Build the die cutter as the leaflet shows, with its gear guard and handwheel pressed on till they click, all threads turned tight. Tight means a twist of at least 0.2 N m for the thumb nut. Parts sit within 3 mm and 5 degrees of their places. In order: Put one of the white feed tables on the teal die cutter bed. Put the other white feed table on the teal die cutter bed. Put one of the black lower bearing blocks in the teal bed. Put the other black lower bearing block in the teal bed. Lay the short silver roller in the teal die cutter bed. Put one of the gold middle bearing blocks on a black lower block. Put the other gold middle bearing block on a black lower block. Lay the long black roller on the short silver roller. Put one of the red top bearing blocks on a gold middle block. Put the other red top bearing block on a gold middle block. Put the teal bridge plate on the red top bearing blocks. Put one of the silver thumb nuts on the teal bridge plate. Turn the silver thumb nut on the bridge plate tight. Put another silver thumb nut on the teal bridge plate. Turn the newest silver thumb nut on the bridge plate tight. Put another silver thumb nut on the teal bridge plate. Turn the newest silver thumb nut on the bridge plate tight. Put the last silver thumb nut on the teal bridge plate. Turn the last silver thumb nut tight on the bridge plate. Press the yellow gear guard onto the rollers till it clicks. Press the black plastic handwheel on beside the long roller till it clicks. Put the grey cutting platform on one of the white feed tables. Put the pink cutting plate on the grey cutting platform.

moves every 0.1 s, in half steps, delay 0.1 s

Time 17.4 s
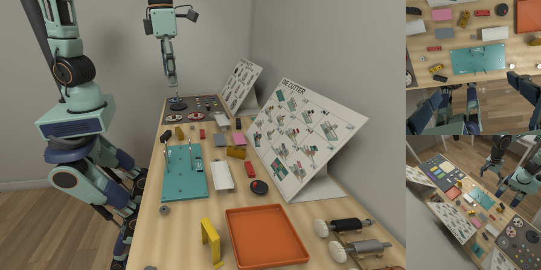C529 R472535398500600500524500403138e393441428

hold
R504504508500494500500
R513510521500486500460
R524522539500478500460
R531534552500472500460
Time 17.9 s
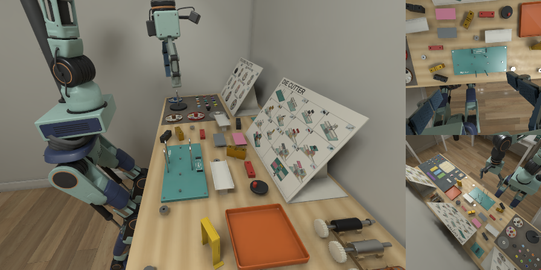C529 R475537402500600500533500406127e395442428

R535542558500466500460
R536544560500464500461
R536544560500464500500
R538546562500464500500
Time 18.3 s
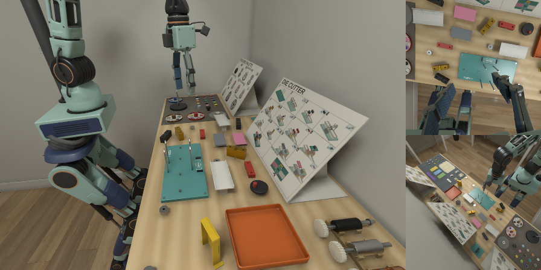C529 R482547415500600500557500418075e403444429

R538544562502464498500
R538544562502464498500
R538544562500462498500
R538544560500464500500
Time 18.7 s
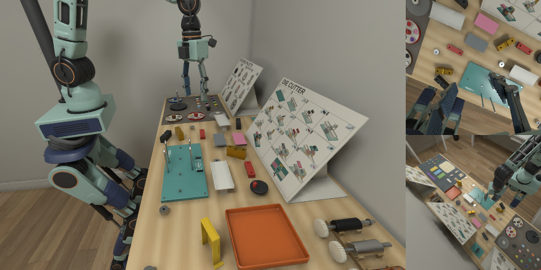C529 R491557428500600500577500436076e412447431

R536544562500464500500
R536544562502464498500
R538546562502464498500
R538544560500464500500
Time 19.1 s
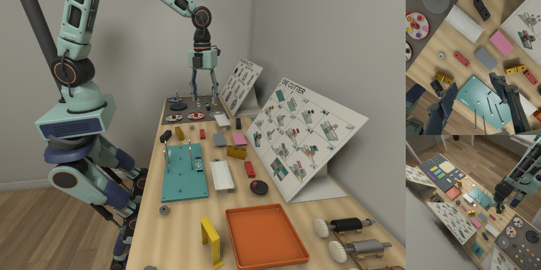C529 R498567442499600500591501459076e423453433

R538544562500462498500
R538544562500464498500
R538546562500464498500
R538546562502464500500
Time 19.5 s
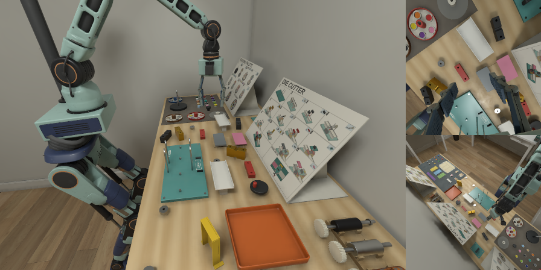C529 R507577456499600499599500487076e434461437

R536544562502464500500
R536544562500464498500
R533546556500470498500
R531546548502480498500
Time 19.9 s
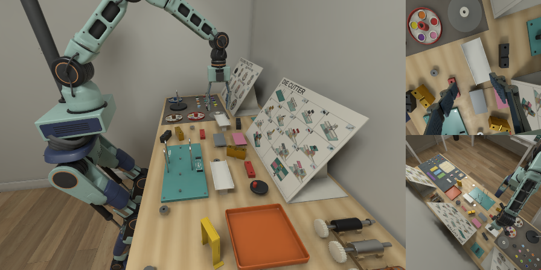C529 R514586469499600499599501512076e444472442

R522540535502490498500
R511530517
R504518506
hold
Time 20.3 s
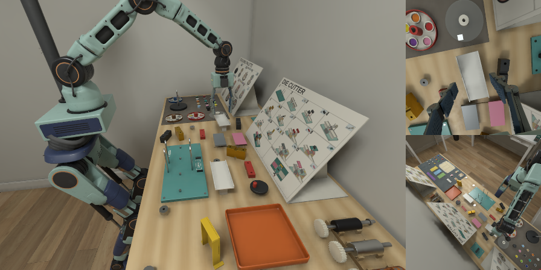C529 R518593474500600500599500517076e449477445

hold
hold
R500504500
R498524498
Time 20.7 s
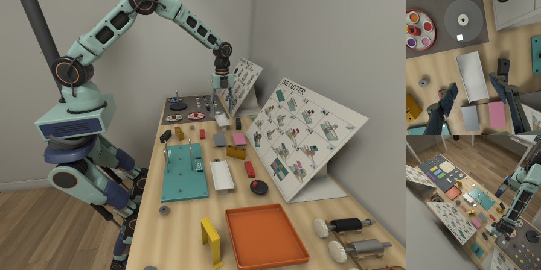C529 R518594474500600500599500517076e449477445

R498544496
R498548498
R500538500
R500522500
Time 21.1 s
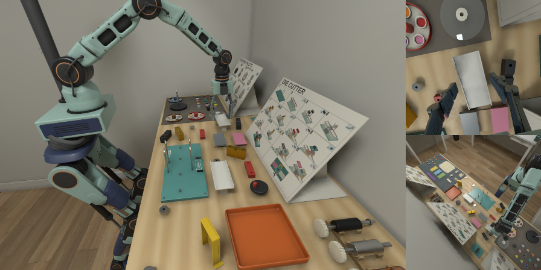C529 R517603473500600500599500517076e452482445

hold
hold
R500498500500500500460
R500500500500500500460
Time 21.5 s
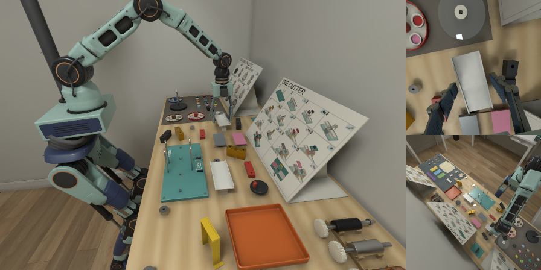C529 R517604473500600500599500517075e452482445

R500500500500500500460
R498500500500500500460
R498500500500500500490
R500500500500500500490
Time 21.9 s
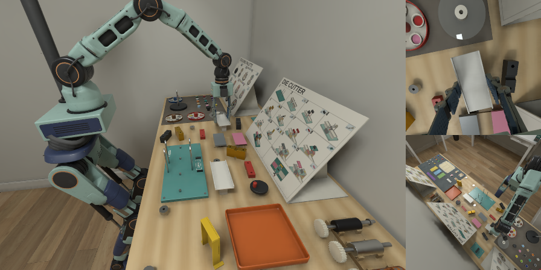C529 R517604473500600500599500517057e452482445

R500500500500500500490
hold
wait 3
R494482492
R483464479500502500500
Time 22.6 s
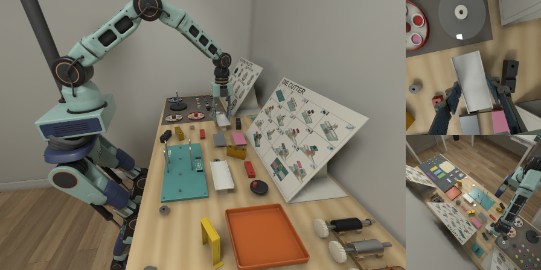C529 R517603473500600500599500517056e451481445

R467452458
R454452439
R446450427500502502500
R442450427
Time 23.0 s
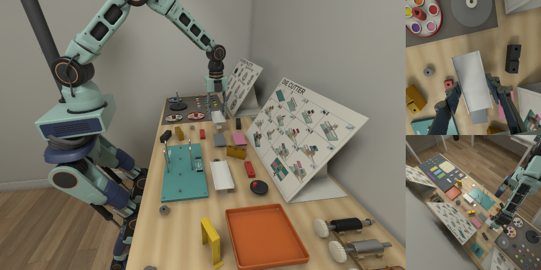C529 R508592461501600501599499515056e442468437

R442450427498502502500
R444450427
R441448425500502502500
R442452427500502502500
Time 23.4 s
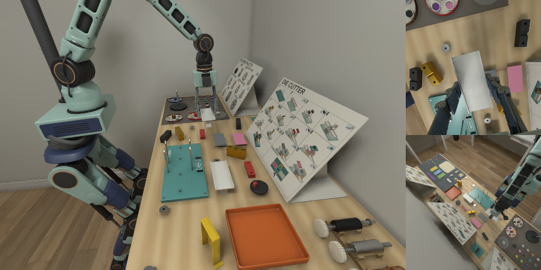C529 R495581445501600500599499514056e428456430

R441456425
R441460423498502502500
R439470419500504502500
R437486422
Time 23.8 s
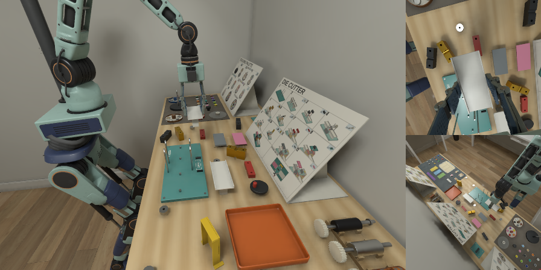C529 R482573428501600500599499512056e413448425

R441516423
R448542433498502502500
R463568452
R478578473
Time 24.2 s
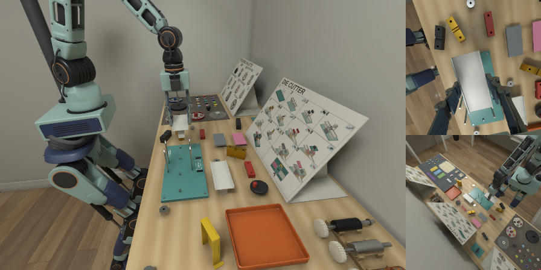C529 R471581414500600501599500511056e411448420

R491570488
R496554496
R498530498
R500516500
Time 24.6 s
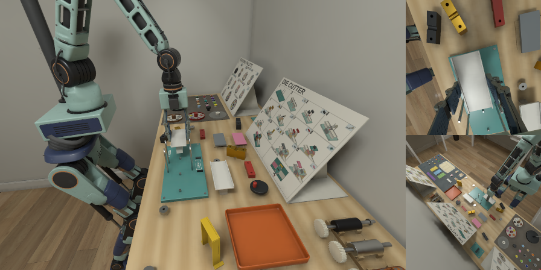C529 R470593412500600500599500511056e419452417

R500506500
hold
hold
hold
R500506500
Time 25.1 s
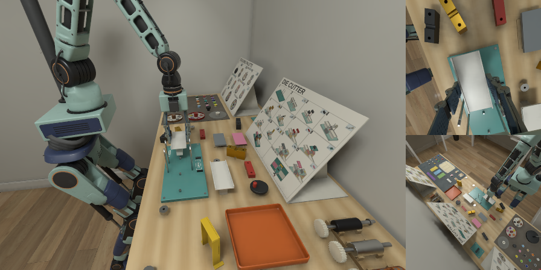C529 R470594412500600500599500511056e420452417

R500514498500502498500
R500516498
R498514500
R500512500
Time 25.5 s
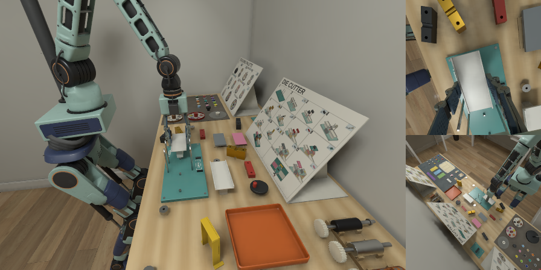C529 R470598412501600500599499510056e422454417

R500510500
R500512500
R500514500
hold
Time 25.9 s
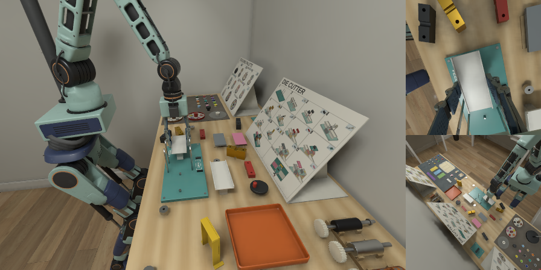C529 R470600412500600500599500510056e424455416

hold
hold
R500500500500500500513
hold
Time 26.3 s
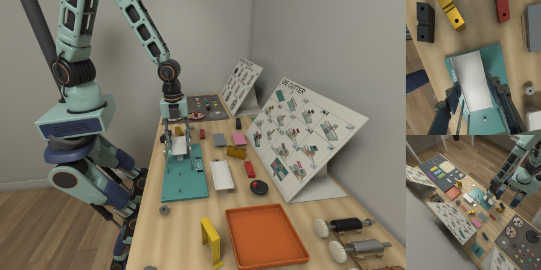C529 R470601412500600500599500510057e424455416

hold
hold
hold
hold
R500476500
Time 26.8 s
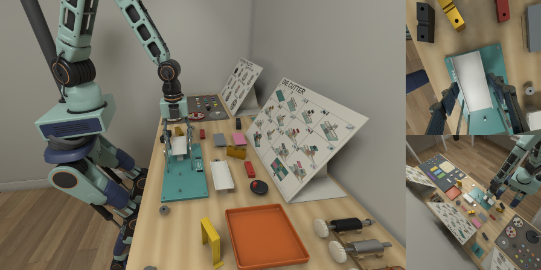C529 R470601412500600500599500510070e424455416

R504448496
R515428483
R532422466500500500506
R551436445
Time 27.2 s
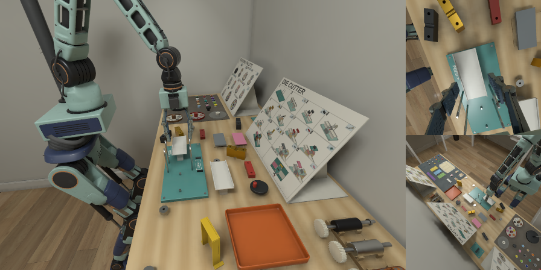C529 R472589409501600500599499510070e417451417

R564456430
R572476422502502502500
R575488419
R575496417
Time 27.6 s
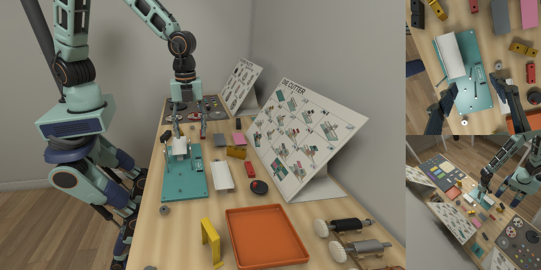C529 R488580392500600501600500509076e421455410

R575502417
R573514420
R570530426
R557548441498502498500
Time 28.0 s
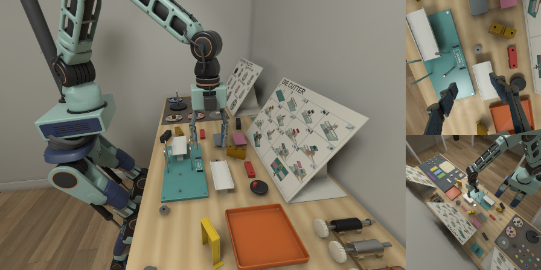C529 R504583375499600501600501509076e433468400

R538558460
R521550479
R508534492
R502518500
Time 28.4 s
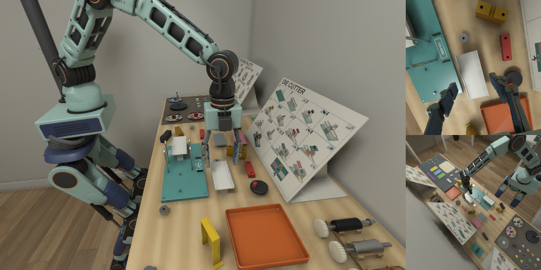C529 R509593369500600501600500509076e439477396

hold
hold
hold
R496522500500498500500
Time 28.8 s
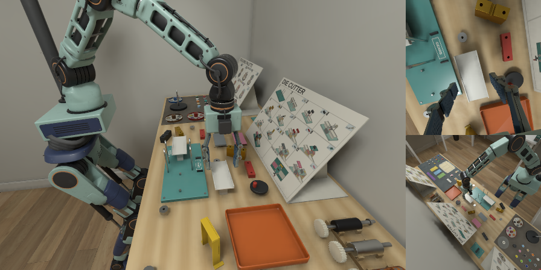C529 R509593369500600500600500509076e439477396

R494546502
R496550502
R500538500
R500520500
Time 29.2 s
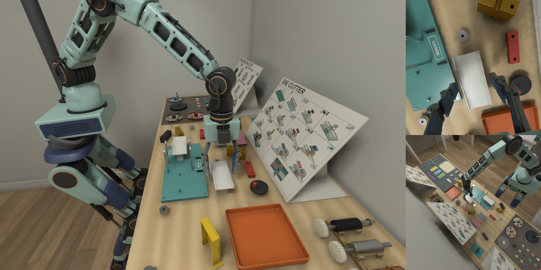C529 R508603369500600500600500509076e442481394

hold
R500500500
R500500500500500500460
R500500500500500500460
R500500500500500500460
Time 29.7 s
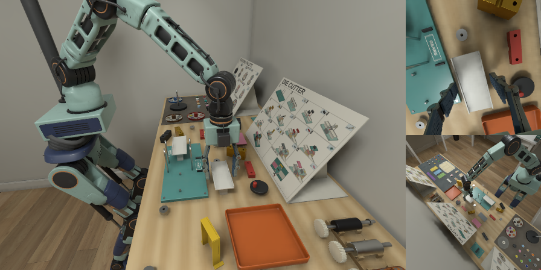C529 R508604369500600500600500509070e442482394

R500500500500500500460
R500500500500500500490
R500500500500500500490
R500500500500500500490
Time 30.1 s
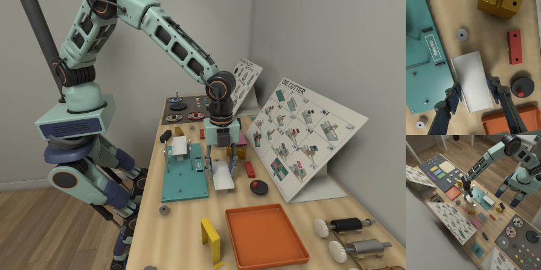C529 R508604369500600500600500509056e442482394

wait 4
R500476500
R498450500
R490422501e475456520
R480410499
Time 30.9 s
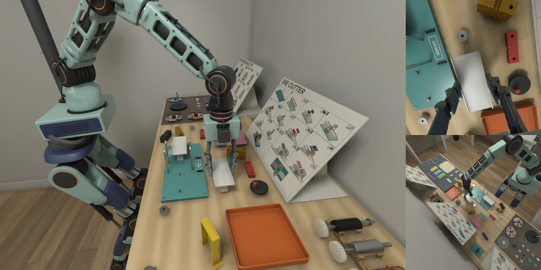C529 R508596369500600500600500509056e439476396

R468404500
R452408499
R436420500
R422430499
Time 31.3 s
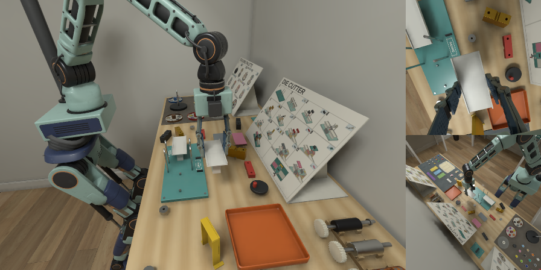C529 R501579369501600500600499510056e430466399

R412456499500498502500
R408482497
R422528499
R442570499
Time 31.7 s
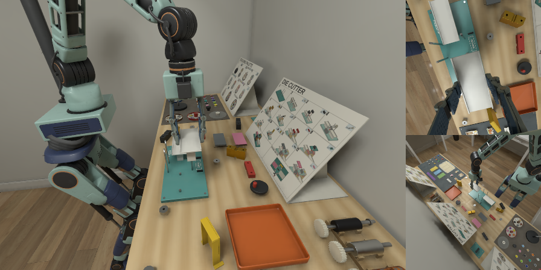C529 R481569369501600499599499510056e414453404

R466592500
R482588499
R492574498
R498554500
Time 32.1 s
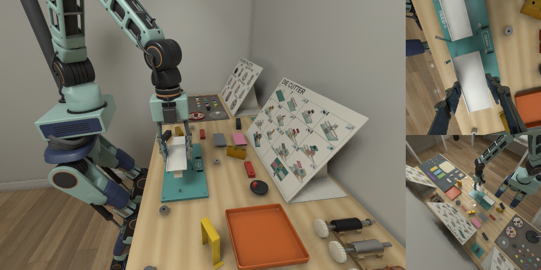C529 R474586369500600500599500510056e417457400

R500532500
R500516500
hold
hold
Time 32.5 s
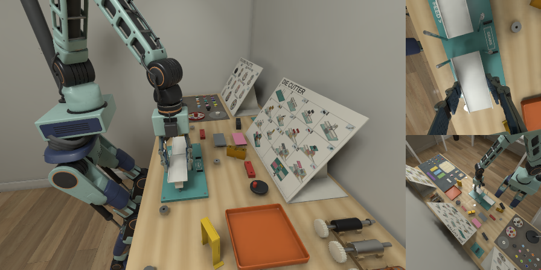C529 R474595369500600500599500510056e421460397

hold
R500506502
R500514502
R500516502
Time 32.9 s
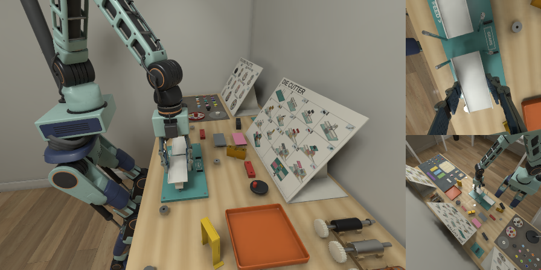C529 R474596369500600500599500510056e422461397

R500512500
R500510500
R500512500
R500514500
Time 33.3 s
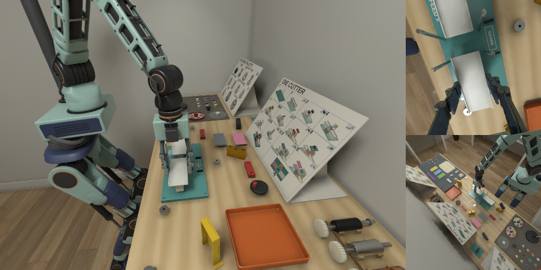C529 R474599369500600500599500510056e423462396

R500512500
R500506500
R500502500
hold
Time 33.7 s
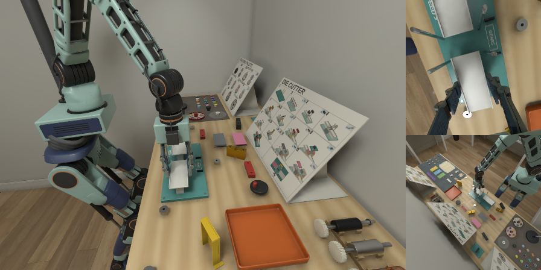C529 R474601369500600500599500510056e424463396

hold
R500502500500500500513
hold
hold
hold
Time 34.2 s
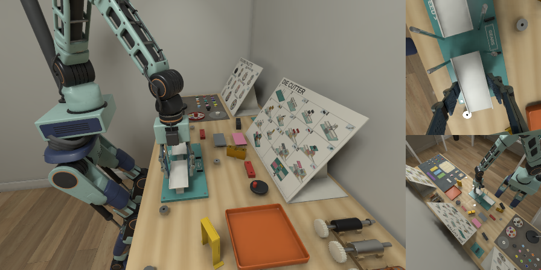C529 R474601369500600500599500510069e424463395

hold
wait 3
R500472500
R502444504
R509422516500502500500
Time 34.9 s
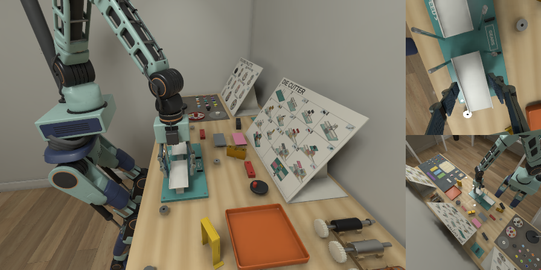C529 R474597369500600500599500510070e421460397

R520414531500504500472
R537426556500504500500
R549450577500504500500
R555474589500506502500
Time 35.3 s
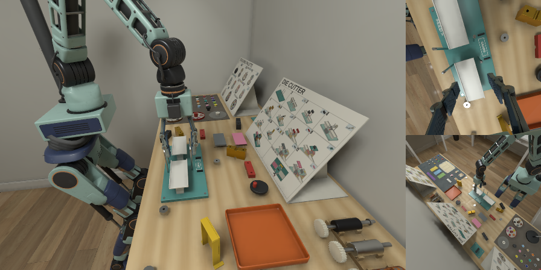C529 R480580378501600499600499508057e418454407

R560490593502506502500
R562504597502506500500
R560514597
R560516597500504500500
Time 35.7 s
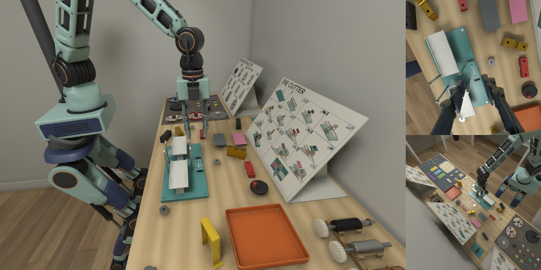C529 R492579399500600500600500503042e425457414

R562518595500506498500
R560518595500506498500
R560518593500506498500
R560518595
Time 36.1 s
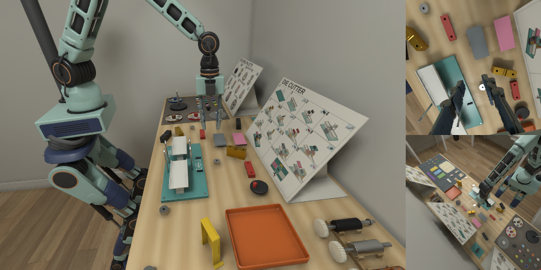C529 R504582417500600499600500500042e433461420

R560520595502504500500
R560518593502506500500
R560518593500506498500
R560518595500506498500
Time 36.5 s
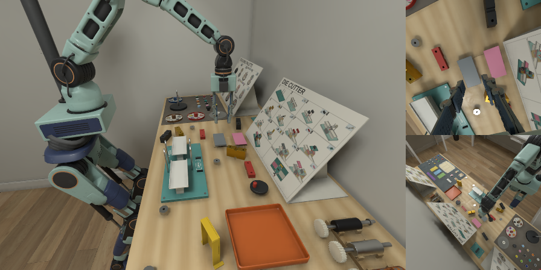C529 R517586437499600500600501496042e443470429

R560520595500506498500
R560520593502506498500
R558520593502504498500
R551520581500504498500
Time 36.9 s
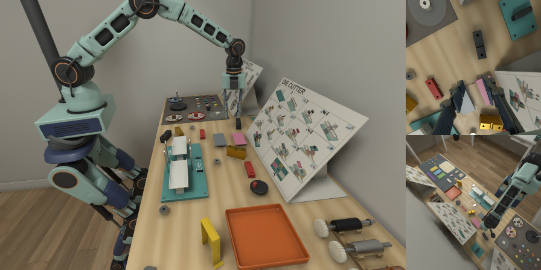C529 R530590458499600500600501491042e453483440

R544524570
R529526542
R515524519
R504512506
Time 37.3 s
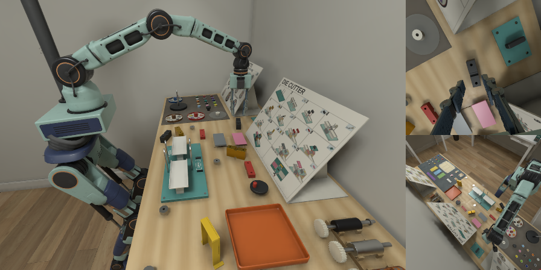C529 R539595473499600499599501489042e459498449

R500504502
hold
hold
R500528500
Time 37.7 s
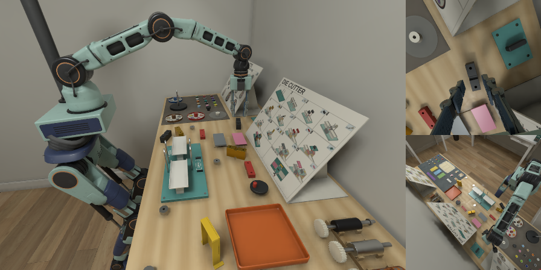C529 R539597473500600500599500489042e459499449

R500554500500502500500
R500560500
R500546500
R500524500
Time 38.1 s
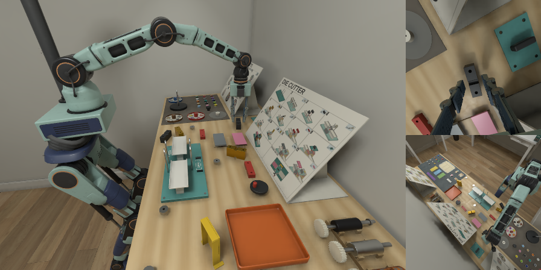C529 R539607474500600500599500488042e461505450

hold
hold
R500498500502500500460
R500500500502500500460
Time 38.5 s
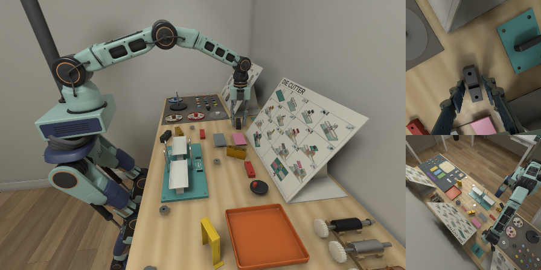C529 R539609473500600500599500488042e461505450

R500500500500500500460
hold
R500500500500500500460
hold
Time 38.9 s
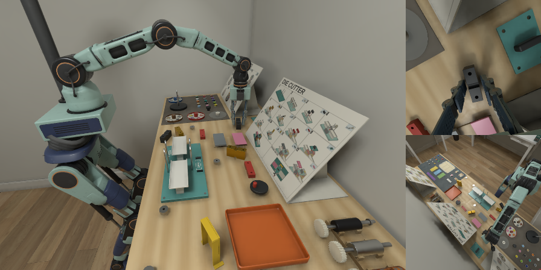C529 R539609474500600500599500488024e462505450

hold
hold
hold
hold
R496478492500498500500
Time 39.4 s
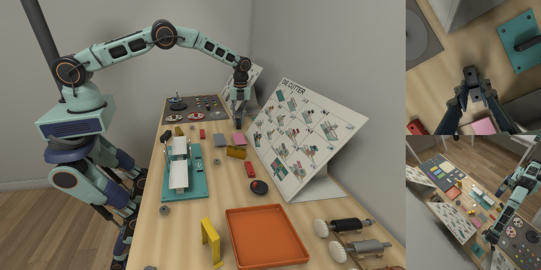C529 R539609473500600500599500488023e462505449

R487458481
R469450454500496500500
R450460429500494500500
R443464415500494500500
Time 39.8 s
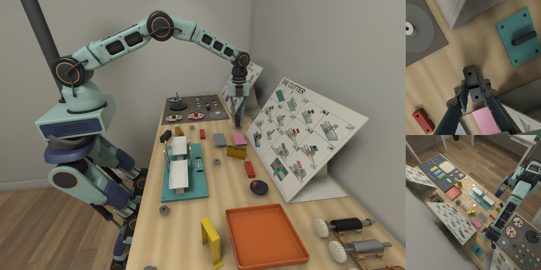C529 R536602469501600500600499490023e459496446

R439466411500494502500
R439468413500494504500
R439468411498492502500
R439468413498492502500
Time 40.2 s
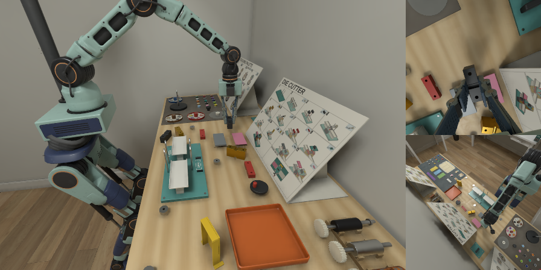C529 R521594447501600501600499496023e447474432

R439468411500494502500e454448463
R439468411500494502500e452452463
R441468413500494502500
R441468411498494502500
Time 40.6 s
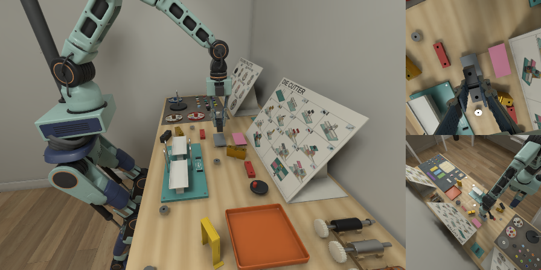C529 R510588431501600501600499500023e439465425

R439470413500492502500
R439470413500492502500
R441468413500494502500
R443470415498494502500
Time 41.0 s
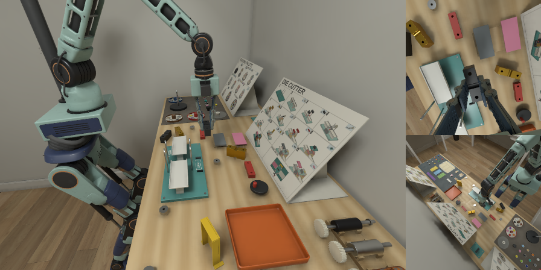C529 R495580409501600501600499507023e424456415

R445474421498494502500
R456486436
R467500452
R482510473
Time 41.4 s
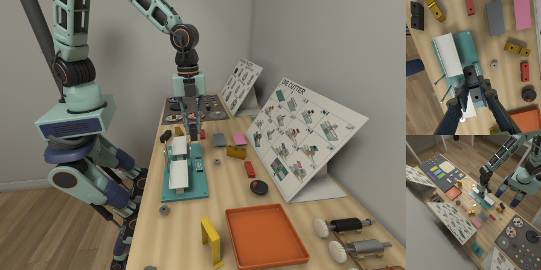C529 R484576394500600500600500510023e417452411

R493510490
hold
R500502500
hold
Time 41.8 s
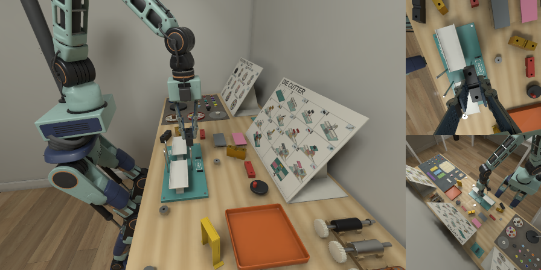C529 R483578391500600500600500510023e417453411

hold
R500504502502498498500
R500510502
R500512502
R500514500
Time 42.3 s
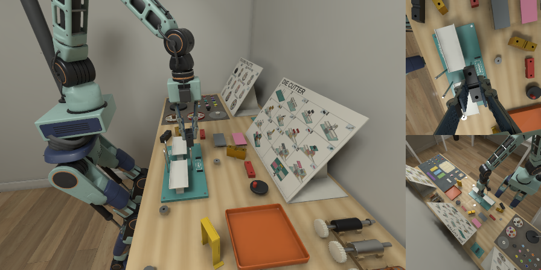C529 R483579391501600501599499511023e418453410

R498518500
R500528500
R500540500
R500552500
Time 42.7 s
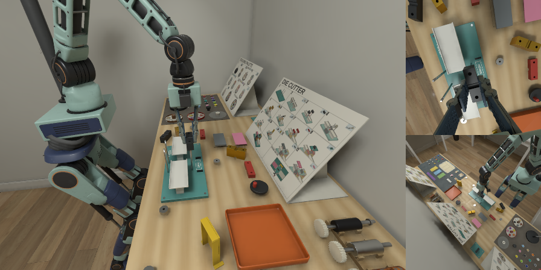C529 R483584391501600501599499511023e421455409

R500558502
R500558502
R500556500
R500556502
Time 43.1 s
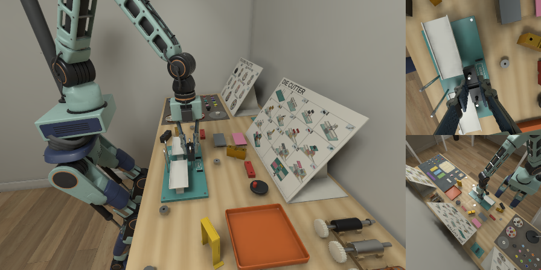C529 R483597392500600501599499510023e428461406

R500546500
R500532500
R500516500
hold
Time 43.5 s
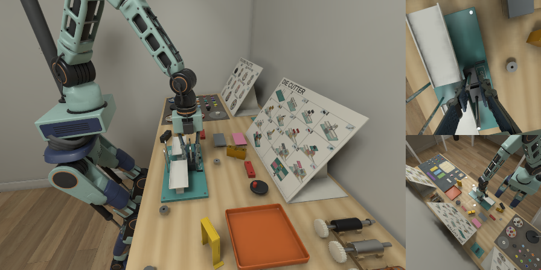C529 R483606392501600501599499510023e432465404

hold
R500502502500500500512
hold
hold
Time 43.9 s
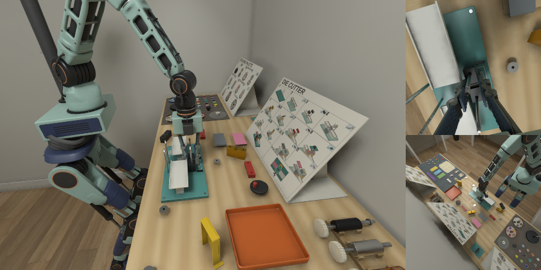C529 R483606392501600500599499510027e432465404

hold
hold
hold
R500474500
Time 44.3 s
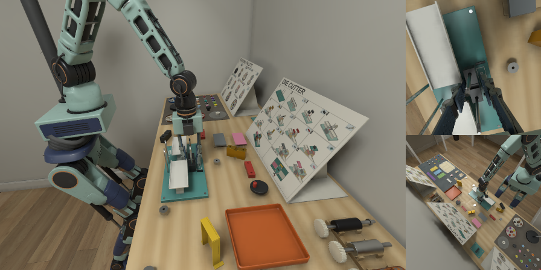C529 R483606392501600500599499510035e432465404

R500444500
R498416502500504500500
R494402504500508502500
R491394513500510502500
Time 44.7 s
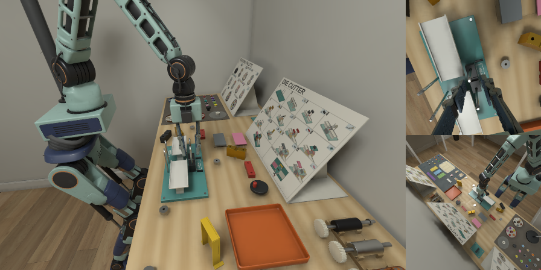C529 R482590392501600500600499508035e423457408

R485398525500512500500
R473412546500512500500
R460430564500514502500
R451468581502516502500
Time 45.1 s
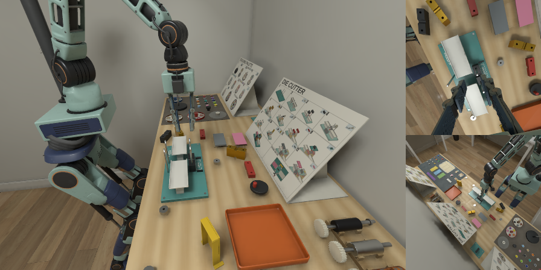C529 R477571401501600500600499498035e408447418

R445502589502516502500
R445532591500516502500
R447546587500516502500
R449552583502514502500
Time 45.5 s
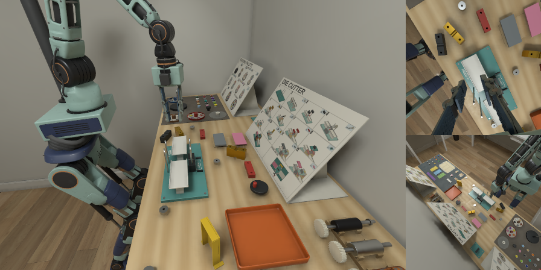C529 R465575421501600499599499486035e402444426

R451556581502514500500
R451556581502514500500
R451556581502514502500
R456554573500512502500
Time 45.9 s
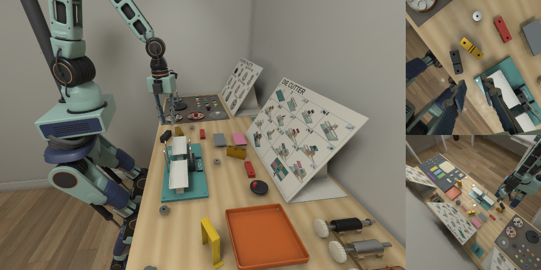C529 R454588439500600500597500475035e405445430

R463550558500508500500
R478540535
R489530517
R496516506
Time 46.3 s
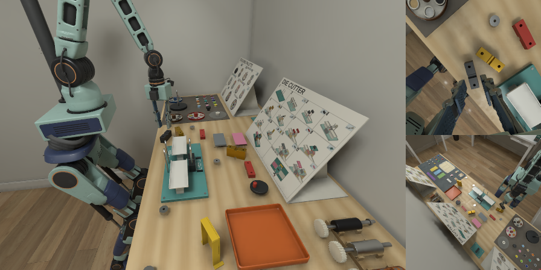C529 R448597447500600500596500472035e413447435

hold
hold
hold
R500528500
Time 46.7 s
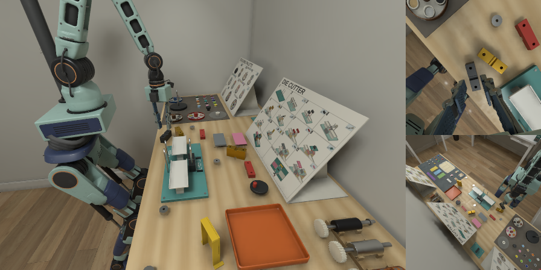C529 R448597447500600500596500472035e413448435

R500554500500502500500
R502556500
R500542500
R498522500
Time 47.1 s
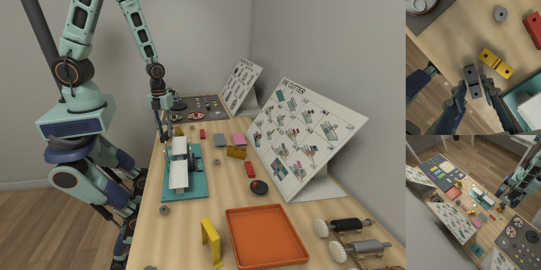C529 R448608447500600500596500471035e425454438

hold
R500500500
R500500500500500500464
hold
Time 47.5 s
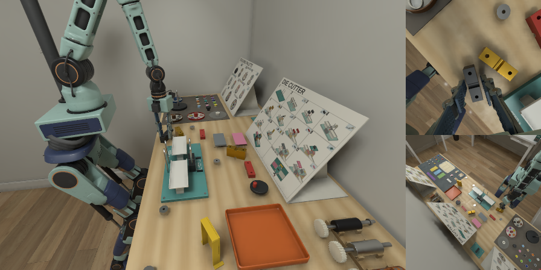C529 R448609448500600500596500471033e425455439

hold
hold
hold
hold
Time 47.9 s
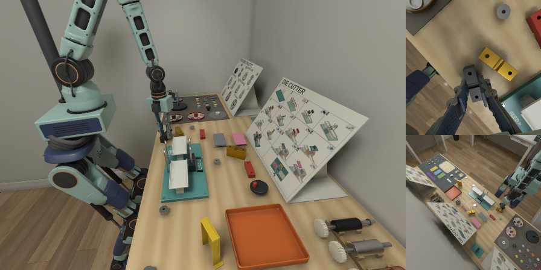C529 R448609448500600500596500471023e426455439

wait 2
R502476498500498500500
R502452492500496500500
R505430478502492500500
R510422459502488502500
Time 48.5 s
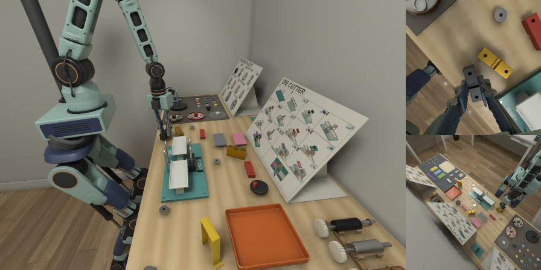C529 R448602446500600500596500473023e416449433

R514428439500486502500
R517436423500484500500
R519446413500482500500
R519454409500482500500
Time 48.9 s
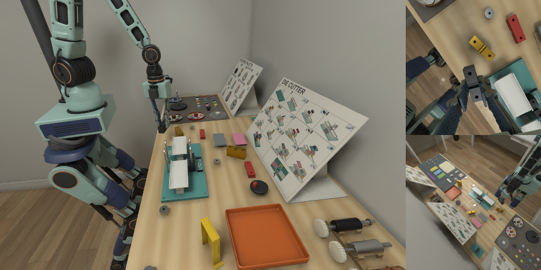C529 R452587432500600501599500484023e401444426

R521460409498482500500
R521462407498482500500
R520464405498482500500
R520466405498482500500
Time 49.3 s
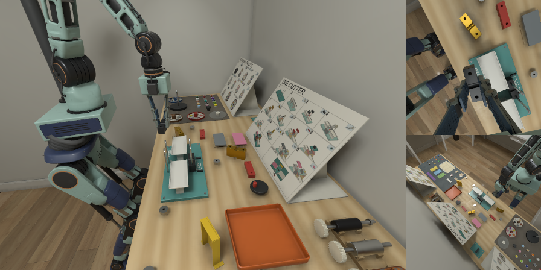C529 R456579414500600501600500496023e398443423

R521474407498484500500
R519486411498486500500
R514508435498490500500
R508524463
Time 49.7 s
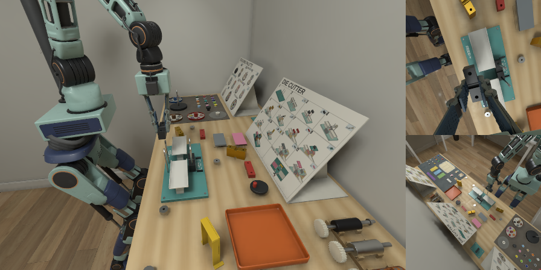C529 R460574392500600501600500510023e401445415

R503524484
R502516494
R500506500
hold
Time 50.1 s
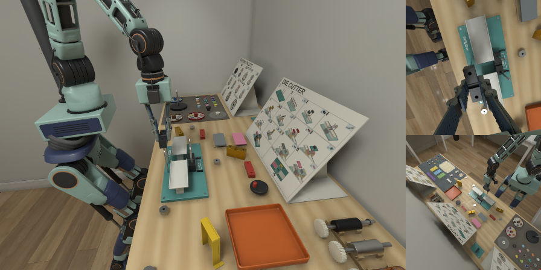C529 R461578389500600500599500511023e403446413

hold
hold
R500504502
R498510504
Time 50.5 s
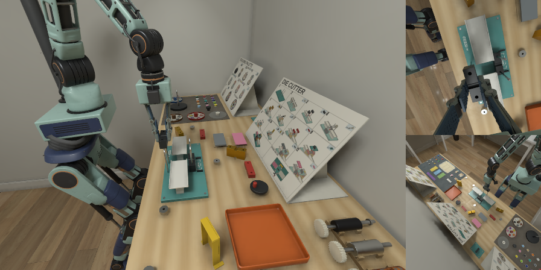C529 R461578389500600500599500511023e404446413

R498512502
R500514500
R500518500
R500526500
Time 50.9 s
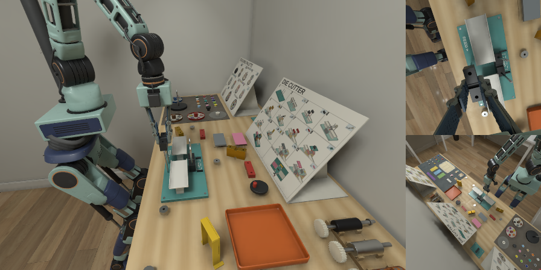C529 R461582389500600500599500511023e405447412

R500540500
R500552500
R500558500
R500556502
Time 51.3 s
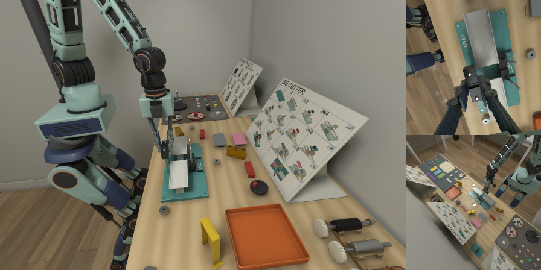C529 R461591389500600500599500511023e410450409

R500556502
R498556502e541528486
R498546502e533524488
R500532502e521518491
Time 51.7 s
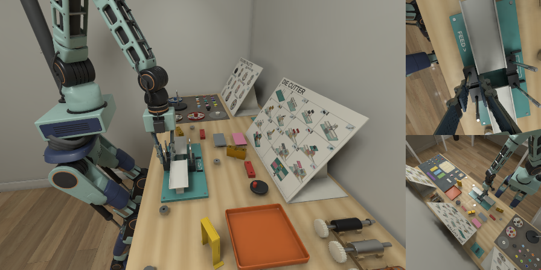C529 R461604389500600500599500510023e421457403

R500516502e512510495
R500504502e504502500
hold
hold
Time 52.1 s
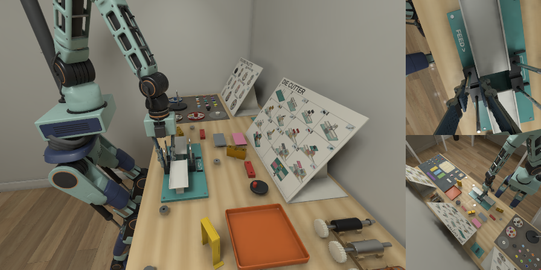C529 R461606389500600500599500511023e422458403

R498500502502500500512
hold
R500500500
hold
R500488500
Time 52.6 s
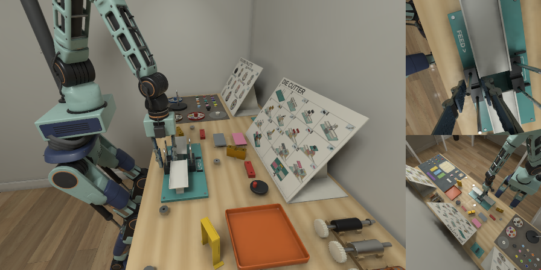C529 R461606389500600501599500511035e422458402

R500466500
R500442500
R500422498
R500410498
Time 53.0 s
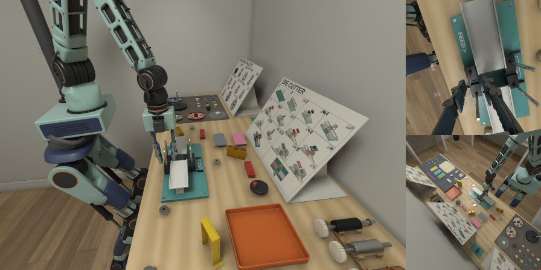C529 R461597389500600501599499511035e414452406

R502406500
R502416500
R500430500
R500454500
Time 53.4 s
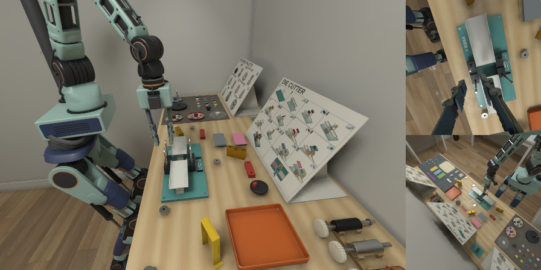C529 R461578389501600501599499511035e402446414

hold
hold
R500500498
hold
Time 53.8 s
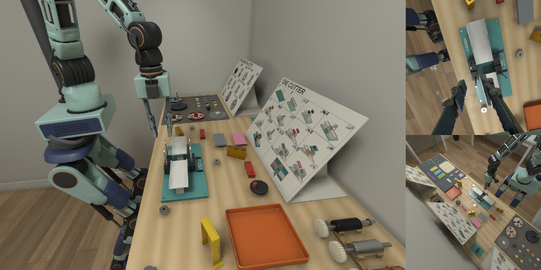C529 R461574389500600501599500511035e401445415

hold
B500497500
B501494500
B501490500
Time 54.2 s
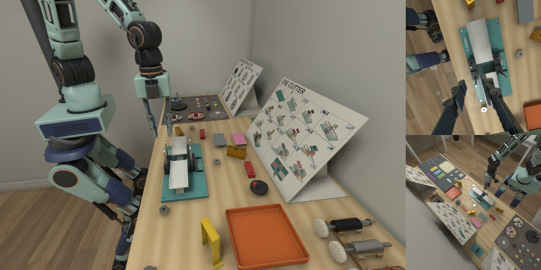C529 R461574388500600501599500511035e401445414

B501487500
B502484500
B502482500
B502479500
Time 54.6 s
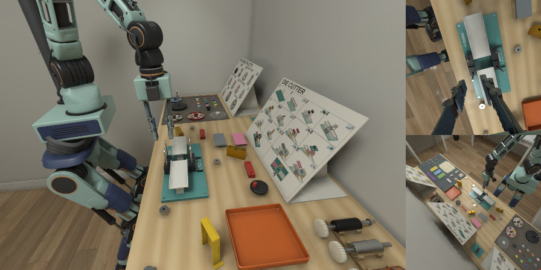C529 R463574383500600501599500511035e403445407

R500500500 B503476500
B503473500
B503471500
B503469499
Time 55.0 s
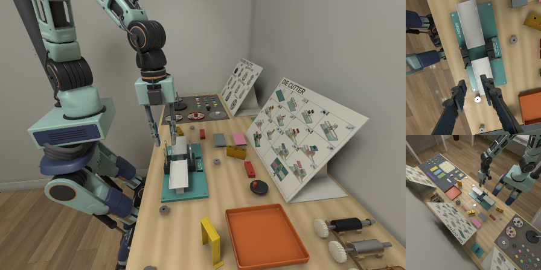C529 R467574373500600501599500511035e407445397

B504467499
B504465500
B504464500
B504463500
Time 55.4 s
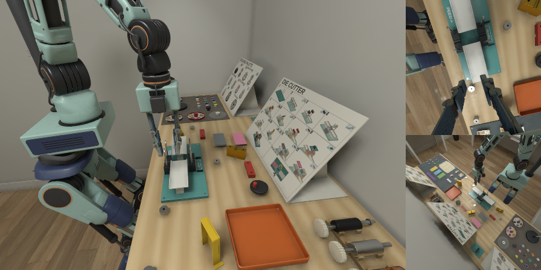C529 R472574359500600501599500511035e412445382

B504461500
B504461500
B505461500
B505461500
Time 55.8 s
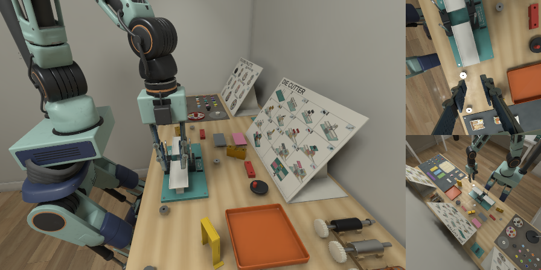C529 R477574342500600501599500510035e418445366

B504460499
B504462499
B504463500
B504463500
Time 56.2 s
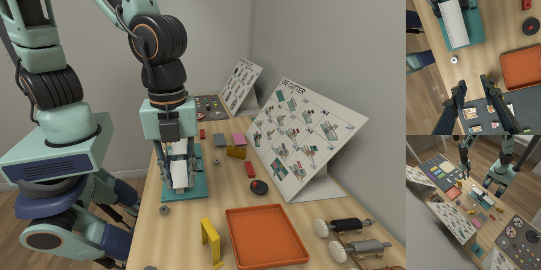C529 R483574326500600501599500510035e424445350

B504464500
B504465500
B504467500
B503469500
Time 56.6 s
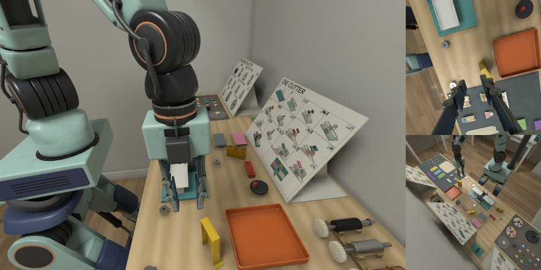C529 R489574312500600501599500510035e429445336

B503471500
B503473500
B503476499
B502478499
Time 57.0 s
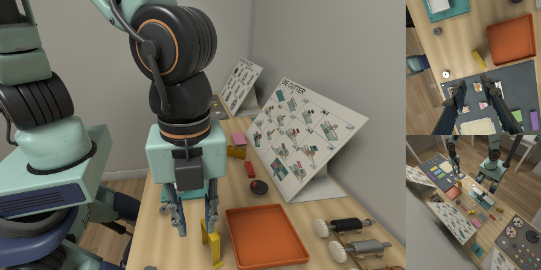C529 R492574301500600501599500510035e432445327

B502482500
B502484500
B502487500
B501490500
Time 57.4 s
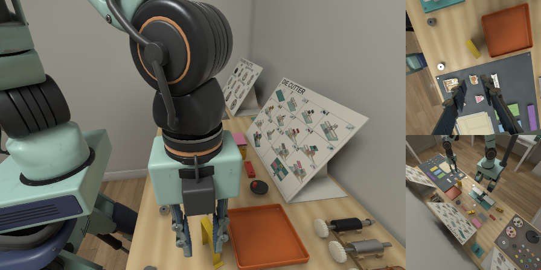C529 R495574293500600501599500510035e436445318

B500494500
hold
hold
hold
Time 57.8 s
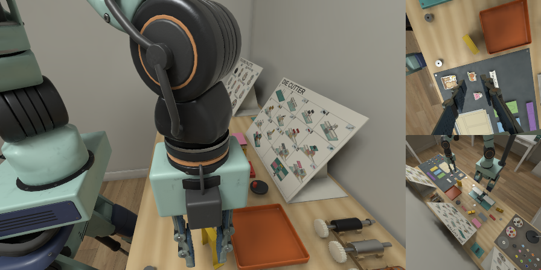C529 R496574290500600501599500510035e436445316

hold
hold
R520500505
R545502509500500500540
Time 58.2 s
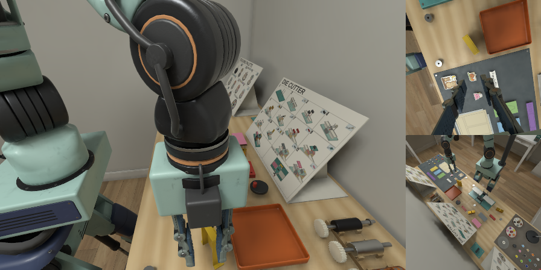C529 R498574291500600501599499510035e437445316

R569510514500500500540
R585516519500500500539
R593520521
R595520520
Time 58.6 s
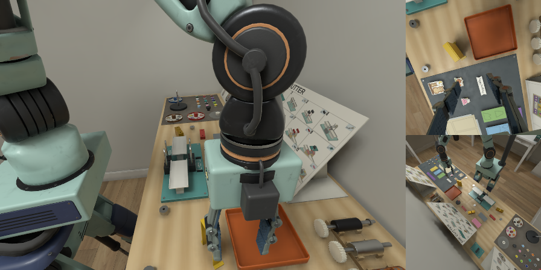C529 R515577295499600501599500510076e449451312

R595520520
R599520522
R599520522498500498500
R597520522
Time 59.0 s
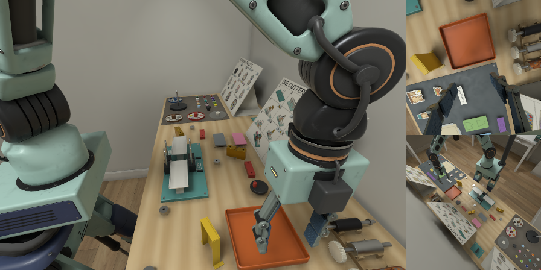C529 R536581299499600501599501510077e465461311

R597520522
R597522520
R599522520
R597520522
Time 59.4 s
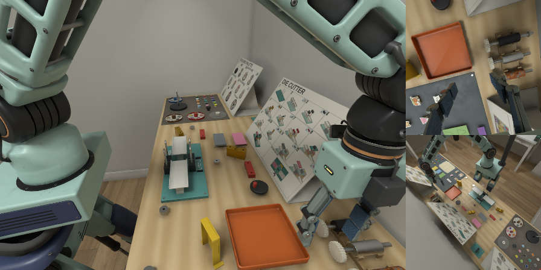C529 R557585304499600501599501510077e480476312

R597520522
R595520520
R583524517
R565526512
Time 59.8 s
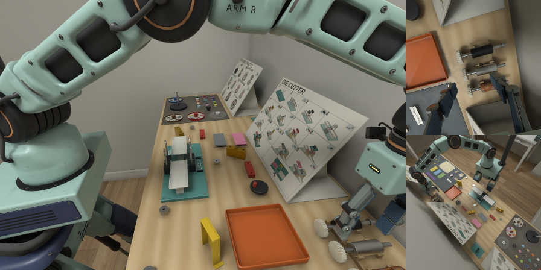C529 R577590309499600501599501510077e493497316

R541524508
R520522503
hold
R502504500
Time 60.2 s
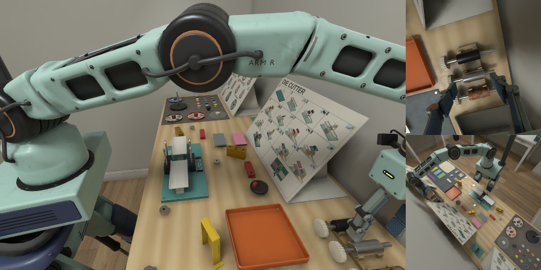C529 R583594310499600501600500510077e497507318

hold
hold
R500522498498498500500
R500542498
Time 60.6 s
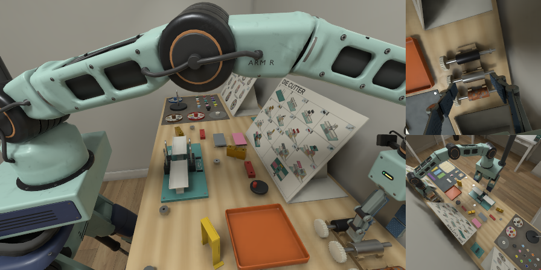C529 R583596310500600500599500510077e497507318

R502548500
R502534502
R500520502
hold
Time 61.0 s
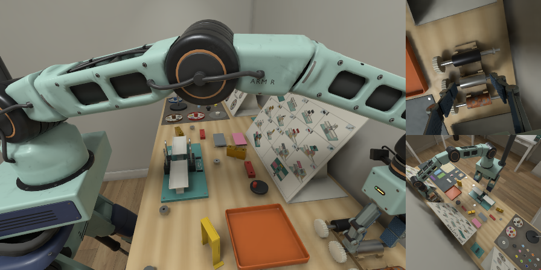C529 R583604310500600500599500511077e498511318

hold
R500500500500500500460
R500500500500500500460
R500500500500500500460
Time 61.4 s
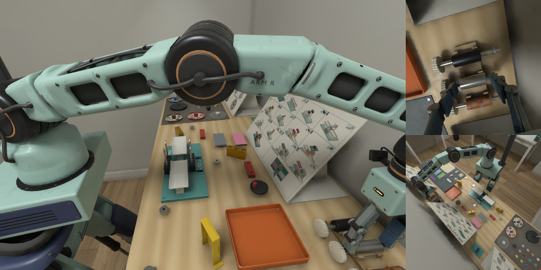C529 R583604310500600500599500511065e498511318

R500500500500500500460
R500500500500500500490
R500500500500500500490
R500500500500500500490
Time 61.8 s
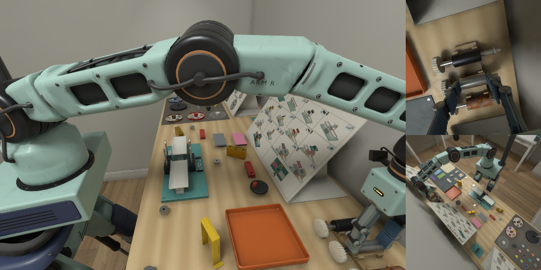C529 R583604310500600500599500511060e498511318

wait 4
R500474500500504500500
R498448502500510500500
R488426507500522498500
R477420515500532500500
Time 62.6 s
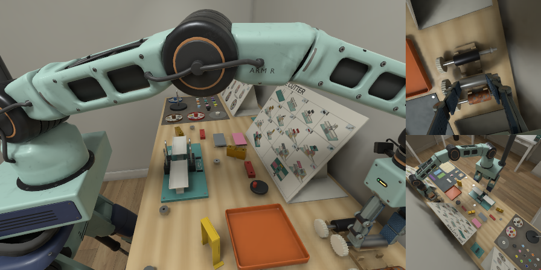C529 R582595311500600500600500502060e497504318

R467426524500538500500
R460442530500538502500
R454458531500538502500
R452466533500538502500
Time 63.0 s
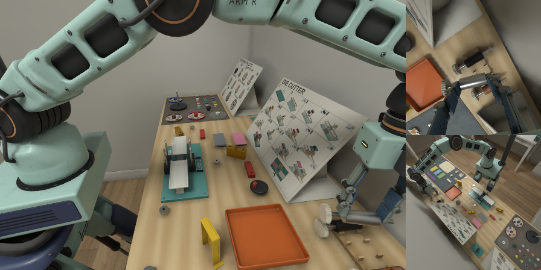C529 R574582317500600500596500474060e489486321

R450474535500538500500
R450478537500538500500
R450482535500538502500
R450486535500538502500
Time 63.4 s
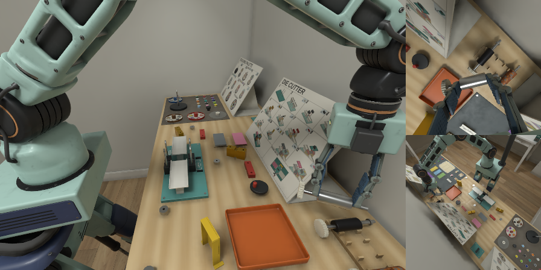C529 R563578324501600499585499447060e482473326

R450490535500538502500
R450492535500538502500
R450492535502538502500
R450494535500538500500
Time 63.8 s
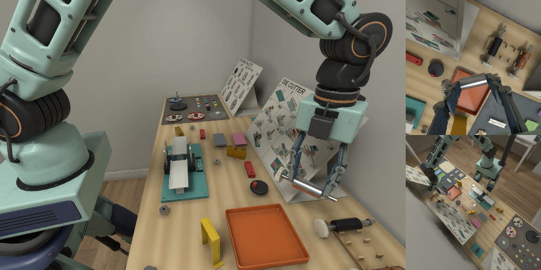C529 R552577332500600500566500425060e474465332

R452494535500536500500
R450496537500538502500
R450496535500538502500
R450496537500538500500
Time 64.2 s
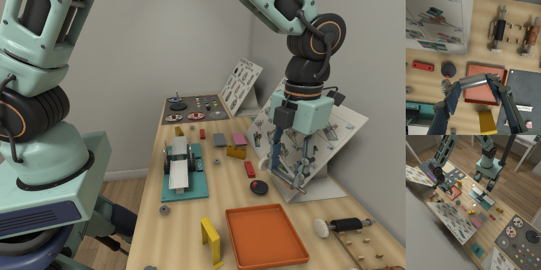C529 R541576340500600499542499409060e467459337

R448494537502538500500
R450494535502538502500
R452496535500538502500
R450496537500538502500
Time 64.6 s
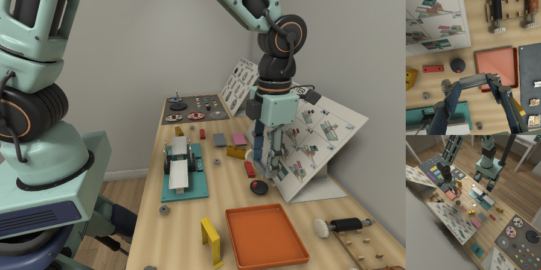C529 R530576347500600500513500401060e459454342

R450496535500536502500
R454496533500534500500
R471496520500522500500
R488496507
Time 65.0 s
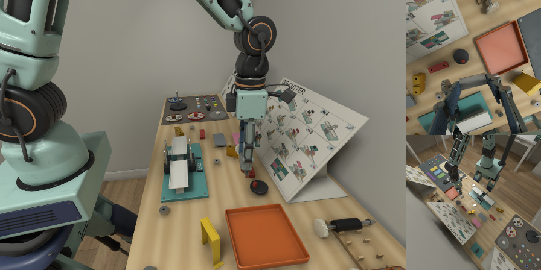C529 R521575354501600499490499400060e453450345

R500498500
hold
hold
hold
R479498513500518500500
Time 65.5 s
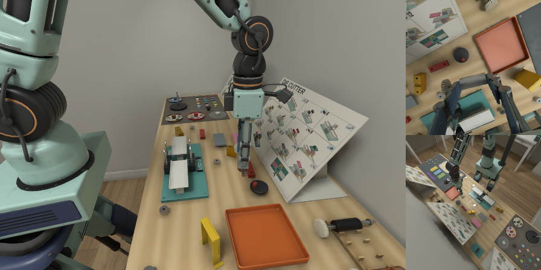C529 R521575354500600500490500401060e453451345

R458496529500534500500
R448494537500538500500
R450494537502538500500
R450496537502538500500
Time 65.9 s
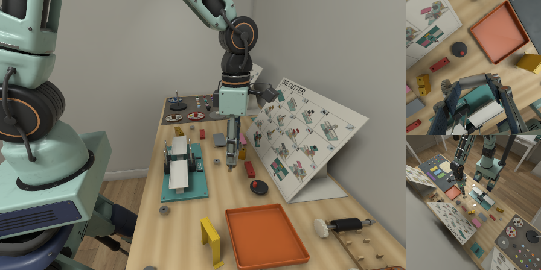C529 R513575360500600500467500406060e446448348

R450496535500538500500
R450496535500538502500
R450496537500538502500
R450496537500538500500
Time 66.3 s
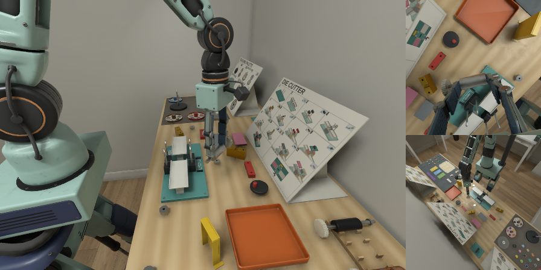C529 R502575368500600500441500419060e439445349

R452496535502536500500
R450496535502538502500
R450496535502538502500
R450496537500538500500
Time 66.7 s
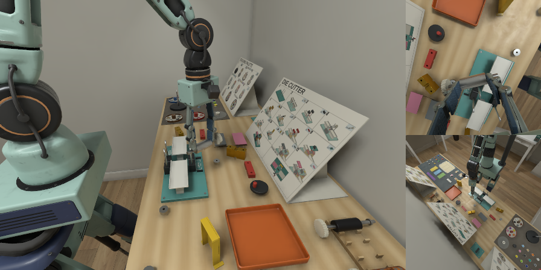C529 R491574376500600500421500439060e432443349

R450496535500538500500
R450496535500538500500
R452496535502538500500
R452500535502538500500
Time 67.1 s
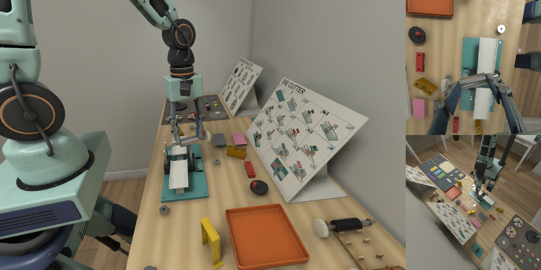C529 R480574383500600500407500464060e427442349

R454512533500536502500
R465544524500528502500
R483572513500516500500
R494572504500508500500
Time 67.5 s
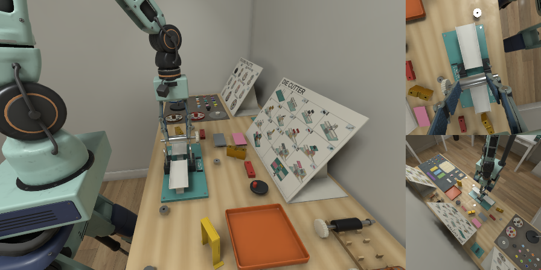C529 R471581389499600500401499487060e430444355

R498558500
R500536498
R500520498
hold
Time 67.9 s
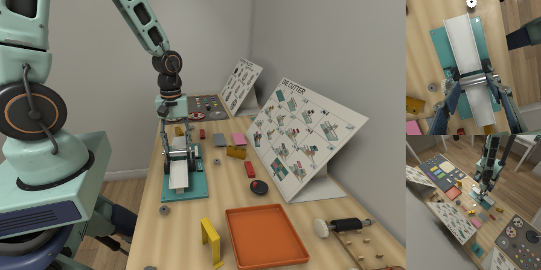C529 R471592390499600500401499490060e436447362

hold
hold
R500504502500500498500
R500512504500498496500
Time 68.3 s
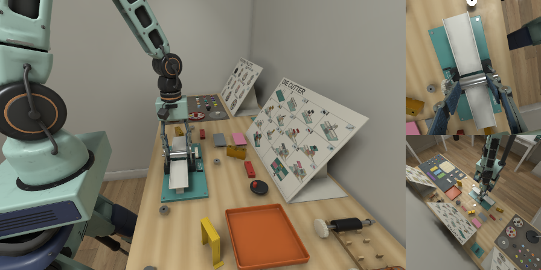C529 R471593390500600500401500490060e436448362

R500514504
R500510502
R500508500
R500508500
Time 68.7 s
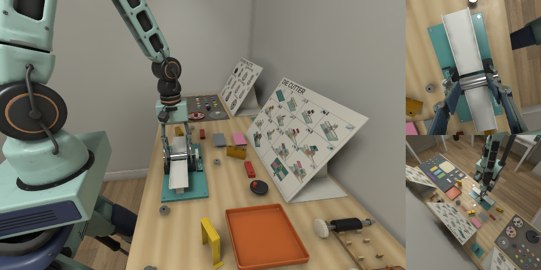C529 R471596390501600500401501489060e437449365

R500508500
R500510500
R500512500
R498514498
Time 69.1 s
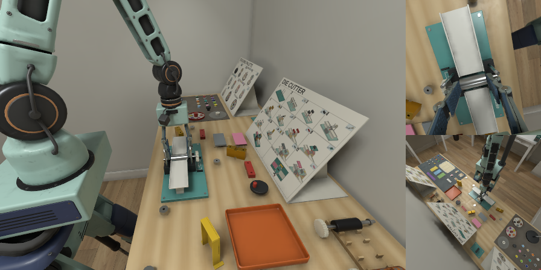C529 R471598390501600500401501489060e439450366

hold
R500502500
hold
hold
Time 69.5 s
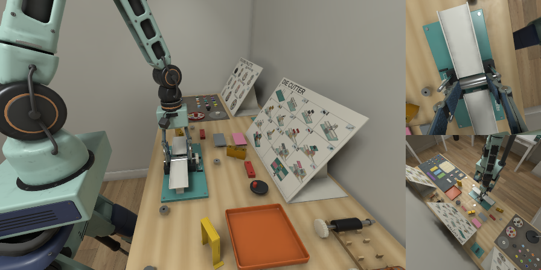C529 R471600390501600500401501489060e440451367

R500500500502500500512
hold
hold
hold
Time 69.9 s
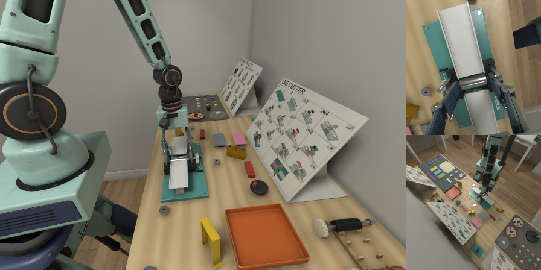C529 R471600390501600501401501489072e441451367

hold
hold
R500474500
R500446500
R500422502500498500500
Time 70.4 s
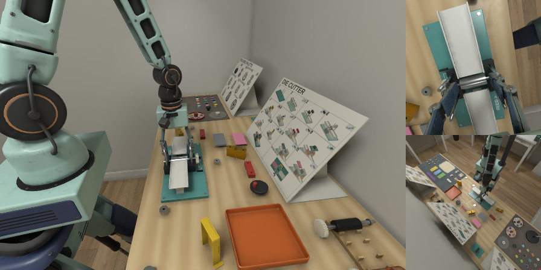C529 R471596390501600501401501489072e436448363

R498410504498496500469
R498398508498494500500
R499392512500494500500
R499396520500494500500
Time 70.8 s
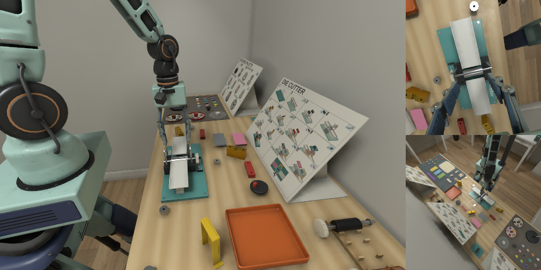C529 R471576392501600500401502485056e424442349

R498396532498492502500
R493406549498492502500
R492424567498492502500
R489454589500492500500
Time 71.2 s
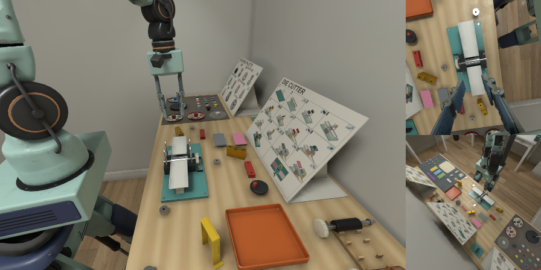C529 R470555400501600501402501480041e419440343

R488492601500490500500
R488524603500490502500
R488546599500490502500
R487560593500490500500
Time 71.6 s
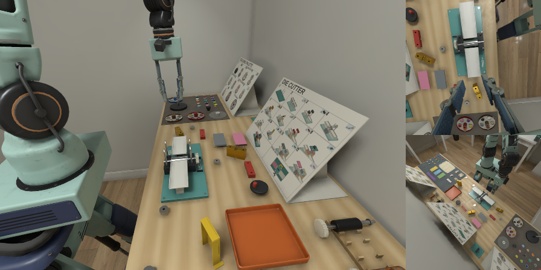C529 R467554421500600500404500473041e425444358

R489566589502490500500
R489572585502492500500
R491578577502492500500
R492586567502492500500
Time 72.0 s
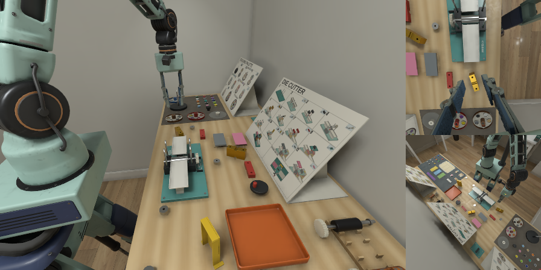C529 R465569439500600499406500467041e432452376

R493592556504492500500
R494592542
R496582526502496498500
R499560512
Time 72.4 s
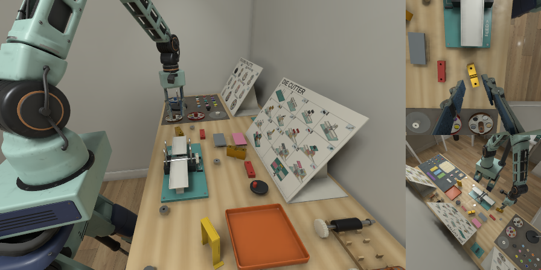C529 R463588450500600499407500462041e436463390

R500538504502500500500
R500518500
R500506500
hold
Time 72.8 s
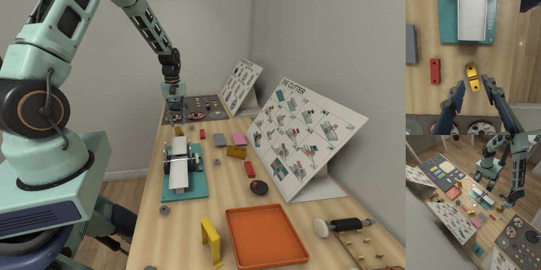C529 R463595451500600500408500462041e437465392

hold
R502526500
R502550500
R502554500
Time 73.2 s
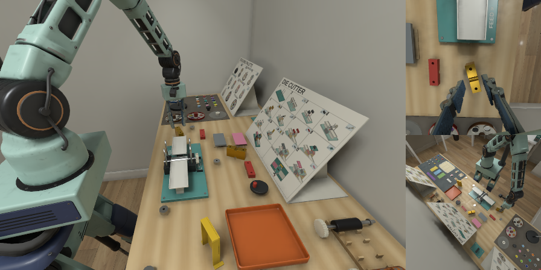C529 R463600451500600500408500462041e438468395

R500542500
R500524500502500500500
hold
hold
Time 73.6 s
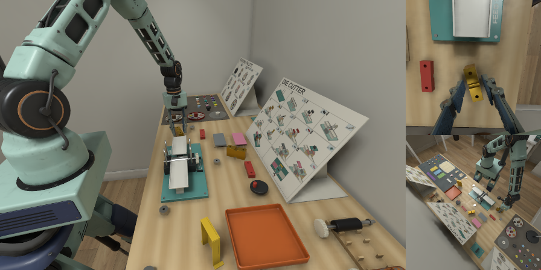C529 R463606451500600500408500462041e439471397

hold
R500500500500500500460
hold
hold
hold
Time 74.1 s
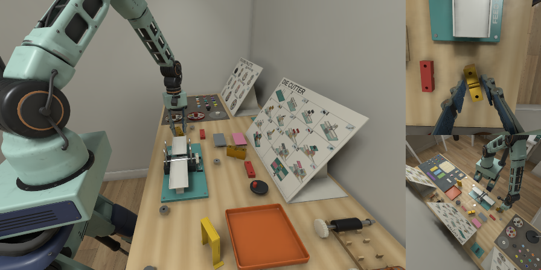C529 R463606451500600500408500462029e439471397

hold
hold
hold
hold
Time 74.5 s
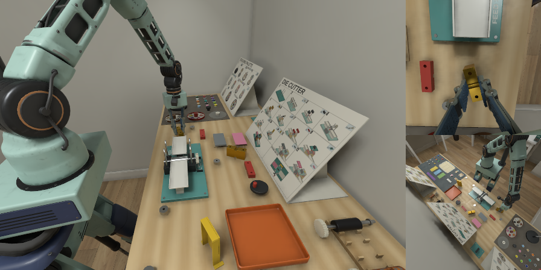C529 R463606451500600500408500462023e439471397

R500476500500502500500
R502448496500504500500
R505420484500506500500
R510408467500508500500
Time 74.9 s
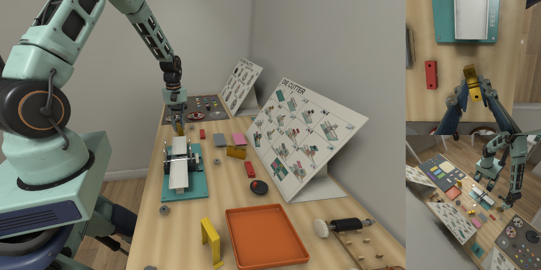C529 R464597450500600500407500464023e437465392

R517410447500510500500
R522424429500510500500
R527440414500512500500
R527454408498512500500
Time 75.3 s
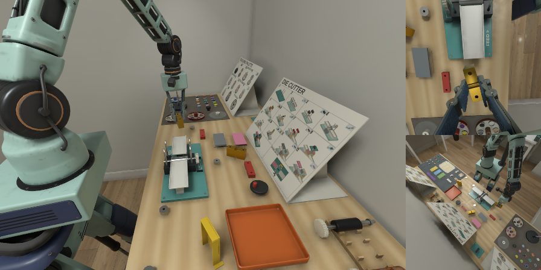C529 R468582438501600501404501471023e434456381

R528466404498512500500
R532474400498514500500
R532478398498514502500
R530478402498512502500
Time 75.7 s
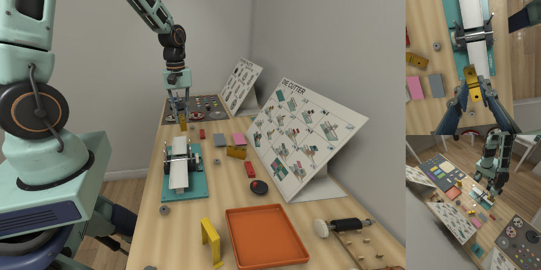C529 R475575414500600501402500482023e432447364

R530480402498512500500
R527484410500512500500
R522494429500508500500
R515506451
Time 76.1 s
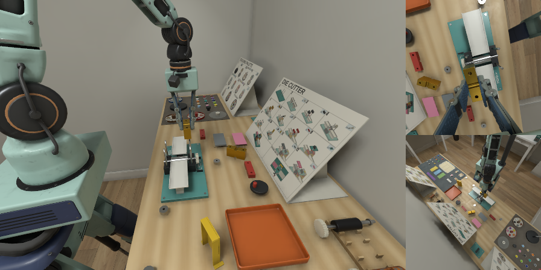C529 R481573395500600501401500489023e430444354

R509510475
R504508492
hold
hold
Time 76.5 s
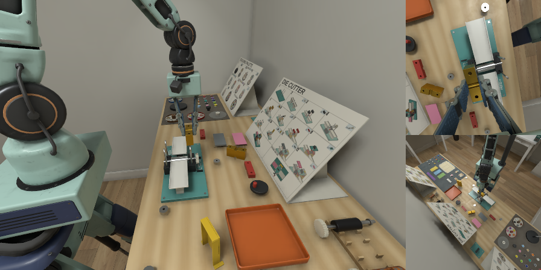C529 R482575391500600500401500490023e431444354

R500496500
hold
R500498500
R498502500
R498508500
R498510500
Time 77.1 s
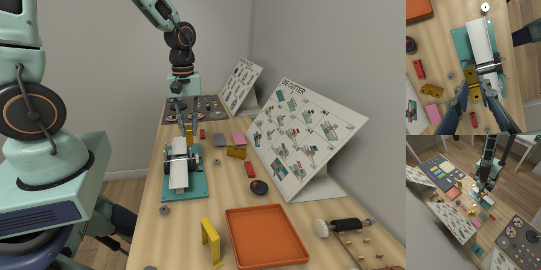C529 R482576391500600501401500490023e431444355

R500510498
R500512498
R500518500
R500532500
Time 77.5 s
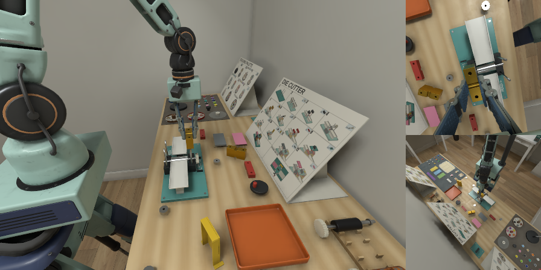C529 R482579391500600501401500490023e433445357

R500546500
R500552500
R500552500
R500542498
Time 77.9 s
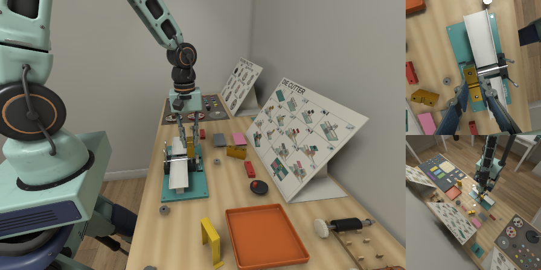C529 R482590391500600500401500489023e440449363

R500528498
R500512498
R500502500
hold
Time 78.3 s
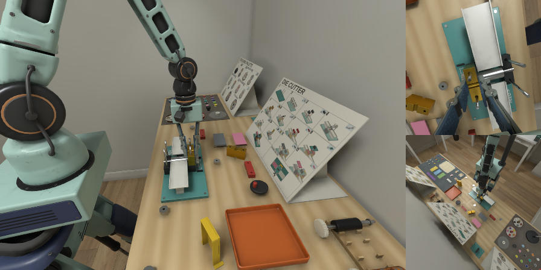C529 R482596391500600501401500490023e443451366

hold
R500498500500500500512
R500502500
hold
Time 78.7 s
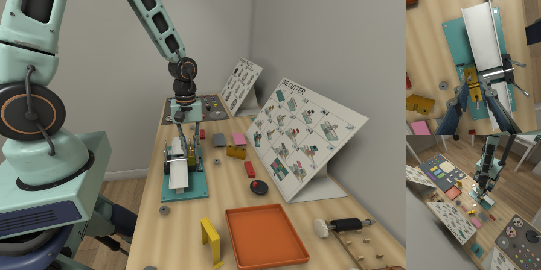C529 R482596391500600501401500490030e443451366

hold
hold
hold
R500476500
R502456502500496500500
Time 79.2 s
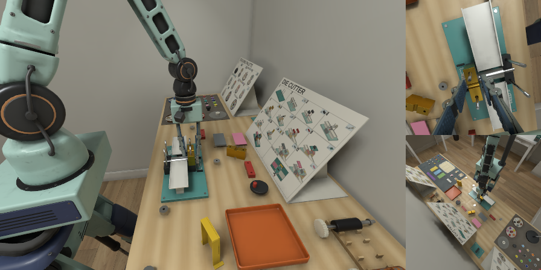C529 R482596391500600500401500490036e442451365

R516456505500484500500
R533470512498474500506
R547486517498466500500
R549500517500464500500
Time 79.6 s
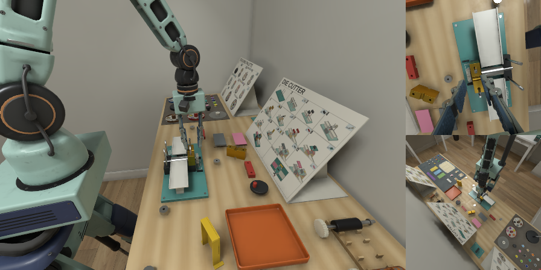C529 R487587393500600500403500476037e442450363

R551506519500464500500
R551506519500466500500
R549506519500464500500
R551506517502464500500
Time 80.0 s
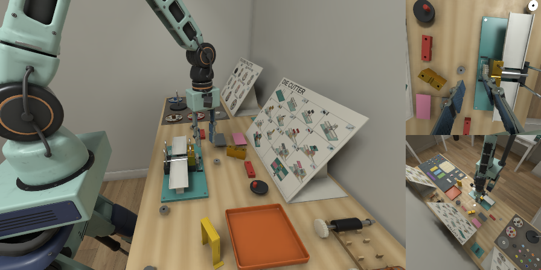C529 R497588397500600500411500453042e448453364

R551506519502464500500
R551506519500464500500
R551506519500464498500
R551504517500466498500
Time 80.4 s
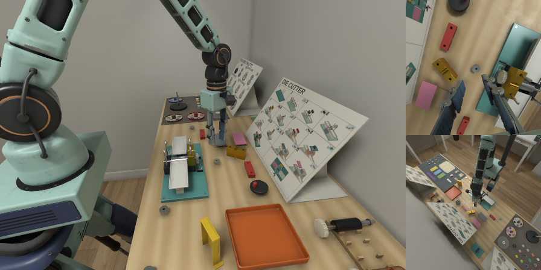C529 R508589401499600500428499431042e456458366

R549504517500466500500
R551508519500466500500
R549514519502474498500
R547518517502484498500
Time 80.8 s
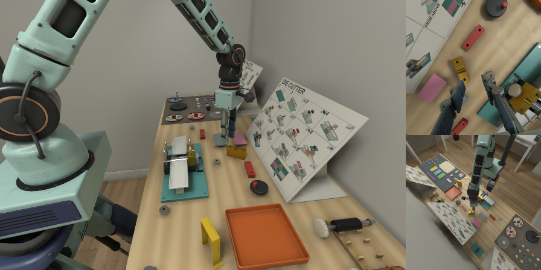C529 R520591405500600500450499413042e466466368

R533520512500492500500
R516518507
R504510502
R500504500502500498500
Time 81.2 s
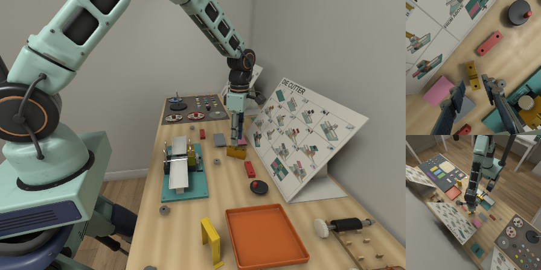C529 R526595408499600500455499411042e470470369

R500500500
hold
R500504500
R500526498
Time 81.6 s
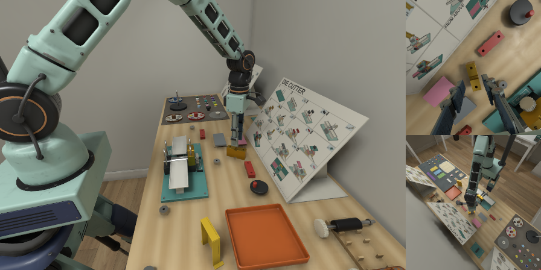C529 R526595408500600500455500411042e470470369

R502548498
R502552498e522528507
R500540500e518522505
R500522500e508512504
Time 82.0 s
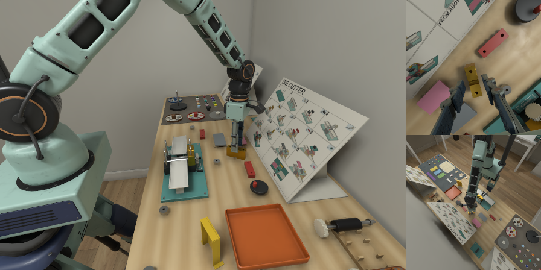C529 R526604407500600500455500411042e474475371

Re502504502
hold
R498498500500502500460
R498500500500502500460
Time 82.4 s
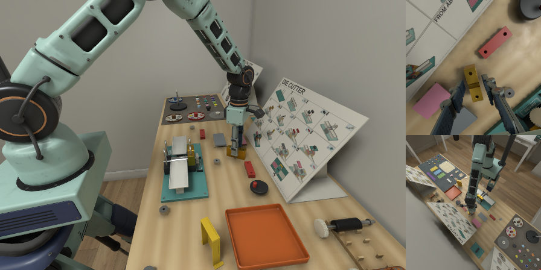C529 R526606407500600500455500411042e474475371

R500500500500500500460
hold
hold
hold
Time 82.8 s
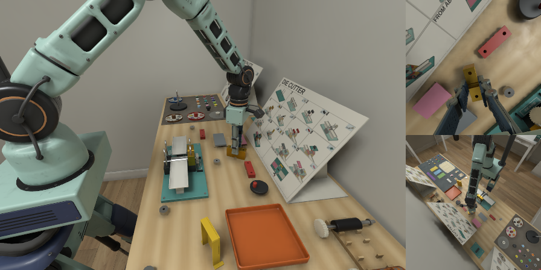C529 R526606407500600500454500411023e474475371

hold
hold
R500474500500504500500
R496448498500510500500
R482418495500518500500
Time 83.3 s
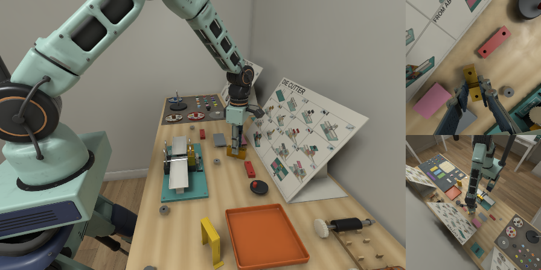C529 R526605407500600500453500412023e473475371

R463406490500524500500
R443408485500530500500
R427420480498534500500
R417438479498536500500
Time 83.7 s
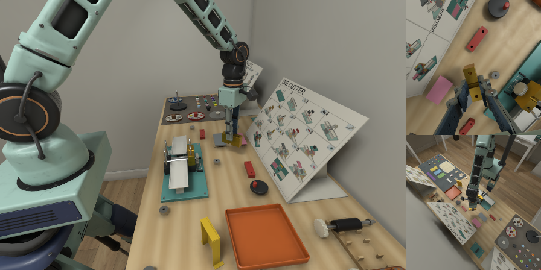C529 R517585404501600501436501423023e457458365

R411450477500538502500
R410462475500538502500
R408468473498538502500
R406472475498538502500
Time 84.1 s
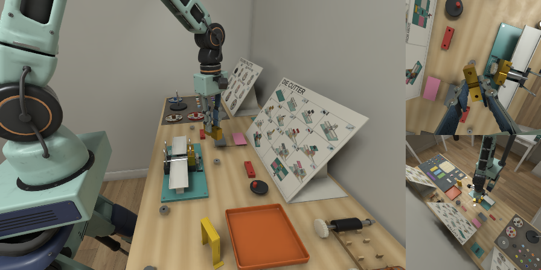C529 R498575399501600500417501444023e440448359

R406474475500538500500
R408476475500538500500
R408478475500538502500
R410486475500536502500
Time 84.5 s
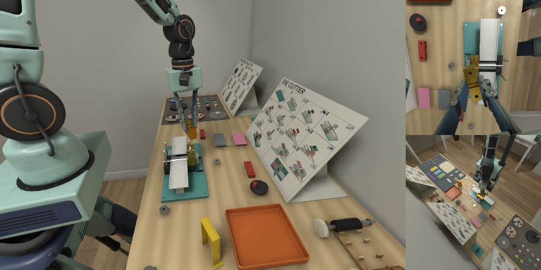C529 R478570394501600500405501470023e425442348

R414496477498532502500
R435512482498520502500
R459526490500508502500
R482526495
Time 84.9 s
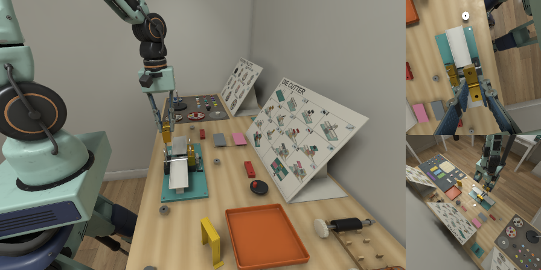C529 R462571389501600500401501489023e419441343

R494514498
R500502500
R500498500
hold
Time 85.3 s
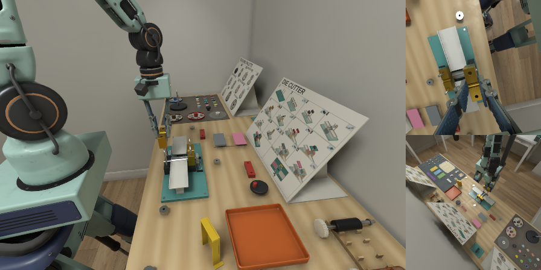C529 R460575389500600500401500489023e420441344

hold
R500502500
R500508500
R498510500
R500510500
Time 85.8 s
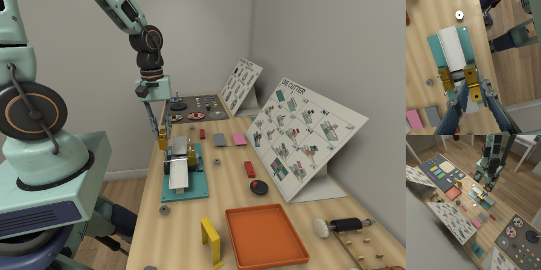C529 R460577389500600500401500489023e421441346

R500512500
R500518500
R500532500
R500546500
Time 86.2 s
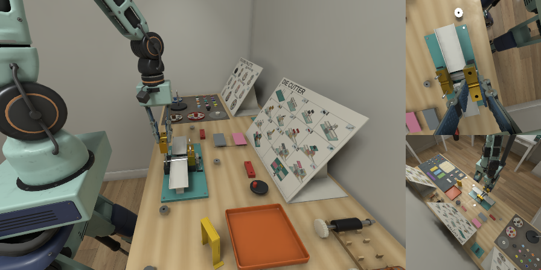C529 R460581389500600500401500489023e423442348

R500554500
R500552500
R500540500
R500528500
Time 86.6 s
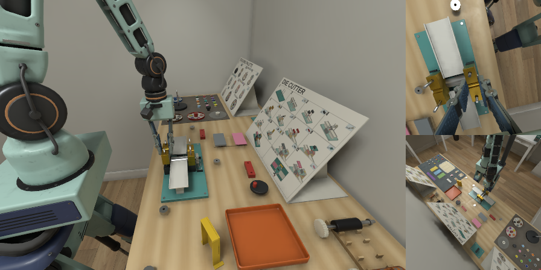C529 R460593389500600500401500489023e431445358

R500512498
hold
R500498500
hold
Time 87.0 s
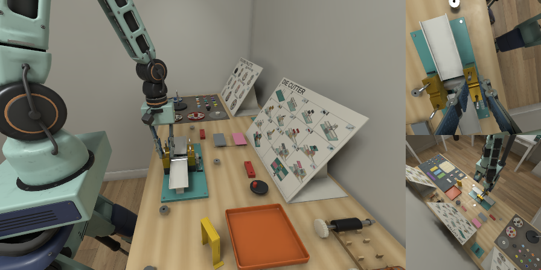C529 R460596389500600500401500489023e434447361

R500502500500500500512
hold
hold
hold
R498496500
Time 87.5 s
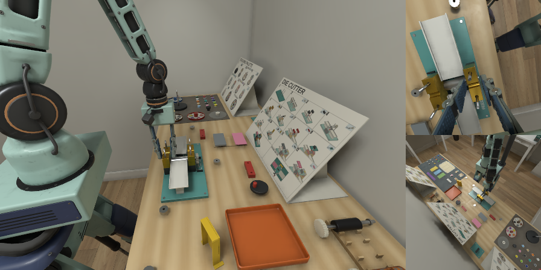C529 R460596389500600500401500489036e434447361

R498482500
R500466500
R500458500
R500458500
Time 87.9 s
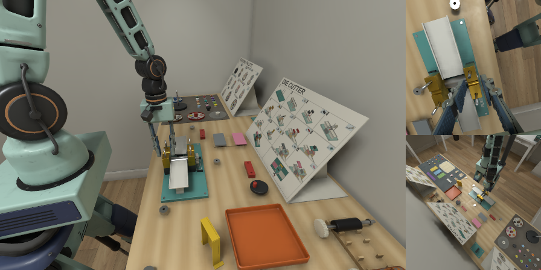C529 R460592389500600500401500489036e431445358

R500474500
hold
hold
hold
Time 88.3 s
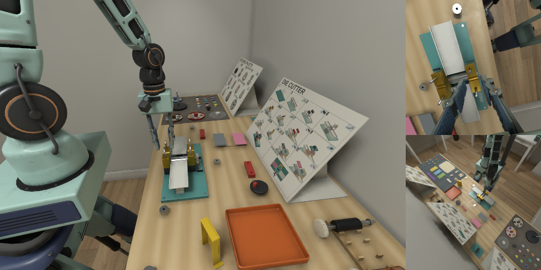C529 R460586389500600500401500489036e427443353

R506474496
R516450491502500500540
R541440478502500500540
R566448464502500500540
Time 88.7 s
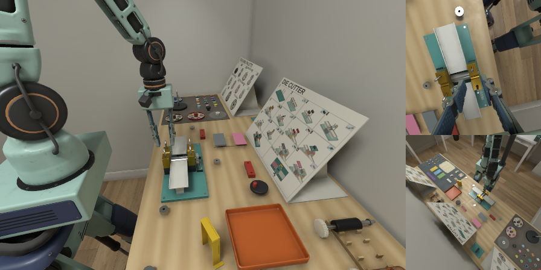C529 R463579388500600501401500489040e423441346

R585466455502500500532
R593484448
R597498448500500500500
R599504446
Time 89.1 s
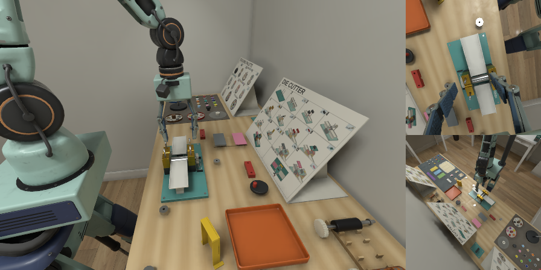C529 R482573378500600503401500489078e428442346

R597506446502500500500
R597506446
R597508446
R599508446502500498500
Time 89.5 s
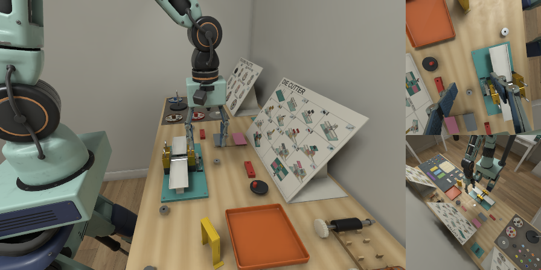C529 R503574366499600504401499489078e442446349

R599508446
R597506446502502498500
R597506448502502498500
R599506448502500500500
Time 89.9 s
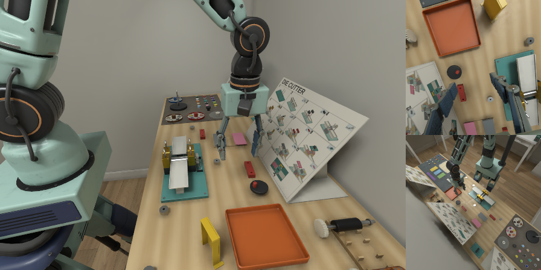C529 R524575354499600506401500490078e457453348

R599508446502500500500
R597508446502500498500
R597506446502500498500
R599506446502500498500
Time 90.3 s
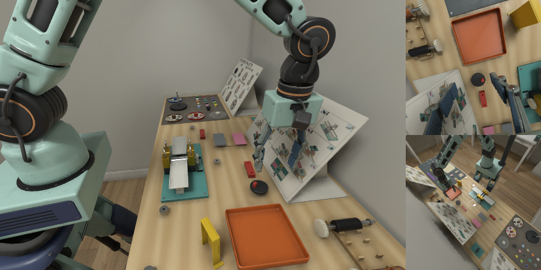C529 R546577343498600508401499489078e474465344

R597510448502500498500
R597514448502500498500
R597526448502500498500
R591540453502502498500
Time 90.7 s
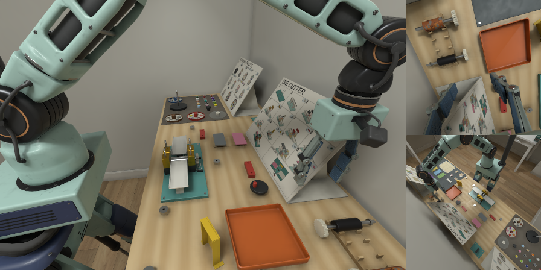C529 R567579331498600509401499489078e489484336

R572554464
R549562475502500496500
R527552488
R512534497
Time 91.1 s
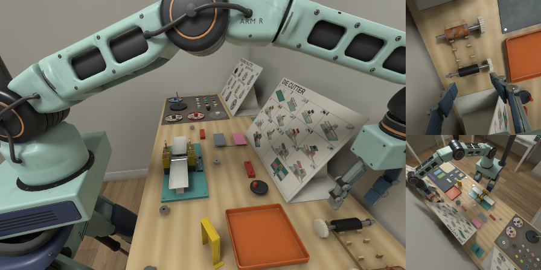C529 R581591323498599511401499490078e498503330

R504516502
hold
hold
hold
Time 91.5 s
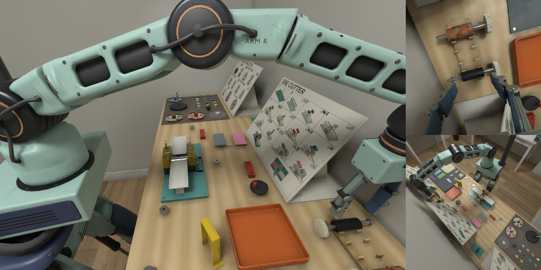C529 R581595324499599511401500490078e498504330

hold
R500520498
R500542498
R500546500
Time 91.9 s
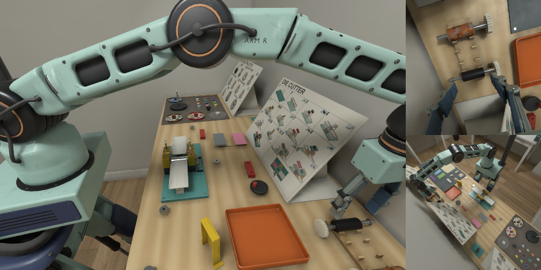C529 R581597323499599511401500490078e499506330

R500534500
R500516500
R500506500
hold
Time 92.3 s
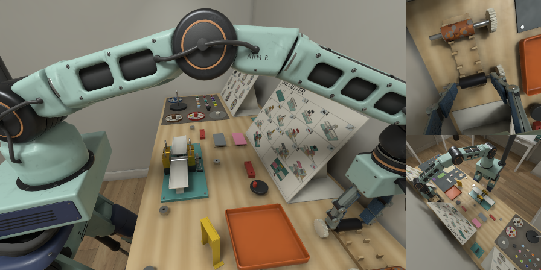C529 R581603323499599511401500490078e499508330

R500500500500500500460
R500500500500500500460
R500500498500500500460
R500500500500500500460
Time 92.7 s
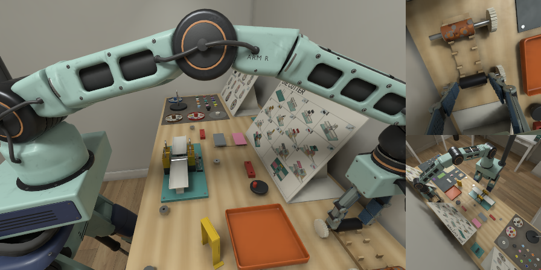C529 R581604323499599511401500490060e499508330

R500500500500500500460
R500500500500500500490
R500500500500500500490
R500500500500500500490
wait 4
R500474500500496500500
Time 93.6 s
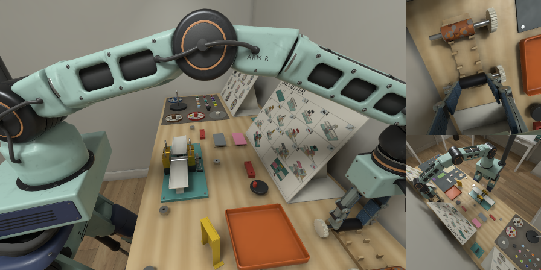C529 R581603323499599511401500490060e499508330

R498446500500490500500
R494418504500478500500
R488410507500468500500
R481408513500464500500
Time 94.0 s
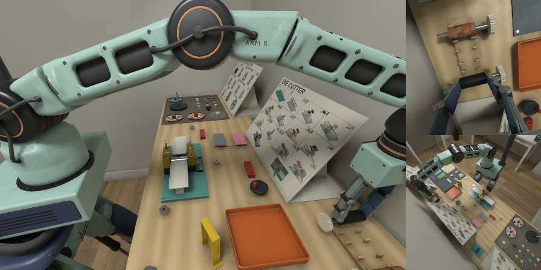C529 R581591324498599510402501478060e497500330

R471416518500462502500
R461428524500462502500
R457438525500460502500
R454448529500460502500
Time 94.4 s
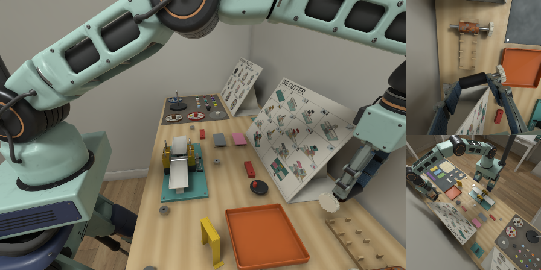C529 R574575328495599509413500451060e491486333

R452458529500462502500
R452468531500462502500
R450472529500462500500
R448476531500462502500
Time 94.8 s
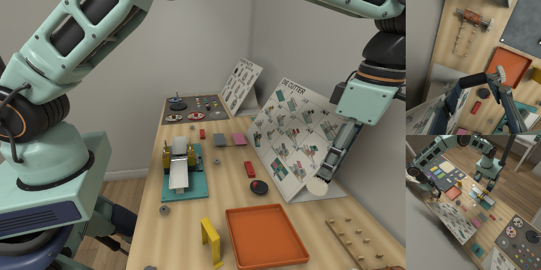C529 R564567334493599507431500428060e482474336

R448480531500462502500
R450486533500462502500
R448488531500462502500
R448490531500462502500
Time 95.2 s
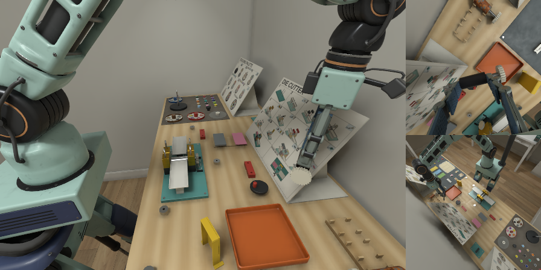C529 R552563341491599505455500411060e474465339

R450494531500462500500
R448496531500462500500
R448498531500460502500
R448500533500460502500
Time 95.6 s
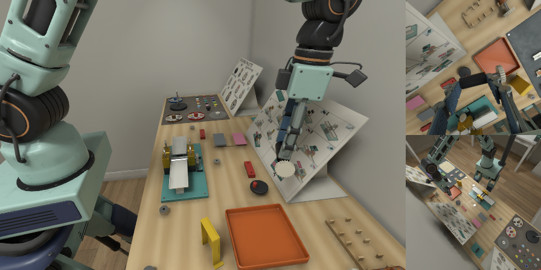C529 R541563348491600502483500402060e466458340

R448502533500462502500
R448502531500462502500
R448502531500462502500
R450504531500462500500
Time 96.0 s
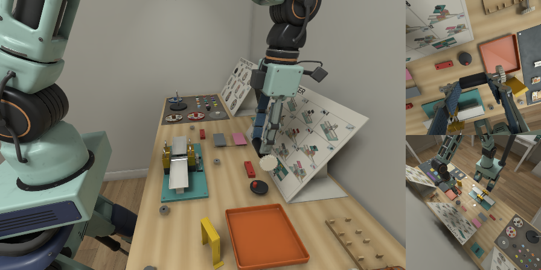C529 R530564355490599499512500401060e459453342

R448506531500462500500
R448506531500462500500
R450506531500462502500
R448504531500462502500
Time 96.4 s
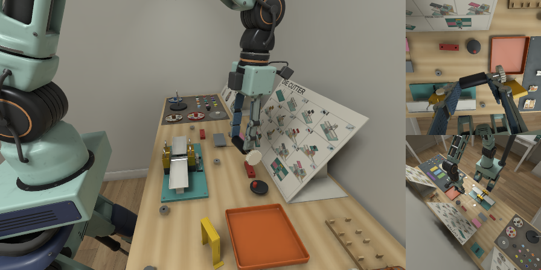C529 R518565362491600496541500409060e452450343

R448506533500462502500
R448506531498462500500
R450506531500462500500
R448506533500460500500
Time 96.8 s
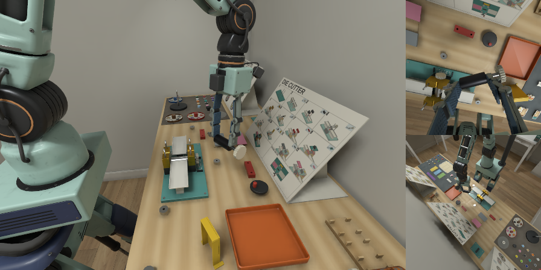C529 R507567369493599493565500424060e446447344

R450504531500462500500
R448506533500462502500
R450506531500462502500
R450506531500460502500
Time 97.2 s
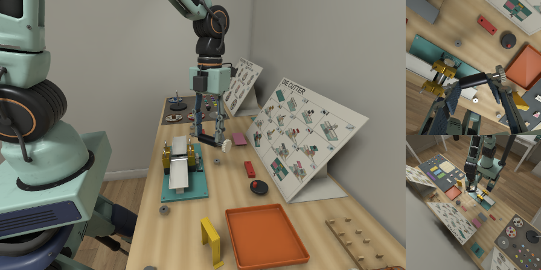C529 R496569376495599491584500446060e440445345

R450504531500462500500
R448506531500462500500
R448506531500462500500
R450506533500462500500
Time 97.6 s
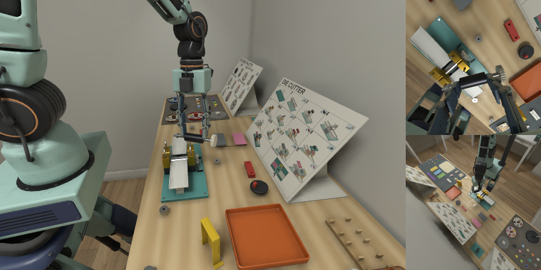C529 R485571382497599490596500473060e435444346

R448508533500462502500
R450514531500462502500
R455522527500464500500
R473534518500476500500
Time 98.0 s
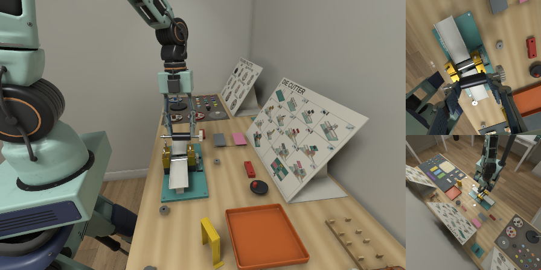C529 R474574389500599489600500502060e434444348

R488542509500488500500
R498534502
R500518500
hold
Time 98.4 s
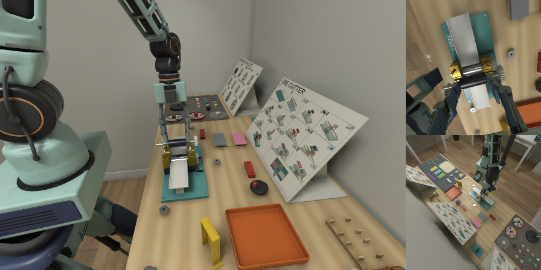C529 R471582391501599489599500511060e439446351

R500500498
hold
R500498500
hold
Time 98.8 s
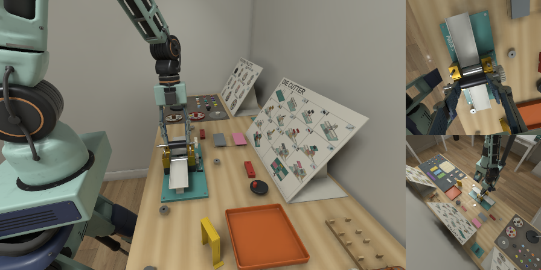C529 R471582391501599489599500510060e439446351

R498504500502500500500
R498512500
R498512498
R500508500
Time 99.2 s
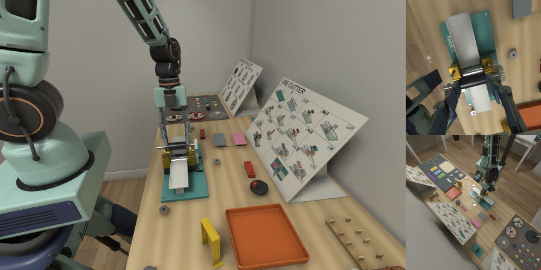C529 R471585391501600490599500511060e440446352

R500508500
R500508500
R500508500
R500510500
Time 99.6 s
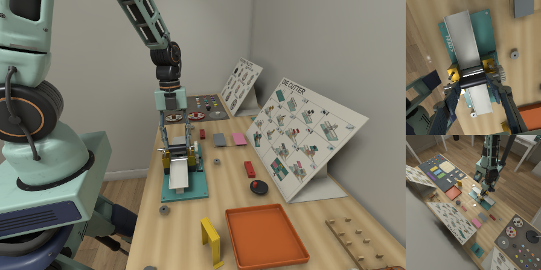C529 R471587391501600490599500510060e442447353

R500512500
R500514500
hold
R500502500
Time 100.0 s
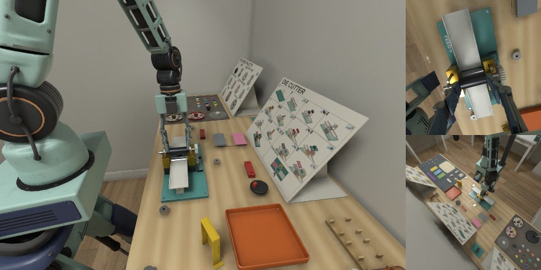C529 R471590391501600490599500510060e444448354

hold
hold
R500500500500500500512
hold
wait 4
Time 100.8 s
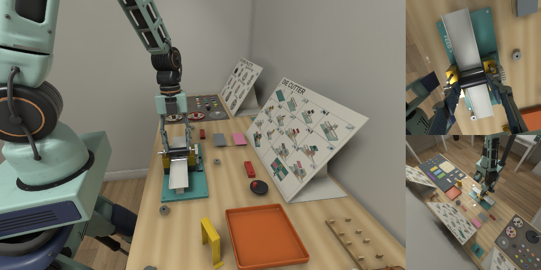C529 R471590391501600490599500510070e444448354

hold
hold
R500496500
R500478500
R500458500
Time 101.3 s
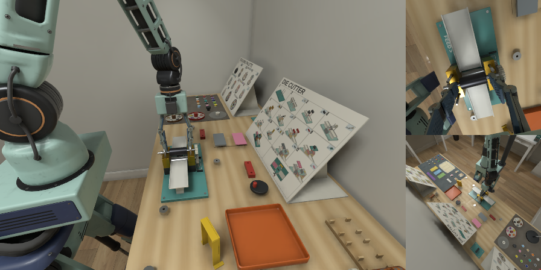C529 R471589391501600490599500510072e442447353

R500448500
R500450500
R500468502
R500490500
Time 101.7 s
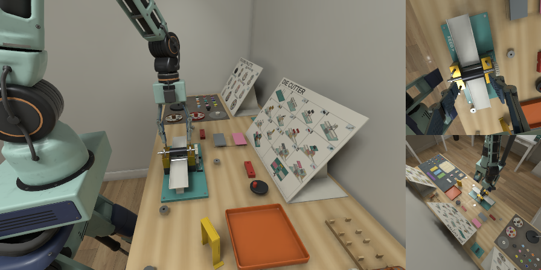C529 R471578391502600491599499511072e435444349

R500500500
hold
R500500502500502500500
R505500512500510500500
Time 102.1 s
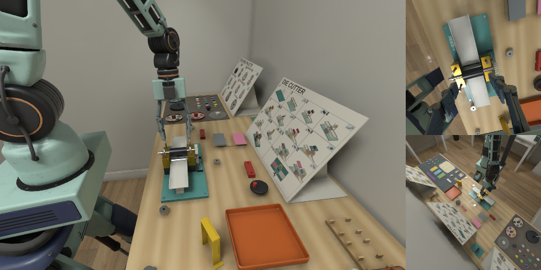C529 R471578391501600490599500510072e435444349

R509500523502518500522
R512504535502528500500
R512510541502534500500
R515514547502536500500
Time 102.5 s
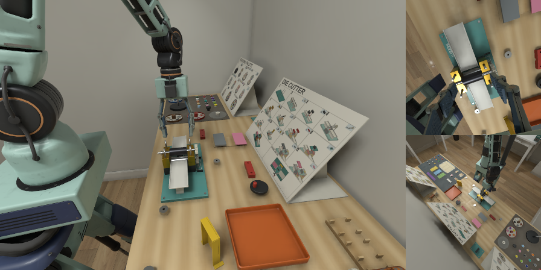C529 R473578397500600491600500494089e440446353

R517514549502538500500
R517514551502538500500
R517514549504538498500
R517514547504538498500
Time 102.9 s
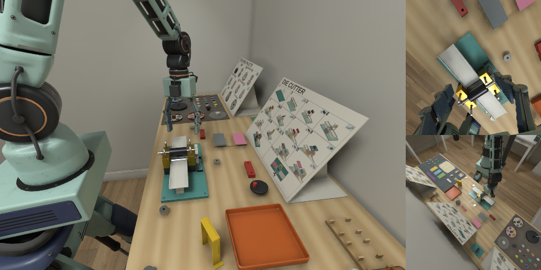C529 R476582407497600492594500466094e446451360

R517512549504538498500
R517514551502538498500
R515514549502538498500
R515514547504538498500e518520527
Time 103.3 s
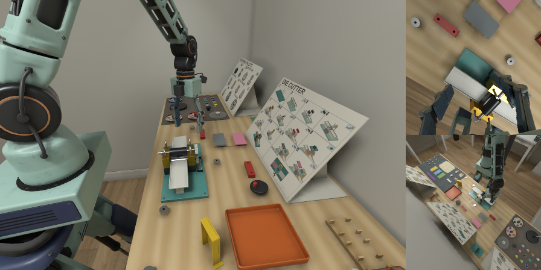C529 R480584417497600495582500443094e449454365

R517514549504538498500
R517514549502538498500
R517514551502538498500
R517512551504538496500
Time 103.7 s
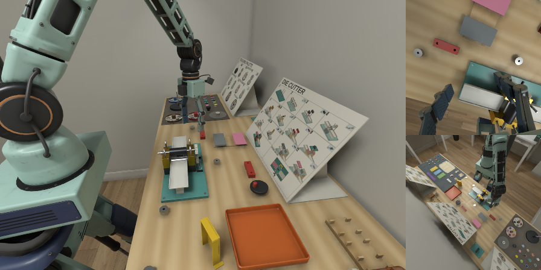C529 R483588429496600497559500419094e453460375

R517514549502538496500
R517514549502538498500
R517516549502540498500
R517520547502540496500
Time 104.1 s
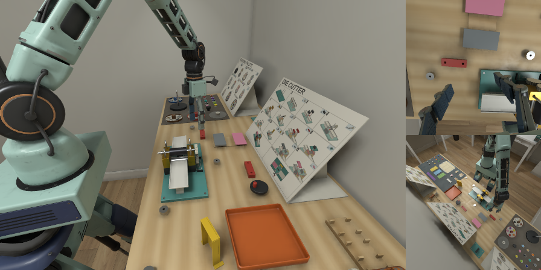C529 R487591440497600499533500406094e454466383

R515526547502536496500
R515536545502528496500
R514544541502518498500
R508540528502508498500
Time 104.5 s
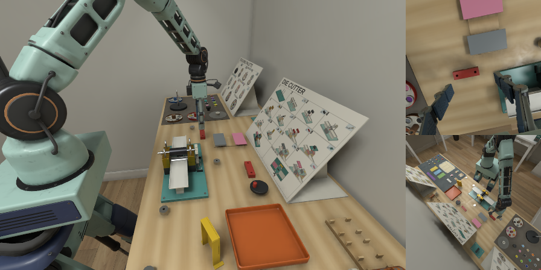C529 R490597450499600499509500400094e455475392

R505530512
R502516502
R500506500
R500500500500500500500
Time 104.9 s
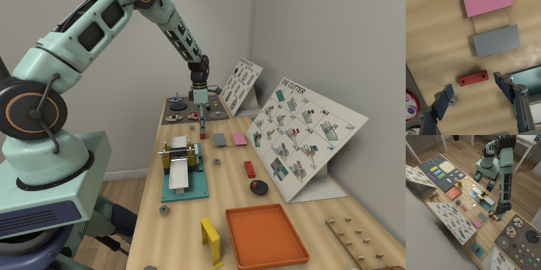C529 R491603452500600500507500400094e456478394

hold
hold
R498522500
R498542500
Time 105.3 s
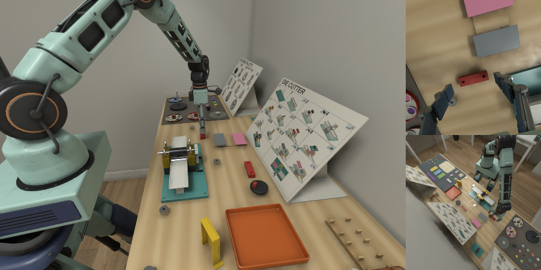C529 R491603453500600500507500400094e456479394

R498546500
R500532500
R500516500
hold
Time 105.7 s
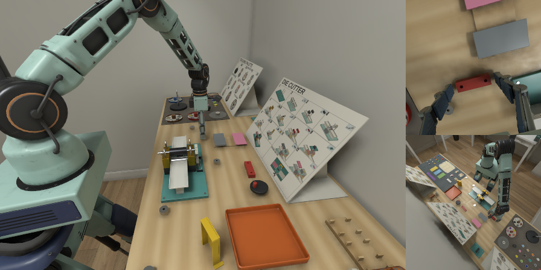C529 R491611453500600500507500400094e458483397

hold
R500500500500500500460
R500502500500500500460
R500502500500500500460
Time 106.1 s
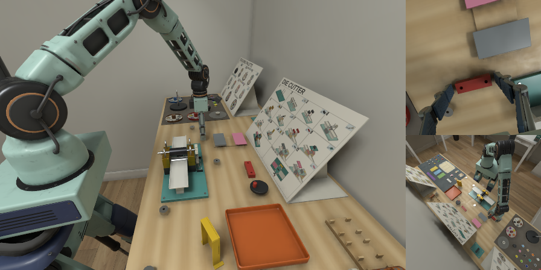C529 R491612453500600500507500400088e458483397

R500500500500500500460
R500498500500500500460
R500500500500500500490
R500500500500500500490
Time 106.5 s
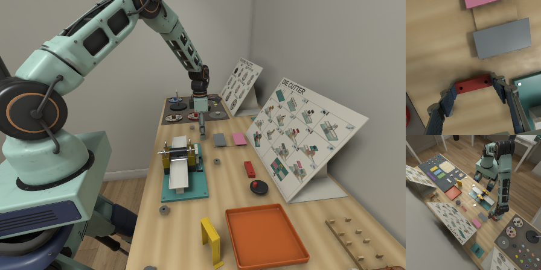C529 R491612453500600500507500400074e458483397

R500500500500500500490
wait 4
R500476498
R498450494
R497426482
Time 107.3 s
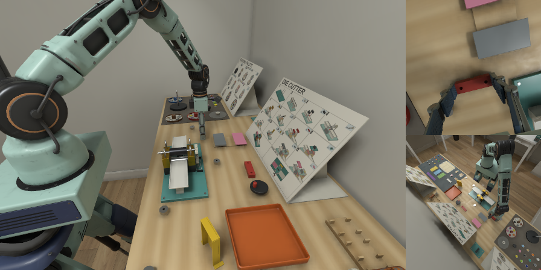C529 R491608452500600500507500400074e456479395

R496416468
R493416446500498502500
R488428429
R487442415
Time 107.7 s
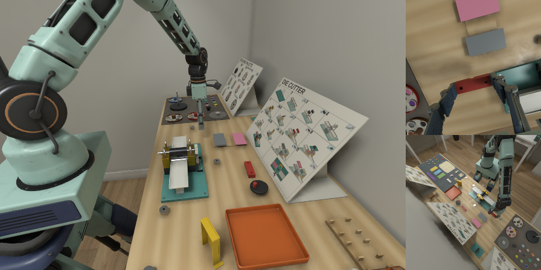C529 R490591443500600501508501400074e451465383

R486456407498498500500
R486468399
R484476397498498502500
R484482397
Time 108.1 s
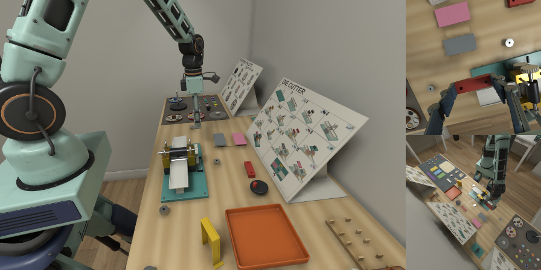C529 R487582423500600501509501400074e445453368

R484482399
R484484399496498500500
R486488407
R490498426
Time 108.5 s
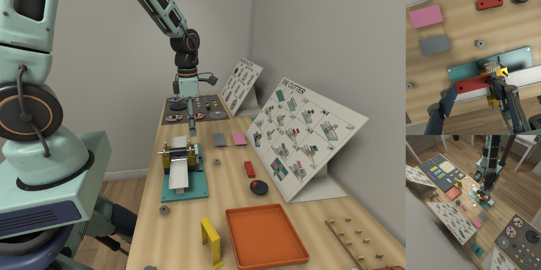C529 R483579401500600501510501401074e438446355

R493508450
R494512474
R498510492
R500506498
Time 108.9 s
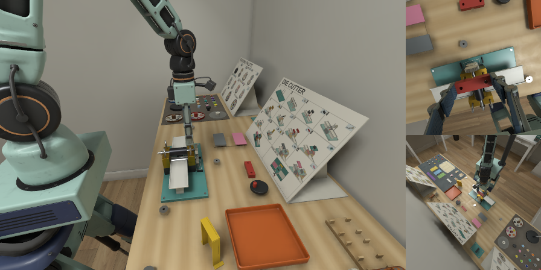C529 R482580391500600500510500401074e437445353

hold
hold
hold
R500506502
R500510504
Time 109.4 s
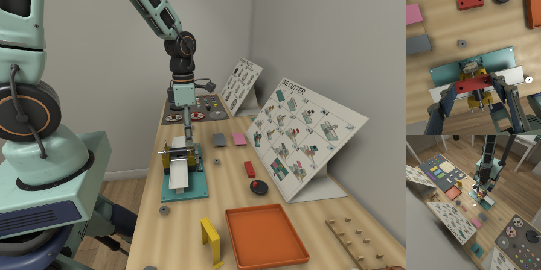C529 R482581391500600500510500401074e437446353

R500512502
R500510500
R500510500
R500514500
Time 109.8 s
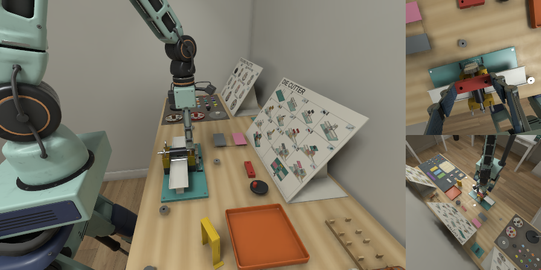C529 R482583392500600500510500401074e439446355

R500526500
R500534500
R500532500
R500528500
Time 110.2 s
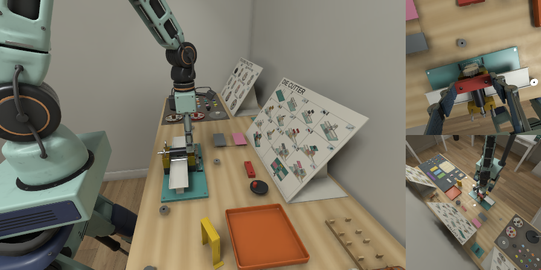C529 R482589392500600500510500401074e443449358

R500514500
hold
hold
R500500500500500500513
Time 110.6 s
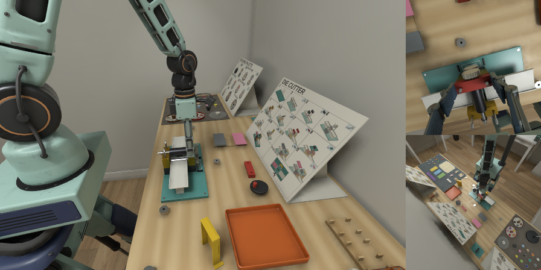C529 R482592392500600500510500401074e444449359

hold
hold
hold
R500496500
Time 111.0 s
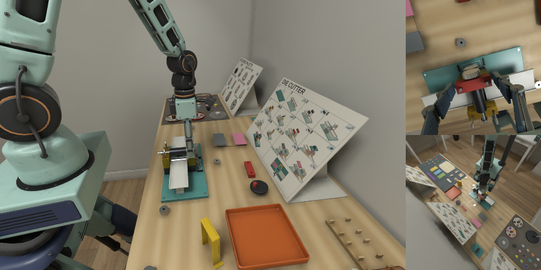C529 R482592392500600500510500401087e444449359

R500478500
R500458500
R500446500
R500450500
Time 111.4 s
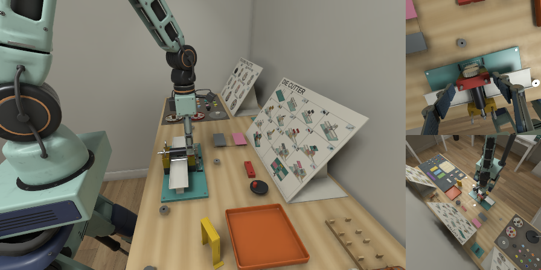C529 R482585392500600500510500401087e439446355

R502468500
hold
hold
hold
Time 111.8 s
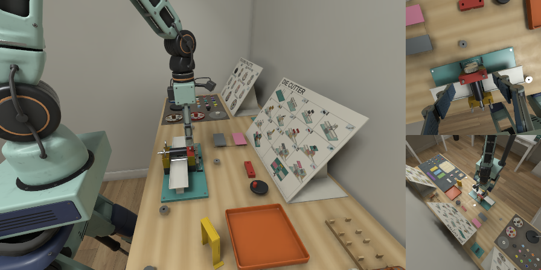C529 R482580392500600500510500401087e437445353

R520504499500502500500
R544510495500502500506
R568522490500504500500
R581530487
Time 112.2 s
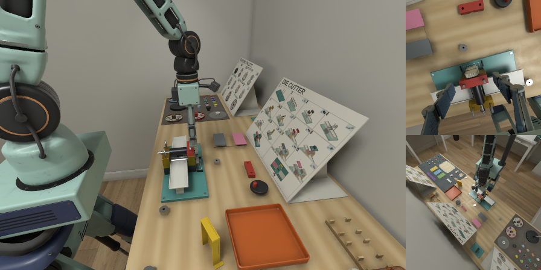C529 R488581391500600500509500400093e443448355

R589534487500504500500
R593534488500504500500
R593534488502504498500
R595536486502504496500
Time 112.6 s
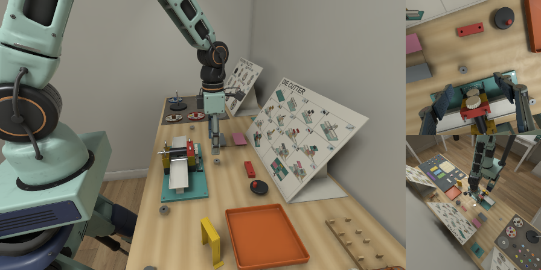C529 R508589388499600500506500400093e458456358

R595536486500506498500
R591536487
R578536489500502498500
R562536490
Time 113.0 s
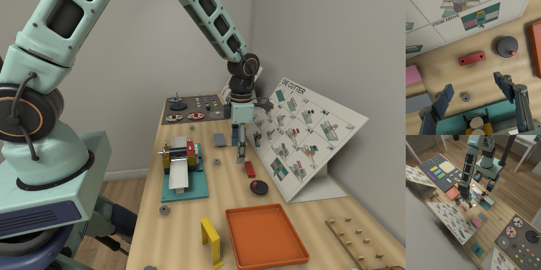C529 R528597385499600500503500400093e472468360

R538530496
R516522499
R504510500
R500504500500502498500
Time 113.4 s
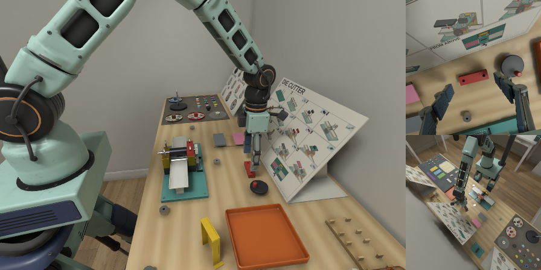C529 R535602385499600500502500400093e476472360

hold
hold
R500520500502498500500
R500540500
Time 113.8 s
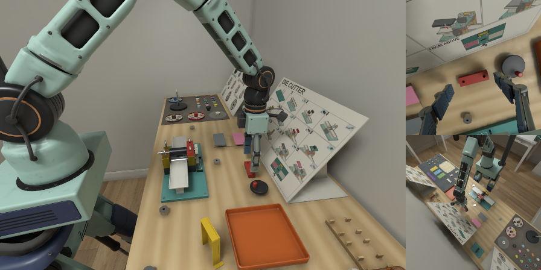C529 R535603385500600500502500400093e477473360

R500544500
R500534500
R500518500
hold
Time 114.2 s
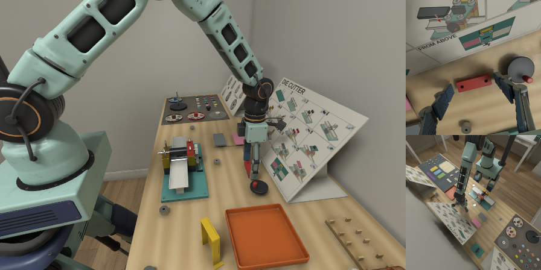C529 R535611385500600500502500400093e480477361

hold
R500500500500500500460
R500500500500500500460
R500500500500500500460
R500500500500500500460
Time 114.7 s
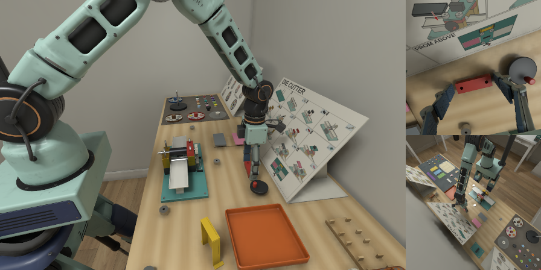C529 R535612385500600500502500400081e480477361

R500500500500500500460
R500500500500500500490
R500500500500500500490
R500500500500500500490
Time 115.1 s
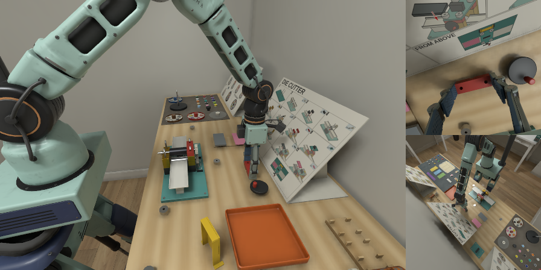C529 R535612385500600501502501400074e480477361

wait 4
R498474500
R494448500
R478424501500498500500
R460416502
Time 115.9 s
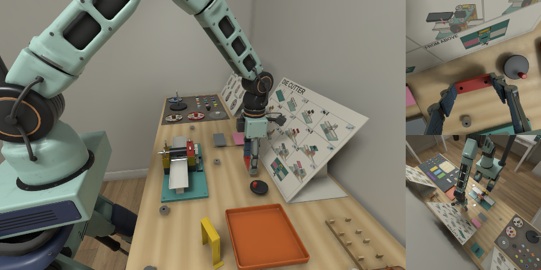C529 R533602385500600501503501400074e475470360

R440418504
R424428506498498502500
R410440507498496502500
R402454506500496502500
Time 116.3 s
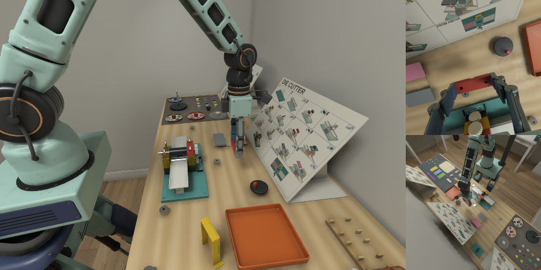C529 R517586386501600500505500400074e459456357

R398464506500496502500
R396470508
R392474508498496502500
R392478506
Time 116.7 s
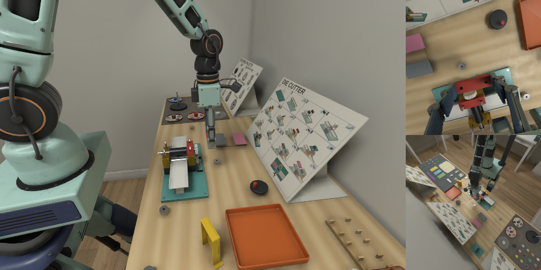C529 R494579387501600500507500400074e442447353

R392478508500496502500
R392480508
R396488508500498502500
R404500508
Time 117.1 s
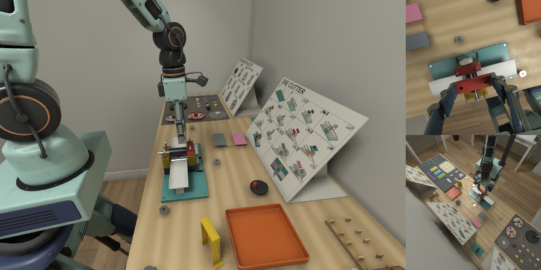C529 R471575388502600500509500400074e426442346

R428518506500498504500
R456530505
R480528501
R494518500500500500500
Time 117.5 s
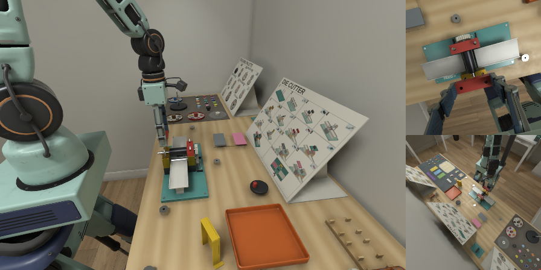C529 R461579389500600500510500401074e423441346

hold
hold
hold
R500504500
R500508500
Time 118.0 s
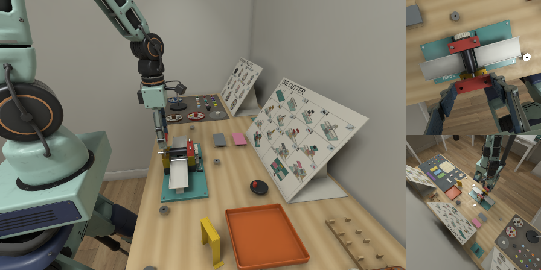C529 R460580389500600500510500401074e425442348

R498512500498502500500
R500512500
R500510502
R500514500
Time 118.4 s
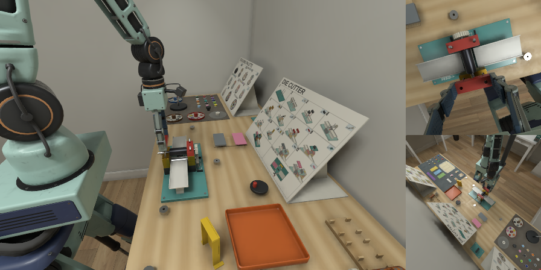C529 R460583389500600499509499400074e427442350

R500524500
R500534500
R500532500
R500524500
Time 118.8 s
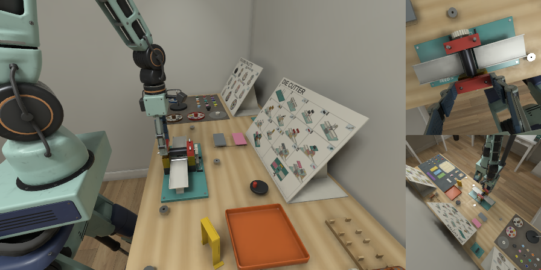C529 R460589389500600499509499400074e432444354

R500512500
hold
hold
R500500500500500500513
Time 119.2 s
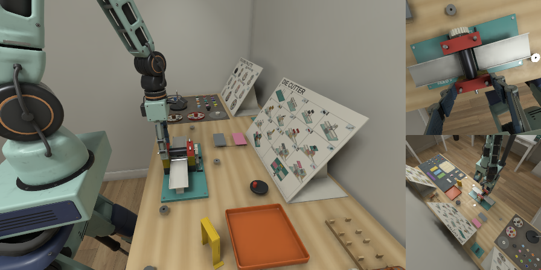C529 R460591389500600500509500400074e433445355

hold
hold
hold
R500492500
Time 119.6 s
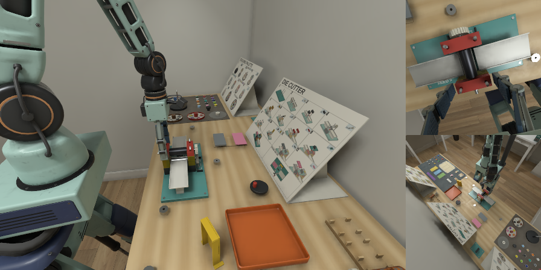C529 R460591389500600500509500400087e433445355

R500476500
R500460500
R500448500
R500446500
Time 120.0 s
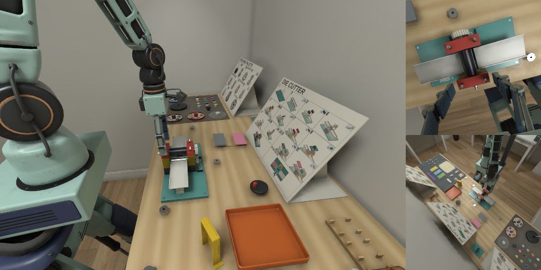C529 R460585389500600500509500400087e429443352

R500452500
R500468502
R500486502
hold
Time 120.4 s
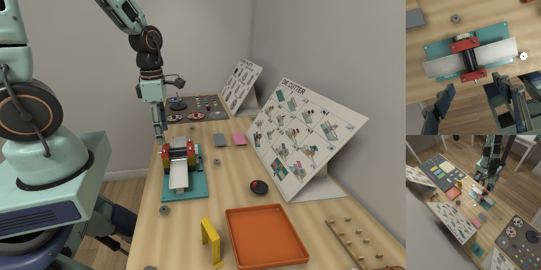C529 R460576389500600500509500400087e421441345

hold
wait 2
B500502500
B501504500
R500500500 B502508500
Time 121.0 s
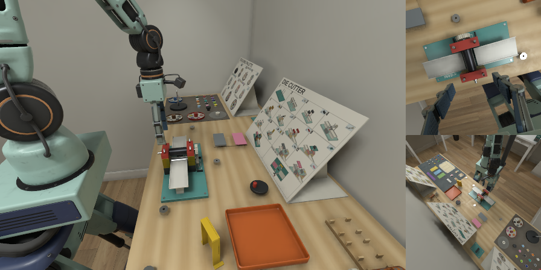C529 R460576390500600500509500400087e422441346

B502511500
B502514500
B503516500
B504519499
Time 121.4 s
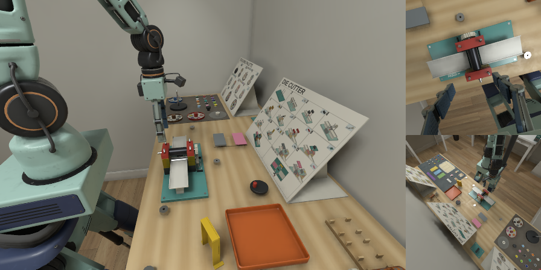C529 R460576395500600500509500400087e421441351

B504522499
B504525500
B505527500
B506528500
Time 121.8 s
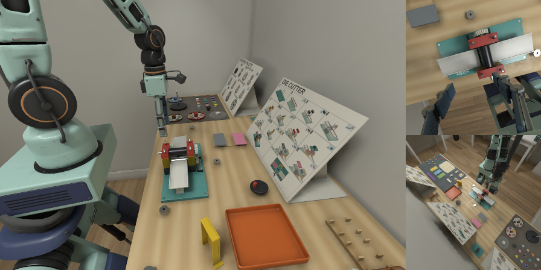C529 R459576405500600500509500400087e421441362

B506531499
B506533499
B506535499
B507535500
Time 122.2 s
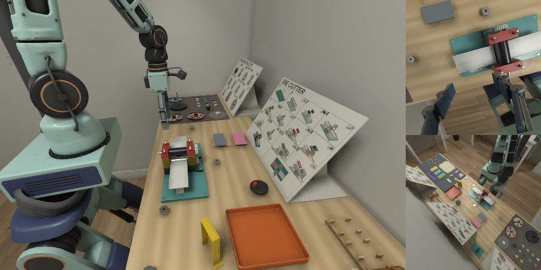C529 R459576419500600500509500400087e420441376

B507536500
B507538500
B507539499
B508539499
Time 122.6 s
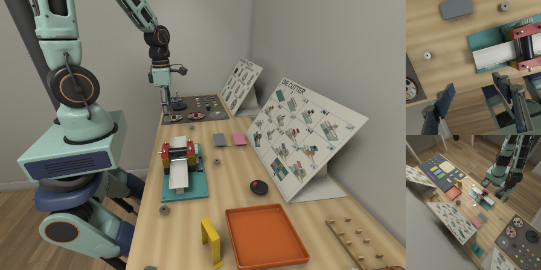C529 R458576435500600500509500400087e419441393

B508540499
B508539500
B507539500
B507539499
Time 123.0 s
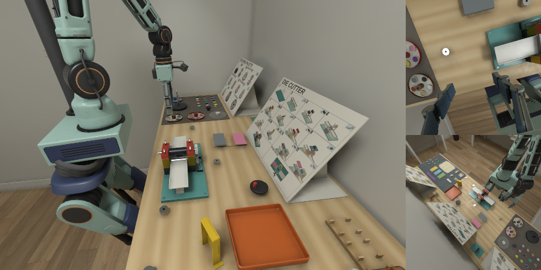C529 R458576453500600500509500400087e419441411

B507538499
B507537499
B507536500
B507534500
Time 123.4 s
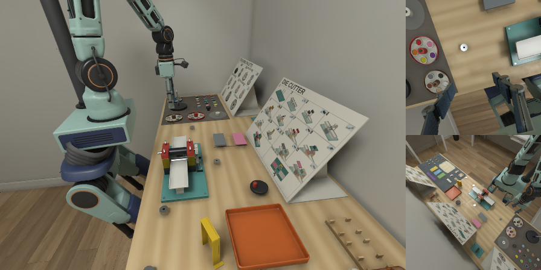C529 R457576470500600500509500400087e418441427

B506533499
B506531499
B505529500
B505527500
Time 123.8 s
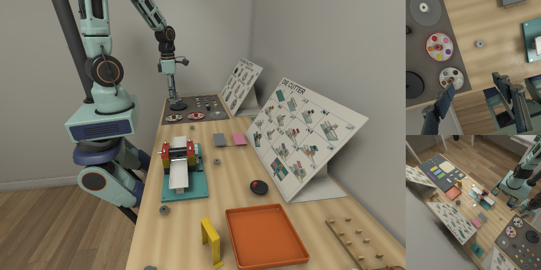C529 R457576484500600500508499400087e418441441

B505525499
B504522499
B503519500
B503517500
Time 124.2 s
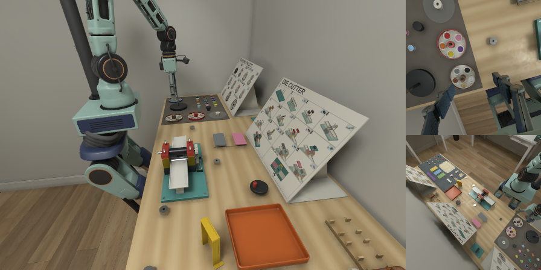C529 R456576494500600500508499400087e417441451

B503514500
B502510500
B502508500
hold
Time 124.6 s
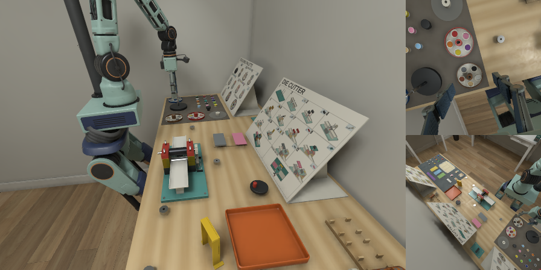C529 R456576500500600500508499400087e417441456

B500502500
hold
hold
hold
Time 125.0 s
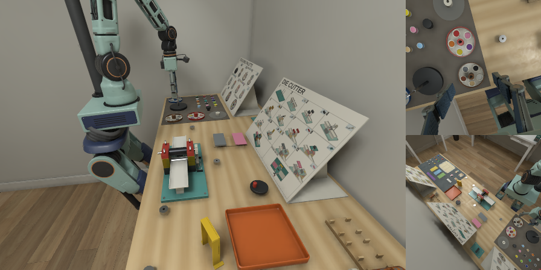C529 R456576501500600500508500400087e417441456

R504500500
R524498497
R550496493500500500460
R575500488500500500460
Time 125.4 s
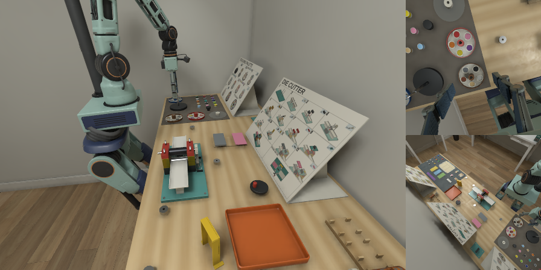C529 R458576500500600500508500400087e418441457

R593506484500500500460
R603508484500498500460
R607508484500498500470
R607508484
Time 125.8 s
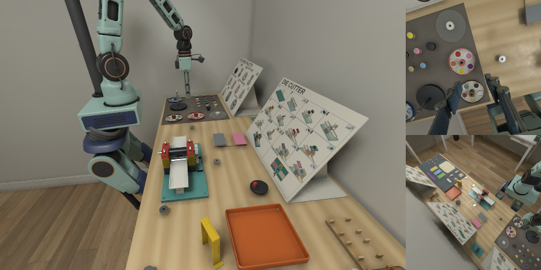C529 R480577497499600500509500400041e432445462

R611508481
R607508484
R609506484
R607508484
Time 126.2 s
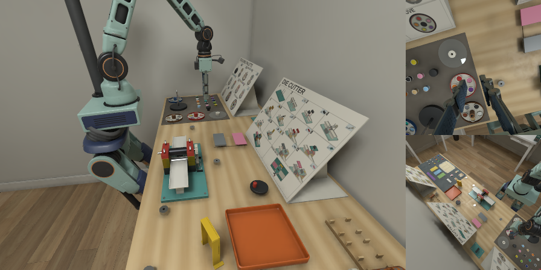C529 R504578494499600500509500400032e447451464

R607508484
R607508484
R607508484500498498500
R607508484
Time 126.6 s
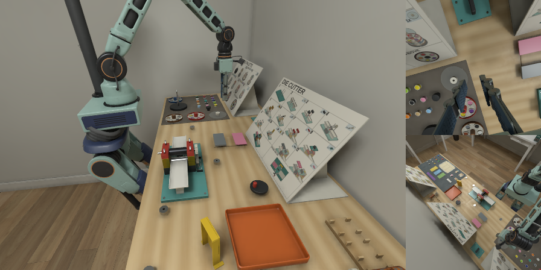C529 R527580490499600500509500400032e462461465

R609508484
R607512486
R607516486
R603528486
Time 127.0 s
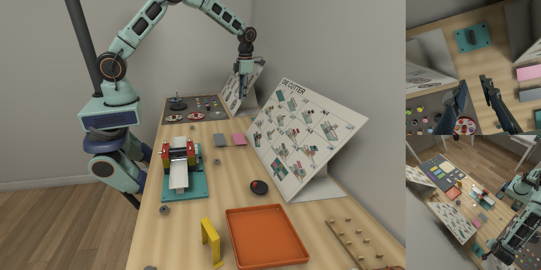C529 R551582487499600500510500401032e477477465

R597540484
R578554489502498496500
R552560495
R526550498
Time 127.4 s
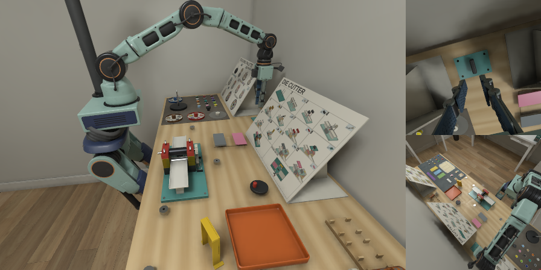C529 R569592483499600500511500401032e489497464

R510536501500500498500
R502516502
hold
R500500500
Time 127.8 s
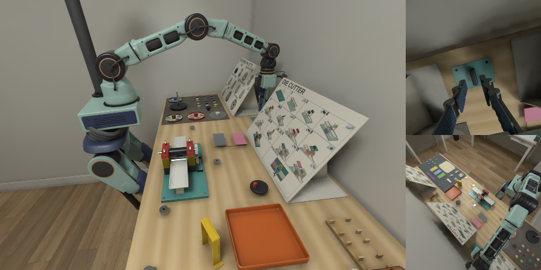C529 R572598483500600500511500401032e490501465

hold
R500504500
R500526498
R500550498
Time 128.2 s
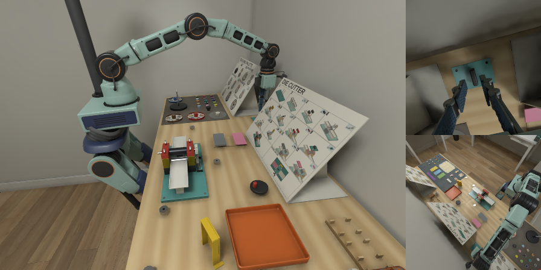C529 R572599483500600500511500401032e491502465

R500558498
R500544500
R500524500
hold
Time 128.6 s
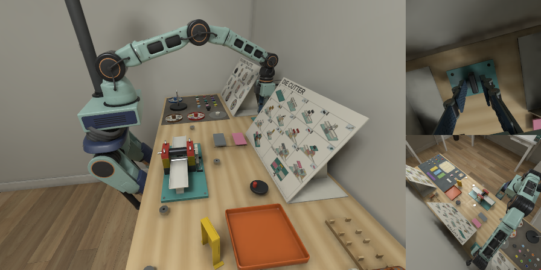C529 R572609483500600500511500401032e492507465

hold
hold
R500500500500500500468
hold
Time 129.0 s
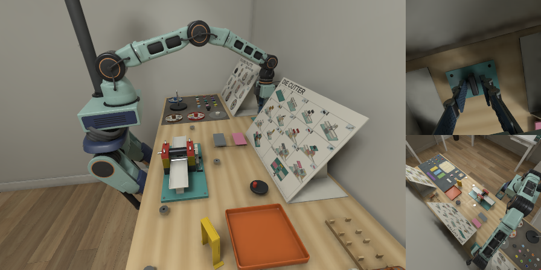C529 R572610483500600500511500401031e492507465

hold
hold
hold
hold
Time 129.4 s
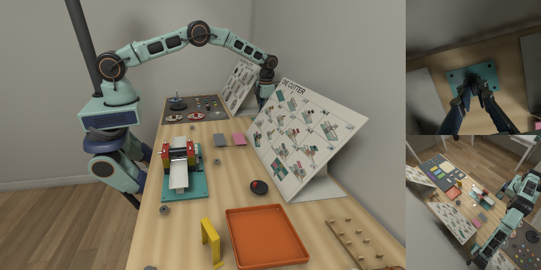C529 R572610483500600500511500401013e492507465

hold
hold
R500474500500504500500
R498446498500508500500
R494420492500512500500
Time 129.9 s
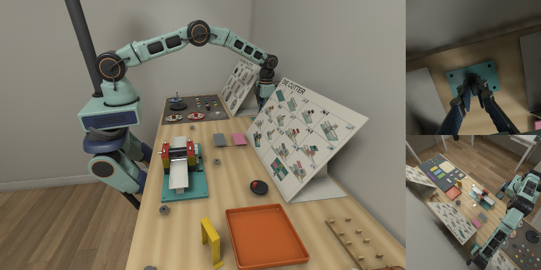C529 R572608483500600500510500400013e492505465

R485410487500518500500
R475406477498522500500
R464408468498524500500
R451416457500526500500
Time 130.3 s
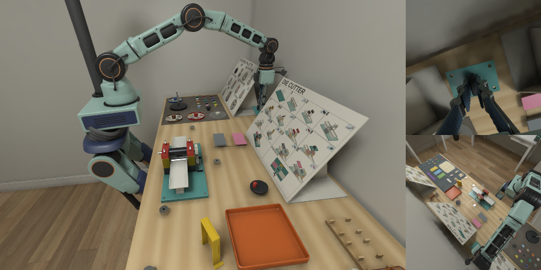C529 R567587479501600500495500400013e484486463

R443428445500528502500
R434442438500532502500
R428454432500532502500
R424468430500532502500
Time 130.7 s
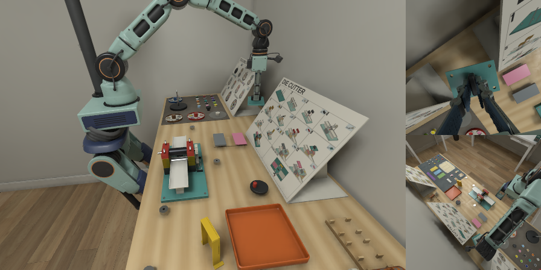C529 R555573467501600500473500404013e471467458

R424476430500534502500
R422484426500534502500
R420490427500534502500
R422496428500534502500
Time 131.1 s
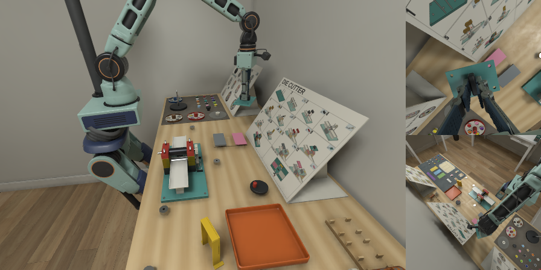C529 R538568452501600500450501413013e458456452

R422500428498534502500
R422504428498532502500
R422506428500532502500
R422508428500534502500
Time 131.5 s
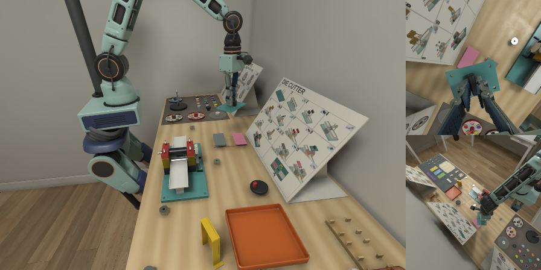C529 R521569436501600500430501429013e447449448

R422508428500534502500
R422508428500534502500
R422508428500534500500
R422510428498534502500
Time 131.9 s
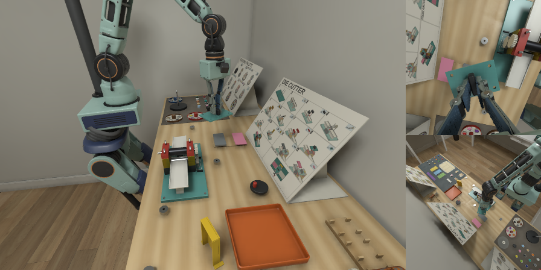C529 R504571420501600501414501449013e438445444

R422508428498534502500
R424508428500534502500
R420508429500534502500
R424510432498530500500
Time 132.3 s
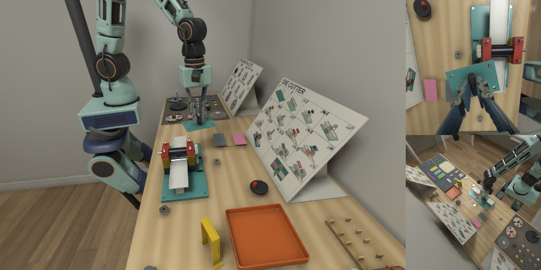C529 R486573404500600501404501473013e432444440

R430512438498528500500
R447516451498518502500
R466520466
R483518483
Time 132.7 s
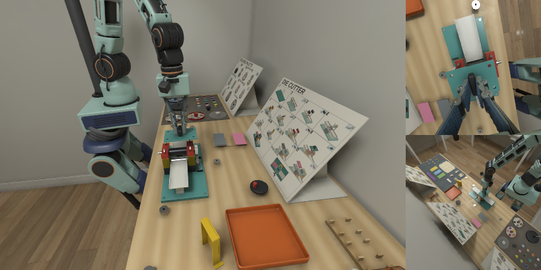C529 R473576392501600500401501490013e432444437

R494512492500500500500
hold
hold
R500500502
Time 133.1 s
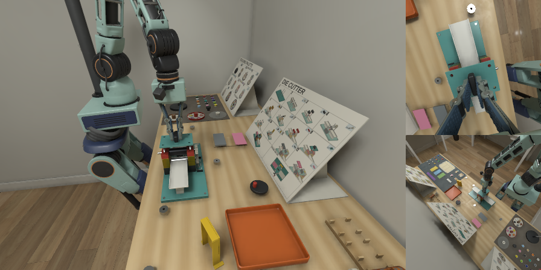C529 R472579390500600500401500490013e433444436

hold
hold
R502502498
R502506494502500500500
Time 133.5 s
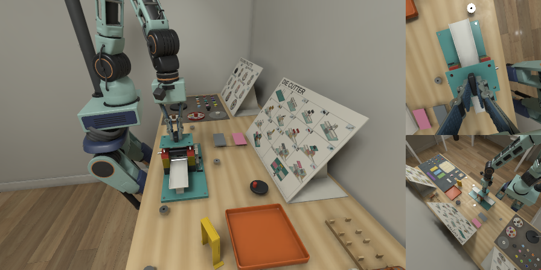C529 R472579391500600500401500490013e433444436

R502510496
R500512498
R500512500
R500514500
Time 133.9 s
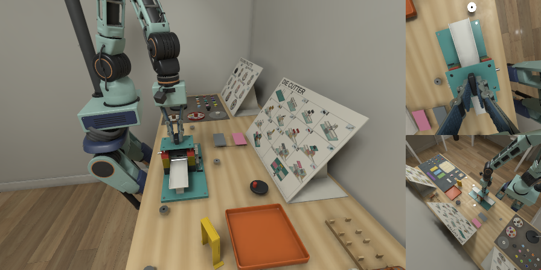C529 R472581390500600501401500490013e436445434

R500518500
R500520500
R500512500
R498504500
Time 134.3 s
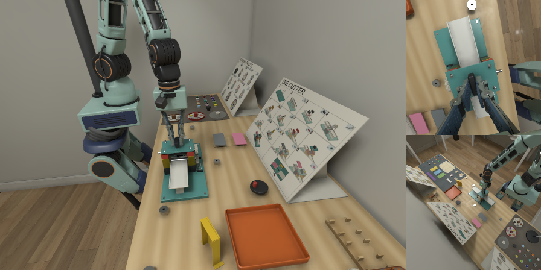C529 R472585390500600501401500490013e439447433

hold
hold
R500502500500500500513
hold
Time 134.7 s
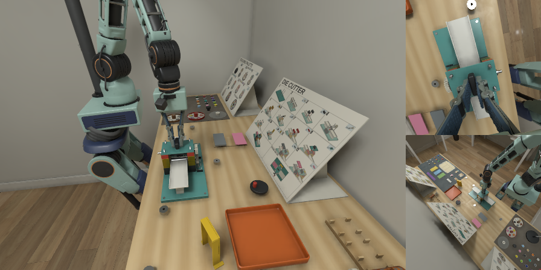C529 R472585390500600501401500490013e439447433

hold
hold
hold
hold
R500476500
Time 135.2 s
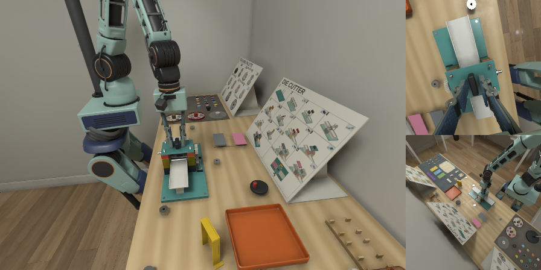C529 R472586390500600501401500490026e439447433

R500456506500498500500
R502458532500488500500
R506476560500476500517
R509500584500468500500
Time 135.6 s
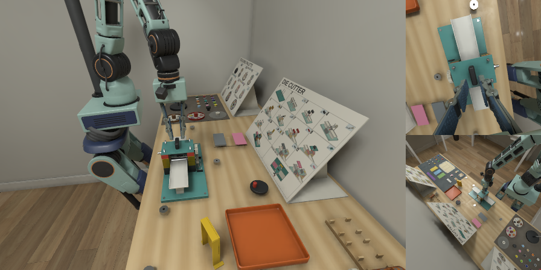C529 R472578394501600501401501483026e432444436

R510518594500466502500
R514528597500466502500
R518528597500466500500
R520528595502464500500
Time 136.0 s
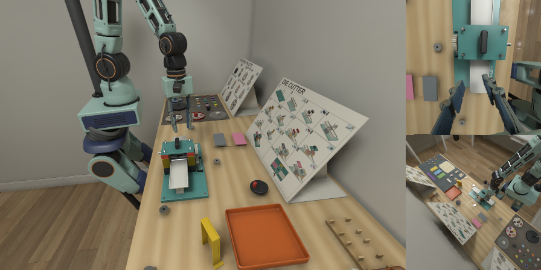C529 R475583417500600500410499456043e429443443

R524528595502464500500
R520528595502466500500
R514526597502466498500
R508526598502466498500
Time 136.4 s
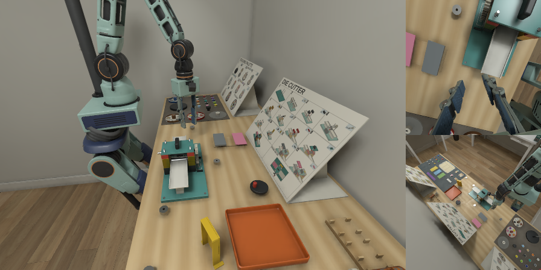C529 R479589438500600499425499434043e435444448

R502526600502464500500
R494526599502464500500
R490526595502466500500
R493530583502476500500
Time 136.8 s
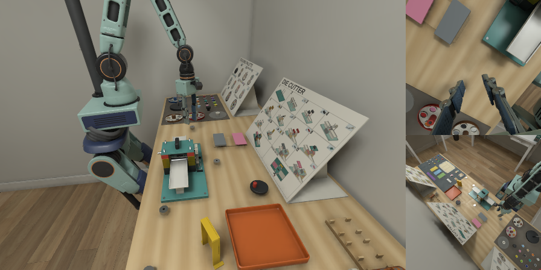C529 R478595460500600499445499417043e439446456

R502532566502486500500
R504528540
R503522518502498500500
R500512506
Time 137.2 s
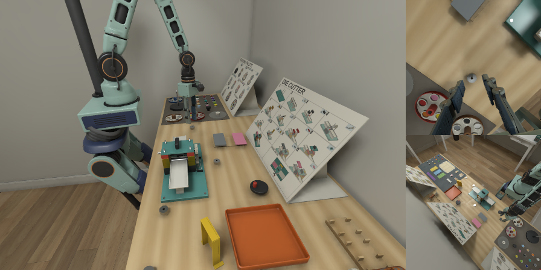C529 R479601469500600499451499413043e446450462

hold
hold
hold
R502522500500504498500
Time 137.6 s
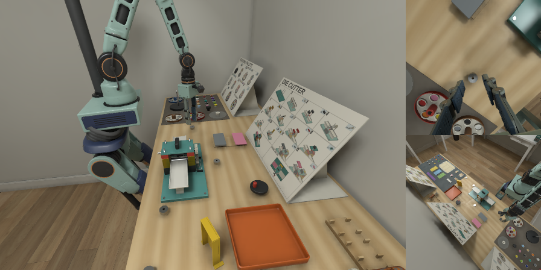C529 R479601470500600500451500413043e446450462

R502544500500506498500
R502546502500504500500
R502534500
R500520500
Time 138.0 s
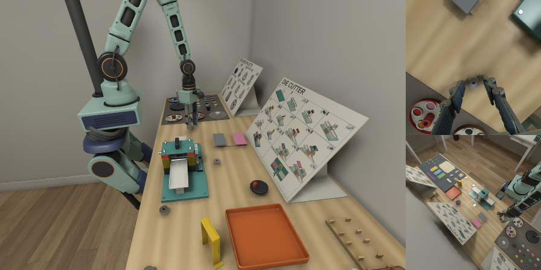C529 R479610470500600500448500415043e455456464

hold
hold
R498498500500500500460
R498500500500500500460
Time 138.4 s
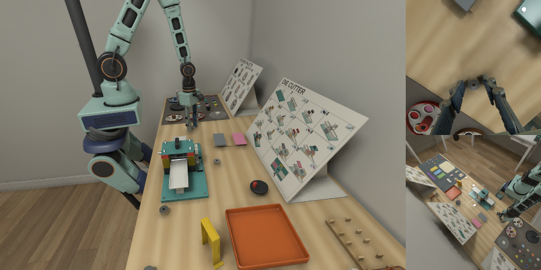C529 R479611470500600500448500414041e456456465

R500500500500500500460
R500500500500500500468
hold
hold
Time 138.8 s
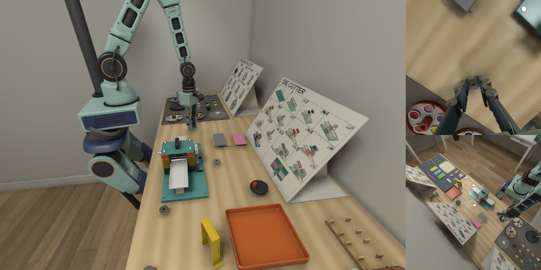C529 R479611470500600500448500414024e456456465

hold
hold
R501478490500496500500
R503454476500490500500
R501446446500480500500
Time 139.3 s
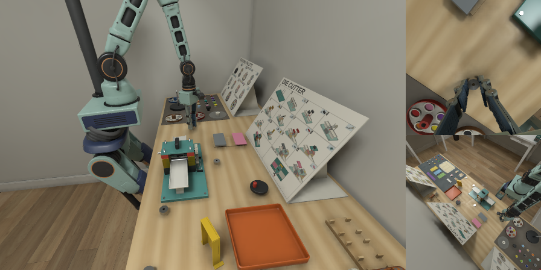C529 R479606468501600500451500413024e451453462

R503452418500470502500
R506456399500466502500
R504460398500466500500
R504460398498464500500
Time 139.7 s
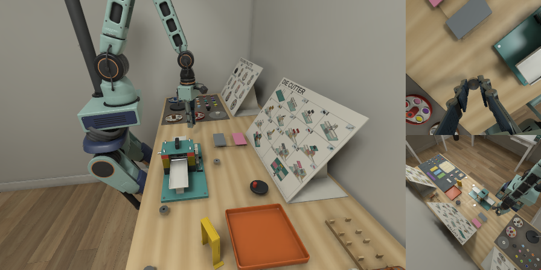C529 R480596448501600501473501404024e442447446

R506458395498462500500
R506460397498464500500
R506460395498464500500
R506458395498464502500
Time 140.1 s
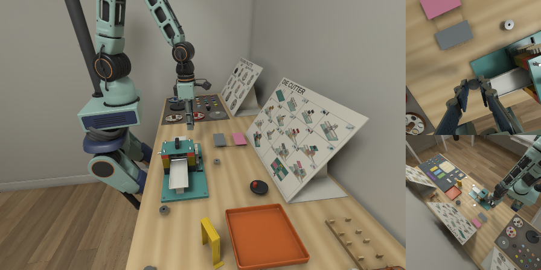C529 R481587425501600501501501400024e434444438

R508458395498464500500
R506460397498464500500
R506460397498464500500
R506466397498464500500
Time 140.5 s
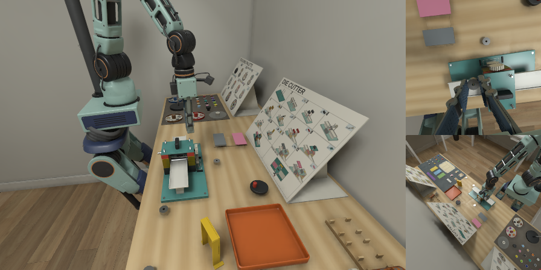C529 R483578402500600501528501404024e430444432

R506476399498466500500
R503502422498478500500
R501522450
R503524476498498500500
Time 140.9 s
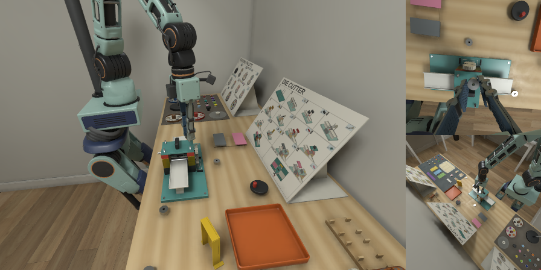C529 R483576386500600501543501410024e433446426

R502516494
R500508500
hold
hold
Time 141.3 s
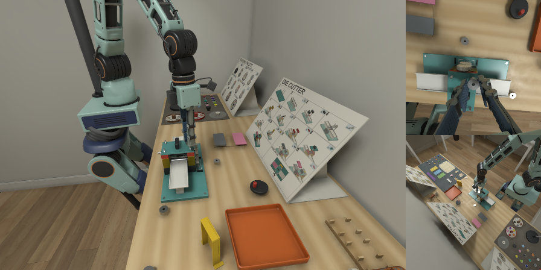C529 R483580384500600500544500410024e435447423

hold
R502504502
R502510502500502498500
R502514502
R500514502
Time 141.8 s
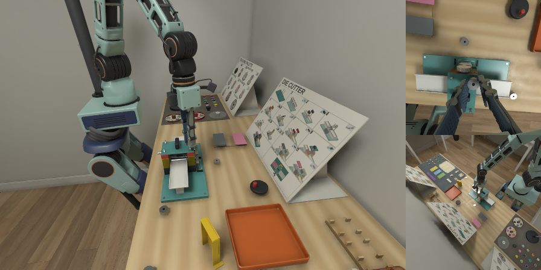C529 R484581384501600500543500410024e436448423

R500514500
R500514500
hold
R500502500
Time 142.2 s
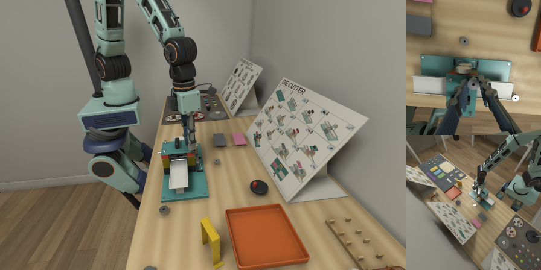C529 R484584384501600500543500410024e438449422

hold
hold
R500502500500544500500
R500502500500590500500
R500502500502608500500
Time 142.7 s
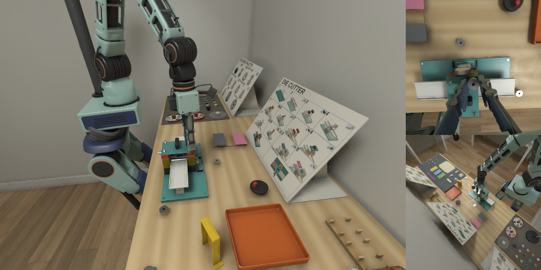C529 R484584384501600500512500401024e439449423

R500502500502608500500
R500500500500608500500
R500500502500610500500
R500500502502608500500
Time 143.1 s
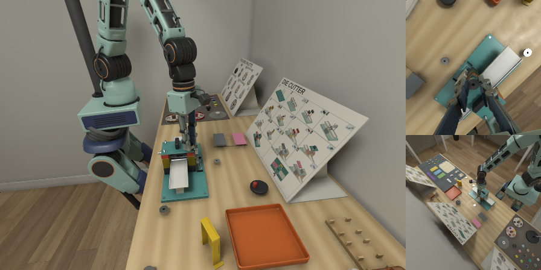C529 R484584384501600500436500423024e442449427

R500500502502608500500
R500500502502608500500
R500500502502606500500
R502500502502608500500
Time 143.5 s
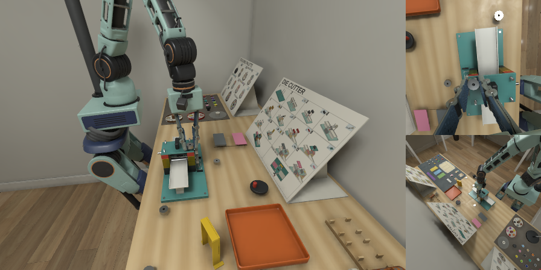C529 R484584384501600500400501493024e445450431

R502500502502608500500
R502500502500610500500
R502500502500608500500
R502500502500608500500e517506517
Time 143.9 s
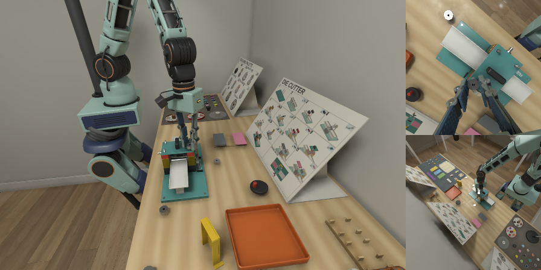C529 R483584384501600500427500568024e450451436

R502500502500608500500
R502500502502610500500
R502500502502608500500
R502500500500606500500
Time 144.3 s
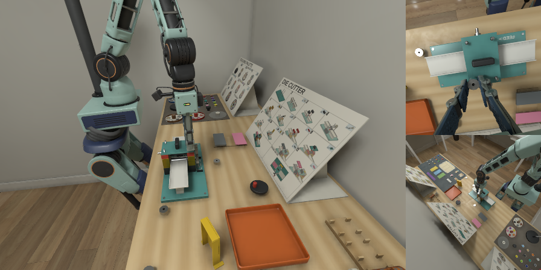C529 R483584384501600500500500600024e454453440

R502500500500600500500
R504498500500564500500
hold
hold
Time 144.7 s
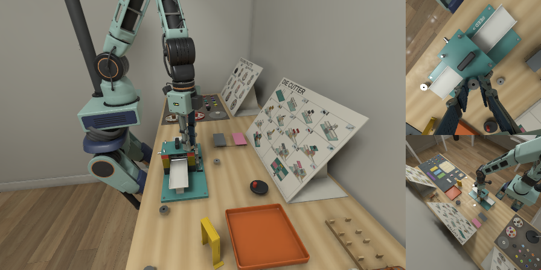C529 R483584384500600500546500589024e458455444

hold
R502500500500500500510
R502500500500500500508
R502500500
hold
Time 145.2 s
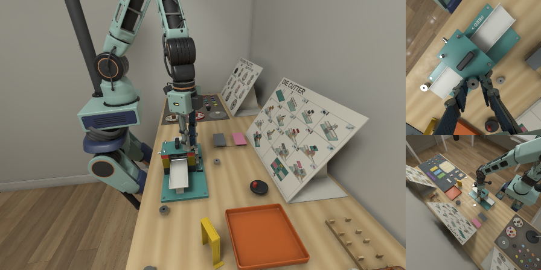C529 R484584384500600500546500589032e458455444

R500500500500474500500
R498500500500430500500
R498500500500402500500
R500500500500392500500
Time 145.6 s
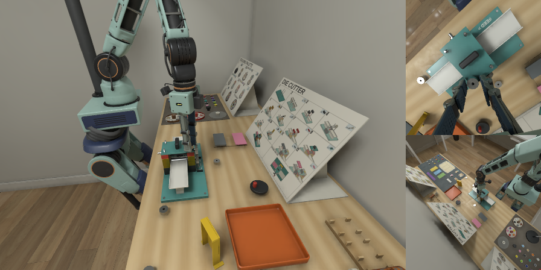C529 R484584384500600500514500599032e455453441

R502500500500392500500
R500500500500390500500
R500500500500390498500
R498500500502390500500
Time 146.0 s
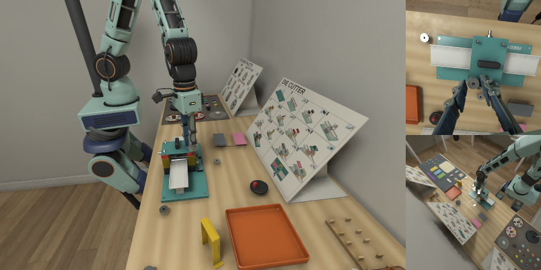C529 R484584385500600500437500578032e450451435

R500498500500392500500
R502500500500392500500
R500500500500392500500
R500500500500392500500
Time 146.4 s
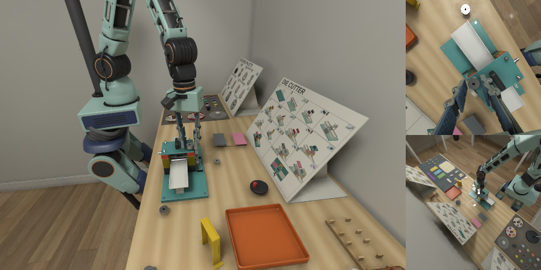C529 R484584385500600500400500507032e446450431

R498500500500390500500
R500500500500392500500
R500500500500390500500
R500500500500392498500
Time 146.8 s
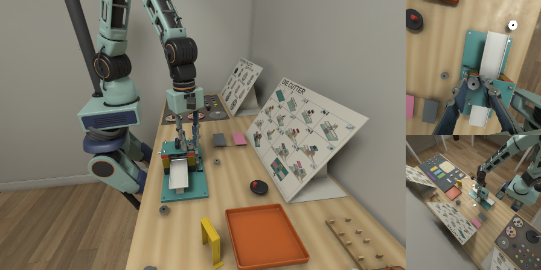C529 R484584385500600500427500431032e442449427

R500500500500392500500
R500500500500390500500
R500500500500392500500
R500500500500392500500
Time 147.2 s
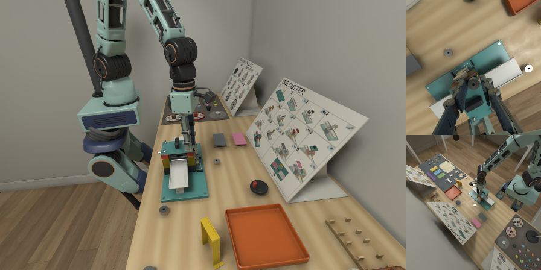C529 R484584384501600500501500400032e439449423

R500500500500392500500
R500500500500390500500
R500500500500390500500
R500500500500392500500
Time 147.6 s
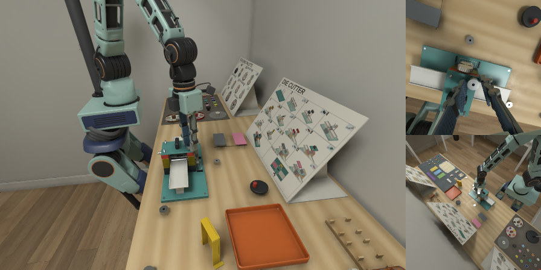C529 R484584384501600500574500432032e436449419

R500500500500390500500
R500500500500390500500
R500500500500392498500
R500500500500392498500
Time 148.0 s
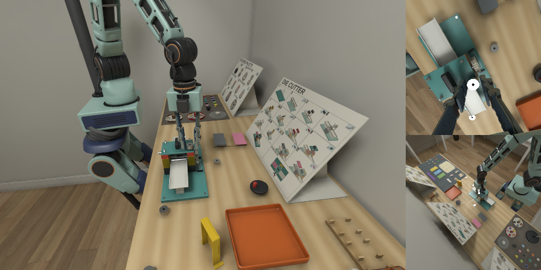C529 R484584384500600500600500508032e433449415

R500500500500414500500
R500500500500460500500
R500500500500490500500
hold
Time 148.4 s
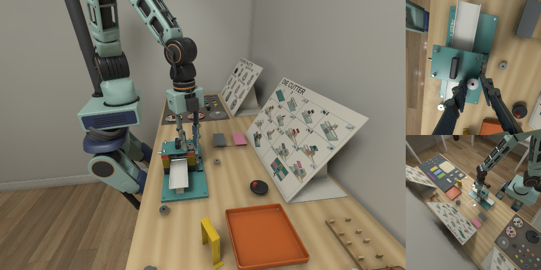C529 R484584384501600500584499554032e431449413

R500500500500500500468
hold
hold
hold
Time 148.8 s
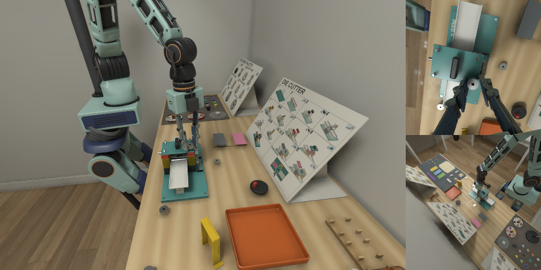C529 R484584384500600500584499554024e431449413

hold
hold
hold
hold
R502500502500544500500
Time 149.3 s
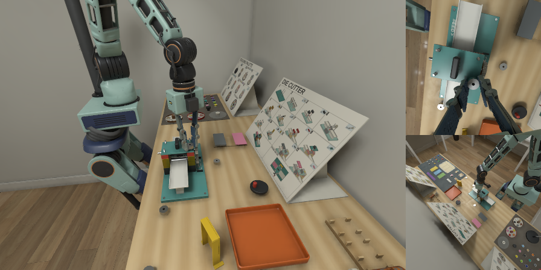C529 R484584384500600500584500554024e431449413

R502500502500588500500
R502500502500604500500
R502500502500604500500
R502500502500606500500
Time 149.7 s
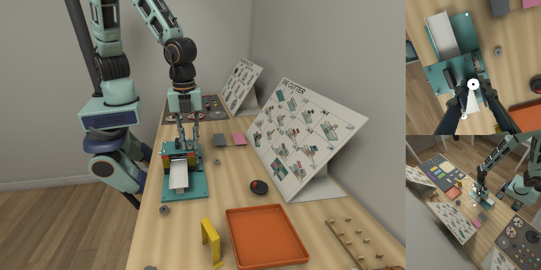C529 R484584384501600500599499486024e434449417

R502500502502606500500
R502500502502604500500
R502500502500604500500
R502500502500604500500
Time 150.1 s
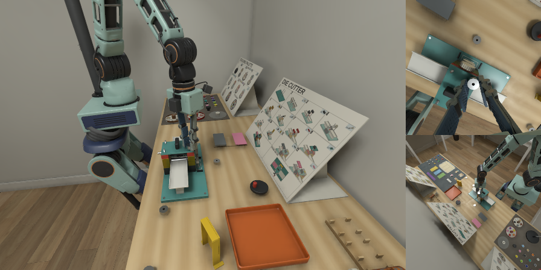C529 R484584384501600500568500427024e436449420

R502500502500606500500
R502500502502606500500
R502500500502604500500
R502500500500604500500
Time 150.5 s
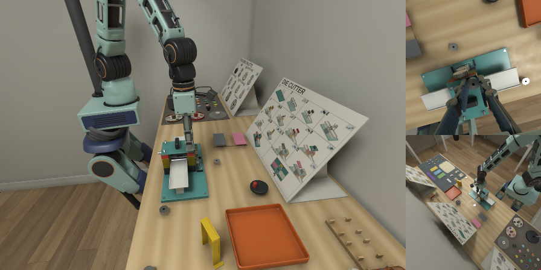C529 R484584384501600500487500401024e440449424

R502500500500606500500
R502500500502604500500
R502500500502606500500
R502498500500606500500
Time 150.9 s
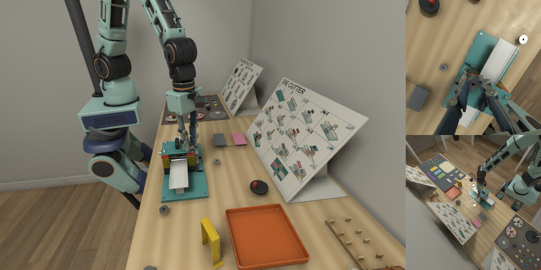C529 R484584384501600500426501432024e442449427

R502498500500604500500
R502498500500602500500
R502498500500604500500
R502498500500604500500
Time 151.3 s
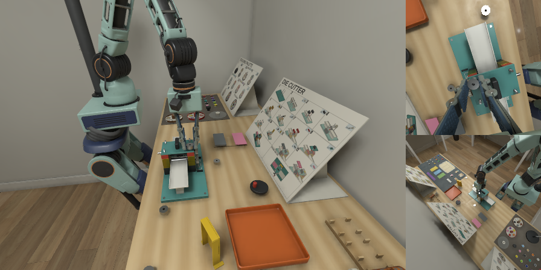C529 R484584384500600500401500514024e447450432

R502498500500606500500e511504515
R502498500500604500500
R502498500500604500500
R502498500500604500500
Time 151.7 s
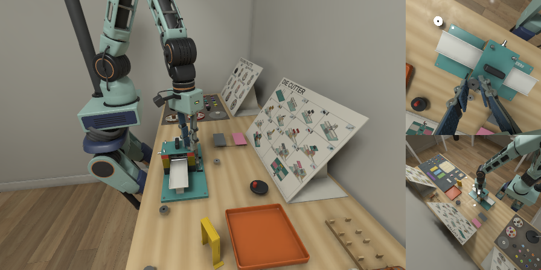C529 R484584384501600500441500580024e450451436

R502498500500602500500
R502498500500604500500
R502498500500604500500
R502498500500606500500
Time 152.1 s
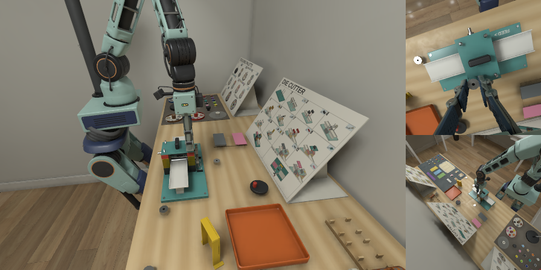C529 R484584384501600500515500599024e455454441

R502498500500604500500
R502498500502604500500
R502498500500596500500
R502496500500562500500
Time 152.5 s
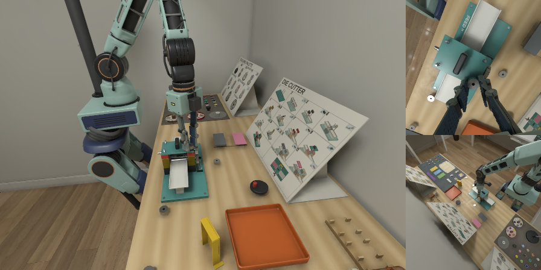C529 R484584384501600500573499568024e460457446

hold
hold
hold
R502496500500500500510
R502496500500500500508
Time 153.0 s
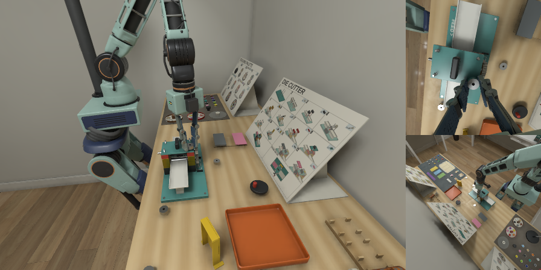C529 R484584384501600500584499554024e462459449

hold
hold
R498502500500474500500
R498502500500432500500
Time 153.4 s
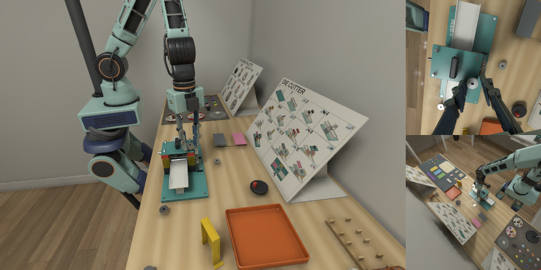C529 R484584384501600500583499555032e461458448

R498500500500402500500
R500500500500394500500
R500500500500394500500
R500500500500392500500
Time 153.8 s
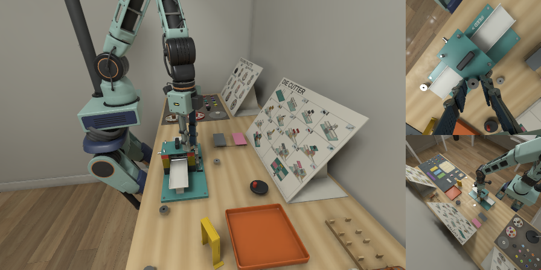C529 R484584384501600500527499596032e456454442

R500500500500394500500
R500500500500392498500
R500500500500394498500
R498500500500396500500
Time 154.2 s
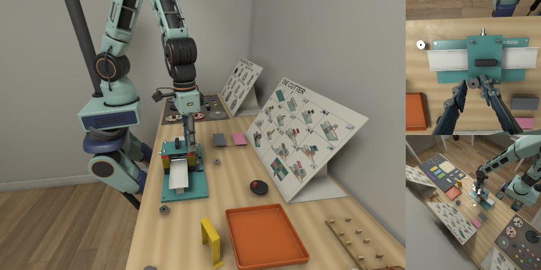C529 R484584384501600500449500586032e450451436

R500500502500394500500
R500500500500394500500
R500500500500392500500
R502498500500394500500
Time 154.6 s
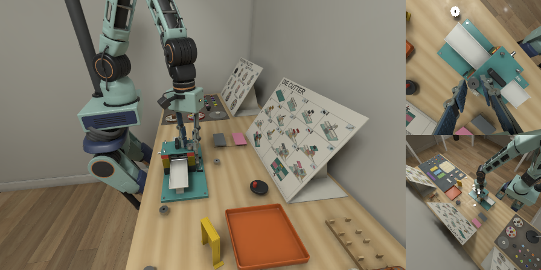C529 R484584384500600500403500523032e446450432

R500498500500394500500
R498500500500396500500
R500502500500394500500
R500500500500392498500
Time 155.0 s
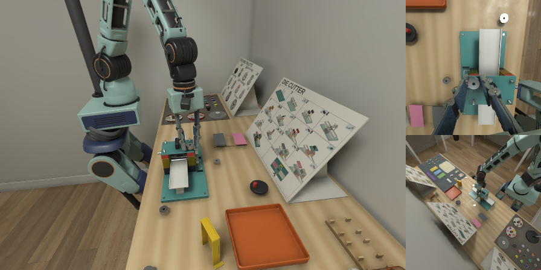C529 R484584385500600500416500446032e443449428

R500500500500394498500
R500500500500394500500
R500500500500392500500
R500500500500394500500
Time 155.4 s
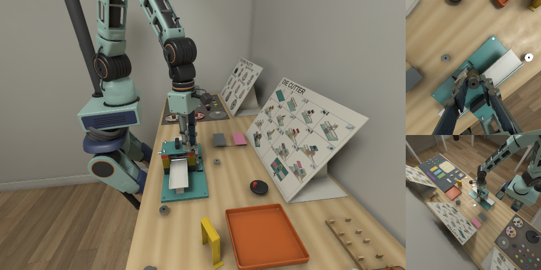C529 R484584384501600500482500402032e439449424

R500500500500394500500
R502500500500394500500
R500500500500394500500
R498500500500394500500
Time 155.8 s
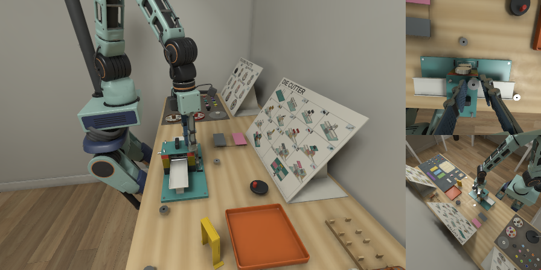C529 R484584384501600501558500419032e437449420

R500500500500418500500
R500500500500458500500
hold
hold
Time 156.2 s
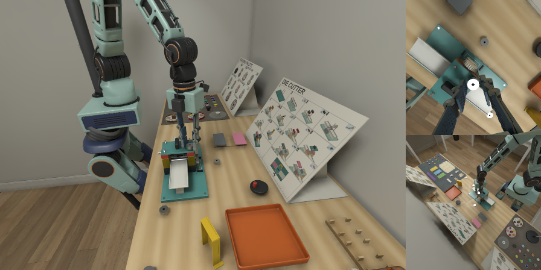C529 R484584384500600501589500455032e435449418

R500500500500502498468
hold
R500500500500500500500
hold
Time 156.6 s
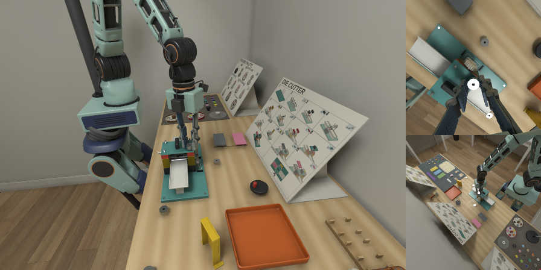C529 R484584384501600501589499454024e435449418

hold
hold
hold
hold
R502500500500544500500
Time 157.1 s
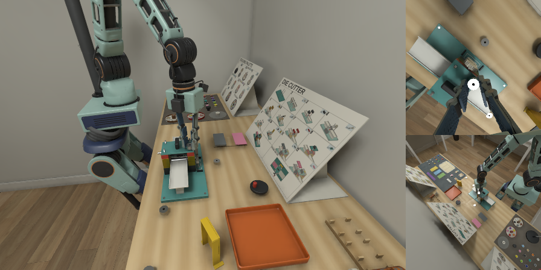C529 R484584384501600500589500454024e435449418

R502500500500590500500
R500500500500608500500
R500500500500606500500
R500500500500608500500
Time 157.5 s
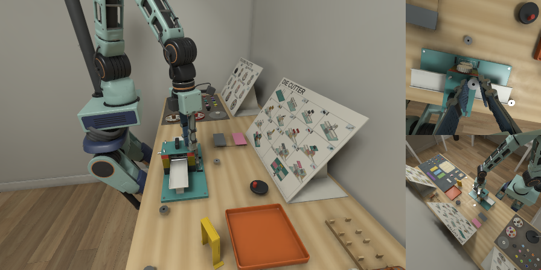C529 R484584384501600500545500411024e437449421

R500500500502606500500
R500500500502606500500
R500500500502606502500
R500500502502606502500
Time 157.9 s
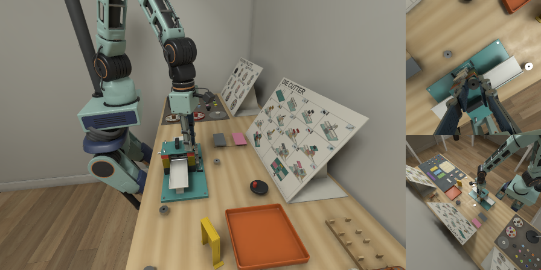C529 R484584384501600500457500410024e441449426

R500500502502606500500
R500500502500608500500
R500500502500608500500
R500500502500606500500
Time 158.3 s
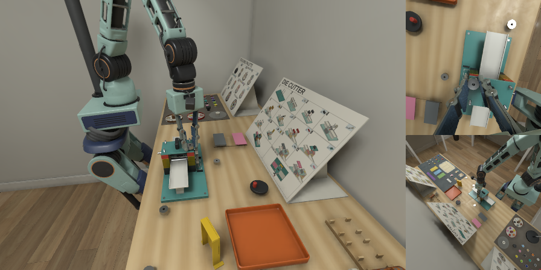C529 R484584384501600500405501468024e444450429

R500500502500608500500
R502498502502606500500
R502498502502606500500
R502498502500608500500
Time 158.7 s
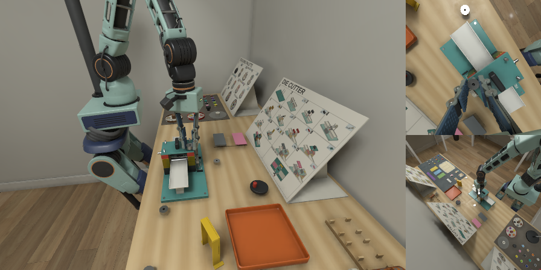C529 R483584384501600501411500546024e448451434

R502498502500606500500e515506519
R502498502500606500500
R502498502500608500500
R502498502500606500500
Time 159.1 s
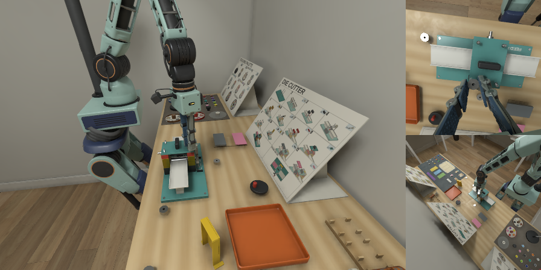C529 R483584384501600500473500596024e452452439

R502498500502604500500
R502498500502606500500
R504498500500608500500
R502498500500606500500
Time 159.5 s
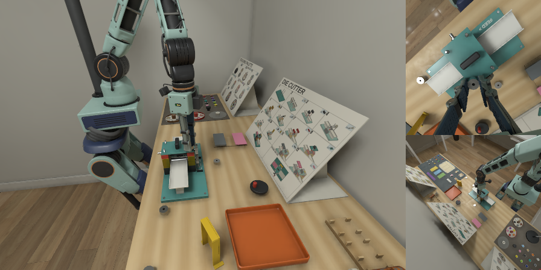C529 R483584384501600500549499587024e458456445

R502498500500600500500
R502498500500562500500
hold
hold
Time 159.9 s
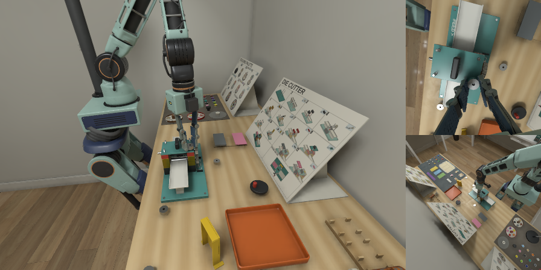C529 R483584385501600500584499554024e462459449

R502498500500500500500
hold
R502498500500498500510
R502498500500498500508
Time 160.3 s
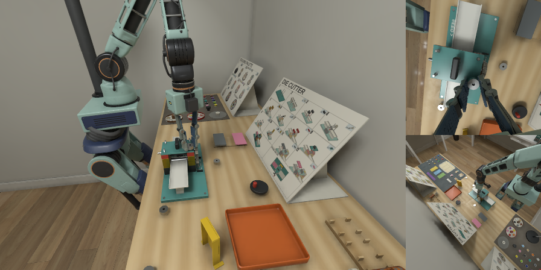C529 R484584384501600500584499554027e462458449

hold
hold
R500500500500492500500
R500500500500456500500
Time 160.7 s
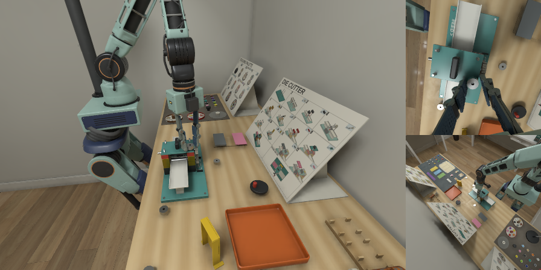C529 R484584385501600500583499556032e462458449

R500500498500416500500
R498500498500398500500
R500500500500394500500
R500500500500394500500
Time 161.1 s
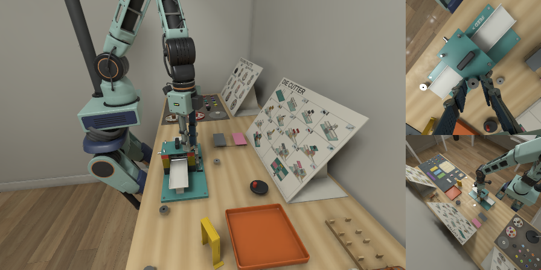C529 R484584384501600501527499596032e457455443

R500500500500392500500
R500500500500394498500
R500500502500394498500
R500500500500392500500
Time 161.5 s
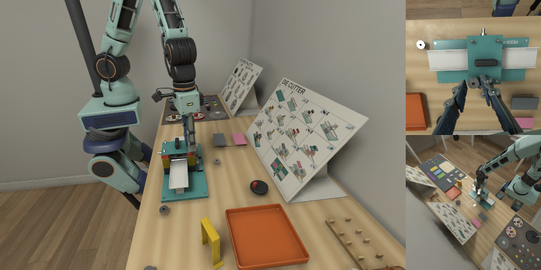C529 R484584384501600501448500586032e451452437

R500500500500394500500
R500500500500394500500
R498500500500394500500
R500500500500392498500
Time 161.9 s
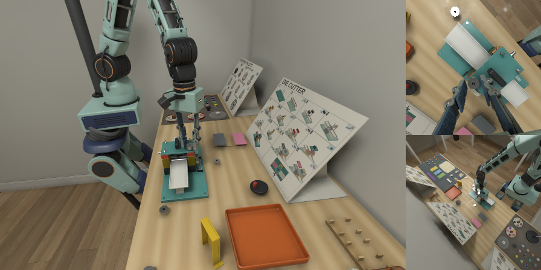C529 R484584384500600500403500523032e447450432

R500498500500392498500
R498500500500394500500
R500500500500394500500
R502500500500392500500
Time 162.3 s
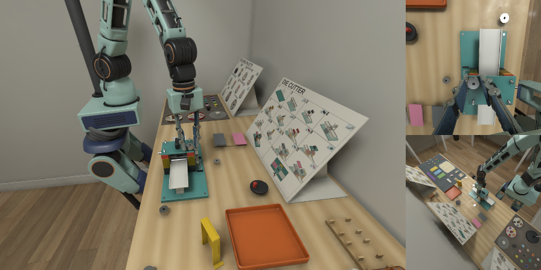C529 R484584384501600501417501445032e443449428

R500500500500394500500
R500500500500394500500
R500500500500394498500
R500500500500394498500
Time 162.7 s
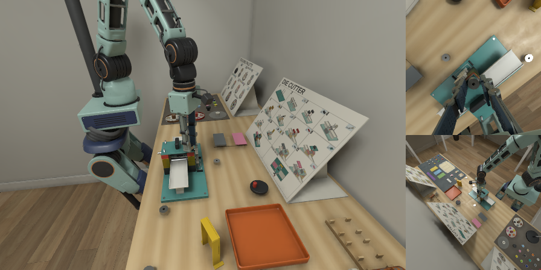C529 R484584384500600500472501404032e441449425

R500500500500392500500
R500500500500394500500
R500500500500394500500
R500500500500394500500
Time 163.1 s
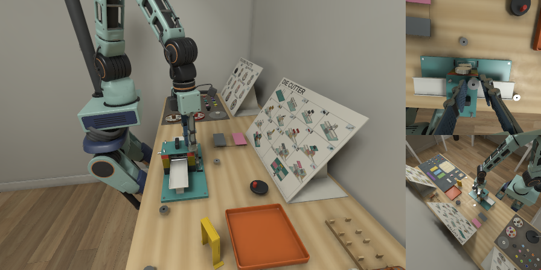C529 R484584384500600501558500418032e437449421

R500500500500400498500
R500500500500438498500
hold
R500500500500498500500
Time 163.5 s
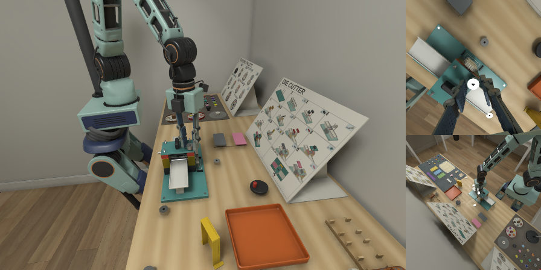C529 R484584384501600501589499455032e435449418

R500500500500500500468
hold
hold
hold
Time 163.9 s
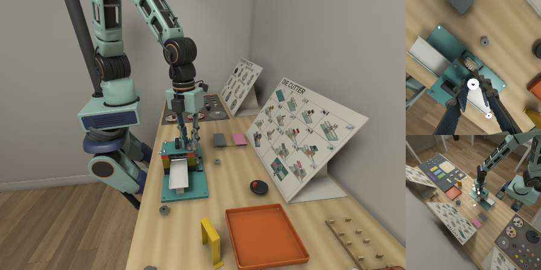C529 R484584384501600501589499455025e435449419

hold
hold
hold
hold
R502500500500544500500
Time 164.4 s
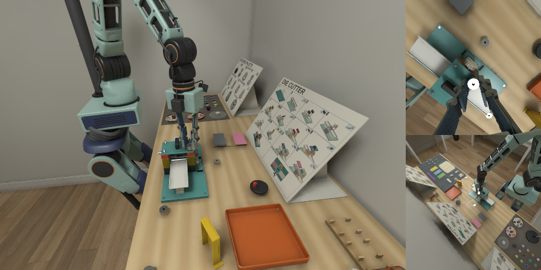C529 R484584384501600501589499455024e435449419

R502500500500590500500
R502500500500608502500
R500500500500608502500
R500500500500606500500
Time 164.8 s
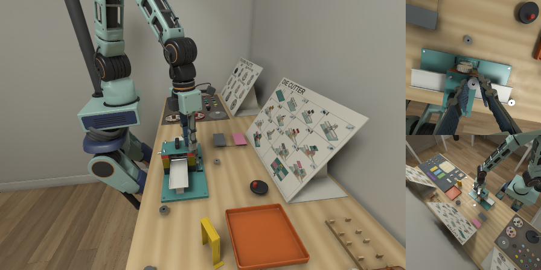C529 R484584384501600500536500407024e438449422

R500500500500608500500
R500500500500606500500
R500500500502608500500
R500500500502608500500
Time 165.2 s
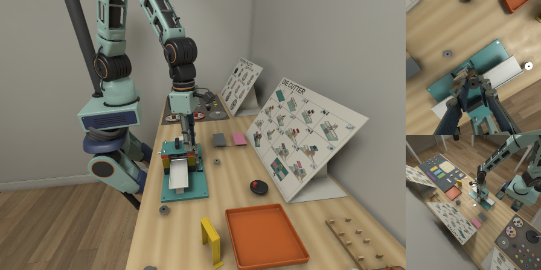C529 R484584384501600500457500410024e441449426

R500500502500606500500
R500500502500606500500
R500500502502608500500
R500500502502608500500e513502511
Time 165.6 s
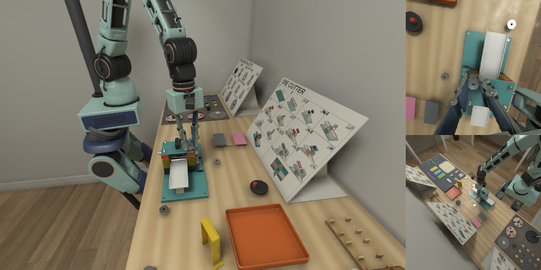C529 R484584384501600500405501469024e444450430

R502500502502608500500
R502500502500606500500
R502500502500608500500
R502500502500606500500
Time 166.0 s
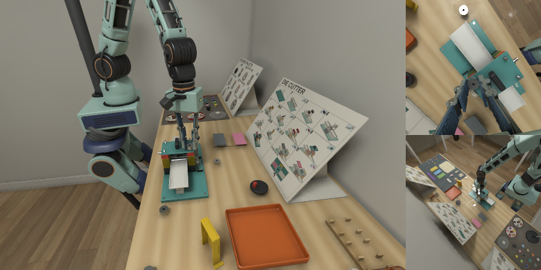C529 R484584384501600500412501547024e448450433

R502500502502608500500
R502498502502606500500
R502498502500606500500
R502498502500606500500
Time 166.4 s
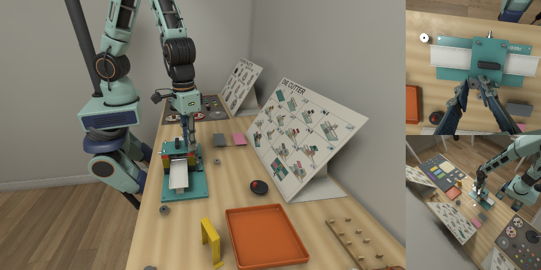C529 R483584384501600500473500596024e452452439

R502498500500606500500
R502498500502610500500
R502498500502608500500
R502498500500606500500
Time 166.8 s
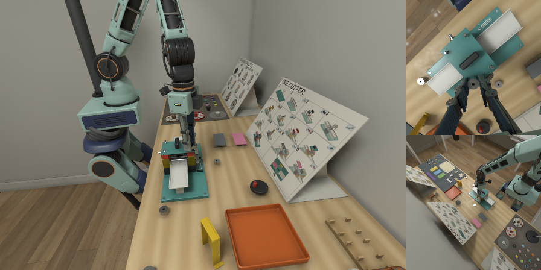C529 R483584384501600500543499590024e457455443

R502498500500598500500
R502498500500562500500
hold
hold
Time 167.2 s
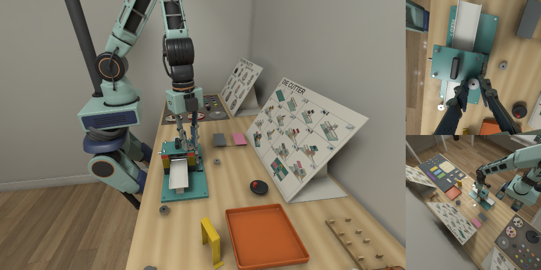C529 R483584385501600500585499552024e462458449

hold
R502498500500498500510
R502498500500498500508
hold
hold
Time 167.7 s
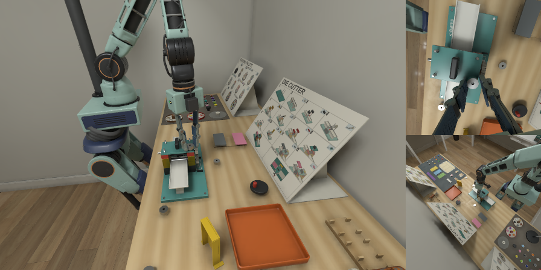C529 R484584384501600500585499553032e462458449

R500500500500476500500
R500500500500434500500
R498500498500404500500
R498500498500394500500
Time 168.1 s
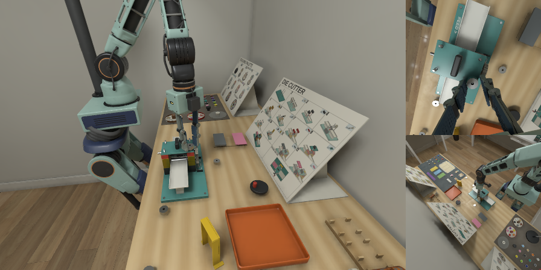C529 R484584384501600500564499577032e459456445

R500500500500394500500
R500500502500392500500
R500500500500392500500
R500500500500392498500
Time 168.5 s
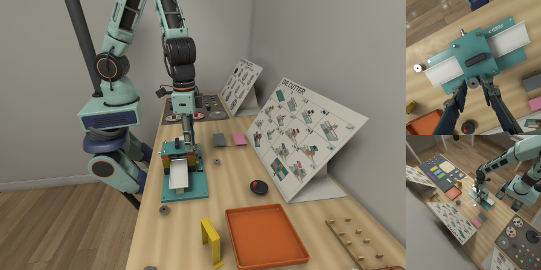C529 R484584385500600501489499599032e453453439

R500500500500392498500
R500500500498394500500
R500500500498394500500
R500500500500394500500
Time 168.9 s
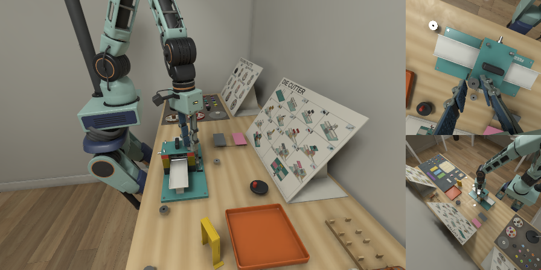C529 R484584384501600500420501560032e448451434

R500500500500394500500
R500500500500392500500
R500500500500392500500
R500500500500394500500
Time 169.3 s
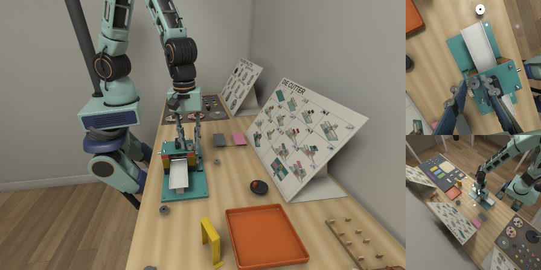C529 R484584384501600500401501485032e445450430

R500500500500394500500
R500500500500394500500
R500500500500392500500
R500500500500394500500
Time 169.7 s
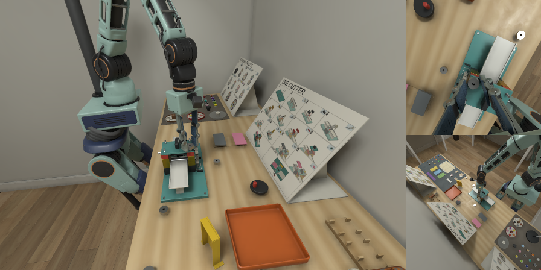C529 R484584384501600500443500418032e441449426

R500500500500392500500
R500500500500394500500
R500500500500392500500
R500500500500394500500
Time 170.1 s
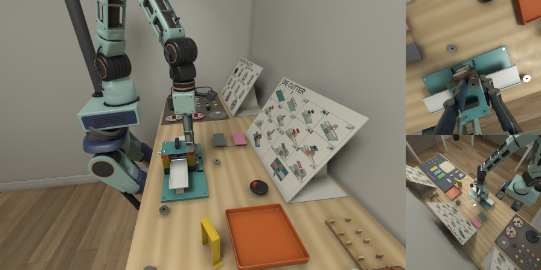C529 R484584384501600500519500402032e438449422

R500500500500392500500
R500500500500394500500
R500500500500418500500
R500500500500460500500
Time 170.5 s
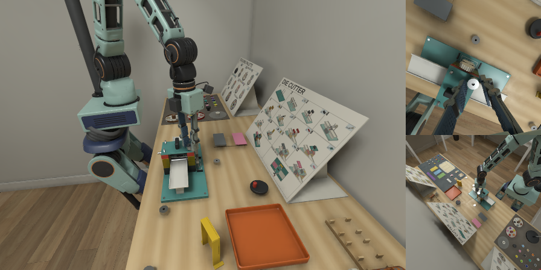C529 R484584384500600500583500445032e436449419

hold
hold
R500500500500502500468
hold
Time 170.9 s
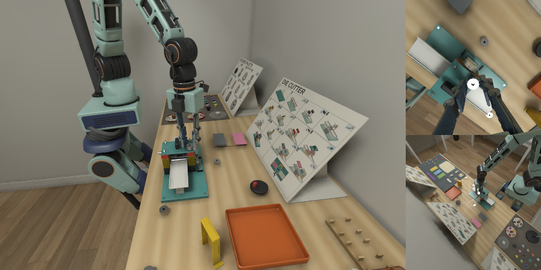C529 R484584384500600500588500453032e435449418

hold
hold
hold
hold
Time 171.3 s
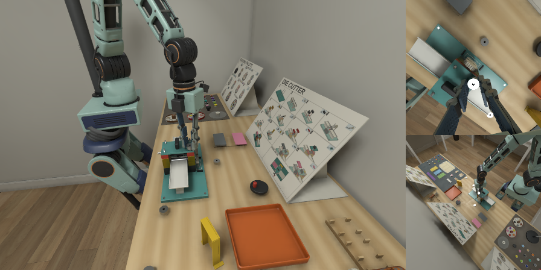C529 R484584384500600500588500453024e436449418

hold
hold
R500500500500546498500
R500500500500592500500
R500500500500608500500
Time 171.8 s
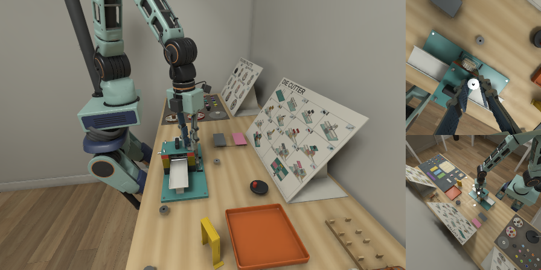C529 R484584384501600500568500426024e437449420

R500500500500610500500
R500500500500610500500
R500500500500610500500
R500500500500612500500
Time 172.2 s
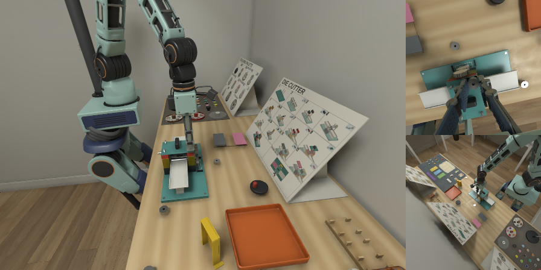C529 R484584384501600500491500400024e440449424

R500500500502612500500
R500500502502612500500
R500498502502610500500
R500498502502610500500
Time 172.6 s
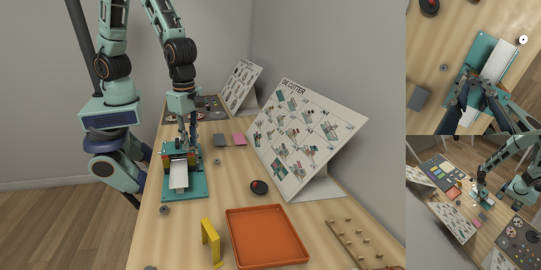C529 R484584384501600500420501440024e443449428

R500498502502612500500e511504513
R500498502500612500500
R502498502500610500500
R502498502502610500500
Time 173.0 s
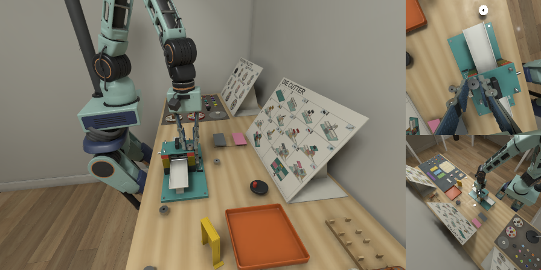C529 R484584384501600500402501520024e446450432

R502498502502610500500
R502498502500612500500
R502498502500612500500
R502498502500610500500
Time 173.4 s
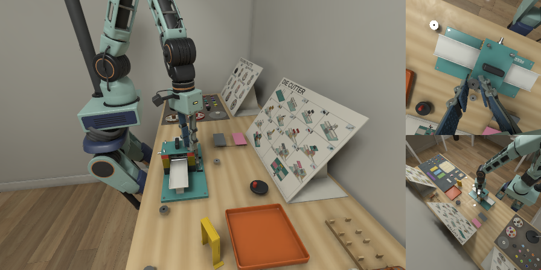C529 R483584384501600500440500580024e449451435

R502498502502610500500
R502498500502610500500
R502498500500610500500
R502498500500612500500
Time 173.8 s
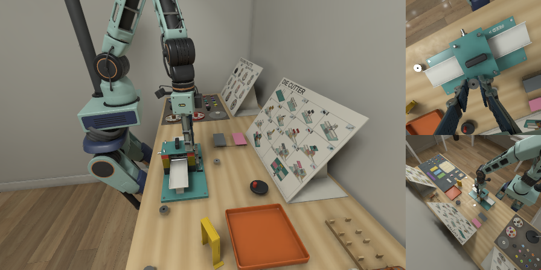C529 R483584384501600500528499596024e456454443

R502498500500604500500
R502498500500566500500
R502498500500526502500
R500498502
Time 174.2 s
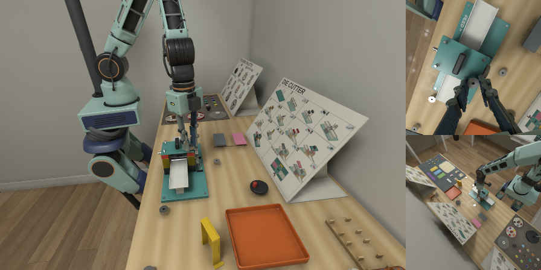C529 R484584384501600500571499571025e460457447

hold
R500498502500500500510
R500498502500500500509
hold
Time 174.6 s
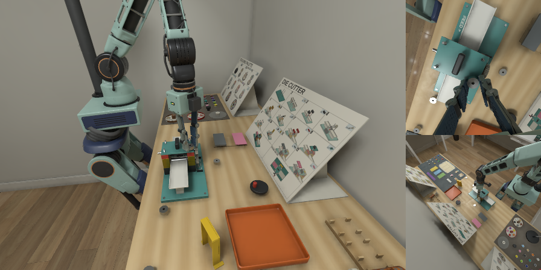C529 R484584384501600500571499570030e461457447

hold
hold
hold
R498482498500496500500
R498466496500490500500
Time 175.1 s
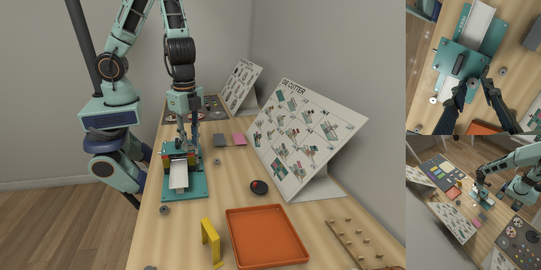C529 R484583384500600500570500571034e459457447

R495466488500480500500
R491482479500470500509
R488494471500464500500
R488500471500462500500
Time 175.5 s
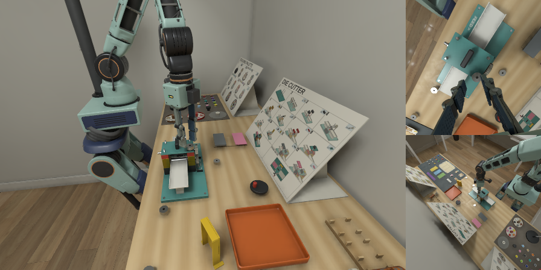C529 R482578380501600500555499584043e456454445

R488504471500462500500
R488506471500464500500
R486506471500462500500
R486506471500462500500
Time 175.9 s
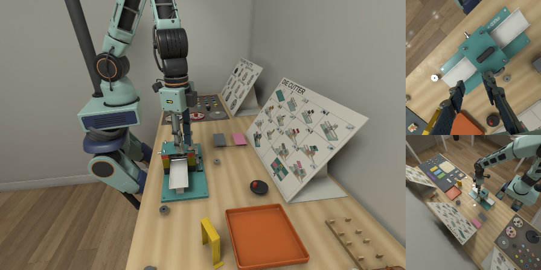C529 R479579374500600500529499596043e455454438

R486506471500464500500
R488506471500462500500
R488506473500462500500
R486506473500462500500
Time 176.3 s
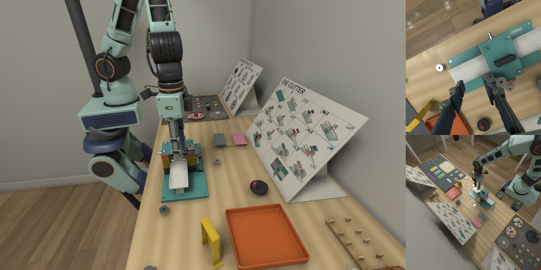C529 R477580367500600501501499600043e455455432

R486506471500464500500
R488506471498464500500
R488508471498464500500
R488508471500462500500
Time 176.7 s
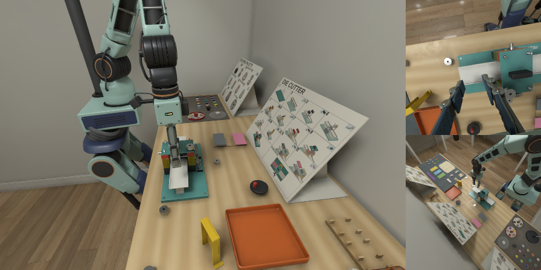C529 R474582361500600500473500596043e454456426

R488508471500462500500
R488508473500462500500
R486510473500464500500
R488512471500464498500
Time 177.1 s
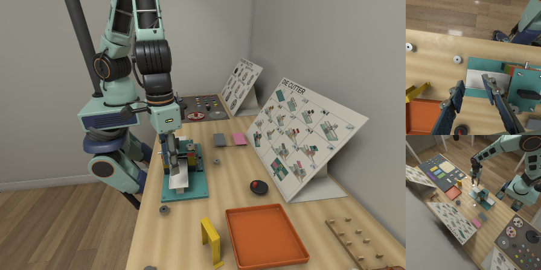C529 R471584355500600501447499585043e454458420

R488514471500462498500
R488514473498462500500
R488518473498464500500
R488522475500464500500
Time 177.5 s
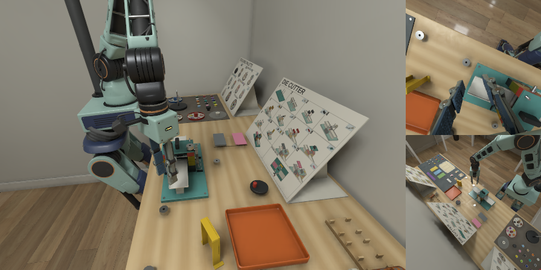C529 R469587349500600500425500566043e452460413

R488524475500462500500
R488528475500466500500
R489540477500476500500
R491550479500484498500
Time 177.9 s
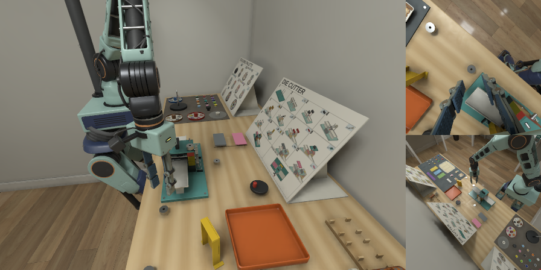C529 R466594343500600500411499546043e452464405

R495544486
R498530494
R500516498498500500500
hold
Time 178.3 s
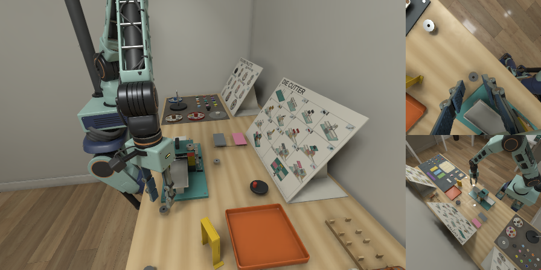C529 R465601341500600500410500543043e453468401

hold
hold
R500522500500496500500
R500542500500494500500
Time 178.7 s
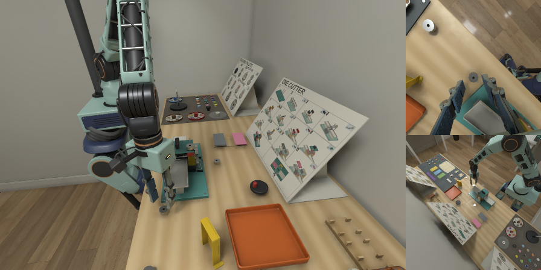C529 R465603341500600500409500542043e454468400

R500546500500496500500
R500536498500498500500
R498520500
hold
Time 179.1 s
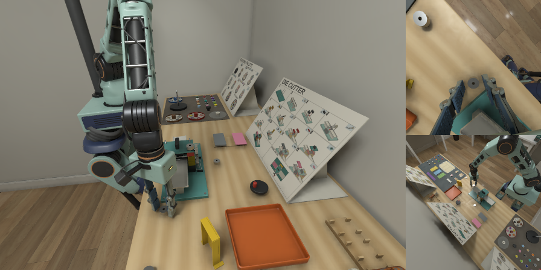C529 R465611341500600500408500540043e455473396

hold
hold
R500500500500500500460
R500500500500500500460
R500500500500500500460
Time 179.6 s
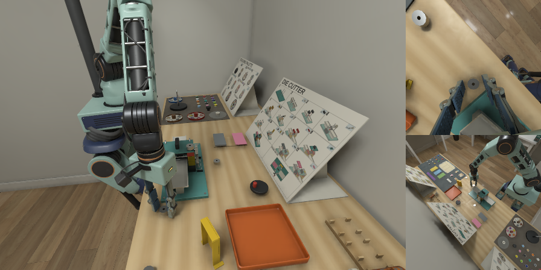C529 R465611341500600500408500540040e455473396

R500500500500500500464
hold
hold
hold
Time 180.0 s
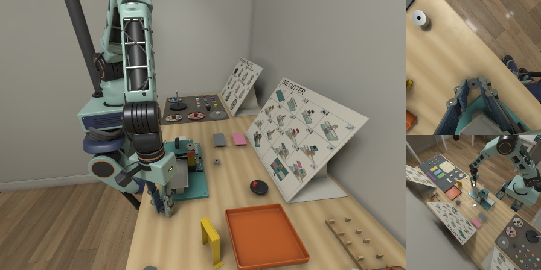C529 R465611341500600500408500540024e455473396

hold
R500480500500494500500
R500460502500486500500
R500444506500476500500
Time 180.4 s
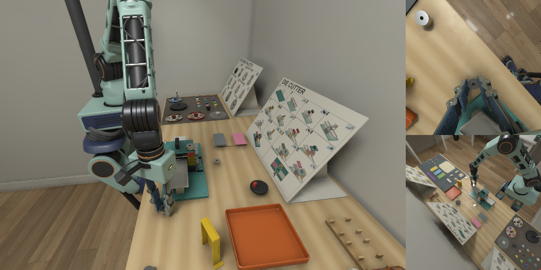C529 R465606341500600500407500536024e454470398

R499440514500468500500
R497438520500464500500
R498442526500464502500
R498450532502464502500
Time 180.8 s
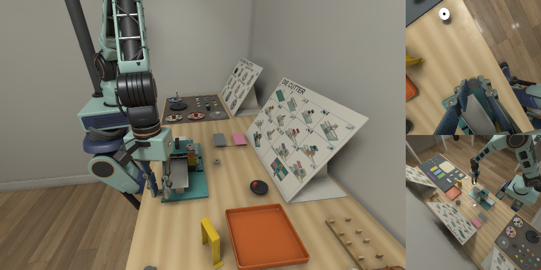C529 R465593345501600499401501511024e448461405

R498458534502462502500
R496464538502462500500
R496468540500464500500
R496472540500464500500
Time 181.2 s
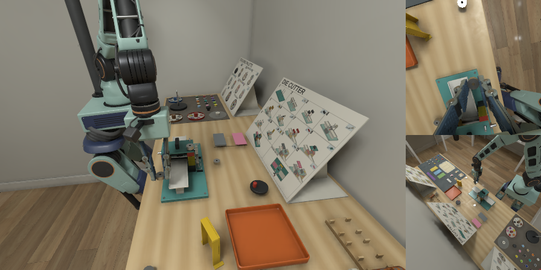C529 R464585354500600499401500483024e441454413

R496476540502462502500
R496478540502462502500
R496482542502464500500
R497484544500464500500
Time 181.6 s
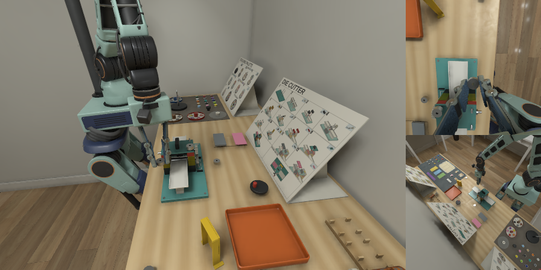C529 R463580363500600500410500456024e435449419

R496484542500462500500
R496486542502462500500
R496488542502464500500
R497488544500464500500
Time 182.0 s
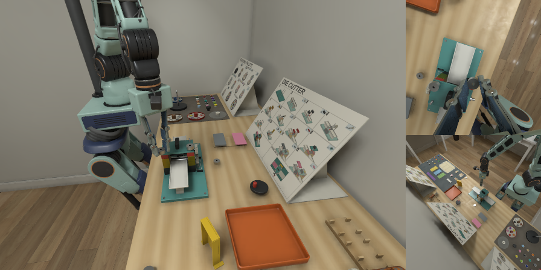C529 R463578371500600500424500435024e431446424

R497486544500464500500
R497488544502464502500
R496488542502462502500
R497490544500462500500
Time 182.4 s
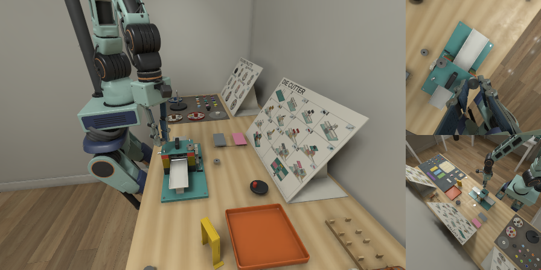C529 R462575382500600500448500414024e424443431

R497492544500464500500
R496498542502464500500
R496504542502468500500
R496518538502480500500
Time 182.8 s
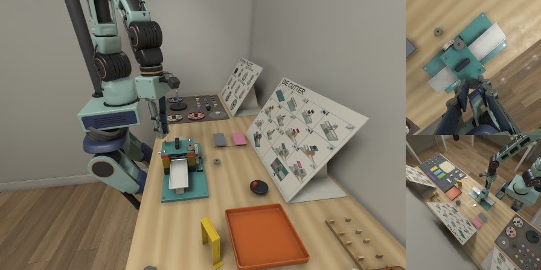C529 R461574391500600500473500404024e419441436

R498528532
R499526518
R498516506
hold
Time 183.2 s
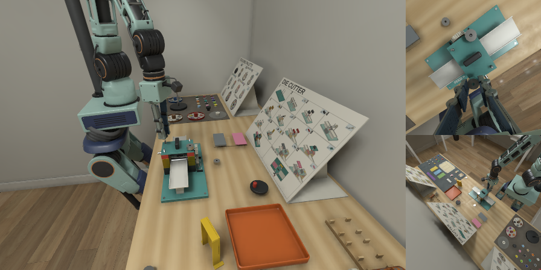C529 R460579396500600500476500403024e421442435

hold
hold
R500504500
R500510500
R500512500
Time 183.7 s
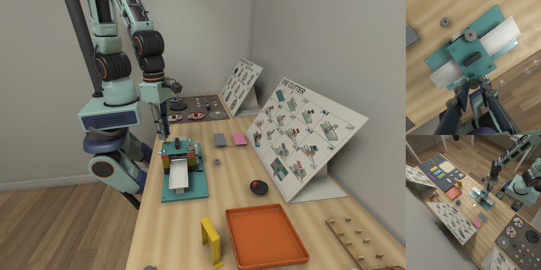C529 R460580396500600500475500403024e422442434

R500510498
R498510500
R498510500
R500510500498500500500
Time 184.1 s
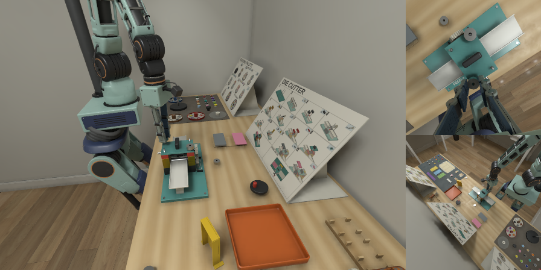C529 R460582395500600500476500403024e423442433

R500510500
R500506500
hold
hold
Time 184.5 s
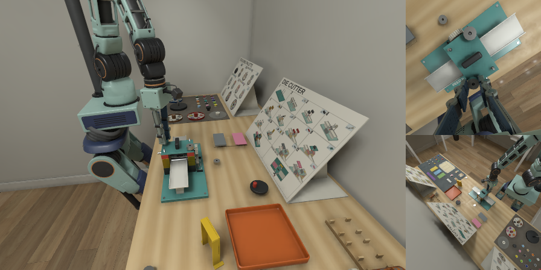C529 R460584395500600500475500403024e424442433

R500502500500542500500
R500502500500586500500
R500502500500602500500
R500502500500602498500
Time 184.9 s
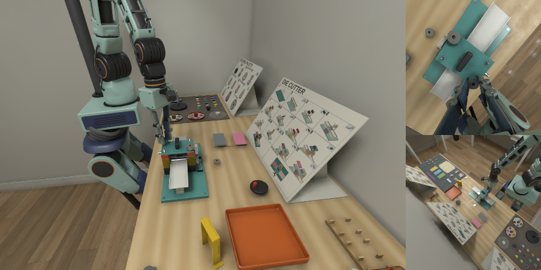C529 R460584395500600500432500426024e425443433

R500502500500604500500
R500502500500606500500
R500502500500604500500
R500502500500604500500
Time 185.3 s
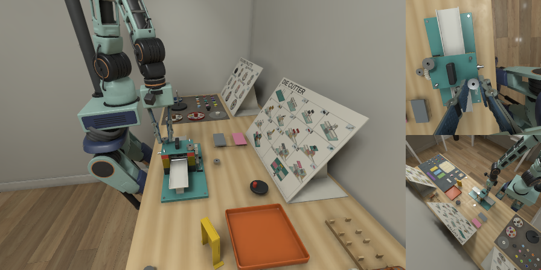C529 R460584395500600500400500494024e426443435

R500502500500604498500
R500502500500604498500
R500502500500602500500
R500502500500602500500e504500500
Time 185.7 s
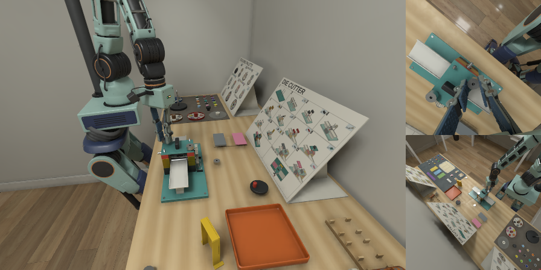C529 R460584395500600500425500566024e428443436

R500502500500604500500
R500502500500604498500
R500502500500602500500
R500502500500602500500
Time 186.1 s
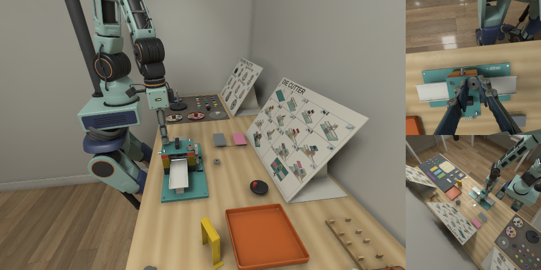C529 R460584395500600500492500600024e429443437

R500502500500602500500
R500502500500596500500
R500502500500562500500
hold
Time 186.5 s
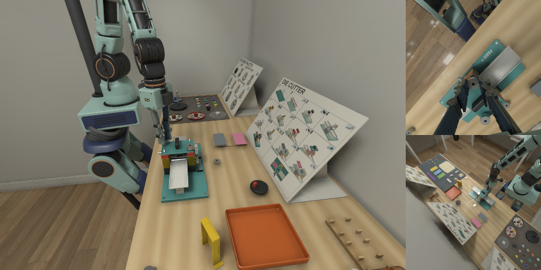C529 R460584395500600500553500585024e430443438

R500502500500504500500
hold
hold
R500502500500498500510
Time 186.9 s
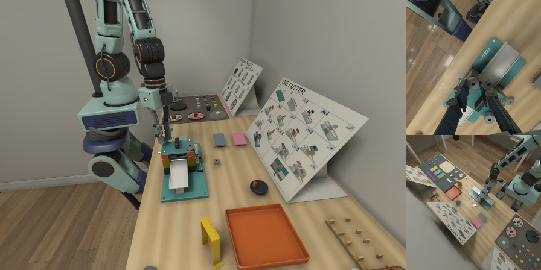C529 R460584395500600500555500584024e431443439

R500502500500498500508
hold
hold
R500500500500492500500
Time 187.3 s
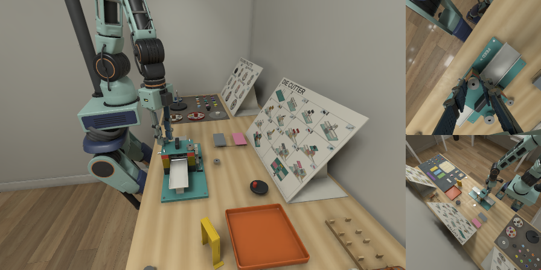C529 R460584395500600500554500584032e431443438

R500500500500454500500
R500500500500414500500
R500500500500396500500
R500500500500392500500
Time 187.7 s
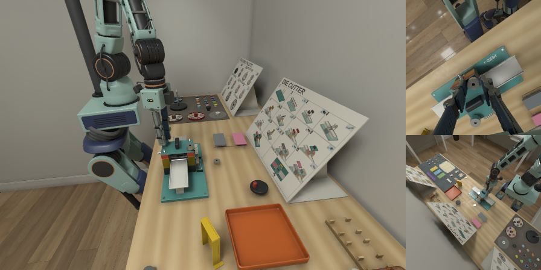C529 R460584395500600500513500599032e430443438

R500498500500392500500
R500498500500390500500
R500500500500392500500
R500502500500392500500
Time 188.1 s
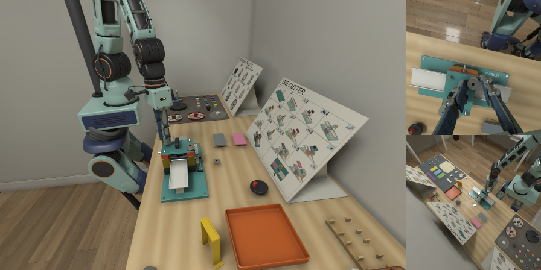C529 R460584395500600500437501577032e428443436

R500500500500392500500
R500500500500390500500
R500500500500392500500
R500500500500390500500
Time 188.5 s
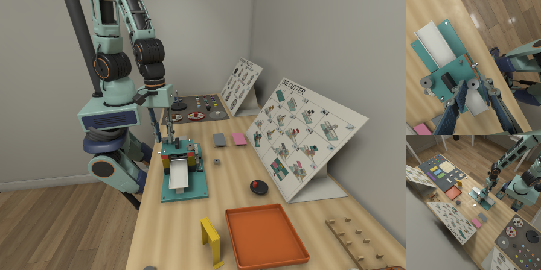C529 R460584395501600500400501496032e426443434

R500500500500392500500
R500500500500392500500
R502500500500390500500
R500500500500390500500
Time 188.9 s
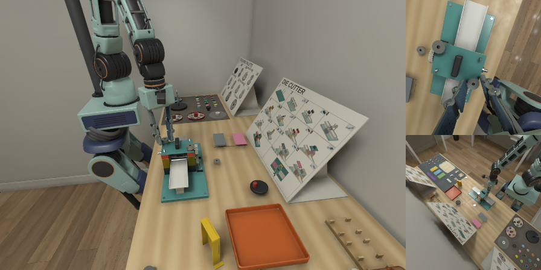C529 R460584396501600500435501424032e425443433

R500500498500392500500
R500500500498392500500
R500500500498392500500
R500500500500390500500
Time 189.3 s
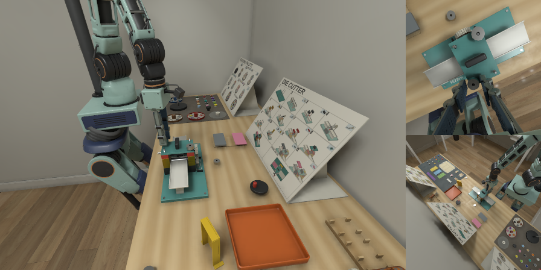C529 R460584395501600500511499401032e424442432

R500500500500392500500
R500500500500390500500
R500500500500388500500
R500500500500390500500
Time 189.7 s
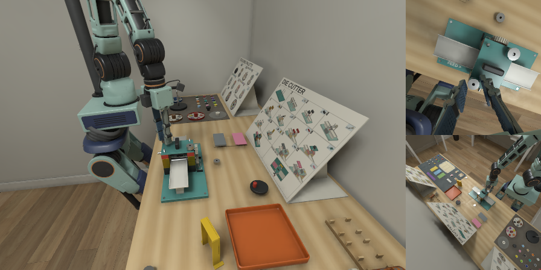C529 R460584395501600500574499433032e423442431

R500500500498392500500
R500500500498390500500
R500500500500392500500
R500500500500400500500
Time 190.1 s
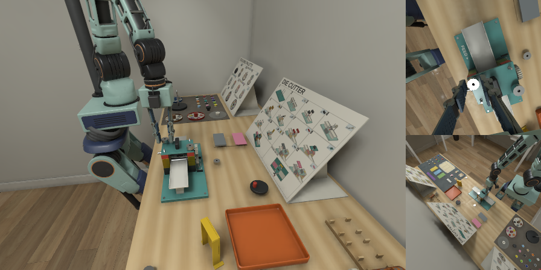C529 R460584395501600500598500519032e422442430

R500500500500438500500
R500500500500478500500
hold
R500500500500500500468
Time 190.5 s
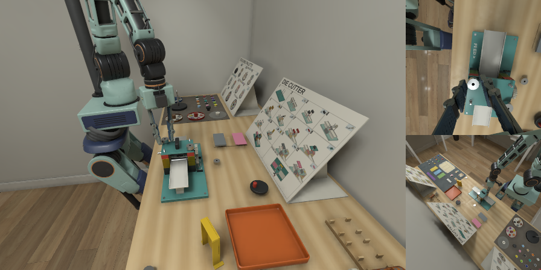C529 R460584395501600500589500546032e422443429

hold
hold
hold
hold
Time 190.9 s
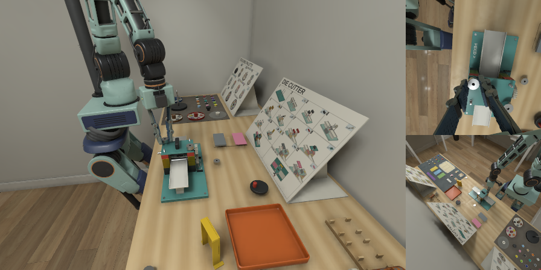C529 R460584395500600500589500546024e422443429

hold
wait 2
R500500500500544500500
R500500500500588500500
R500500500500602500500
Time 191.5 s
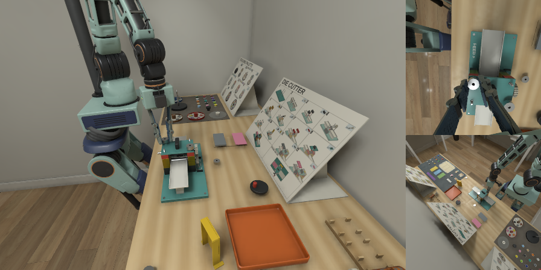C529 R460584395500600500597500525024e422442430

R500500500500606500500
R500500500500604500500
R500500500500604500500
R500500500500604500500
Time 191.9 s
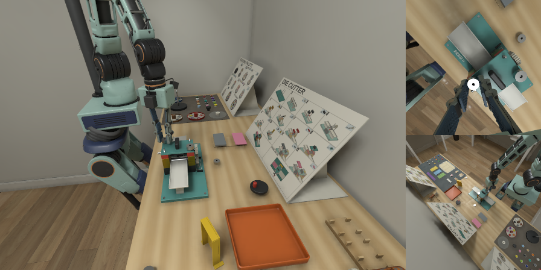C529 R460584395500600500586500449024e423442431

R500500500500604500500
R500500500500604500500
R500500500500604500500
R500500500500604500500
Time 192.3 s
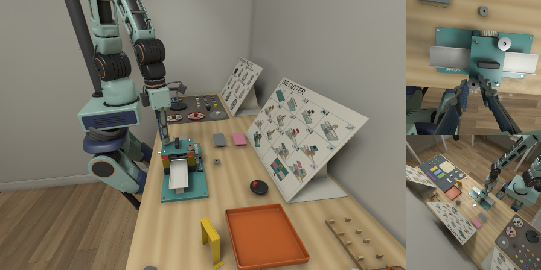C529 R460584395500600500525500403024e424443432

R500500500500606500500e498500500
R500500500500604498500
R500500500500602498500
R500500500500604500500
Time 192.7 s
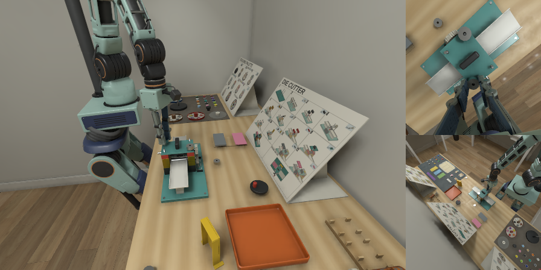C529 R460584395501600500449500414024e425443433

R500500500500606500500
R500500500500604500500
R500498500500604500500
R500498500500604500500
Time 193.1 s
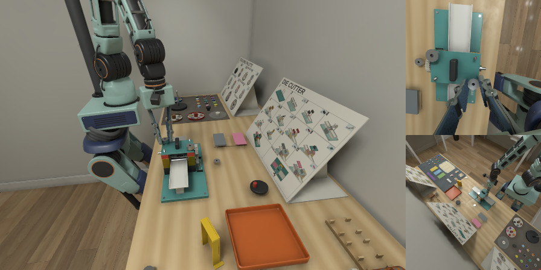C529 R460584395500600500403500475024e426443434

R500498500500604500500
R500498500500604500500
R500498500500604498500
R500498500500604498500
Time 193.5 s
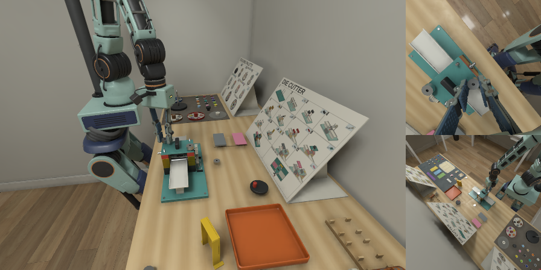C529 R460584395500600500414500551024e427443435

R500498500500604500500
R500498500500606500500
R500498500500604500500
R500498500500604500500
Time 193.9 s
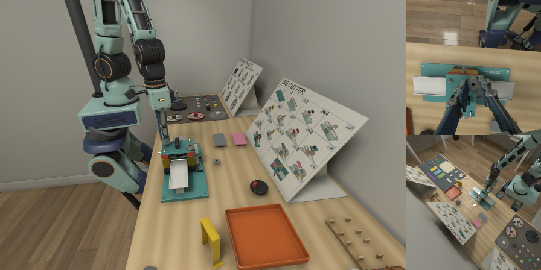C529 R460584395500600500467500594024e429443436

R500498500500604500500
R500498500500604500500
R500498500500596500500
R500498500500560500500
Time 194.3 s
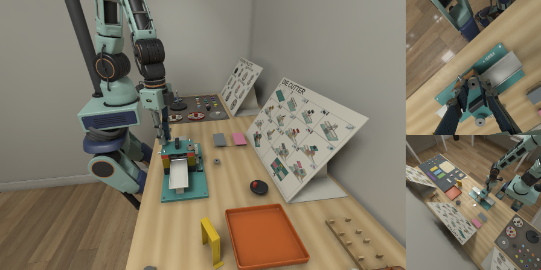C529 R460584395500600500552500586024e431443439

hold
hold
R500498500500500500500
R500498500500500500510
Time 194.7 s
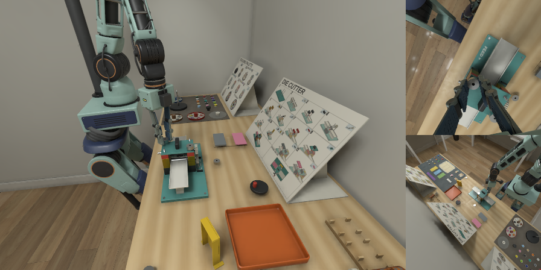C529 R460584395500600500566500576024e432444439

R500498500500500500508
hold
hold
R500500500500492500500
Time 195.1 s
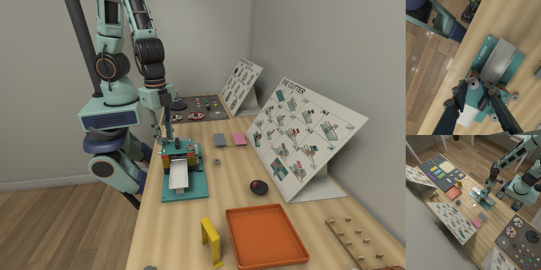C529 R460584395500600500566500576032e432443439

R500500500500454500500
R500500500500414500500
R500500500500394500500
R500500500500392500500
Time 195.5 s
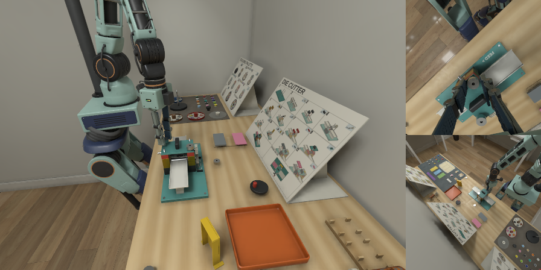C529 R460584395500600500517500598032e430443438

R498500500500392500500
R500500500500392500500
R500500500500390500500
R500500500500390500500
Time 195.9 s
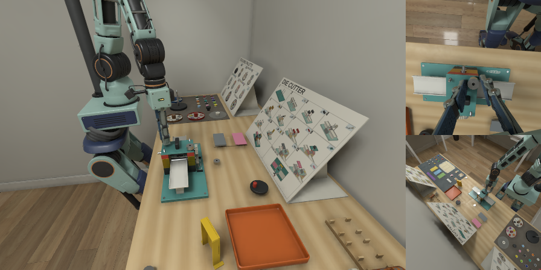C529 R460584395500600500440501580032e428443436

R500500500500390500500
R500500500500390500500
R500500500500392500500
R500500500500392500500
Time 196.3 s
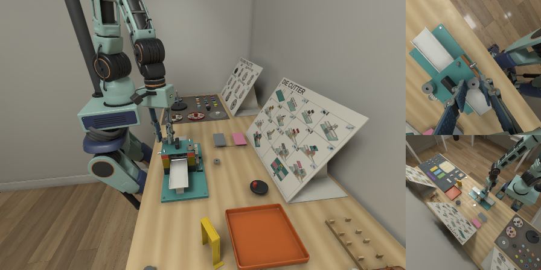C529 R460584395501600500400501510032e426443435

R500500500500392500500
R500500500500390500500
R500500500500392500500
R500500500500390500500
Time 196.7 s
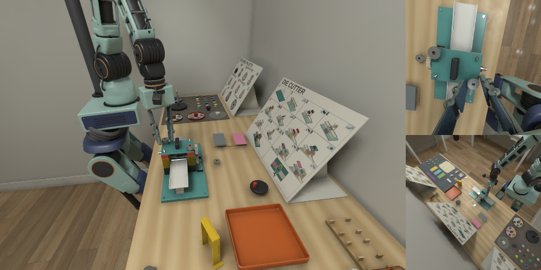C529 R460584395501600500424501435032e425443433

R500500500500390500500
R500500500500390500500
R500500500500390500500
R500500500498390500500
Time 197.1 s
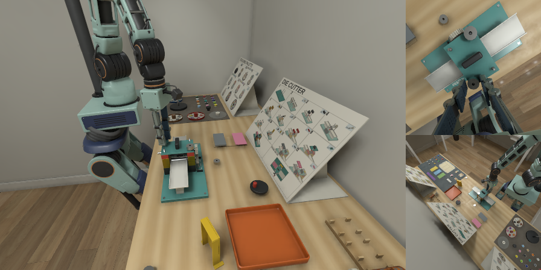C529 R460584395501600500497500400032e424443432

R500500500498392500500
R500500500500392500500
R500500500500392500500
R500500500500390500500
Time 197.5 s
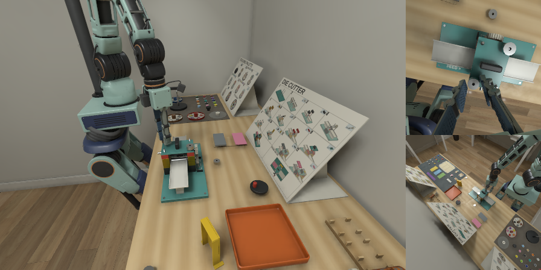C529 R460584395501600500572499430032e423443431

R500500500500392500500
R500500500500392500500
R500500500498390500500
R500500500498400500500
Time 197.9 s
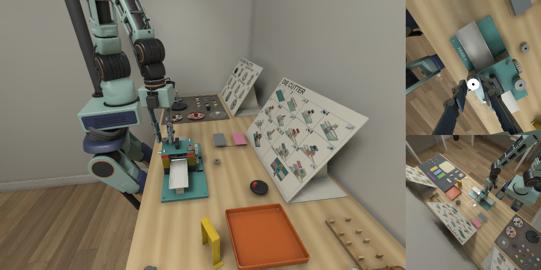C529 R460584395501600500600499505032e422443430

R500500500500436500500
hold
hold
R500500500500500500468
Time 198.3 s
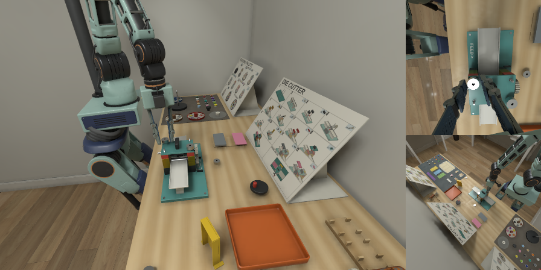C529 R460584395501600500595500532032e422443430

hold
hold
hold
hold
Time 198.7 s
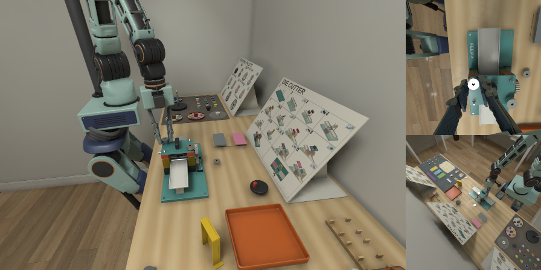C529 R460584395501600500594500533024e422443430

hold
R500500500500546500500e496500496
R500500500500592500500
R500500500500606500500
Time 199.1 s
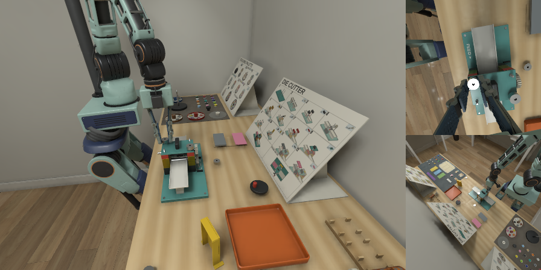C529 R460584395501600500600499510024e422443429

R500500500500610500500
R500500500500610500500
R500500500500608500500
R500500500500610500500
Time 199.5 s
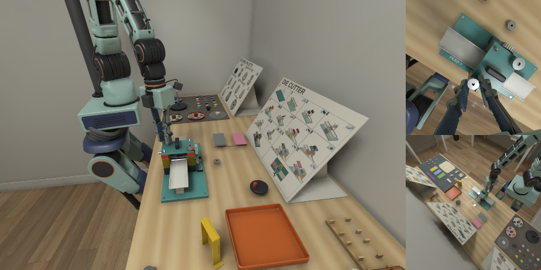C529 R460584395500600500568499427024e423443431

R500500500500610500500
R500498500500610500500
R500498500500608500500
R500498500500608500500
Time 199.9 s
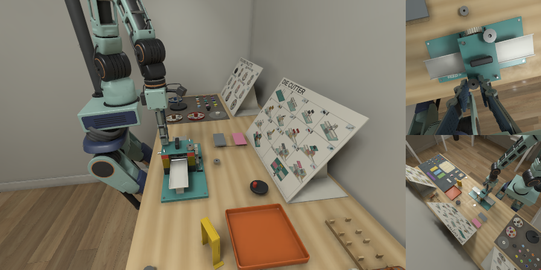C529 R460584395500600500502500400024e424443432

R500498500500608498500
R500498500500608498500
R500498500500608500500
R500498500502608500500
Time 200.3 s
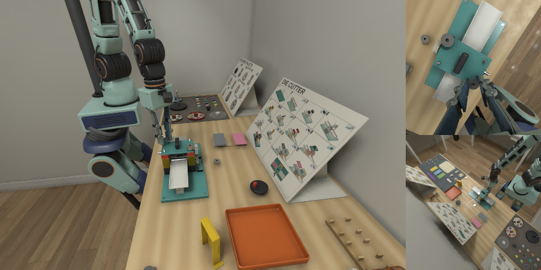C529 R460584395500600499429500430024e425443433

R500498500500610500500
R500498500500612500500
R500498500500612500500
R500498500500608500500
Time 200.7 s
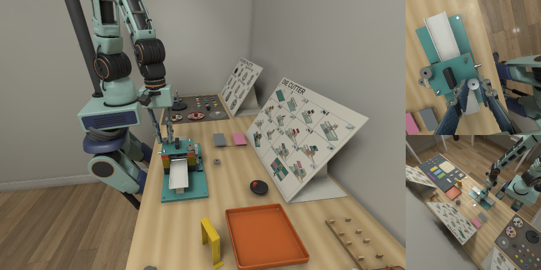C529 R460584395500600500401500516024e427443434

R500498500500608500500
R500498500500610500500
R500498500500610498500
R500498500500608498500
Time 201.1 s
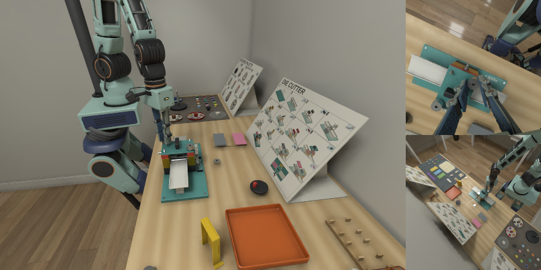C529 R460584395500600500443500582024e428443436

R500498500500610500500
R500498500500608500500
R500498500500610500500e502500506
R500498500500610500500
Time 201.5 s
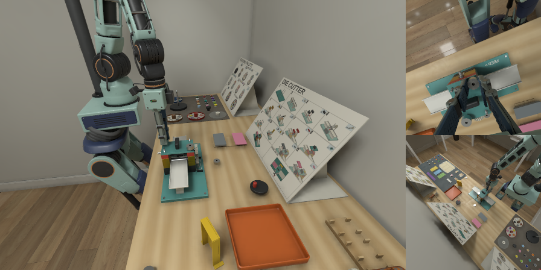C529 R460584395501600500522500598024e430443437

R500498500500602500500
R500498500500564500500
hold
hold
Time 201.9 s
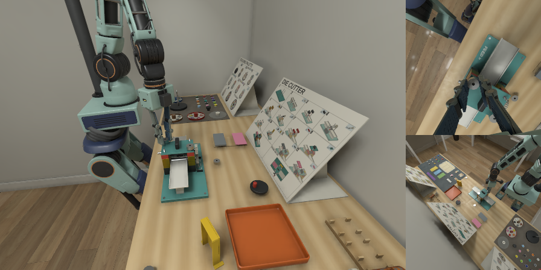C529 R460584395501600500565500576024e431443439

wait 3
R500496500
hold
hold
R500496500500500500510
R500496500500500500508
R500496500
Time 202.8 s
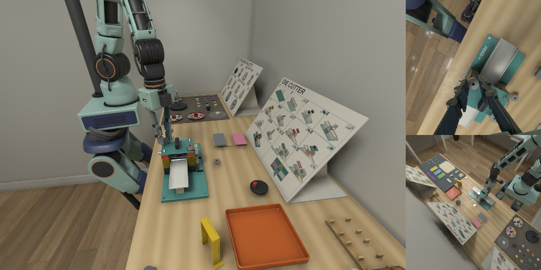C529 R460584395501600500565500576028e431443439

hold
R500500500500476500500
R500500500500432500500
R500500500500402500500
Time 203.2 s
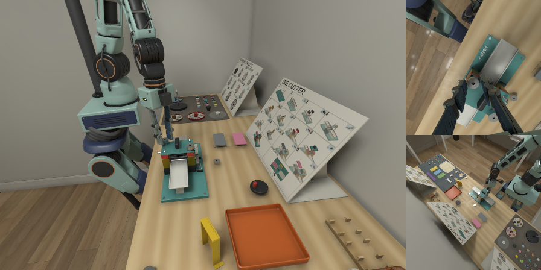C529 R460584395501600500554500584032e430443438

R500500500500392500500
R500500500500390500500
R500500500500392500500
R500500500500390500500
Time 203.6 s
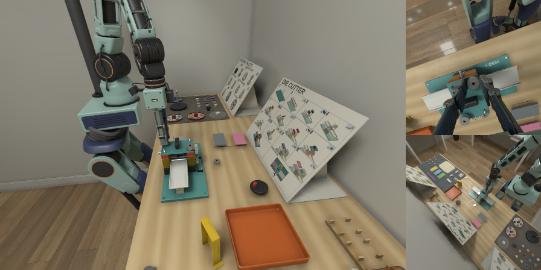C529 R460584395501600500477500597032e428443436

R500500500500390500500
R498500500500392500500
R500500500500390500500
R500500500500392500500
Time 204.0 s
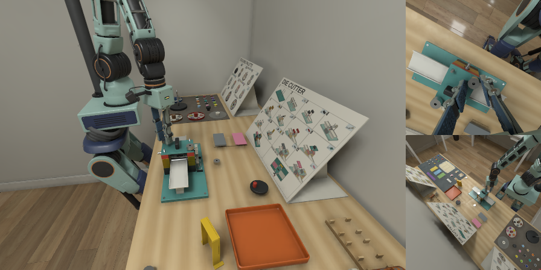C529 R460584395501600500413501549032e427443435

R500500500500392500500
R500500500500392500500
R500500500500392500500
R500500500500392500500
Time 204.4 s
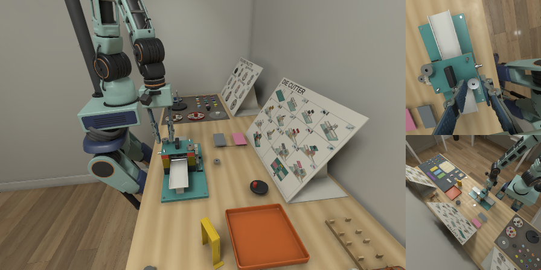C529 R460584395501600500405501469032e425443434

R500500500500392500500
R500500500500390500500
R500500500500390500500
R500500500500390500500
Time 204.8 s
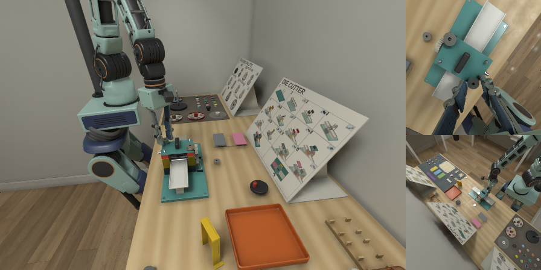C529 R460584395500600500458500409032e424443433

R500500500498392500500
R500500500498392500500
R500500500500392500500
R500500500500390500500
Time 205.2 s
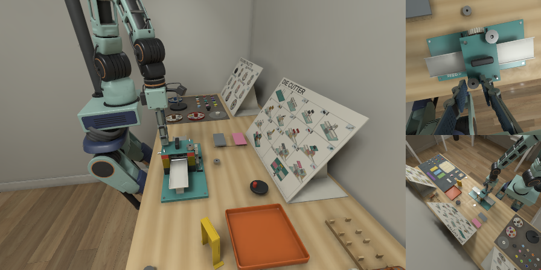C529 R460584395500600499528499404032e424443432

R500500500500392500500
R500500500500390500500
R500500500500392500500
R500500500500392500500
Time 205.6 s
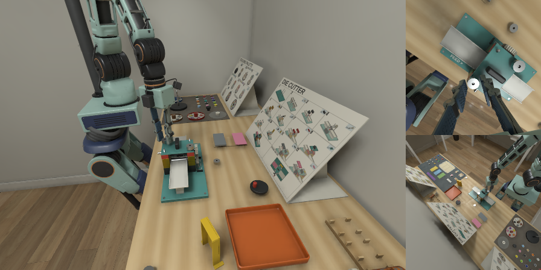C529 R460584395501600500594499465032e422443431

R500500500500392500500
R500500500500414500500
R500500500500458500500
hold
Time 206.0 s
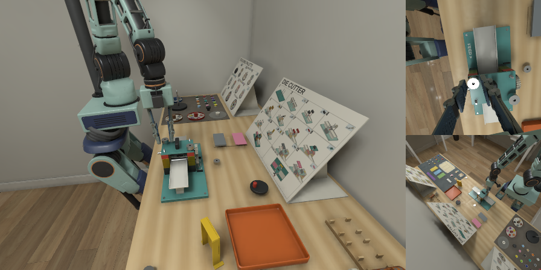C529 R460584395500600500595500532032e422443430

hold
R500500500500502500468
hold
hold
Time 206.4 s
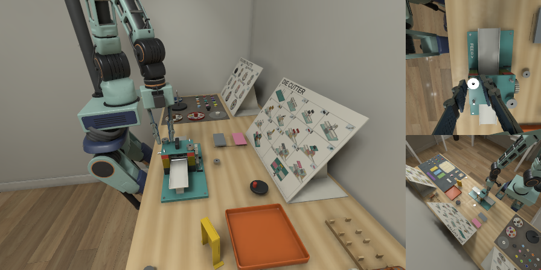C529 R460584395500600500594500533025e422443430

hold
hold
hold
hold
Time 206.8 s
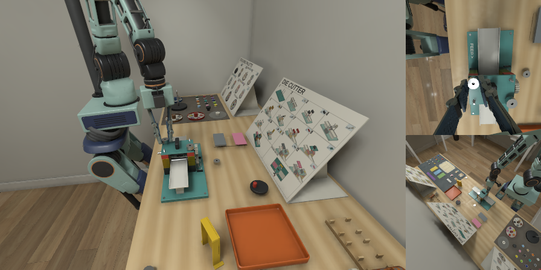C529 R460584395500600500595500533024e422443430

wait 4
R500502500
hold
hold
R500502500500544500500
R500502500500590500500
R500502500500608500500
R500502500500610500500
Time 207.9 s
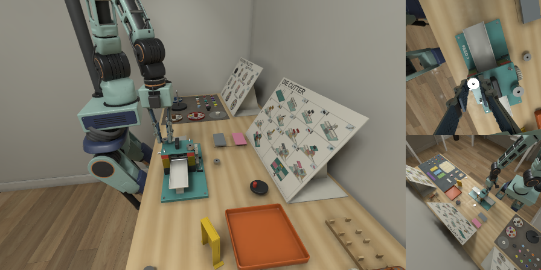C529 R460584395500600500598500481024e423443431

R500502500500610500500
R500502500500610500500
R500502500500610500500
R500500500500610500500
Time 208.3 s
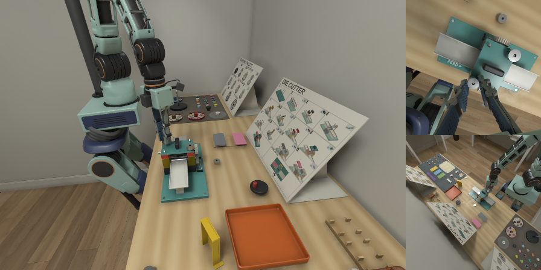C529 R460584395500600500562500421024e423443431

R500500500500612500500
R500500500500610500500
R500500500500608500500e502500498
R500500500500608500500
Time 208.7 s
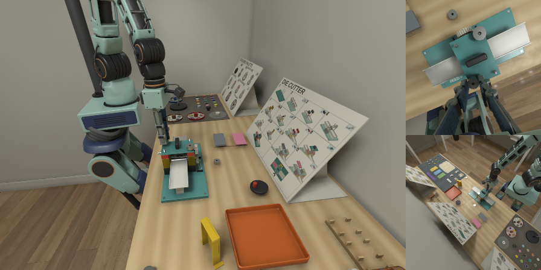C529 R460584395500600500474500403024e424443432

R500500500500610500500
R500500500500608500500
R500500500500608500500
R500500500500608500500
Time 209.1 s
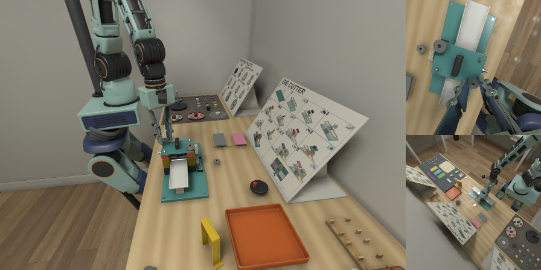C529 R460584395500600500411500454024e426443433

R500500500500608500500
R500500500500608498500
R500500500500610498500
R500500500500608500500
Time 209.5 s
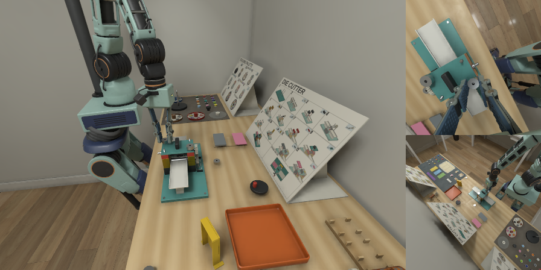C529 R460584395500600500405500533024e427443435

R500500500500610500500
R500500500500610500500
R500500500500608500500
R500500500500608500500
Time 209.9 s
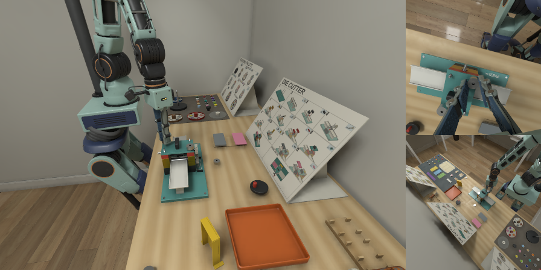C529 R460584395500600500460500592024e429443436

R500500500500608500500
R500500500500610500500
R500500500500608500500
R500500500500600500500e502500506
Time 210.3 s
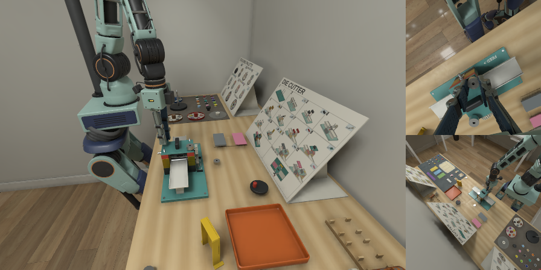C529 R460584395500600500539500592024e431443439

R500500500500562500500
R500500500500522500500
hold
hold
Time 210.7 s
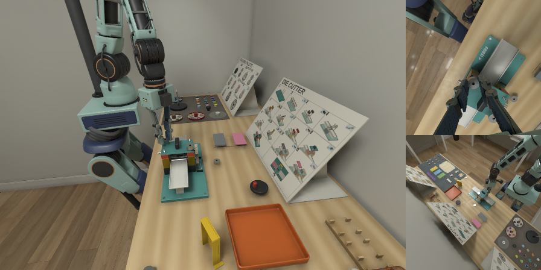C529 R460584395500600500563500578024e431443439

R500500500500500500510
R500500500500500500508
hold
hold
R500500500500476500500
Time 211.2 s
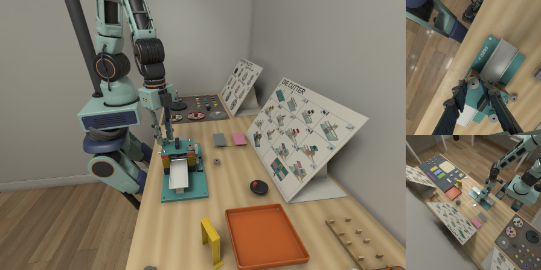C529 R460584395500600500563500578032e431443439

R500500500500434500500
R500500500500402500500
R500500500500394500500
R500500500500394500500
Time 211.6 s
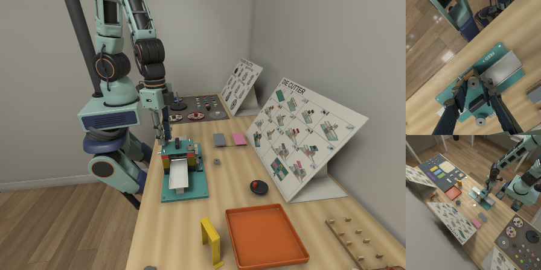C529 R460584395500600500515500599032e430443437

R500498500500394500500
R500498500500392500500
R500500500500392500500
R500502500500392500500
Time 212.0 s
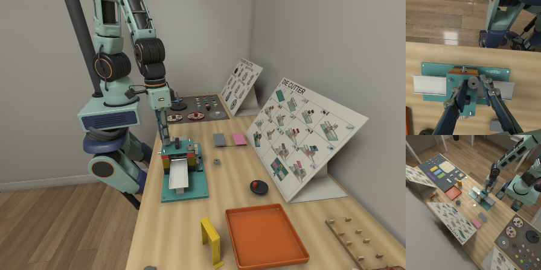C529 R460584395500600500440500580032e428443436

R500500500500394500500
R500500500500394500500
R500500500500392500500
R500500500500392500500
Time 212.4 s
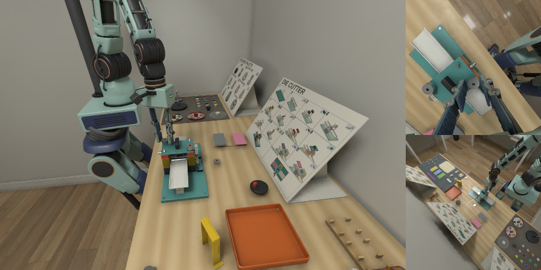C529 R460584395500600500401501512032e426443434

R500500500500394500500
R500500500500394500500
R500500500500394500500
R500500500500392500500
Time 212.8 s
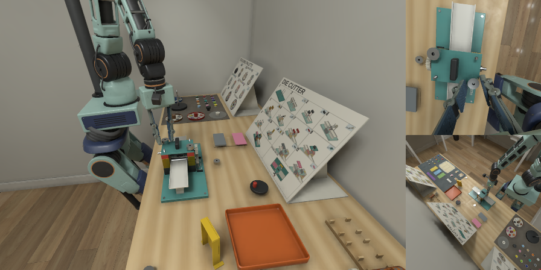C529 R460584395501600500423500437032e425443433

R500500500500392500500
R500500500500392500500
R500500500500394500500
R500500500498394500500
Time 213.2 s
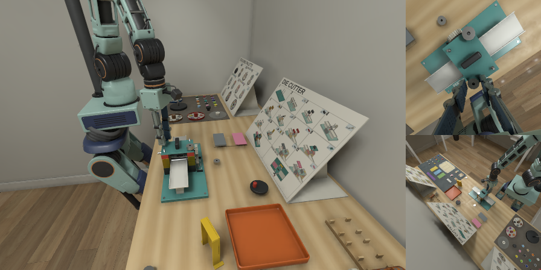C529 R460584395501600500493500400032e424443432

R500500500498394500500
R500500500500394500500
R500500500500394500500
R500500500500392500500
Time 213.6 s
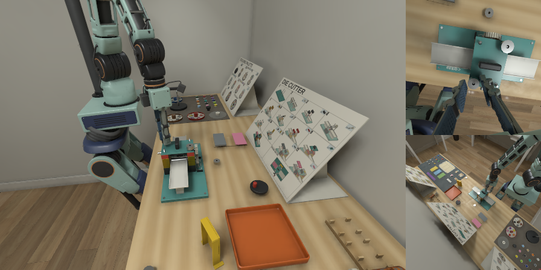C529 R460584395501600500559499419032e423443431

R500500500500392500500
R500500500500418500500
R500500500500460500500
R500500500498490500500
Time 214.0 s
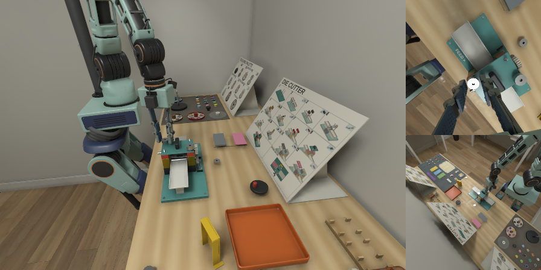C529 R460584395501600500598499480032e422443430

hold
R500500500500500500468
hold
hold
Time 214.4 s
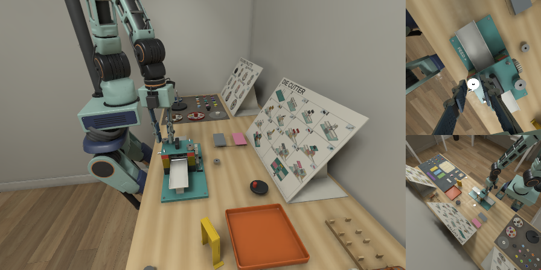C529 R460584395501600500599499485030e422443430

hold
hold
hold
hold
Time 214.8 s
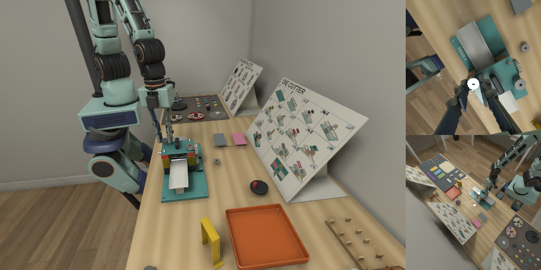C529 R460584395501600500599499484024e422443430

hold
R500500500500546500500
R500500500500594500500
R500500500500612500500
R500500500500608500500
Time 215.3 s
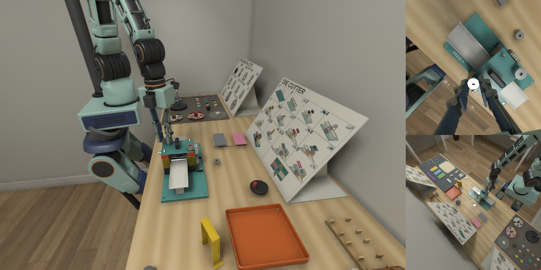C529 R460584395501600500582499443024e423443431

R500500500500610500500
R500500500500610500500
R500500500500608500500
R500498500500610500500
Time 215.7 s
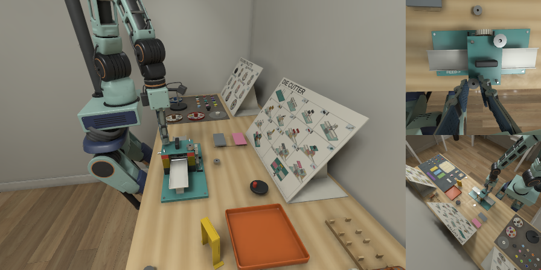C529 R460584395500600500524499403024e424443432

R500498500500610500500
R500498500500610498500
R500498500500610498500
R500498500500612500500
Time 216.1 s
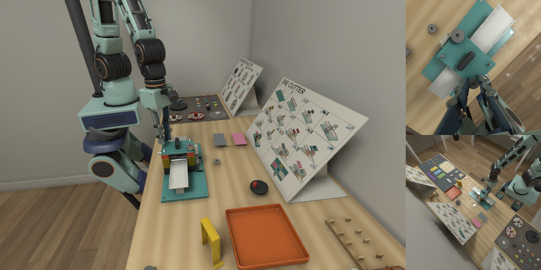C529 R460584395500600499436500423024e426443434

R500498500502610500500
R500498500500610500500e500500500
R500498500500612500500
R500498500500610498500
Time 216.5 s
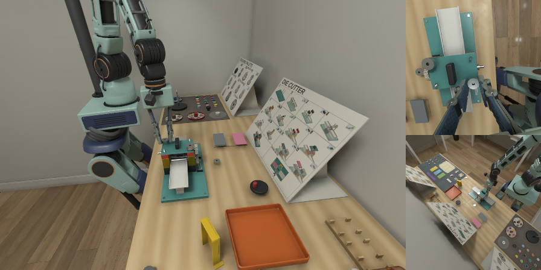C529 R460584395500600500400500496024e426443434

R500498500500608498500
R500498500500610500500
R500498500500612500500
R500498500500612500500
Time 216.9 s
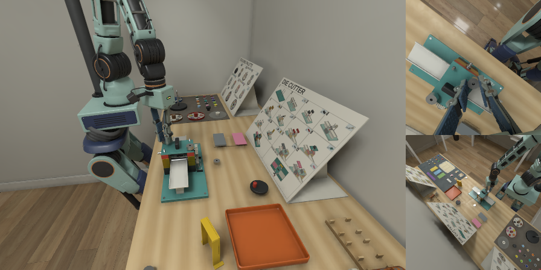C529 R460584395500600500429500571024e428443435

R500498500500610500500
R500498500500610500500
R500498500500612500500
R500498500500604500500
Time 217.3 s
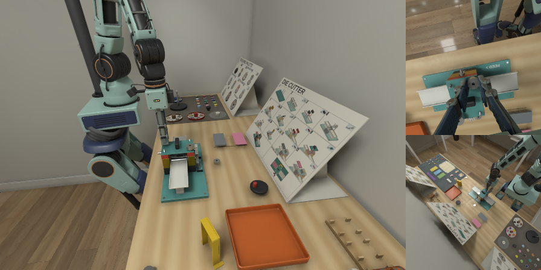C529 R460584395500600500494500600024e429443437

R500498500500568500500
hold
hold
R500498500500502500500
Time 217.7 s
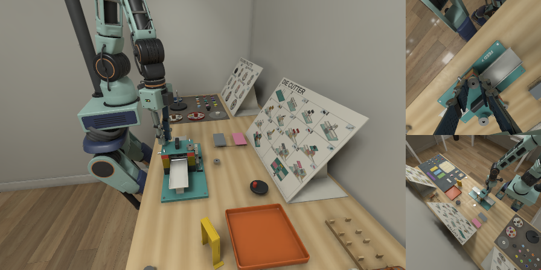C529 R460584395500600500542500591024e431443438

hold
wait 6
R500496500500500500510
R500496500500500500509
hold
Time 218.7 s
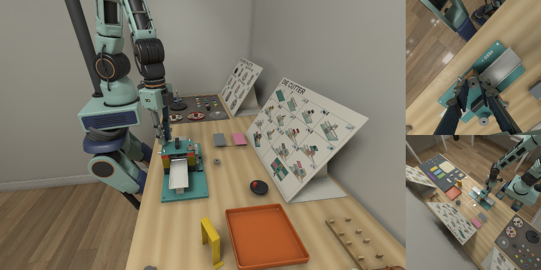C529 R460584395500600500542500591027e431443438

hold
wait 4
R498502500
hold
R500502500
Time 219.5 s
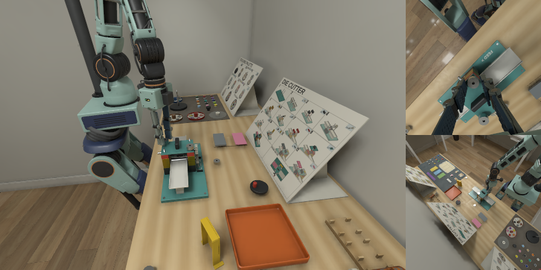C529 R460584395500600500542500591034e430443438

hold
hold
R500474498500498500500
R500452492500492500500
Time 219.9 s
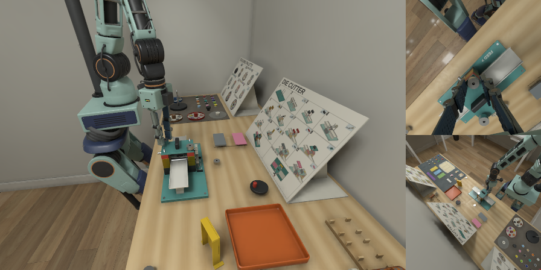C529 R460584395500600500542500591034e431443438

R500452468500480500500
R502468440500468500509
R506492424500462500500
R503510422500462502500
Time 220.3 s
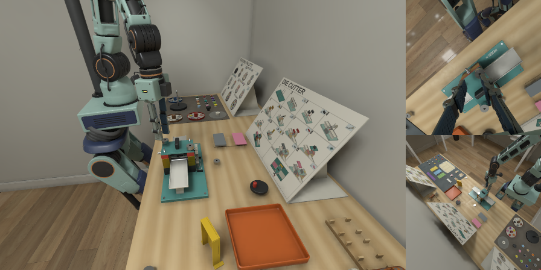C529 R461575386501600500525500597038e428443437

R503518420500462502500
R503520422498462500500
R501520420498462498500
R503520422498462498500
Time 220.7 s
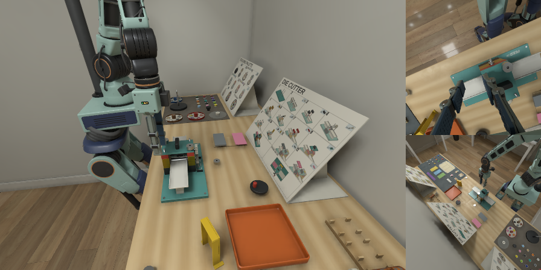C529 R461579369500600501497499600043e440448426

R503522420498460500500
R503522420498460500500
R503520420500462500500
R503520422500462500500e506532438
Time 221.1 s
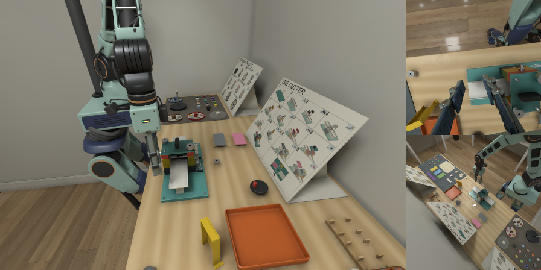C529 R462583351500600501468499595043e446456413

R503522422498462498500
R501520422498462498500
R503520422498462498500
R503522422498462500500
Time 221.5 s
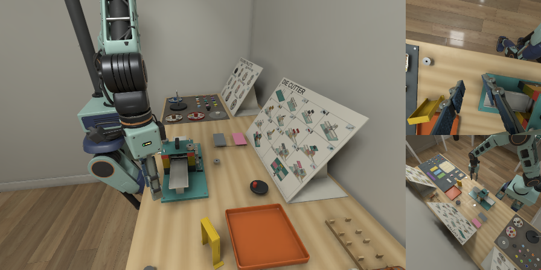C529 R463588334500600501442499582043e447464399

R503522420498462500500
R503520420498462498500
R503520420498462498500
R504522424498464500500
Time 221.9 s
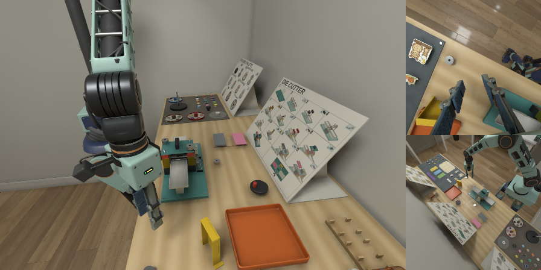C529 R464592317500600500421500561043e446475386

R504526428498470500500
R502530436498480498500
R502528458498490498500
R501522480
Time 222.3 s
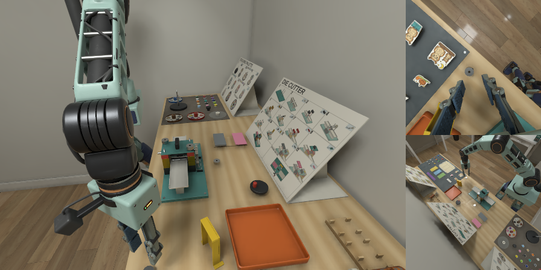C529 R464598302500600500411500545043e445487376

R502512494
hold
R500500500500500500500
hold
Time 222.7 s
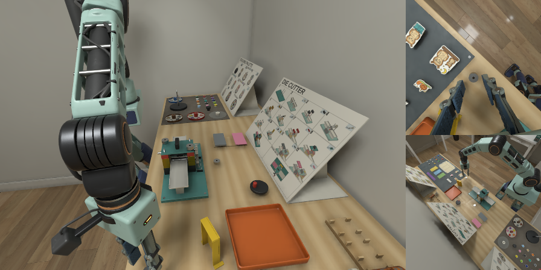C529 R464601301500600500410500544043e445489376

hold
R500522500500498500500
R500546500500494500500
R500550500
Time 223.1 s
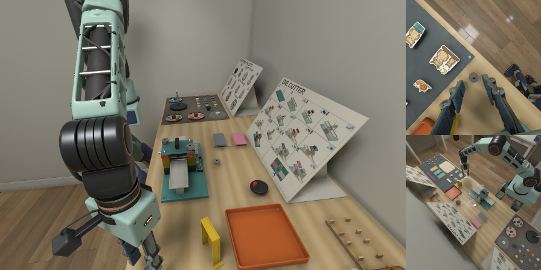C529 R464604301500600500410500543043e445492374

R500538498
R500520500
hold
R500500500
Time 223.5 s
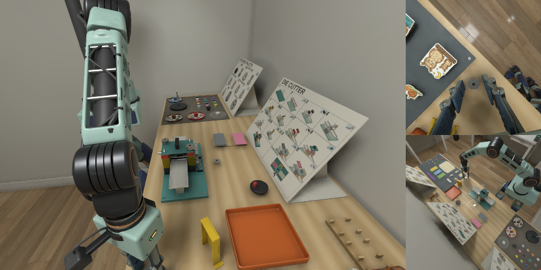C529 R464611301500600500409500542043e446495373

hold
R500500500500500500460
R500500500500500500460
R500500500500500500460
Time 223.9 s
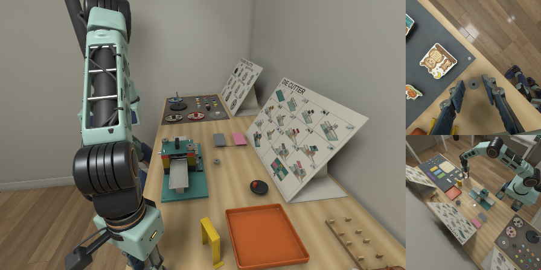C529 R464611301500600500409500542036e446495373

R500500500500500500464
hold
hold
hold
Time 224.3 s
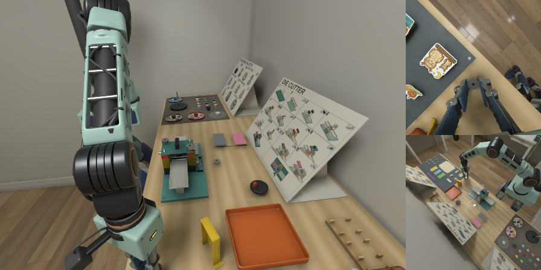C529 R464611301500600500409500542024e446495373

hold
R500480506500494500500
R503460516500486500500
R508454536500476500500
R509466552500468500500
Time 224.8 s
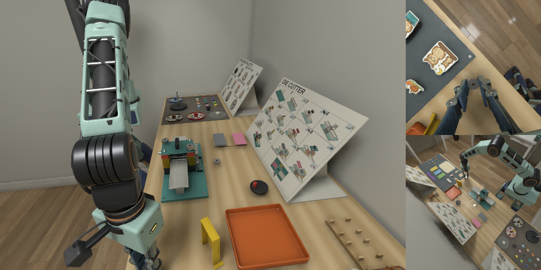C529 R465605303500600499406500535024e445488376

R512472561500462500500
R514474565502462502500
R512476565502462502500
R512478565502462500500
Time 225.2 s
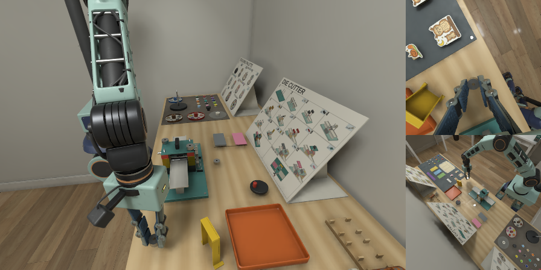C529 R467599316500600499400500508024e444476385

R512476565502462500500
R512476565502462500500
R512478563502462502500
R514478565502462502500
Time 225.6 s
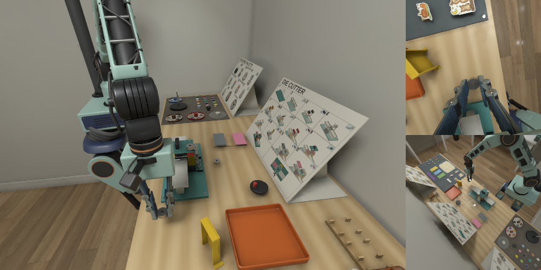C529 R470595329500600499401500483024e443468391

R514478565502462500500
R512478563502462500500
R512476563500464500500
R512476565500462500500
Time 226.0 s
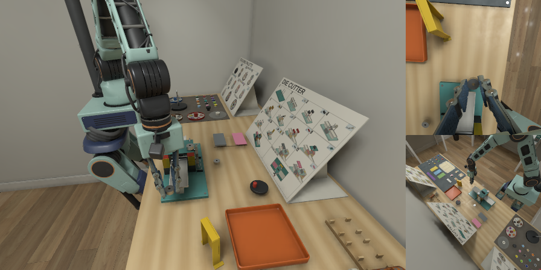C529 R473590345500600499412500452024e439459402

R512478565502462502500
R512478563502462502500
R514478563502462500500
R512476565502462500500
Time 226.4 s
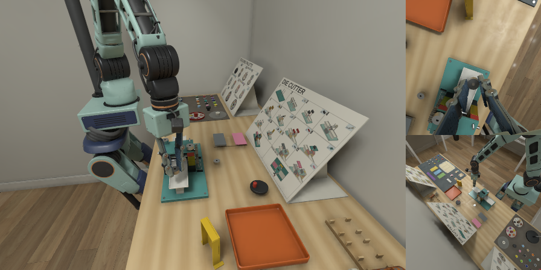C529 R475585359500600499430499429024e436453410

R512478563502464500500
R512478565502462500500
R512478565500462502500
R512478563500462502500
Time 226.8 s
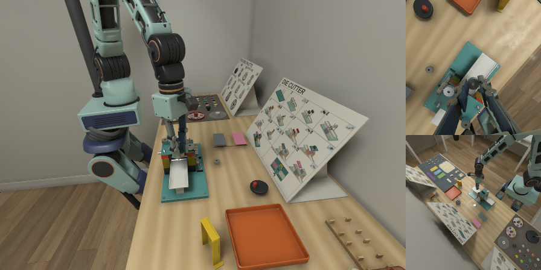C529 R478580373500600499453500412024e432448419

R514478563502462500500
R512480563502464500500
R512486563502464500500
R512494561502466500500
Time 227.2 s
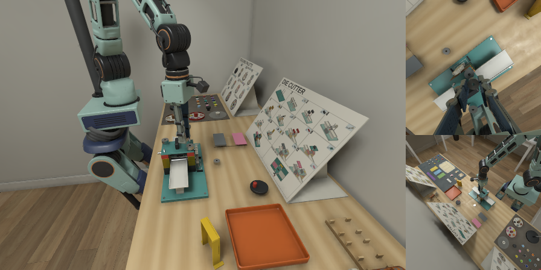C529 R480575387500600499479499402024e428445426

R509512552500478500500
R508526540
R505524520502498500500e509506487
R502516506e505504486
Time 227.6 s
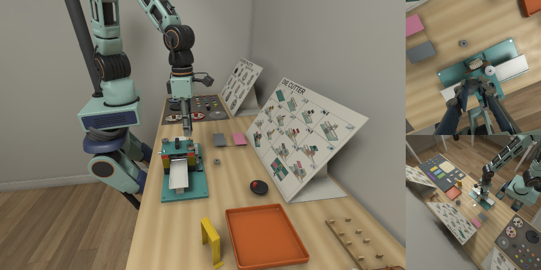C529 R482578397500600499493499400024e429445427

R500508500e504502492
R500502502e502500498
hold
hold
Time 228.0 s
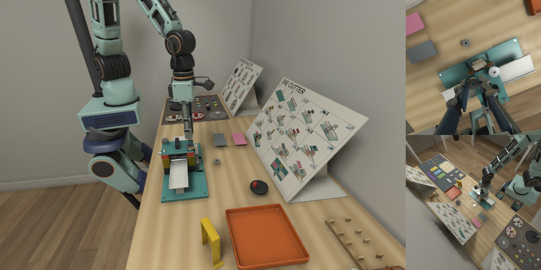C529 R482580398500600500493500400024e430445426

R500504500
R498510500500502498500
R498514500
R500514500
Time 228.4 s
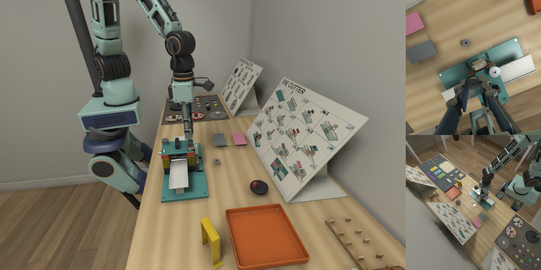C529 R482581398501600500492500400024e430445425

R500514500
R500512500
hold
R500502500
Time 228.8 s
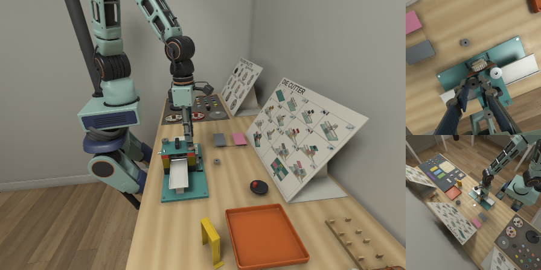C529 R482584398501600500492500400024e432446424

hold
hold
R500502500500546500500
R500502498500592500500
R500502498500608500500
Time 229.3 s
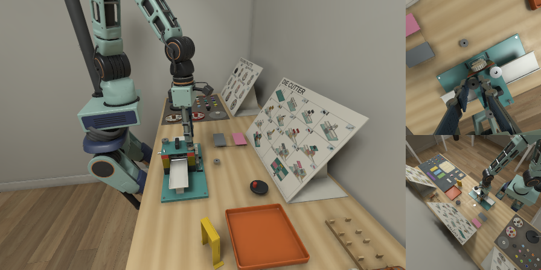C529 R482584398501600500470500405024e433446425

R500502498500610500500
R500502500500612500500
R500502498500610500500
R500502498500610500500
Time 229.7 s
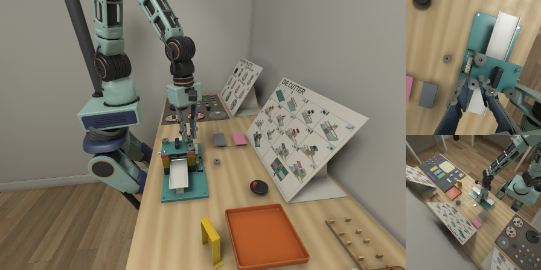C529 R482584398501600500410500457024e435446429

R500502498500610500500
R500502498500612500500e506502508
R500502498500610498500
R500500498500612498500
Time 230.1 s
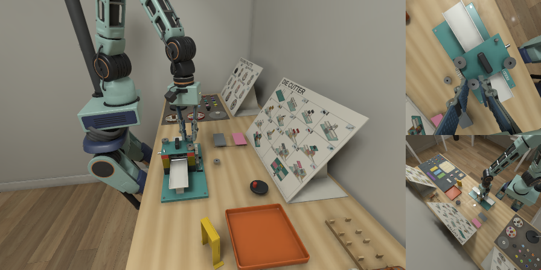C529 R482584398500600500407500536024e437446431

R500500498500612500500
R500500498500610500500
R500500498500612500500
R500500498500608500500
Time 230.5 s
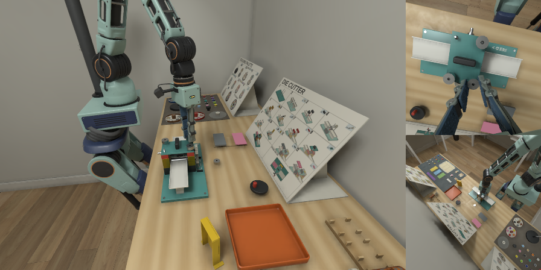C529 R482584398501600500464500593024e439447435

R500500498500604500500
R500500498500564500500
hold
hold
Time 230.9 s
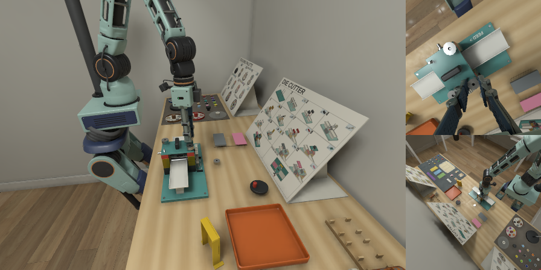C529 R482584398500600500523500597024e441447437

hold
R500500498500500500510
R500500498500500500508
hold
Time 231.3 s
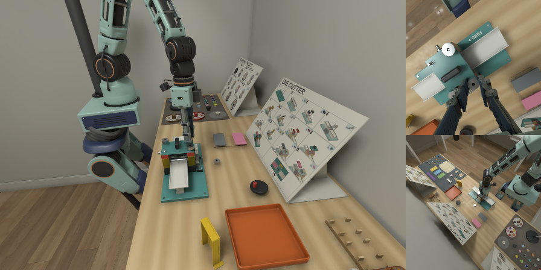C529 R482584398500600500524500597032e441447437

hold
R500500502500474500500
R500500502500432500500
R500500500500402500500
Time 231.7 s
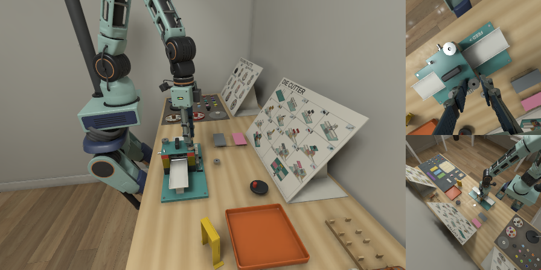C529 R482584398500600500509500600032e440447436

R500500498500392500500
R500500500500392500500
R500500500500390500500
R500500500500392500500
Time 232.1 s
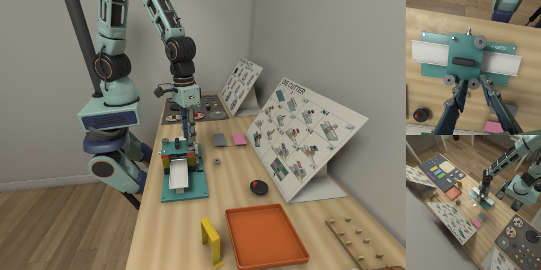C529 R482584398500600500434500575032e438446433

R500500500500392500500e487498479
R500500500500392500500
R500500500500392500500
R500500502500390500500
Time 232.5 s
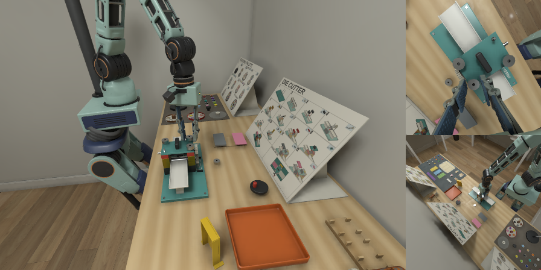C529 R482584397501600500401501514032e436446430

R500500500500390500500
R500500500500392500500
R500500500500392500500
R500500500500392500500
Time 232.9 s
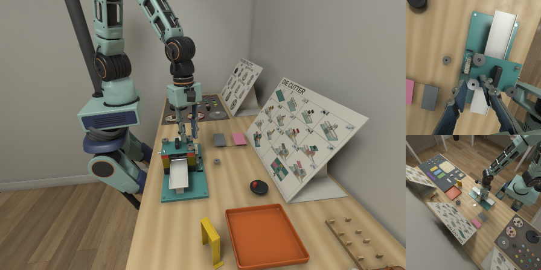C529 R482584398501600500430500429032e434446426

R500502500500392500500
R500502500500390500500
R500500500500392500500
R500500500500390500500
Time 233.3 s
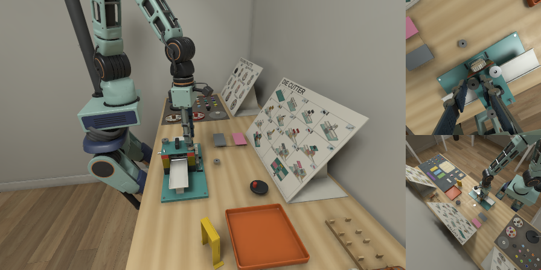C529 R482584398501600500504500400032e432446423

R500500500498390500500e487502479
R500500500498392500500
R498500500500392500500
R500500500500390500500
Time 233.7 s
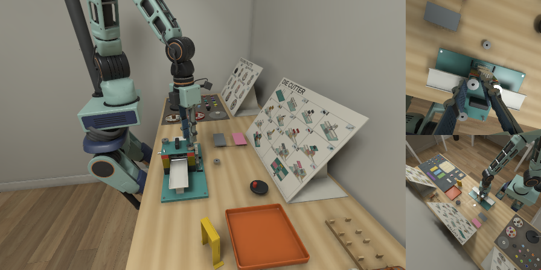C529 R482584398501600500576499435032e429447419

R500500500500392500500
R500500500500390500500
R500500500500392500500
R500500500500392500500
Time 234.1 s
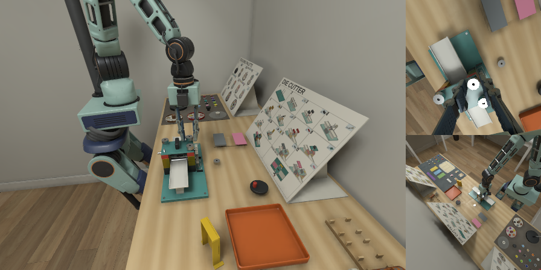C529 R482584398501600500599499512032e427448415

R500500500500392500500
R500500500500416500500
R500500500500458500500
hold
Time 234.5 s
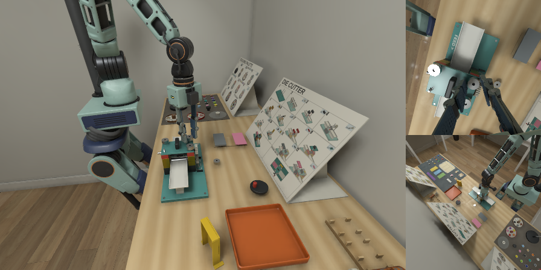C529 R482584398500600500570500572032e425449411

hold
R500500500500502500468
hold
hold
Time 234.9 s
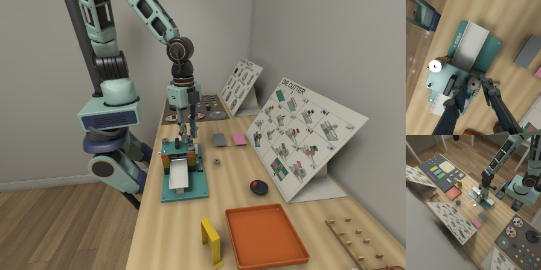C529 R482584398500600500569500573029e425449411

hold
hold
R500500500
hold
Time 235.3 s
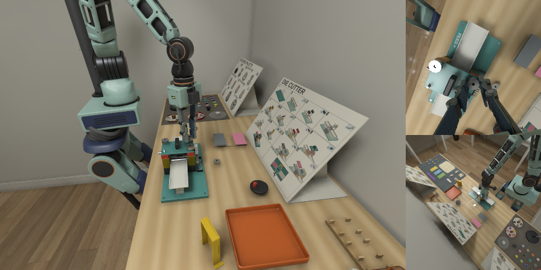C529 R482584398500600500569500573024e425449411

hold
R500500500500544500500
R500500500500588500500
R500500500500604500500
R500500500500606500500
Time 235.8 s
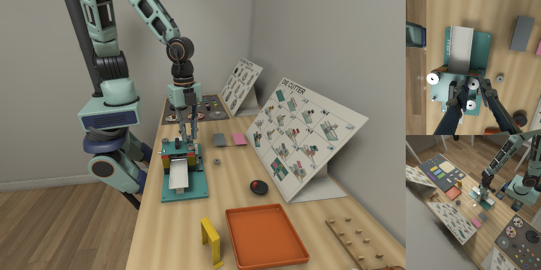C529 R482584398500600500596500529024e427448415

R500500500500606500500
R500500500500604500500e507498516
R500500500500606500500
R500500500500606500500
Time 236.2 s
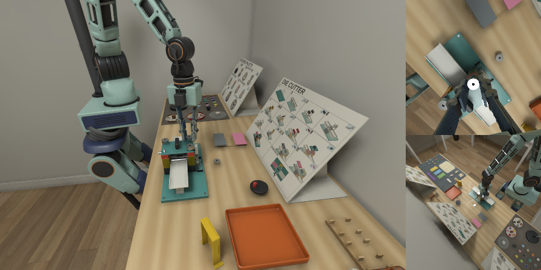C529 R482584398500600500592500462024e429447418

R500500500500606500500
R500500500500606500500
R500500500500604500500
R500500500500606500500
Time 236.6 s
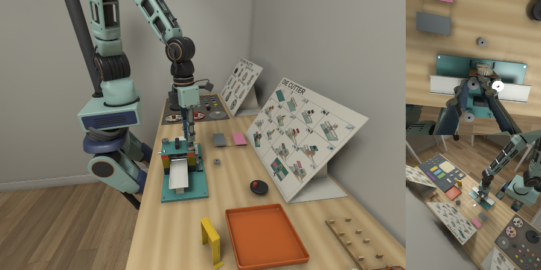C529 R482584398500600500528500404024e431447423

R500500500500606500500
R500500500500606500500
R500500498500606500500
R500500498500604500500
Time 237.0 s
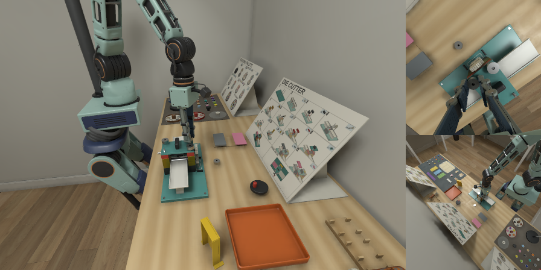C529 R482584398500600500451500413024e434446426

R500500498500606500500
R500500498500606500500
R500498498500608500500e505498510
R500498498500606500500
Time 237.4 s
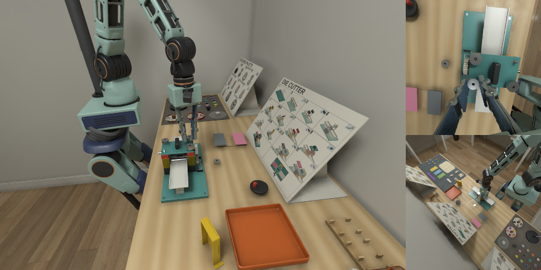C529 R482584398500600500403500475024e436446429

R500498498500606500500
R500498498500604500500
R500498498500606500500
R500498498500606500500
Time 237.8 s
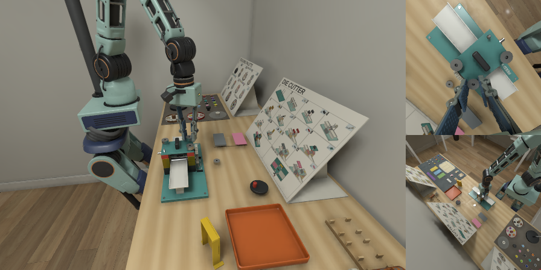C529 R482584398500600500414500551024e438446432

R500498498498606500500
R500498498498604500500
R500498498500604500500
R500498498500604500500e507500512
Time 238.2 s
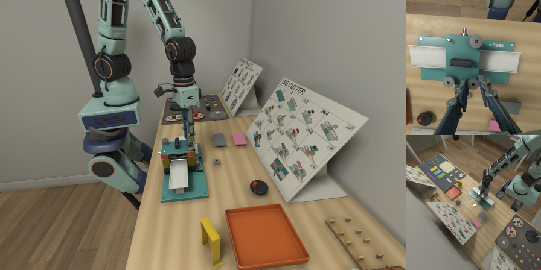C529 R482584398501600500477500597024e440447435

R500498498500606500500
R500498498500598500500
R500498498500562500500
R500498498500522500500
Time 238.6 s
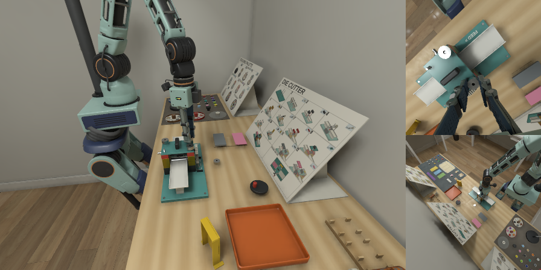C529 R482584398501600500541500591024e442447438

hold
hold
R500498498500500500510
R500498498500500500508
R500498498500498500500
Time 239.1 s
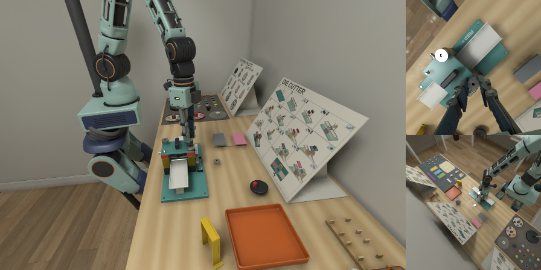C529 R482584398501600500543500590027e442447438

hold
R500500502500474500500
R500500502500432500500
R500500500500400500500
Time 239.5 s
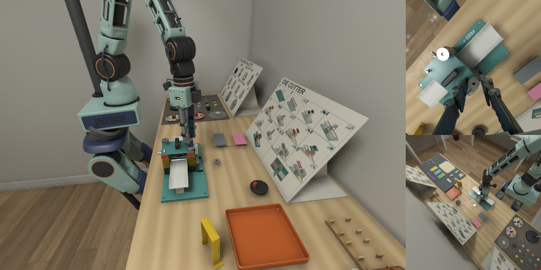C529 R482584398501600500529500596032e441447437

R500500500500392500500
R500500500500390500500
R500500500500392500500
R500500500500392500500
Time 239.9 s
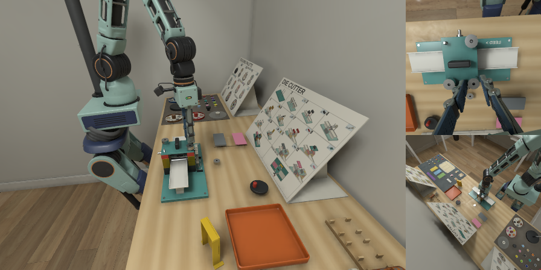C529 R482584398501600500450500587032e439446434

R498500500500392500500
R498500500500392500500
R500500500500392500500
R500500500500390500500e487500481
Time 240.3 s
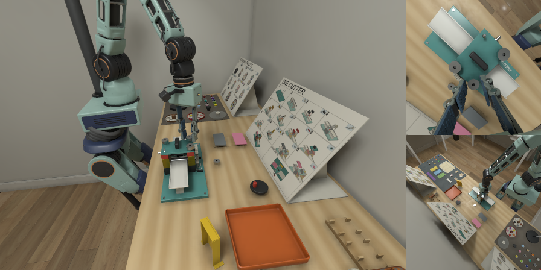C529 R482584398501600500403501524032e437446431

R500500500500390500500
R500500500500392500500
R500500500500392500500
R500500500500390500500
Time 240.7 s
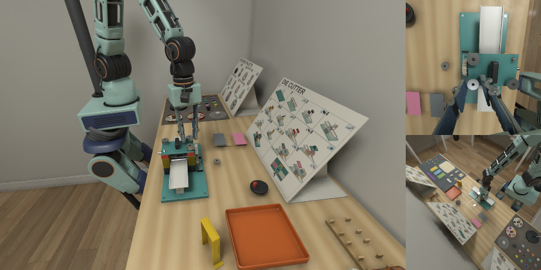C529 R482584398501600500417500444032e434446427

R500500500500392500500
R500500500500390500500
R500500500500390500500
R500500500500392500500
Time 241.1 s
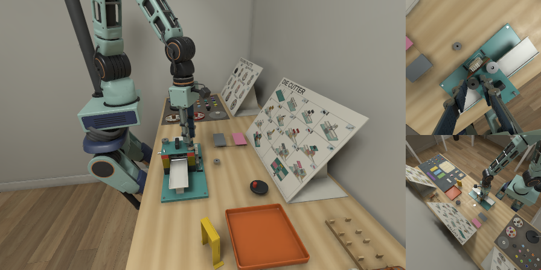C529 R482584398501600500484500401032e432446424

R500500500500392500500e487502479
R500500500500392500500
R500500500500390500500
R500500502500392500500
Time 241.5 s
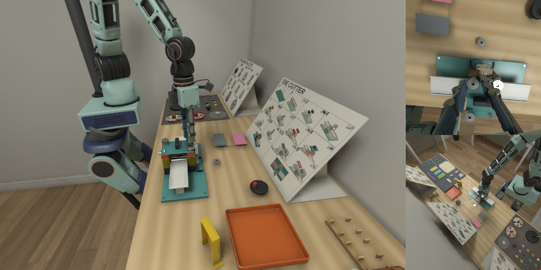C529 R482584398500600500562500422032e430447420

R500500500498392500500
R500502500500390500500
R500502500500392500500
R500500500500392500500
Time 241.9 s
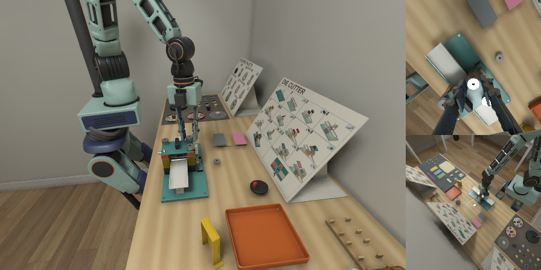C529 R482584398500600500600500492032e428448416

R500500500500392500500e482506473
R500500500500416500500
R500500500500460500500
hold
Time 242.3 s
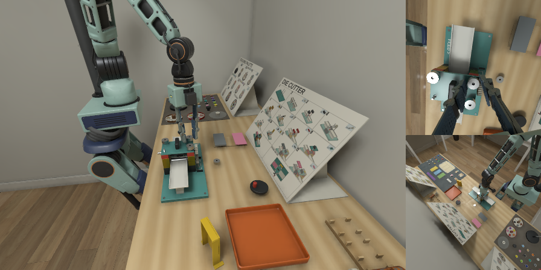C529 R482584398500600500583500556032e425449412

hold
R500500500500502500468
hold
hold
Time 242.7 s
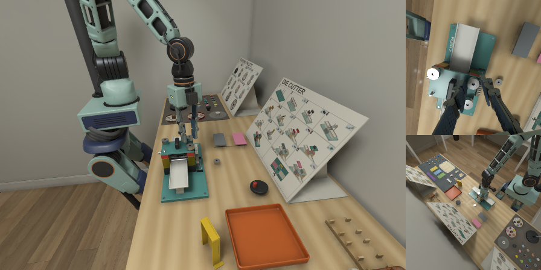C529 R482584398500600500582500557025e425449412

hold
hold
hold
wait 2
R500500500500546498500
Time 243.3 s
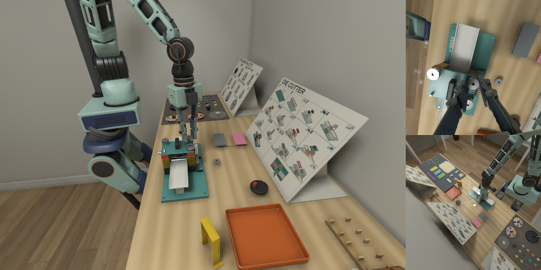C529 R482584398500600500582500557024e425449412

R500500500500592498500
R500500500500610500500
R500500500502608500500
R500500500502612500500
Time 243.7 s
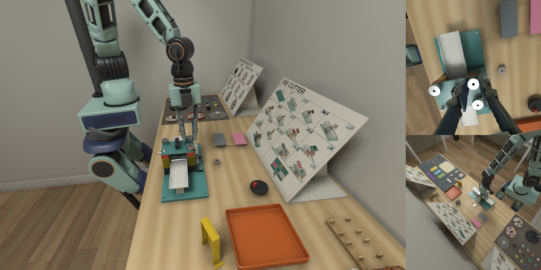C529 R482584398501600500600499496024e428447417

R500500500500610500500
R500500500500608500500
R500500500500610500500
R500500500500608500500
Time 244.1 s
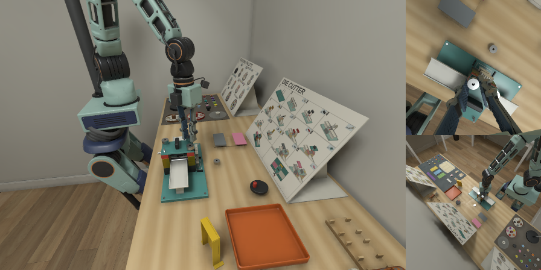C529 R482584398501600500572500430024e430447420

R500498500500608500500
R500498500500612500500
R500498498500612500500
R500498498500610500500
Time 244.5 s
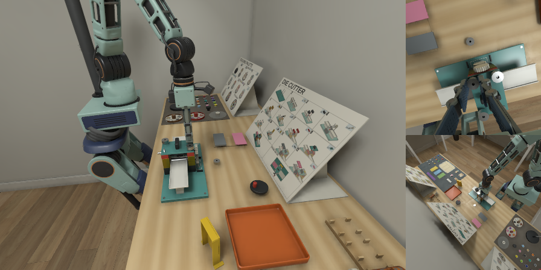C529 R482584398501600500487500401024e433446425

R500498498500608500500e506500508
R500498498500612500500
R500498498500612500500
R500498498500610500500
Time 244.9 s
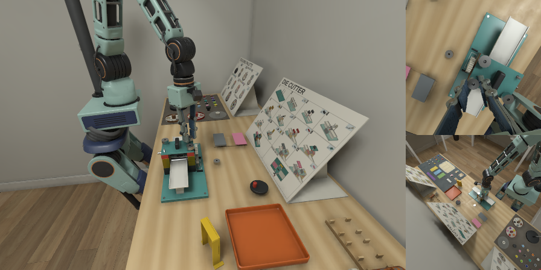C529 R482584398500600500418500443024e435446428

R500498498500608498500
R500498498500610498500
R500498498500612498500
R500498498500612500500
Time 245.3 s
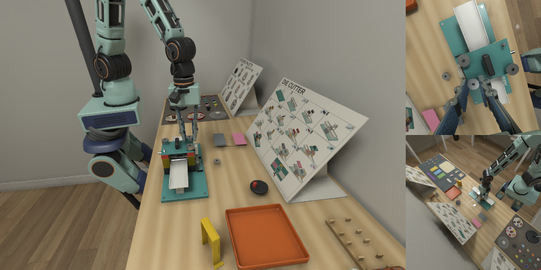C529 R482584398500600500402500522024e437446431

R500498498500610500500
R500498498500610500500
R500498498500610500500
R500498498500610500500e505500512
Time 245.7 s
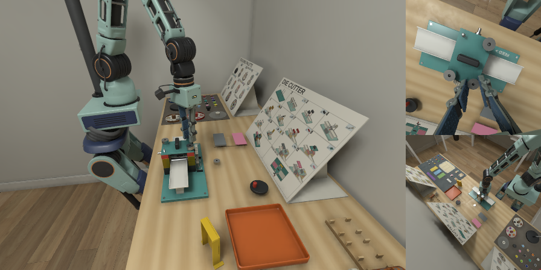C529 R482584398500600500451500587024e440447435

R500498498500610500500
R500498498500610500500
R500498498500604500500
R500498498500566500500
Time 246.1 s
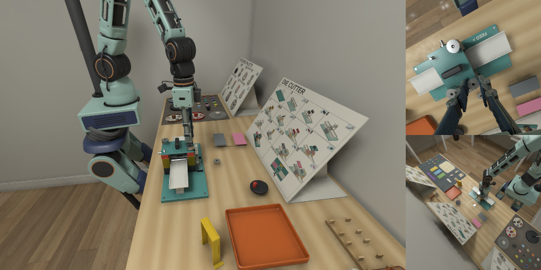C529 R482584398501600500530500595024e442447438

hold
hold
hold
R500498498500500500510
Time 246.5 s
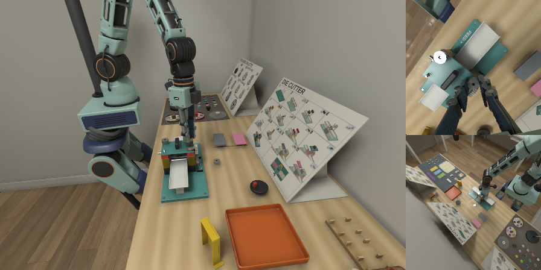C529 R482584398500600500548500588024e442447438

R500498498500500500508
hold
hold
R500500502500474500500
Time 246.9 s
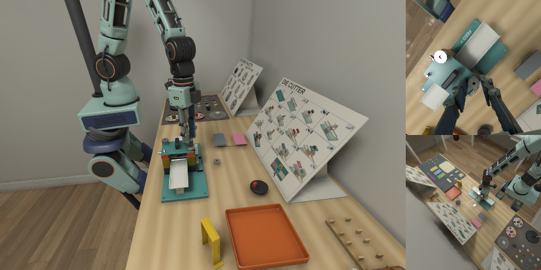C529 R482584397501600500548500588032e442447438

R500500502500430500500
R500500500500402500500
R500500500500392500500
R500500500500390500500
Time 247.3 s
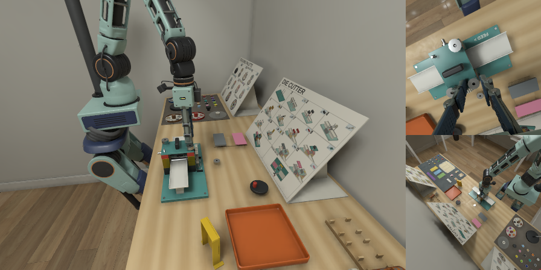C529 R482584398501600500486500599032e440447436

R500500500500390500500
R500500500500390500500
R500500500500390500500
R498500500500390500500
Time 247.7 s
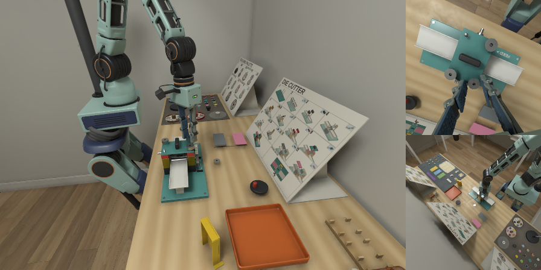C529 R482584398501600500417501556032e438446432

R498500500500392500500e487498481
R500500500500392500500
R500500500500390500500
R500500500500392500500
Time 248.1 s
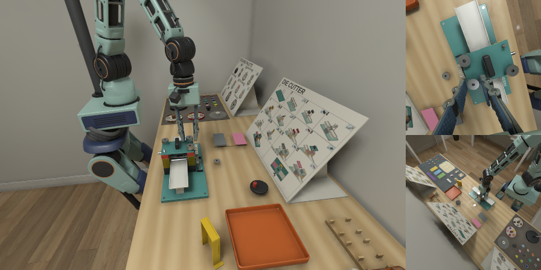C529 R482584398501600500402501478032e436446429

R500500500500390500500
R500500500500392500500
R500500500500392500500
R500500500500392500500
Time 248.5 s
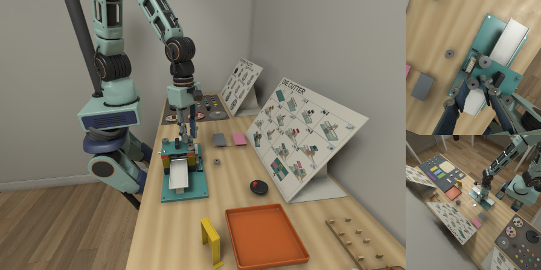C529 R482584398501600500450500414032e434446426

R500500500500392500500
R500500500500390500500e487502481
R500500500500390500500
R500500500500392500500
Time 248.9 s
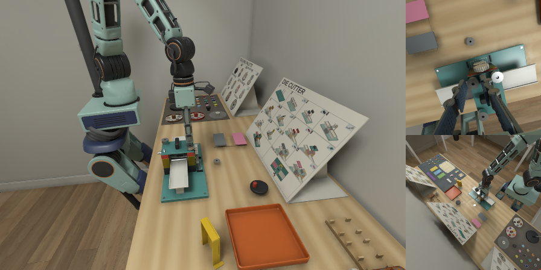C529 R482584397501600500529500404032e431447422

R500500502498390500500
R500500500498392500500
R500500500500390500500
R500500500500392500500
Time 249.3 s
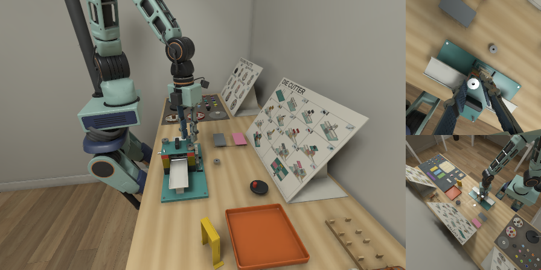C529 R482584398501600500590499457032e429447419

R500500500500392500500e484504475
R500500500500392500500
R500500498500392500500
R500500500500418500500
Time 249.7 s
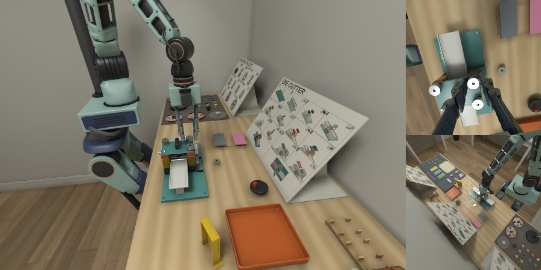C529 R482584398501600500593499536032e426448414

R500500500500458500500
hold
hold
R500500502500502500468
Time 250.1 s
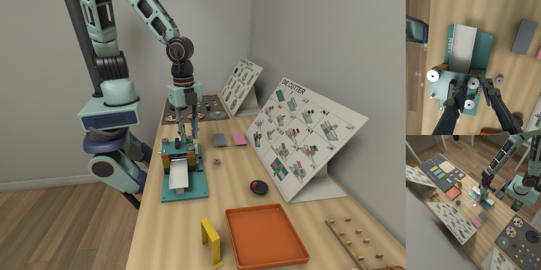C529 R482584398501600500585500553032e425448413

hold
R500500500
hold
hold
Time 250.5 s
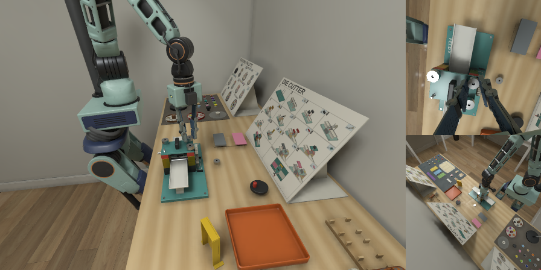C529 R482584398501600500585500552024e425448413

hold
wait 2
R500500500500546500500
R500500500500592500500
R500500500500608500500
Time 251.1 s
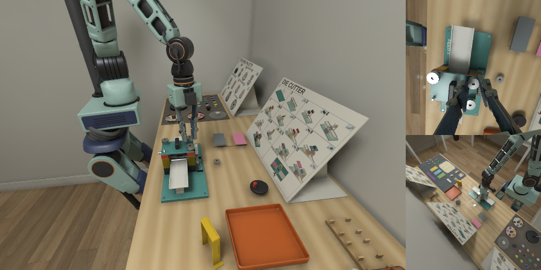C529 R482584398501600500595500531024e427448415

R500500500500610500500
R500500500500610500500
R500500500500608500500
R500500500500610500500
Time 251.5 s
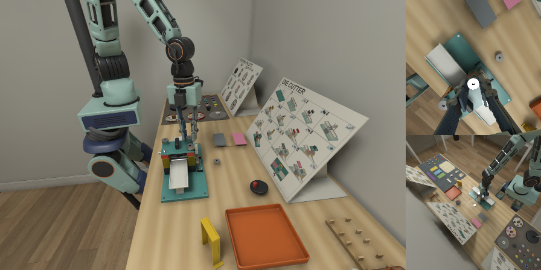C529 R482584398500600500587500451024e430447420

R500500500500608500500
R500500500500612500500
R500500500500610500500
R500500500500610500500
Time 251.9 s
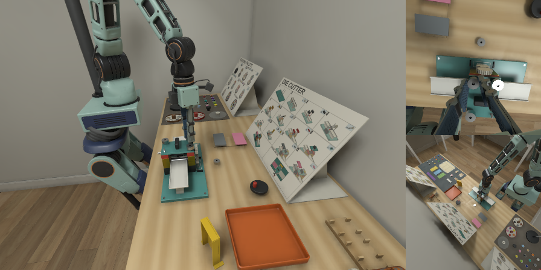C529 R482584398500600500523500403024e432446424

R500500498500608500500e504498508
R500500498500610500500
R500500498500612498500
R500500498500610498500
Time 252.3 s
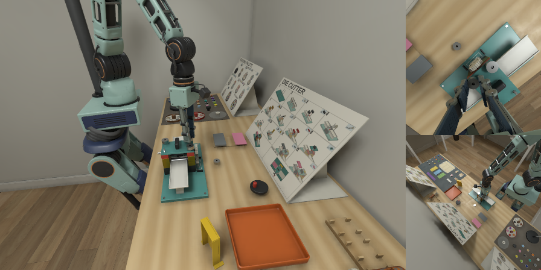C529 R482584398500600500444500417024e434446426

R500500498500608500500
R500500498500610500500
R500500498500610500500
R500500498500608500500
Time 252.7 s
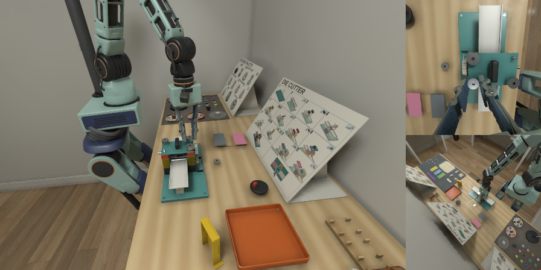C529 R482584398500600500401500485024e436446430

R500498498500608500500
R500498498500612500500
R500498498500610500500
R500498498500610500500
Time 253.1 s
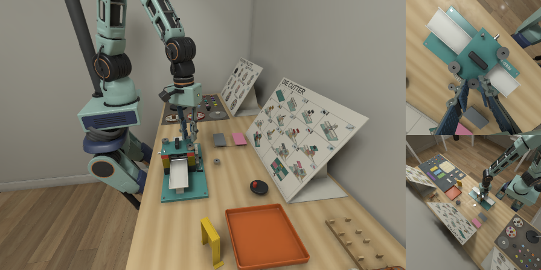C529 R482584398500600500422500563024e439447433

R500498498500608500500e505500512
R500498498500608500500
R500498498500610500500
R500498498500608500500
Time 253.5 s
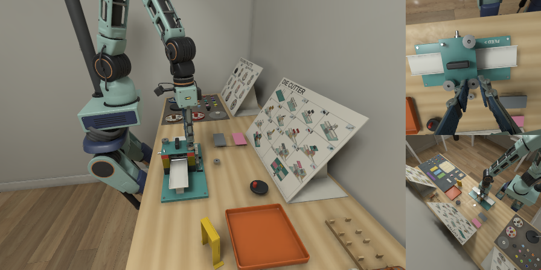C529 R482584398501600500493500600024e440447436

R500498498500602500500
R500498498500564500500
hold
R500498498500504500500
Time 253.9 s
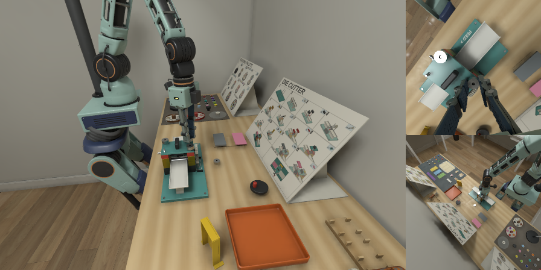C529 R482584398501600500550500586024e442447439

hold
hold
R500498498500498500510
R500498498500498500508
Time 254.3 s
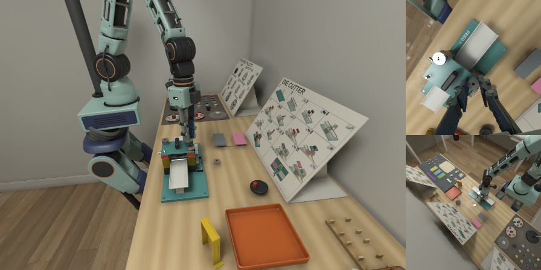C529 R482584398501600500551500586024e442447439

hold
hold
R500500502500492500500
R500500502500454500500
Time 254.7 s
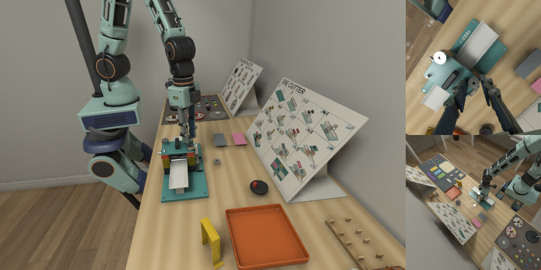C529 R482584397501600500550500587032e442447439

R500500500500414500500
R500500500500398500500
R500500500500394500500
R500500500500394500500
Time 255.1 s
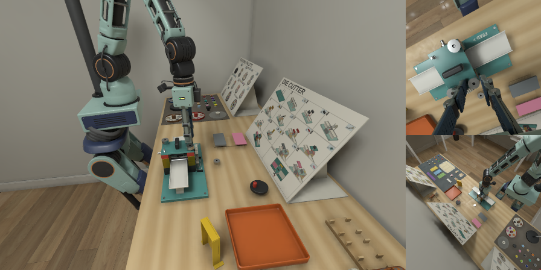C529 R482584398501600500490500600032e440447436

R500500500500394500500
R500500500500394500500e487498481
R500500500500392500500
R500500500500394500500
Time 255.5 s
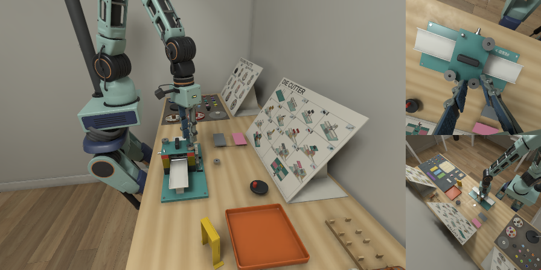C529 R482584398501600500421500562032e438446432

R500500500500392500500
R500500500500394500500
R500500500500394500500
R500500500500396500500
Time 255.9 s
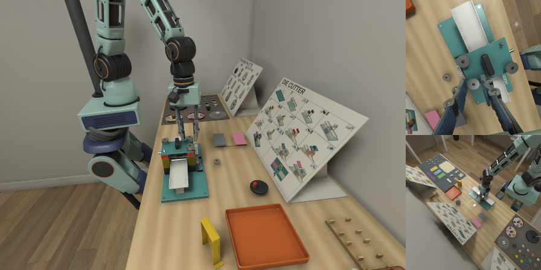C529 R482584398501600500401500485032e436446429

R498500500500394500500
R498500500500394500500
R500500500500394500500e487500481
R502500500500392500500
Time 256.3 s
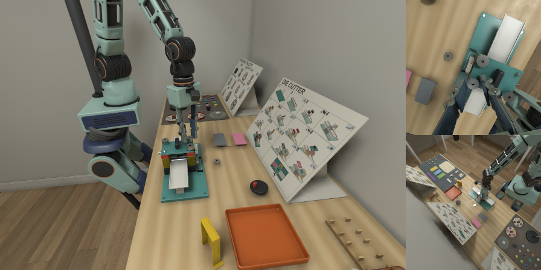C529 R482584398501600500441500419032e433446426

R500500500500392500500
R500500502500394500500
R500500500500394500500
R500500500500396500500
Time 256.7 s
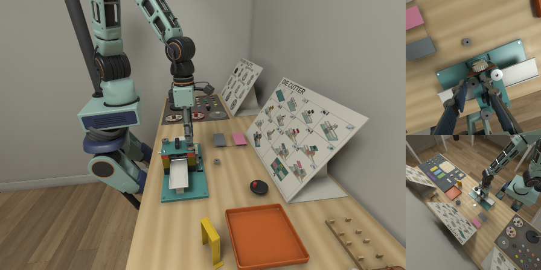C529 R482584398501600500518500402032e431447423

R500502500500394500500
R498502500500392500500
R500500500500394500500
R500500500498394500500e485502479
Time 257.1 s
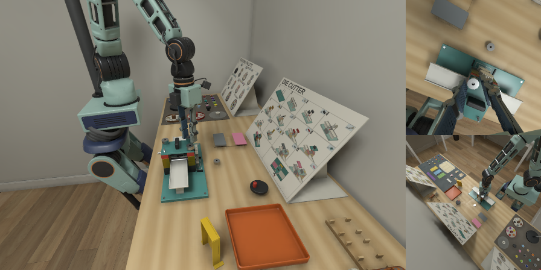C529 R482584398500600500584500445032e429447419

R500500500498402500500
R500500500500440500500
R500500500502478500500
hold
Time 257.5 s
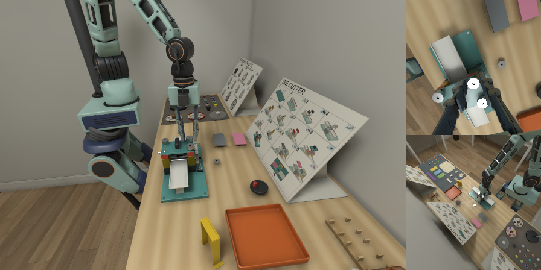C529 R482584398500600500600500500032e427448416

R500500500500502500468
hold
hold
hold
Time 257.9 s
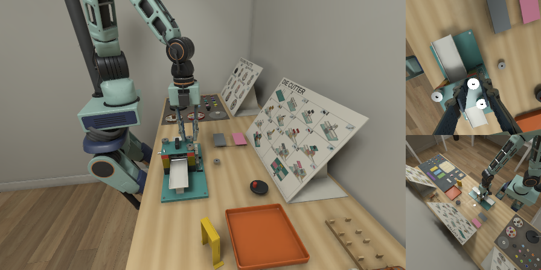C529 R482584398500600500600500499024e427448416

hold
hold
hold
hold
R500500500500546500500
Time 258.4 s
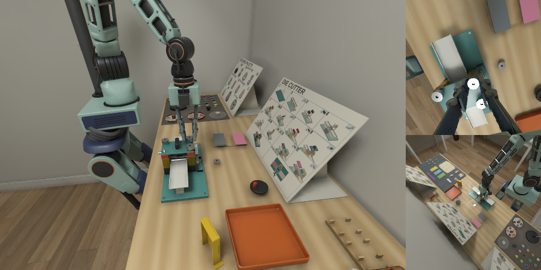C529 R482584398500600500600500499024e427448416

R500500500500592500500
R500500500500608500500
R500500500500608500500
R500500500500610500500
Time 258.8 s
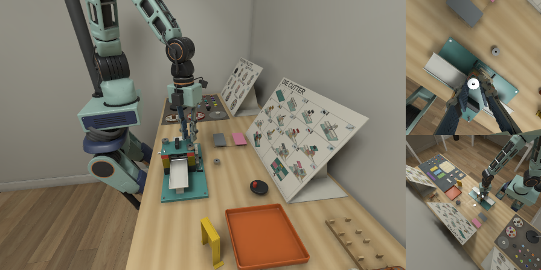C529 R482584398500600500573500432024e430447420

R500500500500612500500
R500500500500610500500
R500500500500612500500
R500498498500610500500
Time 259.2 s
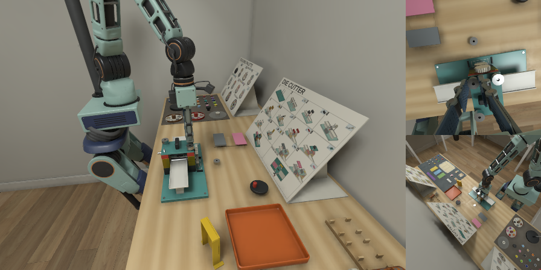C529 R482584398500600500509500400024e432446423

R500498498500610500500
R500498498500610500500
R500498498500610500500
R500498498500610500500
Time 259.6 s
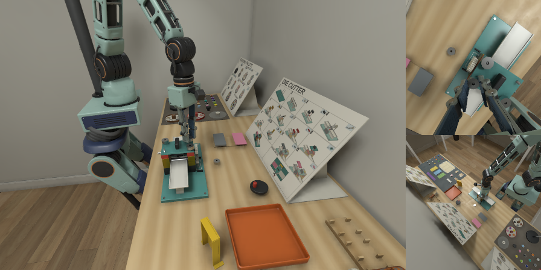C529 R482584398500600500425500434024e435446428

R500498498500610500500e505498510
R500498498500608500500
R500498498500610500500
R500498498500610500500
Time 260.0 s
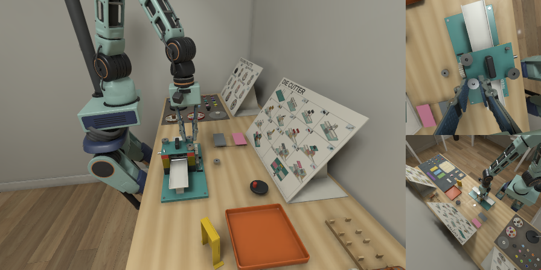C529 R482584398500600500400500509024e437446430

R500498498500612500500
R500498498500612500500
R500498498500610500500
R500498498498608500500
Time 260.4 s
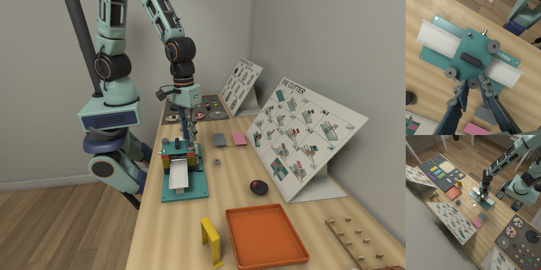C529 R482584398501600500441500580024e439447433

R500498498498608500500
R500498498500610500500e507500514
R500498498500602500500
R500498498500566500500
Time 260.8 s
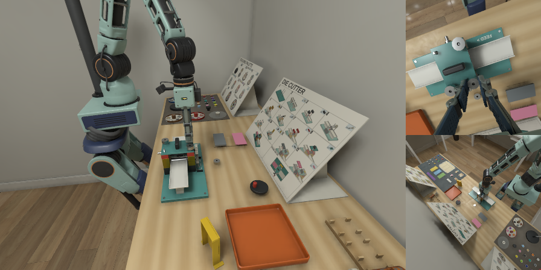C529 R482584398501600500507500600024e441447436

R500498498500524500500
R500498498
hold
R500498498498502500510
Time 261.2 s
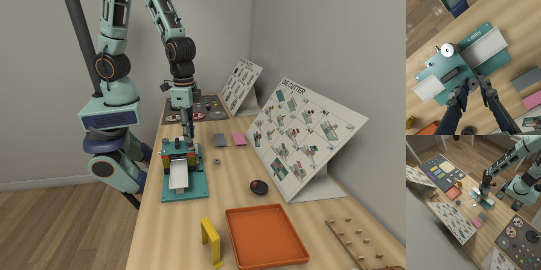C529 R482584398501600501525499597024e441447437

hold
hold
hold
R500500502
hold
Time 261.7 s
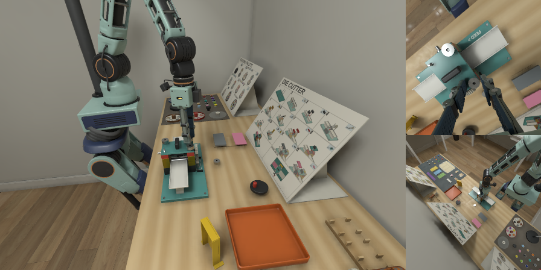C529 R482584397501600500526500596034e441447437

hold
hold
R500484500500496500500
R502468500500490500500
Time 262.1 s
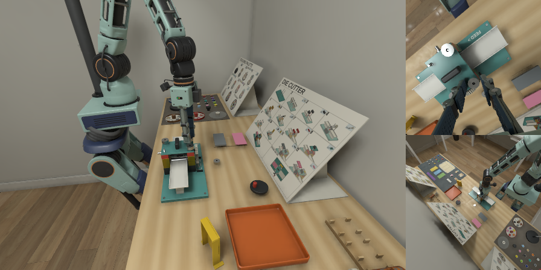C529 R482583398500600500525500597034e440446438

R506470500500478500500
R512482499500468500500
R516490499500464500500
R516492499500462500508
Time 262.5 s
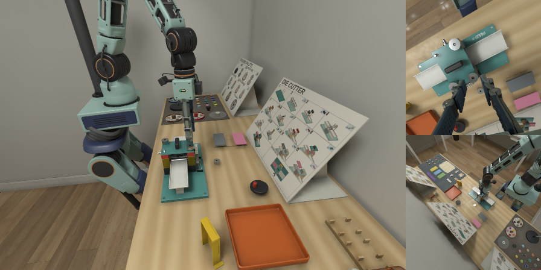C529 R484578398501600500504500600034e437445438

R516496499500460502500
R518498499500460502500
R516500499502462500500
R516500497502462500500
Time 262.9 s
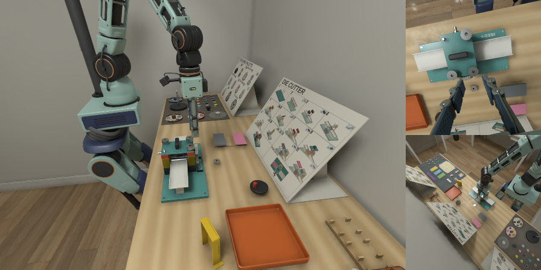C529 R488577397500600500478500598042e439446437

R516500497500462500500
R518502499500462500500
R518502499500462500500
R518502499500460500500
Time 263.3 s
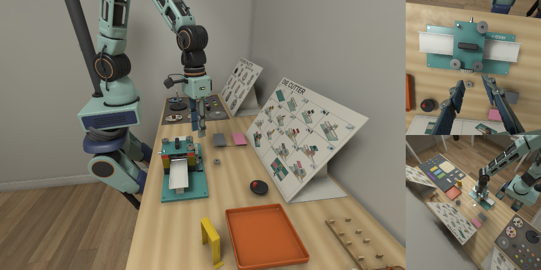C529 R492578397500600500448500585042e441447436

R516500499500462498500
R516500499500462498500
R516502497500462500500
R516504499500462500500
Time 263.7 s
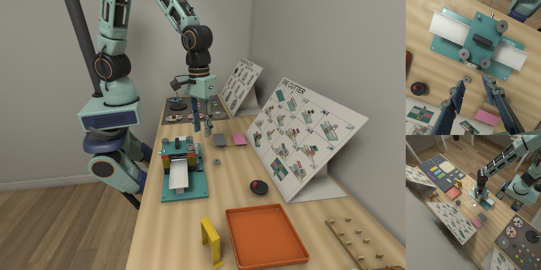C529 R495578397500600500425500566042e443448434

R516504497500462500500
R516504499500460500500
R518508499500462500500
R518510499500462500500
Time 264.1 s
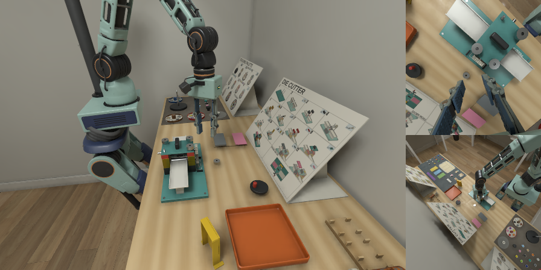C529 R499579396500600500409500541042e445450432

R514512497500462500500
R514512499500462500500e507508482
R514514499500462500500
R514516499500462500500
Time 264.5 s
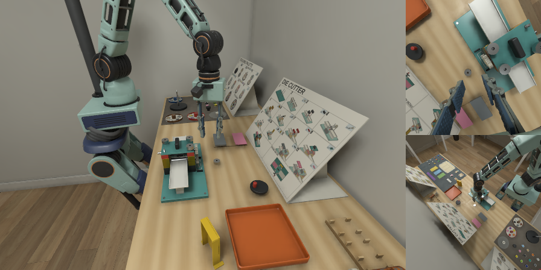C529 R502582396499600500401499513042e447451429

R512520499500462498500
R510522497500460498500
R510522499500460500500
R510524499500462500500
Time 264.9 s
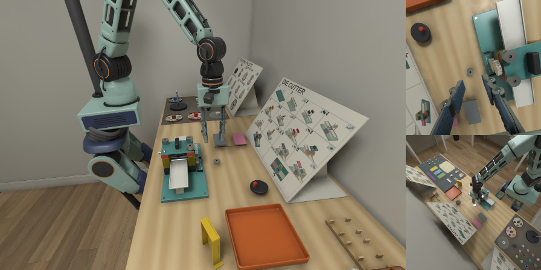C529 R504586396500600500401500487042e450453426

R508524500500462500500
R506528498500464500500
R506540500500474500500
R506552500500484500500
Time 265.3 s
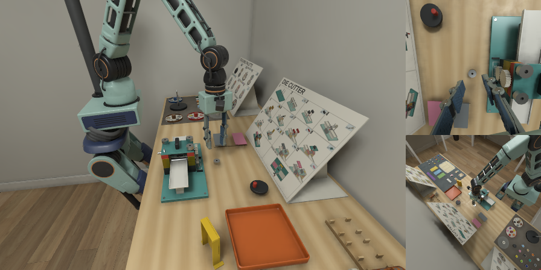C529 R506593396500600500409499459042e454457422

R504548500500492500500
R502534500
R500516500500500498500
R500506500
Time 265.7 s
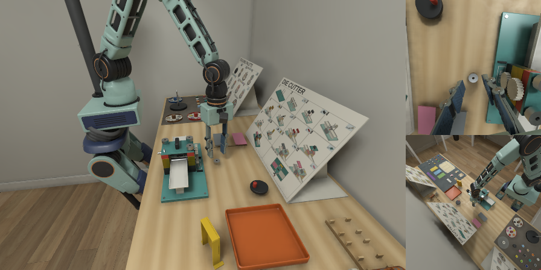C529 R507601396499600500410499456042e459461419

hold
hold
R500522502
R498544502
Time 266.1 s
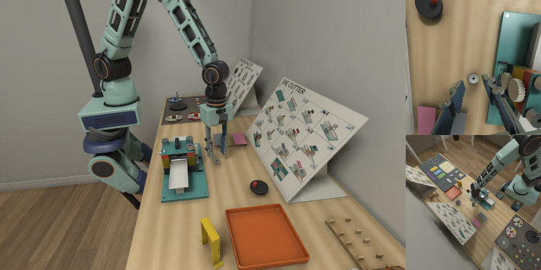C529 R507603396500600500410500456042e460462419

R500548500
R500536500
R500518500
R500506500
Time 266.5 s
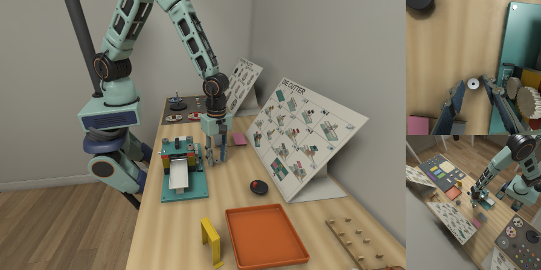C529 R507611396500600500410500456042e464467417

hold
hold
R500500500500498500460
R500500500500498500460
R500500500500500500460
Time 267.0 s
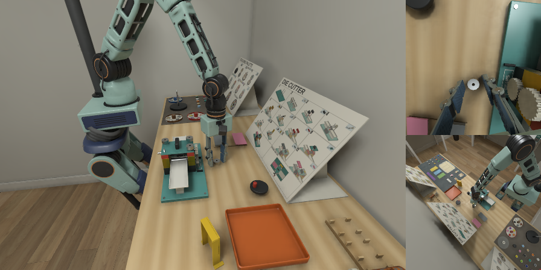C529 R507611396500600500411500455035e464467417

hold
hold
hold
hold
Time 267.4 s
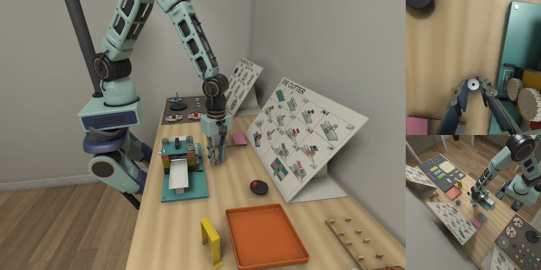C529 R507611396500600500410500456024e464467417

hold
R500476500500498500500
R498450500500492500500
R494426498500486500500
R488414497500482502500
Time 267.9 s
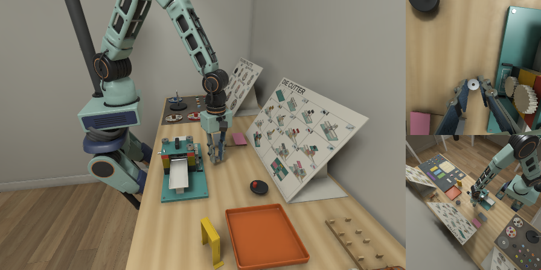C529 R506604396500600500412500452024e458461419

R478406493500478502500
R467406490500476500500
R449418485502474500500
R435428480502470502500
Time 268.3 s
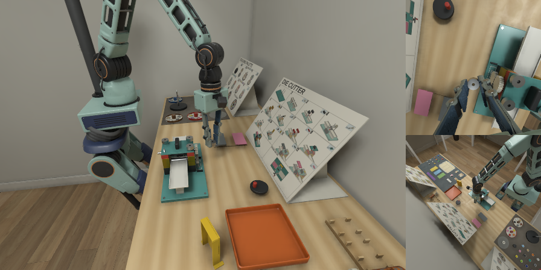C529 R501584394501600499422500438024e442450424

R420448477502468502500
R414466473500466502500
R406478471500464502500
R408488471500466502500
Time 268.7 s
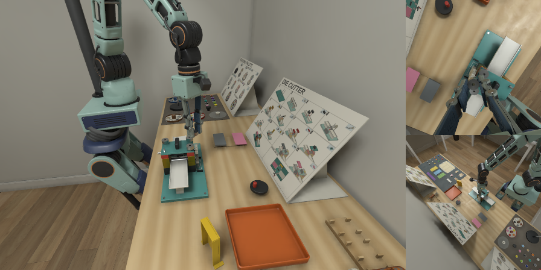C529 R483573389501600500440500420024e428444428

R410502473500468502500
R418514475500472502500
R443526483500484502500
R467532490
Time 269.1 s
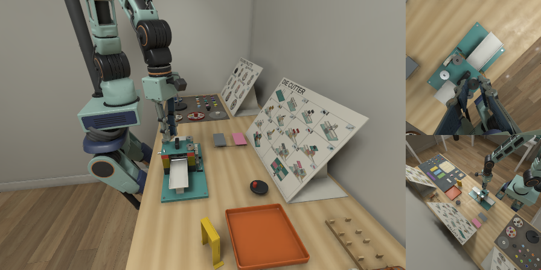C529 R465575383501600500458501409024e422443428

R486526495
R496514498
R500506500
hold
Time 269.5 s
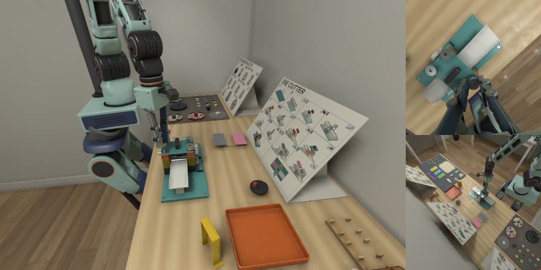C529 R462579382500600500459500409024e423444426

hold
hold
R500504500500498500500
R500510498500498498500
R500516500
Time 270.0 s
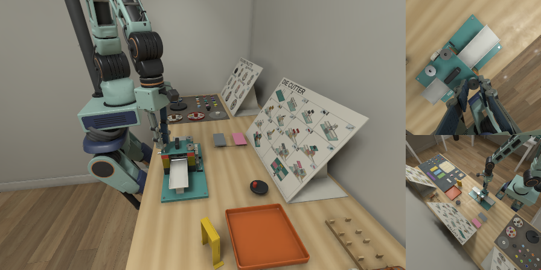C529 R462580382500600500460500408024e424444425

R500516500
R500514500e503504486
R500512500e501504486
R500508500
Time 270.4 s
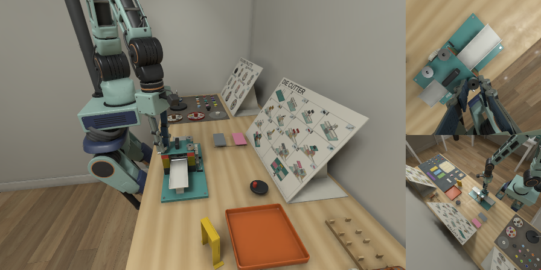C529 R462583382501600500460500408024e425445422

hold
hold
R500502500500546500500
R500502500500592500500
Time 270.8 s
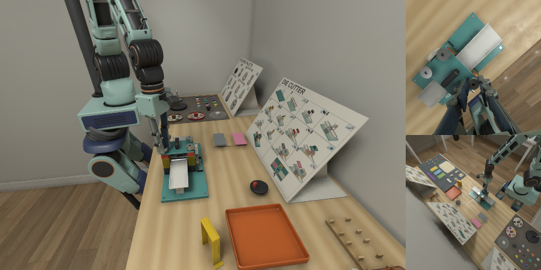C529 R462584382501600500456500410024e425445423

R500502500500610500500
R500502500500612500500
R500502500500614500500
R502502500500612500500
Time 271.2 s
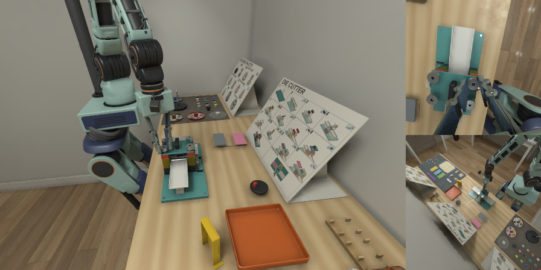C529 R462584382501600500405500469024e428445425

R502502500500612500500
R502502500500610500500
R502502500500612498500
R502502500500614498500
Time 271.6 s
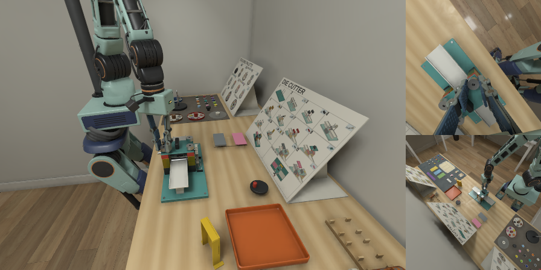C529 R462584382500600500413501549024e431445427

R502500500502614500500e508502506
R502500500500612500500
R502500500500612498500
R502500500500610498500
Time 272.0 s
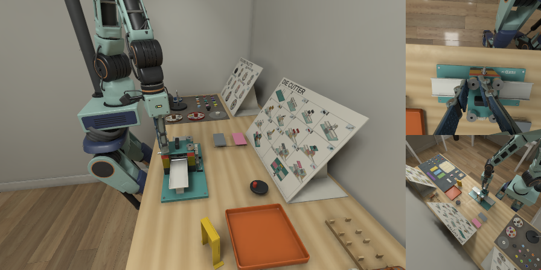C529 R462584382500600500479500598024e433445429

R502500500500610500500
R502500500500602500500
R502500500500564500500
R502500500500522500500
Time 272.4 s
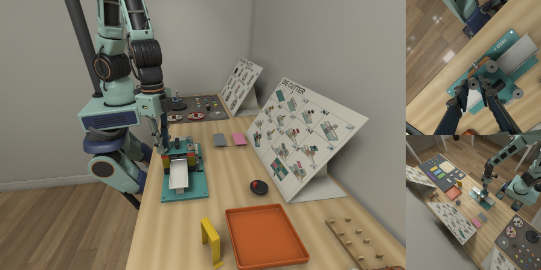C529 R462584382500600500553500585024e436446431

hold
hold
R502500500500500500510
R502500500500500500508
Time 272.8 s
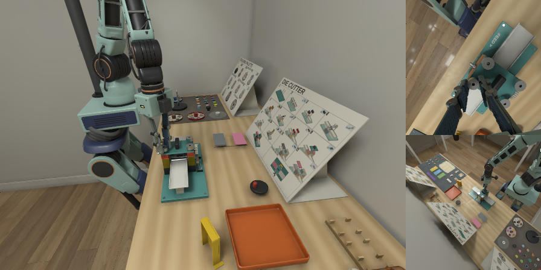C529 R462584382500600500557500582024e436446432

hold
hold
R498500500500490500500
R500500500500454500500
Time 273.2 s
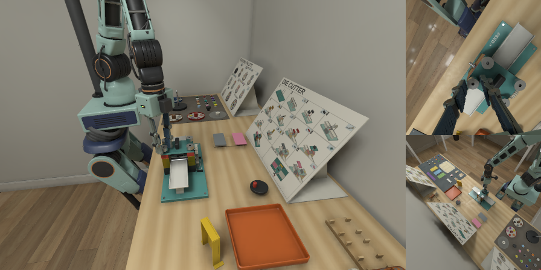C529 R462584382500600500556500583032e436446432

R500500500500414500500
R500500500500394500500
R500500500500390500500
R500500500500392500500
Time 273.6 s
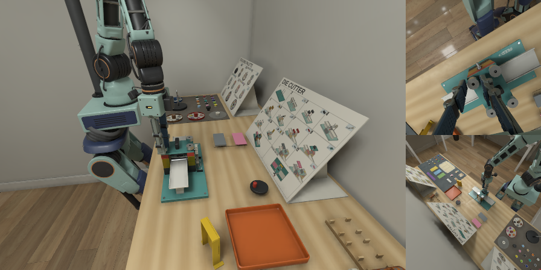C529 R462584382500600500495500600032e433446429

R500500500500392500500
R500500500500392500500
R500500500500392500500
R500500500500392500500e483498483
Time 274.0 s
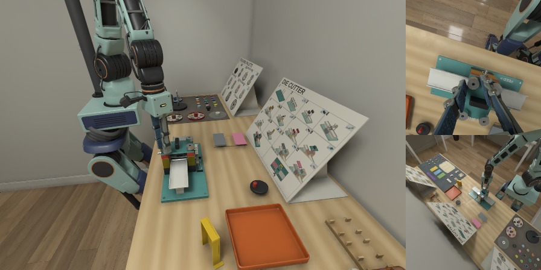C529 R462584382500600500424501565032e431445427

R500500500500390500500
R500500498500390500500
R500500500500392500500
R500500500500390500500
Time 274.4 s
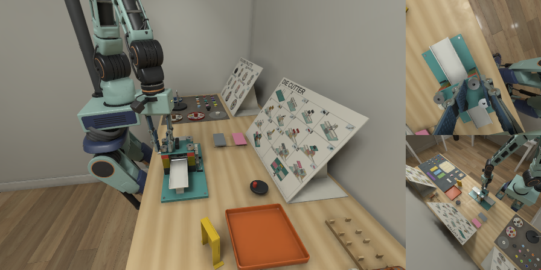C529 R462584382501600500401501488032e428445424

R498500500500390500500
R500500500500392500500
R500500500500392500500
R500500500500390500500
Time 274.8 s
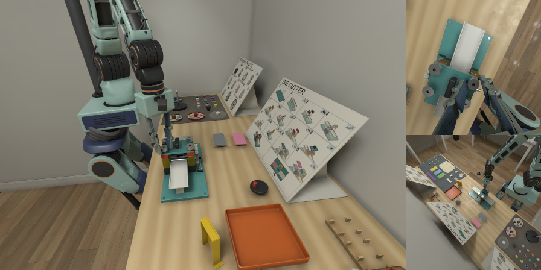C529 R462584382501600500441500419032e425445423

R500500500500390500500
R500500500500392500500
R500500500498392500500
R500500500498392500500
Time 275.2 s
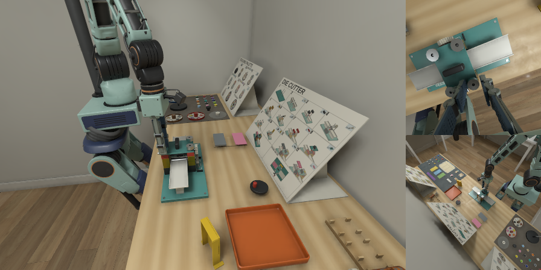C529 R462584382501600500519500402032e423445421

R500500500500390500500
R500500500500390500500e483502483
R500500500500390500500
R500500500500390500500
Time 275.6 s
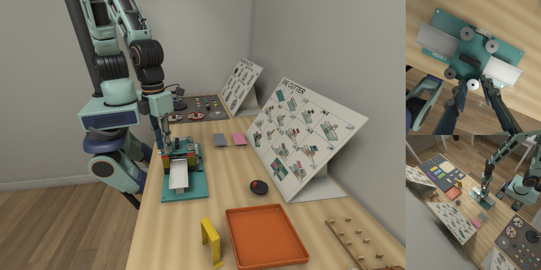C529 R462584382501600500585499447032e420445418

R500502500500392500500
R500502500498392500500
R500500500500398500500
R500498500500436500500
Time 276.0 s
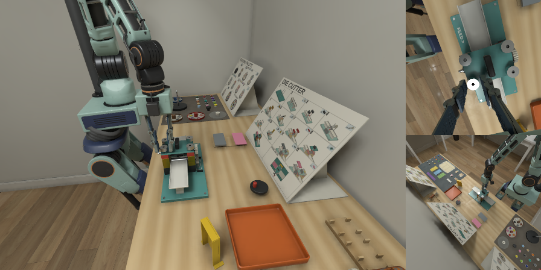C529 R462584382500600500597500526032e418446415

R500500500500478500500
hold
R500500500500500500468
R500500500
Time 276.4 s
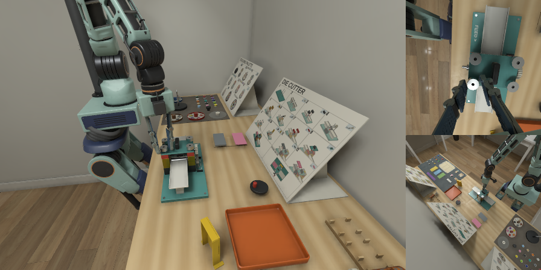C529 R462584382500600500590500544032e417446415

hold
hold
hold
hold
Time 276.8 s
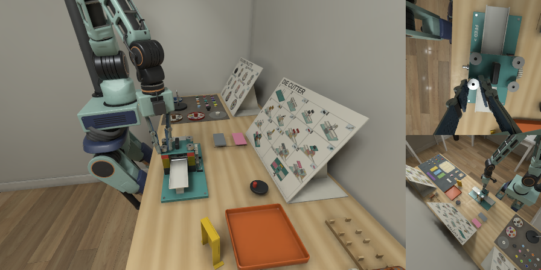C529 R462584382500600500590500544024e417446415

hold
hold
R500500500500544498500
R500500500500590498500
R502500500500606500500
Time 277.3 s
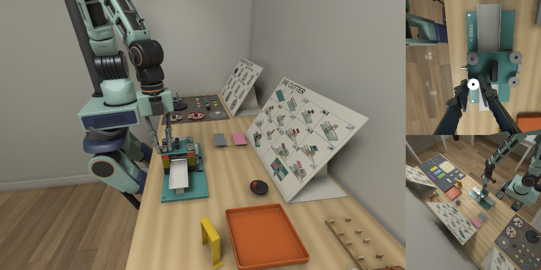C529 R462584382501600500599499513024e418445416

R502500500502606500500
R502500500502606500500
R502500502500606500500
R502500502500606500500
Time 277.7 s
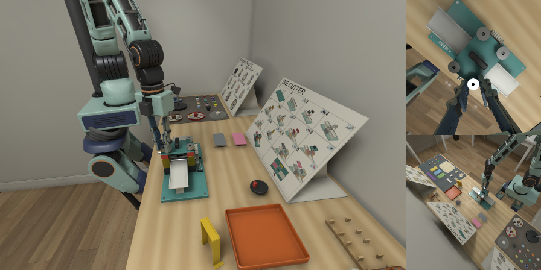C529 R462584382501600500579499438024e422445419

R502500500500606500500
R502500500500604500500
R502500500500606500500
R502500500500606500500e504500506
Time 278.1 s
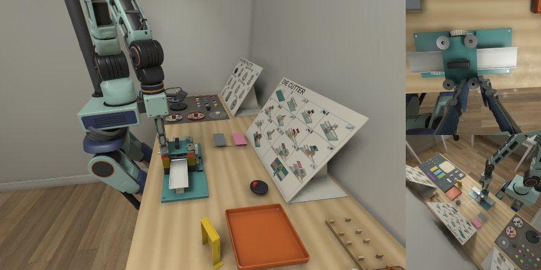C529 R462584382500600500511500401024e424445421

R502500500500606498500
R502500500500606498500
R502500500500606500500
R502500500502604500500
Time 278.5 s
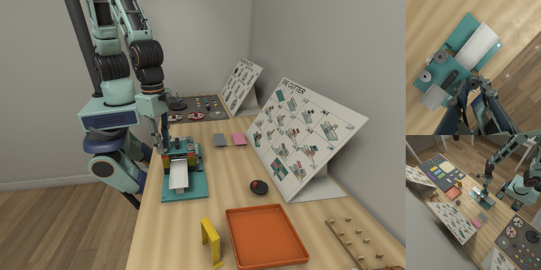C529 R462584382500600500437500423024e426445423

R502498500500606498500
R502498500500606498500
R502498500500606498500
R502498500500608500500
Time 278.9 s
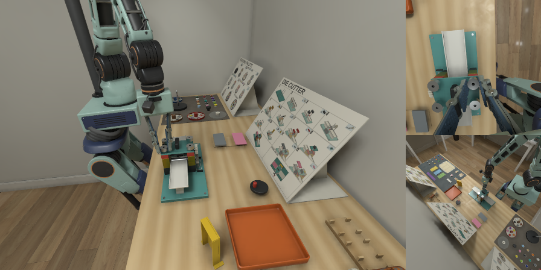C529 R462584382500600500400500490024e428445425

R502498500502608500500
R502498500500604498500
R500498500500606498500
R500498500500606500500
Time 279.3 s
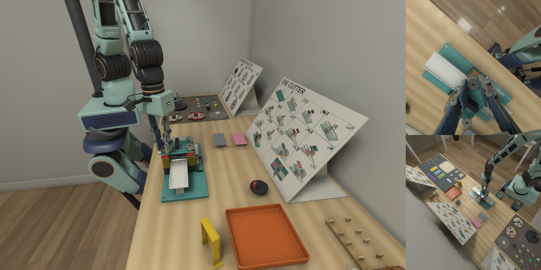C529 R462584382501600500424500565024e431445427

R500498500500606500500
R500498500500606500500e506500506
R500498500500606500500
R500498500500606500500
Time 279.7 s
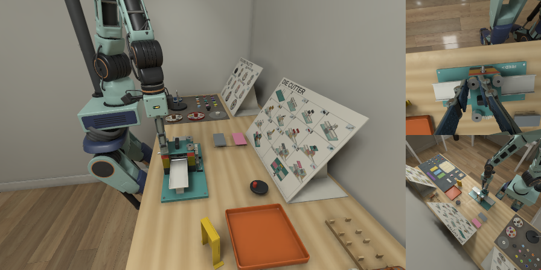C529 R462584382500600500494500600024e433445429

R500498500500604500500
R500498500500606500500
R500498500500598500500
R500498500500562500500
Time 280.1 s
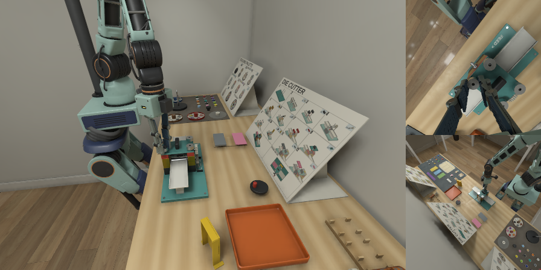C529 R462584382500600500565500576024e437446432

R500498500500522500500
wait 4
R500496500
hold
hold
R500496500500500500510
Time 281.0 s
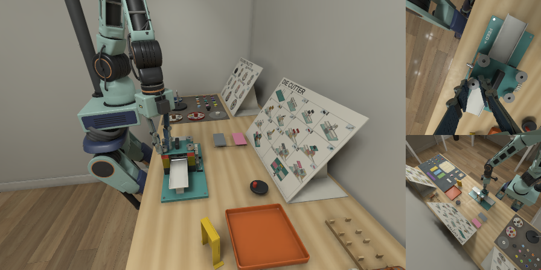C529 R462584382500600500572500570024e438446432

R500496500500500500508
hold
hold
R500500502500476500500
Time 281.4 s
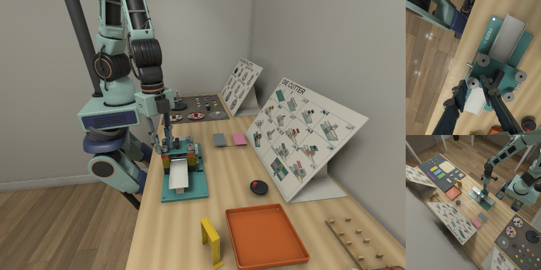C529 R462584382500600500572500570032e437446432

R500500502500432500500
R500500500500402500500
R500500498500392500500
R500500500500392500500
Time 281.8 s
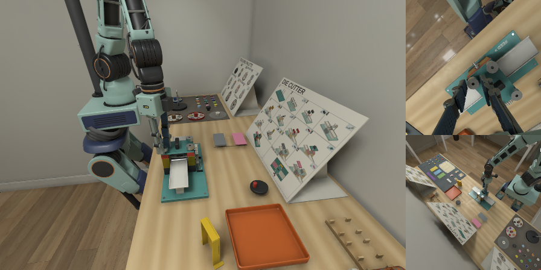C529 R462584382500600500516500599032e435446430

R500500500500390500500
R500500500500392500500
R500500500500392500500
R500500500500390500500
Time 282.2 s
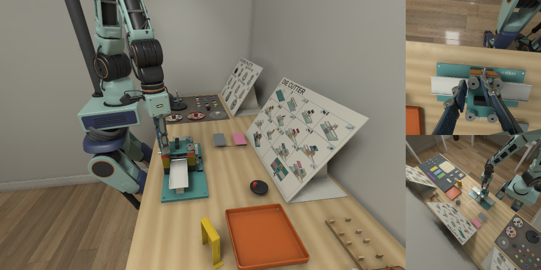C529 R462584382500600500438500578032e432445428

R500500500500392500500
R500500500500392500500e481498485
R500500500500392500500
R500500500500390500500
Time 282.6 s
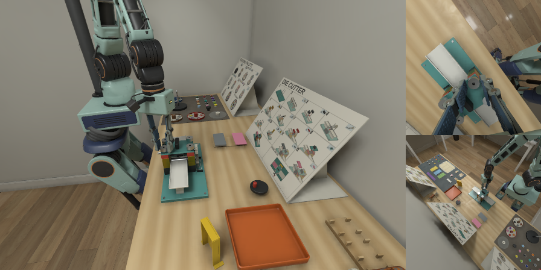C529 R462584382501600500400501508032e428445425

R500500500500392500500
R500500500500392500500
R500500500500392500500
R500500500500390500500
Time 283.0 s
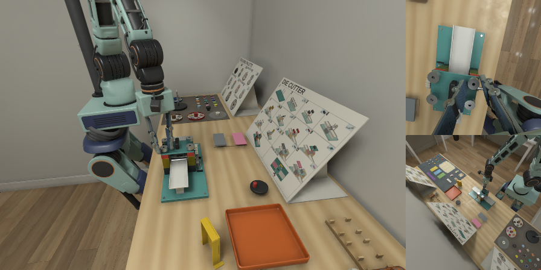C529 R462584382501600500426500433032e426445423

R500500500500390500500
R500500500500392500500
R500500500500390500500
R500500500500392500500
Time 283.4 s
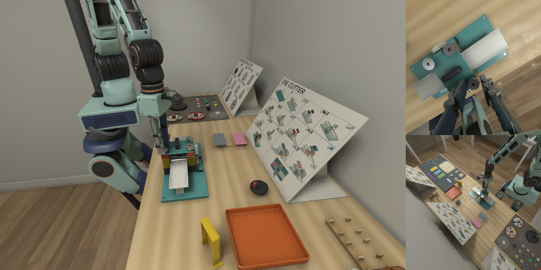C529 R462584382501600500499500400032e424445421

R500500500498392500500
R500500500498392500500
R500500500500392500500
R500500500500390500500
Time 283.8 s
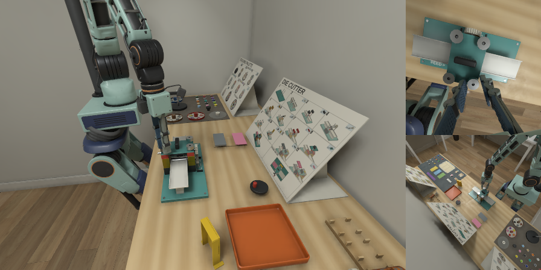C529 R462584382501600500573499432032e422445420

R500500500500392500500
R500500500500392500500e483502485
R500500500500392500500
R500500500500416500500
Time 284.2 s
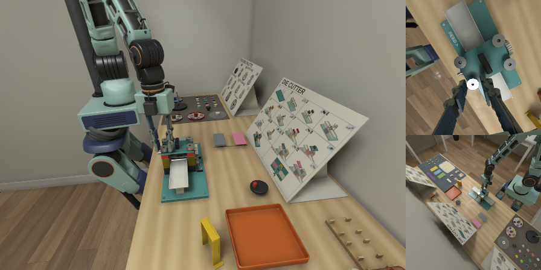C529 R462584382501600500600499506032e419445417

R500500500500458500500
R500500500
hold
R500500500500500500468
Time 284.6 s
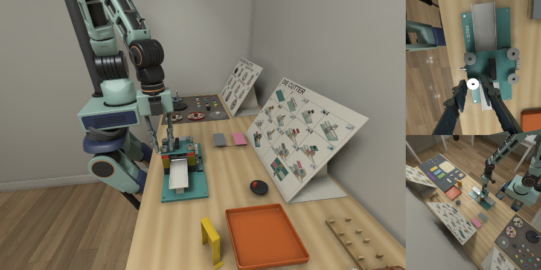C529 R462584382500600500597499524032e418446416

R500500500
hold
hold
hold
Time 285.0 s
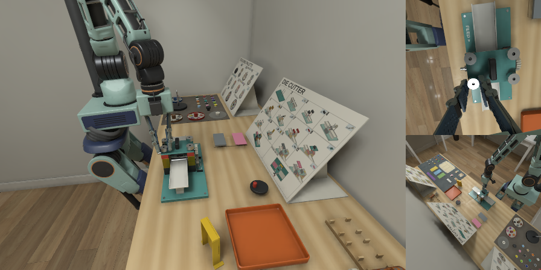C529 R462584382500600500597500525024e418446416

hold
hold
hold
R502500500500548500500
R502500500500594500500
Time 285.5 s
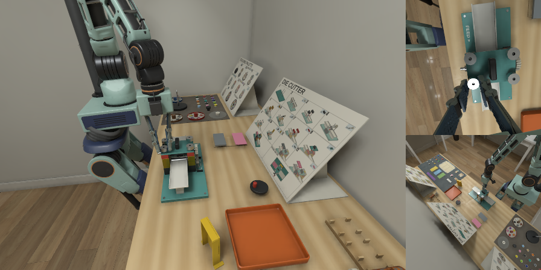C529 R462584382500600500599500512024e419446417

R502500500500610500500
R502500500500610500500
R502500500500610500500
R502500500500612500500
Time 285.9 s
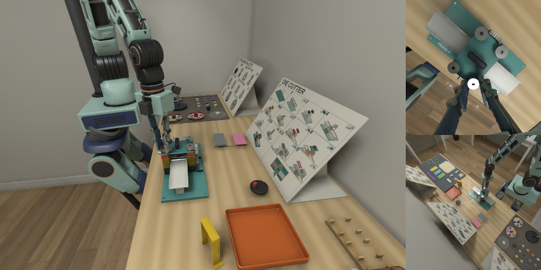C529 R462584382501600500575500434024e422445419

R502500500500610500500
R502500500500610500500
R502500500500612500500
R502500500500610500500e504500506
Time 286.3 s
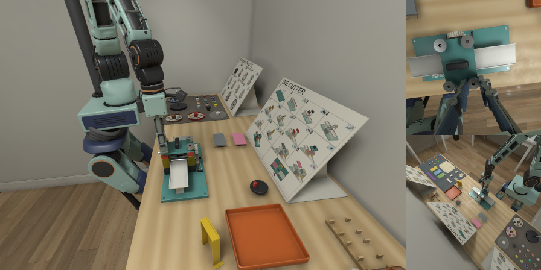C529 R462584382501600500502500400024e425445422

R502498500500610500500
R502498500500610500500
R502498500500612498500
R502498500500612498500
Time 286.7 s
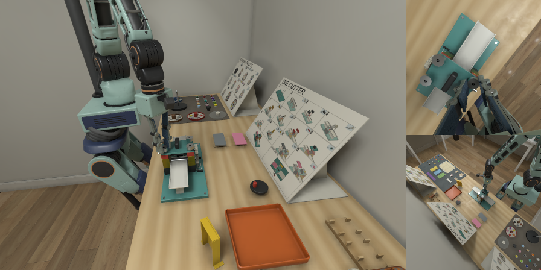C529 R462584382500600500428500431024e426445424

R502498500500612500500
R502498500502610500500
R502498500500610498500
R502498500500612498500
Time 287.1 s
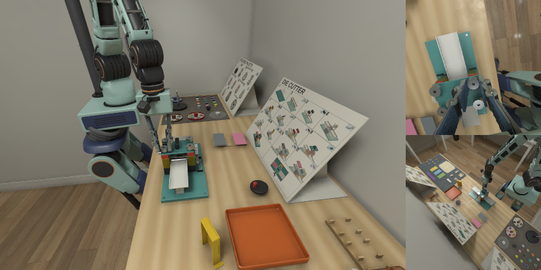C529 R462584382500600500400500508024e429445426

R502498500500610498500
R502498500500610500500
R502498500500610500500
R502498500500610498500
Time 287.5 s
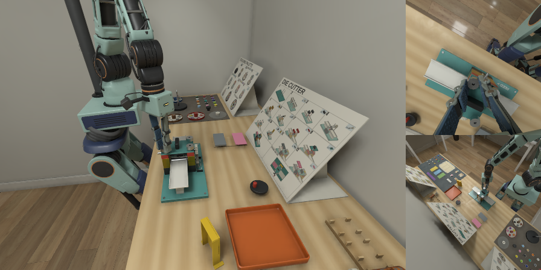C529 R462584382500600500438500578024e432445428

R500498500500610498500
R500498500500610500500e506500508
R502498500500612500500
R500498500500612500500
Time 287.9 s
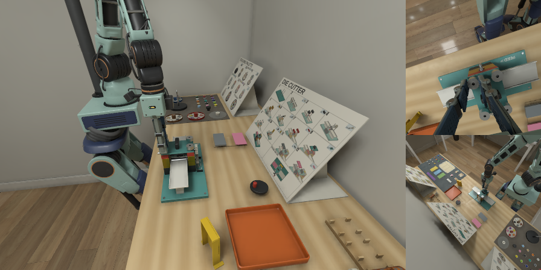C529 R462584382500600500517500599024e434446430

R502498500500610500500
R500498500500602500500
R502498500500562500500
R502498500500522500500
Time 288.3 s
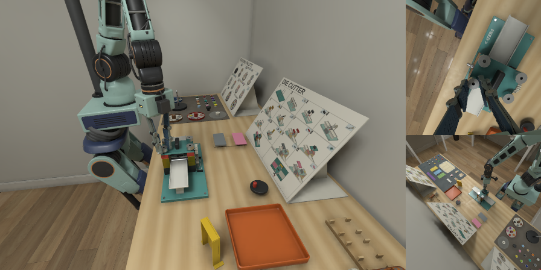C529 R462584382500600500575500566024e437446432

hold
hold
R500498500500498498510
R500498500500498498508
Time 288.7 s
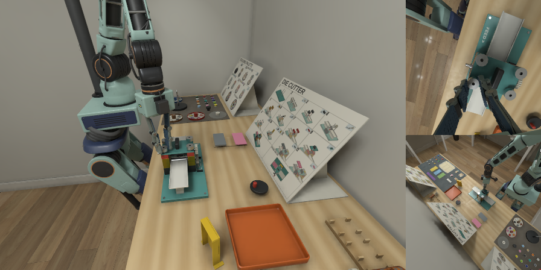C529 R462584382501600500577500564025e437446432

hold
R500500500
R500500500500492502500
R500500500500454502500
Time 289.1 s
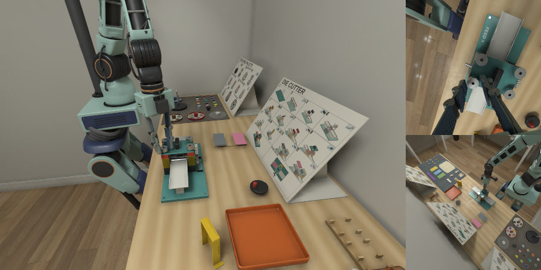C529 R462584382501600500575500566032e437446432

R500500502500412500500
R498500500500394500500
R498500500500392500500
R502500500500390500500
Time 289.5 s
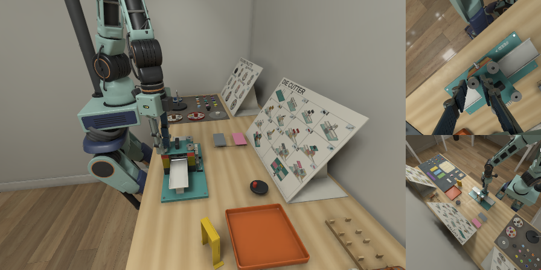C529 R462584382500600500512500599032e434446430

R500500500500392500500
R500500500500392500500
R500500500500390500500
R500500500500390500500
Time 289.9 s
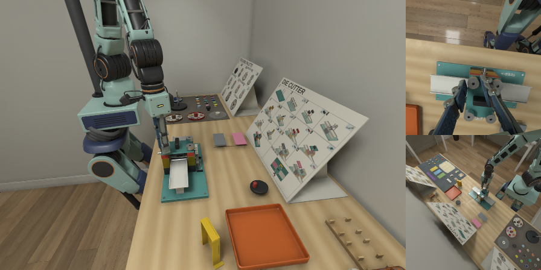C529 R462584382500600500435500576032e432445428

R500500500500392500500
R500500500500390500500e483498485
R500500500500392500500
R500500500500392500500
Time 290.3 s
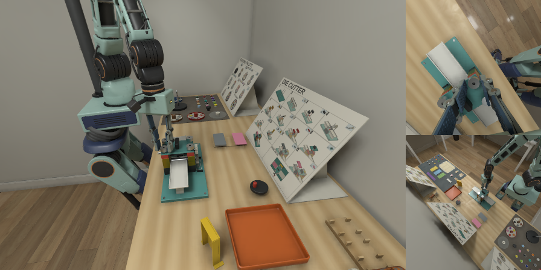C529 R462584382501600500400501505032e428445425

R500500500500390500500
R500500500500392500500
R500500500500392500500
R500500500500392500500
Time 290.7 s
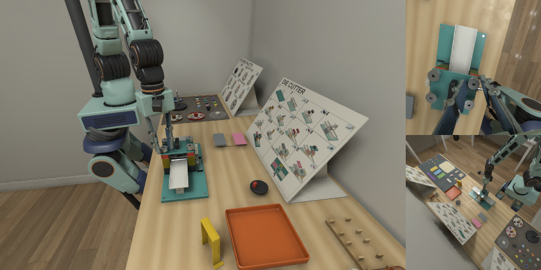C529 R462584382501600500429500430032e426445423

R500500500500392500500
R500500500500392500500
R500500500500392500500
R500500500500392500500
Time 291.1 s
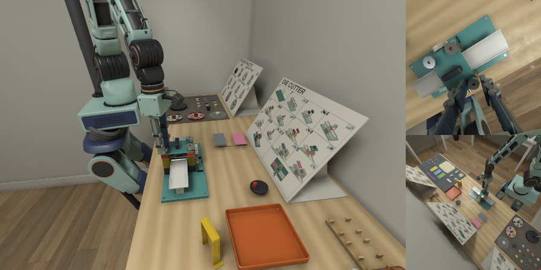C529 R462584382501600500503500400032e424445422

R500500500500392500500
R500500500498390500500
R500500500498390500500
R500500500500390500500e481502485
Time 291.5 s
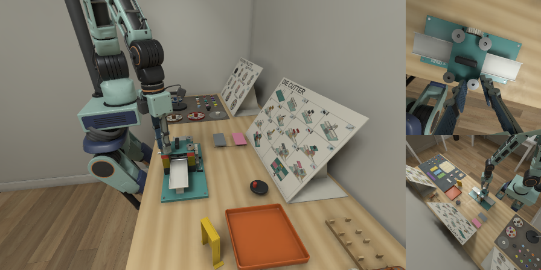C529 R462584382501600499575499434032e422445420

R500500500500392500500
R498500500500392500500
R500500502500398500500
R500500500500436500500
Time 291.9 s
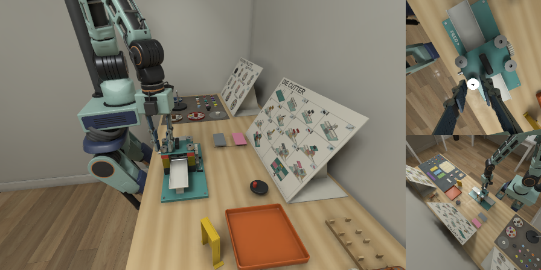C529 R462584382500600500600500509032e418446417

hold
hold
R500500500500500500468
hold
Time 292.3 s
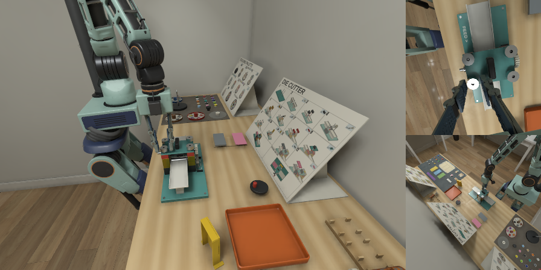C529 R462584382501600500598500518032e418446417

hold
hold
hold
hold
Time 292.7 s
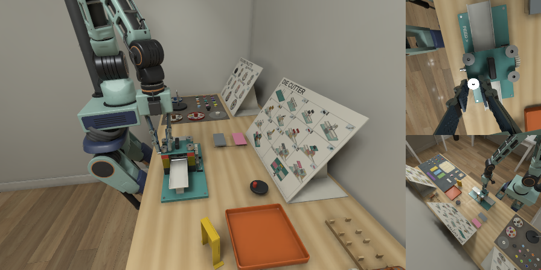C529 R462584382500600500598500518024e418446417

R502500500500546500500
R502500500500592500500
R502500500500608500500
R502500500500608498500
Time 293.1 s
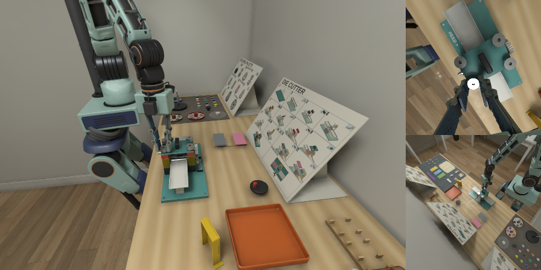C529 R462584382500600500594500466024e420445418

R502500500500610498500
R502500500500606500500
R502500500500608500500
R502500500500610500500
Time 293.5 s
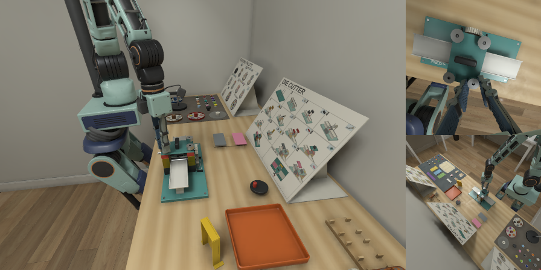C529 R462584382500600500539500408024e423445421

R502500500500610500500
R502500500500608500500
R502500500500608498500
R502500500500608498500
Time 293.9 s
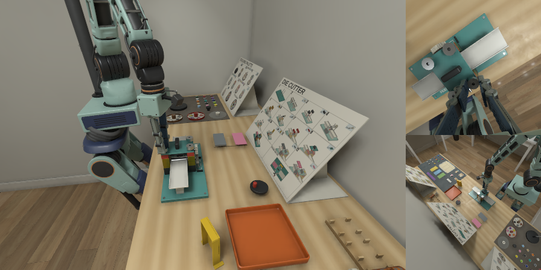C529 R462584382500600500460500408024e426445423

R502500500500608500500e504500504
R502498500502608500500
R502498500500608498500
R502498500500610498500
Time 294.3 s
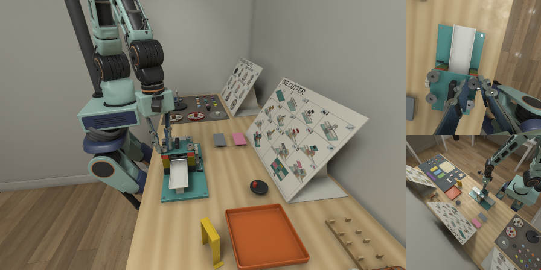C529 R462584382500600500406500467024e427445424

R502498500500608498500
R502498500500608500500
R502498500500608500500
R502498500500608498500
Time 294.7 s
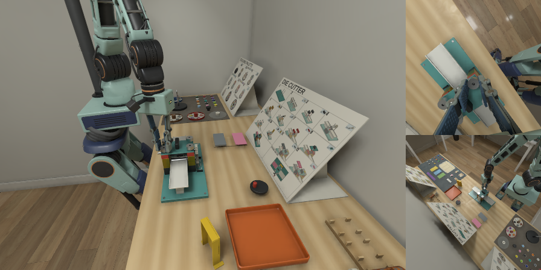C529 R462584382500600500411500546024e430445427

R502498500500610498500
R502498500500608498500
R502498500500608498500
R502498500500606500500
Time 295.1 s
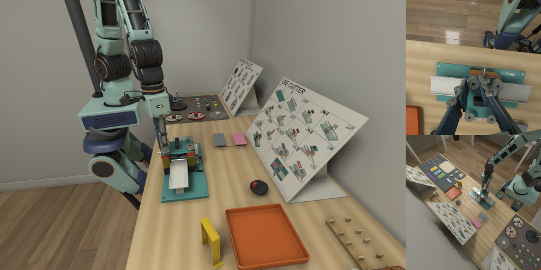C529 R462584382500600500472500596024e433445429

R502498500500608500500
R502498500500608498500
R502498500500608498500e508500508
R502498500500600500500
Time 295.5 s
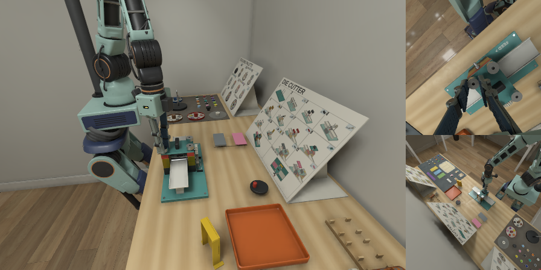C529 R462584382501600500551500586024e436446431

R502498500500564500500
hold
hold
R502498500500500500500
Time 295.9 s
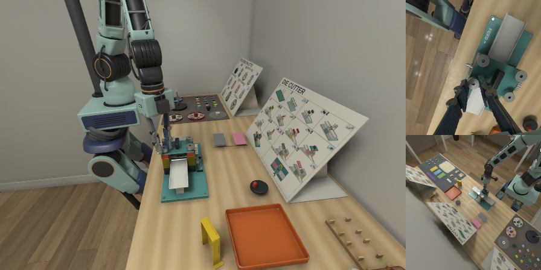C529 R462584382500600500573500568024e437446432

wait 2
R502498500500498500510
R502498500500498500508
hold
R498500500
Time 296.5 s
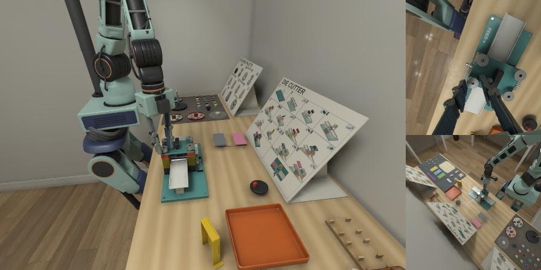C529 R462584382500600500573500568032e437446432

R498500500500492500500
R498500500500456500500
R500500500500416500500
R500500500500396500500
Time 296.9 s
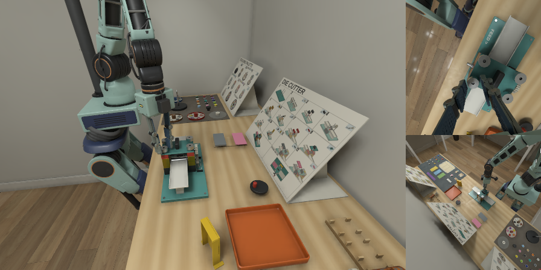C529 R462584382500600500556500583032e436446431

R500500500500392500500
R500500500500394500500
R500500500500392500500
R500500500500394500500
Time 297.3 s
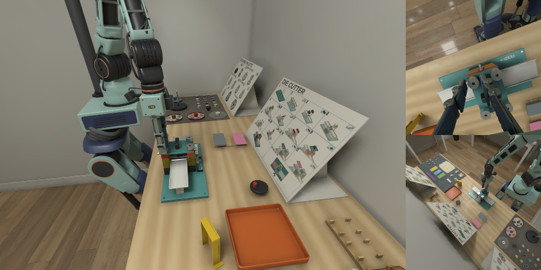C529 R462584382501600500479500598032e433445429

R500500500500394500500
R500500500500394500500
R500500500500394500500
R500500500500392500500
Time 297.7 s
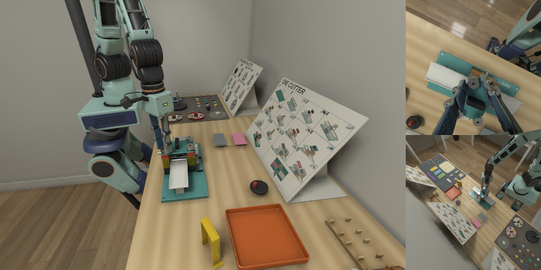C529 R462584382501600500421501561032e431445427

R500500500500394500500
R500500500500394500500
R500500500500392500500
R500500500500392500500e483500487
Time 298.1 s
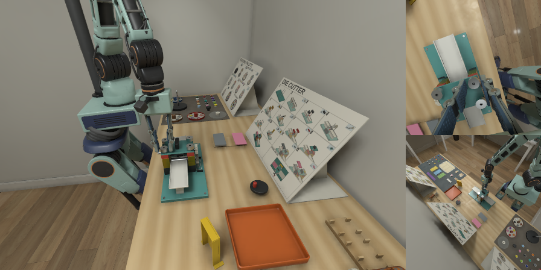C529 R462584382501600500403501475032e428445425

R500500500500394500500
R500500500500392500500
R500500500500392500500
R500500500500392500500
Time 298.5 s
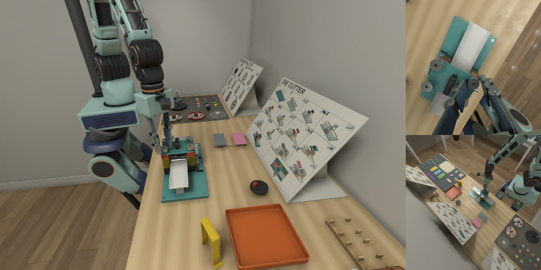C529 R462584382501600500451500413032e425445422

R500500500500394500500
R500500500498394500500
R500500500498394500500
R500500500500392500500
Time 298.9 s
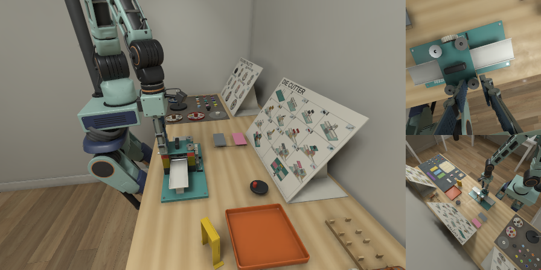C529 R462584382501600499528499404032e423445421

R500500500500392500500
R500500500500392500500
R500500502500402500500
R500500500500440500500
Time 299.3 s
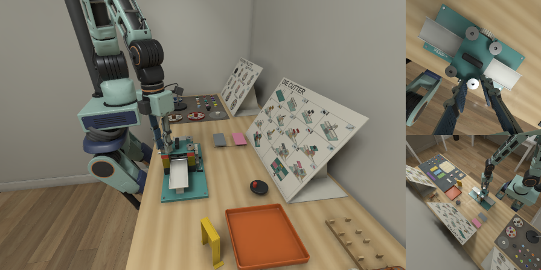C529 R462584382501600500589499454032e421445419

R500500500500478500500
hold
R500500500500500500468
hold
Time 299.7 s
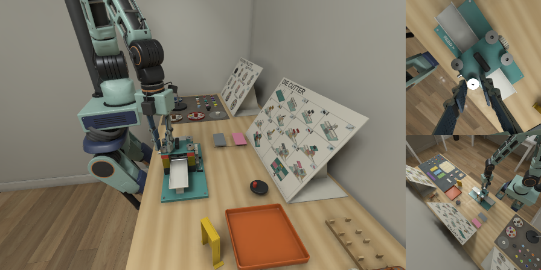C529 R462584382501600500596499471032e420445419

hold
hold
hold
hold
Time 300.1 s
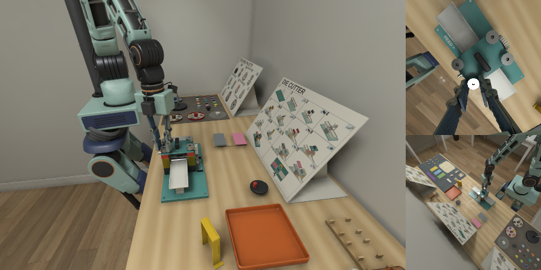C529 R462584382500600500596500471024e420445419

hold
hold
R502500500500544500500e500500500
R502500500500586500500
R502500500500602500500
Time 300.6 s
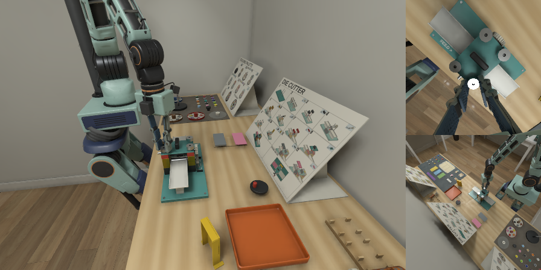C529 R462584382501600500582500443024e421445419

R500500500500604500500
R500500500500602500500
R500500500500602500500
R500500500500602500500
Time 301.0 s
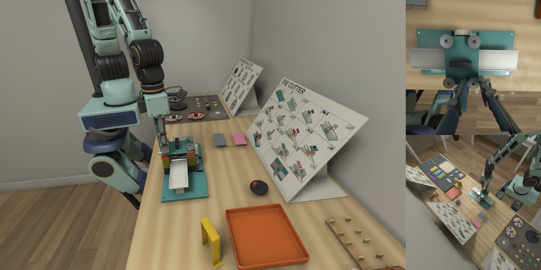C529 R462584382501600500519500402024e424445421

R500500500500602500500
R500500500500604500500
R500500500500602500500
R500500500500602500500
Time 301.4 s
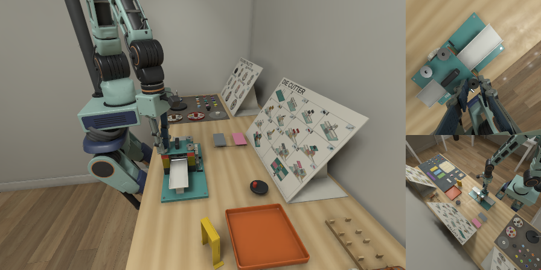C529 R462584382500600500445500416024e426445423

R500500500500604500500
R500500500500604500500
R500498502500602500500
R500498502500602498500e504500504
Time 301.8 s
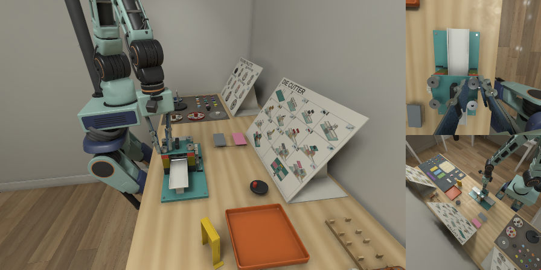C529 R462584382500600500402500478024e428445425

R502498502500604498500
R502498502502602500500
R502498502502602498500
R502498502500602498500
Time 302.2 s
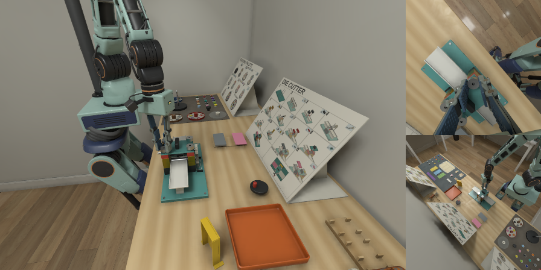C529 R462584382500600500415500552024e430445426

R502498502500604500500
R502498500500604500500
R502498500500602500500
R502498500500602500500
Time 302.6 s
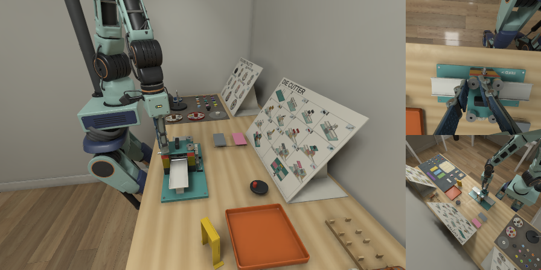C529 R462584382500600500477500597024e433445429

R502498500500602500500e506502508
R502498500500604498500
R502498500500596498500
R502498500500562500500
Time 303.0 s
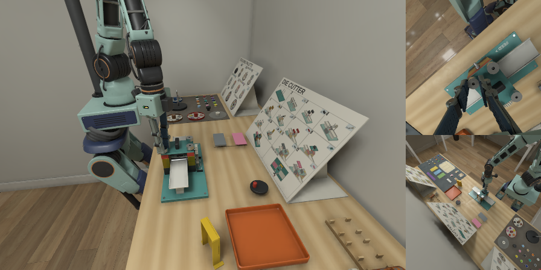C529 R462584382501600500548500588024e435446431

hold
R500498500500506500500
hold
R500498500500502500510
R500498500500502500509
hold
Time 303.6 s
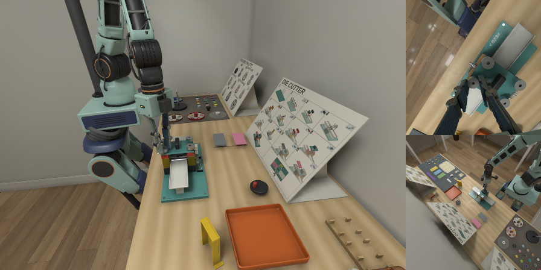C529 R462584382501600500557500582024e436446431

hold
hold
hold
hold
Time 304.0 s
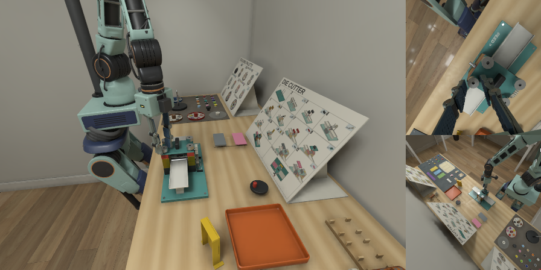C529 R462584382501600500557500582033e436446431

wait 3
R500502502
hold
R500502500
hold
hold
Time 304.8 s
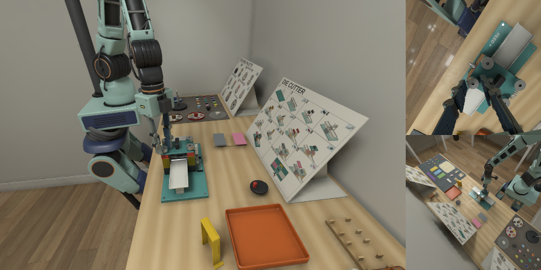C529 R462584382501600500557500582033e436446431

R502476496500496500500
R505456490500492500500
R520460465500482500500
R534480436500470500540
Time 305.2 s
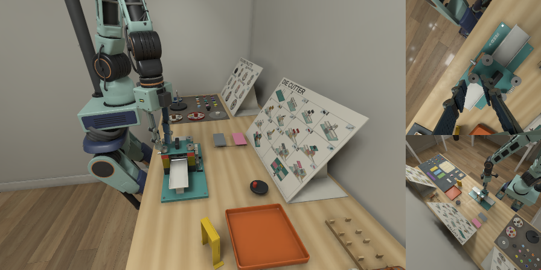C529 R464577379501600500551500586033e433445432

R543494421500464502500
R543498421500462500500
R543500419500462500500
R543502417500464500500
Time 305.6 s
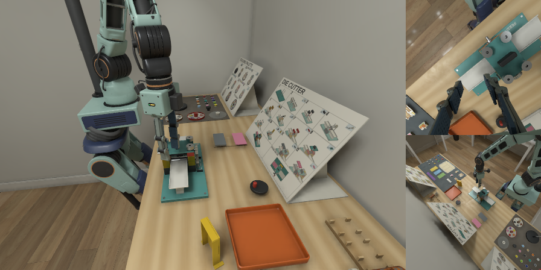C529 R473577362500600501526500597065e444451423

R545504419498462500500
R541502421498462498500
R543500419498462498500
R543502419500464498500e519542441
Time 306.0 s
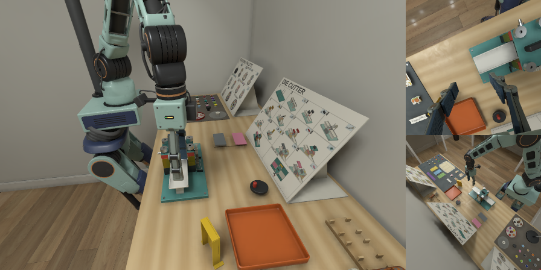C529 R483577344500600500497500600073e451460411

R543502421500464500500e517546441
R543502419498462498500
R545502419498462498500
R543502419498464498500
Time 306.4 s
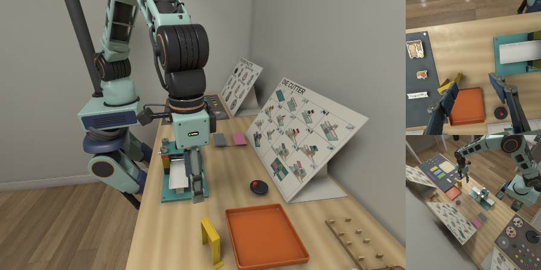C529 R492577327500600501469499595073e455472397

R538508428498474498500
R534512438498482498500
R524518461498490500500
R511518479
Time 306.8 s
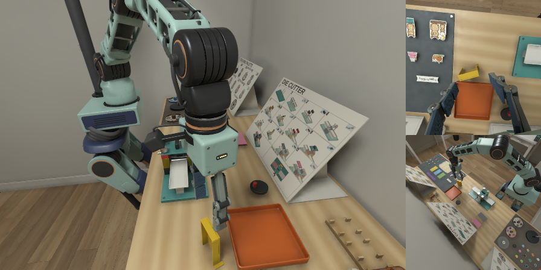C529 R499580314499600501455499589073e458486387

R504512494498500498500
hold
hold
hold
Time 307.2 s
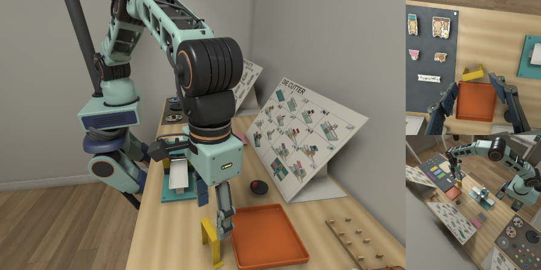C529 R500581313500600500455500589073e459486387

R500518498
R498534498
R498546498
R498544500
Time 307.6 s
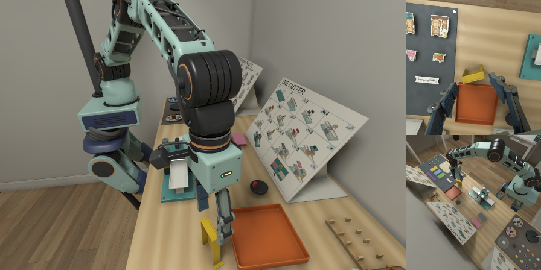C529 R500587313500600500455500589073e459489385

R500538500
R500526500
R500514500
hold
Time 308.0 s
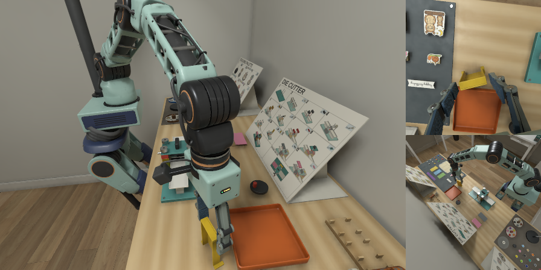C529 R500594313500600500455500589073e460492384

hold
R500500500500500500460
R500500500500500500460
R500500500500500500460
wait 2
R500500500500500500460
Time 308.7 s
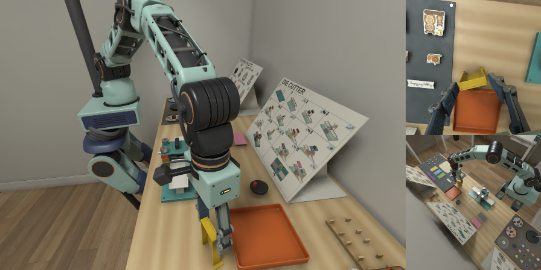C529 R500594313500600500455500589067e460492385

R500500500500500500460
R500500500500500500490
R500500500500500500490
R500500500500500500490
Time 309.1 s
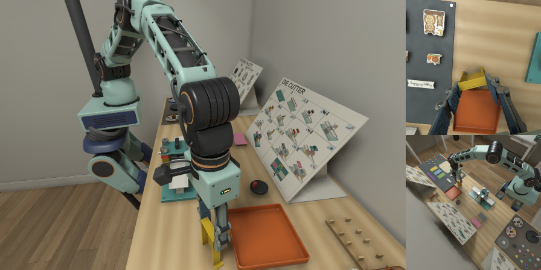C529 R500594313500600500455500589054e460492385

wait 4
R498478506500502500500
R497454514500504500500
R496436538500506500500
R496432562502508500500
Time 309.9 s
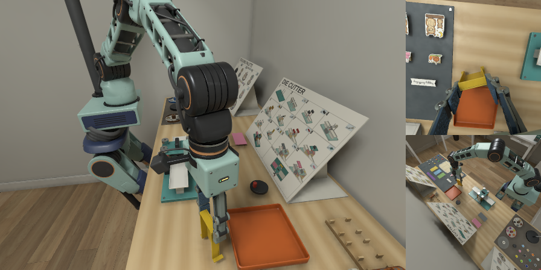C529 R499587315500600499457501590054e460488386

R494430576502508500500
R493432583502510502500
R493434583500510502500
R495434582502510502500
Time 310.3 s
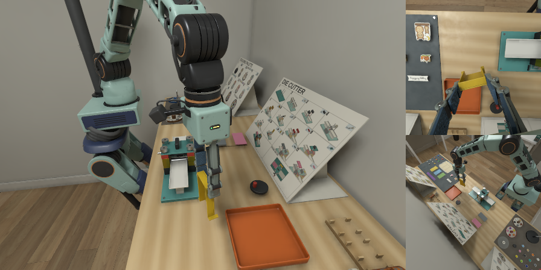C529 R498573331501600499463501593054e457471400

R493430585502510502500
R493432585502510502500e460444562
R493434585502510502500
R493436583502510502500
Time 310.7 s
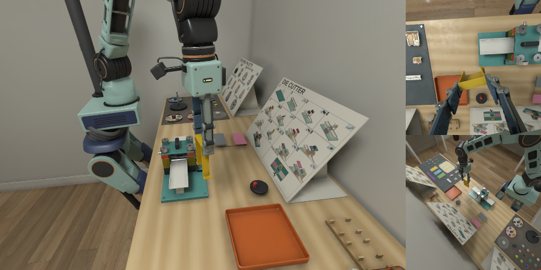C529 R496556352500600499471501596054e447454418

R493442587502510502500
R493450593502510500500
R492468599502512500500
R492492601502512502500
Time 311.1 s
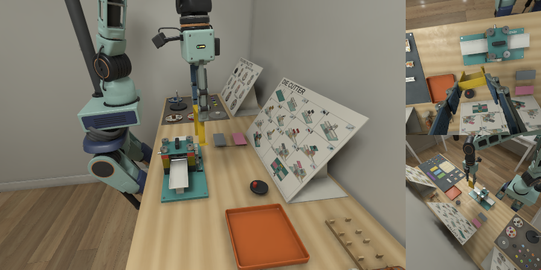C529 R494546372501600499479501598054e436446431

R493530591502510502500
R494562576502508502500
R497584552500508500500
R498596534500508500500
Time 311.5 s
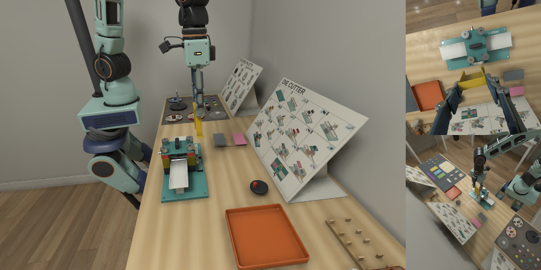C529 R493557388500600499485500599054e433444436

R497600522502506500500
R499594514500506498500
R498580508500504498500
R500560502
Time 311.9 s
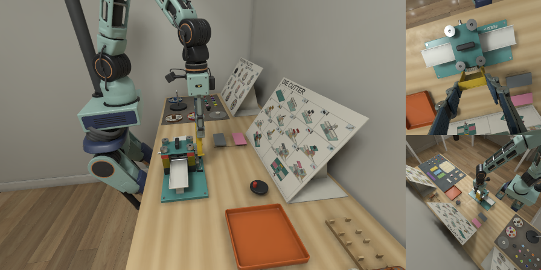C529 R492578392500600500490500599054e443448434

R500538500
R500522500
hold
hold
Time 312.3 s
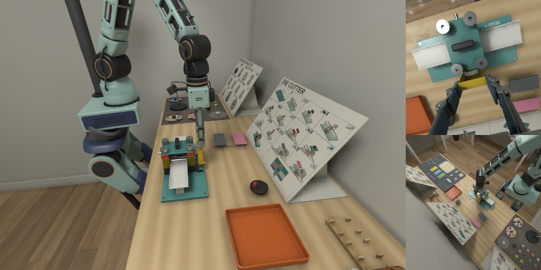C529 R492584392500600500490500599054e447450432

hold
R500500500
hold
R496506500
R490510501
R490514501
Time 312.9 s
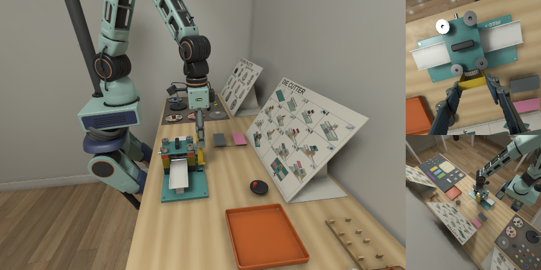C529 R492584392500600500490500599054e447450432

R492514500498498500500
R496516500
R498516500
R498516500e507506488
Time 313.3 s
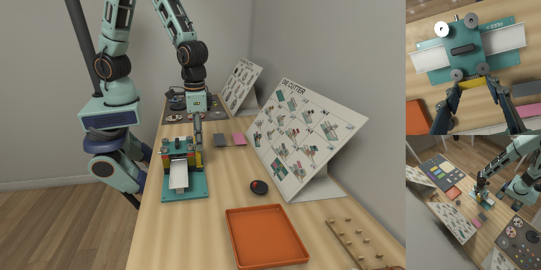C529 R490588392500600499489501599054e448451431

R498516500e505506488
R498510500
R500504500
hold
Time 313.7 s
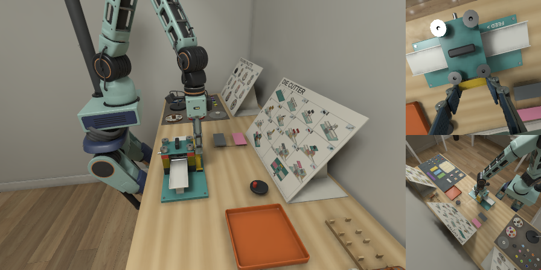C529 R490590392500600499489501599054e449452430

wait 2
R500506500
R500512500
R500518500
R500524500
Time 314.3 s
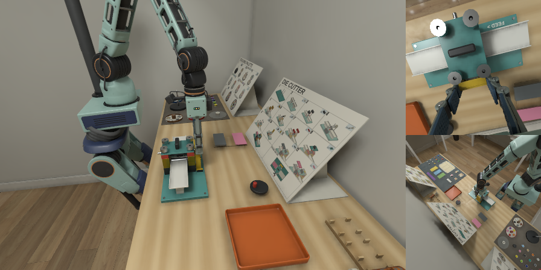C529 R490591392500600499489500599054e450452429

hold
hold
R500512500
R500504500
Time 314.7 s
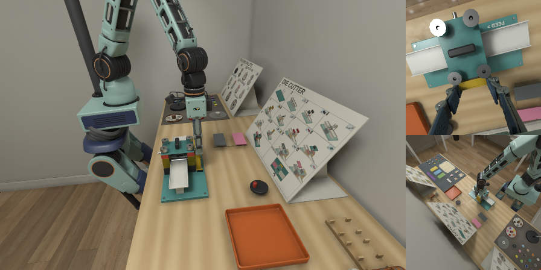C529 R490591392500600500489500599054e450452429

R500498500
R500494500
hold
R502492500
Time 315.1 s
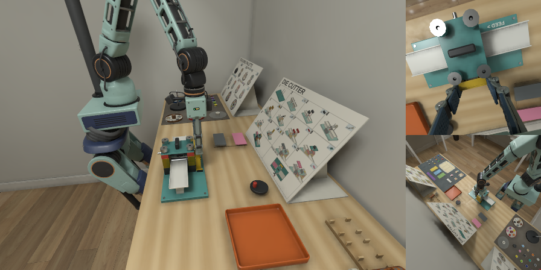C529 R490591392500600500489500599054e449452429

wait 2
R500496500
R500500500500500500511
hold
R500500500
hold
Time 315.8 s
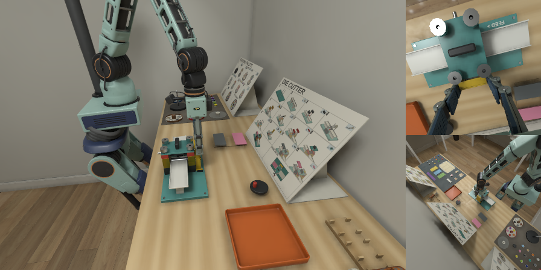C529 R490591392500600500489500599066e450452429

R498498500
R498474500
R500448502
R500436502
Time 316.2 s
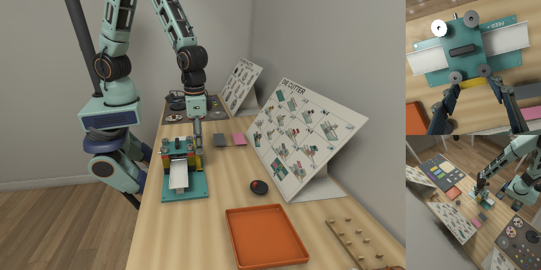C529 R490587392500600500489500599066e446450431

R500440500
R500464500
R500488500
hold
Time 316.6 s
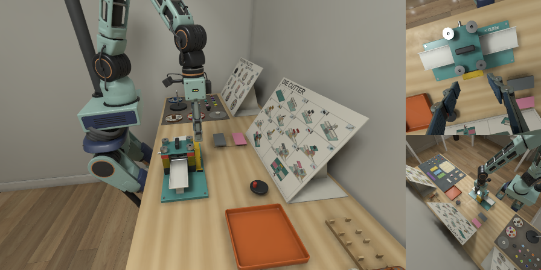C529 R490576392500600499489501599066e440447434

hold
B500502500
B499507500
B498515500
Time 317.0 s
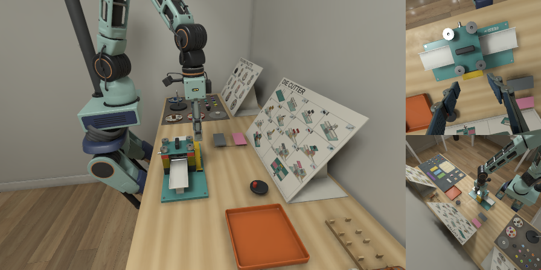C529 R490577392500600500489500599066e440447435

B497522500
B497528500
B496531500
B496532501
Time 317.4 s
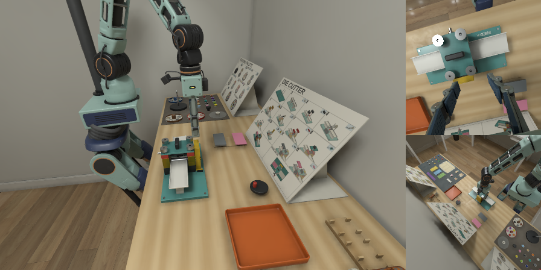C529 R487577400500600500489500599066e438447442

B496531501
B497527500
B497521500
B498515500
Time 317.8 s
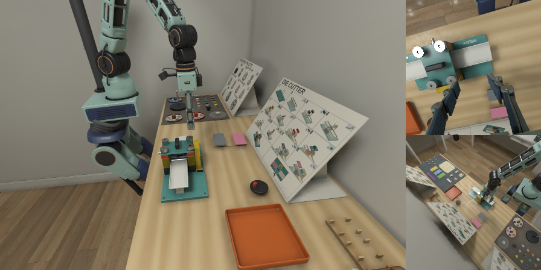C529 R482576414500600499489501599066e432447457

B499507500
hold
hold
hold
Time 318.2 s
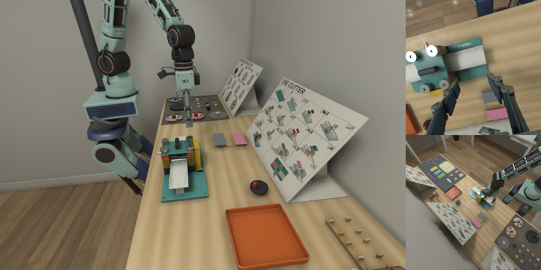C529 R481577417500600500489501599066e432447459

hold
hold
R513502483502500492500
R528506466501502484506
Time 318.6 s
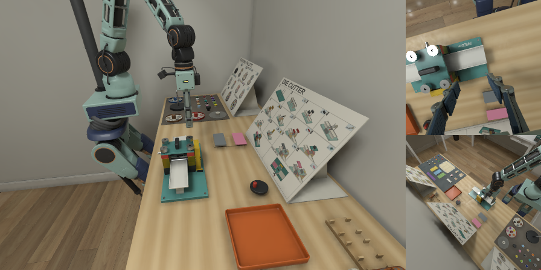C529 R482577417501600500489500599066e432447458

R543516449503504476500
R554524439504504470500
R558526428504504466500
R560526426502504464500
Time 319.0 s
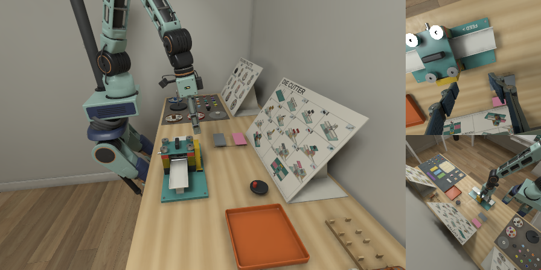C529 R492580405519598502491500600072e435451447

R562526424502504462500
R562526426502504462500
R562528426500504462500
R562528426500504462500e465556388
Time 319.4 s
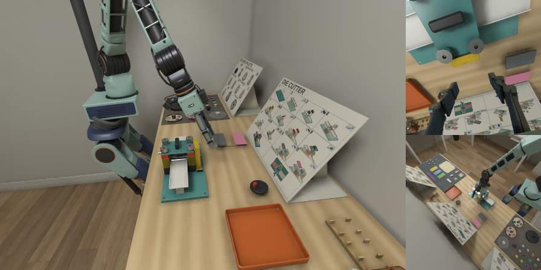C529 R503586391541591503494499600072e435457433

R562526426502506462500e455566384
R562524424502506462500
R564524424500504462500
R562526426500504464500
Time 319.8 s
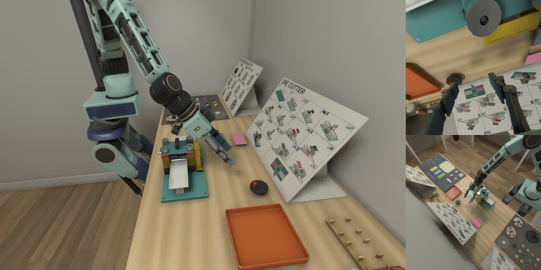C529 R518592373566575502498499600072e426476405

R552528437498504472500
R541530449499504480500
R528526468
R513520485
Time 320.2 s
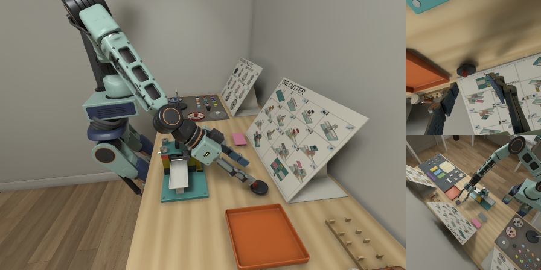C529 R528599360578562500500499600072e425491394

R506510496
hold
R500500500
hold
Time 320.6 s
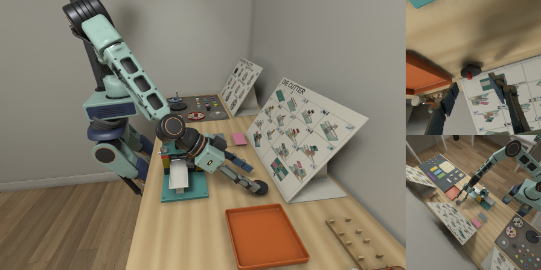C529 R529601359579562500500500600072e425493393

R502504500
R516522499
R530542498
R532548498500502500500
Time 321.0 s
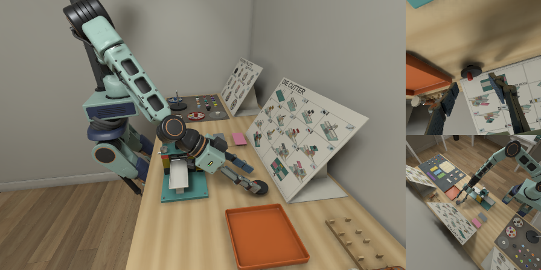C529 R532604359579562500500500600072e428498392

R524536499
R512518499
R504506500
hold
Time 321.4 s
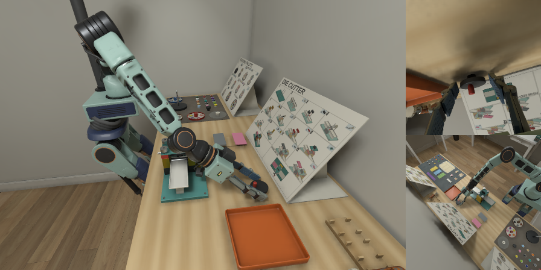C529 R536610359579562499501500600072e430503391

R498500500500500500460
R500500500500500500460
R500500500500500500460
R500500500500500500460
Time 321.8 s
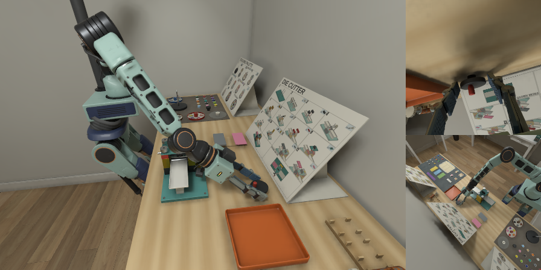C529 R536610359579562499501500600056e430503391

R500500500500500500490
R500500500500500500490
R500500500500500500490
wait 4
R500480500498494502500
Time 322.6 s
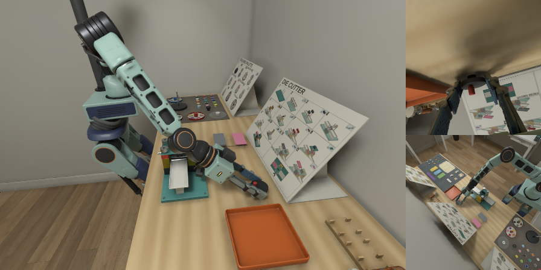C529 R536610359579562499501500600053e430503391

R498460502498486506500
R492448504499478510500
R486446505499470514500
R478446505499466518500
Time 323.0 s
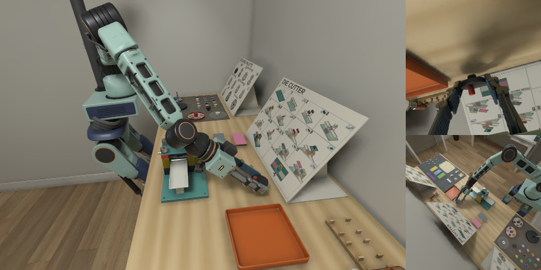C529 R535602360575565508489501599053e436494398

R473450510497466518500
R469456510495464518500
R467462510495464516500
R465470510495464516500
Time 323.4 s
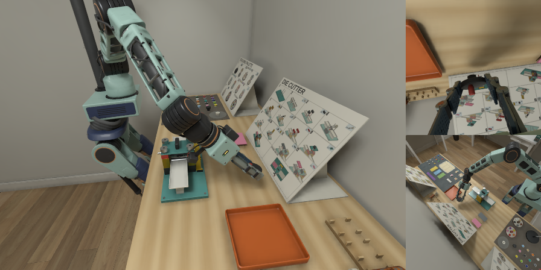C529 R529592361562575524463501593053e441490403

R463472512493464514500
R463474512491464515500
R463476512491464515500
R463478510489464515500
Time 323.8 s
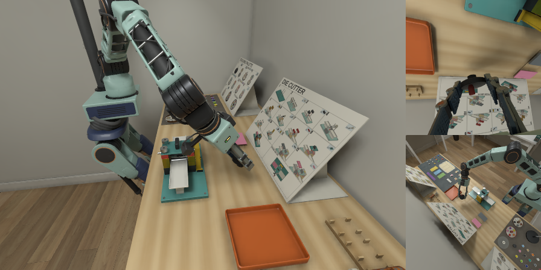C529 R520586364545583533440501580053e443488405

R461482510489464513500
R461482512489464511500
R461484512489464511500
R461484512487464511500
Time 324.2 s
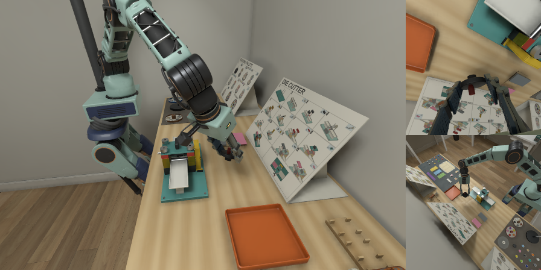C529 R512582366528589535421501561053e444485408

R461488512487466511500
R461488510484466509500
R461488510484464507500
R461488510484464507500
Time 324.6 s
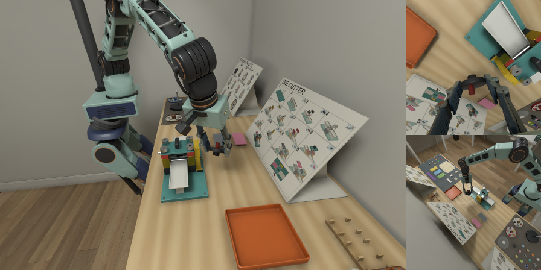C529 R504579369515594531409501542053e445480412

R461490510484466507500
R461490510484464505500
R461488510484464503500
R461488510482466503500
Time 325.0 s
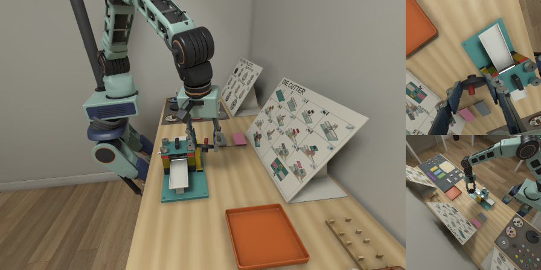C529 R495577371503598520401501512053e442470420

R461490512482466501500
R463490512484466499500
R465490510486468499500e467464526
R478494505492480500500
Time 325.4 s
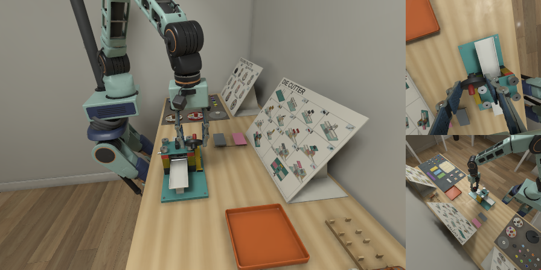C529 R486575374500600507401501486053e436461428

R492498502498492500500
hold
hold
R484496503492486498500
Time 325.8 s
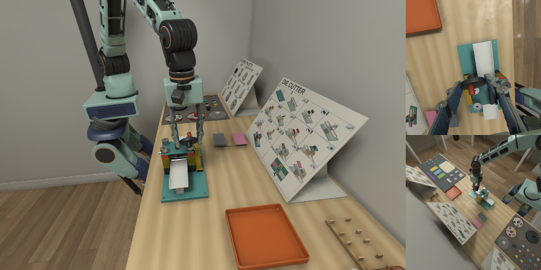C529 R484574374500600505402501479053e435460428

R466494508486472497500
R459490512484466495500
R461492510486466495500
R463494510486464493500
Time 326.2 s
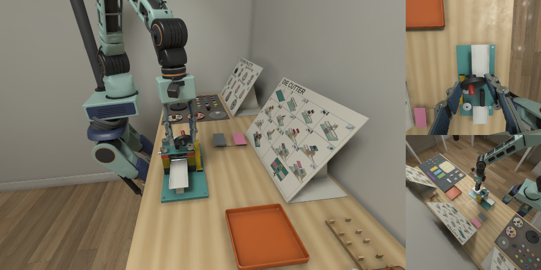C529 R478573376502600496407501463053e429454434

R463494512485466491500
R461494512485466491500
R463496512487466491500
R463498510489466491500
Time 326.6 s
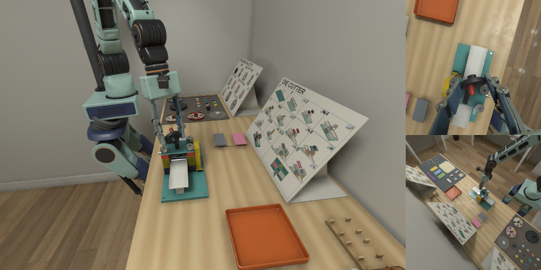C529 R469572378512598485422500437053e417447442

R461500510489464491500
R463502512489464489500
R463504512491464486500
R463506512493466486500
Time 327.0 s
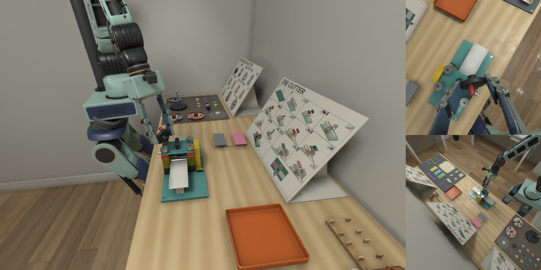C529 R462572380523596482439500421053e410444445

R463508512493464484500
R463512512493464484500
R463516512493464484500
R465522512495464484500
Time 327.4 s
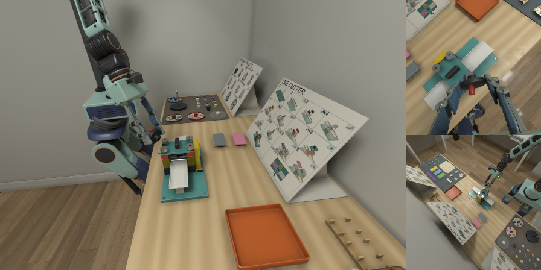C529 R452574383540591485464500407053e397444444

R467526510497464484500e433522450
R469534510497462482500e424532438
R471540510497464482500
R475552510499466482500
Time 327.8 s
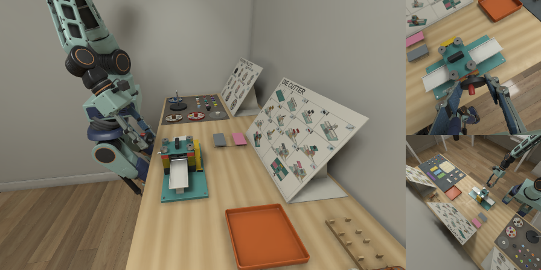C529 R445581385554584496491500400053e382451431

R480558507499470486500
R490556505500480492500
R498550504500490498500
R504530504
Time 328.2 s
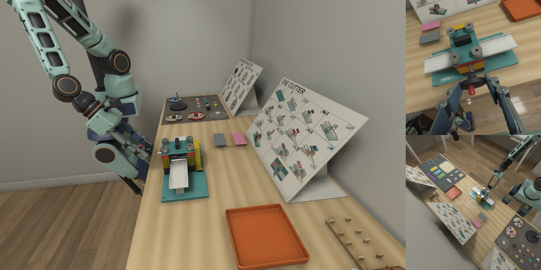C529 R442592387561579506510500400053e372463417

R510510501498500500500
hold
hold
hold
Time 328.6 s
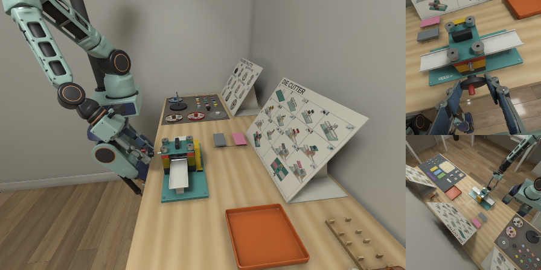C529 R444595387561579506510500401053e371464416

R506498500502500498500
R512496497
R516496497
R516498499500500498500
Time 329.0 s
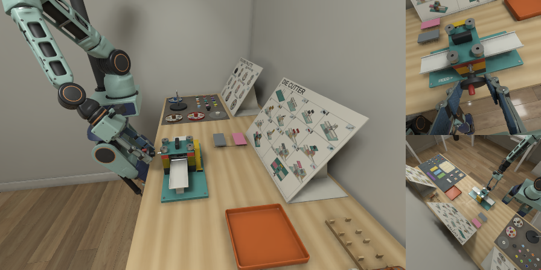C529 R446594387562578507510500401053e372464415

R516500501
R514500501
hold
hold
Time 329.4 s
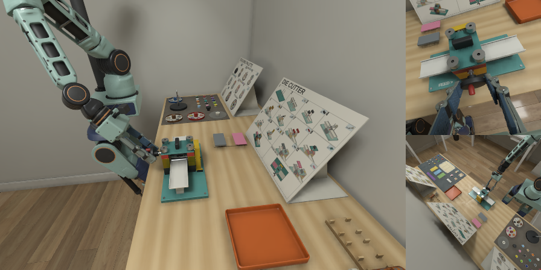C529 R448594387563578507510500401053e372465414

hold
R506498502
R512498501
R514500501
R512500501
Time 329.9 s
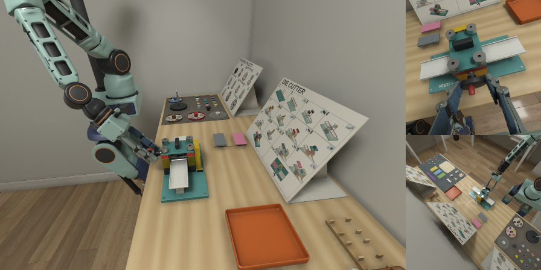C529 R450594387562578507510500401053e373465414

R512498501
R516498501
hold
hold
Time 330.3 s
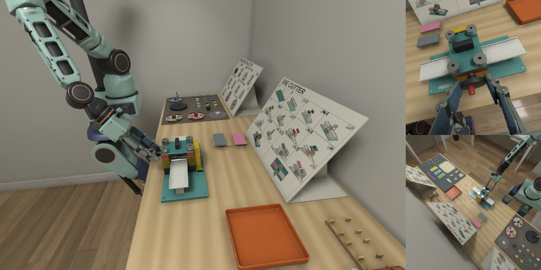C529 R450594387562578507510500401053e374465414

R508498502
R500498500
R494500500
R490500499
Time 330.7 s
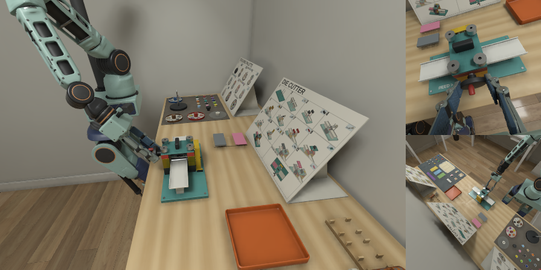C529 R450594387562578507510500401053e373465414

hold
hold
R500498500
R504498500
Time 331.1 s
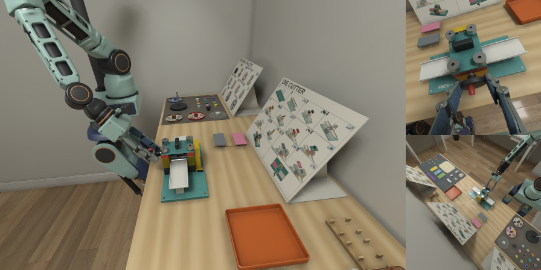C529 R450594387563578507510500401053e373465414

R506498500
R504498500500498500518
hold
R500500500500500500500
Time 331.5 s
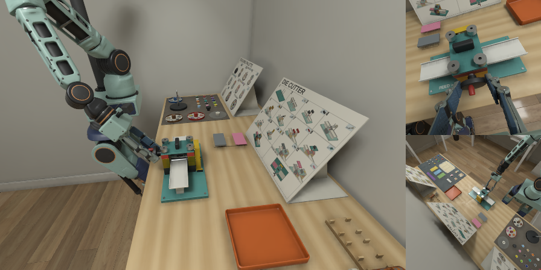C529 R451594387562578507511500401065e374465414

hold
hold
hold
R478488497
R458470496500502500500
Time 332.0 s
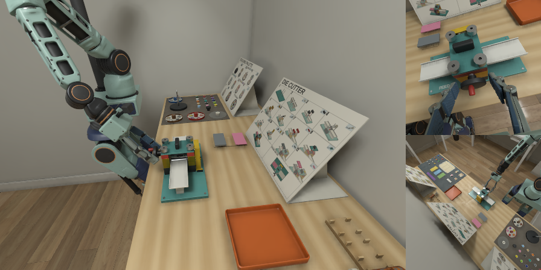C529 R450594387562578507511500401072e373464415

R454446497500508502500
R470430502500516506496
R503428512501524512500
R533436524501532514500
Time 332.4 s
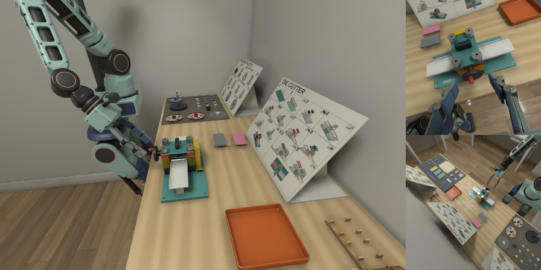C529 R442582387560580501502500400070e379451432

R552458533501536516500
R554478537503536516500
R554490537503536514500
R554498537505534514500
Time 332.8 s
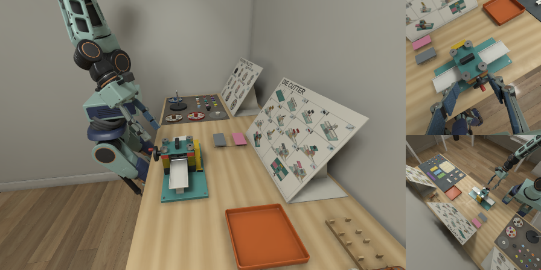C529 R453574394549587488475500403068e396442451

R548504533505530512500
R542506526505526510500
R535508524504524508500
R535508522504522506500
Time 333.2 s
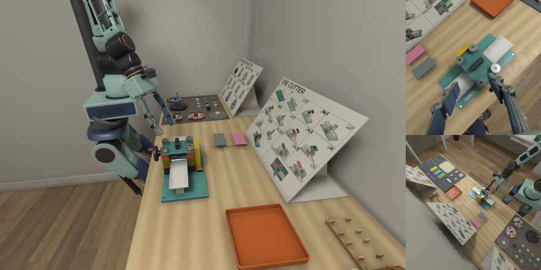C529 R462574400538591481457500410068e401441455

R535508522506522506500
R533510520506522506500
R535512524506522508500
R540514528506524508500e540506494
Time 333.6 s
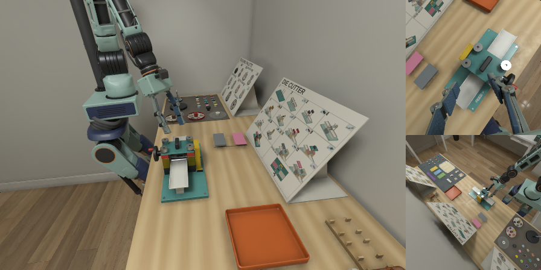C529 R470577406529593479441501419068e410442456

R544514529507528510500
R548516531509532510500
R554518537511536509500
R554520537511536509500
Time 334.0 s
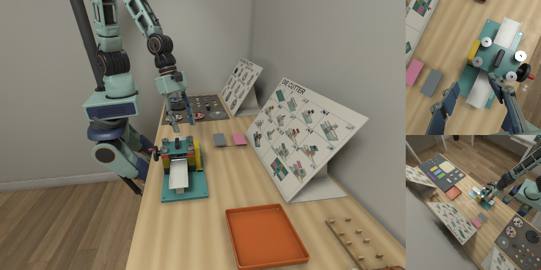C529 R478580411520596479427500431068e418444455

R554520539512536507500
R556518539512536505500
R556518539514536505500
R556520539514536505500
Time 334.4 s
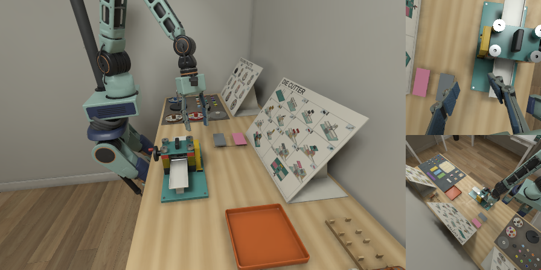C529 R492584421507599485410500457068e435450453

R556522539514536505500
R554524539514534503500
R554530539514534501500e549534481
R550540533512526499500e547538481
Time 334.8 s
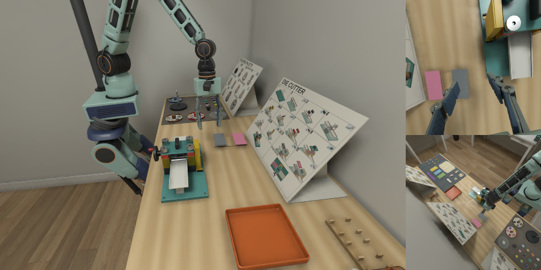C529 R504589429500600495402499483068e447457450

R542548526508518500500
R527544518
R513532509502502498500
R502516500
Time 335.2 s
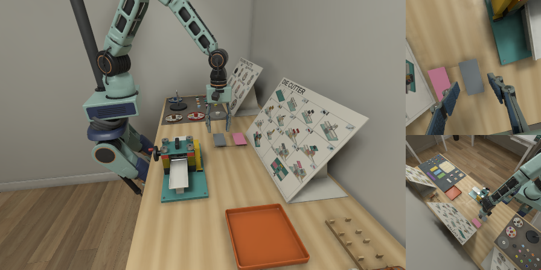C529 R512599435499600500400499494068e455464449

hold
R500500500
hold
hold
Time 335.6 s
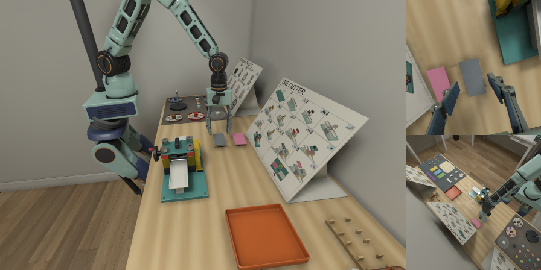C529 R512600435500600500400500494068e455464448

hold
R500518502
R502536502
R502538502
R500528500
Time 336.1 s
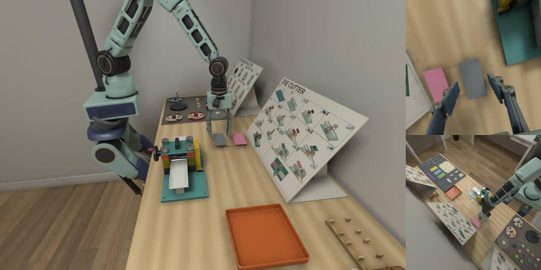C529 R512606435500600500400500494068e458467448

R500516500
hold
hold
R500498500500500500460
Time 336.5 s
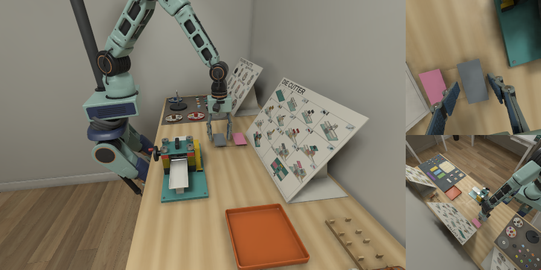C529 R512608435500600500400500494068e459468447

R500500500500500500460
R500500500500500500460
R498500500500500500460
R498500500500500500460
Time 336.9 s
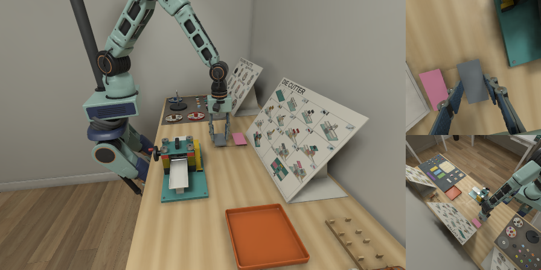C529 R512608435500600500400500494049e459468447

R500500500500500500490
R500500500500500500490
R500500500500500500490
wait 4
R498476500
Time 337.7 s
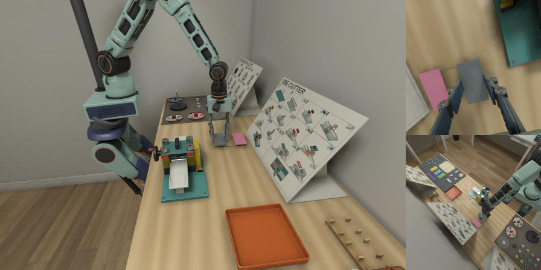C529 R512608435500600500400500494048e459468447

R490454495
R465442482
R440446469500498500500
R420456461500496500500
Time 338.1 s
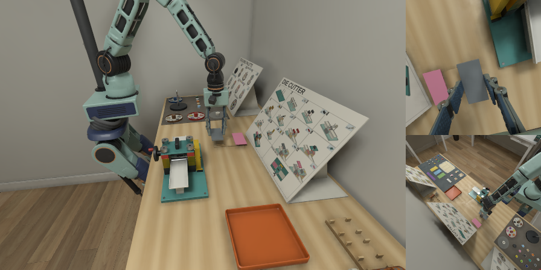C529 R505597431501600500400501493048e450460448

R411470457500496502500
R409480453
R407482453500498502500e441472483
R411484457500496502500e443476485
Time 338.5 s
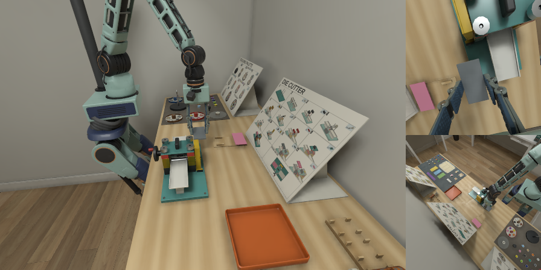C529 R485591421501600500400501491048e436452445

R417486459500496502500
R434496468
R457508479
R479512487
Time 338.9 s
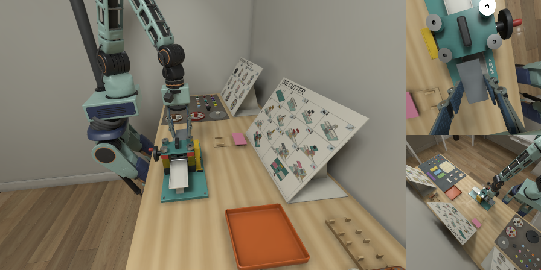C529 R471590414501600500401501489048e428449444

R490512495
hold
hold
hold
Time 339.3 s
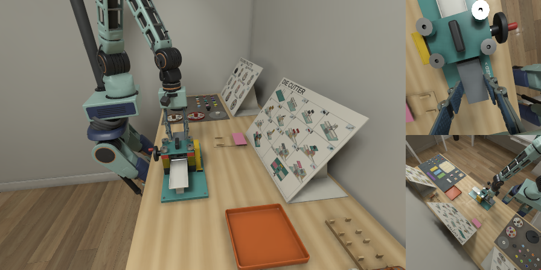C529 R469592414500600500401500489048e428450443

hold
hold
R502500500
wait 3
R500506500
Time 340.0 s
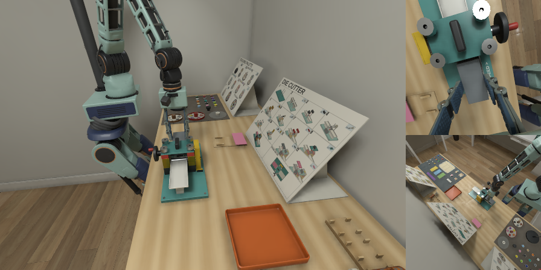C529 R470592414500600500401500489048e428450443

R498512500
R498512500
R498510502500500498500
R500510500
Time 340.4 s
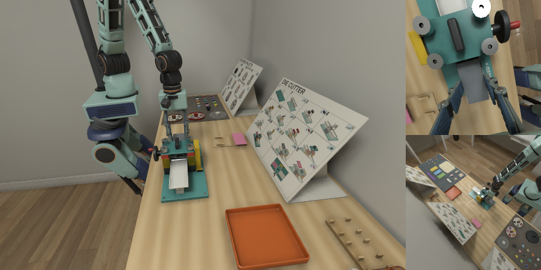C529 R469594414501600500401501489048e430451441

R500510500
R500510500
R500508500
R500506500
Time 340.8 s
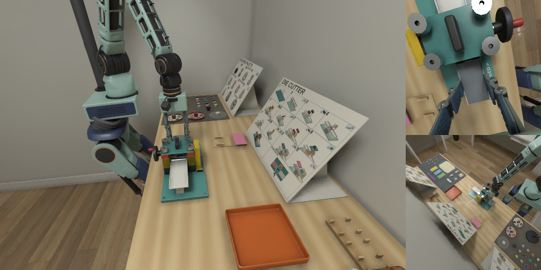C529 R469596414501600500401501489048e431452440

hold
hold
R500502500500500500513
hold
hold
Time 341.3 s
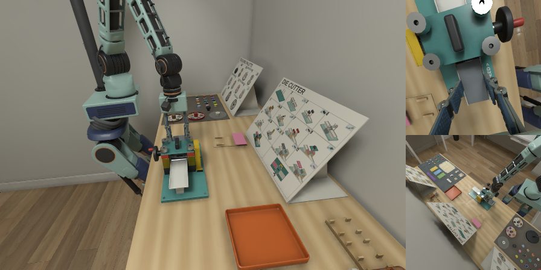C529 R470596414501600500401501489054e431452440

R500502500
hold
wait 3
R510480503
R525464509500500500497
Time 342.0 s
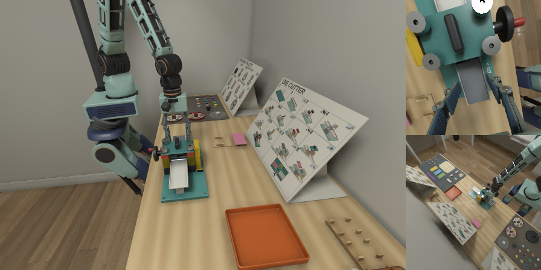C529 R470596414501600500401501490062e431451441

R555472519500502500500
R584488527
R600500534500502502500
R602502536
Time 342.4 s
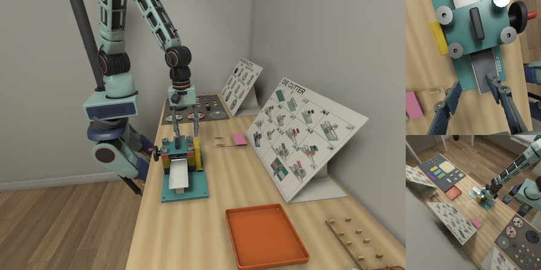C529 R481591417501600500400501490059e434452444

R604504536500502500500
R604502534e552532503
R604502534500502498500
R602504534500504498500
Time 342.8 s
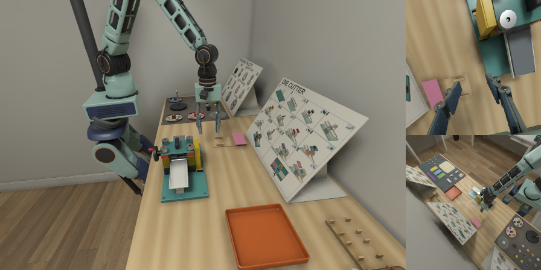C529 R506592426499600500400499492059e449460446

R602508536
R598514534500502498500
R584526527
R565538522
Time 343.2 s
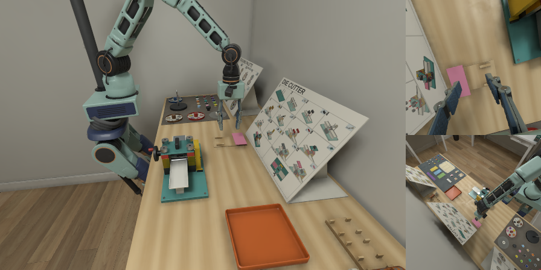C529 R525593433499600500400499494059e459468449

R535538512
R512528503
R502514500500500498500
hold
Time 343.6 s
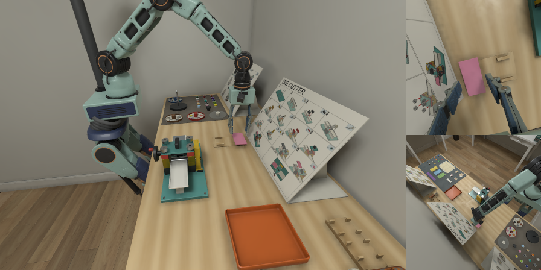C529 R534601436499600500400499494059e467476450

hold
hold
R500518500
R502536500
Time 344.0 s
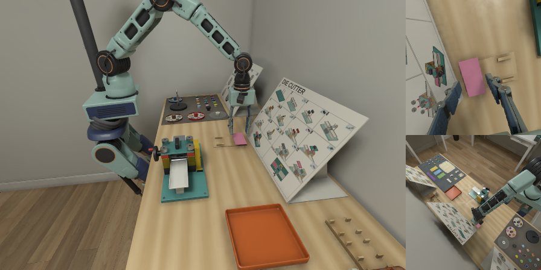C529 R534601436500600500400500494059e467476450

R502540500
R500530498
R500514498
R500504500
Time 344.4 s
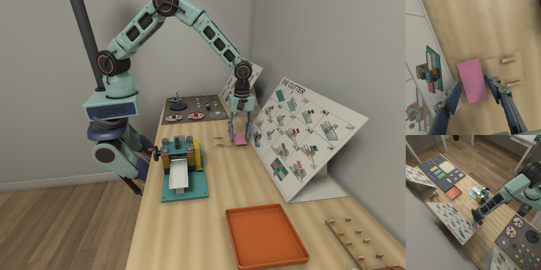C529 R534609436500600500400500494059e470480449

hold
R500500500500500500460
R500500500500500500460
R500500500500500500460
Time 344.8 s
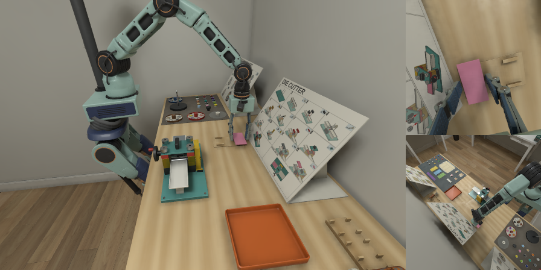C529 R535609436500600500400500494049e470481449

R500500500500500500460
R500500500500500500490
R500500500500500500490
R500500500500500500490
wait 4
R492480498
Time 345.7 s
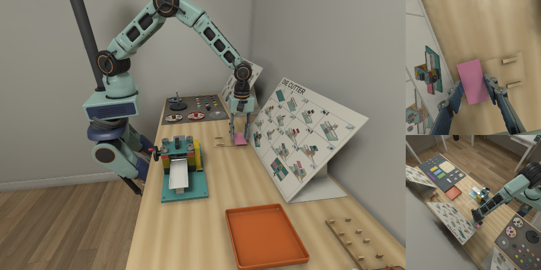C529 R535609436500600500400500494048e470481449

R482462493e476468493
R455458485e461454486
R428468476500498500500
R412474469
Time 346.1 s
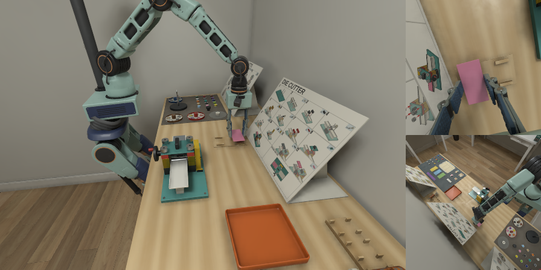C529 R528602434500600500400500494048e462471447

R406476467500498502500
R406478469
R406478469502498502500
R406478469
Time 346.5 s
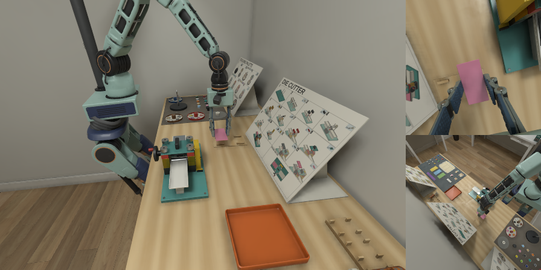C529 R507597427501600500400501492048e449460445

R408478469500498502500
R408478469
R406480469500498502500
R412482471
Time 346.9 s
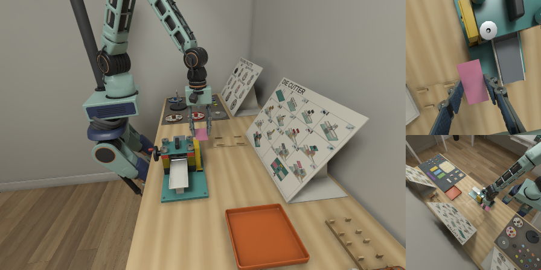C529 R487592420501600500400501491048e436452444

R420486473500498502500e448480495
R437496478
R457506487
R480510493
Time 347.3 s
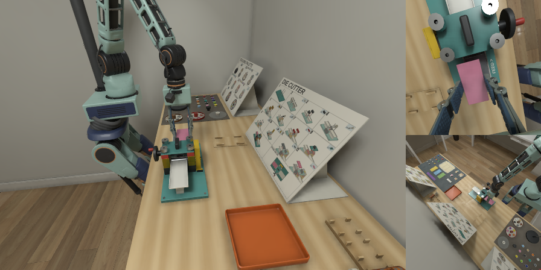C529 R472590415501600500401501490048e428450444

R494510496
hold
R500502500
hold
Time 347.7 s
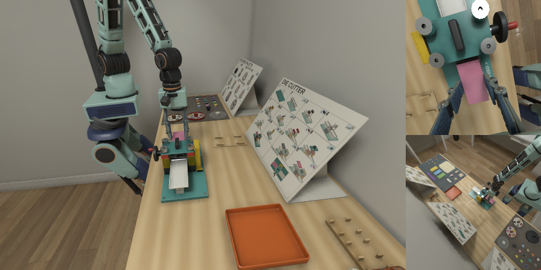C529 R469592414500600500401500490048e428450443

hold
R502508500
R502514500
R502514500
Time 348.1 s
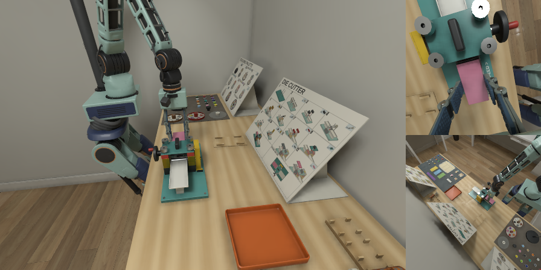C529 R470594414500600500401500490048e429451442

R500512500
R500510500
R500510500
hold
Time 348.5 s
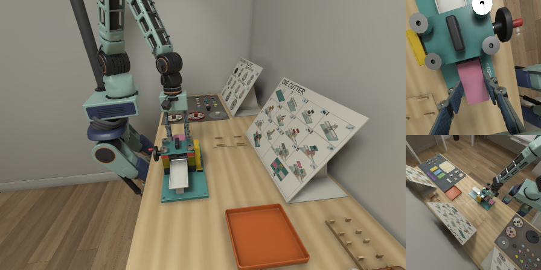C529 R470596414500600500401500490048e431452441

hold
R500502500500498498513
hold
R500502500500500500500
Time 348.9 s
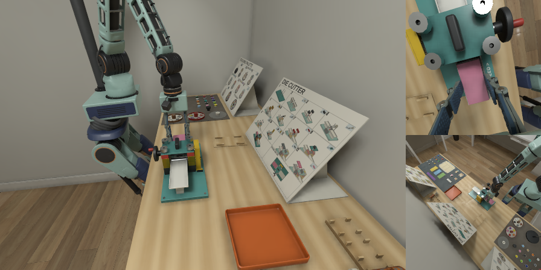C529 R470596414501600500401500489061e431452440

hold
R500496500
R500474500
R500448500
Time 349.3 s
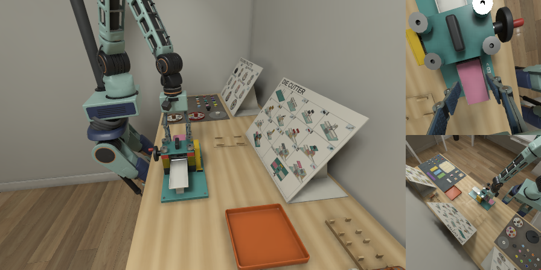C529 R470594414500600500401500489062e430451442

R500422500
R500408500
R500416500
R500432500
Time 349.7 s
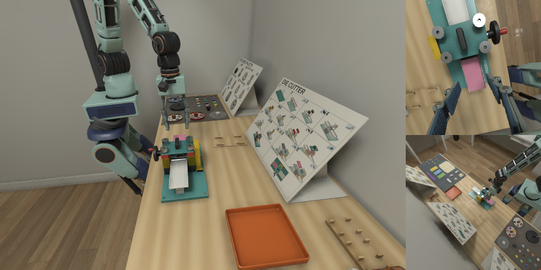C529 R470576414501600499401501489062e419444452

R502462498
hold
R500502500
hold
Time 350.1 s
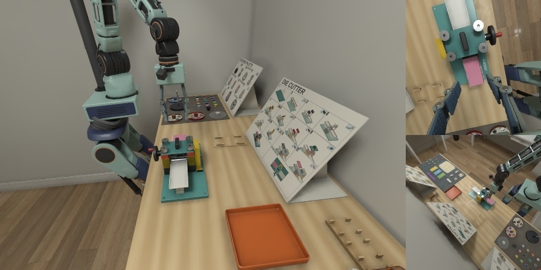C529 R470571414500600500401500489062e417443454

hold
hold
R500500500
hold
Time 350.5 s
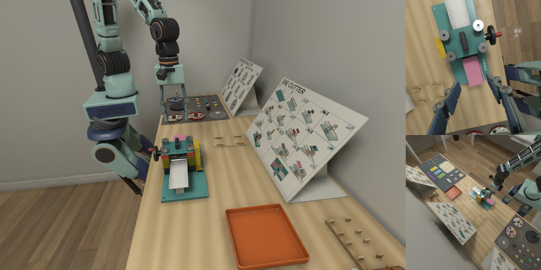C529 R470571414500600500401500489062e417443454

hold
hold
hold
hold
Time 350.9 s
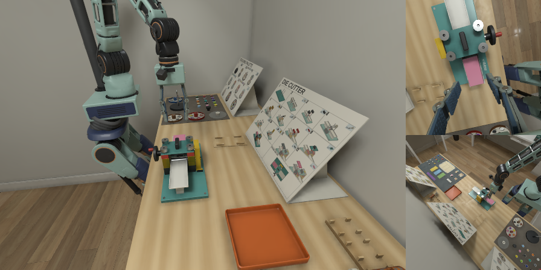C529 R470571414500600500401500489062e417443454

done
